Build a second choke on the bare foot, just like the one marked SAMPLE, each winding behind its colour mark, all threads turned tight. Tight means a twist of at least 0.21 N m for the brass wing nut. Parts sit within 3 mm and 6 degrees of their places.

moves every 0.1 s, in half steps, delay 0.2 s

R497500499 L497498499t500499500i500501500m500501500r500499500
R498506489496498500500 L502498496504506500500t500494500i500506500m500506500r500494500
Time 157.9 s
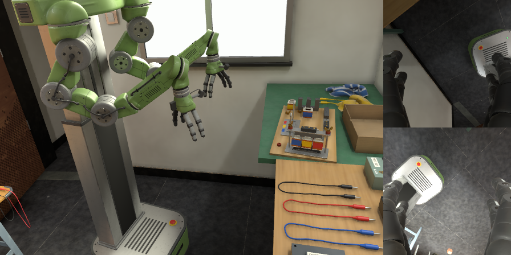C528 R488639509507600506552502414126t518426647i518574647m482574647r482426647e414610502 L525639607509599493427502432126t518574647i518426647m482426647r482574647e451608594

R499518470492494502500 L510500490511514498500t500488500i500512500m500512500r500488500
R501538446484490505500 L521502481519524496500t500489500i500512500m500512500r500488500
R503556422476486507500 L532502472526534497500t500491500i500511500m500511500r500489500
R501570402469480511500 L543500463534542494500t500494500i500511500m500511500r500489500
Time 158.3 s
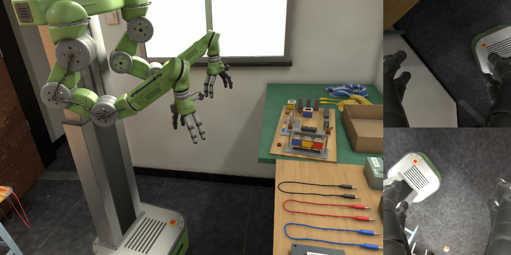C528 R488642505506600503554499416126t518426647i518574647m482574647r482426647e414610502 L527639606510600497422506437115t518565647i518435647m482435647r482565647e451608594

R497580388466476513500 L551494456536546491500t500495500i500511500m500511500r500489500
R491586385466470517500 L555488447537550488500t500495500i500511500m500511500r500489500
R485590386465466520500e497526495 L554482441539550487500t500493500i500511500m500511500r500489500
R477596393469462523500 L554476434539550484500t500492500i500511500m500511500r500489500
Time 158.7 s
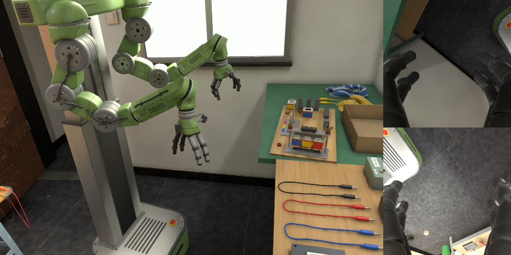C528 R489657484498598482567488427126t518426647i518574647m482574647r482426647e415616501 L537639598516597517408521467093t518557647i518448647m482448647r482552647e456610592

R472602400473460525500 L553470428538548482500t500492500i500511500m500511500r500489500e511500475
R464608410477458527500 L550462420536548479500t500491500i500512500m500512500r500488500
R457614423482456529500 L548456412535548477500t500491500i500512500m500512500r500488500
R450620439488454528500 L544450405534548475500t500491500i500511500m500511500r500489500
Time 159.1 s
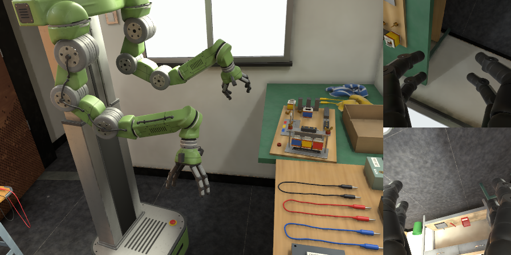C528 R484678461488591461586490451126t518426647i518574647m482574647r482426647e415622499 L550634584536586535407535510071t518548647i518460647m482460647r482540647e460610586

R443628454495452526500 L538446399534548475500t500490500i500506500m500506500r500494500
R436630473501454525500 L531442394535548473500t500488500i500504500m500504500r500496500
R429628490504456523500e472516504 L523438389534546471500t500498499i500503499m500503499r500497499
R422626509509460520500 L514436385531544470500t500493498i500514496m500514496r500486496
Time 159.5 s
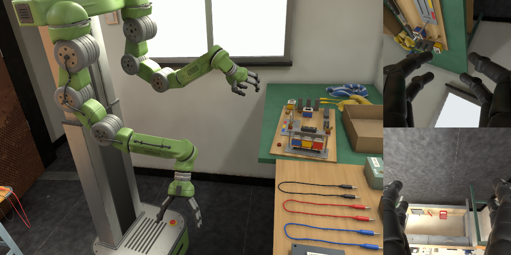C528 R473704448484585451598508482126t518426647i518574647m482574647r482426647e412628499 L560623563562568538424541550049t518536647i518471647m482471647r482529647e462611579

R415622522513462518500 L505434386529542470500t500497500i500501500m500501500r500499500
R411616533515466514500 L497432388527542471500t500494499i500506499m500506499r500494499
R408608544517470513500 L491432389526540469500t500488497i500512496m500512496r500488496
R404600554519474512500 L482432390526538469500t500498501i500496501m500496501r500504501
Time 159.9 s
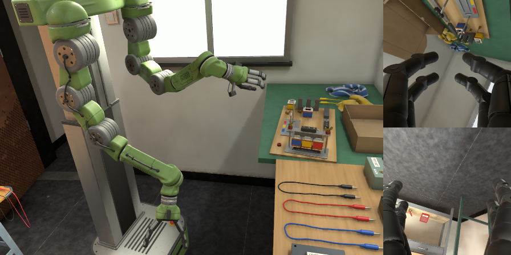C528 R457731450485587452597523511126t518426647i518574647m482574647r482426647e407632500 L563608538585545528453539580035t518529646i518478645m482478645r482522645e461611573

R400592558519476510500 L474432392525536467500r500508502e486496480
R396582563521480509500 L466432395523536468500t500505502
R392574570523484508500 L458432397523534468500
R397562569522486506500 L452432398522534466500
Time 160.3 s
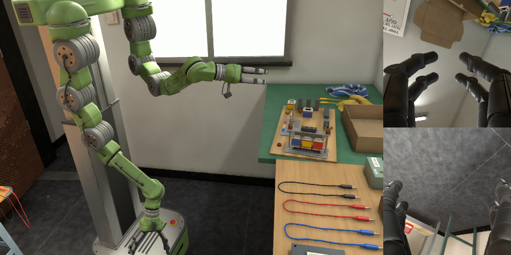C528 R436752461485591461590529532126t518426647i518574647m482574647r482426647e401635502 L559593514597520510485529595033t518526647i518477646m482477646r482524646e459611567

R404550565519490505500 L447434401521532465500i500499500m500499500
R424536551514494504500 L440436405519532466500
R443524538511496503500 L432438408519532466500
R467514524507496500500 L430442416519528466500
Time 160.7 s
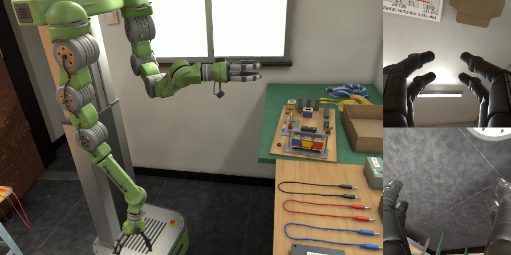C528 R415764476483595473586528544126t518426647i518574647m482574647r482426647e394636504 L549578491599497488513513598037t518527646i518474647m482474647r482527647e456611563

L434448427519526468500
R498500504500500500500 L443460443514522473500e490496499
L459470461510516481500
L476484479505510488500
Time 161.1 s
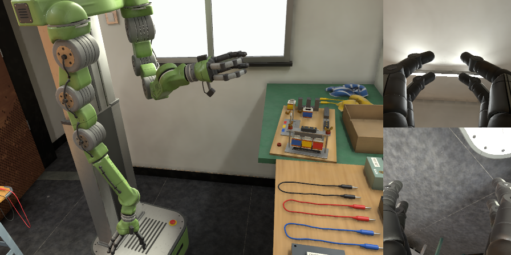C528 R410767480483596477584526547126t518426647i518574647m482574647r482426647e392636505 L534566473592478467532494594037t518527646i518473647m482473647r482527647e453611560

L490492494501504495500
hold
hold
hold
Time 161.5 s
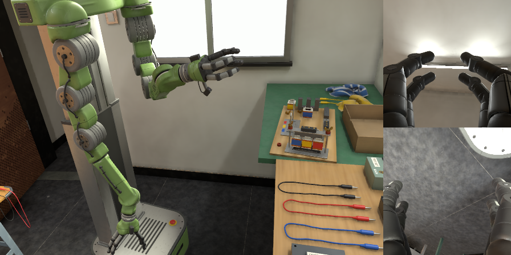C528 R410767480483596477585527546126t518426647i518574647m482574647r482426647e392636505 L530563468588472461537488592037t518527646i518473647m482473647r482527647e452611560

hold
hold
L499498505
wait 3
L499496503
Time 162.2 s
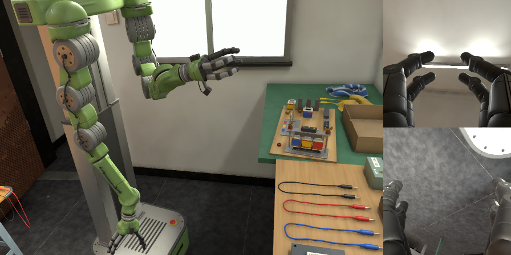C528 R410767480483596477585527546126t518426647i518574647m482574647r482426647e392636505 L530563468588472461537488592037t518527646i518473647m482473647r482527647e452611560

L499492503502500496500
L498484504506502490500
L495474503508504482500
L491466501509504476500
L486460499514504469500
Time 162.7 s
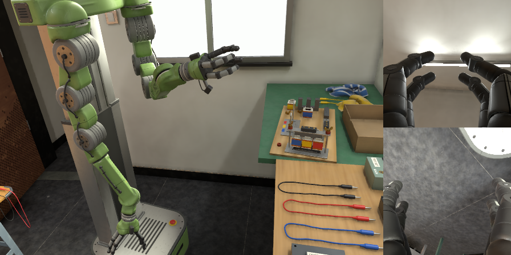C528 R410767480483596477585527546126t518426647i518574647m482574647r482426647e392636505 L529561468586469459537484591037t518527646i518473647m482473647r482527647e452611560

L479454496517506462500e502500515
L475454493521506457500e503498517
L469460490528506453500e504500519
L461466485534508450500e502504520
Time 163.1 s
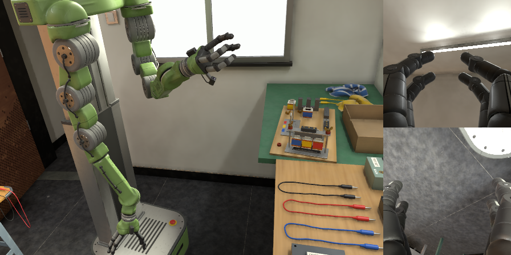C528 R410767480483596477585526546126t518426647i518574647m482574647r482426647e392636505 L526552467575455452534465587037t518527646i518473647m482473647r482527647e453611562

L457478481539508447500e503504521
L455494478544508444500e503502521
Re493504504 L455512475550510443500
L457534474557508443500
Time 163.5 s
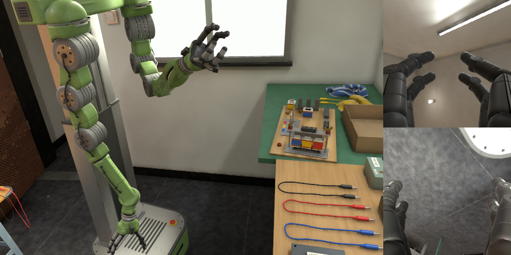C528 R410767480483596477585527546126t518426647i518574647m482574647r482426647e393636505 L517546463554445436519434572037t518527646i518473647m482473647r482527647e453611566

L462558478563506445500e501502522
L473578486567506447500e501506522
L488600495571504452500e501504522
L501612509573504455500e499500522
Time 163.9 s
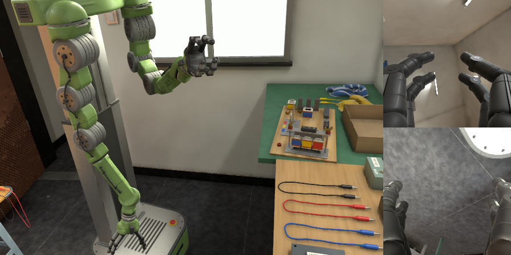C528 R410767480483596477585527546126t518426647i518574647m482574647r482426647e392636505 L508555456530461413489408537037t518527646i518473647m482473647r482527647e454611571

L515626526575500458500e499500522
L526630545578498464500e496498521
L535630565579496468500
L543624582577494474500
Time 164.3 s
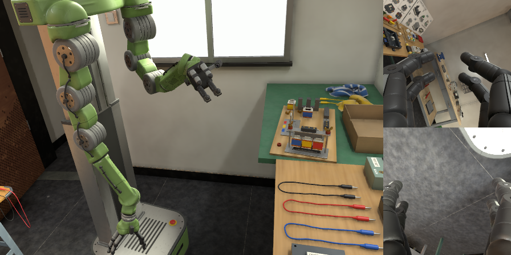C528 R410767480483596477585527546126t518426647i518574647m482574647r482426647e392636505 L510581459523503403459410487037t518527646i518473647m482473647r482527647e453611576

L545616597576492479500e497494515
L546602610573490483500e498498513
L545586617570490485500e497496511
L539572619565490488500e496494509
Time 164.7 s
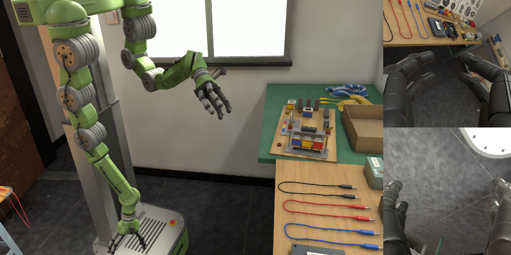C528 R410767480483596477585527546126t518426647i518574647m482574647r482426647e392636505 L519608478532548419446439442037t518527646i518473647m482473647r482527647e452610580

L532558615558488492500
L527544609553488495500
L521530596545490497500
L515522581537492497500e501498502
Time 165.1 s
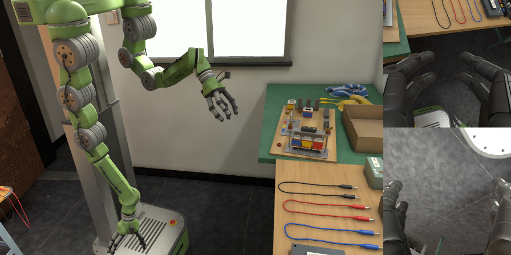C528 R410767480483596477584527546126t518426647i518574647m482574647r482426647e392636505 L527624503543575449447475419037t518527646i518473647m482473647r482527647e451610583

L509516564530492499500
L506508545521494500500
L502504527513496499500
L500500512
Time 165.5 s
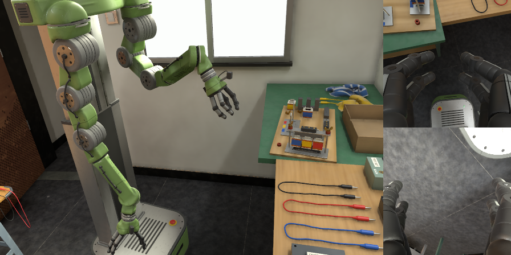C528 R410767480483596477585527546126t518426647i518574647m482574647r482426647e392636505 L531628520546584471452496412037t518527646i518473647m482473647r482527647e450609584

hold
hold
hold
hold
hold
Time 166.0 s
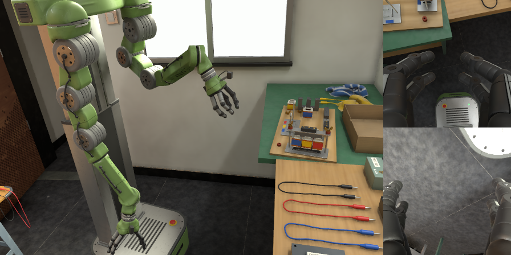C528 R410767480483596477585527546126t518426647i518574647m482574647r482426647e392636505 L531629523547585475453500412037t518527646i518473647m482473647r482527647e450608585

L499500498
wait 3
B501501500
B505506502
B510513504
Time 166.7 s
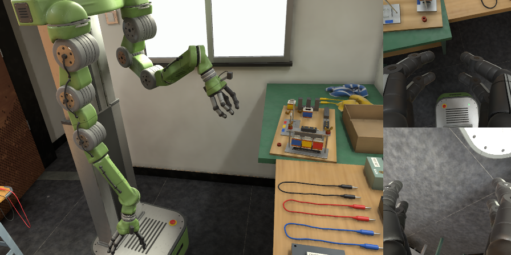C528 R410767480483596477585527546126t518426647i518574647m482574647r482426647e392636505 L531629522547585475453500412037t518527646i518473647m482473647r482527647e450608584

R503498501 B516521506
B522528507
L507502505 B528535509
B532540511
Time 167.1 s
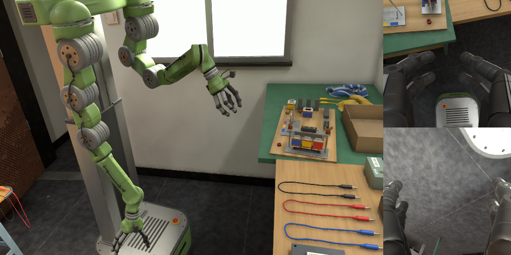C528 R415767483483596477584526547126t518426647i518574647m482574647r482426647e398636508 L536628526547585476454501411037t518527646i518473647m482473647r482527647e455608588

B536545512
B539549513
B541553514
B542555515
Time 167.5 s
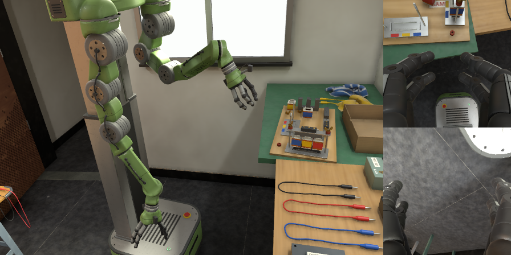C528 R437767493484596476583526550126t518426647i518574647m482574647r482426647e418636518 L556629540548585477457500410037t518527646i518473647m482473647r482527647e473608599

B543555515
L499500503 B544556515
B543555514
B541553514
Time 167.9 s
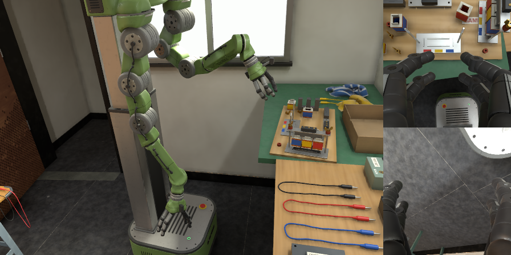C528 R461767506485596475581527553126t518426647i518574647m482574647r482426647e445636532 L579629558549585479460500408037t518527646i518473647m482473647r482527647e496608616

B539549514
B536545513
B532540511
B527535509
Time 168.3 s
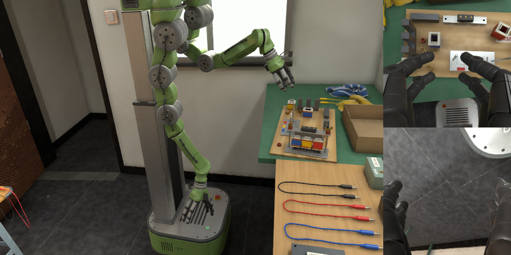C528 R492767525486596475578527557126t518426647i518574647m482574647r482426647e471636548 L607629582549585481464500407037t518527646i518473647m482473647r482527647e519608634

B522528507
B517521505
B511514504
B505507502
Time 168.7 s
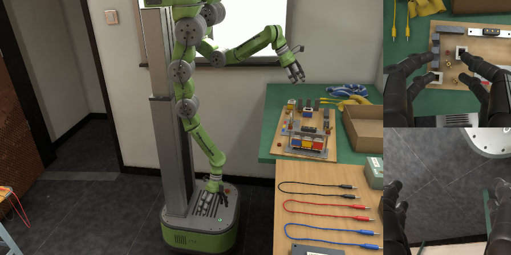C528 R510767537486596474576527559126t518426647i518574647m482574647r482426647e488636559 L624629598550585482467500406037t518527646i518473647m482473647r482527647e533608646

hold
hold
hold
hold
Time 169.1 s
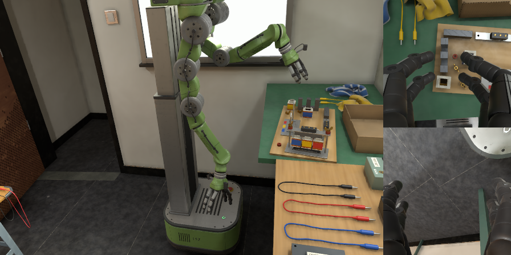C528 R514767540486596474576527559126t518426647i518574647m482574647r482426647e492636562 L627629601550585483468500405037t518527646i518473647m482473647r482527647e537608649

hold
hold
hold
hold
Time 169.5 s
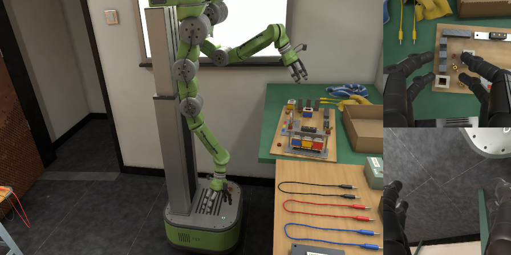C528 R514767539487596474576527559126t518426647i518574647m482574647r482426647e492636562 L627629601550585483468500405037t518527646i518473647m482473647r482527647e537608649

L503518501500500496500
L509542504497500490500
L516566504495500487500
L519578505493498483500
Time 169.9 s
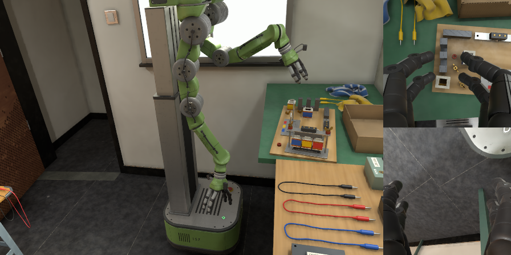C528 R514767540487596474576527559126t518426647i518574647m482574647r482426647e492636562 L627629601550585483468500405037t518527646i518473647m482473647r482527647e536609650

L516570504494498485500
L512550505496500489500
L505528501499500494500
hold
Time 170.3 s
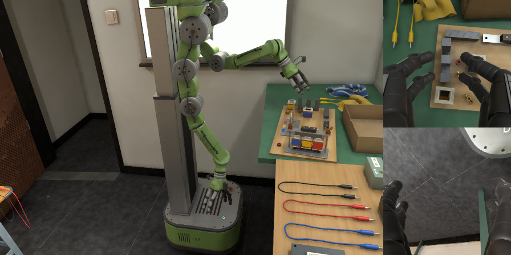C528 R514767540487596474576527559126t518426647i518574647m482574647r482426647e492636562 L631645602559578480469500405037t518527646i518473647m482473647r482527647e531616653

hold
hold
L498514501t500499500i500502500m500502500r500498500
L500532500t500494499i500509498m500509498r500490498
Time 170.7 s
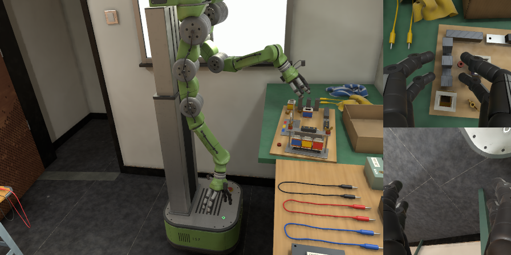C528 R514767540487596474576527559126t518426647i518574647m482574647r482426647e492636562 L632648602561577480469500405037t518527646i518473647m482473647r482527647e530618654

L500546500t500498500i500502500m500502500r500498500
L500548500t500495499i500507498m500507498r500493498
L498546501t500500501i500498501m500498501r500502501
L498538501
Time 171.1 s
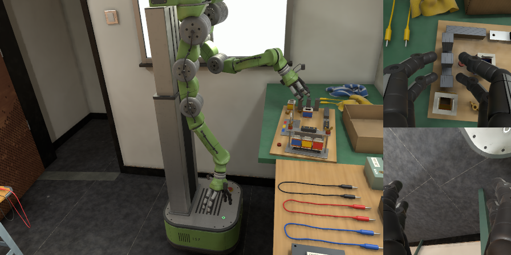C528 R514767540487596474576527559126t518426647i518574647m482574647r482426647e492636562 L632654602561577480469500405029t518523646i518478646m482478646r482521646e530619654

L498520501
Lt500501500
hold
hold
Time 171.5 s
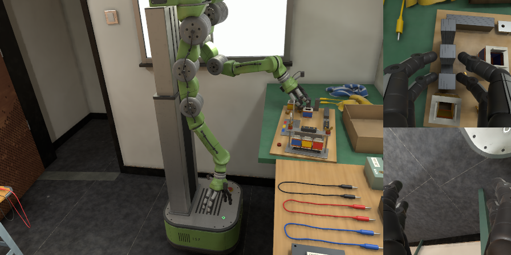C528 R514767540487596474576527559126t518426647i518574647m482574647r482426647e492636562 L632662602561577480469500405030t518523647i518477647m482477647r482523647e529621654

Lt500493500i500506500m500506500r500495500
Lt500489500i500510500m500510500
Lt500495500i500505500m500505500r500494500
Li500505500m500505500r500494500
Li500501499m500500499r500494499
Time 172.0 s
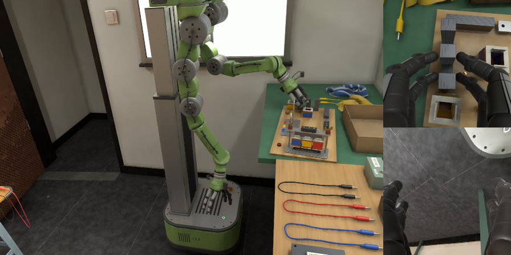C528 R514767540487596474576527559126t518426647i518574647m482574647r482426647e492636562 L632662602561577480469500405021t518518647i518481647m482481647r482520647e529621654

Lt500492497i500510497m500510497r500492497
Lt500482493i500523490m500523490r500479490
Lt500474488i500534482m500534482r500468483
Lt500475488i500534481m500534481r500468482
Lt500476488i500532482m500533482r500469483
Lt500478490i500531484m500531484r500471485
Li500530485m500530485r500472486
hold
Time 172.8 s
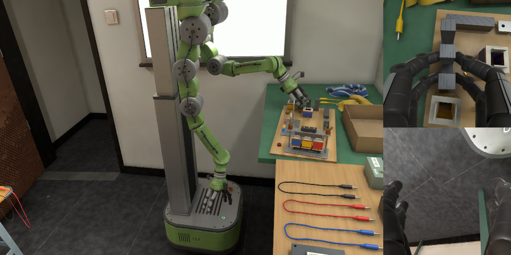C528 R514767540487596474576527559126t518426647i518574647m482574647r482426647e492636562 L632662602561577480469500405016t518516646i518484646m482484646r482516646e529621654

L498486501t500479490i500529485m500529485r500473486
L498466501
L496434498499504498500
L492408491499512498500
L482402478499528498500
L472418461499550498500
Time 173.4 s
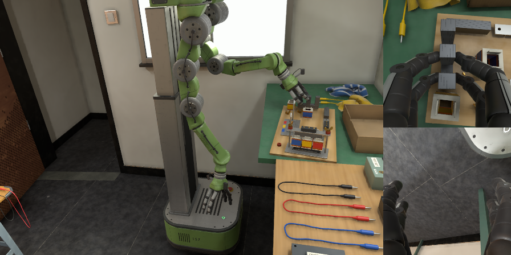C528 R514767540487596474576527559126t518426647i518574647m482574647r482426647e492636562 L632657602560577479468500405016t518516646i518484646m482484646r482516646e529619654

L464438449499564498500
L463446445499570498500
L465450444499570498500
L466450441499570498500
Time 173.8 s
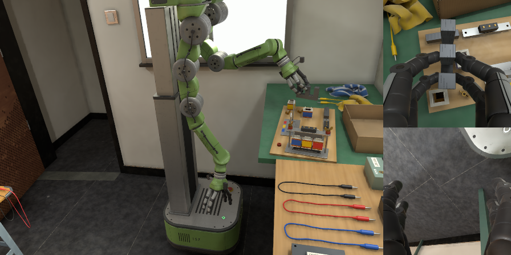C528 R514767540487596474576527559126t518426647i518574647m482574647r482426647e492636562 L627641594551577462440500420016t518516646i518484646m482484646r482516646e531616654

L464452442497570499500
L464454442497570499500
L464462442497570499500e559480470
L464474442497570499500
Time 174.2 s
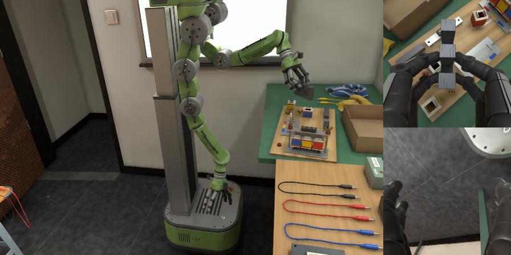C528 R514767539487596474576527559126t518426647i518574647m482574647r482426647e492636562 L619632581526577442409500459016t518516646i518484646m482484646r482516646e538612650

L464490442497570499500
L465500440497570499500
L471526450497558499500
L481564472498536501500
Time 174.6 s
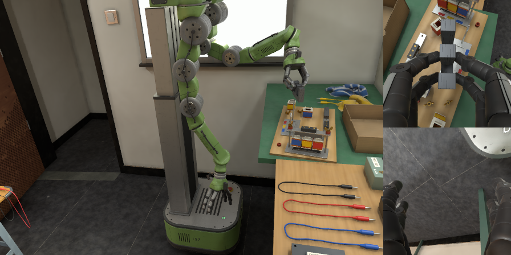C528 R514767539487596474576527559126t518426647i518574647m482574647r482426647e492637562 L612629570499577437400500502016t518516646i518484646m482484646r482516646e550607643

L490592490498516501500
L495596499
L497584502
L499564503
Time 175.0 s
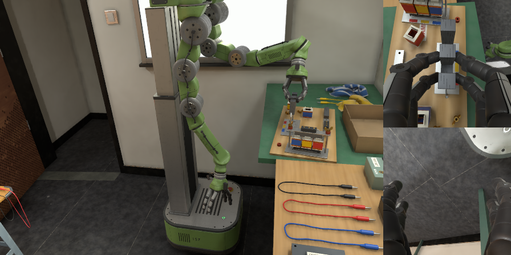C528 R514767539487596474576527559126t518426647i518574647m482574647r482426647e492637562 L606641561476577441407500537016t518516646i518484646m482484646r482516646e556608638

L499538503
L499514503499500498500
hold
hold
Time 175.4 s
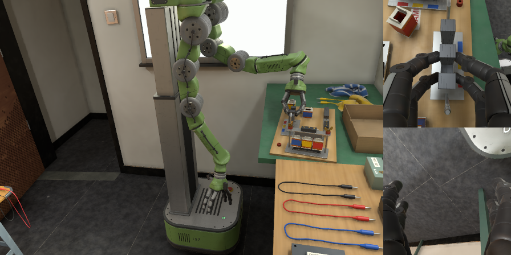C528 R514767539487596474576527559126t518426647i518574647m482574647r482426647e492636562 L606657561476577441407500537016t518516646i518484646m482484646r482516646e555614638

hold
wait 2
L499492503
hold
L498494504
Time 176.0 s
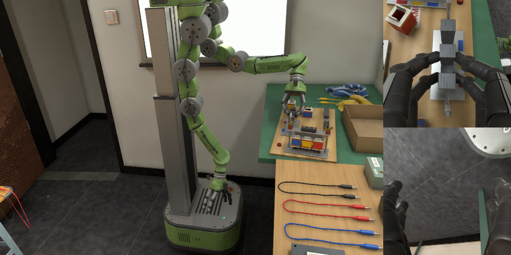C528 R514767539487596474576527559126t518426647i518574647m482574647r482426647e492637562 L606657561477577441407500537016t518516646i518484646m482484646r482516646e555614639

hold
hold
L498494501497500502500
L502498499495500515500
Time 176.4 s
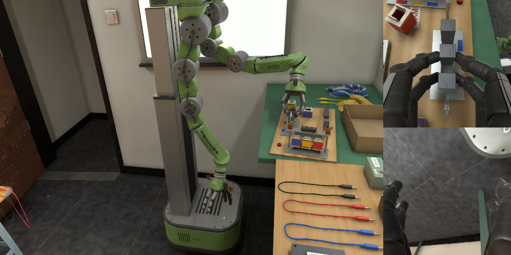C528 R514767539487596474576527559126t518426647i518574647m482574647r482426647e492637562 L606657561477577441407500537016t518516646i518484646m482484646r482516646e555614639

L505502497493498525500
L503504498495498519500
L500504500
L500502504
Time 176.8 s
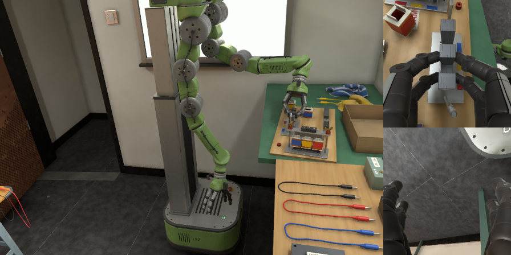C528 R514767539487596474576527559126t518426647i518574647m482574647r482426647e492637562 L607658561469572439407491537016t518516646i518484646m482484646r482516646e558613638

L501498506
L504496507
L505496509496500498500
L501496506498500492500
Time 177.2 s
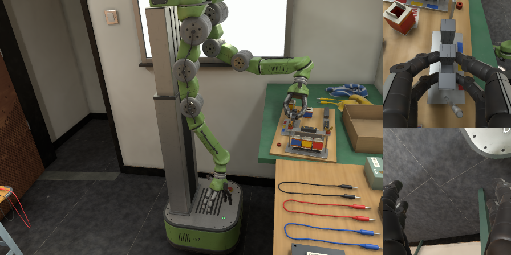C528 R514767539487596474576527559126t518426647i518574647m482574647r482426647e492636562 L607659561468572438407490537016t518516646i518484646m482484646r482516646e560613637

L498498504500500488500m500528486
L495500503499500487500
L493502504498500489500
L495504503498500492500
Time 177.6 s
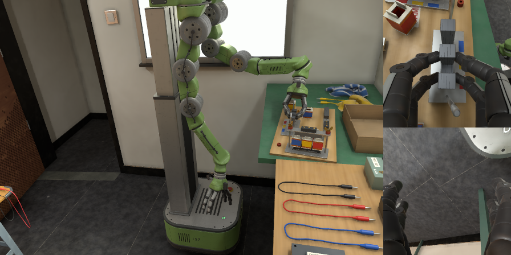C528 R514767539487596474576527559126t518426647i518574647m482574647r482426647e492636562 L607659561471573438407494537016t518516646i518484646m482484646r482516646e558614638

L497500502
hold
L498496504499500498500
hold
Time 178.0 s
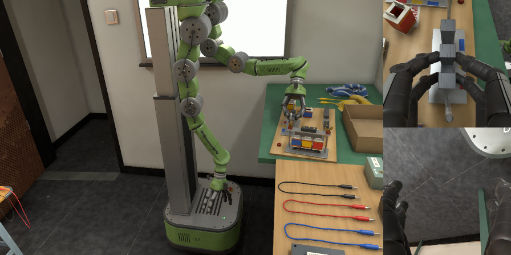C528 R514767539487596474576527559126t518426647i518574647m482574647r482426647e492637562 L606660561475574438407500537016t518516646i518484646m482484646r482516646e555615639

hold
L498500501500500500500t500486494i500520491m500519492r500481492
Lt500497499i500505499m500505499r500495499
Lt500501500i500499500m500499500r500501500
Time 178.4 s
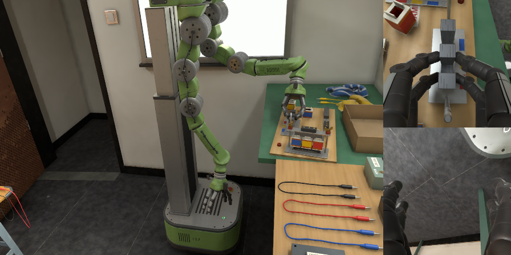C528 R514767539487596474576527559126t518426647i518574647m482574647r482426647e492637562 L606661561476574438407501537016t518516646i518484646m482484646r482516646e555615639

Lt500501500i500499500m500499500r500501500
Lt500501500i500498500m500498500r500501500
Lt500502500i500498500m500498500r500502500
Lt500506500i500493500m500493500r500506500
Lt500507500r500508500
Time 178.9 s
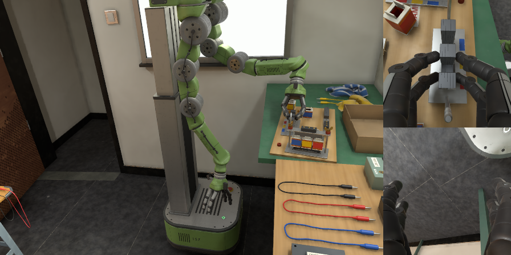C528 R514767539487596474576527559126t518426647i518574647m482574647r482426647e492637562 L606661561476574438407501537021t518519647i518482647m482482647r482519647e555615639

Lt500505500r500505500
hold
hold
hold
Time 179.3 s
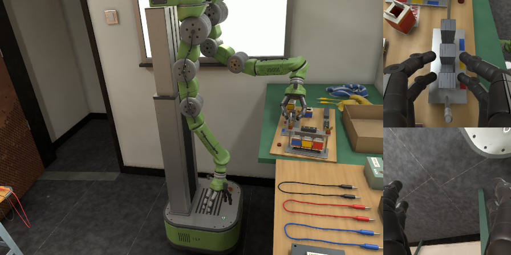C528 R514767539487596474576527559126t518426647i518574647m482574647r482426647e492637562 L606661561476574438407500537034t518525647i518475647m482475647r482525647e555615639

L498480501t500503500i500497500m500497500r500503500
L498458501t500508500i500491500m500491500r500509500
L498446501t500511500i500488500m500488500r500511500
L498442501r500509500
L502442503
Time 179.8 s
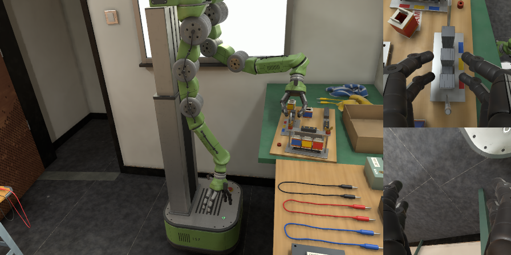C528 R514767539487596474576527559126t518426647i518574647m482574647r482426647e492637562 L606655561476574438407501537044t518530647i518470647m482471647r482530647e555614639

L508444509e512482497
L526434522e526476497
L545426534503500501500
L566462550504502500500
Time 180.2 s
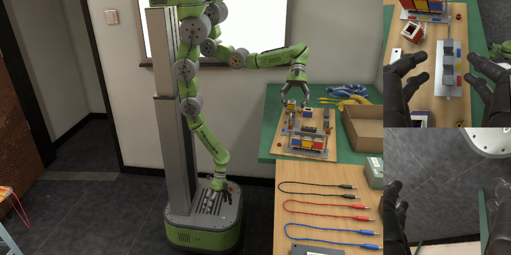C528 R514767539487596474576527559126t518426647i518574647m482574647r482426647e492637562 L608643562476574438407501537058t518537647i518463647m482463647r482536647e556610639

L575514558
L574554556502502499500
L563568549503500498500
L541562534
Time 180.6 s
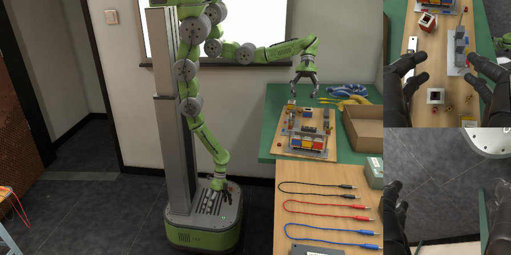C528 R514767539487596474576527559126t518426647i518574647m482574647r482426647e492636562 L622639573475576439407500538058t518537647i518463647m482463647r482537647e566604639

L520546518
L507526508501500497500
hold
hold
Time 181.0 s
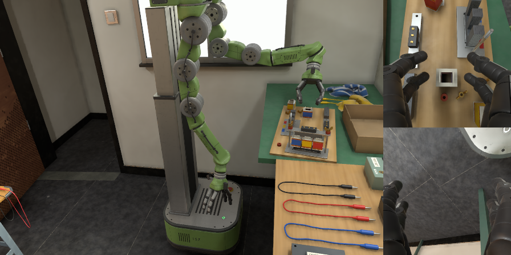C528 R514767540487596474576527559126t518426647i518574647m482574647r482426647e492636562 L630651579475576440408499538058t518537647i518463647m482463647r482537647e572606640

hold
L496518498500498500500
L494538494500496500500
L495548496
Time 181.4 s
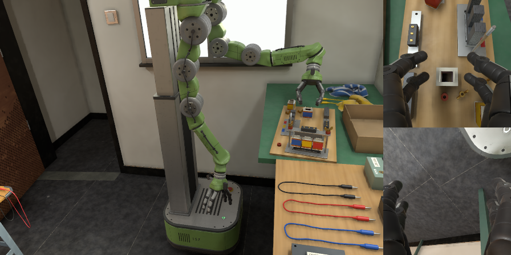C528 R514767540487596474576527559126t518426647i518574647m482574647r482426647e492636562 L630652579476577441407500538058t518537647i518463647m482463647r482537647e572607640

L497544499
L498528501
hold
hold
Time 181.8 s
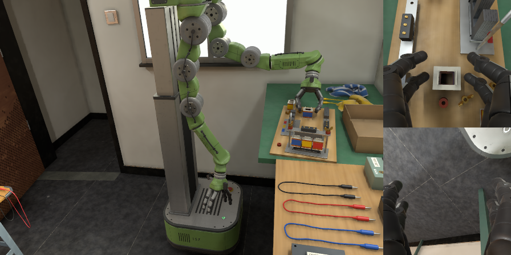C528 R514767540487596474576527559126t518426647i518574647m482574647r482426647e492636562 L630662578476577440407499537058t518537647i518463647m482463647r482537647e572610640

hold
Lm500510501r500490501
Lm500514498r500486498
Lm500515497r500485497
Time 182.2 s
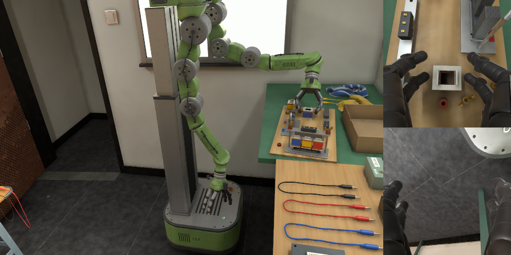C528 R514767540487596474576527559126t518426647i518574647m482574647r482426647e492636562 L630662578477577440407500536058t518537647i518463647m482463647r482536647e571610640

Lm500515496r500485496
Lm500514496r500486496
Lm500514496r500486496
Lr500486496
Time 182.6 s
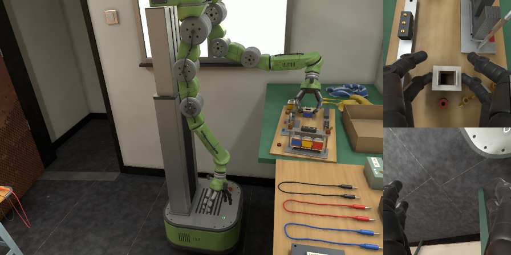C528 R514767539487596474576527559126t518426647i518574647m482574647r482426647e492636562 L630662578476577440407500536058t518537647i518463647m482473646r482527646e571610640

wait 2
L498476501
L495452499
L485426486
L472414472
L466404462e487478486
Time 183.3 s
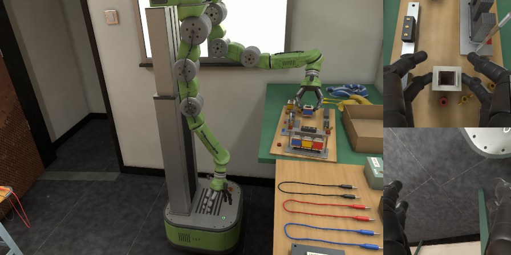C528 R514767540487596474576527559126t518426647i518574647m482574647r482426647e492636562 L630658578477577440407500536058t518537647i518463647m482473646r482527646e571609640

L461404458
L457414453
L450426446
L438452434
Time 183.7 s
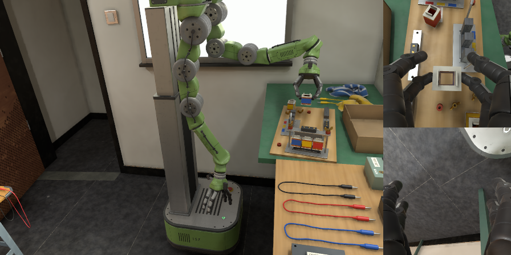C528 R514767540487596474576527559126t518426647i518574647m482574647r482426647e492636562 L623639571477577440407500536058t518537647i518463647m482473646r482527646e568604638

L431476425
L426492420
L431504425
L445536442
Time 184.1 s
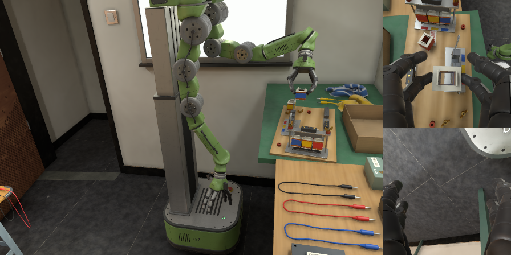C528 R514767539487596474576527559126t518426647i518574647m482574647r482426647e492636562 L611629557477577440407500536058t518537647i518463647m482473646r482527646e563602634

L465564465
L485568486
L495552499
L498528504
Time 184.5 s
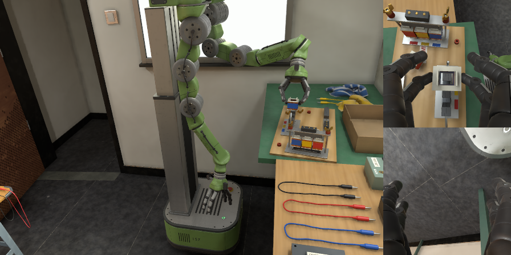C528 R514767539487596474576527559126t518426647i518574647m482574647r482426647e492636562 L600636544476577441407500537058t518537647i518463647m482473646r482527646e557606630

hold
L499498503
hold
hold
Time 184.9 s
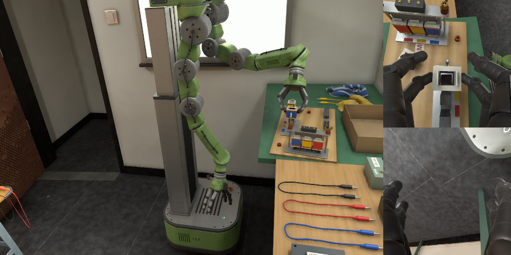C528 R514767539487596474576527559126t518426647i518574647m482574647r482426647e492636562 L599643544476577440407500536058t518537647i518463647m482473646r482527646e556608631

hold
hold
L499498503
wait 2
L498500501502500499500
L499504503503500498500
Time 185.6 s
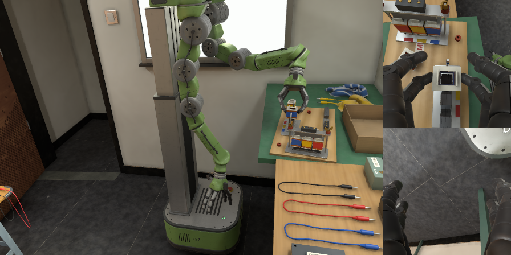C528 R514767539487596474576527559126t518426647i518574647m482574647r482426647e492636562 L599643544477577440407500536058t518537647i518463647m482473646r482527646e556609631

L499508503503500498500
L498510501
L497510502501500497500
L497510502
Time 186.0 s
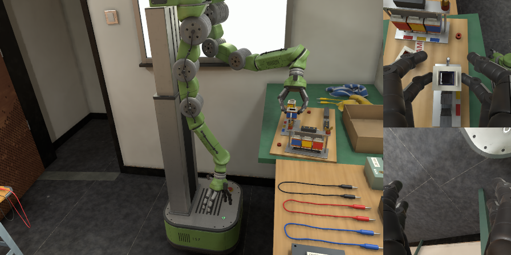C528 R514767539487596474576527559126t518426647i518574647m482574647r482426647e492636562 L600645544477578442407500536058t518537647i518463647m482473646r482527646e556609630

L499510503
L499508503
L499508503
L498510501
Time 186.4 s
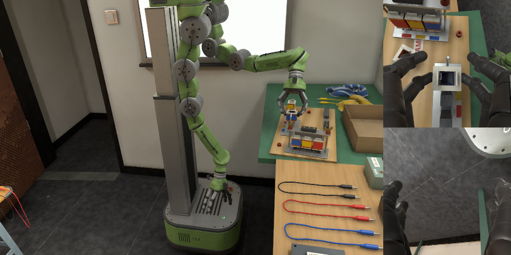C528 R514767539487596474576527559126t518426647i518574647m482574647r482426647e492636562 L600647544478578442407501536058t518537647i518463647m482473646r482527646e556610630

L498510501
L498508501
L499508503
L498510504
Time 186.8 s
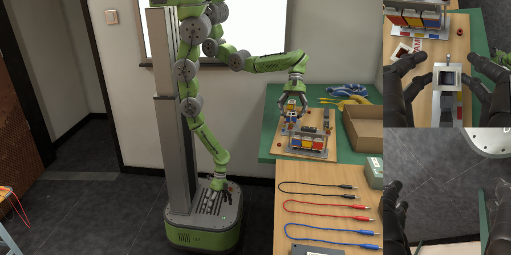C528 R514767539487596474576527559126t518426647i518574647m482574647r482426647e492636562 L599650544478578442407501536058t518537647i518463647m482473646r482527646e556610630

L498510504
L498510501
L499510503
L499510503
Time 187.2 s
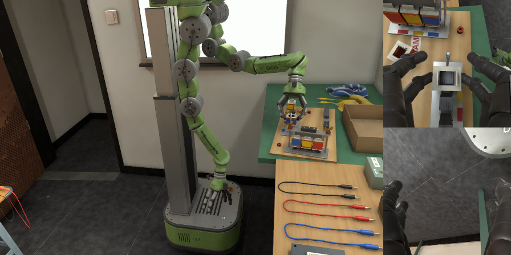C528 R514767539487596474576527559126t518426647i518574647m482574647r482426647e492636562 L599652544478578442407501536058t518537647i518463647m482473646r482527646e556611631

L499508503
L497510502
L497510502
L498506501
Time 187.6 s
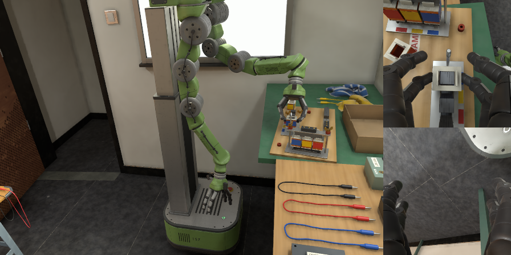C528 R514767539487596474576527559126t518426647i518574647m482574647r482426647e492636562 L600655544478578442407501536058t518537647i518463647m482473646r482527646e556612631

hold
hold
Lm500504499r500496499
Lm500489500r500511500
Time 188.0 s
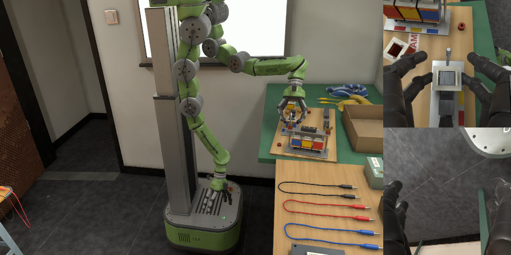C528 R514767539487596474576527559126t518426647i518574647m482574647r482426647e492636562 L599656544478578442407501536058t518537647i518463647m482473646r482527646e555612631

hold
Lm500488500r500512500
Lm500494500r500506500
Lm500499501r500501501
Lm500502501r500498501
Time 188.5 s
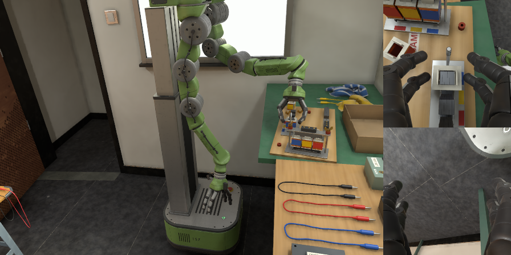C528 R514767539487596474576527559126t518426647i518574647m482574647r482426647e492636562 L600656544478578442407501536058t518537647i518463647m482464646r482537646e555612631

hold
Lr500498500
hold
hold
L499480503t500501500m500499500r500501500
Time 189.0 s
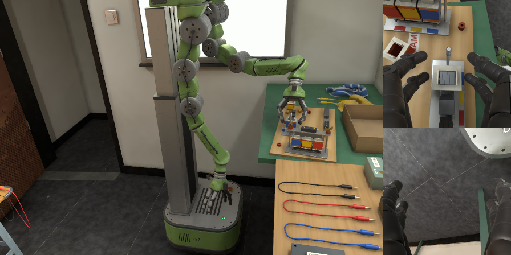C528 R514767539487596474576527559126t518426647i518574647m482574647r482426647e492636562 L600656544478578442407501536058t518537647i518463647m482463647r482537647e555612631

L498458501500498500500
L504434495500490500500e504486495
L512420488503480501500e504482491
L524416477504462500500
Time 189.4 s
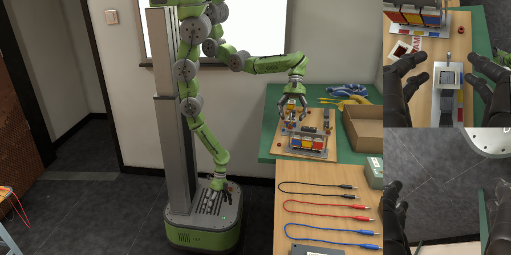C528 R514767539487596474576527559126t518426647i518574647m482574647r482426647e492636562 L600650544479578442406501535058t518537647i518463647m482463647r482537647e555611631

L534428464506444499500
L539466456507434500500
L541506455507430500500
L542538457505430501500
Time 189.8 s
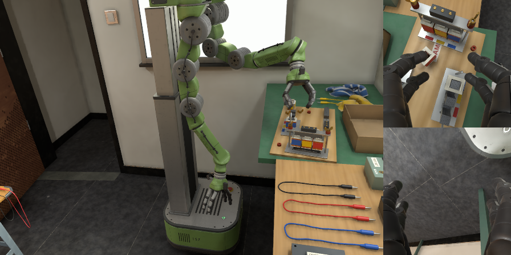C528 R514767539487596474576527559126t518426647i518574647m482574647r482426647e492636562 L606635537498581441400500504059t518538647i518463647m482463647r482537647e556607628

L544552456505430501500
L540554458505434501500
L533550462504442500500
L523544475503460498500
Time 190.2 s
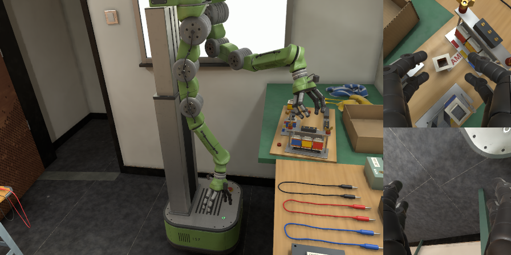C528 R514767539487596474576527559126t518426647i518574647m482574647r482426647e492636562 L616643528523584451411498455059t518538647i518463647m482463647r482538647e555605620

L512536488502478499500
L503520498499490498500
L499506503499496498500
hold
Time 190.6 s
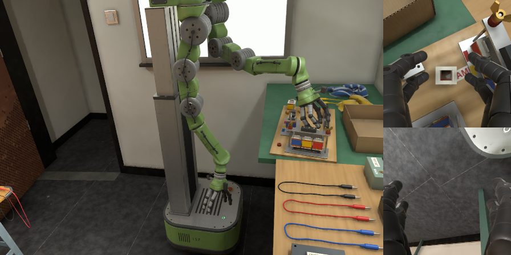C528 R514767539487596474576527559126t518426647i518574647m482574647r482426647e492636562 L621651523534585460424499435059t518538647i518463647m482463647r482538647e557604612

L499500503
L501504502t500499500r500499500
L501520502
L500538504
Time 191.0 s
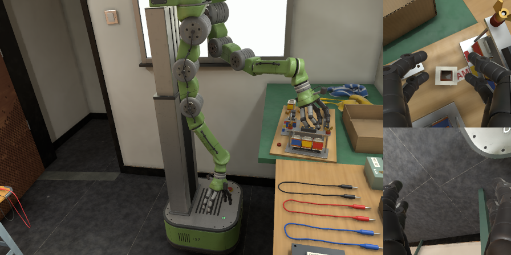C528 R514767539487596474576527559126t518426647i518574647m482574647r482426647e492636562 L621652523535585460425500433059t518538647i518463647m482463647r482538647e556604612

L499546505502500499500
L499540503
L499524503499500498500
hold
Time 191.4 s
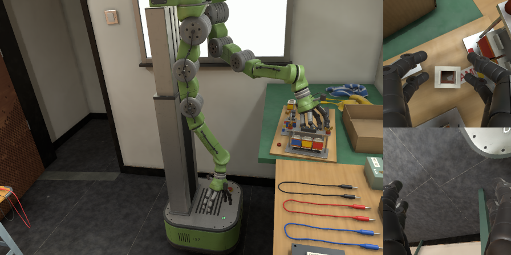C528 R514767539487596474576527559126t518426647i518574647m482574647r482426647e492636562 L622660523535585461426500433058t518537647i518463647m482463647r482537647e557606612

hold
hold
Lm500509500r500491500
Lm500506502r500494502
Lm500515497r500485497
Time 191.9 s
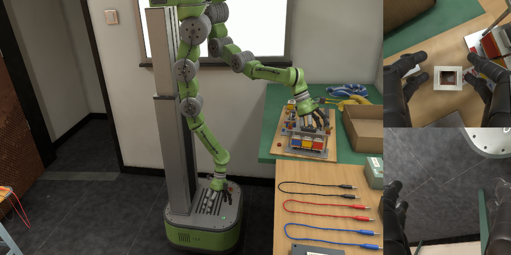C528 R514767539487596474576527559126t518426647i518574647m482574647r482426647e492636562 L622662523536585461426500433058t518537647i518463647m482463647r482537647e556607612

Lm500515497r500485497
Lm500515496r500485496
L498498501m500514496r500486496
Lm500514496r500486496
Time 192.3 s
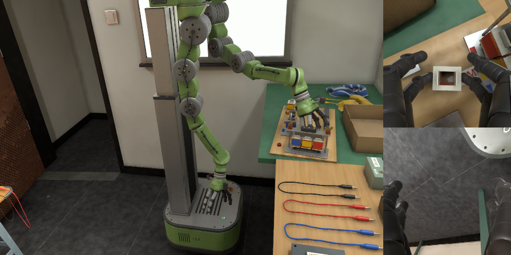C528 R514767539487596474576527559126t518426647i518574647m482574647r482426647e492636562 L622662523536585461426500433058t518537647i518463647m482473646r482528646e556607612

hold
hold
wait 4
L498476504
L496454505500502500500
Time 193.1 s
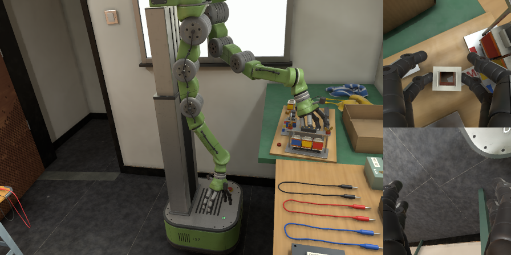C528 R514767539487596474576527559126t518426647i518574647m482574647r482426647e492636562 L622662523536585461426500433058t518537647i518463647m482474646r482527646e556607612

L494434517500512500500
L488424535500526500500
L481420555500542500500
L477428569500552500500
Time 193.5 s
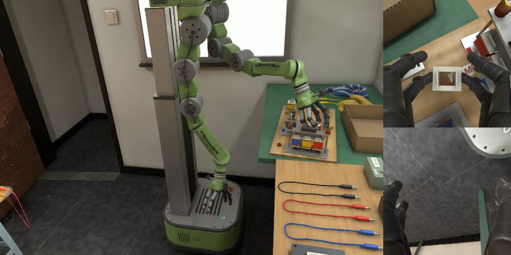C528 R514767539487596474576527559126t518426647i518574647m482574647r482426647e492636562 L621655524534585460423501436058t518537647i518463647m482474646r482527646e556606614

L475440577501560502500
L475448580501564502500e507498544
L475456580501566502500
L472462579501566502500
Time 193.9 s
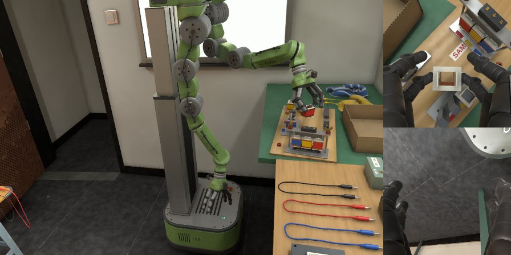C528 R514767540487596474576527559126t518426647i518574647m482574647r482426647e492636562 L616639539516585449404501472058t518537647i518463647m482474646r482527646e555605625

L472468579501566502500
L474478575501562502500
L480514558501548502500
L487550538501532502500
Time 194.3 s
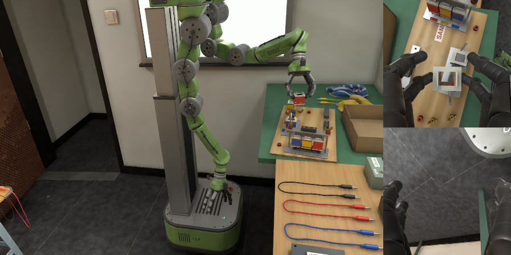C528 R514767539487596474576527559126t518426647i518574647m482574647r482426647e492637562 L610632554494584447401501512058t518537647i518463647m482474646r482527646e556604632

L492562518
L495546507503506501500
L497524502
L496506500500500500500
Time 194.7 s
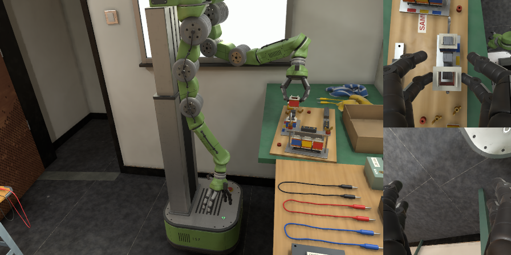C528 R514767539487596474576527559126t518426647i518574647m482574647r482426647e492637562 L607640562481585450407500536058t518537647i518463647m482474646r482527646e557605635

hold
hold
L499500503
L500504500
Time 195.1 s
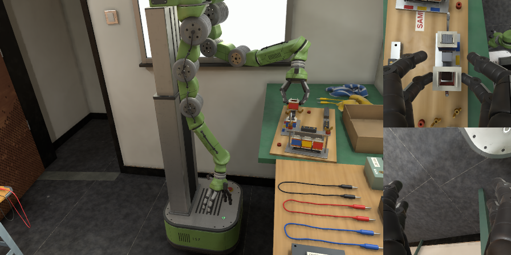C528 R514767539487596474576527559126t518426647i518574647m482574647r482426647e492637562 L607643562480585451407500537058t518537647i518463647m482474646r482527646e557606636

L499506498
L497508499499498498500
L497508502
L497510502
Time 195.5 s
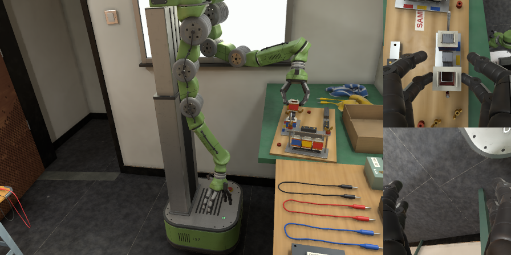C528 R514767539487596474576527559126t518426647i518574647m482574647r482426647e492637562 L607644562481585450407500537058t518537647i518463647m482474646r482527646e557607635

L498508501
L498508501
L499510503
L499510503
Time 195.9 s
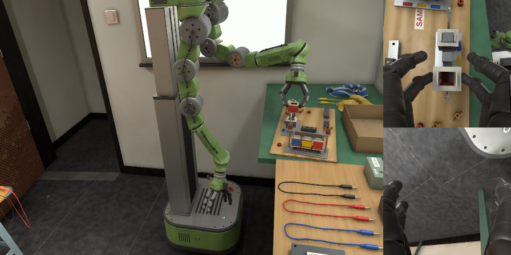C528 R514767539487596474576527559126t518426647i518574647m482574647r482426647e492637562 L607646562481585450407501536058t518537647i518463647m482474646r482527646e556608636

L498508501
L498508501
L498510501
L498510501
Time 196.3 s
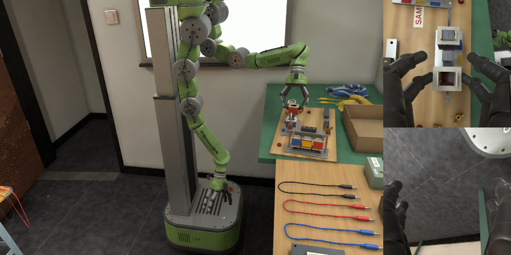C528 R514767539487596474576527559126t518426647i518574647m482574647r482426647e492637562 L607649562481585450407501536058t518537647i518463647m482474646r482527646e556609636

L498510501
L498508501
L499508503
L498508504
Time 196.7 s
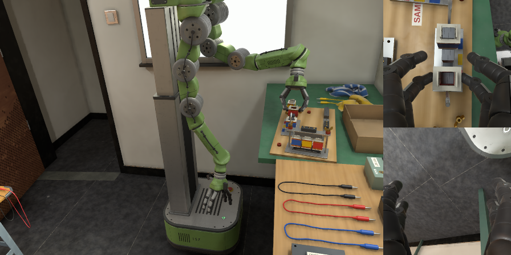C528 R514767539487596474576527559126t518426647i518574647m482574647r482426647e492637562 L607651562481585450407501536058t518537647i518463647m482474646r482527646e556610636

L497510502
L498510501
L498510501
L498508501
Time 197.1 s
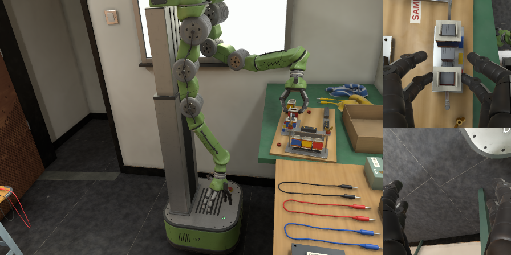C528 R514767539487596474576527559126t518426647i518574647m482574647r482426647e492637562 L607654562481585450407501536058t518537647i518463647m482474646r482527646e555611636

L498508501
hold
hold
hold
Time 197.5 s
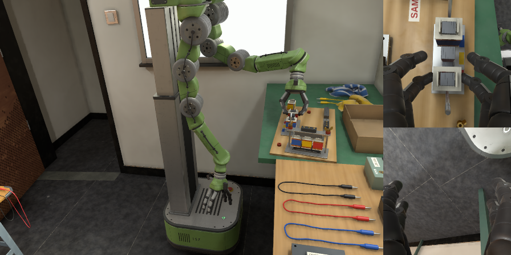C528 R514767539487596474576527559126t518426647i518574647m482574647r482426647e492637562 L607656562481585450407501536058t518537647i518463647m482474646r482527646e555612636

hold
hold
L498500501
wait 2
Lm500490500r500509500
Lm500489500r500511500
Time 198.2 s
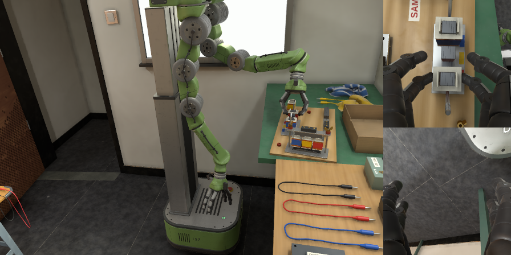C528 R514767539487596474576527559126t518426647i518574647m482574647r482426647e492637562 L607656562481585450407501536058t518537647i518463647m482474646r482527646e555612636

Lm500489500r500512500
L498502501m500490500r500509500
Lm500497500r500502500
Lm500501500r500498500
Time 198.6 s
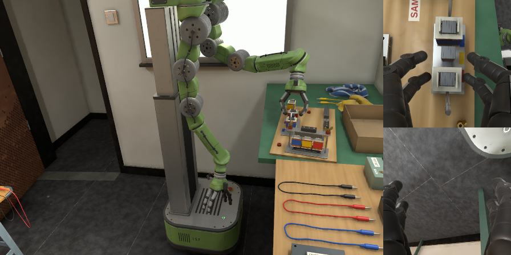C528 R514767539487596474576527559126t518426647i518574647m482574647r482426647e492637562 L607656562481585450407501536058t518537647i518463647m482465646r482536646e555612636

Lm500503501
hold
hold
L497478502t500502499i500499499m500498500r500501500
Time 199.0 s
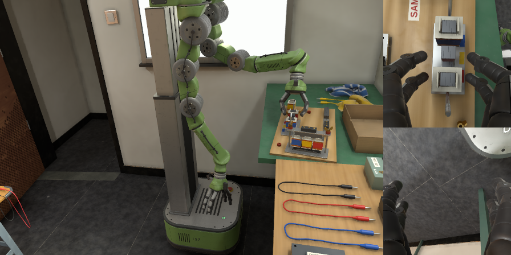C528 R514767539487596474576527559126t518426647i518574647m482574647r482426647e492637562 L607657562481585450407501536058t518537647i518463647m482463646r482538646e555612636

L498458504500498500500m500498500
L503448521502480499500t500501500e488494512
L510450541504460500500e471502526
L513460557505444501500
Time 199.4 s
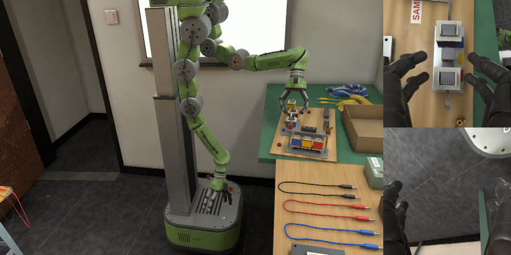C528 R514767539487596474576527559126t518426647i518574647m482574647r482426647e492637562 L607652562482585450407501535060t518538646i518462646m482462647r482537646e555610636

L518472566505434501500
L521480571507430500500
L520482570507430500500
L520498567507430500500
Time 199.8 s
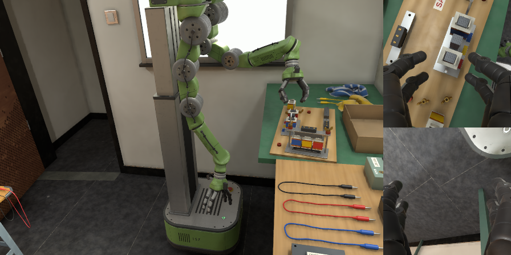C528 R514767540487596474576527559126t518426647i518574647m482574647r482426647e492637562 L611644573501586450400500498060t518538647i518462646m482462647r482538646e547611643

L520516567506428503500
L521526569505430504500
L523530568505430504500
L521530564505434504500
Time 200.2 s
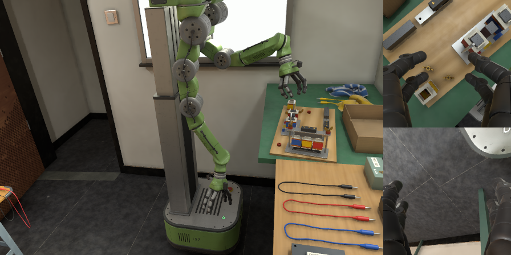C528 R514767540487596474576527559126t518426647i518574647m482574647r482426647e492637562 L616644588524589460414500449060t518538647i518462646m482462647r482538646e538612649

L519528556505440504500
L513524543505454504500
L509518527504470502500
L503510512
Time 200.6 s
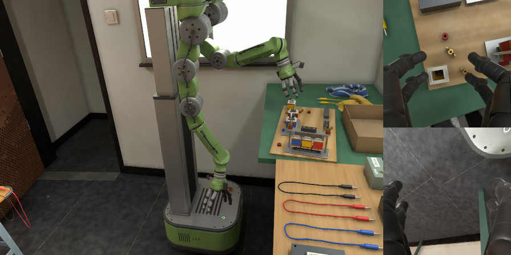C528 R514767540487596474576527559126t518426647i518574647m482574647r482426647e492637562 L620649600535590475443499418060t518538647i518462646m482462647r482538646e533612652

L499504503502496499500
hold
hold
L499520503t500499500m500501500e498512501
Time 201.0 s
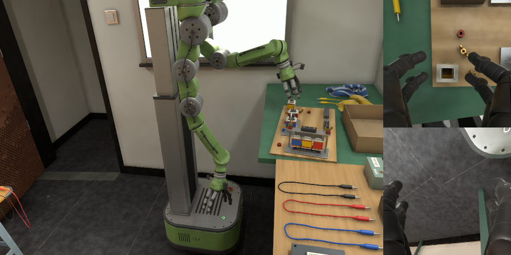C528 R514767540487596474576527559126t518426647i518574647m482574647r482426647e492637562 L622652605537591484460500408060t518538647i518462646m482462647r482538646e533612652

Re502498499 L501540502i500501501r500499501e497520502
L500546500
L500540500i500501500r500499500
L498526501
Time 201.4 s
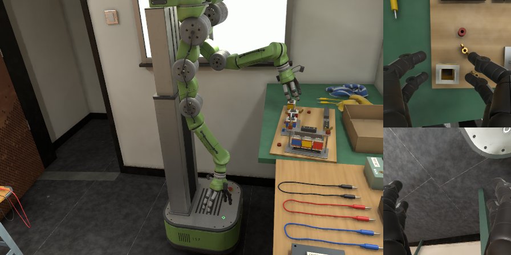C528 R514767540487596474576527559126t518426647i518574647m482574647r482426647e492637562 L622657605537591484460500408060t518537647i518462646m482462647r482538646e533615652

L498508501
hold
hold
Lm500510500r500491500
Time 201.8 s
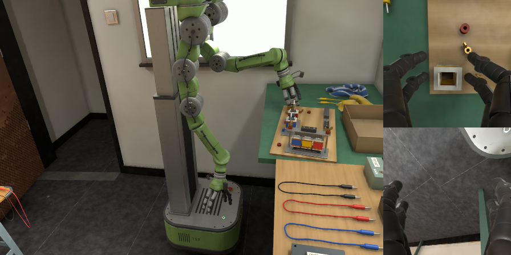C528 R514767540487596474576527559126t518426647i518574647m482574647r482426647e492636562 L622662605537591484460500408058t518537647i518463646m482463647r482537646e532616653

Lm500506502r500494502
Lm500515497r500485497
Lm500515497r500485497
Lm500515496r500485496
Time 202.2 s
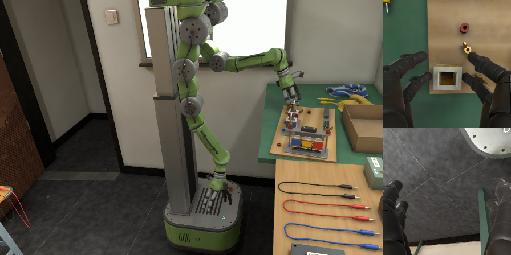C528 R514767540487596474576527559126t518426647i518574647m482574647r482426647e492636562 L622662605537591484460500408058t518537647i518463646m482469648r482531647e532616653

Lm500514496r500486496
Lm500514496
Lr500486496
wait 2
L497478499
L497456495500504500500
L489440474500522500500
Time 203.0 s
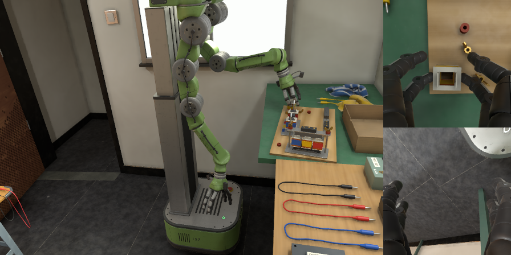C528 R514767540487596474576527559126t518426647i518574647m482574647r482426647e492636562 L622662605537591484460500408058t518537647i518463646m482473646r482527646e532616653

L482430453500540500500
L478426439500552500500
L477426432500558500500
L476426431500560500500
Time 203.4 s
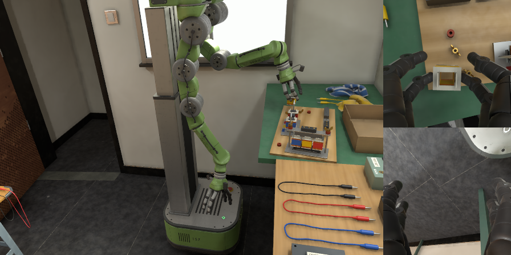C528 R514767540487596474576527559126t518426647i518574647m482574647r482426647e492636562 L620651600535591478447500415058t518537647i518463646m482473646r482527646e534613651

L473426430501562502500e545476467
L475434429501562502500e551480461
L476444426498564501500e550474459
L475464425498564501500e545474458
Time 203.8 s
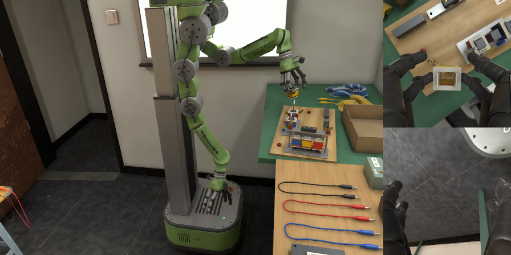C528 R514767539487596474576527559126t518426647i518574647m482574647r482426647e492636562 L615636585523591466417501445058t518537647i518463646m482473646r482527646e541608646

L474484423500566500500
L474504423500566500500
L472516424498564501500
L474540432498558501500
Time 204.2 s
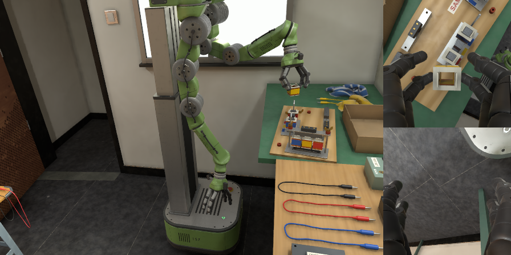C528 R514767540487596474576527559126t518426647i518574647m482574647r482426647e492636562 L609629569505591460401501489058t518537647i518463646m482473646r482527646e551603637

L478558443500548500500
L486558464500530500500
L494546485497514499500
L496526500
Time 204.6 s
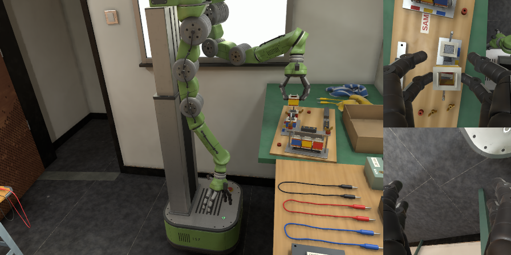C528 R514767539487596474576527559126t518426647i518574647m482574647r482426647e492636562 L604635555489591461404500527058t518537647i518463646m482473646r482527646e557602628

hold
hold
hold
hold
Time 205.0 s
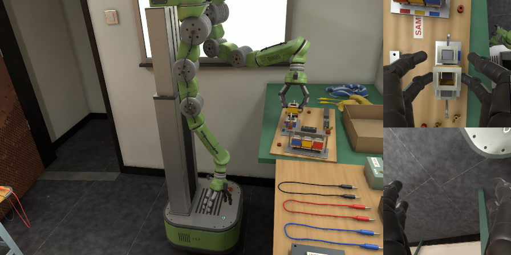C528 R514767539487596474576527559126t518426647i518574647m482574647r482426647e492636562 L603643552485591462407500537058t518537647i518463646m482473646r482527646e558605627

L501504502
L499508503
L498508504502500499500
L498508504
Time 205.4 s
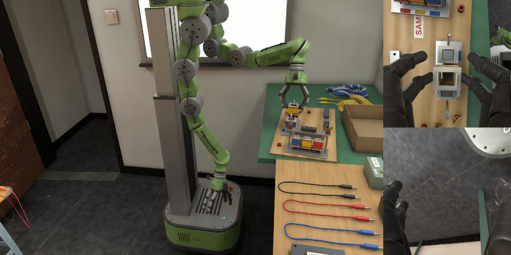C528 R514767539487596474576527559126t518426647i518574647m482574647r482426647e492636562 L603644552485591462407500537058t518537647i518463646m482473646r482527646e558605627

L499508503
L499510503
L499510503
L498510501
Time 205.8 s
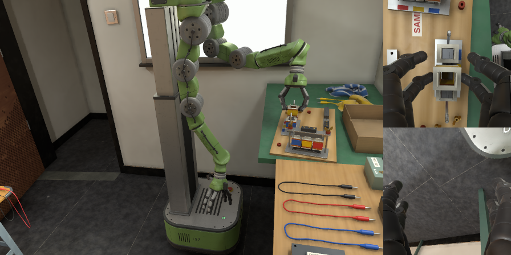C528 R514767539487596474576527559126t518426647i518574647m482574647r482426647e492636562 L603646552486592462407500537058t518537647i518463646m482473646r482527646e557606627

L498508501
L498508501
L499508503
L499510503
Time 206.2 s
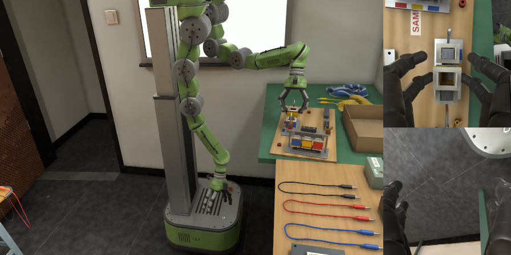C528 R514767539487596474576527559126t518426647i518574647m482574647r482426647e492636562 L603649552486592462407500537058t518537647i518463646m482473646r482527646e557607627

L499510503
L497510502
L498508501
L498510501
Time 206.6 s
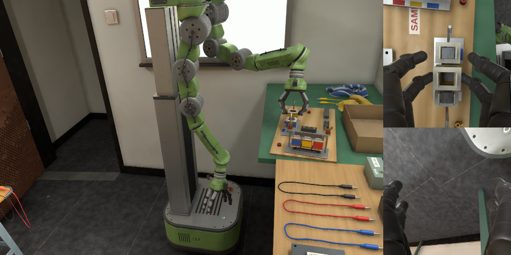C528 R514767539487596474576527559126t518426647i518574647m482574647r482426647e492636562 L603651552486592462407500537058t518537647i518463646m482473646r482527646e557608628

L499508503
L498508504
L498510501
L498510501
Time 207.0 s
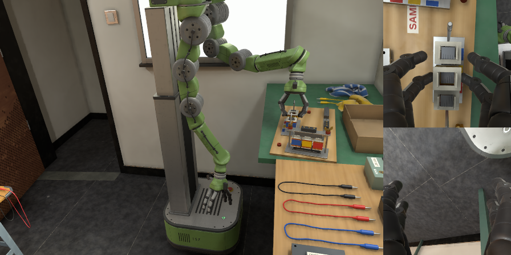C528 R514767539487596474576527559126t518426647i518574647m482574647r482426647e492636562 L603653552486592462407501537058t518537647i518463646m482473646r482527646e557609628

L498508501
L499506503
hold
hold
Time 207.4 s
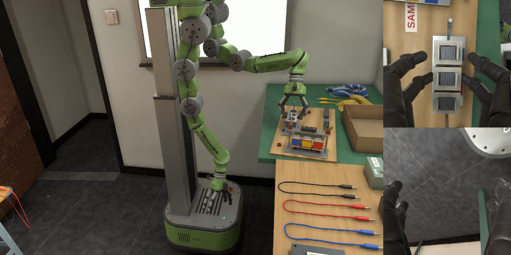C528 R514767539487596474576527559126t518426647i518574647m482574647r482426647e492636562 L603656552486592462407500537058t518537647i518463646m482473646r482527646e557610628

Lm500504499r500496499
Lm500489500r500511500
Lr500511500
Lm500489500r500512500
Lm500493500r500506500
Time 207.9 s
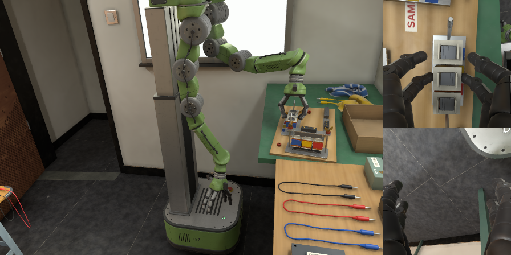C528 R514767539487596474576527559126t518426647i518574647m482574647r482426647e492636562 L603656552486592462407501537058t518537647i518463646m482472646r482529646e557610628

Lm500498500r500501500
Lm500501500r500497500
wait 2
L498478501t500499499i500501500r500499500
L499456503t500494499i500508499m500507499r500493499
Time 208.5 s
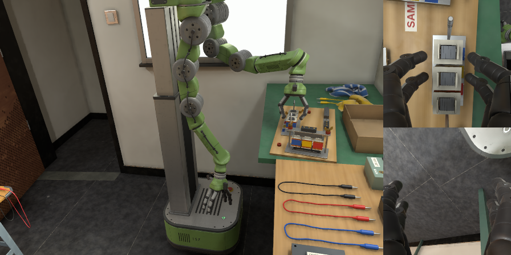C528 R514767539487596474576527559126t518426647i518574647m482574647r482426647e492636562 L603656552486592462407501537058t518537647i518463646m482463646r482537646e557610628

L515432510502500499500t500498500i500502500m500502500r500498500
L533422520504500500500t500496500i500505500m500506500r500494500
L559424533506500499500t500501501i500498501m500499501r500502501
L579440544508500498500
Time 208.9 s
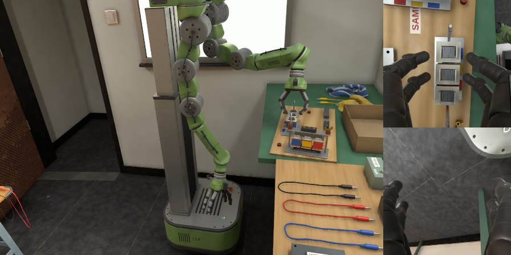C528 R514767539487596474576527559126t518426647i518574647m482574647r482426647e492636562 L605648553486592463407501536050t518533646i518467646m482467646r482533646e558607628

L591470549508500498500
L595502551508500498500t500501500i500499500r500501500
L594526554510500497500
L593538552509500495500
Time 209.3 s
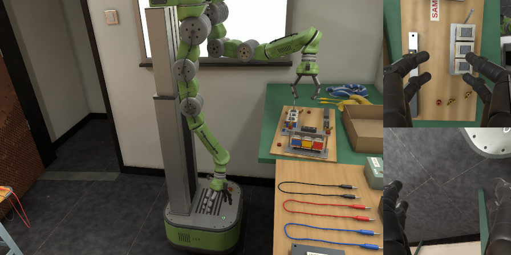C528 R514767539487596474576527559126t518426647i518574647m482574647r482426647e492636562 L618636560487593466407500536052t518534647i518466647m482466646r482534647e568597626

Re502500499 L592546551509500495500e558502501
L589550550509500495500
L575558542508500493500
L556564532506500494500
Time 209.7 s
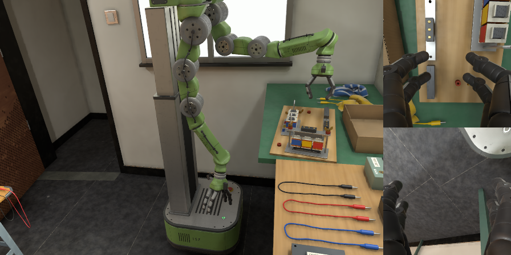C528 R514767539487596474576527559126t518426647i518574647m482574647r482426647e492636562 L640644572488596473407499537053t518535647i518465647m482466647r482534647e581594626

L529560518
L508546507
L498528501
hold
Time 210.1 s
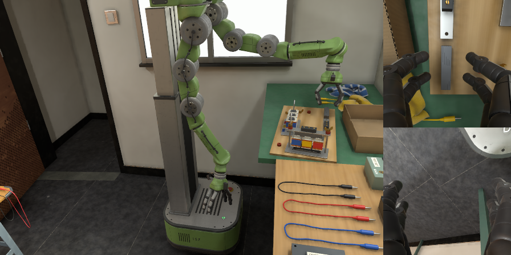C528 R514767539487596474576527559126t518426647i518574647m482574647r482426647e492636562 L653656579489597477407498537053t518535647i518465647m482466647r482534647e590593626

hold
hold
L496514500501500497500t500497500i500503500m500503500r500497500
L495530499501502497500t500495500i500505500m500505500r500495500
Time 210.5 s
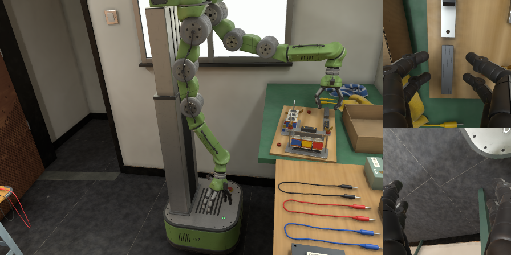C528 R514767539487596474576527559126t518426647i518574647m482574647r482426647e492636562 L653660579490597477407499537053t518535647i518465647m482466647r482534647e589595626

L496536500t500494500i500505500
L497530502t500494500i500505500m500505500r500495500
L497520502t500496499i500505499m500504499r500496499
L498506501t500490498i500514497m500514497r500486497
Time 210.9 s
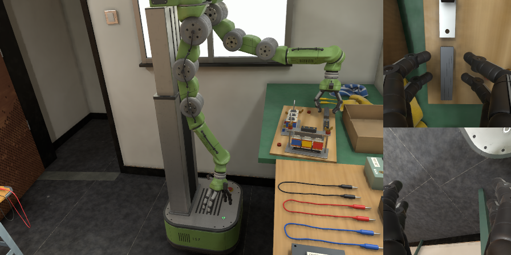C528 R514767539487596474576527559126t518426647i518574647m482574647r482426647e492636562 L653665578491597478407500538046t518531647i518469647m482469647r482531647e589597626

Lt500498500i500503500m500502500r500498500
Lt500501501i500499501m500499501r500501501
Lm500506502r500494502
Lt500503500m500514495r500486495
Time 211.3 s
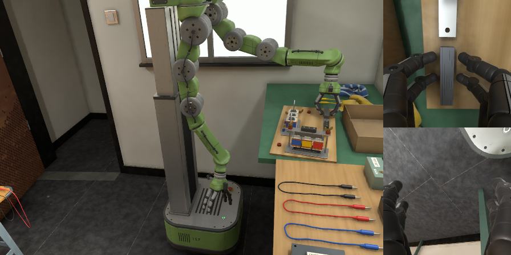C528 R514767539487596474576527559126t518426647i518574647m482574647r482426647e492636562 L653668579491597478407500538028t518522646i518479645m482479645r482522645e589598626

Lm500514496r500486496
Lm500514495r500486495
Lm500514495r500486495
Lr500486494
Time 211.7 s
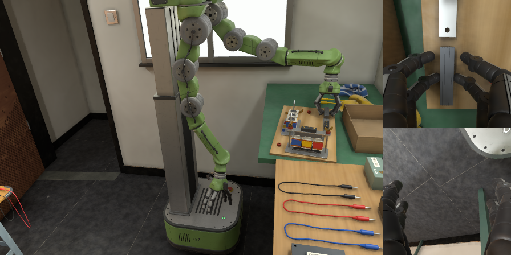C528 R514767539487596474576527559126t518426647i518574647m482574647r482426647e492636562 L653668579491597478407500538037t518527647i518474647m482483645r482517645e589598626

Lm500513494
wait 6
L499494503
hold
hold
hold
L497476502
L495454499
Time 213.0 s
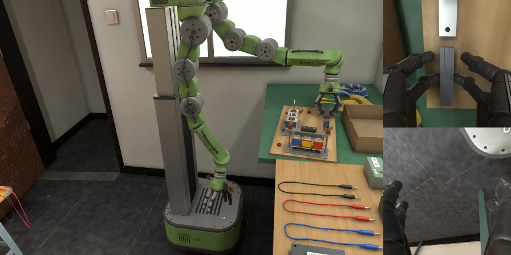C528 R514767539487596474576527559126t518426647i518574647m482574647r482426647e492636562 L653668579491597478407500538037t518527647i518474647m482483645r482516645e589598626

L484434493
L469424486
L446430476
L428444463
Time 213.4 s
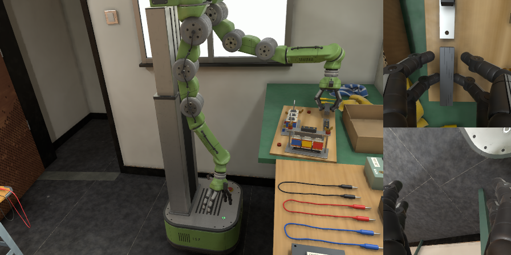C528 R514767539487596474576527559126t518426647i518574647m482574647r482426647e492636562 L652660578491597477407501538037t518527647i518474647m482483645r482516645e587597626

L416456459e452510489
L417456456e454508488
L417458456501500502500
L417456456
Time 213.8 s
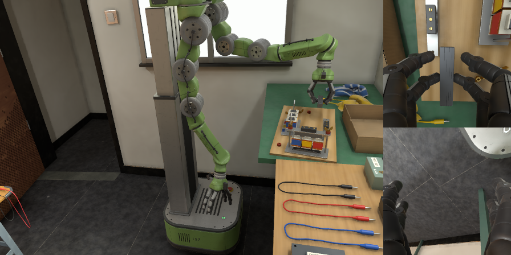C528 R514767539487596474576527559126t518426647i518574647m482574647r482426647e492636562 L638648571492597477407501538037t518527647i518474647m482483645r482516645e578598625

L415458457
L415458457
L414468455
L415482457501500502500
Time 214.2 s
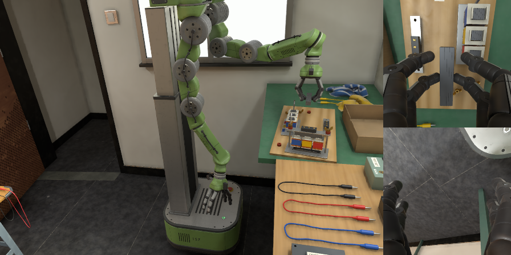C528 R514767539487596474576527559126t518426647i518574647m482574647r482426647e493636562 L621639562492597478407501537037t518527647i518474647m482483645r482516645e568598623

L433518468
L457550479
L479560491
L495544499
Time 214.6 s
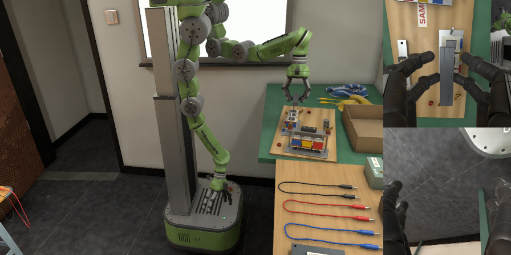C528 R514767539487596474576527559126t518426647i518574647m482574647r482426647e493636562 L605637553492597478407501537037t518527647i518474647m482483645r482516645e559598621

L499522503
hold
hold
hold
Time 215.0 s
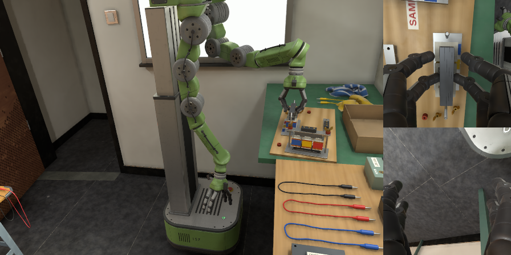C528 R514767539487596474576527559126t518426647i518574647m482574647r482426647e493636562 L602647552491597478407500537037t518527647i518474647m482483645r482516645e558603622

hold
L499498503
L499500503
L499500503
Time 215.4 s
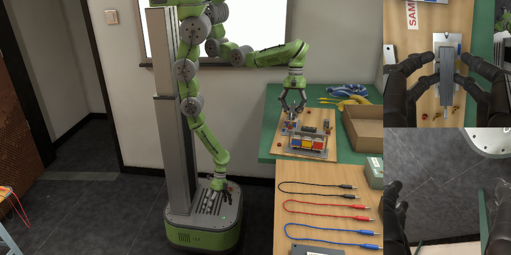C528 R514767539487596474576527559126t518426647i518574647m482574647r482426647e493636562 L602647552491597478407500537037t518527647i518474647m482483645r482516645e557603622

hold
hold
hold
L499496503496498500500
L502498503492498502500
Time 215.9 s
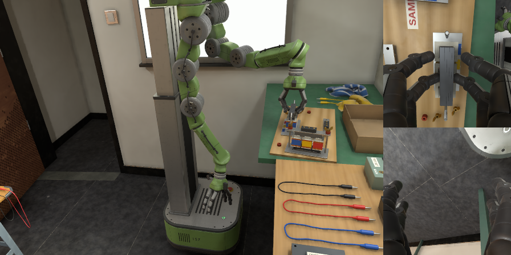C528 R514767539487596474576527559126t518426647i518574647m482574647r482426647e493636562 L602647552491597478407500537037t518527647i518474647m482483645r482516645e557603622

L502502503493500504500
L500504504
L499506503498500501500
L498506501
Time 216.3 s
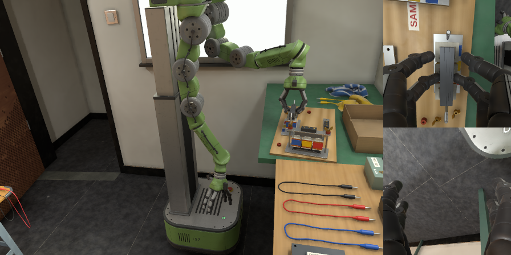C528 R514767539487596474576527559126t518426647i518574647m482574647r482426647e493636562 L603648552489596474407500537037t518527647i518474647m482483645r482516645e558604623

hold
hold
hold
hold
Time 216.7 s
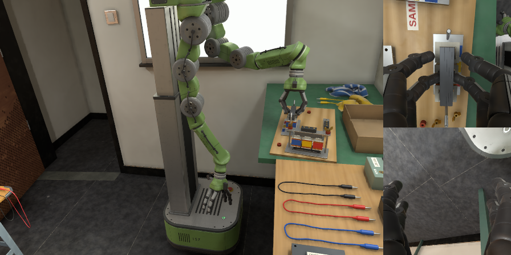C528 R514767539487596474576527559126t518426647i518574647m482574647r482426647e493636562 L603650552489596473407500537037t518527647i518474647m482483645r482516645e557605624

hold
hold
L497496502
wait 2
L499496503
Lm500492500r500508500
Lm500493499r500507499
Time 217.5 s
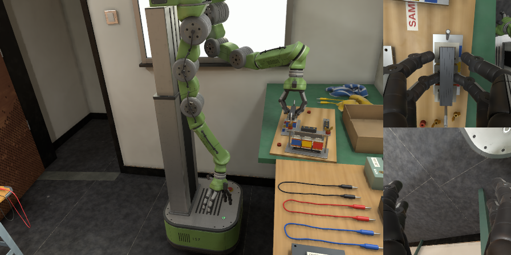C528 R514767539487596474576527559126t518426647i518574647m482574647r482426647e493636562 L603649552489596473407500537037t518527647i518474647m482483645r482516645e557605624

Lm500494498r500506498
Lm500491500r500509500
Lm500495502r500505502
Lm500497503r500503503
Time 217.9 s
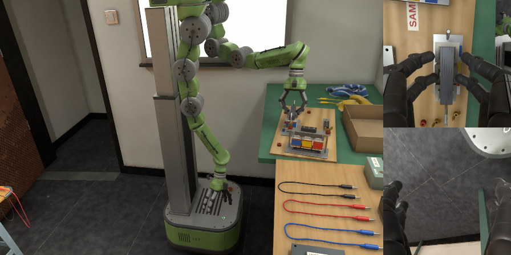C528 R514767539487596474576527559126t518426647i518574647m482574647r482426647e493636562 L603649552489596473407500537037t518527647i518474647m482478644r482522644e557605624

L498500501
hold
hold
Lm500501500
hold
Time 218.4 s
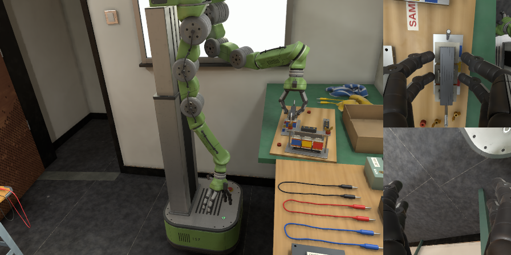C528 R514767539487596474576527559126t518426647i518574647m482574647r482426647e493636562 L603649552489596473407500537037t518527646i518474647m482473646r482526646e557605623

hold
L499480503
L504462502497500499500e505492497
L527454498488500500500
L554462497480500502500
L580488495474502503500
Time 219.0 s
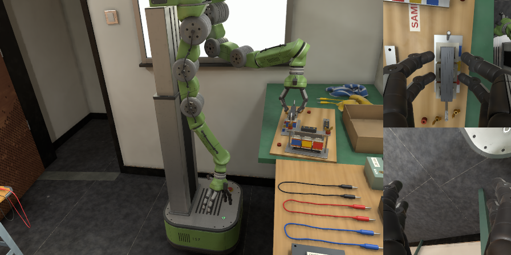C528 R514767539487596474576527559126t518426647i518574647m482574647r482426647e493636562 L603645552490596473407500537037t518527646i518474647m482474646r482526646e558604623

L593518492470502501500
L595540493468502500500
L593548492468502500500
L584548493470502501500
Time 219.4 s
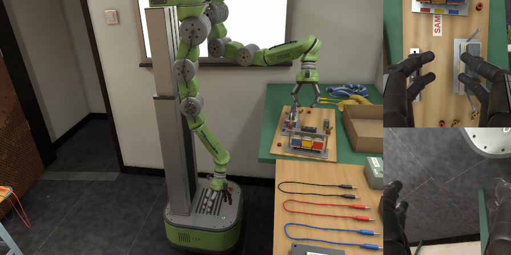C528 R514767539487596474576527559126t518426647i518574647m482574647r482426647e492636562 L618643550487589457407505537037t518527646i518474647m482474646r482526646e567602624

L573544494475500501500
L549540497483500498500
L525532499489498497500
L507518500
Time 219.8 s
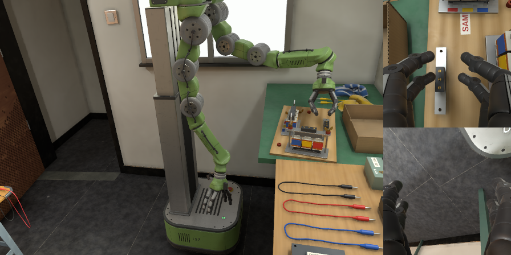C528 R514767539487596474576527559126t518426647i518574647m482574647r482426647e492636562 L635651547484580442408509538037t518527646i518474647m482474646r482526646e580602624

L501506502
L498500501499500498500
hold
hold
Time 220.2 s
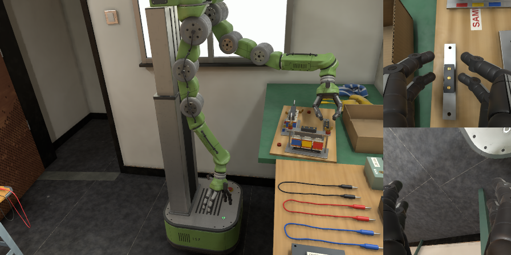C528 R514767539487596474576527559126t518426647i518574647m482574647r482426647e492636562 L640657547485576437408512537037t518527646i518474647m482474646r482526646e582602624

L498514501i500501499
L497528502501500502500t500499500i500500499
L497536502
L499530503i500499500
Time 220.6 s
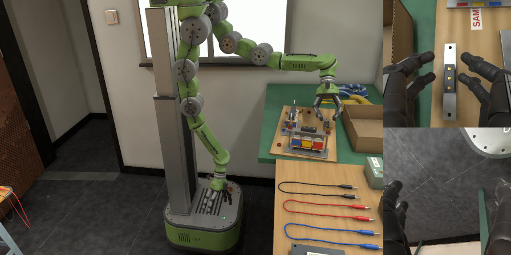C528 R514767539487596474576527559126t518426647i518574647m482574647r482426647e492636562 L640658547485576436408513537037t518527646i518474647m482474646r482526646e582603624

L499520503
hold
hold
hold
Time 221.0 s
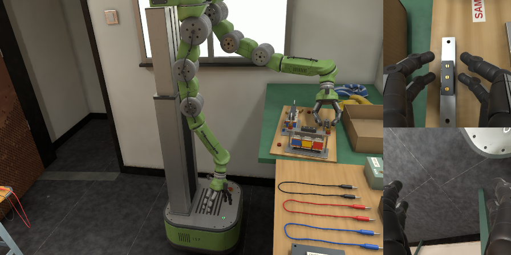C528 R514767539487596474576527559126t518426647i518574647m482574647r482426647e492636562 L640664547484576437408512537036t518526646i518474646m482474646r482526646e583603624

Lm500506502r500494502
Lm500514496r500486496
Lm500514496r500486496
Lm500514495r500486495
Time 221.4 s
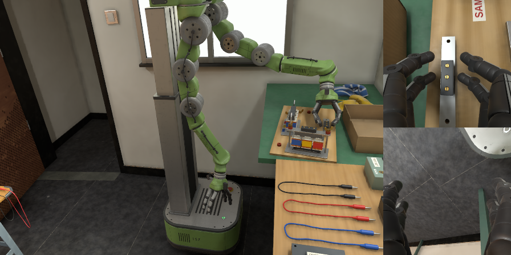C528 R514767539487596474576527559126t518426647i518574647m482574647r482426647e492636562 L640665547485576437408512537037t518526646i518474646m482476647r482524647e583603624

Lm500514494r500486494
hold
hold
hold
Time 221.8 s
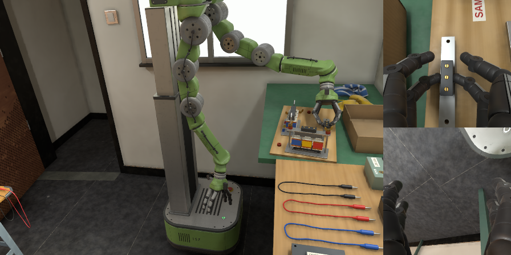C528 R514767539487596474576527559126t518426647i518574647m482574647r482426647e492636562 L640665547485576437408512537037t518526646i518474646m482485644r482516644e583603624

hold
L497474502r500486494
L488450503
L465432507
L435426512
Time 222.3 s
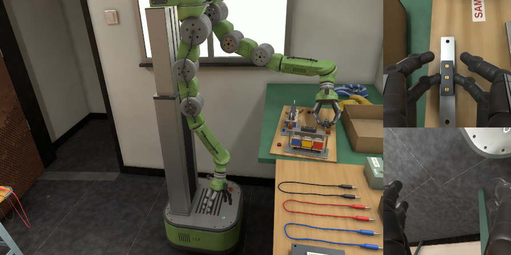C528 R514767539487596474576527559126t518426647i518574647m482574647r482426647e492636562 L640665547484576437408512537037t518526646i518474646m482485644r482516644e583603624

L419422515500500500500
L412422516e437522523
L414424515
L414428515
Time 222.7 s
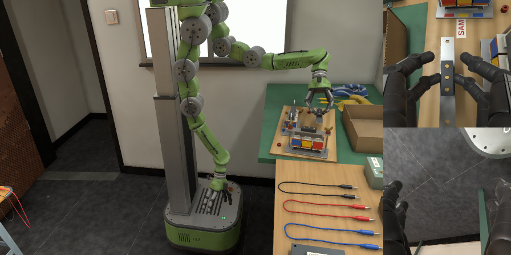C528 R514767539487596474576527559126t518426647i518574647m482574647r482426647e492636562 L629648549486576437407513536037t518526646i518474646m482485644r482516644e572607628

L411442515
L414462515
L441498509
L471528505
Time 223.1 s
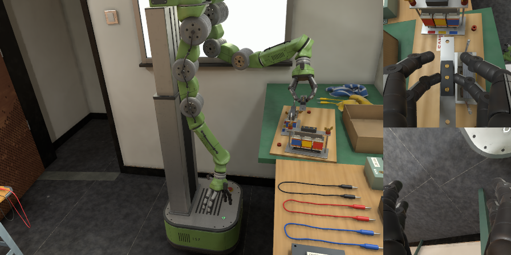C528 R514767539487596474576527559126t518426647i518574647m482574647r482426647e492636562 L611634552486576437407513535037t518526646i518474646m482485644r482516644e559610634

L492528502
hold
hold
L497498502
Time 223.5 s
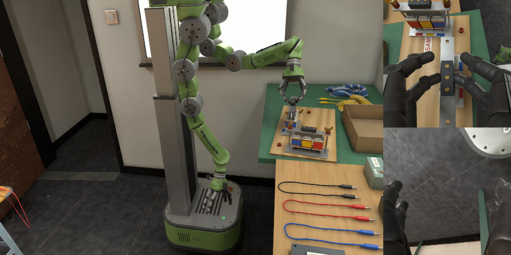C528 R514767540487596474576527559126t518426647i518574647m482574647r482426647e492636562 L603637554485576437408512536037t518526646i518474646m482485644r482516644e553612637

hold
L496502500501502502500
L498508501500504504500
L500510500500504504500
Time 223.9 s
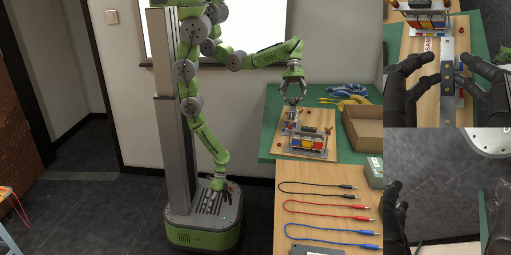C528 R514767539487596474576527559126t518426647i518574647m482574647r482426647e492636562 L603637554485576437408512536037t518526646i518474646m482485644r482516644e553612637

L500510500
L498508501
L497510502
L497510502500500500500
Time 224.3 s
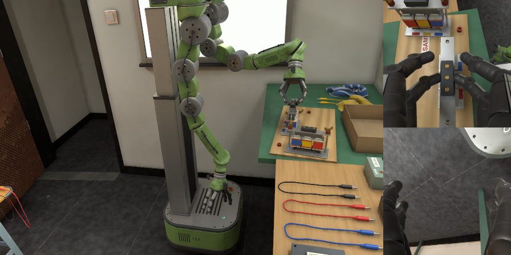C528 R514767539487596474576527559126t518426647i518574647m482574647r482426647e492636562 L603639553481576438408509538037t518526646i518474646m482485644r482516644e554612636

L498510501
L499510503
L499510503
L498508501
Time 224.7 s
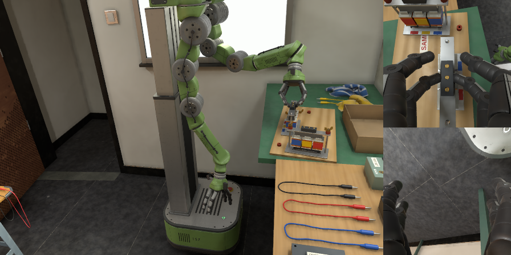C528 R514767539487596474576527559126t518426647i518574647m482574647r482426647e492636562 L603641553481576438408509539037t518526646i518474646m482485644r482516644e554613636

L498506501
L498504501
hold
hold
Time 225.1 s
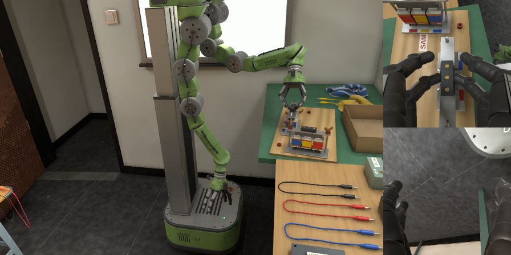C528 R514767539487596474576527559126t518426647i518574647m482574647r482426647e492636562 L603644553481576438408509539037t518526646i518474646m482485644r482516644e554614636

Li500499500m500512495r500487494
Lt500508502i500492502m500501501r500497500
Lt500520504i500476504m500478507r500521507
Lt500535503i500464503m500456507r500542506
L497500502t500537499i500464499m500449502r500550502
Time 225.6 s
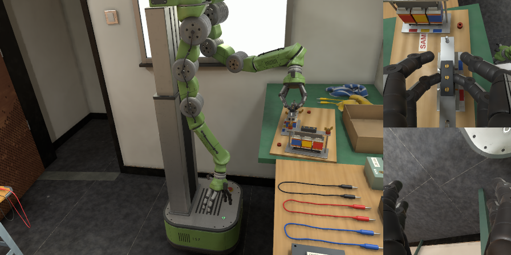C528 R514767539487596474576527559126t518426647i518574647m482574647r482426647e492636562 L603644553481576438408509539039t518527647i518472647m482485644r482516644e554614636

Li500473496m500459496r500541496
Lt500515496
Lt500508498i500493498
hold
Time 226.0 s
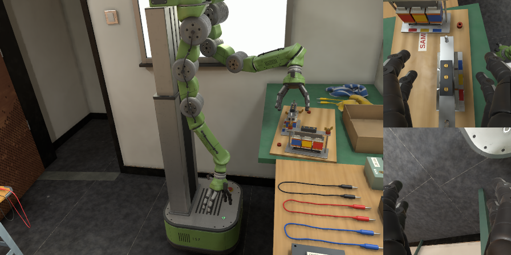C528 R514767539487596474576527559126t518426647i518574647m482574647r482426647e492636562 L603644553481576438408509539118t518567649i518433649m482436650r482563650e554614636

hold
L497492499500498500500t500492500i500504500m500503500r500497500
L496486498500496500500t500487500i500509500m500509500r500491500
L494482497500494500500t500488500i500512500m500512500r500489500
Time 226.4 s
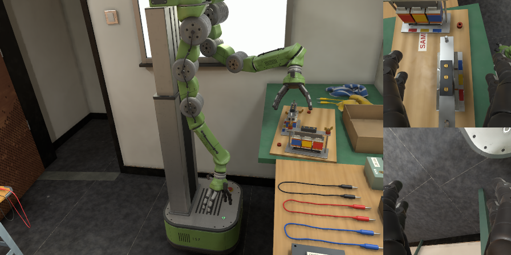C528 R514767539487596474576527559126t518426647i518574647m482574647r482426647e492636562 L603644553481576438408509539126t518575647i518426647m482427647r482573647e554614636

L493482495500494500500t500491500i500511500m500511500r500489500
L491484492498490501500t500494500i500511500m500510500r500490500
L488488488498486501500t500495500i500511500m500511500r500489500
L483492482498480501500t500495500i500511500m500511500r500489500
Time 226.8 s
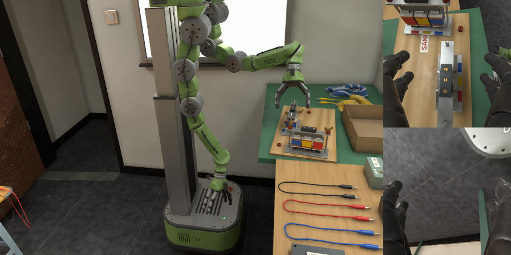C528 R514767539487596474576527559126t518426647i518574647m482574647r482426647e492636562 L602641552484576437407509535107t518562647i518438647m482439647r482562647e553613636

L481492479498476501500t500494500i500511500m500511500r500490500
L479494475499474503500t500493500i500511496m500511496r500489497
L479494475499474503500t500492500i500511491m500511492r500489493
L476494475498472501500t500492500i500512486m500512487r500488488
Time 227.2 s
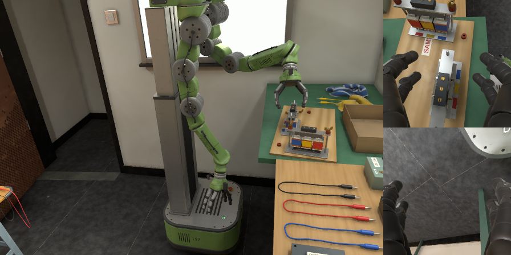C528 R514767539487596474576527559126t518426647i518574647m482574647r482426647e492636562 L599639548492575435403508522088t518555647i518451647m482451647r482550647e549614637

L476494475497470502500t500491496i500511487m500511487r500488486
L475494473497470502500t500491493i500511492m500511491r500489490
L477494472498470501500t500491490i500511497m500510496r500490495
L477494472498470501500t500489487i500508499m500508499r500492499
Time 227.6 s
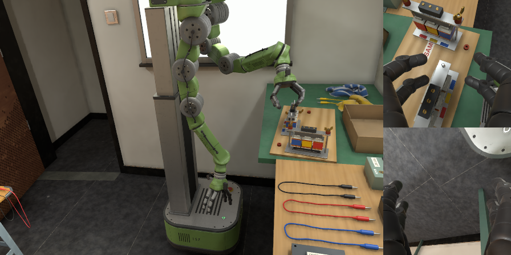C528 R514767539487596474576527559126t518426647i518574647m482574647r482426647e492636562 L595638543504575434400506501062t518544646i518467634m482466635r482534636e543616638

L477496472498470501500t500490490r500494499
L475494473498470501500t500492494
L475494473498470504500t500494498
L478494474498470504500t500495500
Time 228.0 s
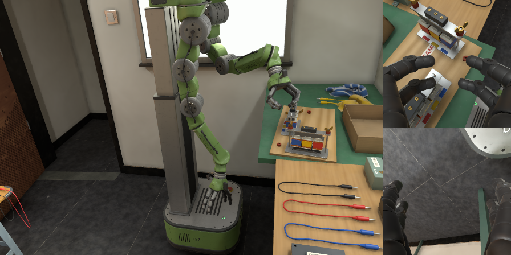C528 R514767539487596474576527559126t518426647i518574647m482574647r482426647e492636562 L591637537516574435402505482040t518533634i518476631m482476631r482525631e539616637

L478496474498472501500t500505503i500503499m500503499r500498500e492500479
L478500474498472501500t500497500i500501500m500500499r500500501e491502477
L478504474498474501500i500499500e491500477
L479504475498474501500i500499500m500499500r500501500e491496477
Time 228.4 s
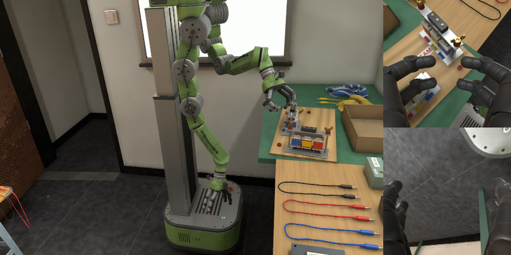C528 R514767539487596474576527559126t518426647i518574647m482574647r482426647e492636562 L587636530530574440409503458032t518526632i518478631m482478631r482522630e537616634

L480506477498474501500e491496477
L483508480498478501500e492496479
L486510485497482499500e493498481
L490510490497486499500e495500487
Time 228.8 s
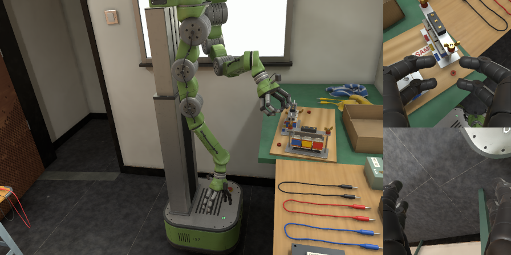C528 R514767539487596474576527559126t518426647i518574647m482574647r482426647e492637562 L582638525540574446419501441029t518523631i518478630m482478630r482522631e536615629

L491512492498490501500e497500490
L493512492498492501500e497500490
L494514494500494500500e498502492
L495522499500496500500
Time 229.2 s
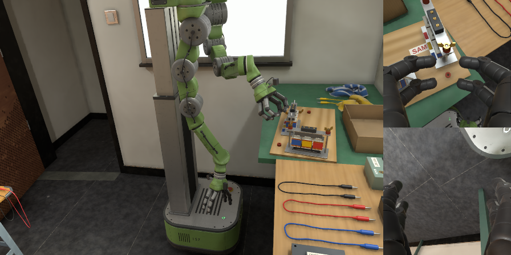C528 R514767539487596474576527559126t518426647i518574647m482574647r482426647e492637562 L580640522546573450426500433029t518523631i518478630m482478630r482523631e534615626

L498532501
L499548503
L499556503
L499562503
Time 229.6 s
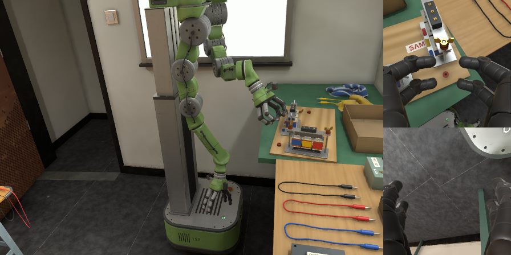C528 R514767539487596474576527559126t518426647i518574647m482574647r482426647e491637562 L580645521547573451428500430029t518523631i518478630m482478630r482523631e534616625

L501558502
L499550503
L499538503
L499520503
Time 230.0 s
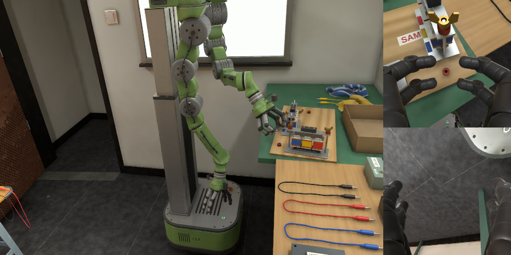C528 R514767539487596474576527559126t518426647i518574647m482574647r482426647e491637562 L580656521547573451428500430029t518523631i518478630m482478630r482523631e534619626

hold
hold
hold
L511508491
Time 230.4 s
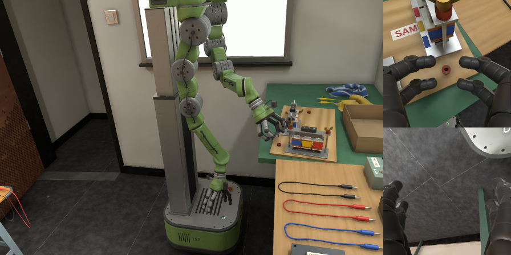C528 R514767539487596474576527559126t518426647i518574647m482574647r482426647e492637562 L580663521547573451428500430029t518523631i518478630m482478630r482523631e534620627

L522520482
L525528479
L518528483
L509518492
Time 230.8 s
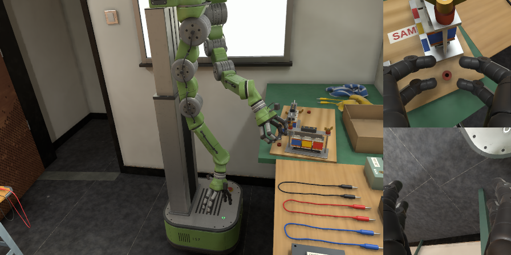C528 R514767539487596474576527559126t518426647i518574647m482574647r482426647e492637562 L583666518547573451428500430029t518523631i518478630m482478630r482523631e535620625

hold
hold
hold
Lt500497500i500502500m500502500r500497500
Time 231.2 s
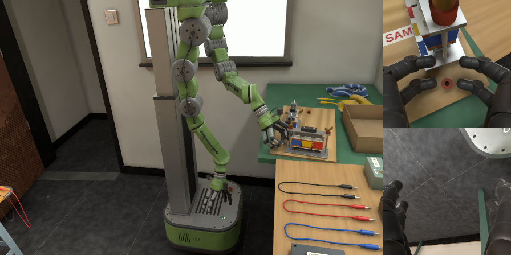C528 R514767539487596474576527559126t518426647i518574647m482574647r482426647e492637562 L585669516547573451428500430029t518523631i518478630m482478630r482523631e536620622

Lt500492500i500508500m500508500r500492500
Lt500499499i500502499m500502499r500498499
Lt500495497i500510496m500510496r500490496
Lt500499500i500503500m500503500r500497500
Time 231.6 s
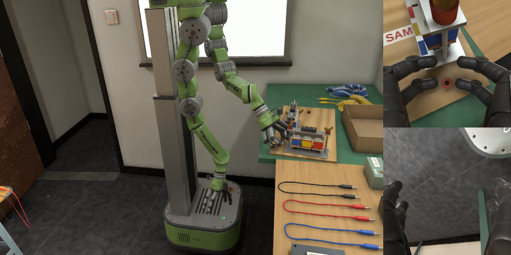C528 R514767539487596474576527559126t518426647i518574647m482574647r482426647e492637562 L585669516547573451428500430021t518518631i518481630m482481630r482519631e536620622

Li500503501m500503501r500496501
Lt500498501i500502502m500497502r500503502
Lt500496501i500502501r500502501
Lt500498499i500504498m500505498r500495498
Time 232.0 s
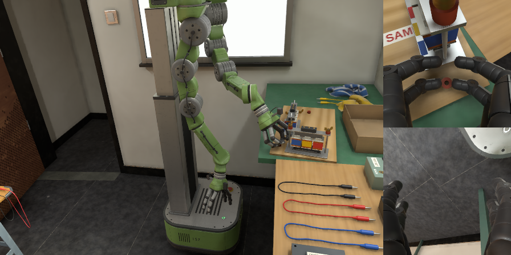C528 R514767539487596474576527559126t518426647i518574647m482574647r482426647e492637562 L585669516547573451428500430015t518517630i518485630m482485630r482515630e536620622

Lt500492495i500512493m500515493r500485492
Lt500489492i500518488m500522488r500478487
Lt500491494i500514492m500518490r500482490
Lt500497499i500505498m500515492r500485492
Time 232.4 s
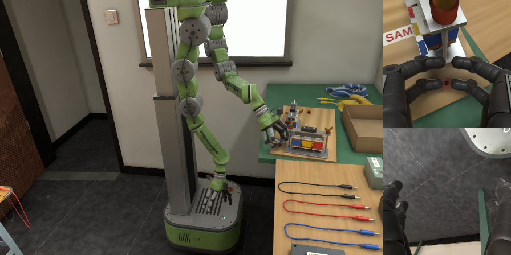C528 R514767539487596474576527559126t518426647i518574647m482574647r482426647e492637562 L585669516547573451428500430002t518511628i518493627m482486629r482513629e536620622

Lt500504504i500492505m500501501r500499501
Lt500504504i500492505r500499501
Lm500501501
Lt500502502i500496502m500502501r500498500
Lt500501501m500503500
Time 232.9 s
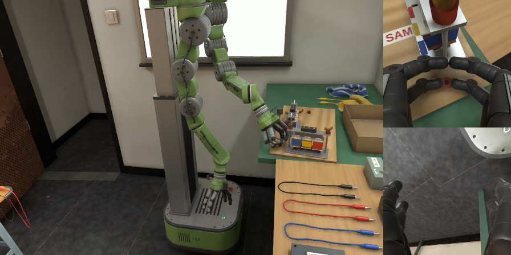C528 R514767539487596474576527559126t518426647i518574647m482574647r482426647e492637562 L585669516547573451428500430003t518511629i518492628m482486631r482514631e536620622

Lr500497499
L501500502
Lm500504499r500496499
L501502502r500496498
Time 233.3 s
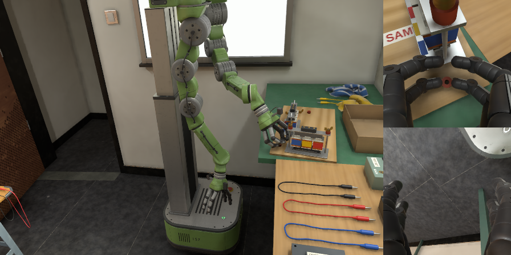C528 R514767539487596474576527559126t518426647i518574647m482574647r482426647e492637562 L585669517547573451428500430008t518512631i518488630m482486632r482514632e536620622

Lm500504498r500495498
hold
L500500500m500504498r500495498
L499496503
L498490504r500494497
L493484508m500505498
L486476515
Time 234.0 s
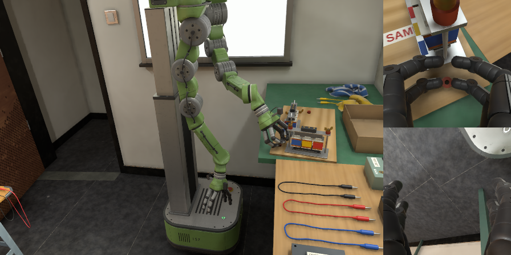C528 R514767539487596474576527559126t518426647i518574647m482574647r482426647e492637562 L585669517547573451428500430009t518513631i518488630m482486631r482514631e536620622

L482466520m500505497r500494497
L480458521
L486452515m500506497r500493497
L492450507m500506497
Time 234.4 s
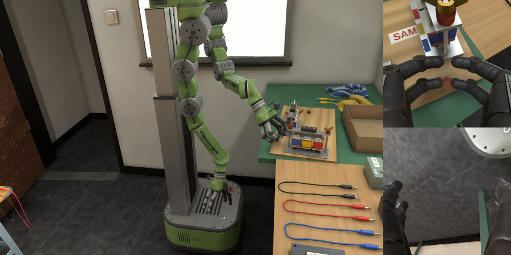C528 R514767539487596474576527559126t518426647i518574647m482574647r482426647e492637562 L582664520547573451428500430009t518513631i518488630m482486631r482514631e535620625

L502438503500502500500
L510420510500508500500
L530418524500520500500
L556436544503540501500m500507497
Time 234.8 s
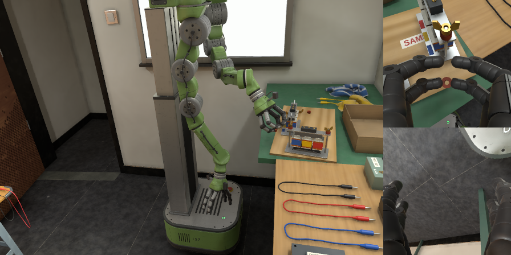C528 R514767539487596474576527559126t518426647i518574647m482574647r482426647e492637562 L581652521547573450427500431009t518513631i518488630m482486631r482513631e534618627

L575450558503552501500m500507496r500493496
L580460562500556500500r500492496
L563480549500546500500
L538508529500528500500
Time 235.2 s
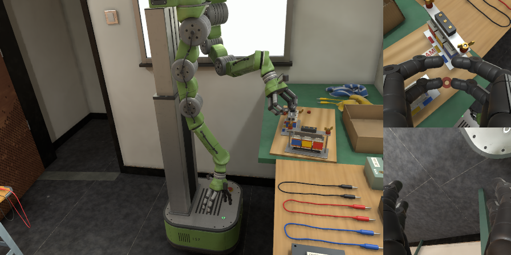C528 R514767539487596474576527559126t518426647i518574647m482574647r482426647e492637562 L592638530530574439410500456009t518513631i518488630m482486631r482513631e538616632

L516522512500512500500m500508496
hold
hold
L498500504500500500500
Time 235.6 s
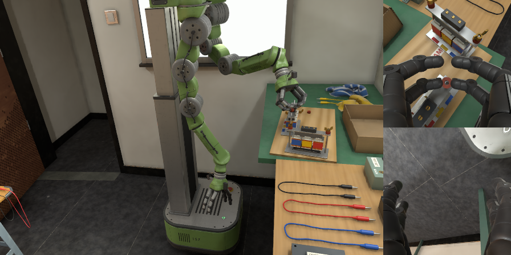C528 R514767539487596474576527559126t518426647i518574647m482574647r482426647e491637562 L600640535518573434404500473009t518513631i518488630m482486631r482513631e543616635

Lr500491496
hold
Lm500509496
hold
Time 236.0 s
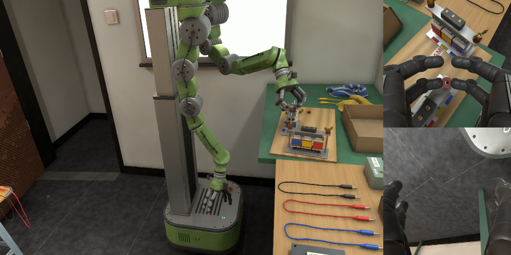C528 R514767539487596474576527559126t518426647i518574647m482574647r482426647e491637562 L599640535518573434404500473009t518513631i518488630m482486631r482513631e543616635

L498500501
L498506501
L498510501500502500500
L498510501
L498510501m500510495r500491495
L498512501
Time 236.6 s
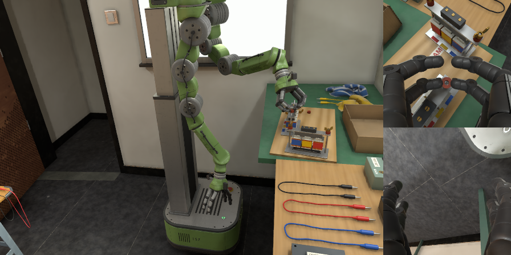C528 R514767539487596474576527559126t518426647i518574647m482574647r482426647e492637562 L599641535518573435404500474009t518513631i518488630m482486631r482513631e543616635

L498512501r500490495
L499510503
L499510503
L499510503
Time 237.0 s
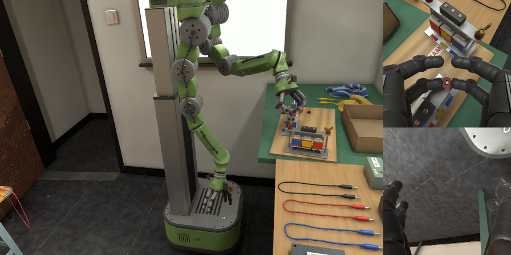C528 R514767539487596474576527559126t518426647i518574647m482574647r482426647e492637562 L599644535518573434403500474009t518513631i518488630m482487631r482513631e543617635

L498510501m500510495
hold
Lm500511495
hold
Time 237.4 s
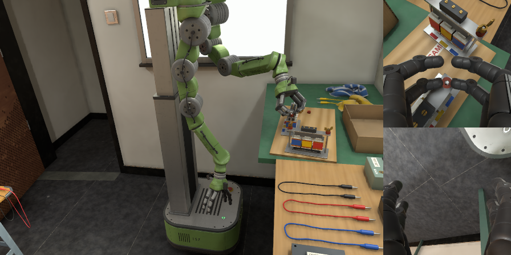C528 R514767539487596474576527559126t518426647i518574647m482574647r482426647e492637562 L599646535518573434403500474009t518513631i518488630m482487631r482513631e543618636

hold
Lt500505500i500494500m500505496r500495495
Lt500508500i500491500m500501496r500500496
Lm500499496r500501496
Lm500498497r500502497
L499498503m500497499r500502499
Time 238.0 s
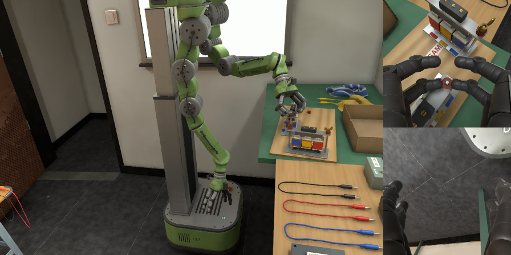C528 R514767539487596474576527559126t518426647i518574647m482574647r482426647e492637562 L599646535518574435403500474020t518518631i518482630m482486629r482514629e543618636

L499498503m500497500r500503500
Lm500496502r500504502
Lm500496503r500504503
Lr500503503
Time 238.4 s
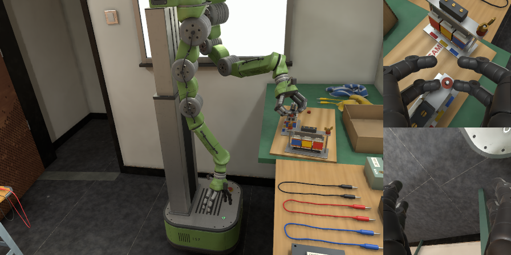C528 R514767539487596474576527559126t518426647i518574647m482574647r482426647e492637562 L599646535518573434403500474026t518521631i518479630m482483627r482517627e542618636

Lm500498502r500502502
hold
hold
L500480504t500502500i500499500m500497500r500502500
L506462510500498500500
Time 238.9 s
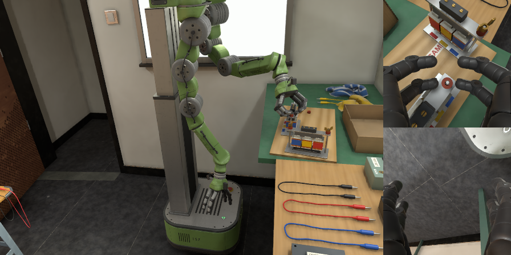C528 R514767539487596474576527559126t518426647i518574647m482574647r482426647e492637562 L599646535518573434403500474026t518521631i518479630m482480630r482520630e543618636

L526464536500490500500m500498500r500502500
L546476563502480499500i500499500
L560486583503476501500
Re502500499 L566492589503474501500e499508526
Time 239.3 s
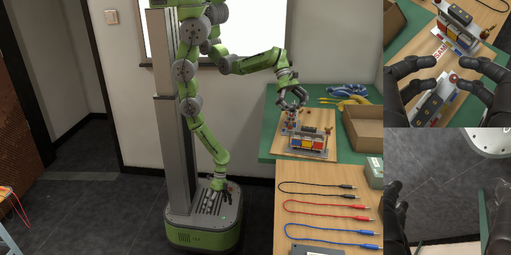C528 R514767539487596474576527559126t518426647i518574647m482574647r482426647e492637562 L603640540521574435405500469028t518522631i518478630m482477630r482522630e543616637

L569500591503472501500
L568508590503472501500
L568514590503474501500
L565522587503474501500
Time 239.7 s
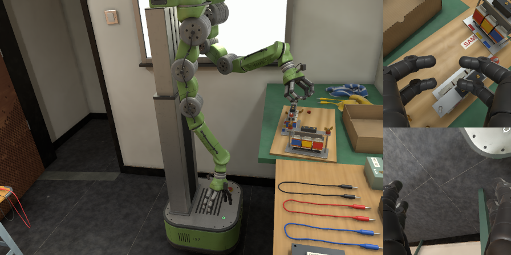C528 R514767540487596474576527559126t518426647i518574647m482574647r482426647e492637562 L618639559532575442412500452029t518523631i518477631m482477630r482523630e542617642

L558544580503476501500
L553566571502478499500
L547576561502480499500
L539572551502484499500
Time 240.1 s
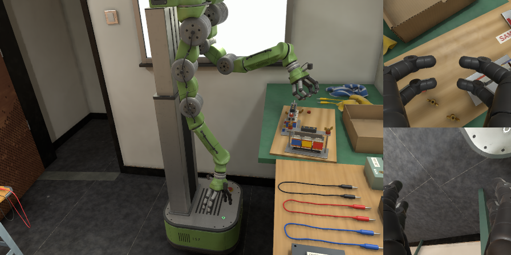C528 R514767540487596474576527559126t518426647i518574647m482574647r482426647e492637562 L631647577541576449422499437029t518523631i518477631m482477630r482523630e542618646

L527558538502488499500
L517542525502492499500
L506520510
hold
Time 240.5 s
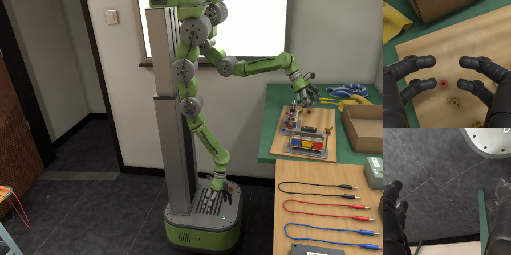C528 R514767540487596474576527559126t518426647i518574647m482574647r482426647e492637562 L639660586545576454429500430029t518523631i518477631m482477630r482523630e542622648

hold
L498498501
hold
hold
hold
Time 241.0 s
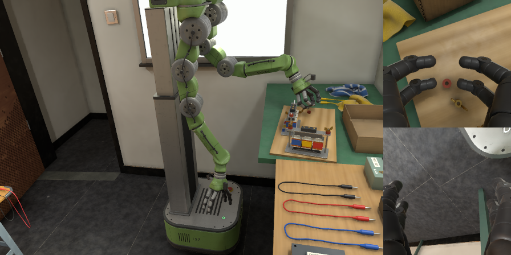C528 R514767540487596474576527559126t518426647i518574647m482574647r482426647e492637562 L640662587546576455430500429029t518523631i518477631m482477630r482523630e542623649

hold
L497498499
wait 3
L501514502
L499530503
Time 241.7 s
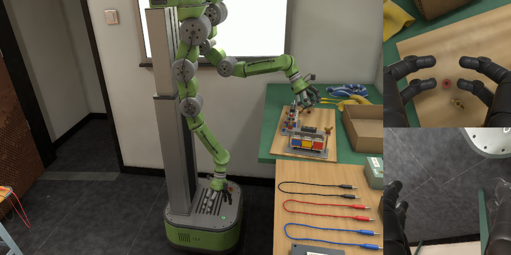C528 R514767540487596474576527559126t518426647i518574647m482574647r482426647e492637562 L640662587546576455430500429029t518523631i518477631m482477630r482523630e542623648

L498536501499500503500
L498532501
L498520501
hold
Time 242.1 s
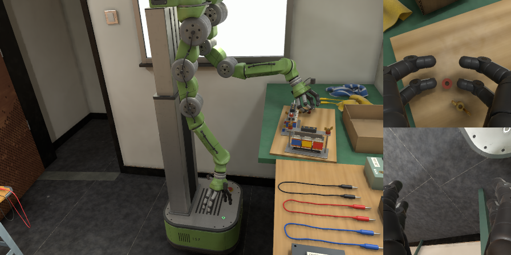C528 R514767540487596474576527559126t518426647i518574647m482574647r482426647e492637562 L640668587545577455430499429029t518523631i518477631m482477630r482523630e542623649

hold
Lt500497500i500503500m500502500r500497500
Lt500494500i500508500m500508500r500492500
Li500507500m500510500r500490500
Lm500505500r500495500
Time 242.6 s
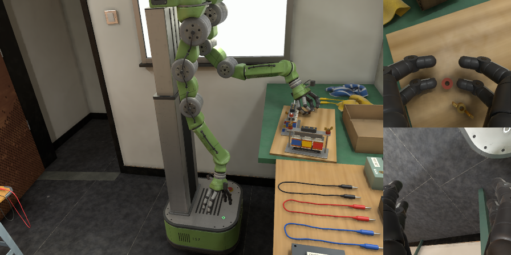C528 R514767540487596474576527559126t518426647i518574647m482574647r482426647e492637562 L640670587545577455430499429028t518522631i518478630m482477630r482522630e542624649

Lt500498500i500505500m500505500r500496500
Lt500498500m500499500r500500499
Lt500497500r500500499
Lt500501500i500501500m500501500r500499500
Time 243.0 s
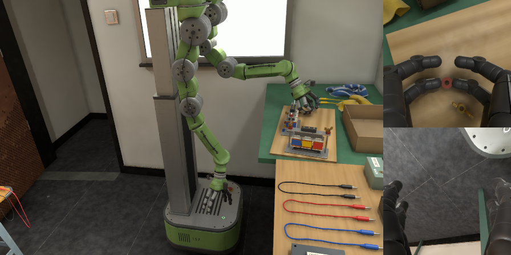C528 R514767540487596474576527559126t518426647i518574647m482574647r482426647e492637562 L640670587545577455430499429015t518516631i518486631m482485631r482515631e542624649

Lt500499498i500504498m500506498r500494498
Lt500496497i500509495m500511495r500489496
Lt500492495i500512492m500515492r500486492
Lt500494497i500509495m500513493r500487493
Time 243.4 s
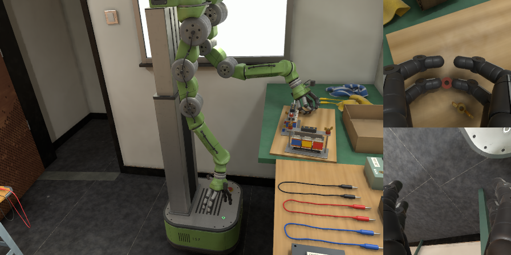C528 R514767540487596474576527559126t518426647i518574647m482574647r482426647e492637562 L640670587545577455430499429010t518515630i518489630m482486630r482514630e542624649

Lt500498499i500503498m500511494r500489494
Lt500503504i500491506m500501501r500499501
hold
Lt500502503
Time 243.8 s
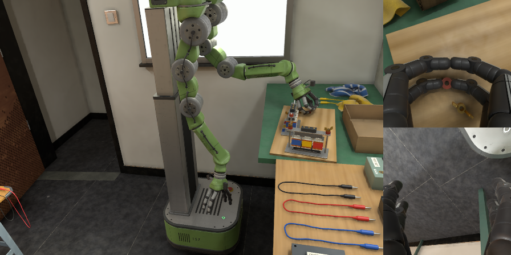C528 R514767540487596474576527559126t518426647i518574647m482574647r482426647e492637562 L640670587545577455430499429000t518510627i518497625m482487630r482513630e542624649

Lm500502500
L498496501m500503499r500497499
L498478501
L496456498m500504499r500496498
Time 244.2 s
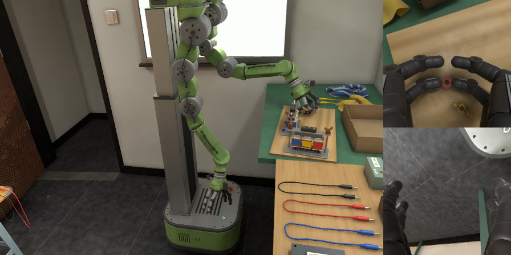C528 R514767540487596474576527559126t518426647i518574647m482574647r482426647e492637562 L640670587545577455430499429008t518512631i518488631m482486632r482514632e542624649

L484432488
L469420479m500504498
L457412470r500495498
L448414463m500505498
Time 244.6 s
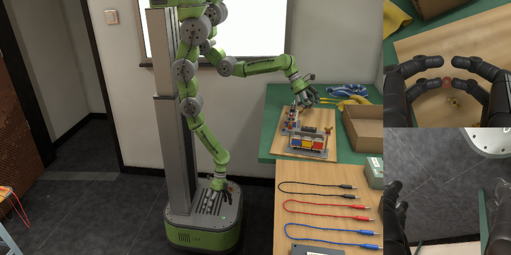C528 R514767540487596474576527559126t518426647i518574647m482574647r482426647e492637562 L638659586545577455430499429009t518512631i518488631m482486632r482514632e541622648

L442420455500500500500m500505498r500495497
L438428453m500505497
L430448448r500494497
Re502500499 L429470449r500494497e488498495
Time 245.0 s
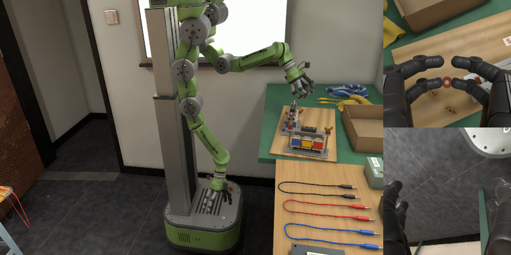C528 R514767540487596474576527559126t518426647i518574647m482574647r482426647e492637562 L628644579546576455430500429009t518512631i518488631m482486632r482514632e538618648

L448500463m500505497
L476524482m500506497
L493524495
Lr500493497
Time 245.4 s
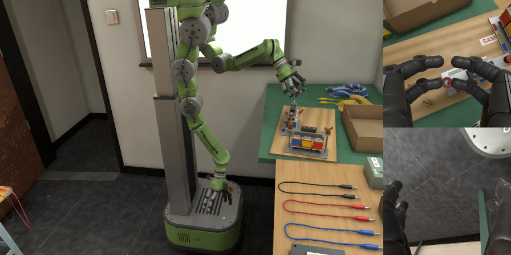C528 R514767539487596474576527559126t518426647i518574647m482574647r482426647e492636562 L615638568546577455430500428009t518512631i518488631m482486631r482514631e535617648

Lr500493496
hold
Lm500507497
Lr500493496
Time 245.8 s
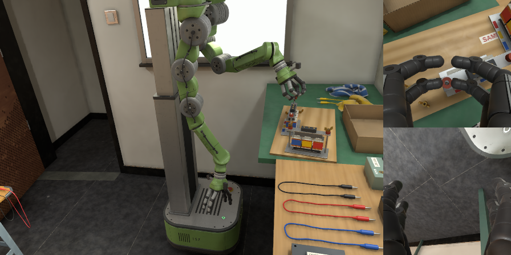C528 R514767540487596474576527559126t518426647i518574647m482574647r482426647e492636562 L614640568546577455430499429009t518512631i518488631m482486631r482514631e535618648

L498500501r500492496
L498504501
L497508502
L497510502501502502500
L498510501m500508497
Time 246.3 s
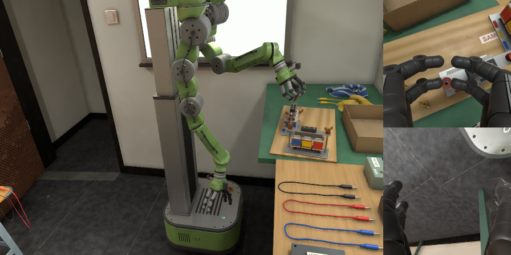C528 R514767539487596474576527559126t518426647i518574647m482574647r482426647e492636562 L614641568545577455430499429009t518512631i518488631m482486631r482513631e535618648

L501510502500500500500
L498512501
L498512501r500491496
L498512501
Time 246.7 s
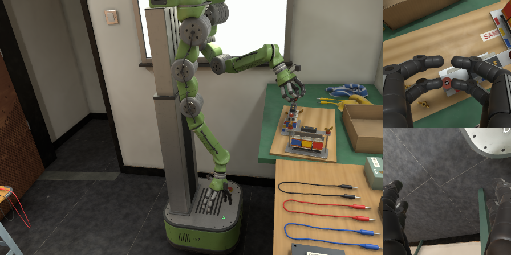C528 R514767539487596474576527559126t518426647i518574647m482574647r482426647e492636562 L614643568545577455430499429009t518512631i518488631m482486631r482513631e534619648

L499510503m500509496
L498508501
L498506501
hold
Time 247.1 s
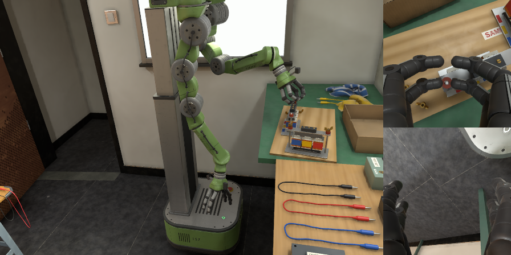C528 R514767540487596474576527559126t518426647i518574647m482574647r482426647e492636562 L614646568545577455430499429009t518512631i518488631m482486631r482513631e534619649

hold
Lm500509496r500490496
Lt500505500i500495500m500504496r500496496
Lt500508500i500491500m500499497r500500497
Lt500508500m500498497r500502497
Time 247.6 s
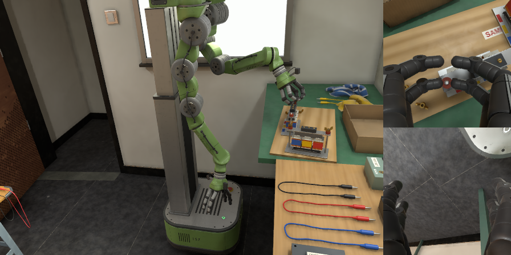C528 R514767540487596474576527559126t518426647i518574647m482574647r482426647e492636562 L614646568545577455430499429009t518513631i518488631m482487631r482513631e534619649

Lm500497498r500503498
Lm500497499r500503499
Lm500496501r500504501
Lm500496502r500504502
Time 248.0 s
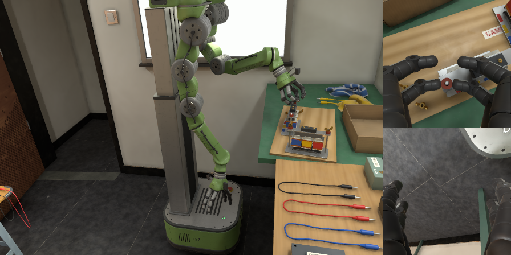C528 R514767539487596474576527559126t518426647i518574647m482574647r482426647e492636562 L614647568545577455430499429025t518521631i518479631m482484628r482516628e534619649

hold
Lm500498502r500502502
hold
Lr500502501
hold
Lr500502501
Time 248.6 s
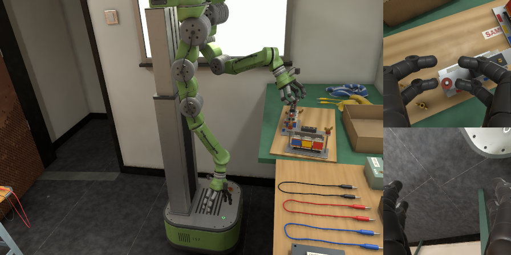C528 R514767540487596474576527559126t518426647i518574647m482574647r482426647e492636562 L614647568545577455430499429026t518521631i518479631m482479631r482520630e534619649

L500490500
L500472500
L500456500
L498452501r500499500
L498462501
L498480501
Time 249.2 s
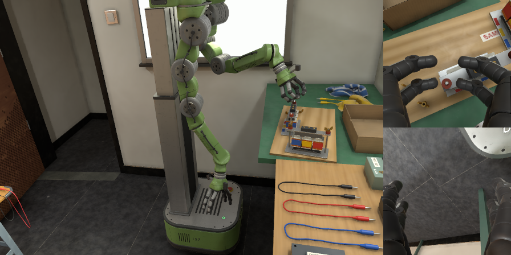C528 R514767539487596474576527559126t518426647i518574647m482574647r482426647e492636562 L614643568545577455430499429026t518521631i518479631m482479631r482521631e534618648

hold
hold
hold
Lt500501501i500499501m500498501r500502501
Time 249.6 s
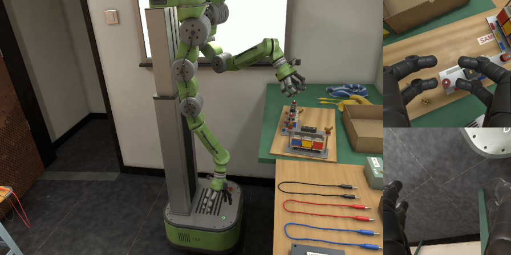C528 R514767539487596474576527559126t518426647i518574647m482574647r482426647e492636562 L614637568545577455430499429026t518521631i518479631m482479631r482521631e535617647

Lt500511510i500489510m500488510r500512510
Lt500527516i500470517m500470517r500531517
Lt500540515i500455515m500455515r500545515
Lt500540506i500459506m500459506r500541506
hold
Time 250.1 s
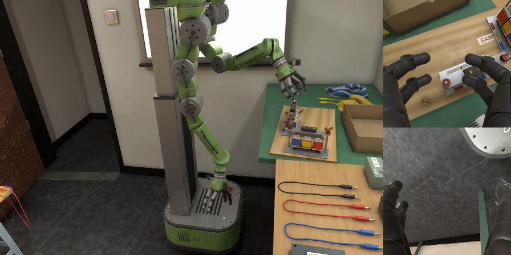C528 R514767539487596474576527559126t518426647i518574647m482574647r482426647e492636562 L614637568545577455430499429062t518539644i518461645m482461644r482540645e535617647

Lt500514498i500488498m500489498r500511498
hold
hold
hold
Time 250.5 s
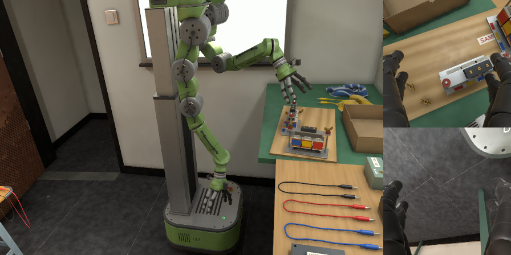C528 R514767539487596474576527559126t518426647i518574647m482574647r482426647e492636562 L614637568545577455430499429126t518573647i518427647m482427647r482573647e535617647

L500498504500496500500t500491500i500506500m500505500r500495500
L502498508500494500500t500487500i500511500m500511500r500489500
L504496511500492500500t500488500i500511500m500512500r500489500
L504496511500492500500t500492500i500510500m500511500r500490500
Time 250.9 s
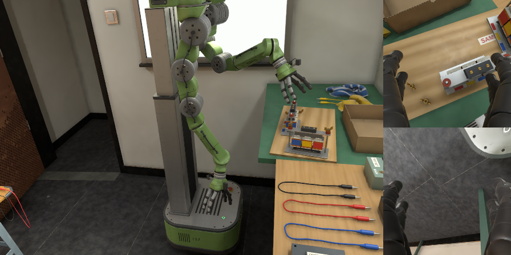C528 R514767539487596474576527559126t518426647i518574647m482574647r482426647e492636562 L614637569546577456431499428125t518569647i518429647m482429647r482571647e535616647

L503496510500492500500t500494500i500511500m500511500r500490500
L503498510500492500500i500511500m500511500r500489500
L503498510499492498500t500495500i500511500m500511500r500490500
L503496510499492498500t500494500i500511500m500511500r500490500
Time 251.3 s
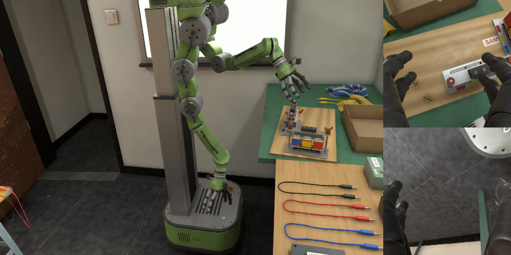C528 R514767540487596474576527559126t518426647i518574647m482574647r482426647e492636562 L615636571548577458435499424099t518558647i518443647m482443647r482558647e535616648

L504498514500490500500t500493500i500511500m500511500r500489500
L506498518502488499500t500492500i500511500m500511500r500489500
L507498519502486499500t500492500i500511500m500512500r500489500
L508498518500484500500t500492500i500512500m500512500r500488500
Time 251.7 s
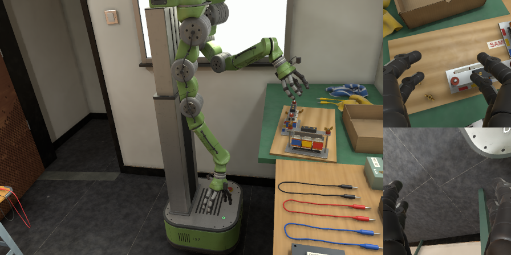C528 R514767539487596474576527559126t518426647i518574647m482574647r482426647e492636562 L616636574551577461440499420079t518550647i518456647m482456647r482545647e534616648

L508500518500484500500t500492500i500512500m500512500r500488500
L508500518500484500500t500491500i500513500m500512500r500488500
L507500519500484500500t500489500i500513500m500513500r500487500
L508500521500484500500t500488500i500512500m500511500r500487500
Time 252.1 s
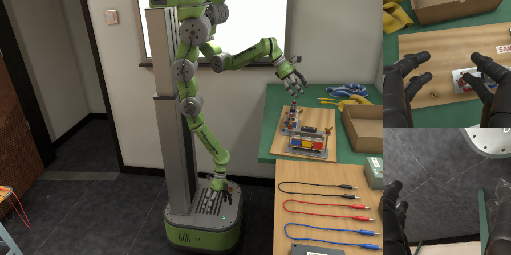C528 R514767540487596474576527559126t518426647i518574647m482574647r482426647e492636562 L618636577555577468450500414056t518541647i518469647m482470647r482532647e534616649

L507500519501484497500t500488500i500506500m500506500r500494500
L508504518501484497500t500487499i500505499m500504499r500494499
L508508518500486500500t500496500i500503499m500503499
L508510518500486500500t500494498i500513496m500513496r500486496
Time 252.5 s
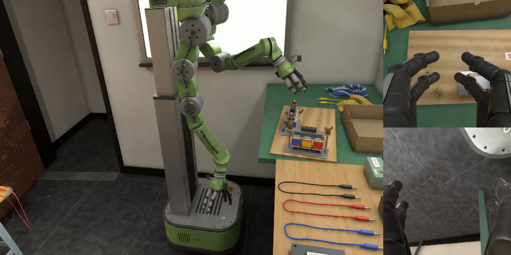C528 R514767540487596474576527559126t518426647i518574647m482574647r482426647e492636562 L620636582559577474460500408030t518526647i518481647m482481647r482520647e534616649

L507510519500486500500t500498500i500501500m500501500r500499500
L506512518500484500500t500496501
L507512519500484500500t500497501
L508510518502486499500t500495499i500506498m500506498r500494498
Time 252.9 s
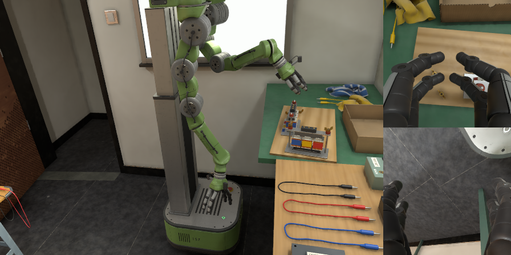C528 R514767540487596474576527559126t518426647i518574647m482574647r482426647e492636562 L622638586561577480470499405016t518520646i518487645m482488645r482513645e533616649

L507510517502486499500t500499499i500499500m500499500r500501500
L506508515500488500500
L504508511500492500500
L502508508500494500500t500500501m500497501
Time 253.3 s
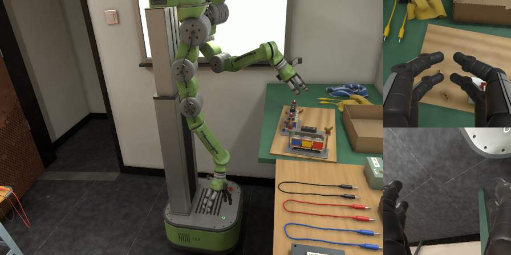C528 R514767540487596474576527559126t518426647i518574647m482574647r482426647e492636562 L624641589563577488480500402013t518516646i518487645m482487645r482513646e533617649

L500508504500496500500
L500508504500496500500
L501508506500496500500
L501508506499496498500
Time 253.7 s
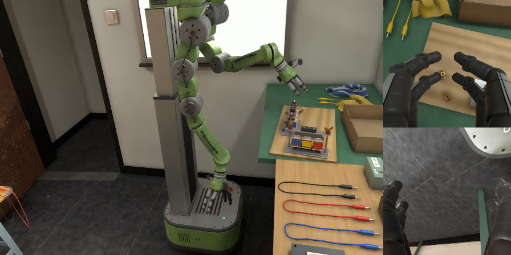C528 R514767540487596474576527559126t518426647i518574647m482574647r482426647e492636562 L625643591563577490484500401017t518517647i518484646m482483646r482517646e533617649

L503506505499496498500
L501508506500496500500
L500518504
L499532503
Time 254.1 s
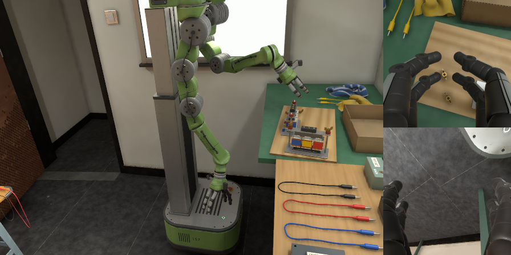C528 R514767540487596474576527559126t518426647i518574647m482574647r482426647e492636562 L626644592564576492487500401017t518517647i518484646m482483646r482517646e533618650

L500544500
L500552500
L498548501
L498536501
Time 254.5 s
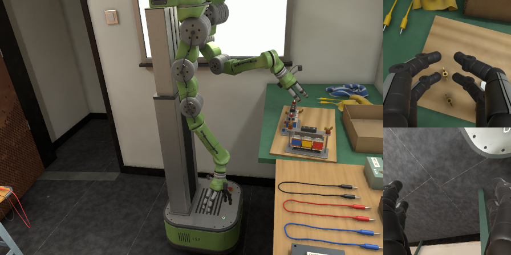C528 R514767540487596474576527559126t518426647i518574647m482574647r482426647e492636562 L626650592564577492488500401017t518517647i518484646m482483646r482517646e533619650

L498518501
hold
L498500501
hold
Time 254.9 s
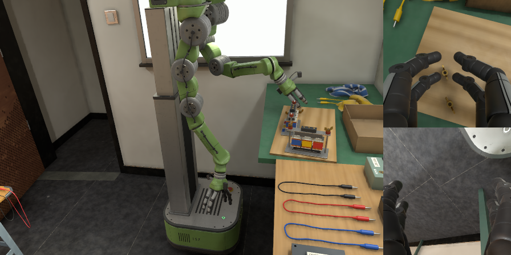C528 R514767540487596474576527559126t518426647i518574647m482574647r482426647e492636562 L626658592564577492488500401017t518517647i518484646m482483646r482517646e532621651

L498502501
L498514501500498500500
L498528501500496500500
L500534500
L500532500
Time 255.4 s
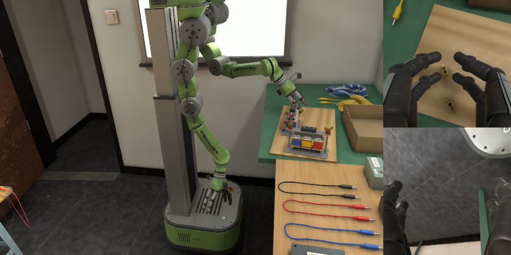C528 R514767540487596474576527559126t518426647i518574647m482574647r482426647e492636562 L626661592564577493489500401017t518517647i518484646m482483646r482517646e532621651

L498520501
hold
hold
Lm500507501r500493501
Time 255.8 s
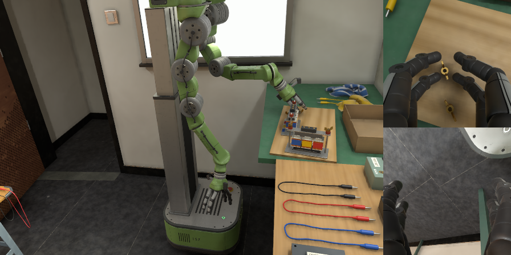C528 R514767540487596474576527559126t518426647i518574647m482574647r482426647e492636562 L626666592564577493490500401017t518517647i518484646m482483646r482517646e532622651

Lm500514495r500486495
Lm500514494r500486494
Lm500514494r500486494
Lm500513493r500487493
Lr500487493
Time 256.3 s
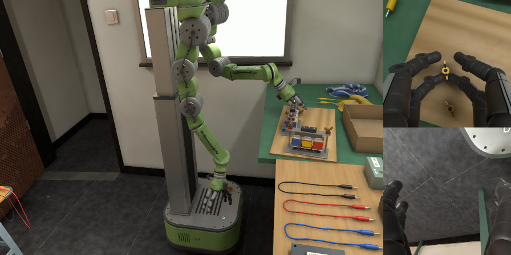C528 R514767540487596474576527559126t518426647i518574647m482574647r482426647e492636562 L626666592564577493490500401017t518517647i518484646m482492644r482507644e532622651

Lm500513493r500487493
hold
hold
L498478501
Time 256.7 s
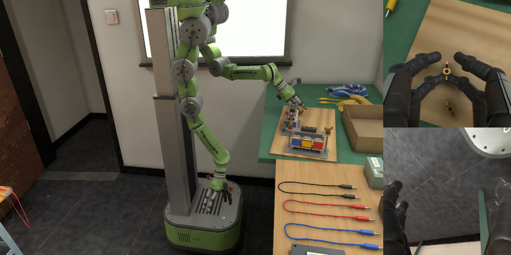C528 R514767540487596474576527559126t518426647i518574647m482574647r482426647e492636562 L626666592564577493490500401017t518517647i518484646m482493644r482506643e532623651

L496454498500506500500
L487438486499528498500
L479432475498552497500
L474430471498564497500
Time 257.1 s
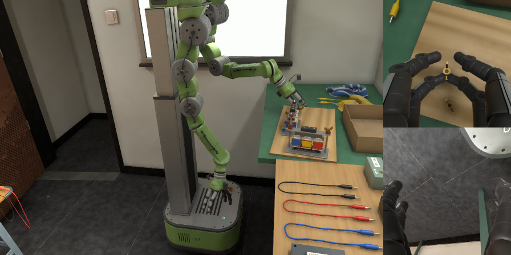C528 R514767539487596474576527559126t518426647i518574647m482574647r482426647e492636562 L625660592564577491486500401017t518517647i518484646m482493644r482506643e531622651

L473432469498568497500
L475432468498570497500
L475434466498570497500
L475438466497570499500e527488482
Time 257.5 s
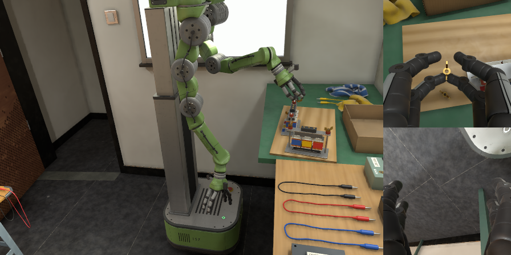C528 R514767540487596474576527559126t518426647i518574647m482574647r482426647e492636562 L619646585555575462443500418017t518517647i518484646m482493644r482506643e528619655

L475444466497570499500e538488478
L478462466497568499500e544488477
L480486470497564499500e545490478
L486512480497544499500e531498486
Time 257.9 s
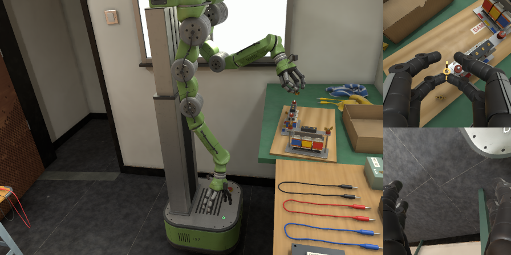C528 R514767540487596474576527559126t518426647i518574647m482574647r482426647e492636562 L613633577531573439410501455017t518517647i518484646m482493644r482506643e532617652

L492528491498522501500e513504495
L494524497499508503500e503506498
hold
L498500501
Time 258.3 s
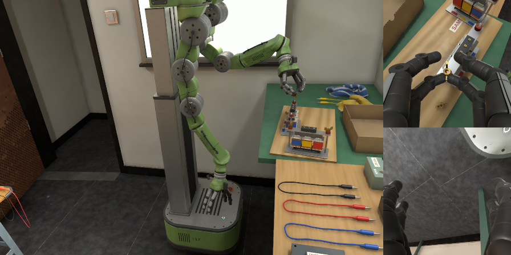C528 R514767539487596474576527559126t518426647i518574647m482574647r482426647e492636562 L611636573513572432402500481017t518517647i518484646m482493644r482506643e538616650

hold
hold
L501500497510500501500
L500500493520500502500
L501498490525500504500
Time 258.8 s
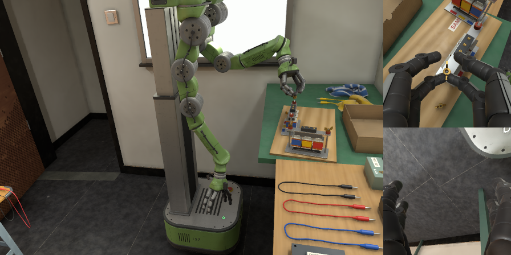C528 R514767540487596474576527559126t518426647i518574647m482574647r482426647e492636562 L610637573513572432402500481017t518517647i518484646m482493644r482506643e538616650

L499500491524498505500
L500498496515498503500
hold
hold
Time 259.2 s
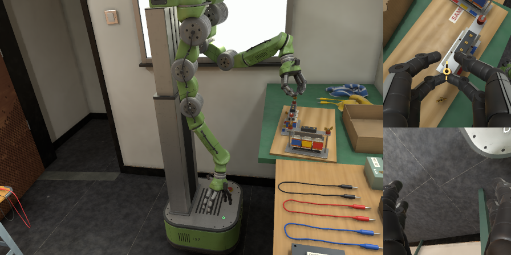C528 R514767539487596474576527559126t518426647i518574647m482574647r482426647e492636562 L611637571511582444402500481017t518517647i518484646m482493644r482506643e543613645

L498498501
L498504501499502498500
L498508501
L498510501500502500500
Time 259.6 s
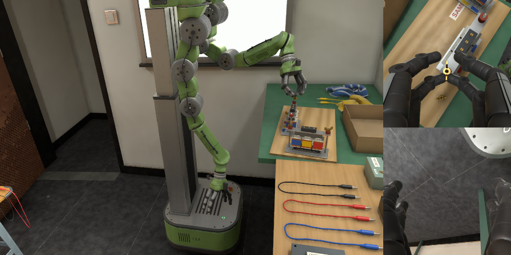C528 R514767540487596474576527559126t518426647i518574647m482574647r482426647e492636562 L611637571511584447402501481017t518517647i518484646m482493644r482506643e544612644

L498510501
hold
L498502501
hold
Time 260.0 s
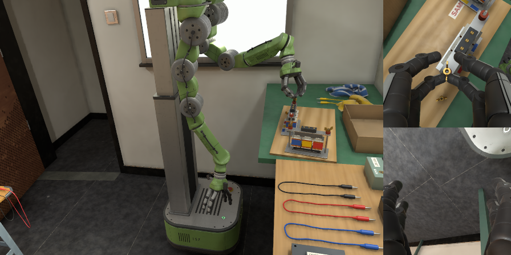C528 R514767539487596474576527559126t518426647i518574647m482574647r482426647e492636562 L611639571511584446402501482017t518517647i518484646m482493644r482506643e544613645

hold
Lm500494499r500508501
Lr500507499
Lm500494499
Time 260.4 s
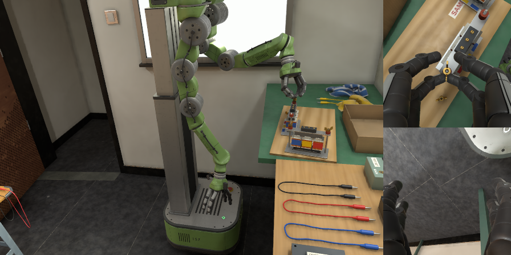C528 R514767540487596474576527559126t518426647i518574647m482574647r482426647e492636562 L611639571511584446402501482017t518517647i518484646m482492644r482506643e543613645

Lm500491501r500509501
Lm500495502r500505503
Lm500498503r500502503
hold
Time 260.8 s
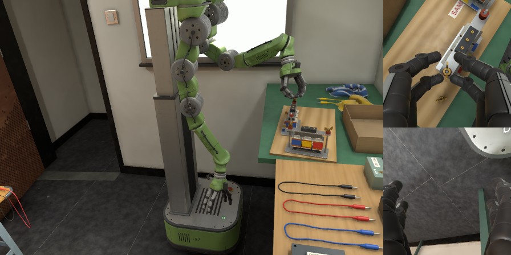C528 R514767539487596474576527559126t518426647i518574647m482574647r482426647e492636562 L611640571510584446402501482017t518517647i518484646m482486643r482513642e543613645

Lm500501502r500499502
hold
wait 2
L500500496508508502500
L501502490519516505500
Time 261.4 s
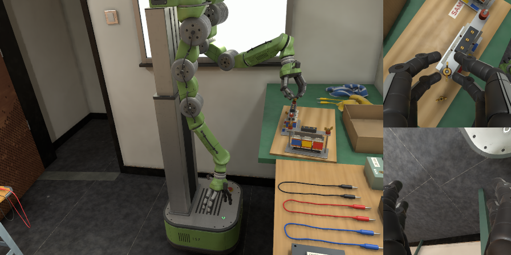C528 R514767539487596474576527559126t518426647i518574647m482574647r482426647e492636562 L611640571511584446402501482017t518517647i518484646m482483646r482516647e543613645

L499502487530532503500
L496502486537550499500
L495502487533570497500
L492502491525586495500
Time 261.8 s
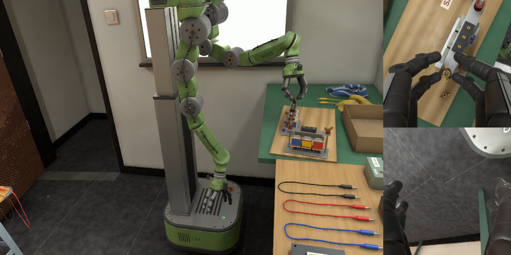C528 R514767540487596474576527559126t518426647i518574647m482574647r482426647e492636562 L610641569501591459400500499017t518517647i518484646m482484646r482516647e550609639

L490500499513596495500
L488498507505604497500
L490498510500606500500
L493498511500608500500e524456474
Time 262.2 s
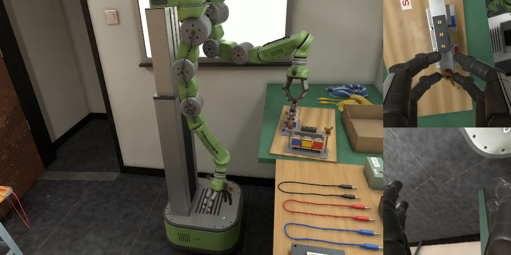C528 R514767539487596474576527559126t518426647i518574647m482574647r482426647e492636562 L609641568485597479420500560017t518517647i518484646m482484646r482516647e559601629

Re503498498 L495498512500608500500r500499499e520440475
L496498514500608500500e514450473
L499500514500608500500r500497498e512472472
L502498515500608500500e505484474
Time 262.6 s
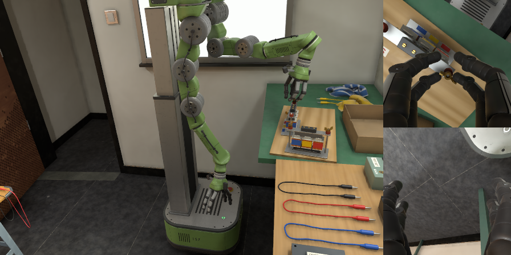C528 R514767539487596474576527559126t518426647i518574647m482574647r482426647e493636562 L607641571474597496486500599017t518517647i518484646m482484646r482517647e565592624

L505498513500608500500r500497499e500490477
L506498510499606498500e493496481
L507498508499608498500r500498500e485502486
L508498507499608498500r500498501e481508490
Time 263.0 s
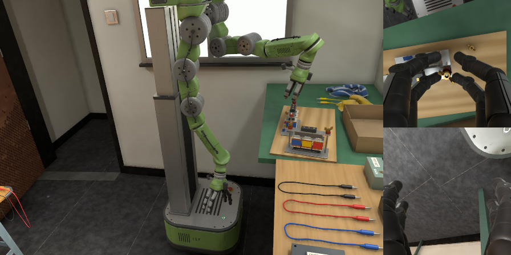C528 R514767539487596474576527559126t518426647i518574647m482574647r482426647e493636562 L608641574479596516561501579017t518517647i518484646m482483646r482516646e566588618

L509498504499608498500r500499501e476514498
L508498502499608498500e472518504
L510498501499608498500r500500501e469520511
L509498499499592498500r500500499e475522512
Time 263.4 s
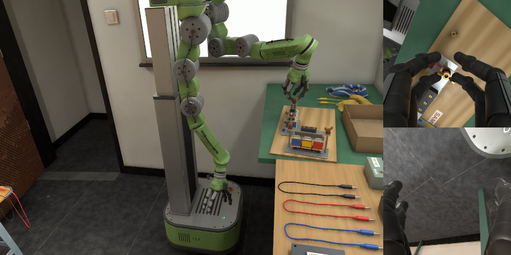C528 R514767539487596474576527559126t518426647i518574647m482574647r482426647e493636562 L610641576496597525599501512017t518517647i518484646m482483647r482516647e562589617

L500492500499516498500m500501500
L489486502500432500500r500501498
L487480501500388500500r500501498e529446486
L487480501500380500500r500501499e530466492
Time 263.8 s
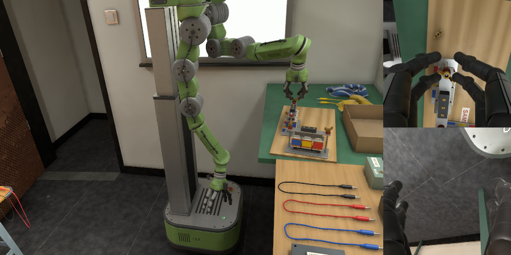C528 R514767539487596474576527559126t518426647i518574647m482574647r482426647e492636562 L612640575506597525598500478017t518517647i518484646m482484647r482516647e558591619

L489484497500380500500r500500501e527482498
L488488495500380500500e524488505
L490492494500380500500e517498513
L492496493500380500500m500499500e509506520
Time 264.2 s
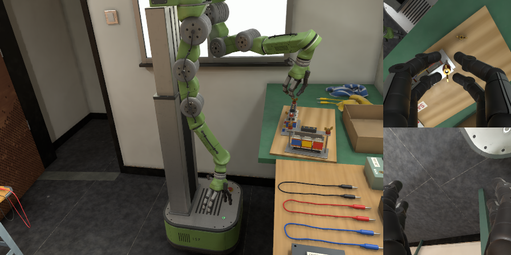C528 R514767539487596474576527559126t518426647i518574647m482574647r482426647e492636562 L609637574485597520580500560017t518517647i518484646m482484646r482517646e564583617

L494500490500380500500e502514527
L496500489498380501500e492518530
L499500491498380501500e485522534
L504498491500380500500e478520534
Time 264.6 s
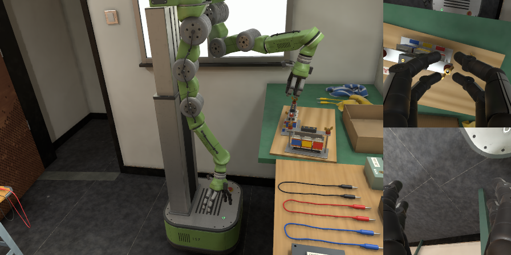C528 R514767539487596474576527559126t518426647i518574647m482574647r482426647e492636562 L607636572475597501504500600017t518517647i518484646m482484646r482516647e566583621

Re502500499 L507498492500380500500e474530531
Re505498497 L507498492500380500500e470542529
Re506498499 L509500495498380501500e468548525
Re506500499 L510502497498380501500e468548521
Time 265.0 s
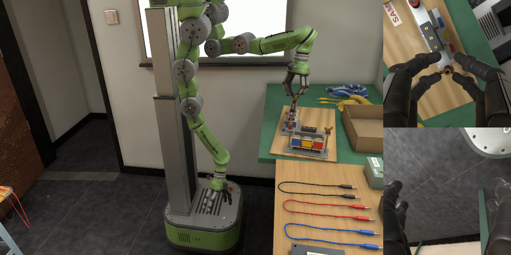C528 R514767540487596474576527559126t518426647i518574647m482574647r482426647e492636562 L608636569483597481425500566017t518517647i518484646m482483647r482516647e561588628

L510510501500382500500e466536517
L508518502500398500500e470522513
L500520500499478498500e491514505
L490520499499566498500
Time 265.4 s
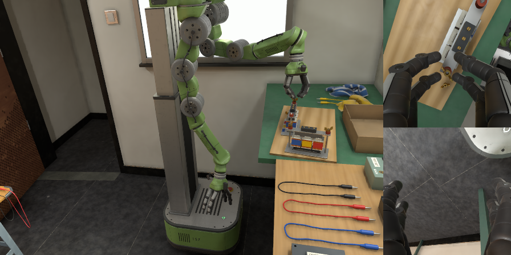C528 R514767539487596474576527559126t518426647i518574647m482574647r482426647e493636562 L611638568503597475401499486017t518517647i518484646m482483647r482516647e554597632

L488512503500610500500
L489504504500620500500
L488500507500622500500
L487498510500620500500
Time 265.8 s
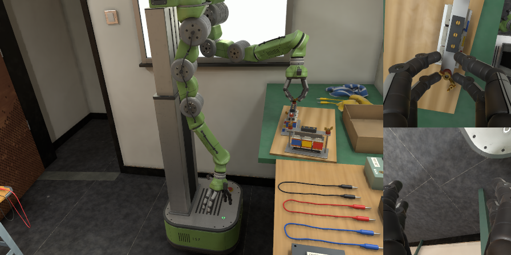C528 R514767539487596474576527559126t518426647i518574647m482574647r482426647e492636562 L610641568495597475402500520017t518517647i518484646m482483647r482516647e556599632

L491498512500620500500m500501500r500498499
L495498515500620500500r500497499e528462468
Re500500500 L497498515500620500500r500496498e520458467
L500498516500620500500r500495498e514466469
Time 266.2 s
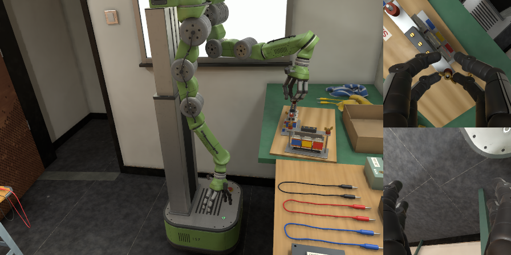C528 R514767539487596474576527559126t518426647i518574647m482574647r482426647e492636562 L607641570476597490463500593017t518517647i518484646m482483647r482517647e563595626

L502500515500620500500r500494498e507480468
L504498511502620499500e498488473
L506498510501620497500r500497500e490496478
L508496509499620498500r500499500e481502488
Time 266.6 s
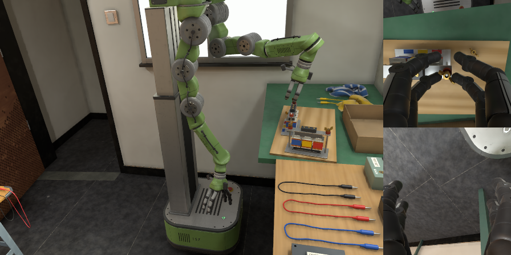C528 R514767539487596474576527559126t518426647i518574647m482574647r482426647e493636562 L607642574477596512548501588017t518517647i518484646m482484646r482515646e566588620

L508496507500620500500r500501501e476508495
L509498504502620499500r500502501e471514503
L512498500499620498500m500499500r500503501e468524509
Re497502499 L509498499499606498500r500503500e471534514
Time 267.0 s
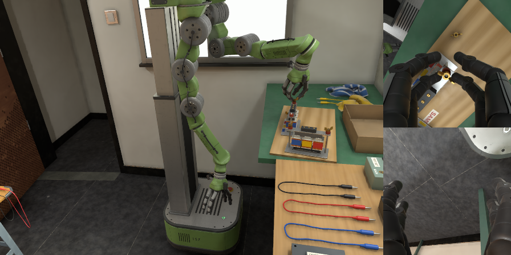C528 R514767539487596474576527559126t518426647i518574647m482574647r482426647e493636562 L610641576494597525598501519017t518517647i518484646m482484647r482515647e563588617

L501492502499524498500
L492484502502436499500r500500498
L488480500500390500500r500498498e529444486
L487480501500382500500r500498499e530464492
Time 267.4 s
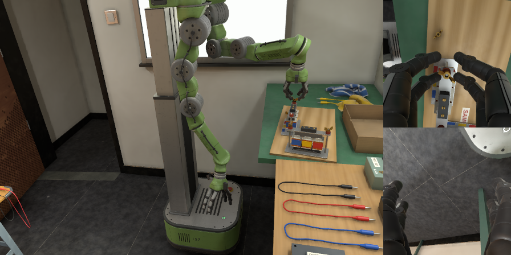C528 R514767539487596474576527559126t518426647i518574647m482574647r482426647e492636562 L612640575506597525598500478017t518517647i518484646m482483647r482519647e558591619

L487484498500382500500m500501500r500499501e528476500
L486488496500380500500r500499501e522484506
L488492495500382500500e515496514
L492496493500380500500e509506520
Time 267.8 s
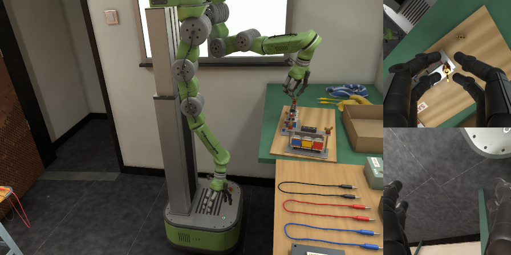C528 R514767539487596474576527559126t518426647i518574647m482574647r482426647e493636562 L609637574485597521581500559017t518517647i518484646m482483647r482517646e564582617

L494498490500382500500e502514524
L497500490498382501500e494516529
Re502500499 L501500490498382501500e487524533
L503498489500380500500e480524533
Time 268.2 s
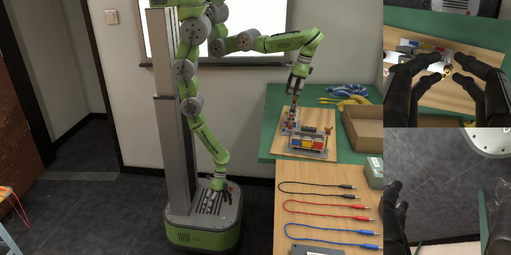C528 R514767539487596474576527559126t518426647i518574647m482574647r482426647e493636562 L607636572475597502507500600017t518517647i518484646m482484647r482516647e566583621

Re502500499 L504500491500380500500e474532531
Re503500498 L508500493500382500500e470540529
Re503500498 L509500495500382500500e468544525
Re503500498 L510502497500382500500e466540522
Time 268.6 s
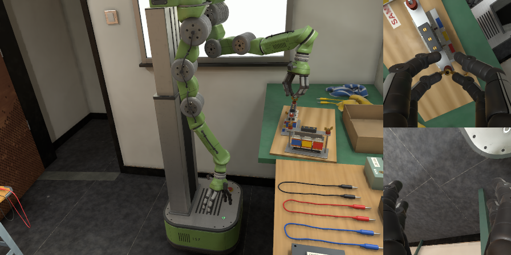C528 R514767539487596474576527559126t518426647i518574647m482574647r482426647e493636562 L608637569482597482428500569017t518517647i518484646m482484647r482516647e561588628

L511518498499384498500
L510532501499392498500
L505524501499430498500
L501510502
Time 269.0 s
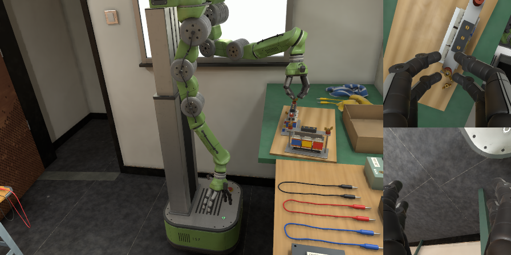C528 R514767539487596474576527559126t518426647i518574647m482574647r482426647e493636562 L611639568502597475400500491017t518517647i518484646m482484647r482516647e554597632

L498500501500496500500
hold
hold
L499500503
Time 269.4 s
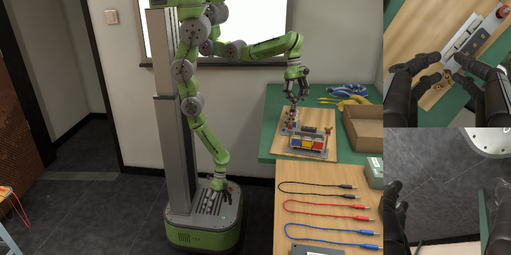C528 R514767539487596474576527559126t518426647i518574647m482574647r482426647e493636562 L612641568508597475405500470017t518517647i518484646m482484647r482516647e551598634

hold
L495500503500526500500e506510499
L490500503500572500500
L487498505499606498500
L487498505500618500500
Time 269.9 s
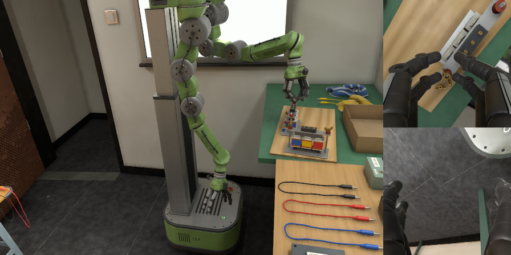C528 R514767539487596474576527559126t518426647i518574647m482574647r482426647e493636562 L611642568504597475401500483017t518517647i518484646m482484647r482516647e552599633

L488500507500618500500
L489500509500618500500
L491500512500618500500
L494498513501618502500r500498499
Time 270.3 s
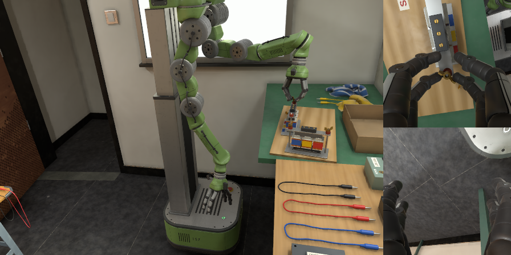C528 R514767539487596474576527559126t518426647i518574647m482574647r482426647e493636562 L609642569487597478416501555017t518517647i518484646m482484647r482517647e559597630

L496498514503620501500r500497499e524462465
L497498515502618499500e516466468
L499498514500618500500r500497499e507478473
L503498512500618500500r500497499e501488474
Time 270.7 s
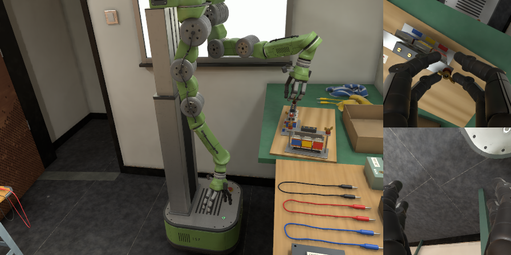C528 R514767539487596474576527559126t518426647i518574647m482574647r482426647e493636562 L607642572474597500499500600017t518517647i518484646m482484647r482517647e565591623

L504498511499618498500e492496479
L506498510499618498500e485502486
L508498509502618499500m500499500r500498499e479506491
L510498506502618499500r500499500e474508499
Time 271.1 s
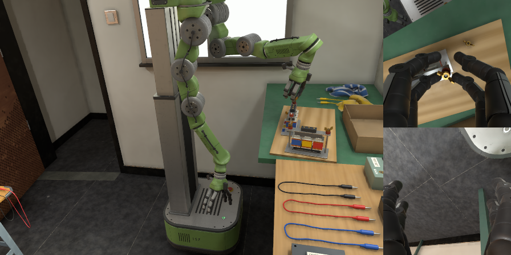C528 R514767539487596474576527559126t518426647i518574647m482574647r482426647e493636562 L608642575483597519575501566017t518517647i518484646m482484647r482516646e565588618

L511498503500620500500e470516508
L510498501499620498500r500501501e468526516
L505496501499568498500e481512511
L495488503500474500500
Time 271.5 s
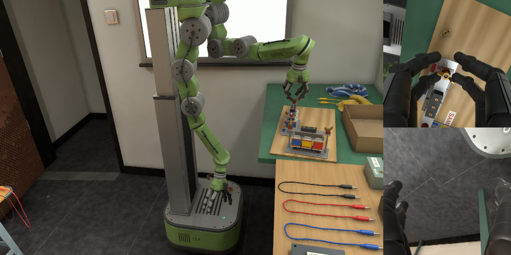C528 R514767539487596474576527559126t518426647i518574647m482574647r482426647e493636562 L611641576503597525599500485017t518517647i518484646m482483647r482516647e560590618

L489482504500406500500e524454486
L487480501500382500500m500501500r500499499e531462489
L487484498500380500500e529474495
L488486495500380500500e526482501
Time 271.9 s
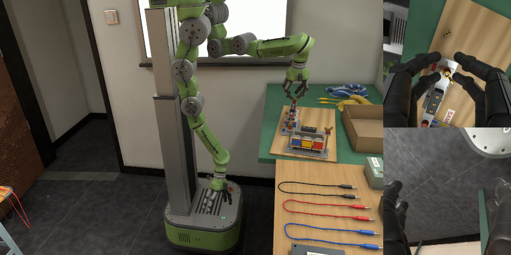C528 R514767539487596474576527559126t518426647i518574647m482574647r482426647e493636562 L610639576498597525600500509017t518517647i518484646m482483647r482517647e560587618

L488490495500380500500e520490511
Re494502501 L490494494498380501500r500501500e513500518
L493498492498378501500e505508525
L497498490498378501500e497518527
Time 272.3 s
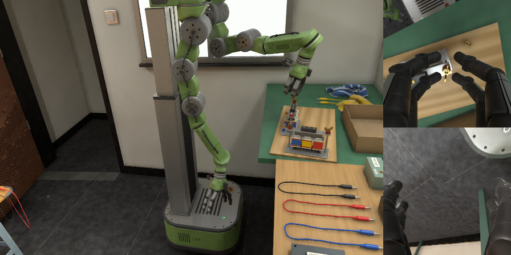C528 R514767539487596474576527559126t518426647i518574647m482574647r482426647e494636561 L607637574479597515556499583017t518517647i518484646m482483647r482516646e565583618

L498498489498380501500e489518529
L500500488499382503500e481524532
L504500491500380500500e476526530
Re506496499 L507500492500380500500e471536530
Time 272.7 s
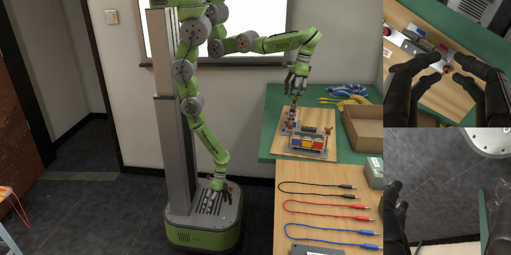C528 R514767539487596474576527559126t518426647i518574647m482574647r482426647e493636562 L607637571476597492471500596017t518517647i518484646m482484647r482516646e564586624

Re512496497 L508498493498382501500e471548526
L510498497498382501500e470550520
Re497502499 L511506498500380500500e467542519
L510514501500380500500
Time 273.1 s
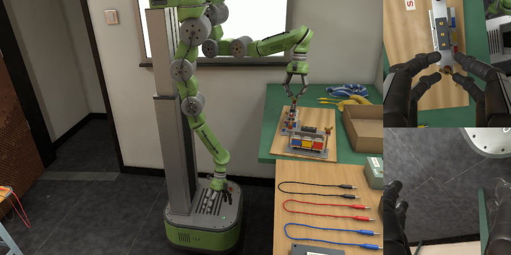C528 R514767539487596474576526559126t518426647i518574647m482574647r482426647e494636562 L609637568490597476408500539017t518517647i518484646m482484647r482517646e558593630

L505518501
L496522500499526498500
L488518500499596498500
L486510504500618500500
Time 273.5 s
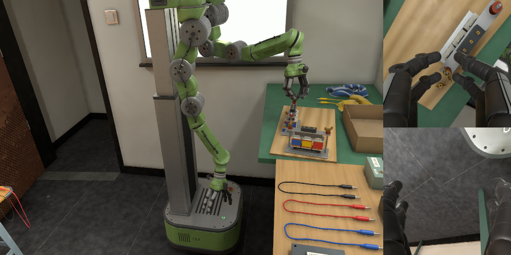C528 R514767539487596474576527559126t518426647i518574647m482574647r482426647e493636562 L611640568505597475402500480017t518517647i518484646m482484647r482517646e552599633

L488502507500620500500
L489498509500620500500r500499500
L491498512500622500500r500498500
L492498514502620499500r500496500e530462469
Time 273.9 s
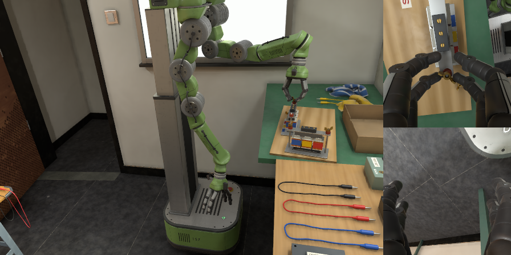C528 R514767539487596474576527559126t518426647i518574647m482574647r482426647e493636562 L608642569485597479420501560017t518517647i518484646m482484647r482517647e558598630

L495498515502620499500r500495500e523458468
Re497500499 L497498515500622500500r500495499e518466467
L502498515500620500500e510478469
L503498512502620499500r500496498e502484471
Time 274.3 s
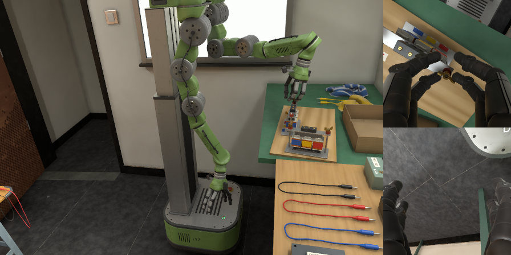C528 R514767539487596474576527559126t518426647i518574647m482574647r482426647e494635561 L607642571475597496484500599017t518517647i518484646m482483647r482516647e564591624

L504498511502620499500r500498498e493490476
L506498510500620500500r500499498e485502483
L508498509499620498500m500501500r500501498e479510491
L508498507499620498500r500502499e472514500
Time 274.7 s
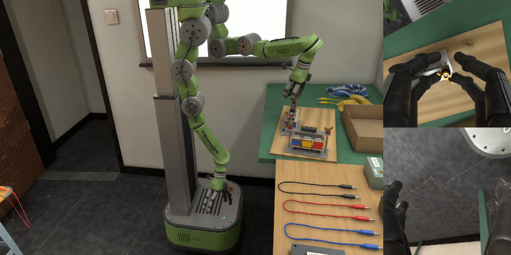C528 R514767539487596474576527559126t518426647i518574647m482574647r482426647e494636562 L608642575482597519574500567017t518517647i518484646m482483647r482515646e565588618

L509498504501620497500m500502499r500503500e469516506
Re502500499 L511498503502620499500r500502501e469528514
L505494501r500500502e482514508
L497488502500476500500e505478497
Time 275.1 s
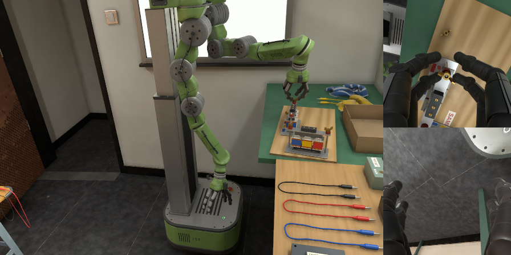C528 R514767539487596474576527559126t518426647i518574647m482574647r482426647e493636562 L611642576504597525599500486017t518517647i518484646m482484647r482518645e560590618

Re498502501 L490482503499408498500m500499501r500496501e523450489
L488480503500384500500r500497500e529452490
L486484499498380501500r500499499e529470495
L488484495498382501500e526484501
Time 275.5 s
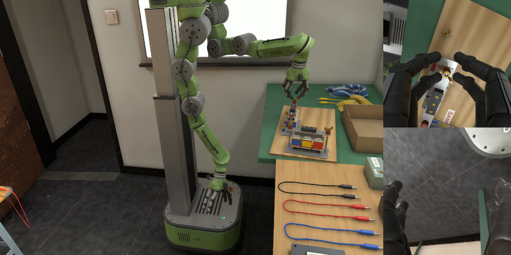C528 R514767539487596474576527559126t518426647i518574647m482574647r482426647e494636561 L610639576498597526600499509017t518517647i518484646m482484646r482517647e560587618

L488490495500382500500e519492510
L490494494500380500500e514500515
L492498491498380501500e506508522
L497500490498382501500e499512526
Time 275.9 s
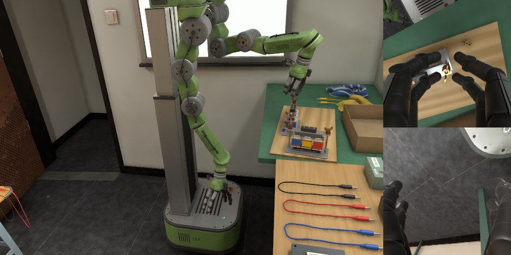C528 R514767539487596474576527559126t518426647i518574647m482574647r482426647e494636562 L608637574480597515558499582017t518517647i518484646m482483647r482516646e565583618

L498500489498382501500e489520529
L501498490498382501500e481520532
L504498491498382501500e477526532
Re497502499 L507498492500382500500e473536529
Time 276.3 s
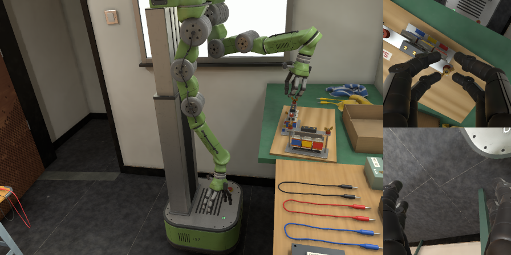C528 R514767539487596474576527559126t518426647i518574647m482574647r482426647e493636562 L607637571476597493475500597017t518517647i518484646m482483647r482516646e564586624

Re502500499 L508500493500382500500e470548524
Re506498499 L509498495498382501500e469548523
L510510497498382501500
L510528501500382500500
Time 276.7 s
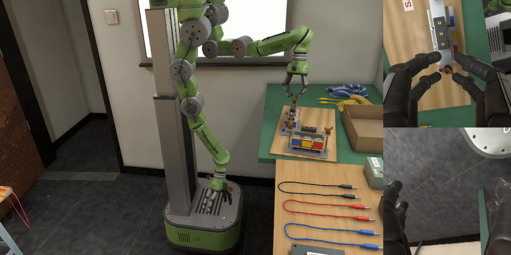C528 R514767540487596474576527559126t518426647i518574647m482574647r482426647e493636562 L609637569487597478415500552017t518517647i518484646m482483647r482516646e559593630

L508530502500408500500
L504518502499454498500
hold
L498500501
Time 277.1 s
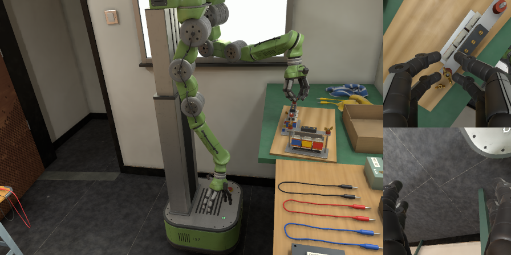C528 R514767539487596474576527559126t518426647i518574647m482574647r482426647e493636562 L612641568506597475403500475017t518517647i518484646m482483647r482516646e552599634

hold
L496498500500526500500
L490498499501572502500
L487498501501606502500
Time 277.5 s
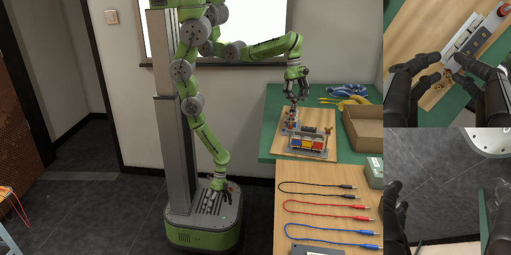C528 R514767539487596474576527559126t518426647i518574647m482574647r482426647e493636562 L612642568508597475404500472017t518517647i518484646m482483647r482516646e551599634

L486498504500618500500
L488498507500618500500
L489500509500618500500r500499500
L491498512500618500500r500498500
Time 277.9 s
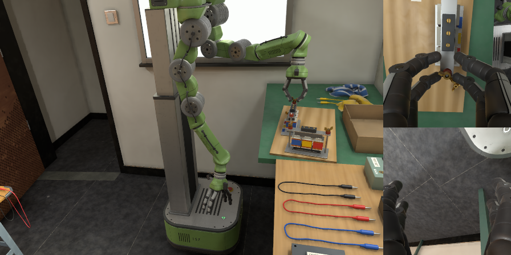C528 R514767539487596474576527559126t518426647i518574647m482574647r482426647e493636562 L609642568489597477411500545017t518517647i518484646m482483647r482517647e557597631

L492498514500618500500r500497500
L495498515500620500500r500496500e525468467
L499500514501620502500r500496499e518466467
Re497500499 L501500513502618499500m500501499r500496499e510476469
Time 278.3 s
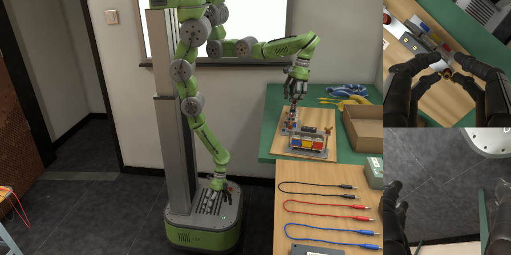C528 R514767539487596474576527559126t518426647i518574647m482574647r482426647e493636562 L607642570476597491466500594017t518517647i518484646m482483647r482517647e564593625

L503500512500618500500r500496498e500486472
L504498511500618500500r500498498e492494479
L506498510500618500500e486502485
L509498508499620498500r500500499e479508491
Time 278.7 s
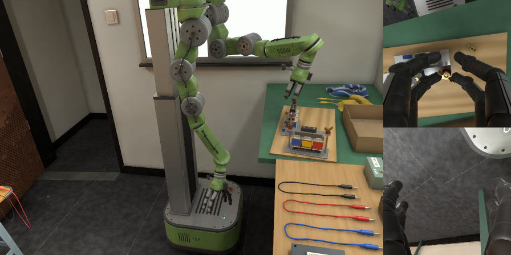C528 R514767540487596474576527559126t518426647i518574647m482574647r482426647e493636562 L608642574478596515559501581017t518517647i518484646m482484646r482515647e566588619

L510498506499618498500m500499501r500501500e472512500
Re502500499 L508498502501618497500e469522506
L510498501499618498500r500502501e467524515
L505494501500568500500m500501500r500501502e481504511
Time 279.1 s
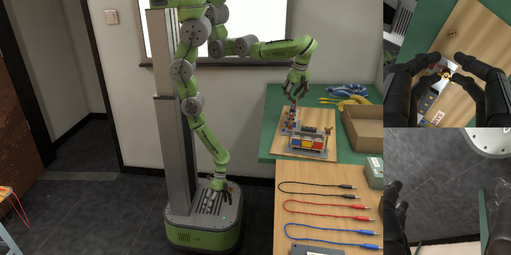C528 R514767539487596474576527559126t518426647i518574647m482574647r482426647e493636562 L610642576495597525598501518017t518517647i518484646m482484646r482516646e562589617

L497488502500474500500r500500502
L489482502500406500500m500503499r500498501e524456486
L487480501500382500500m500502499r500498499e530468487
Re496500500 L487484498500380500500m500500499e529478495
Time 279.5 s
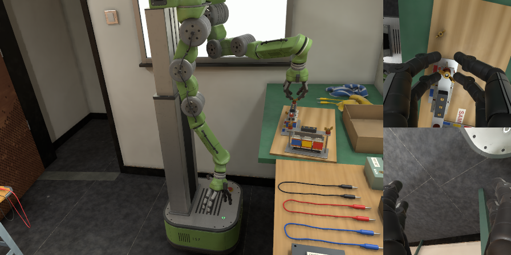C528 R514767539487596474576527559126t518426647i518574647m482574647r482426647e494636561 L611640576505597525598500478017t518517647i518484646m482483647r482518648e559589618

L486486496500380500500m500499500e524478502
L488490495500380500500e519488510
L490494494500380500500e513500518
L493500492501380502500e506514522
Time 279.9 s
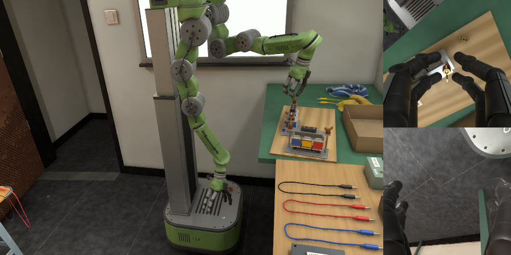C528 R514767539487596474576527559126t518426647i518574647m482574647r482426647e494636562 L608637574483597519573500569017t518517647i518484646m482484646r482516647e564583617

L497498490498380501500e497514527
L498498489498380501500e489520532
Re500502500 L501498490500380500500e480526533
Re502500499 L504500491500380500500e474530531
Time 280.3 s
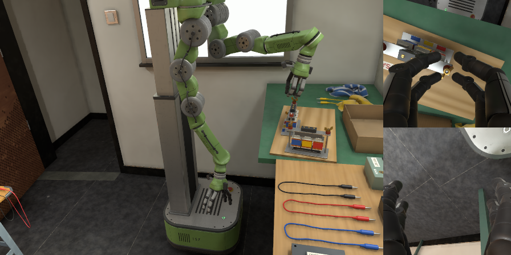C528 R514767539487596474576527559126t518426647i518574647m482574647r482426647e493636562 L607637572474597498493500600017t518517647i518484646m482484647r482516647e565584622

L507498492500380500500
L508500493500380500500
L509500495500382500500
L511504498499382498500
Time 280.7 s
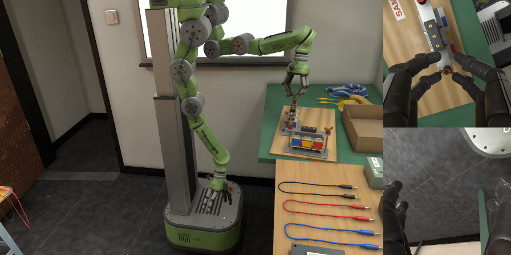C528 R514767539487596474576527559126t518426647i518574647m482574647r482426647e493636562 L609637569485597480419499558017t518517647i518484646m482484647r482516647e560589629

L512512500499380498500
L505520501499432498500
L494522501500526500500
L488518503500594500500
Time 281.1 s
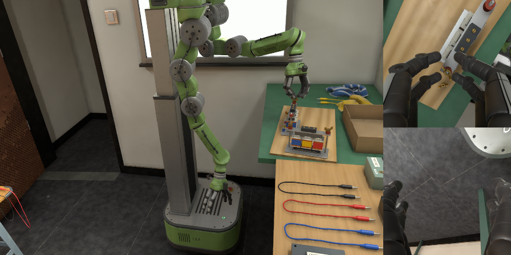C528 R514767539487596474576527559126t518426647i518574647m482574647r482426647e493636562 L612639568505597475402500478017t518517647i518484646m482484647r482516647e552593633

L488510503498618501500
L487502505498622501500
L489498509500620500500
L491498512500620500500r500499499
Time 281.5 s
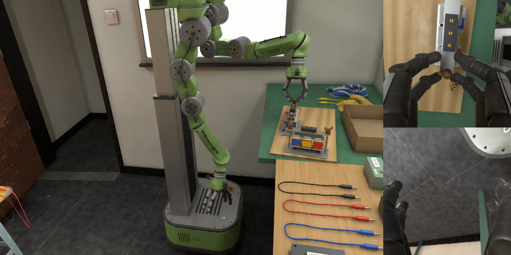C528 R514767539487596474576527559126t518426647i518574647m482574647r482426647e493636562 L609642568489597476409500541017t518517647i518484646m482484647r482517647e556594632

L492498514500620500500r500498499
Re502500499 L495498515500622500500r500497498e527492463
L497498515500620500500r500496498e520488463
L501498513502620499500e511482468
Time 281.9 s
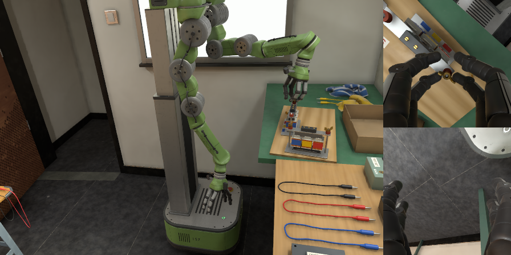C528 R514767539487596474576527559126t518426647i518574647m482574647r482426647e493636562 L607642571475597493474500597017t518517647i518484646m482484647r482517647e563591626

L503498512502620499500r500497499e502484471
L505498513500620500500r500497500e494492478
L508498509500620500500r500497501e486500485
L509496508499620498500r500498501e479508491
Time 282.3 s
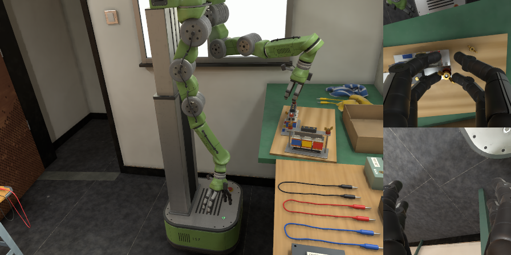C528 R514767539487596474576527559126t518426647i518574647m482574647r482426647e494636561 L608642574478596515558500581017t518517647i518484646m482484647r482516646e566588619

L510498506499618498500m500501500r500499501e472514500
Re502500499 L509498504499620498500e469520506
L510498501502620499500r500501499e467524515
L504496500m500502499e480508509
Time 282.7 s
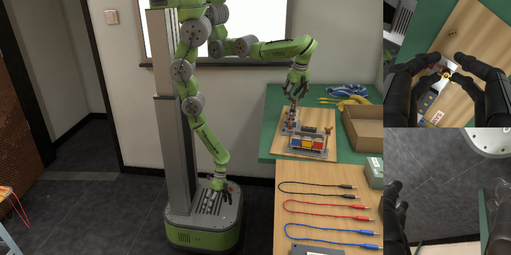C528 R514767539487596474576527559126t518426647i518574647m482574647r482426647e494636561 L611642576497597525600501508017t518517647i518484646m482483647r482515648e562589617

Re496500500 L495488503500476500500r500502498e505474497
L490482503499408498500r500501498e523454489
L487482501500384500500r500500499e531460489
Re497500499 L487482498500380500500m500499500r500499500e529472495
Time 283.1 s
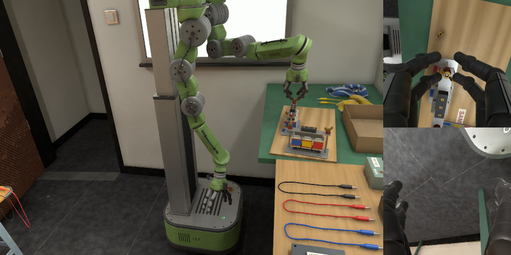C528 R514767540487596474576527559126t518426647i518574647m482574647r482426647e494636561 L611640576503597525599500487017t518517647i518484646m482485646r482517646e559590618

L486486496500382500500r500499501e524480502
L488490495500382500500e519488510
L490494494500380500500e515498517
L493498492500380500500e507508524
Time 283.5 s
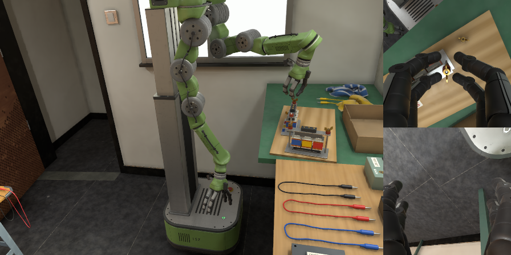C528 R514767539487596474576527559126t518426647i518574647m482574647r482426647e494636562 L608637574483597519574500567017t518517647i518484646m482484646r482517646e564583617

L497498490498382501500e497518527
L498498489498382501500e490518531
Re502500499 L501500490500382500500e483528531
L503498489500382500500e476528530
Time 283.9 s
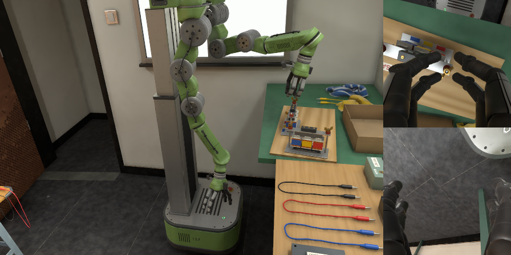C528 R514767539487596474576527559126t518426647i518574647m482574647r482426647e493636562 L607637572474597499496500600017t518517647i518484646m482484646r482517646e565584622

Re502500499 L504498491500382500500e471534530
L508498493500382500500
L510500497500382500500
L511510498499382498500
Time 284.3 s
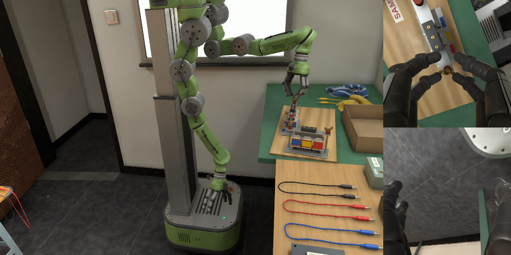C528 R514767539487596474576527559126t518426647i518574647m482574647r482426647e493636562 L608637569484597480421499561017t518517647i518484646m482484646r482517646e561590628

L512528500499382498500
L508532502499408498500
L503516501499456498500
L500504500500488500500
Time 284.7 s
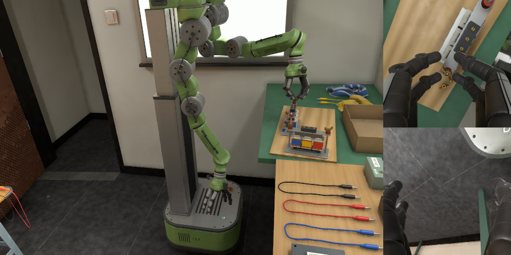C528 R514767539487596474576527559126t518426647i518574647m482574647r482426647e494636562 L612640568505597475402500481017t518517647i518484646m482484646r482516646e553594633

hold
L499500503
hold
hold
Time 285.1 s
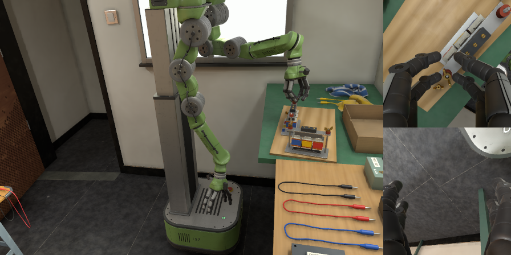C528 R514767539487596474576527559126t518426647i518574647m482574647r482426647e494636562 L612642568507597476405500470017t518517647i518484646m482484646r482516646e551594634

L498500504
hold
hold
hold
Re502500499 L491498501500548500500e515526494
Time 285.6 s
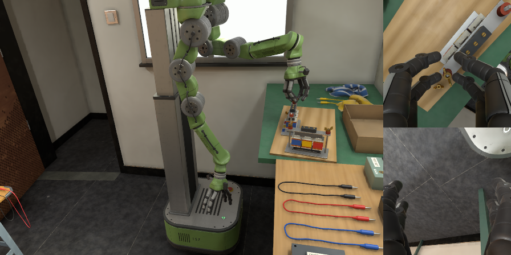C528 R514767539487596474576527559126t518426647i518574647m482574647r482426647e494636562 L612642568507597476405500470017t518517647i518484646m482484646r482516646e551595634

L486498499499596498500e529524486
L487498501499618498500e536504482
L487498505500620500500e540486477
L489500509501618502500e539484472
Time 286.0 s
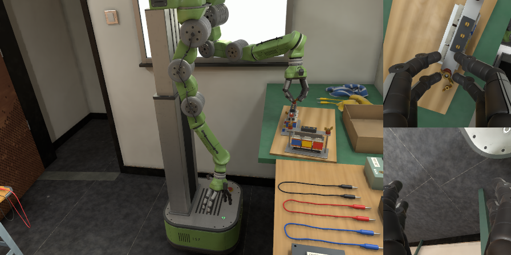C528 R514767540487596474576527559126t518426647i518574647m482574647r482426647e494636562 L610642568497597474401501514017t518517647i518484646m482484646r482516646e553598633

L490500510500618500500m500500501r500499500e537482469
L491498512500618500500r500498500
L494498513500618500500r500497500
L496498514500618500500r500496500
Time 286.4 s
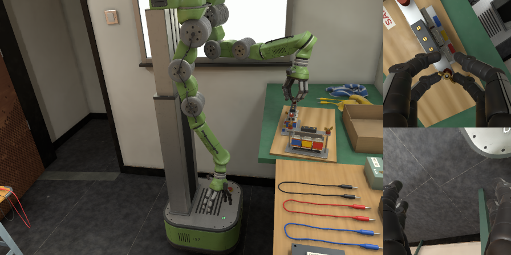C528 R514767539487596474576527559126t518426647i518574647m482574647r482426647e494636561 L607642570479597486447501585017t518517647i518484646m482484647r482517647e561595628

L499498514502618499500m500501499r500496499e513474467
L501498513502618499500e504476472
L503498512500618500500r500497498e498486476
L506500510500620500500r500497497e489498481
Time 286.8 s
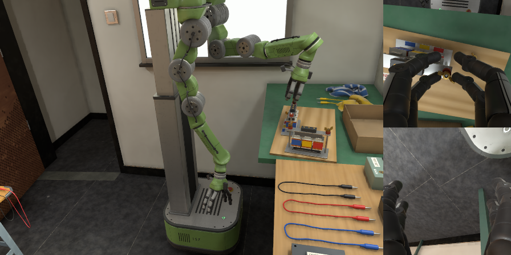C528 R514767539487596474576527559126t518426647i518574647m482574647r482426647e494636561 L607642573476597508530500595017t518517647i518484646m482483647r482516647e566590621

L508500509499618498500r500498498e481504488
L508498507501618497500r500499498e476510495
L509498504501618497500m500501500r500500499e471516503
L510498501500618500500r500500501e469518511
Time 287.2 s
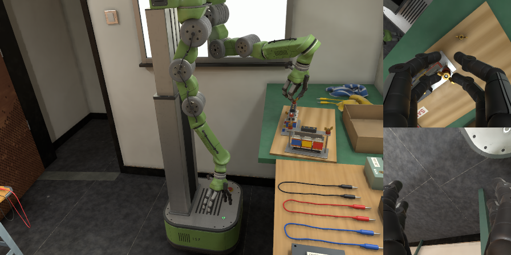C528 R514767539487596474576527559126t518426647i518574647m482574647r482426647e494635561 L609642576490597523592501538017t518517647i518484646m482484646r482515646e564589617

L509496499500602500500m500501501e473524513
L501490502499522498500
L490484503499434498500e516460491
L488480503500390500500m500499500e529454486
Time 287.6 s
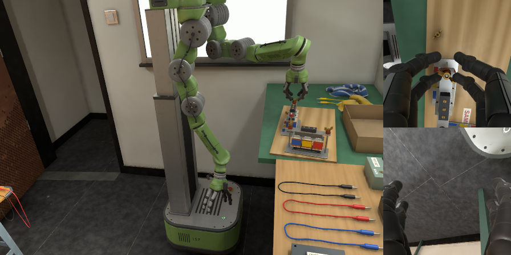C528 R514767539487596474576526559126t518426647i518574647m482574647r482426647e494636562 L612642576508597524594500466017t518517647i518484646m482484647r482517647e558593619

Re498502501 L488482500500380500500e532464491
L489486497500380500500e527474498
L488488495498380501500e523484508
L487492494498380501500e515496514
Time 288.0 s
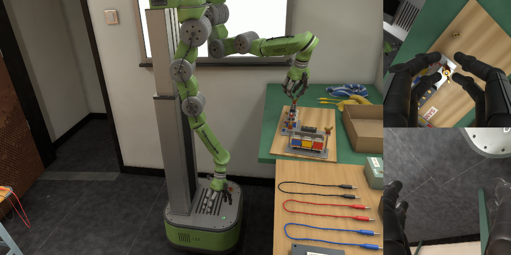C528 R514767539487596474576527559126t518426647i518574647m482574647r482426647e494636561 L609638575490597523591500541017t518517647i518484646m482484647r482516647e562585617

L490496494500378500500e509508520
L494498490501380502500e501514525
L498498489498380501500e494516529
L501500490498380501500e484520532
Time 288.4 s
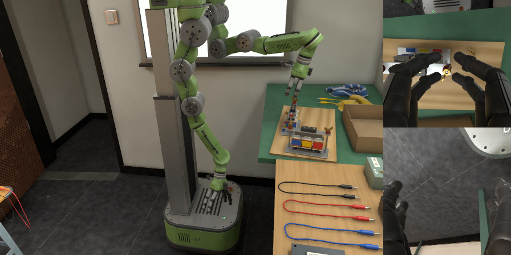C528 R514767539487596474576527559126t518426647i518574647m482574647r482426647e494636562 L607637573476597507526500597017t518517647i518484646m482483647r482516647e565584620

L501500490498380501500e478526534
L504498491500380500500
L508498493500382500500
L510498494500382500500
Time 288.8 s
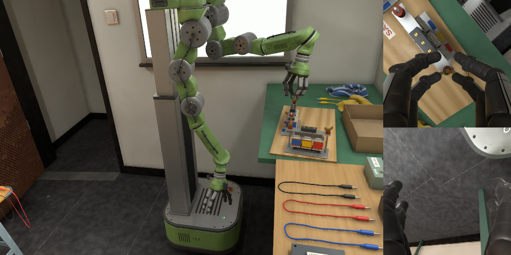C528 R514767539487596474576527559126t518426647i518574647m482574647r482426647e493636562 L607637570479597485442500581017t518517647i518484646m482483647r482516647e562588627

L511500496498380501500
L511508498499380498500
L508518502499396498500
L499522503499478498500
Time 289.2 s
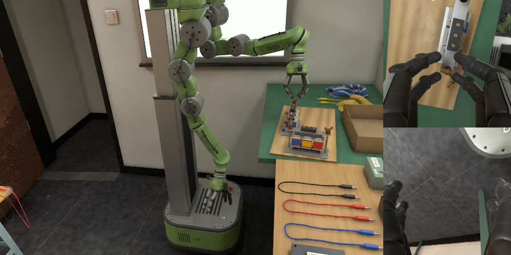C528 R514767539487596474576527559126t518426647i518574647m482574647r482426647e493636562 L611637568498597474400500507017t518517647i518484646m482483647r482516647e555591632

L491522501500566500500
L489512502500612500500
L489504504500620500500
L488500507500620500500
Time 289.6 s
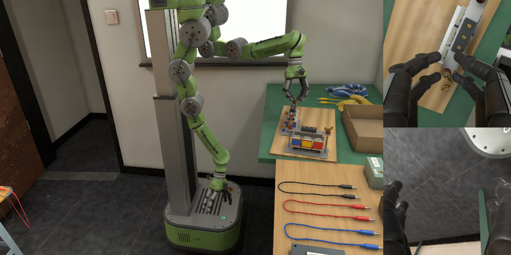C528 R514767540487596474576527559126t518426647i518574647m482574647r482426647e493636562 L610642568498597474400500509017t518517647i518484646m482483647r482516647e553595633

L488500512500620500500
L489498513500622500500
L493498516500622500500r500498499
L497498515502620499500m500501499
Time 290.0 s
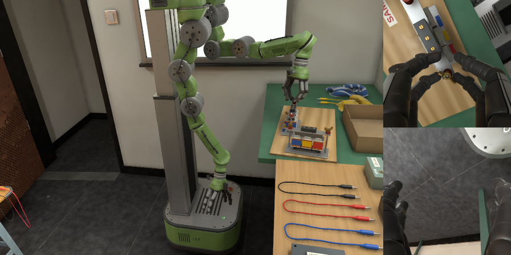C528 R514767539487596474576527559126t518426647i518574647m482574647r482426647e493636562 L607642570479597485444501583017t518517647i518484646m482483647r482517647e561593628

L499500514502620499500m500502499r500497499
L501498513502620499500m500501499
L504498514500620500500r500498499e499488475
L506498510500620500500e491490480
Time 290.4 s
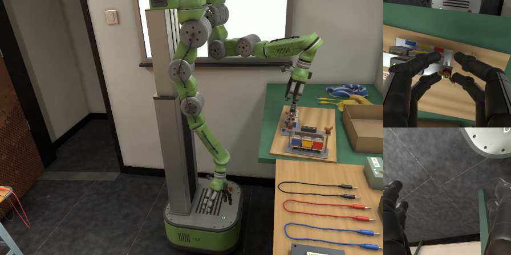C528 R514767539487596474576527559126t518426647i518574647m482574647r482426647e493636562 L607642573475597507528500596017t518517647i518484646m482484646r482516646e565590621

L508498509502620499500e483500487
L508498507501620497500m500501501r500499500e476512495
L510498506499620498500e471518503
Re500500500 L511498503500620500500e469522511
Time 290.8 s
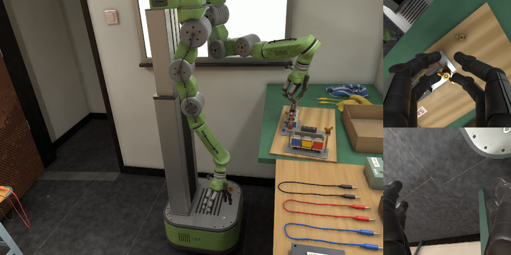C528 R514767539487596474576527559126t518426647i518574647m482574647r482426647e493636562 L609642575487597522587500549017t518517647i518484646m482484646r482516646e564589617

L509498499500606500500r500499500e471518514
L501492502500528500500e491490505
L493484504500442500500m500501499e514462492
L488476503500396500500m500500499e527452487
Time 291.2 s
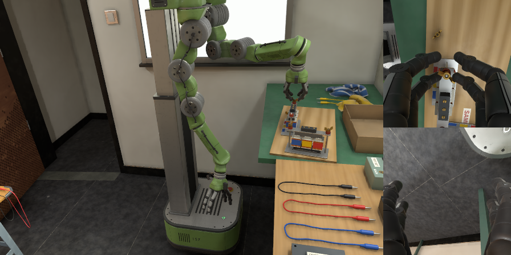C528 R514767539487596474576527559126t518426647i518574647m482574647r482426647e493636562 L612642576508597524595500468017t518517647i518484646m482484647r482517647e558592619

Re494504501 L487478501500396500500e525460492
L491484501500434500500r500501500e516476495
L495492503500474500500
hold
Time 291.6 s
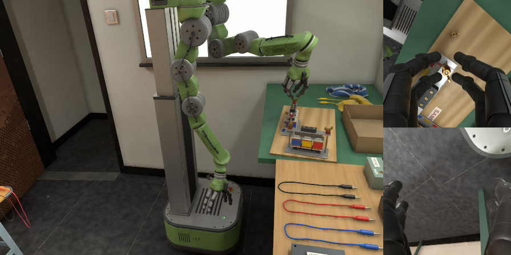C528 R514767539487596474576527559126t518426647i518574647m482574647r482426647e494636561 L610638576492597524595500530017t518517647i518484646m482484646r482516647e562584617

hold
L500498504497488499500m500499500
L502498508494472497500e501508513
L503496517490454494500e498514524
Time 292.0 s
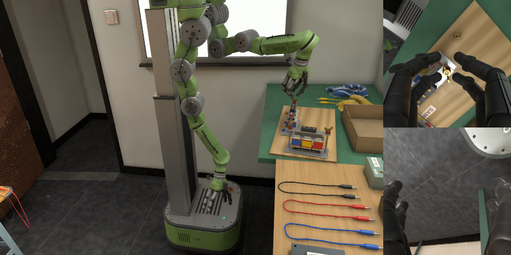C528 R514767539487596474576527559126t518426647i518574647m482574647r482426647e493636562 L609637576491597524593500536017t518517647i518484646m482484646r482517647e563583617

L502494524490440494500e495514531
Re506498499 L503496529494430497500e499512531
L502502531497426499500e502512527
L503506533500426504500e505506525
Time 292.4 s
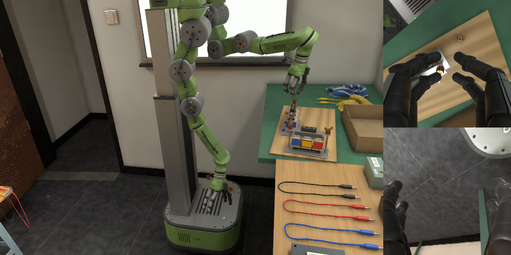C528 R514767539487596474576527559126t518426647i518574647m482574647r482426647e493636562 L610637579488598513574500567017t518517647i518484646m482483646r482517647e562585622

L505512536502426508500e510504524
L506518534504426514500e516504523
L503526533503428521500e522508522
L503534533501430530500e527512523
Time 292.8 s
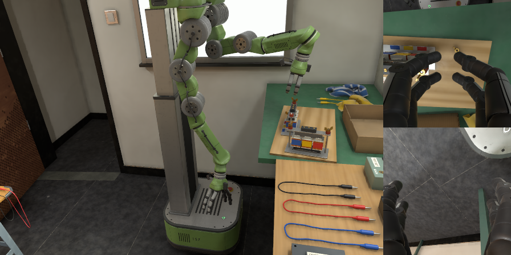C528 R514767539487596474576527559126t518426647i518574647m482574647r482426647e494636562 L611638585479598505528501596017t518517647i518484646m482483646r482517647e563587628

L503542533499434533500e531516526
L503556526495442540500e537526525
Re497502499 L501568518490452543500e541540522
Re502500499 L501562509488466535500e538542517
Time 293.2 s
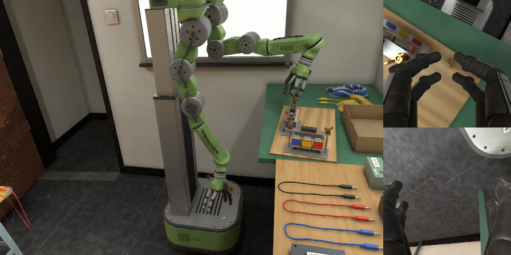C528 R514767539487596474576527559126t518426647i518574647m482574647r482426647e493636562 L611646591459591490478501598017t518517647i518484646m482483646r482517647e568589633

Re506498499 L500548504489480525500e528536512
L499526503494490513500e516520507
Le504508502
hold
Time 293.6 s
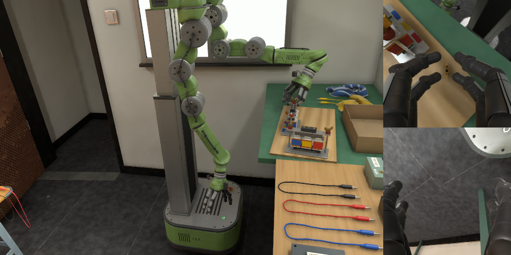C528 R514767540487596474576527559126t518426647i518574647m482574647r482426647e494636562 L611658593442577473457499590017t518517647i518484646m482483646r482517647e576597637

hold
hold
L498500501
L499502498
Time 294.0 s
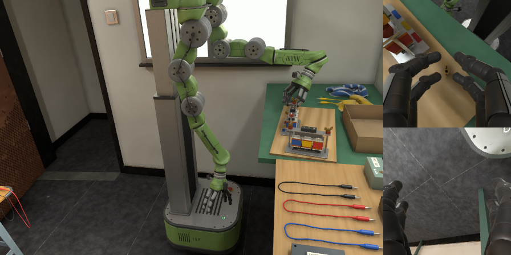C528 R514767539487596474576527559126t518426647i518574647m482574647r482426647e494636562 L611658593442577472456500590017t518517647i518484646m482483646r482517647e576598637

hold
hold
hold
L496512500
L494526501497500499500
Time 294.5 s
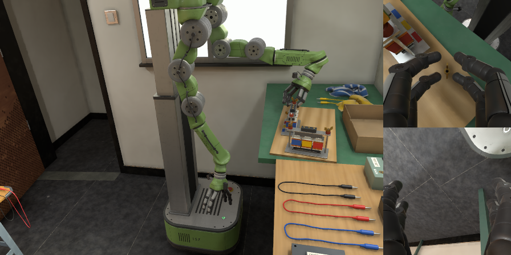C528 R514767539487596474576527559126t518426647i518574647m482574647r482426647e494636562 L611659592442577472457500590017t518517647i518484646m482483646r482517647e576598637

L496532500
L498528501
L498516501
hold
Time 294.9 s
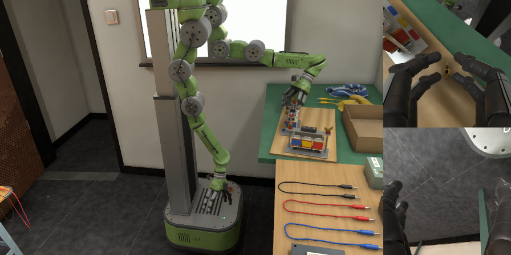C528 R514767540487596474576527559126t518426647i518574647m482574647r482426647e494636562 L611663592442576472457501590017t518517647i518484646m482483646r482517647e576602637

hold
hold
hold
hold
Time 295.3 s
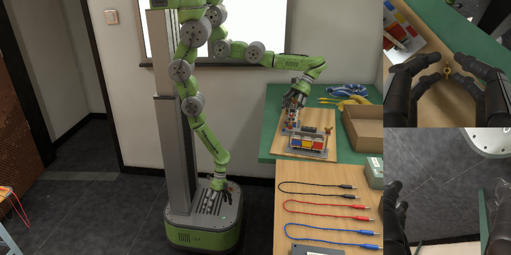C528 R514767539487596474576527559126t518426647i518574647m482574647r482426647e494636562 L611666592442576472457501590017t518517647i518484646m482483646r482517647e576603637

hold
L497498499
hold
L498498501
hold
Lm500507500r500492500
Lm500514494r500486494
Lm500514494r500486494
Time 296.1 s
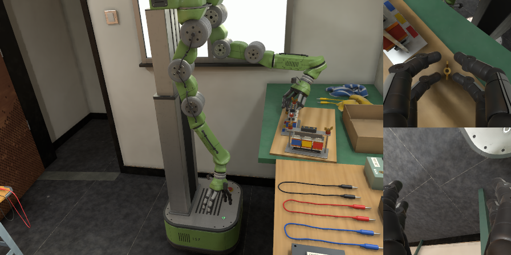C528 R514767539487596474576527559126t518426647i518574647m482574647r482426647e494636562 L611665592442576472457501590017t518517647i518484646m482483646r482517647e576603637

Lm500514494r500486494
Lm500513493r500487493
Lm500513493
Lr500487493
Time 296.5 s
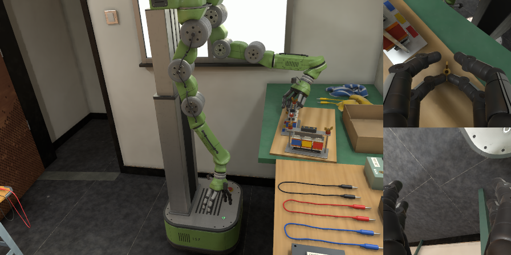C528 R514767540487596474576527559126t518426647i518574647m482574647r482426647e494636562 L611666592442576472457501590017t518517647i518484646m482493643r482507644e576603637

hold
hold
hold
L498478501
L497452499500498500500
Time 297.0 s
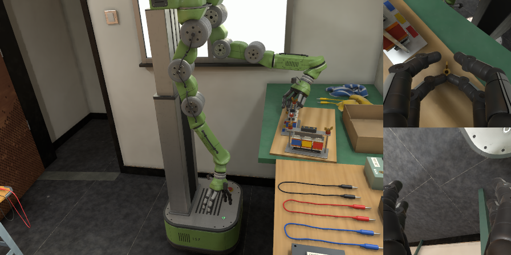C528 R514767540487596474576527559126t518426647i518574647m482574647r482426647e494636562 L611666592442576472457501590017t518517647i518484646m482493643r482507643e576603637

L497426490500492500500
L493410481501486502500e485456502
L489400474499482503500e481462504
Re500500500 L489400469499478503500e479468503
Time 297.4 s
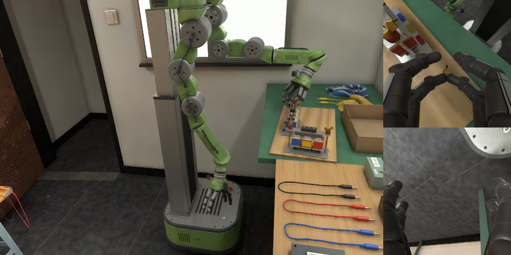C528 R514767540487596474576527559126t518426647i518574647m482574647r482426647e494636562 L610654591444577469453501588017t518517647i518484646m482493643r482507643e575597637

L488404459499470503500e474474503
L485414446499462503500e467492503
Re500500500 L479444431497450502500e456528505
Re502500499 L473478418495438503500e441554506
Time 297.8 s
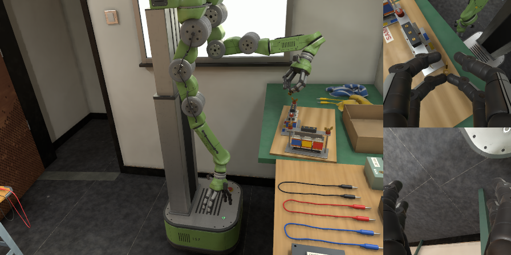C528 R514767539487596474576527559126t518426647i518574647m482574647r482426647e494636561 L609636584449576461439500580017t518517647i518484646m482493643r482507643e569591638

L472498412495434503500
L470504409495432503500
L470508409496432500500
L471508410496432500500
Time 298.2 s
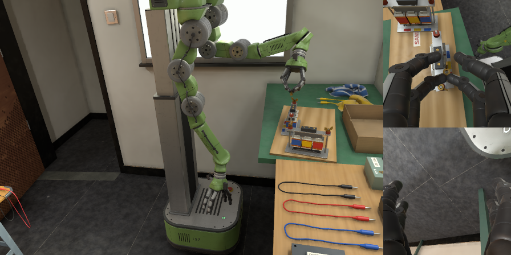C528 R514767540487596474576527559126t518426647i518574647m482574647r482426647e494636561 L604629565472575440410500543017t518517647i518484646m482493643r482507643e558599639

L472508412495434499500
L475512417495438499500
L482522446495458499500
L489530474496480498500
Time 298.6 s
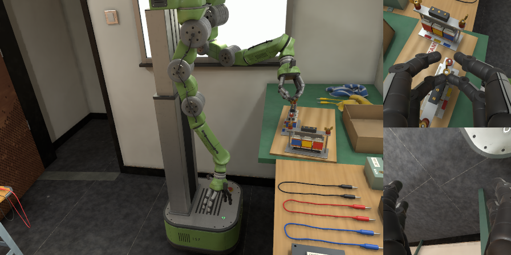C528 R514767539487596474576527559126t518426647i518574647m482574647r482426647e494636561 L599631545503573432400500496017t518517647i518484646m482493643r482507643e545606639

L496526493499492498500
hold
hold
hold
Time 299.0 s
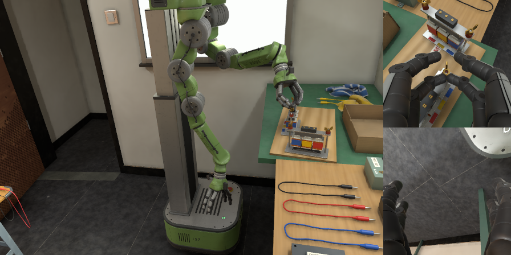C528 R514767539487596474576527559126t518426647i518574647m482574647r482426647e494636561 L597636540513572432402500482017t518517647i518484646m482493643r482507643e541609639

hold
L501504502499502498500
L502508503499504498500
L502510503497504499500
L501510502
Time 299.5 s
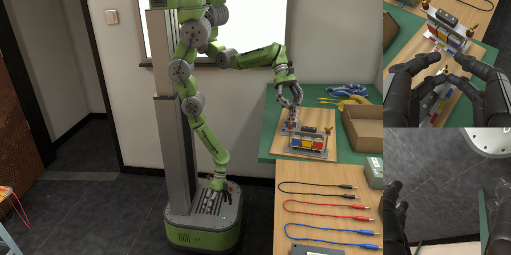C528 R514767539487596474576527559126t518426647i518574647m482574647r482426647e494636561 L598637540513572432402501482017t518517647i518484646m482493643r482507643e541609640

L499510503
L498506501
hold
hold
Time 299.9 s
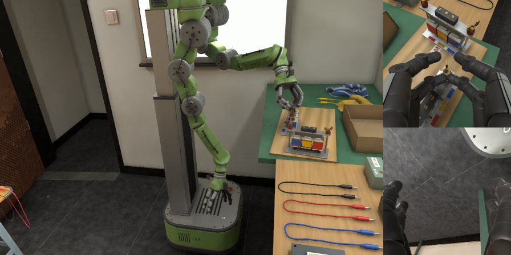C528 R514767540487596474576527559126t518426647i518574647m482574647r482426647e494636561 L598639540512571431401501484017t518517647i518484646m482493643r482507643e541610640

L498500501503500501500
L499496498506500503500
L499494498509500504500
L499494498511500503500
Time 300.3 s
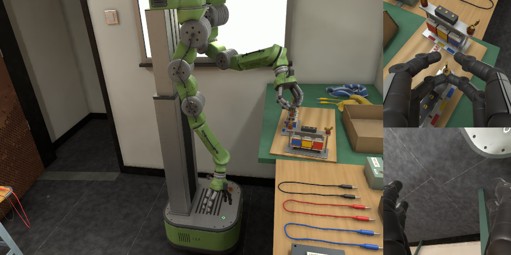C528 R514767540487596474576527559126t518426647i518574647m482574647r482426647e494636561 L598638540512572432401501484017t518517647i518484646m482493643r482507643e541610640

L499496498514500504500
L499496498514498504500
L499496498514498504500
L499496498514500504500e513490479
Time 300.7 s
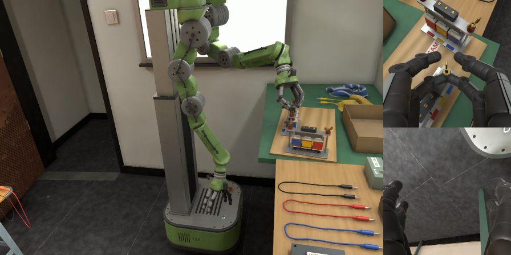C528 R514767539487596474576527559126t518426647i518574647m482574647r482426647e494636561 L598638540510578438401499483017t518517647i518484646m482493643r482507643e543607636

L499496498512500505500
L499496498511498503500e513494479
L497498499508498502500
L498500501503500501500
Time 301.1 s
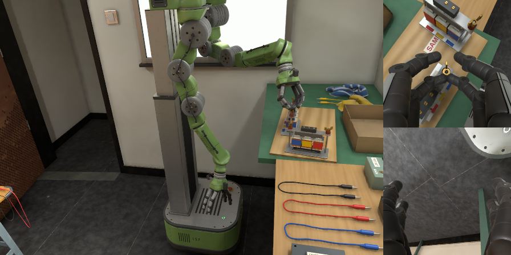C528 R514767539487596474576527559126t518426647i518574647m482574647r482426647e494636562 L598638539508584446402498482017t518517647i518484646m482493643r482507643e546605632

L498498501
hold
hold
L499502503500502500500
L498506504498504501500
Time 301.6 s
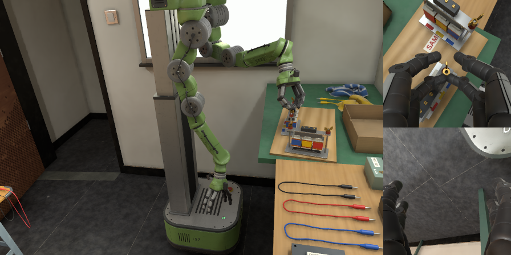C528 R514767539487596474576527559126t518426647i518574647m482574647r482426647e493636562 L598638539508585448402498482017t518517647i518484646m482493643r482507643e547604630

L498508504
L499510503
hold
L498500501
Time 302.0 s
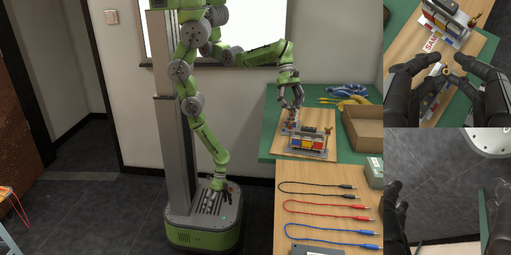C528 R514767539487596474576527559126t518426647i518574647m482574647r482426647e494636562 L598639539506585447401497484017t518517647i518484646m482493643r482507643e547605631

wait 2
Lm500492500r500508500
Lm500493499r500507499
hold
Lm500491501r500509501
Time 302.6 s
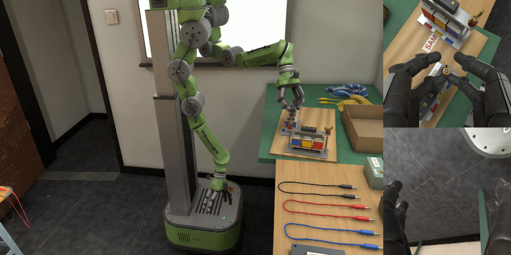C528 R514767539487596474576527559126t518426647i518574647m482574647r482426647e494636562 L598640539506585447401497484017t518517647i518484646m482492642r482507643e547605631

Lm500495503r500505503
Lm500499503r500502503
Lm500502502
Lm500502502r500499502
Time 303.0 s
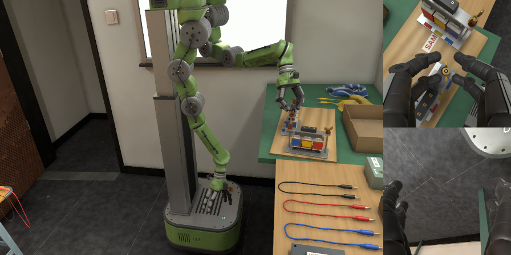C528 R514767539487596474576527559126t518426647i518574647m482574647r482426647e493636562 L598640539506585447401497484017t518517647i518484646m482483643r482517643e547605631

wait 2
Lm500500501
hold
L498500501502500499500
L498500497508508498500
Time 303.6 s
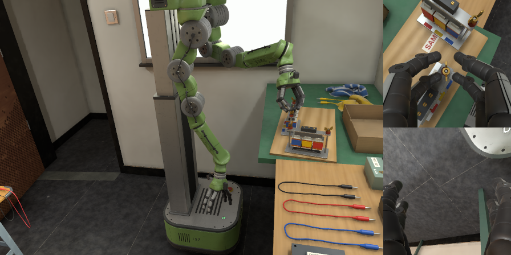C528 R514767539487596474576527559126t518426647i518574647m482574647r482426647e493636562 L598640539506585447401497484017t518517647i518484646m482484646r482517647e547605631

L499500491519516496500
L499502487529532497500
L499504487533548497500
L497502490530566496500
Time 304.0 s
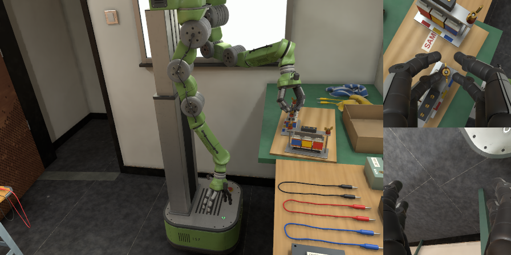C528 R514767540487596474576527559126t518426647i518574647m482574647r482426647e493636562 L598640538504589455400500492017t518517647i518484646m482484647r482517647e549603627

L492500493525582495500
L490498499513596495500
L490498506503604498500
L489498513500606500500e528484468
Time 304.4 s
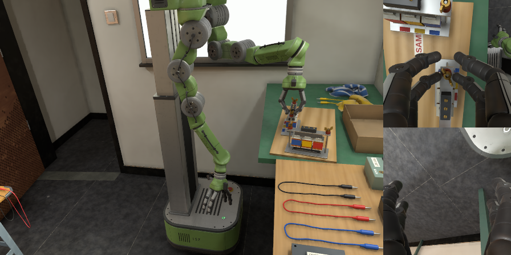C528 R514767539487596474576527559126t518426647i518574647m482574647r482426647e493636562 L596641536489596476410500543017t518517647i518484646m482484647r482517647e558594614

Re500502500 L492498514500606500500e524486465
Re502500499 L496498514500608500500r500499499e522484462
L498498513500608500500r500498499
L499498514500608500500r500497499
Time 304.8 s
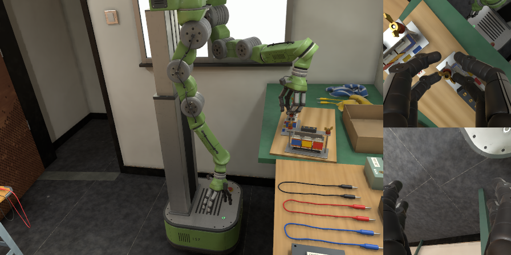C528 R514767539487596474576527559126t518426647i518574647m482574647r482426647e493636562 L594641538476597491467500594017t518517647i518484646m482484647r482517647e563590607

L502498515500608500500
L505496513501608497500r500496499
L504496511501608497500e492486475
L506498510499608498500e486486480
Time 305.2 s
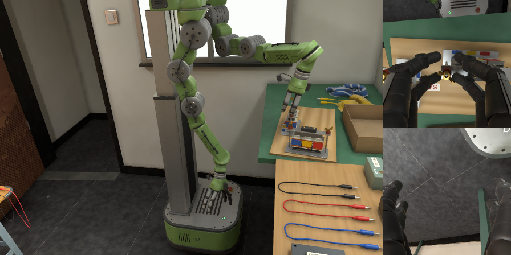C528 R514767539487596474576527559126t518426647i518574647m482574647r482426647e493636562 L594641541475597509535500594017t518517647i518484646m482484647r482516647e566586599

L507498508500608500500r500498499e481498488
L508498507500608500500e479508491
L509498504501608497500m500501499r500499499e475516501
L510498501499608498500r500500499e473522509
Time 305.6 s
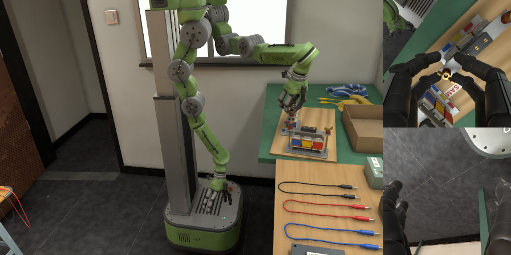C528 R514767539487596474576527559126t518426647i518574647m482574647r482426647e494636561 L597641544492597524595500531017t518517647i518484646m482483647r482516646e564585595

L507498500500592500500e477526511
L499490503500516500500r500501500
L491484505499432498500
L488480503499388498500m500500501r500500501e526448489
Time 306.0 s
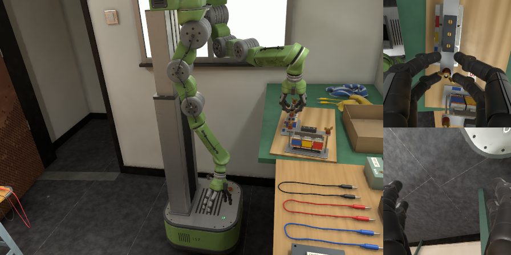C528 R514767539487596474576526559126t518426647i518574647m482574647r482426647e494636562 L599641543509597524594500465017t518517647i518484646m482484646r482517646e559589596

L487482501500380500500e529466495
L487484498499380503500e527482503
L488486495498380501500e521492513
L488492495498380501500e515504521
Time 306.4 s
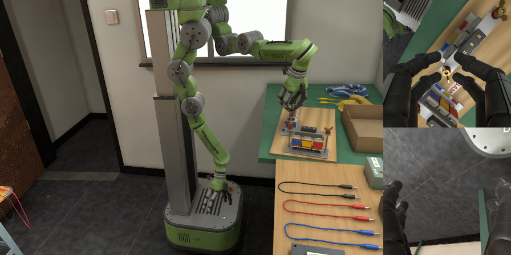C528 R514767539487596474576527559126t518426647i518574647m482574647r482426647e494636562 L597638543490597523591499541017t518517647i518484646m482484647r482517647e562580595

L492496493498378501500e509518527
L494498490498378501500e502522531
L497500490499380503500e495520535
L501500490499380503500e487524538
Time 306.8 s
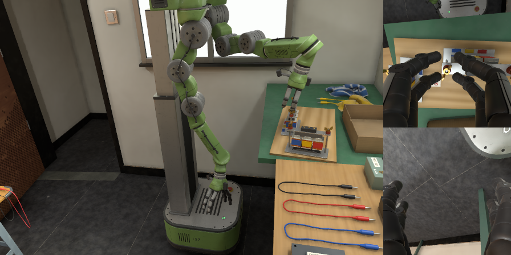C528 R514767539487596474576527559126t518426647i518574647m482574647r482426647e494636561 L594636541476597506525500597017t518517647i518484646m482484647r482517647e566581599

L504500491500380500500e481528539
L504498491500380500500e474526538
L505498493498380501500e470522536
L509498495498382501500e468520533
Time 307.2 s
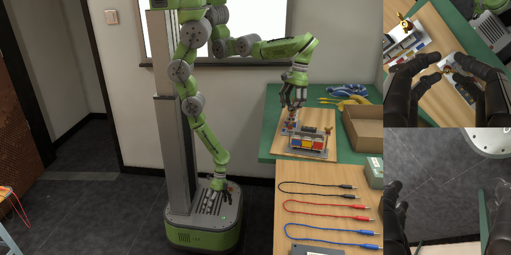C528 R514767539487596474576527559126t518426647i518574647m482574647r482426647e494636561 L595636537480597485441500581017t518517647i518484646m482484647r482517647e563586607

L511500498499382498500
L512508500500380500500
L511518503500396500500
L501522502499478498500
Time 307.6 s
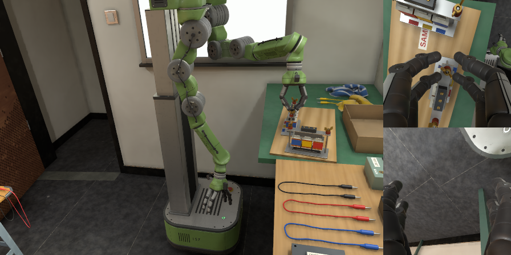C528 R514767539487596474576527559126t518426647i518574647m482574647r482426647e494635561 L597636536496597475402500518017t518517647i518484646m482484647r482517647e556590614

L491520501499566498500
L486512504500612500500
L487504505500620500500
L489500509500620500500e534490471
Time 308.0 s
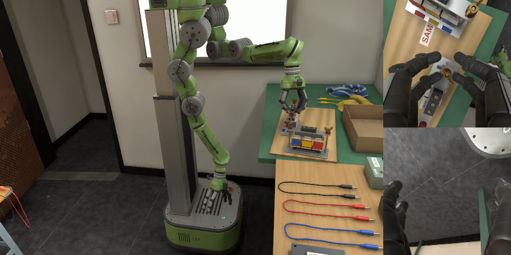C528 R514767539487596474576527559126t518426647i518574647m482574647r482426647e494635561 L598641536498597474400501509017t518517647i518484646m482484647r482517647e555592615

L490498510500620500500m500500499r500499499e533486465
L492498514500620500500r500497498e531482461
Re500500500 L493498516500620500500r500496498e527478459
Re503500498 L496498516502620499500r500494498e520478456
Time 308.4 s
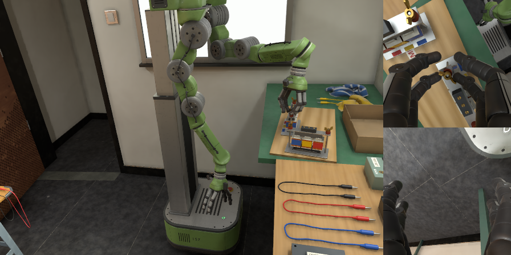C528 R514767539487596474576526559126t518426647i518574647m482574647r482426647e494636561 L595641537479597485444501583017t518517647i518484646m482484647r482518647e561590609

L500496516502622499500
L504496514502620499500r500494499
L505496513502620499500
L507496512502620499500r500496500
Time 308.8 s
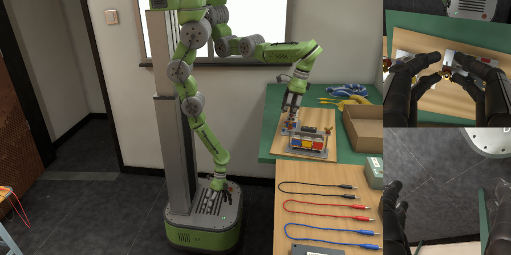C528 R514767539487596474576527559126t518426647i518574647m482574647r482426647e494636561 L594642541475597507528500596017t518517647i518484646m482484646r482515646e566586601

L509496511499620498500r500498500e482498481
L508498507499622498500r500500501e475500489
L510498506501620497500m500500501r500502500e473510497
L511498503501620497500r500503499e471522505
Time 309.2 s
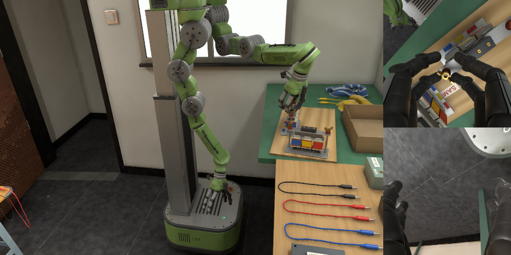C528 R514767539487596474576527559126t518426647i518574647m482574647r482426647e494636561 L597641543489597523592501540017t518517647i518484646m482484646r482514647e564585595

L509496499501604497500r500504498e472520512
L499492503502524499500m500501501r500504498e492490502
Re498502501 L491484505500436500500m500501500r500502498e516460491
L488480503500392500500r500499500e526454489
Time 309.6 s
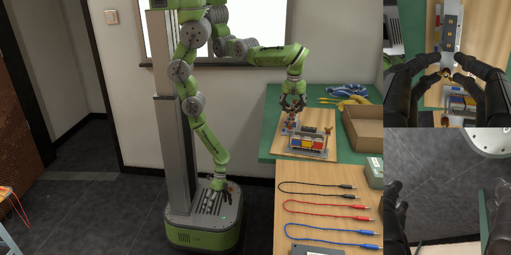C528 R514767539487596474576527559126t518426647i518574647m482574647r482426647e494635561 L599641543509597524594500466017t518517647i518484646m482483647r482518646e558588596

L487482501500382500500r500498501e528466496
L487484498500382500500e525482504
L489486497498380501500r500498501e521496513
L490492494498380501500e517506520
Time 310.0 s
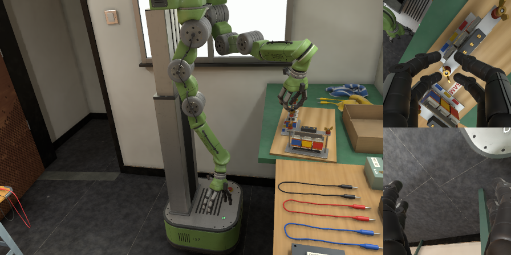C528 R514767539487596474576527559126t518426647i518574647m482574647r482426647e494635561 L597638543490597524592499540017t518517647i518484646m482484647r482518646e563580595

L491496492498380501500e509514527
L494498490500382500500e502518531
L497498490500382500500e495526535
L499500491498382501500e488532539
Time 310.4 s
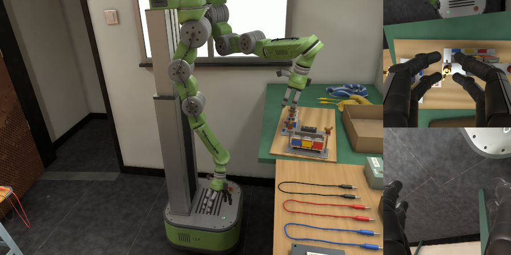C528 R514767539487596474576527559126t518426647i518574647m482574647r482426647e494635561 L594636541476597507528500596017t518517647i518484646m482484647r482517646e566581599

L502500492498382501500e482530541
L505498493498382501500
L507498492498382501500
L509498495498382501500
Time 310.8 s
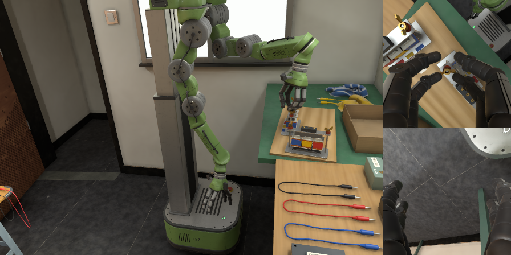C528 R514767539487596474576527559126t518426647i518574647m482574647r482426647e494635561 L595636538479597486445500583017t518517647i518484646m482484647r482517646e563587607

L510502497500382500500
L512518500500382500500
L511532503499390498500e471526514
L506526503499432498500
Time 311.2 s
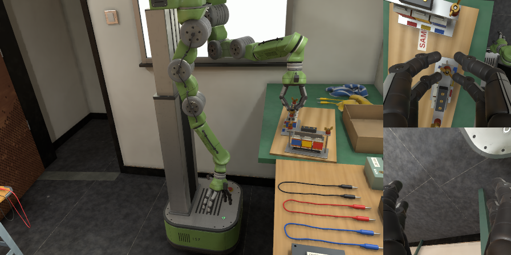C528 R514767539487596474576527559126t518426647i518574647m482574647r482426647e495635561 L598637536497597475401500511017t518517647i518484646m482484647r482517646e557590614

L501508502499474498500
hold
hold
L492500502500550500500
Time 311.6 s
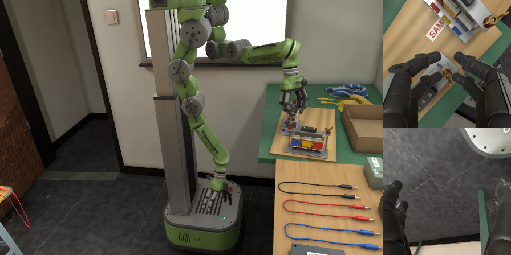C528 R514767539487596474576526559126t518426647i518574647m482574647r482426647e494635561 L599641536508597475405501470017t518517647i518484646m482484647r482517646e553593615

L486500504499598503500
L486498504499618503500
L487498505500620500500
L489498509500618500500
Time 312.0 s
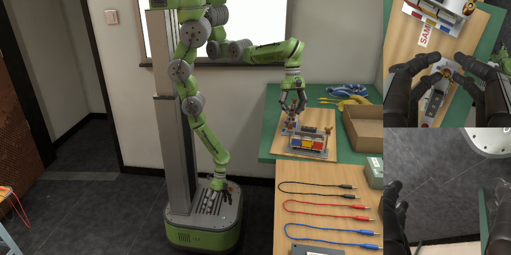C528 R514767539487596474576527559126t518426647i518574647m482574647r482426647e494635561 L597641536496597474401500514017t518517647i518484646m482484647r482517646e555593615

L490498510500618500500m500499499r500498500e533482465
L492498514500620500500r500497500e531482461
L493498516500620500500m500498499r500496499e525480460
Re500500500 L497498515500618500500m500499500r500495499e520482458
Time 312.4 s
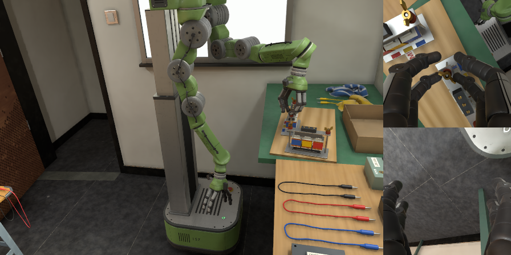C528 R514767539487596474576527559126t518426647i518574647m482574647r482426647e494636561 L595642538478597486447500585017t518517647i518484646m482484647r482518647e562590609

L499498514500618500500r500495498
L502498515500618500500m500501500
L505498513499618498500m500501500
L506498510499618498500r500498498e489494474
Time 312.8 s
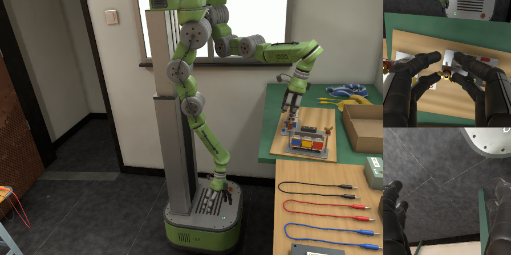C528 R514767539487596474576527559126t518426647i518574647m482574647r482426647e494636562 L594641541475596508531500595017t518517647i518484646m482483646r482516647e566586601

L508498509499618498500m500502501r500499499e482492481
L508498507499618498500m500501500r500500499e478498490
L510498506499618498500m500501500r500501500e471514498
L511498503499620498500m500501500r500501501e469520506
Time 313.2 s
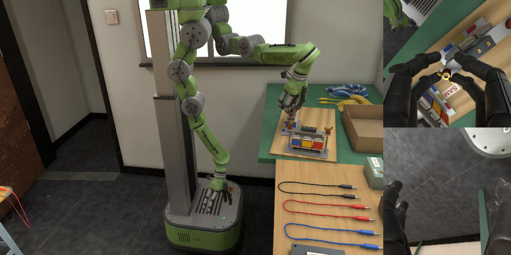C528 R514767539487596474576527559126t518426647i518574647m482574647r482426647e494636561 L597642544489597523593501538017t518517647i518484646m482483647r482515646e564585595

L510496501501604497500e472522512
L499490503501522497500r500500502e492492502
L491484505500434500500r500499501e516462491
Re498500501 L488480503500390500500m500501499e528452488
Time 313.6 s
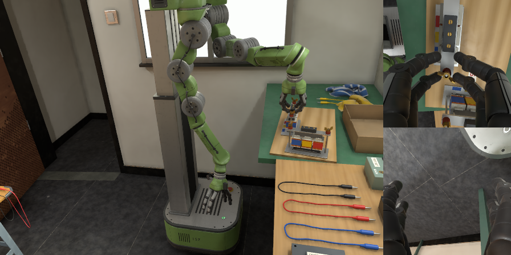C528 R514767539487596474576527559126t518426647i518574647m482574647r482426647e494636561 L599641543509597524594500465017t518517647i518484646m482484647r482517647e559588596

L487482501500380500500m500500499r500499499e529466495
L487484498500378500500e525482504
L488486495498380501500m500499500e523494512
L487492494499380503500e517506520
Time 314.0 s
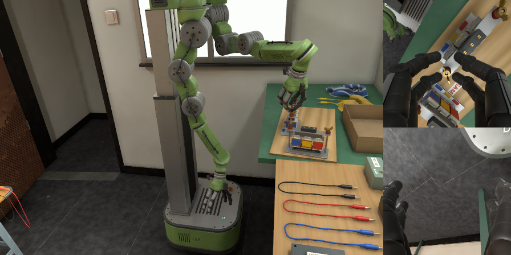C528 R514767539487596474576527559126t518426647i518574647m482574647r482426647e494636561 L596638543490597523591500541017t518517647i518484646m482485646r482516647e563581595

L492496493501380502500e509512527
L495498491500380500500e503520533
L498500489500380500500e494524538
L498500489498380501500
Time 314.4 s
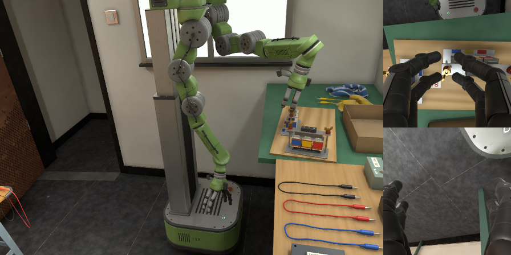C528 R514767539487596474576527559126t518426647i518574647m482574647r482426647e494635561 L594636541475597507527500596017t518517647i518484646m482484646r482516647e566581599

L501498490498380501500
L505498493500380500500
L508498493501380502500
L509498495500380500500
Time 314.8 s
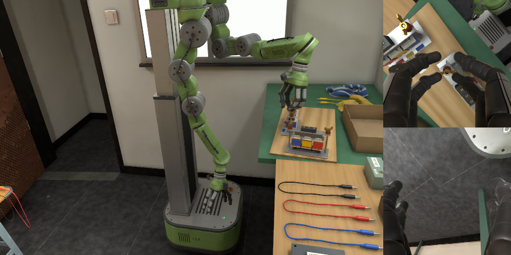C528 R514767539487596474576527559126t518426647i518574647m482574647r482426647e494635561 L595637538479597485443500582017t518517647i518484646m482484646r482516647e563586607

L511500498500380500500e467518526
L512508500500380500500
L511518503500396500500
L501522502499480498500
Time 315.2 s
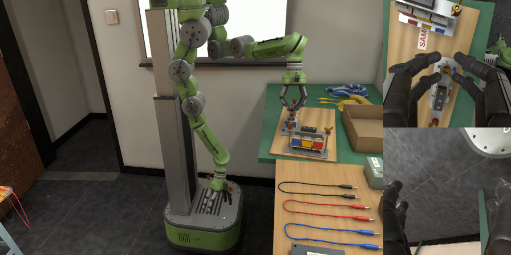C528 R514767539487596474576527559126t518426647i518574647m482574647r482426647e494635561 L598637536498597475400499507017t518517647i518484646m482484646r482516647e557589614

L491522501499568498500
L488514503499612498500
L487504505498620501500
L487498510500620500500
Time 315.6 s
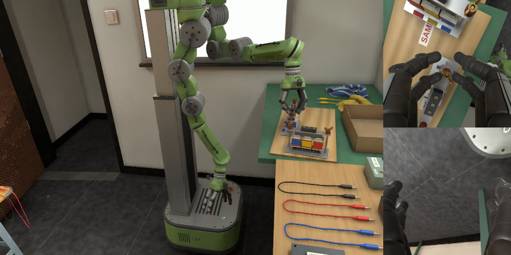C528 R514767539487596474576526559126t518426647i518574647m482574647r482426647e494636561 L598641536500597474400500500017t518517647i518484646m482484646r482516647e555591615

L488498512500620500500e533484465
L492498514500620500500r500499499e532484460
L495498515500620500500e527480459
Re500500500 L496498516500620500500m500500501r500498499e521482457
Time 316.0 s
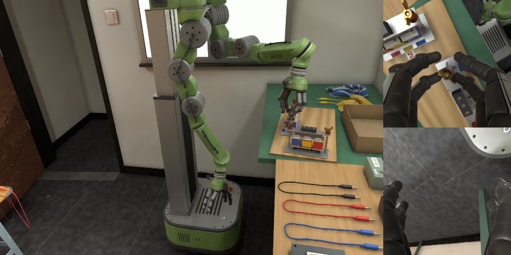C528 R514767539487596474576527559126t518426647i518574647m482574647r482426647e494636561 L595642537479597485445500583017t518517647i518484646m482484646r482517647e561588609

Re503500498 L498498517500620500500r500498499e513486458
Re503500498 L502498515500620500500r500497499e506492462
L505496513500620500500m500501500
L507496512499620498500m500501499
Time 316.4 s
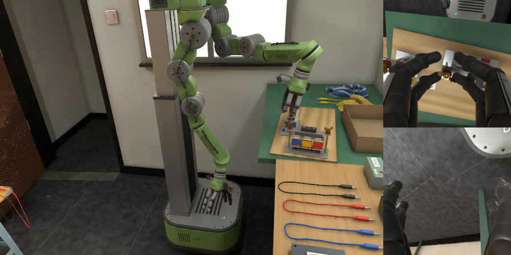C528 R514767539487596474576527559126t518426647i518574647m482574647r482426647e494636561 L594642541475596507529501596017t518517647i518484646m482483647r482516646e566585601

L509498511499620498500m500502498r500498500e482500481
L509498508499620498500r500499500e475498489
L510498506499620498500r500499501e473508497
L511498503499620498500r500500501e469522506
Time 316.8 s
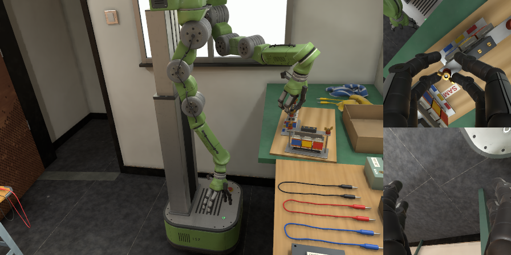C528 R514767539487596474576527559126t518426647i518574647m482574647r482426647e494636561 L597642544489597524592501539017t518517647i518484646m482484646r482516646e564585595

L510496501501604497500e474526511
L501492502502524499500m500501501
L490486503500436500500r500500498e516456491
L488480503500390500500m500501502e526450489
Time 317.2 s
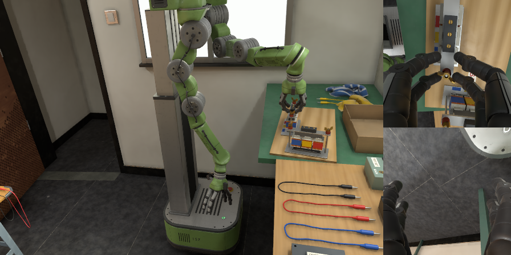C528 R514767539487596474576526559126t518426647i518574647m482574647r482426647e494635561 L599641543509597524594500465017t518517647i518484646m482484646r482517648e558589596

L488482503500382500500m500500501r500500499e528466496
Re496502500 L487484498500382500500m500499500e525482504
L486486496498382501500e521494513
L488492495499382503500e517504520
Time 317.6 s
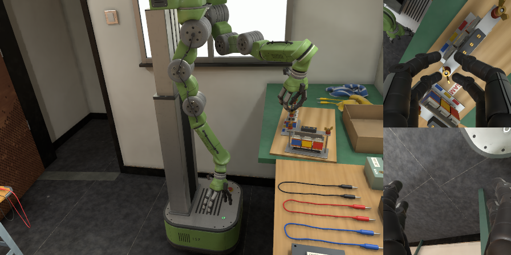C528 R514767539487596474576527559126t518426647i518574647m482574647r482426647e495635561 L597638543490597524592500539017t518517647i518484646m482484648r482516646e563580595

L492496493499380503500e511514526
L495498491500380500500e502524531
L497500490500382500500e495524535
L498498489501382502500e487522538
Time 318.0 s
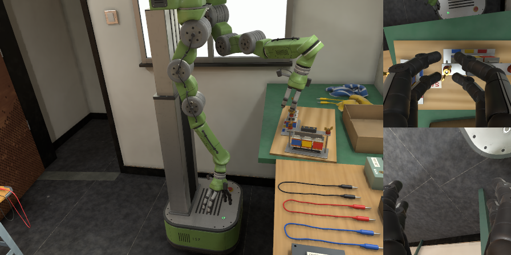C528 R514767539487596474576527559126t518426647i518574647m482574647r482426647e494635561 L594637541475597507529500596017t518517647i518484646m482484647r482516646e566581599

L501498490500382500500
L505500493500382500500
L508498493498382501500
L509498495498382501500
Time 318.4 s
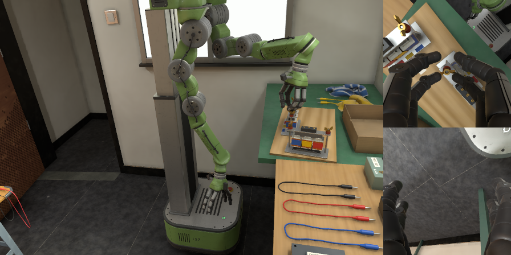C528 R514767539487596474576527559126t518426647i518574647m482574647r482426647e495635561 L595637538479597486445500584017t518517647i518484646m482484647r482516646e563586607

L510502497500384500500
L511518498500384500500e468522521
L510532501500390500500e471526514
L506526503500430500500
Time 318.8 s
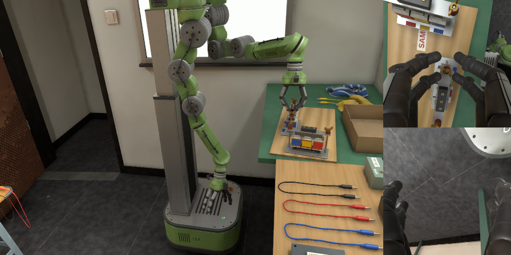C528 R514767539487596474576527559126t518426647i518574647m482574647r482426647e495635561 L598637536496597474401500513017t518517647i518484646m482484647r482516646e557589614

L502508503499474498500
hold
hold
hold
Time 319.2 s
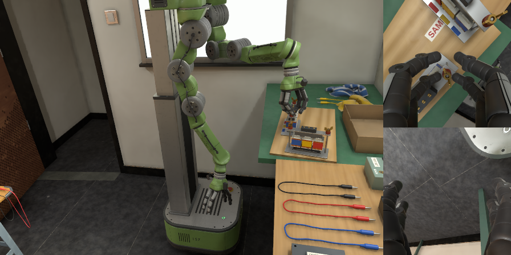C528 R514767539487596474576527559126t518426647i518574647m482574647r482426647e494635561 L599642536507597475404499471017t518517647i518484646m482484647r482516646e553592616

hold
hold
hold
L498498504
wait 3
L494500501500548500500
L488500500502596499500
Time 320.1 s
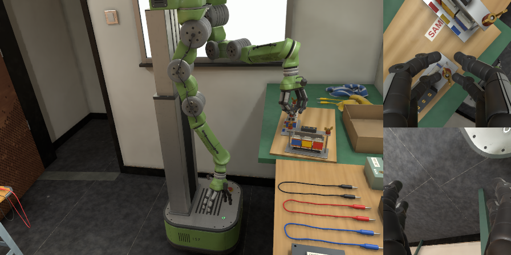C528 R514767539487596474576527559126t518426647i518574647m482574647r482426647e494635561 L599642536507597475404500471017t518517647i518484646m482484647r482516646e553592616

L488498503500616500500
L487498505500618500500
L489498509500618500500
L490498510500618500500r500499500
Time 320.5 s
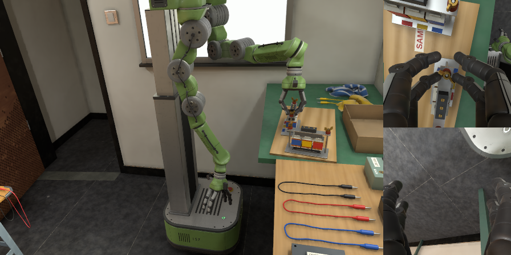C528 R514767539487596474576527559126t518426647i518574647m482574647r482426647e494635561 L596642536491597476407500536017t518517647i518484646m482484647r482517646e557592614

L492498514501618502500e531482461
L495498515501618502500r500498500e526482457
Re497502499 L497498515500618500500m500501499r500497500e520484458
L499498514500618500500r500496500
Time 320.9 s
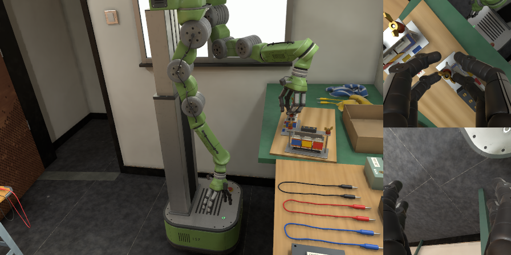C528 R514767539487596474576527559126t518426647i518574647m482574647r482426647e494636561 L594642539476597492467500594017t518517647i518484646m482483647r482517647e563588607

L502498515500618500500
L504498514500618500500r500496499
L507498512500618500500r500497498
L508498509499618498500m500500501r500498498e483500482
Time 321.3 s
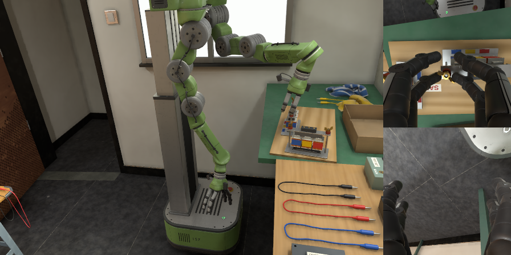C528 R514767539487596474576527559126t518426647i518574647m482574647r482426647e494636561 L595642542477597513550500586017t518517647i518484646m482484646r482515647e566585599

L508498507499616498500r500500498e476502491
L510498506500618500500m500501501r500501498e474510499
L511498503500618500500r500502499e472522507
L508498502499602498500e473526513
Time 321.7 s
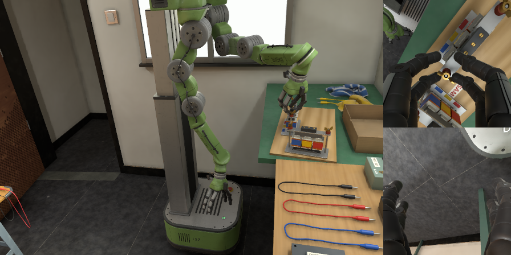C528 R514767539487596474576527559126t518426647i518574647m482574647r482426647e494635561 L597642544495597525598500518017t518517647i518484646m482483647r482516646e563585595

L499492503499522498500m500502498r500501501
L491486505499434498500r500499502e516456491
L488480503500388500500r500498502e527452487
L488482500500380500500m500499500r500499501e528466493
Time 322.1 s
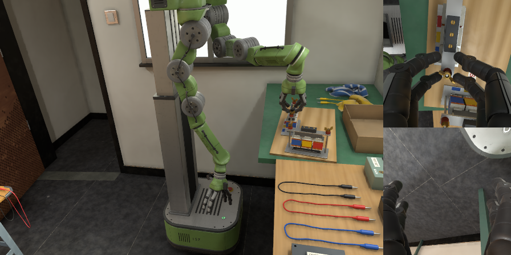C528 R514767539487596474576527559126t518426647i518574647m482574647r482426647e494636561 L599641544506597525598500478017t518517647i518484646m482485647r482518646e559587596

L487484498500380500500r500499500e527480503
Re494502501 L486486496500380500500m500498501e521492513
L488492495500380500500e517506520
L492498493498380501500e509514527
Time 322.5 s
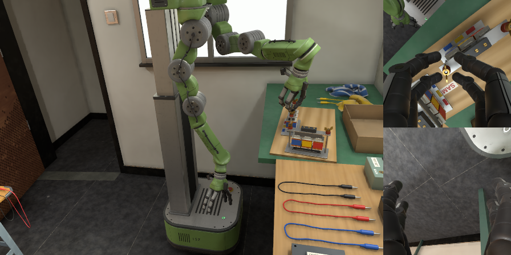C528 R514767539487596474576527559126t518426647i518574647m482574647r482426647e495635561 L596637543485597521580499561017t518517647i518484646m482485646r482516647e564580595

L494498490498380501500e503522533
L498498489498380501500e495528535
L501498490498380501500e488528539
L504498491500380500500e481524539
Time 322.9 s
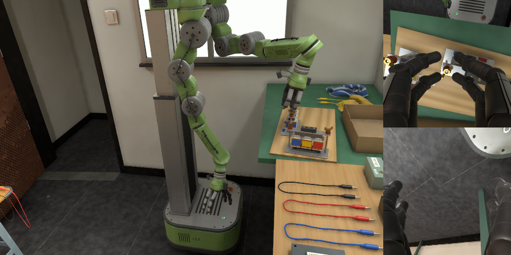C528 R514767539487596474576527559126t518426647i518574647m482574647r482426647e494635561 L594637540475597501504500600017t518517647i518484646m482484646r482516647e565583601

L504500491500380500500
L505500493498380501500
L509498495498382501500
L511500498500382500500
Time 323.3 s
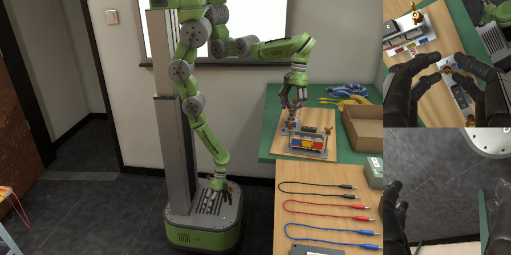C528 R514767539487596474576527559126t518426647i518574647m482574647r482426647e494635561 L595637537483597481425500566017t518517647i518484646m482484646r482516647e562588609

L512508500500380500500
L511518503499396498500e475516512
L501522502499478498500e493518504
L491520501500566500500e514514496
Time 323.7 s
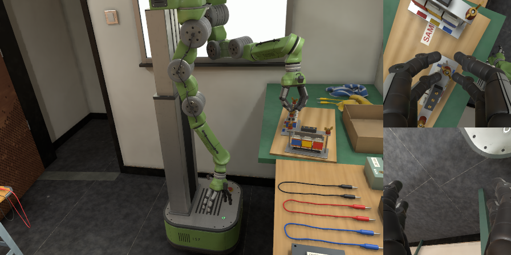C528 R514767539487596474576527559126t518426647i518574647m482574647r482426647e494635561 L598638536501597475400500496017t518517647i518484646m482484646r482516647e555590615

L487512505500612500500e527502487
L487504505500620500500e532492479
Re500500500 L488500507500620500500e534486471
Re502500499 L488498512500620500500r500499499e534482466
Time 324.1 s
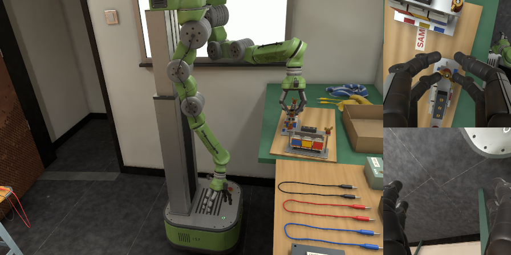C528 R514767539487596474576527559126t518426647i518574647m482574647r482426647e494636562 L597642536492597476405500531017t518517647i518484646m482484646r482516647e556593614

Re503500498 L490498515500622500500r500498498e531478461
Re503500498 L493498516501622502500r500497498e527478459
L497498515501620502500m500501500r500497498
L500496516500618500500
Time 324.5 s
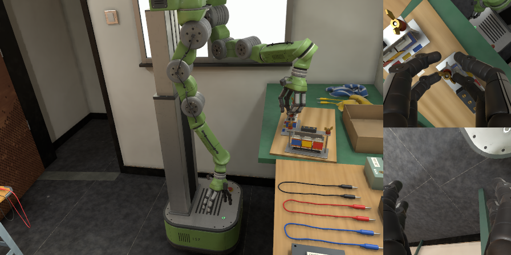C528 R514767539487596474576527559126t518426647i518574647m482574647r482426647e494636561 L594642538476597491463500593017t518517647i518484646m482483647r482517646e563589607

L502496515500620500500r500498499
L504498514500620500500r500498500
Re502500499 L507498512499620498500r500499501e491498473
L509498511499620498500r500499502e483498482
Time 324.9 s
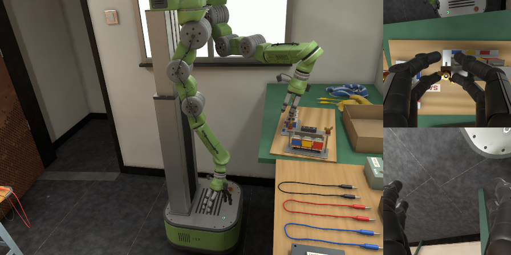C528 R514767539487596474576527559126t518426647i518574647m482574647r482426647e494636561 L595642542477596513548500587017t518517647i518484646m482484647r482516646e566585599

L509498508500620500500r500499502e477500488
L510498506500620500500m500501499e473512497
L511498503499620498500r500499500e469520506
L508498502499604498500m500502499r500500498e473518513
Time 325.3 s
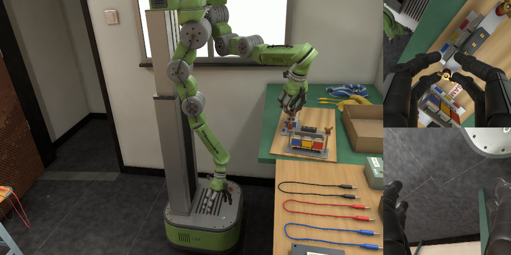C528 R514767539487596474576527559126t518426647i518574647m482574647r482426647e494635561 L597642544495597525598501519017t518517647i518484646m482483647r482516648e563585595

L499492503502524499500
L491484505502436499500e516460488
L489478502500392500500m500499501e528458488
L488482500498382501500m500499501e528470496
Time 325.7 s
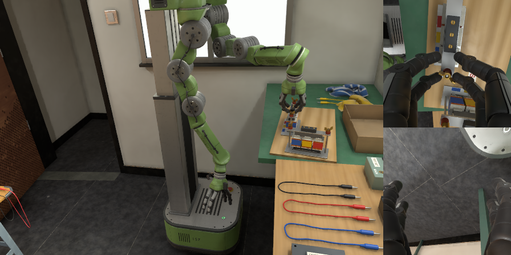C528 R514767539487596474576527559126t518426647i518574647m482574647r482426647e495635561 L599641544506597525598500478017t518517647i518484646m482485646r482516647e559586596

Re496500500 L487484498500380500500e525482504
L486486496500380500500e521492513
L488492495500382500500e515502521
L492496493498382501500e509516527
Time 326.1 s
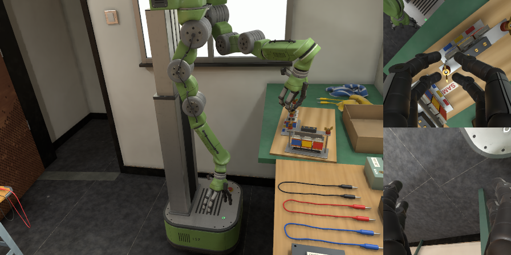C528 R514767539487596474576527559126t518426647i518574647m482574647r482426647e495635561 L596638543485597521580499559017t518517647i518484646m482484647r482516646e564580595

L494500490498382501500e503522533
L497500490500382500500e495526535
L499498491500380500500e487530538
L502498492498382501500e484530540
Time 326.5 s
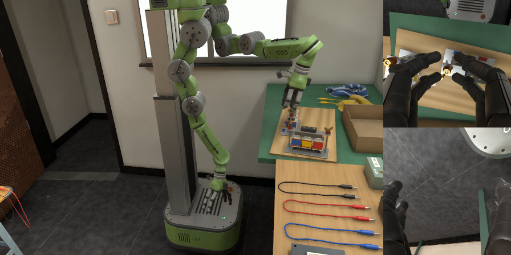C528 R514767539487596474576527559126t518426647i518574647m482574647r482426647e494635561 L594637540475597502507500600017t518517647i518484646m482484647r482516646e566582601

L504498491498382501500
L507500492500382500500
L509500495500382500500
L510502497500382500500e469520527
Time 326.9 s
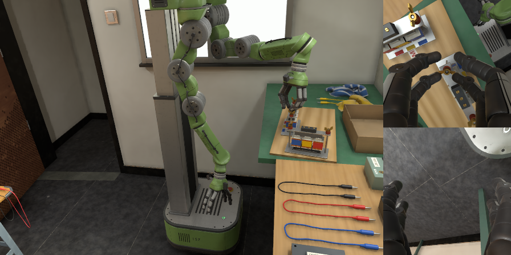C528 R514767539487596474576527559126t518426647i518574647m482574647r482426647e495635561 L595637537480597484436500577017t518517647i518484646m482484647r482516646e562588609

L512518500499382498500e468524521
L511532503499390498500e472524516
L506524503497432499500e482514508
L501508502499474498500e493506504
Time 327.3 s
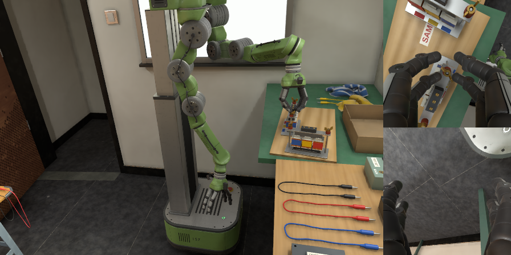C528 R514767539487596474576526559126t518426647i518574647m482574647r482426647e494635561 L599640536503597475401500490017t518517647i518484646m482484647r482516646e555592614

Le497502499
L499500503500500500500
hold
L497498502500510500500
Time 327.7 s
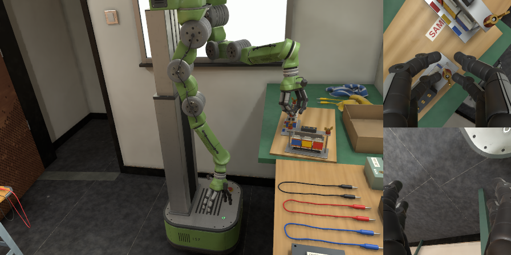C528 R514767539487596474576527559126t518426647i518574647m482574647r482426647e494635561 L599642536508597476405500469017t518517647i518484646m482484647r482516646e553594615

L492498502500550500500
L488498503498592501500
L487498505498612501500
L488498507500618500500
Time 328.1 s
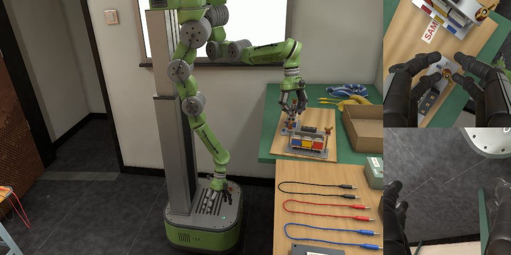C528 R514767539487596474576527559126t518426647i518574647m482574647r482426647e494635561 L599642536504597475401500484017t518517647i518484646m482484647r482516646e554594615

L489498509500618500500
L490498510500618500500e534482464
Re497502499 L492498514500620500500r500498501e530484460
L495498515500620500500
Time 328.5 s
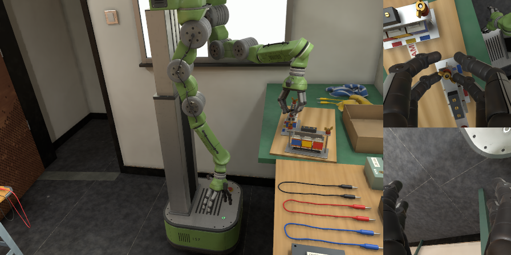C528 R514767539487596474576527559126t518426647i518574647m482574647r482426647e494635561 L595642537482597481430500571017t518517647i518484646m482484647r482517646e560591611

L497498515500618500500m500500499r500497500
L500498516500618500500r500496499
L502498515500618500500r500496498
L504498514499618498500r500496497
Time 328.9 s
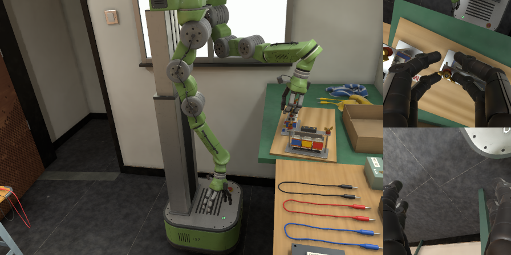C528 R514767539487596474576527559126t518426647i518574647m482574647r482426647e494636561 L594642540474596502509500600017t518517647i518484646m482484647r482516647e566587603

L507498512499618498500m500501501r500498497e488494475
L508498509499618498500e483494482
L508498507499620498500m500502501r500500499e478502490
L510498506499620498500r500501500e474516499
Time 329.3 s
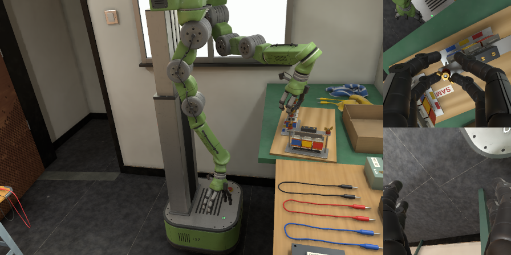C528 R514767539487596474576527559126t518426647i518574647m482574647r482426647e494636561 L596642543485597521582501557017t518517647i518484646m482483647r482515645e565585596

L509498504499618498500m500502500r500502502e470520508
L508498502499602498500m500502499r500501502e475522512
L501492502502522499500
L493486504502434499500e516458488
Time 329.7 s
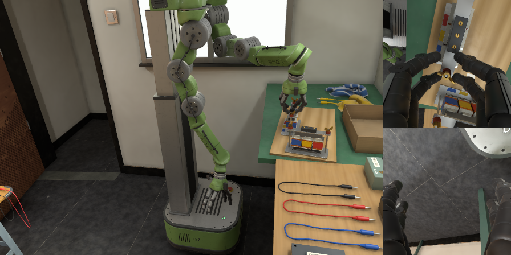C528 R514767539487596474576526559126t518426647i518574647m482574647r482426647e494635561 L599642544506597524597500475017t518517647i518484646m482484647r482517646e560587596

L488480503500390500500m500498500r500499500e528456488
L487482501500380500500m500498500e529472497
L487484498500380500500e525484504
L488486495498380501500e521494513
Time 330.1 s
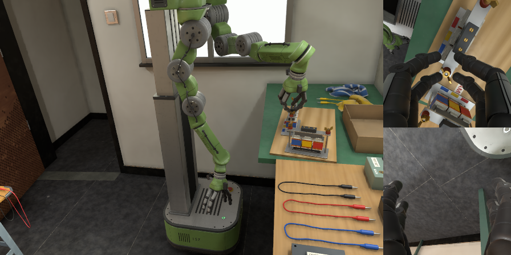C528 R514767539487596474576527559126t518426647i518574647m482574647r482426647e495635561 L597639544495597525598500520017t518517647i518484646m482485647r482517647e561582595

L488492495499380503500e517506520
L490496494501380502500e509512527
Re496500500 L495498491501380502500e501518534
L498498489500380500500e494520538
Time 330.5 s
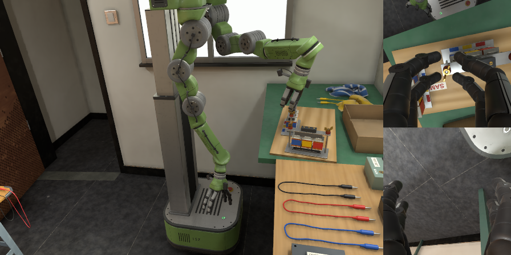C528 R514767539487596474576527559126t518426647i518574647m482574647r482426647e495635561 L595637542477597512547500588017t518517647i518484646m482484647r482517647e566581598

L501498490500380500500e486522540
L501498490500380500500
L504500491498380501500
L508500493498380501500
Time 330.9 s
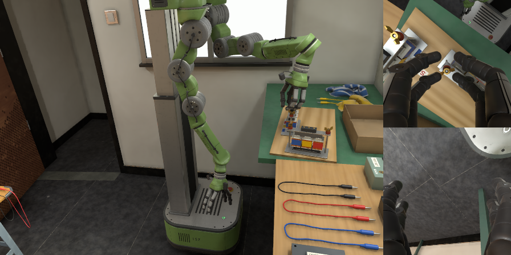C528 R514767539487596474576526559126t518426647i518574647m482574647r482426647e494635561 L595637538476597490461500592017t518517647i518484646m482483647r482517647e564585605

L510498497500380500500
L510500497500382500500
L512508500500382500500e469516518
L511518503500396500500e475518512
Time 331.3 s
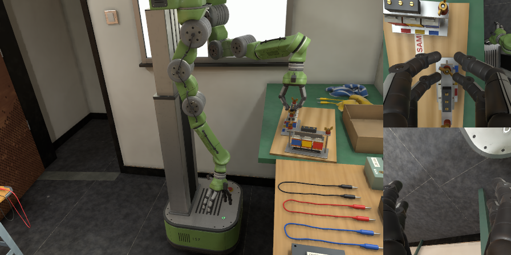C528 R514767539487596474576527559126t518426647i518574647m482574647r482426647e495635561 L597637536492597475404500529017t518517647i518484646m482483647r482517647e558588613

L501522502500478500500
L489520502499566498500
L486514504499612498500
L487504505500620500500
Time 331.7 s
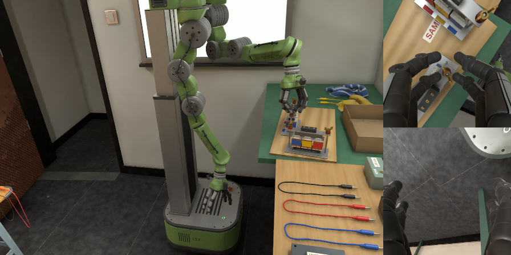C528 R514767539487596474576527559126t518426647i518574647m482574647r482426647e494635561 L599640536504597475402499481017t518517647i518484646m482483647r482517647e554591615

L489498509500620500500
L490498510500620500500r500499499
L492498514500620500500r500497498e532482460
L493498516500622500500r500496497e529482458
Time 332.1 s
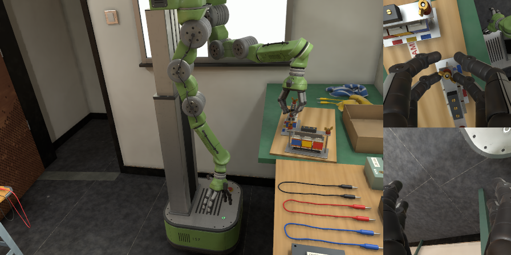C528 R514767539487596474576527559126t518426647i518574647m482574647r482426647e494635561 L595642537483597481427500569017t518517647i518484646m482483647r482518647e560590611

Re497502499 L496498516500622500500r500495497e521484457
L500496516500620500500r500495498
L504496514500620500500m500501500
L505496513500620500500r500496501
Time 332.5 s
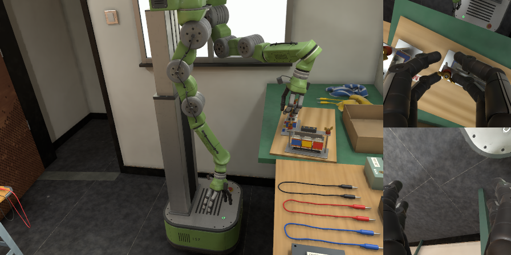C528 R514767539487596474576526559126t518426647i518574647m482574647r482426647e494636561 L594642540474597499496500600017t518517647i518484646m482483647r482516646e565586603

L507496512499620498500r500498502
L508496509499620498500r500498502e482504481
L508498507499620498500r500500501e475500489
L510498506499620498500m500501499r500501500e471510498
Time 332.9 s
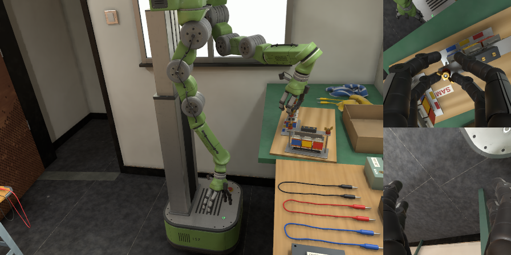C528 R514767539487596474576527559126t518426647i518574647m482574647r482426647e494636561 L596642543482597519574501567017t518517647i518484646m482483647r482515647e565585596

L509500504499620498500m500502499r500502498e468522509
L508498502501606497500r500504498e472526512
L501490502502524499500m500502499r500505498
L491484505500436500500r500502498e516458491
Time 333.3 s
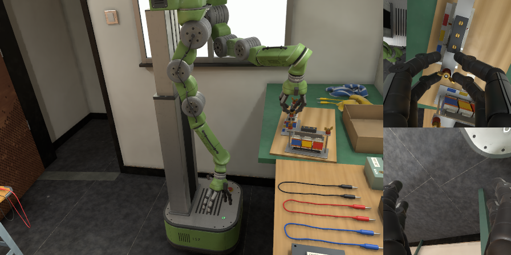C528 R514767539487596474576527559126t518426647i518574647m482574647r482426647e494635561 L599642544505597525597501476017t518517647i518484646m482484646r482517647e560587596

L489480504500392500500m500499500r500497500e526454489
L488482503500382500500m500499501e528468496
L487484498500382500500e525482504
L488486495500382500500e522492510
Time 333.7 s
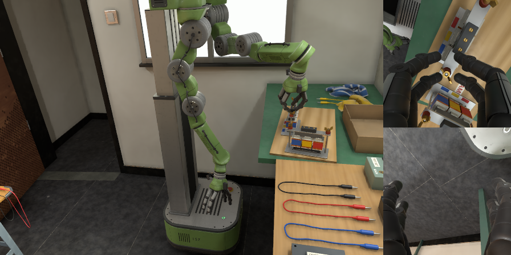C528 R514767539487596474576527559126t518426647i518574647m482574647r482426647e495635561 L597639544495597525598500518017t518517647i518484646m482485646r482519646e561582595

Re496500500 L488492495501382502500e517502518
L490498494499382503500e511512526
L495500491498382501500e503524533
L497498490500384500500e495526535
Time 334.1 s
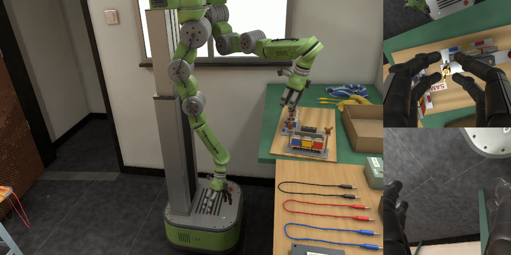C528 R514767539487596474576527559126t518426647i518574647m482574647r482426647e495635561 L595637542477597513550500587017t518517647i518484646m482484647r482516646e566580597

L498498489501384502500e489522537
L501498490500382500500e483522538
L504500491500382500500
L508498493500384500500
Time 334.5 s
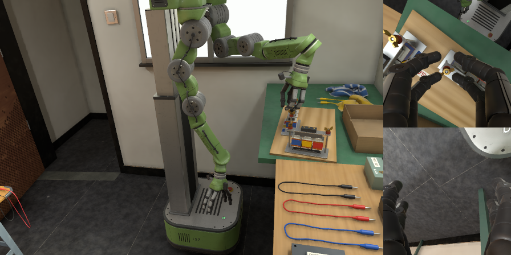C528 R514767539487596474576526559126t518426647i518574647m482574647r482426647e495635561 L594637539475597491467500594017t518517647i518484646m482484647r482516646e565585605

L509498495498384501500
L510502497498382501500
L511522498500382500500
L510540501500392500500e471528514
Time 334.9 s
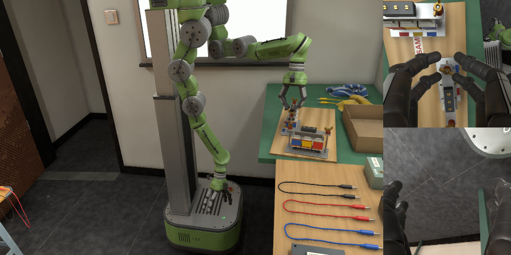C528 R514767539487596474576526559126t518426647i518574647m482574647r482426647e495635561 L597637536490596476407500536017t518517647i518484646m482484647r482516646e559589612

L506532503500432500500
L502512503499474498500
hold
hold
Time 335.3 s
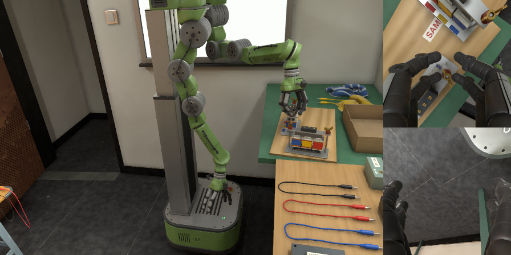C528 R514767539487596474576527559126t518426647i518574647m482574647r482426647e494635561 L599643536506597475403499474017t518517647i518484646m482484647r482516646e554593616

Lm500509499r500492500
Lm500514494r500486494
Lm500514494r500492497
Lm500514494r500491498
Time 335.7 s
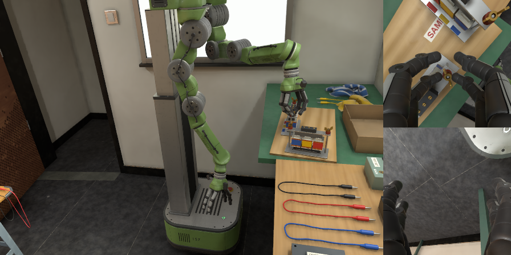C528 R514767539487596474576527559126t518426647i518574647m482574647r482426647e494635561 L599643536507596474404500474017t518517647i518484646m482487646r482514647e553593616

Lm500514494r500486494
Lm500514494
L497498502
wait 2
L497498502500520500500
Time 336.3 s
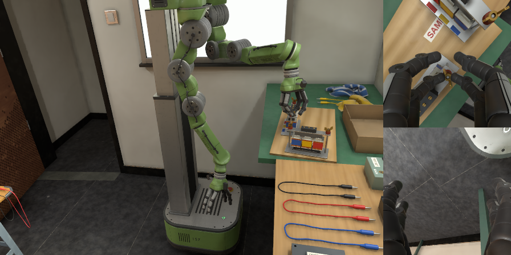C528 R514767539487596474576527559126t518426647i518574647m482574647r482426647e494635561 L599643536507596474403500474017t518517647i518484646m482490645r482513646e553593616

L494498501500544500500
L490498503500568500500
L489498504500588500500
L487498505501598502500
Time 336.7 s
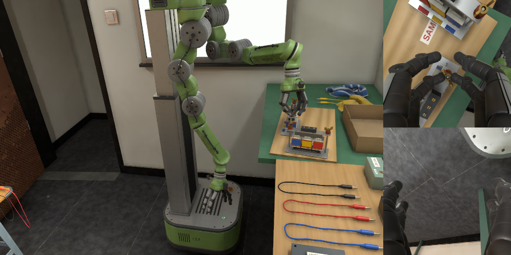C528 R514767539487596474576527559126t518426647i518574647m482574647r482426647e494635561 L599643536503596474401500489017t518517647i518484646m482490645r482513646e554593616

L488498507501598502500
L489498509500598500500
L489498509500600500500
L490498510500600500500e526486464
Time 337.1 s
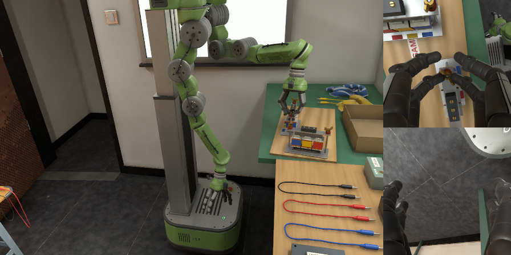C528 R514767539487596474576527559126t518426647i518574647m482574647r482426647e494635561 L596643537484597480420499561017t518517647i518484646m482490645r482513646e560591612

L493498511498598501500e523486464
Re500502500 L494498513500598500500e518486464
Re503500498 L496498514500598500500e514486464
Re503500498 L499498514500600500500e508490465
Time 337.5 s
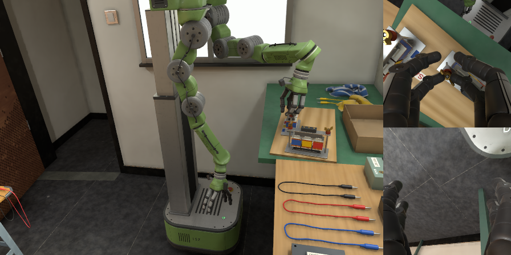C528 R514767539487596474576526559126t518426647i518574647m482574647r482426647e494636561 L594643539474596495481500598017t518517647i518484646m482489645r482513646e564588605

L499498514500598500500
L501498513500592500500
L503498512500584500500
L506498510500570500500
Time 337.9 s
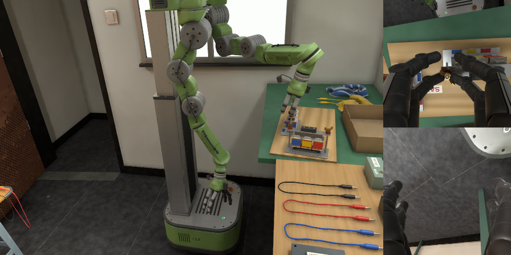C528 R514767539487596474576527559126t518426647i518574647m482574647r482426647e494635561 L594643542477596514551500586017t518517647i518484646m482489645r482513646e566586598

L507498508499556498500e491496489
L504498507499550498500
L504498507500550500500
L506498506502550499500e490502494
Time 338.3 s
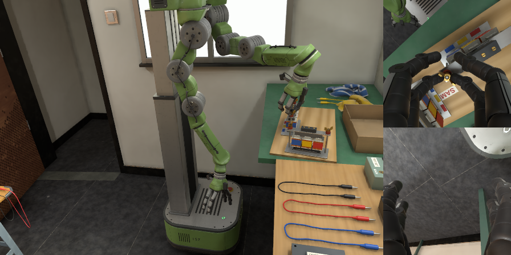C528 R514767539487596474576527559126t518426647i518574647m482574647r482426647e494635561 L596643543486596523585500552017t518517647i518484646m482489646r482513646e565586595

Re496500500 L505498504501546497500e489502497
L503498505499536498500
L503498505500524500500
L502500503500518500500e496496500
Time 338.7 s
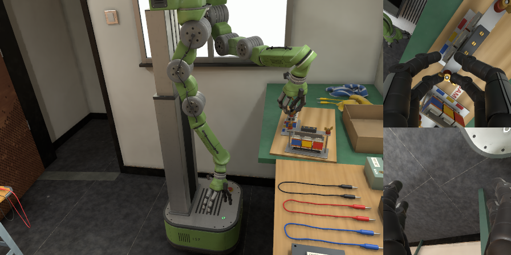C528 R514767539487596474576526559126t518426647i518574647m482574647r482426647e495635561 L597643544494596526597500524017t518517647i518484646m482488646r482513646e562586594

L502498503500516500500
L502498503499516498500
L502498503499518498500
L502498503500520500500
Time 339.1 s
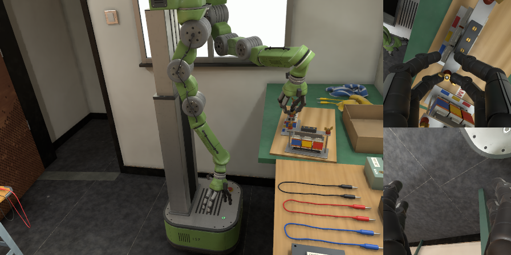C528 R514767539487596474576527559126t518426647i518574647m482574647r482426647e495635561 L598643544498596527600500507017t518517647i518484646m482488646r482513646e561586594

L502498503500520500500e496500500
Re496500500 L502498503500514500500
hold
hold
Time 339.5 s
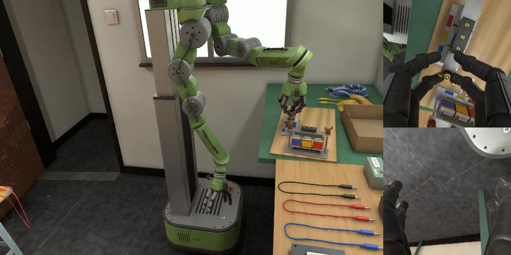C528 R514767539487596474576527559126t518426647i518574647m482574647r482426647e495635561 L598643544502596527600500493017t518517647i518484646m482488646r482513646e560588595

hold
L502500503499510498500
L502498503499518498500e493502504
L502498503500522500500
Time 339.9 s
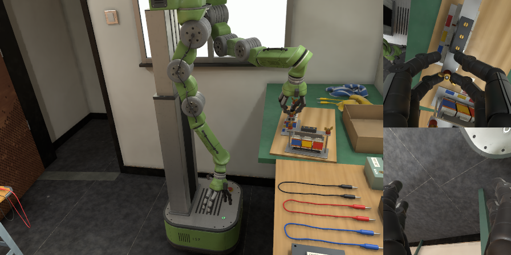C528 R514767539487596474576526559126t518426647i518574647m482574647r482426647e494635561 L598643544502596527600500491017t518517647i518484646m482488646r482513646e560588595

L502500503500522500500
L502498503499522498500
L502498503499522498500
L502498503500514500500
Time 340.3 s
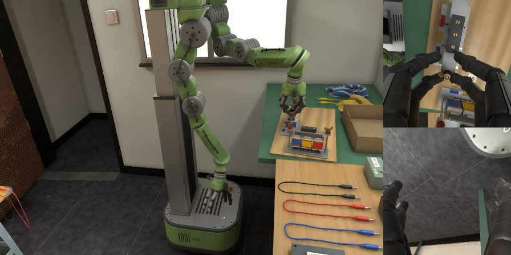C528 R514767539487596474576526559126t518426647i518574647m482574647r482426647e495635561 L599643544506596526597500476017t518517647i518484646m482488646r482513646e559589595

L500498504500506500500
hold
hold
Lm500495500r500507500
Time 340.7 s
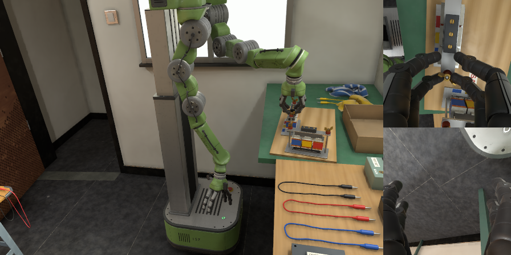C528 R514767539487596474576526559126t518426647i518574647m482574647r482426647e495635561 L599643544509596526595500468017t518517647i518484646m482488646r482513646e558591596

Lm500494499r500506499
Lm500494499r500506499
L499500503m500494498r500506498
Lm500493498r500509500
Lm500492499r500506501
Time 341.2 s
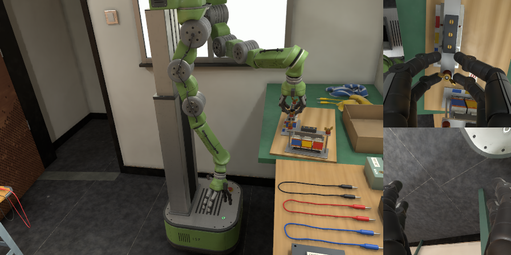C528 R514767539487596474576527559126t518426647i518574647m482574647r482426647e495635561 L599643544509596526595500468017t518517647i518484646m482484645r482518645e558591596

Lm500489501
Lm500495503r500500501
Lm500500503r500499501
hold
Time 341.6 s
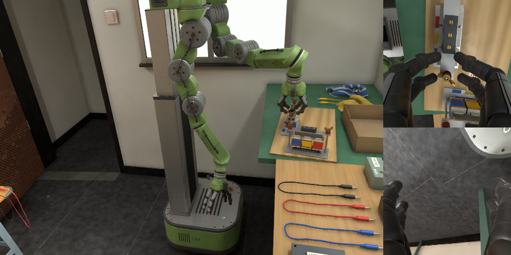C528 R514767539487596474576527559126t518426647i518574647m482574647r482426647e495635561 L599643544509596525595500468017t518517647i518484646m482475643r482525645e558591596

hold
hold
L499488503e500486500
Re494502501 L499476503e500474500
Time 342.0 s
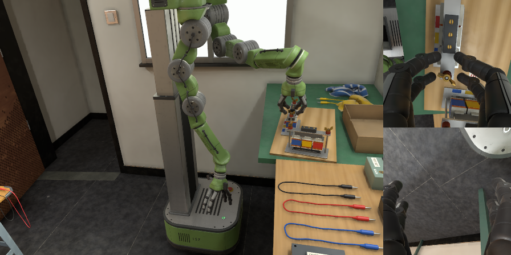C528 R514767539487596474576527559126t518426647i518574647m482574647r482426647e495635561 L599643544509596525595500468017t518517647i518484646m482475646r482525646e558591596

L499468503
L498470504500498500500
L498476501496484500500
L500488500491466501500
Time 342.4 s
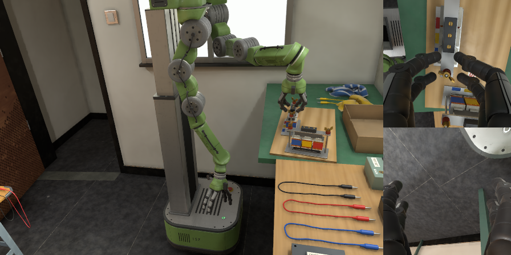C528 R514767539487596474576527559126t518426647i518574647m482574647r482426647e494636561 L599640544509596525595500468017t518517647i518484646m482475646r482524646e558587596

L500494500487442501500
L502494499484424500500
L501496497484412500500e515496514
L499496498488406500500e513506514
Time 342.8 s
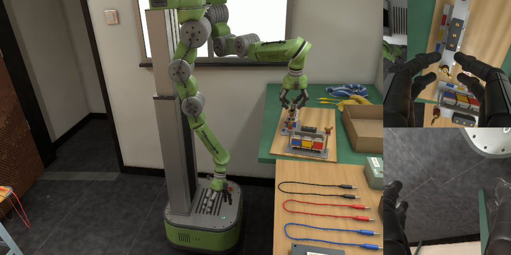C528 R514767539487596474576527559126t518426647i518574647m482574647r482426647e494636561 L599637543503598521600499492017t518517647i518484646m482475646r482524646e560583597

L496498498493404500500e510506510
L498496497496404498500e509502508
L500498496498402501500
L500498496499404503500e510498506
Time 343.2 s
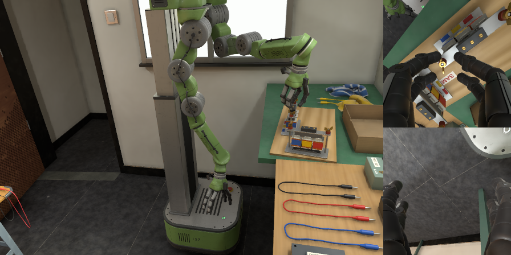C528 R514767539487596474576527559126t518426647i518574647m482574647r482426647e494636562 L599636542493599511583500555017t518517647i518484646m482475646r482524646e562583600

L501498497500404504500e511508507
L499498498502404508500e510508510
L499496498500404512500e511508515
L499498498497404515500
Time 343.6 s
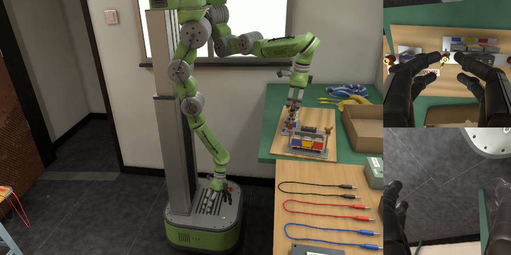C528 R514767539487596474576527559126t518426647i518574647m482574647r482426647e493636562 L599636540487599503527500596017t518517647i518484646m482475646r482524646e564583602

L499500498495404515500e499510531
L496498498495404512500
L496498498497404506500
L496498498498404501500e470520531
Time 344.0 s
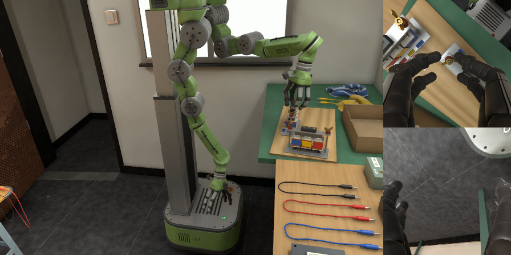C528 R514767539487596474576527559126t518426647i518574647m482574647r482426647e493636562 L599636539479597490457501590017t518517647i518484646m482475646r482524646e565584606

Re508498498 L494500497500402500500
L494504497500404500500
L495510496500410500500e471516517
L495518496500420500500e474518511
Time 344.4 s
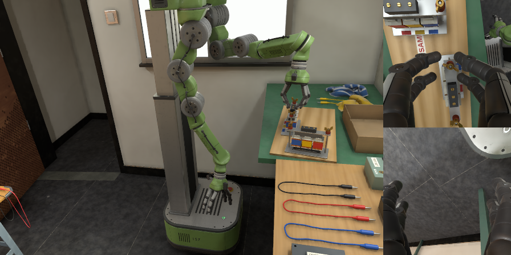C528 R514767539487596474576527559126t518426647i518574647m482574647r482426647e493636562 L599636537489597476408500540017t518517647i518484646m482475646r482524646e559588613

L499528498500448500500e482518506
L498534501499478498500e491518505
L499526503e497514502
Le498506501
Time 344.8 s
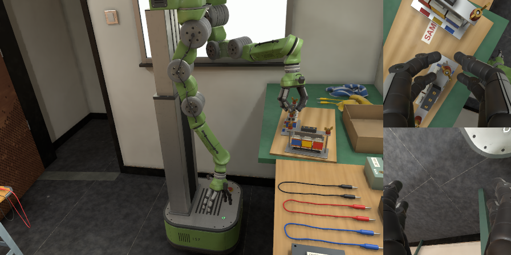C528 R514767539487596474576526559126t518426647i518574647m482574647r482426647e494636561 L599640536503597474401499486017t518517647i518484646m482475646r482524646e554591616

hold
L497498502
Lm500508500r500492500
Lm500514496r500486496
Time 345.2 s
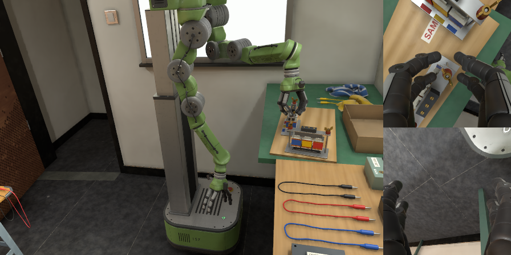C528 R514767539487596474576527559126t518426647i518574647m482574647r482426647e494636562 L599643536504597474401500484017t518517647i518484646m482475646r482524646e554593616

L499498503m500514495r500486495
Lm500514495r500486495
Lm500513494r500487494
Lm500513494r500487494
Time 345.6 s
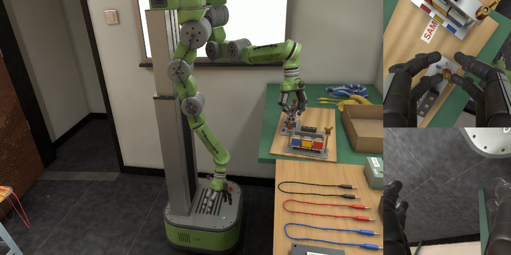C528 R514767539487596474576527559126t518426647i518574647m482574647r482426647e494636562 L598643536504596474401500484017t518517647i518484646m482487643r482513643e553593616

Lm500513494
Lm500511495
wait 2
L497502502500518500500m500509496
L495502503500534500500
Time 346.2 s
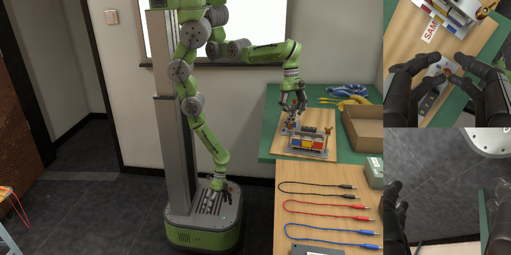C528 R514767539487596474576527559126t518426647i518574647m482574647r482426647e494636562 L599643536504596474401500484017t518517647i518484646m482491641r482511642e554593616

L495502503500542500500
L495502503501544502500
L493502504501544502500
L494502506498544501500
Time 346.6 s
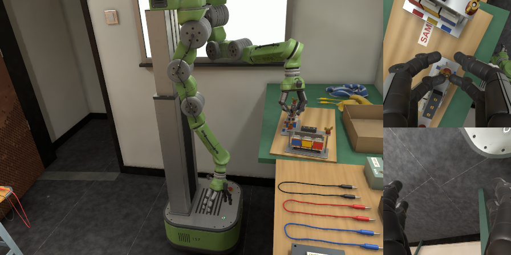C528 R514767539487596474576527559126t518426647i518574647m482574647r482426647e494636562 L598643536500596474400500503017t518517647i518484646m482491641r482511643e555592616

L494502506498544501500
L496502505500544500500r500486493
L499498503500490500500r501485493
L501498502m499510496r501484493
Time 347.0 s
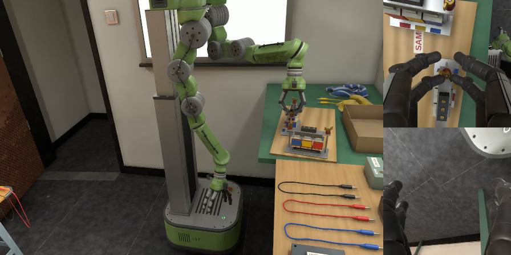C528 R514767539487596474576527559126t518426647i518574647m482574647r482426647e494636562 L597643536491596475406500533017t518517647i518484646m482490641r482513644e557591614

hold
hold
hold
L498498504500512500500
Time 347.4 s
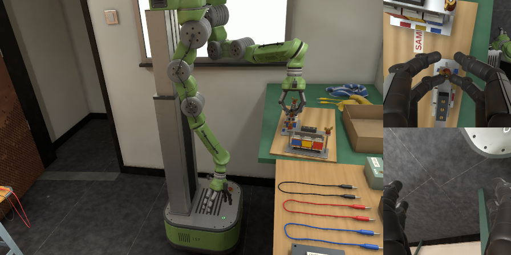C528 R514767539487596474576527559126t518426647i518574647m482574647r482426647e494636562 L597642536493597475404500528017t518517647i518484646m482490642r482512643e557591614

L496498505500524500500
L496500505500530500500
L496500505500530500500
L496500505498530501500
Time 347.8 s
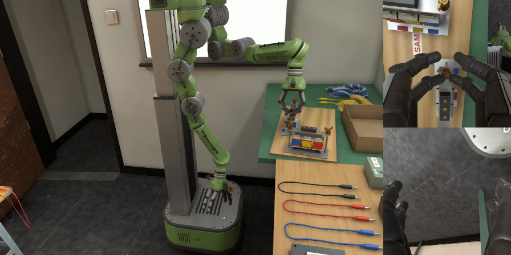C528 R514767539487596474576527559126t518426647i518574647m482574647r482426647e494636562 L596642536490597476408500538017t518517647i518484646m482489642r482512644e557591614

L498500504498530501500
L498500504498520501500
L498500504500510500500
hold
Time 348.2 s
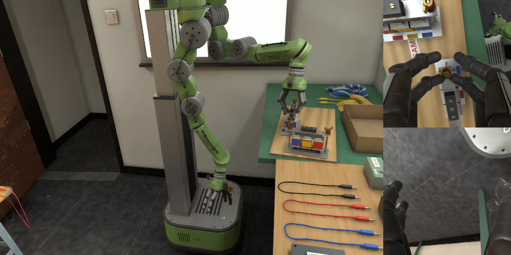C528 R514767539487596474576527559126t518426647i518574647m482574647r482426647e494636562 L596642537486597478417500555017t518517647i518484646m482489642r482513644e559590613

hold
Lm500494498r500507499
Lr500506498
Lm500494498r500506498
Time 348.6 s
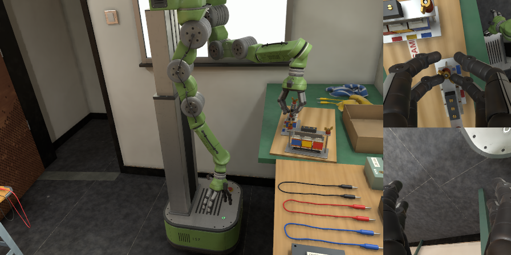C528 R514767539487596474576527559126t518426647i518574647m482574647r482426647e494636562 L596642537486597479417500556017t518517647i518484646m482489642r482513644e559590612

Lm500493498r500507498
Lm500491501r500509500
Lm500490502r500508501
Lm500496503r500502503
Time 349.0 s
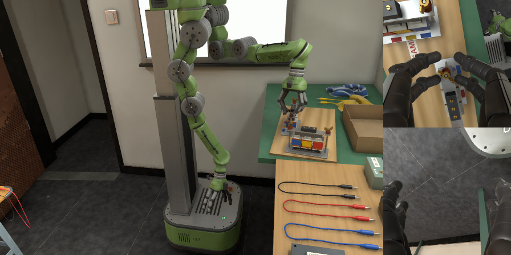C528 R514767539487596474576527559126t518426647i518574647m482574647r482426647e494636562 L596643537485597479418500557017t518517647i518484646m482482639r482521642e559590612

Lm500501503r500498503
Lm500504502
Lm500503502r500499502
Lm500500502r500500501
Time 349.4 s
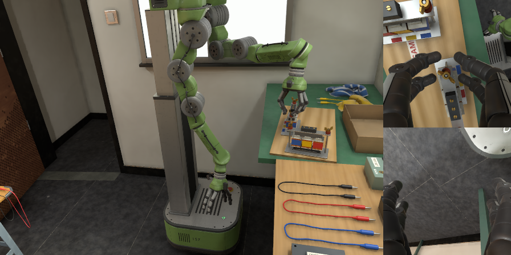C528 R514767539487596474576527559126t518426647i518574647m482574647r482426647e494636562 L596643537485597479418500557017t518517647i518484646m482476642r482525645e559590612

Lm500499503r500500501
L499496503m500498503
L499486503
L498476501m500499501
L498470501
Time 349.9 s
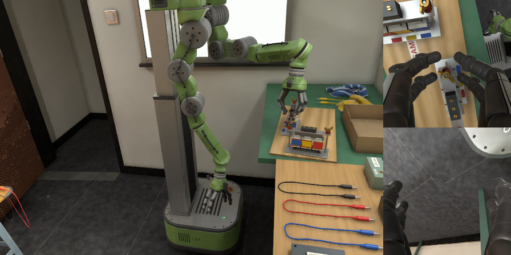C528 R514767539487596474576527559126t518426647i518574647m482574647r482426647e494636562 L596642537485597479418500557017t518517647i518484646m482476646r482525646e559590612

L498468504e502494499
L502464511500494500500e502500503
L509464523500486500500e500498512
L524478553500468500500e494504538
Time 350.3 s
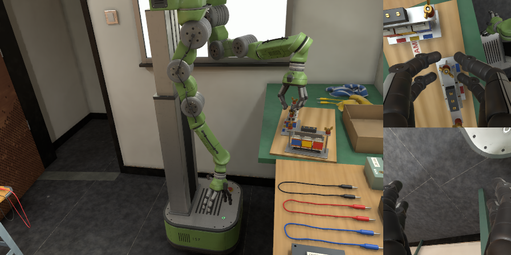C528 R514767539487596474576527559126t518426647i518574647m482574647r482426647e493636562 L596636537485596478418500557017t518517647i518484646m482476647r482525647e560588612

L539496584500448500500e487518561
Re502500499 L546506603500436500500e484540567
Re503500498 L548508606501434502500e485554562
L542522596501440502500
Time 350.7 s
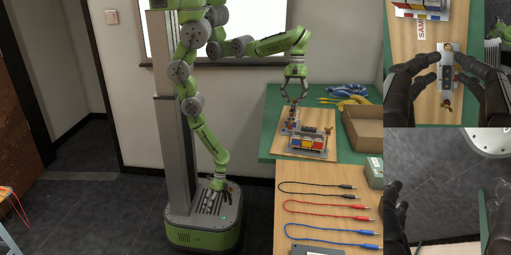C528 R514767539487596474576526559126t518426647i518574647m482574647r482426647e493636562 L602633549492596475405501532017t518517647i518484646m482476647r482525647e558590620

L534536575503450501500
L520544542502470499500
L506544515
L499528503
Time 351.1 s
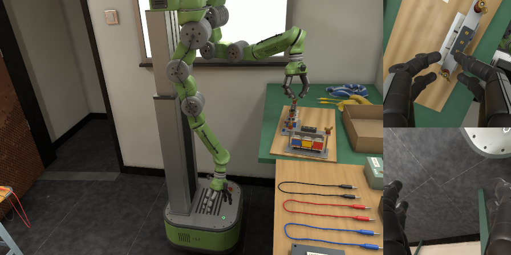C528 R514767540487596474576527559126t518426647i518574647m482574647r482426647e494636562 L611638567502596474400500492017t518517647i518484646m482476647r482525647e554599632

L498510501
hold
hold
Lm500509500r500492500
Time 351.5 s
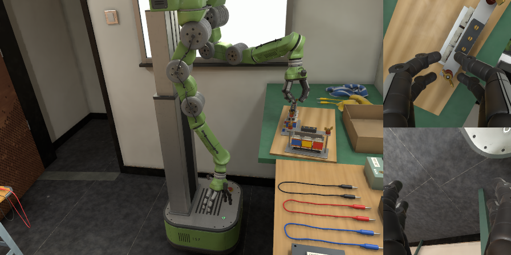C528 R514767539487596474576527559126t518426647i518574647m482574647r482426647e494636562 L611643568503596474401500490017t518517647i518484646m482476647r482525647e553602633

Lm500514496r500486496
Lm500514495r500486495
Lm500514495r500486495
Lm500513494r500486494
Lm500513494
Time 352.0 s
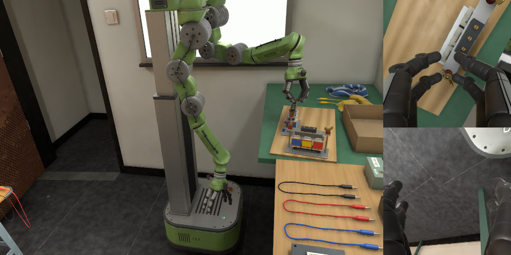C528 R514767539487596474576527559126t518426647i518574647m482574647r482426647e494636562 L611643568503596474400500490017t518517647i518484646m482487644r482514644e553602633

Lr500487494
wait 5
L500498500
hold
hold
L497498502500522500500
L494498501500546500500
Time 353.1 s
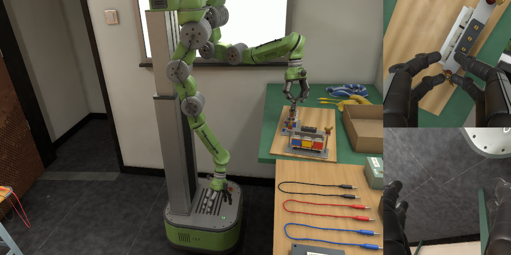C528 R514767539487596474576527559126t518426647i518574647m482574647r482426647e494636562 L611643568503597474400500490017t518517647i518484646m482490642r482513644e553602633

L492498502500572500500
L489498502500592500500
L487500505500602500500
L489500509501604502500
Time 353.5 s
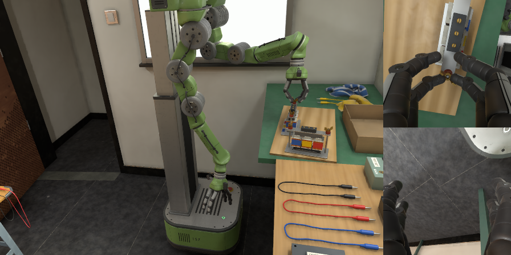C528 R514767540487596474576527559126t518426647i518574647m482574647r482426647e494636562 L610643568493596475404500529017t518517647i518484646m482491642r482513644e556601632

L490500510501604502500
L493500511500604500500
L494500513500606500500e521468472
L496500514500606500500e516464472
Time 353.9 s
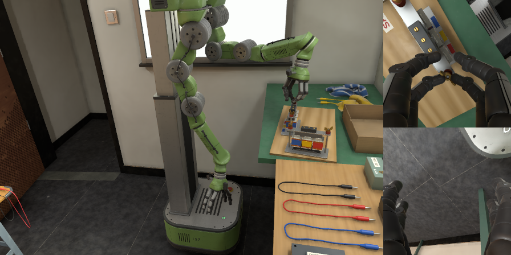C528 R514767539487596474576527559126t518426647i518574647m482574647r482426647e494636561 L607643570477596487450500587017t518517647i518484646m482490642r482514644e562597627

Re497500499 L499500514500604500500e512474472
L499500514500604500500e505484474
L504500514500604500500e500488477
L505500513500598500500e494494482
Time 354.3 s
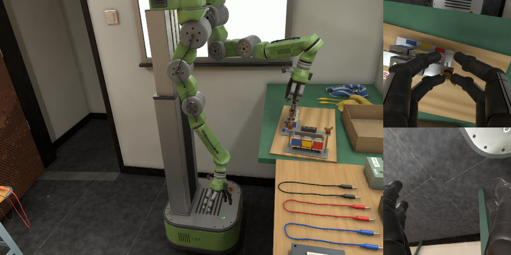C528 R514767539487596474576527559126t518426647i518574647m482574647r482426647e494635561 L607643572474596506524501597017t518517647i518484646m482490642r482514644e566591621

L504500511502580499500e492500486
L505500509502564499500e491502492
L504500507500556500500e490502494
L504500507500554500500e489504497
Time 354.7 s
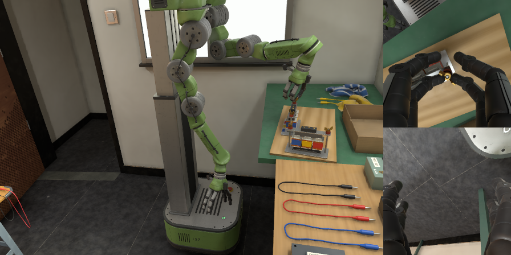C528 R514767539487596474576527559126t518426647i518574647m482574647r482426647e494636561 L608643575483596520578501563017t518517647i518484646m482490642r482514644e565590617

L504500507500552500500e488506500
L504500507500552500500e487508501
L506500506500554500500e487510501
L506500506501552497500e486512504
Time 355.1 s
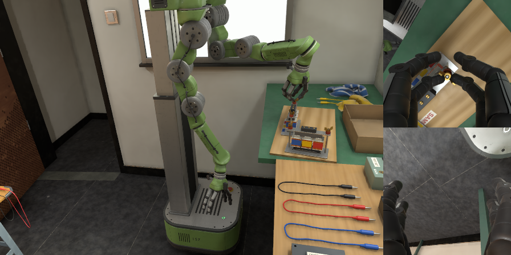C528 R514767539487596474576527559126t518426647i518574647m482574647r482426647e494636561 L609643575491597525596501530017t518517647i518484646m482489642r482514644e563590617

L503500505501544497500e486510504
L503500505500532500500
L503500505500518500500
hold
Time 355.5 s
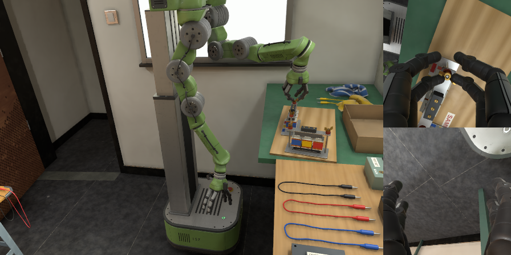C528 R514767539487596474576526559126t518426647i518574647m482574647r482426647e494636562 L611643576500597526600501497017t518517647i518484646m482489642r482514644e561592617

L500500504502504499500
hold
Lm500495499r500507500
Lm500494498r500506498
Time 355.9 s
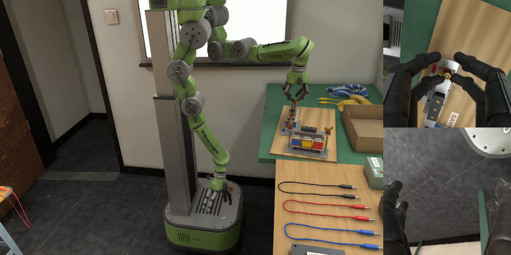C528 R514767539487596474576526559126t518426647i518574647m482574647r482426647e494636562 L611643576501597526600501493017t518517647i518484646m482489642r482514644e560593617

Lr500506498
Lm500494498r500506498
Lm500493499r500509500
Lm500490501r500506502
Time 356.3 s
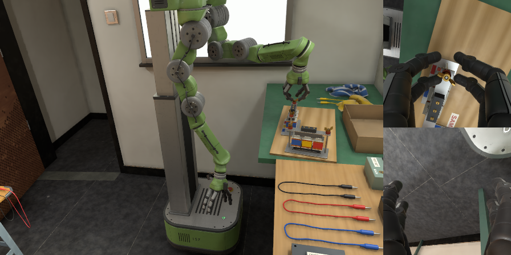C528 R514767539487596474576527559126t518426647i518574647m482574647r482426647e494636562 L611643576501596526600501492017t518517647i518484646m482484640r482520643e560593617

Lm500494503r500502503
Lm500500503r500498503
Lr500498502
Lm500503502
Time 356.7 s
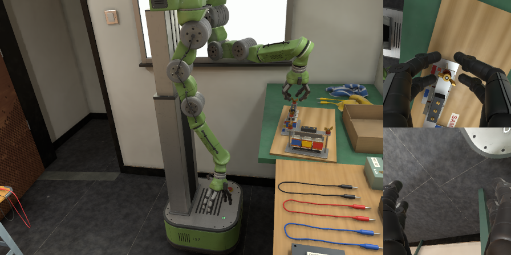C528 R514767539487596474576527559126t518426647i518574647m482574647r482426647e494636562 L611643576502596526600501492017t518517647i518484646m482475641r482526645e560593617

Lm500501503r500500501
Lm500499503
Lm500498503
L498496501t500505499i500494500m500500501r500498500
L499488503t500511499i500489500m500495501r500503500
L499478503t500515500i500484500m500490500r500508500
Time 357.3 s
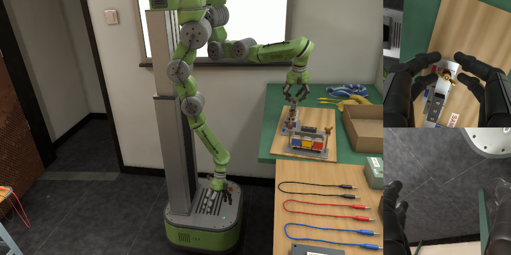C528 R514767539487596474576527559126t518426647i518574647m482574647r482426647e494636562 L611643576502596526600501492017t518517647i518484646m482477646r482525647e560593617

L498470501r500509500
L497466502
L498458504
L499452503498496501500t500501500
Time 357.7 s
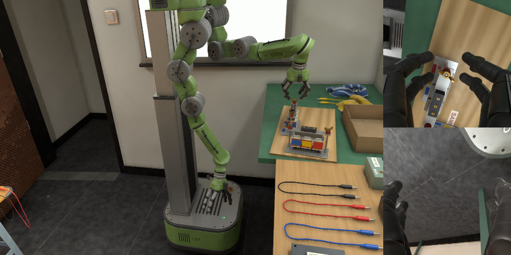C528 R514767539487596474576527559126t518426647i518574647m482574647r482426647e494636562 L611639576502596526600501492045t518531647i518470646m482469646r482530647e560590617

L506460506493476500500
L509476511488450500500e514480513
L508488509486430496500e514496515
L505494509486420496500e510504517
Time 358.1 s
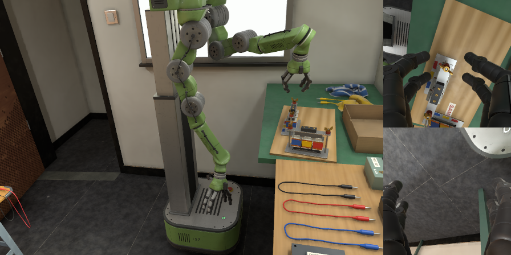C528 R514767539487596474576527559126t518426647i518574647m482574647r482426647e494636562 L611631576501597525600500494050t518533647i518467646m482467646r482533647e561583618

L501498506489416497500e507504517
L501498506495414499500e510500513
L503498505499414503500e515492505
L504498502504414507500e520490502
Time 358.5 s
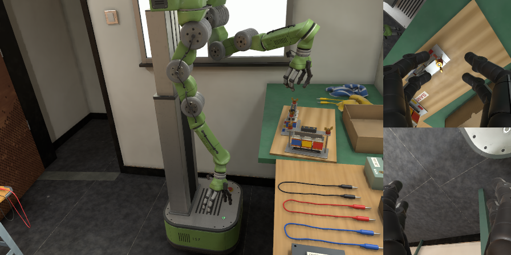C528 R514767539487596474576527559126t518426647i518574647m482574647r482426647e493636562 L613629577493599514589500545050t518533647i518467646m482467646r482533647e563583622

L505498504505414513500e526488501
L503500505506416518500e526488505
L504498507503416521500e528490512
L502498508501416525500e525500520
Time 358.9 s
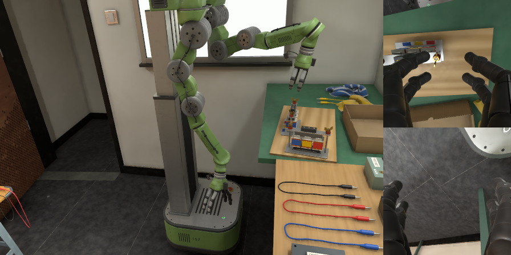C528 R514767539487596474576527559126t518426647i518574647m482574647r482426647e494636561 L613629578481598506538501593050t518533647i518467646m482467646r482533647e567581622

L502498508496418528500e523510528
L502498508492418530500e514522536
Re500502500 L502500508489418525500e496538544
Re503500498 L501500509490418519500e475546549
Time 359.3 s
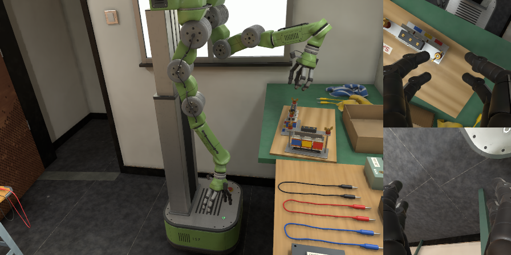C528 R514767539487596474576527559126t518426647i518574647m482574647r482426647e494636561 L614629578464593490478502597050t518533647i518467646m482467646r482533647e572580626

Re506498499 L498498508491420512500e460552546
L497498506492426507500
L498502504494444506500
L499504503496462505500
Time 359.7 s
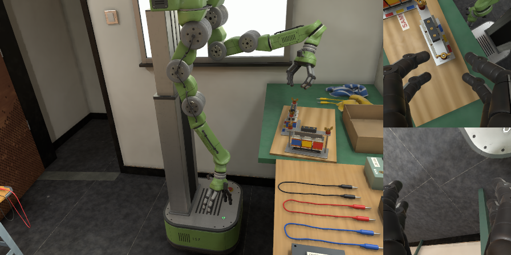C528 R514767540487596474576527559126t518426647i518574647m482574647r482426647e494635561 L615629579466586462426501567050t518533647i518467646m482467646r482533647e568589636

L499504503498482501500
hold
L498500501500500500500
L498500501
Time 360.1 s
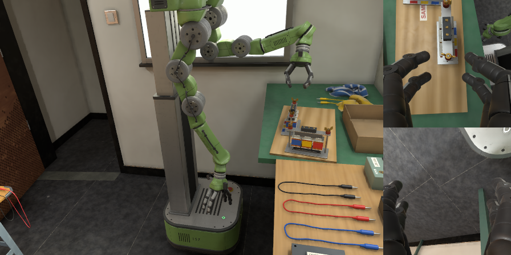C528 R514767540487596474576527559126t518426647i518574647m482574647r482426647e494635561 L615629579477584450409500542050t518533647i518467646m482467646r482533647e561595641

hold
hold
hold
hold
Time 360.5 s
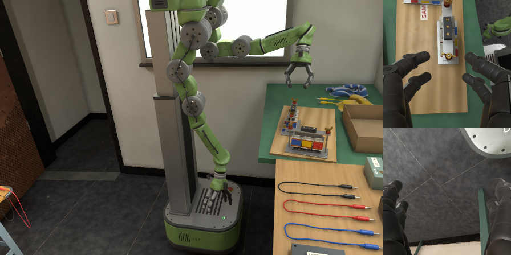C528 R514767539487596474576527559126t518426647i518574647m482574647r482426647e494635561 L615629579477584450409500542050t518533647i518467646m482467646r482533647e561595641

hold
hold
hold
hold
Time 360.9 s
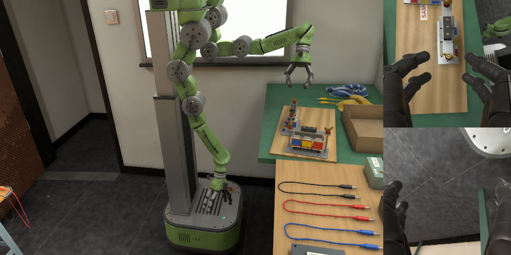C528 R514767539487596474576527559126t518426647i518574647m482574647r482426647e494635561 L615629579477584450409500542050t518533647i518467646m482467646r482533647e561595641

hold
hold
hold
hold
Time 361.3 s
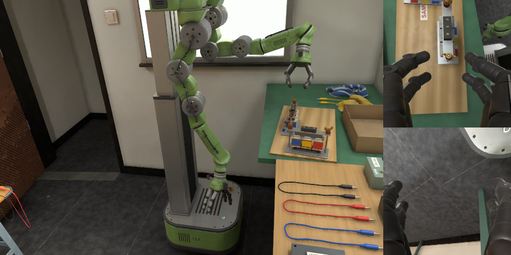C528 R514767539487596474576527559126t518426647i518574647m482574647r482426647e494635561 L615629579477584450409500542050t518533647i518467646m482467646r482533647e561595641

done
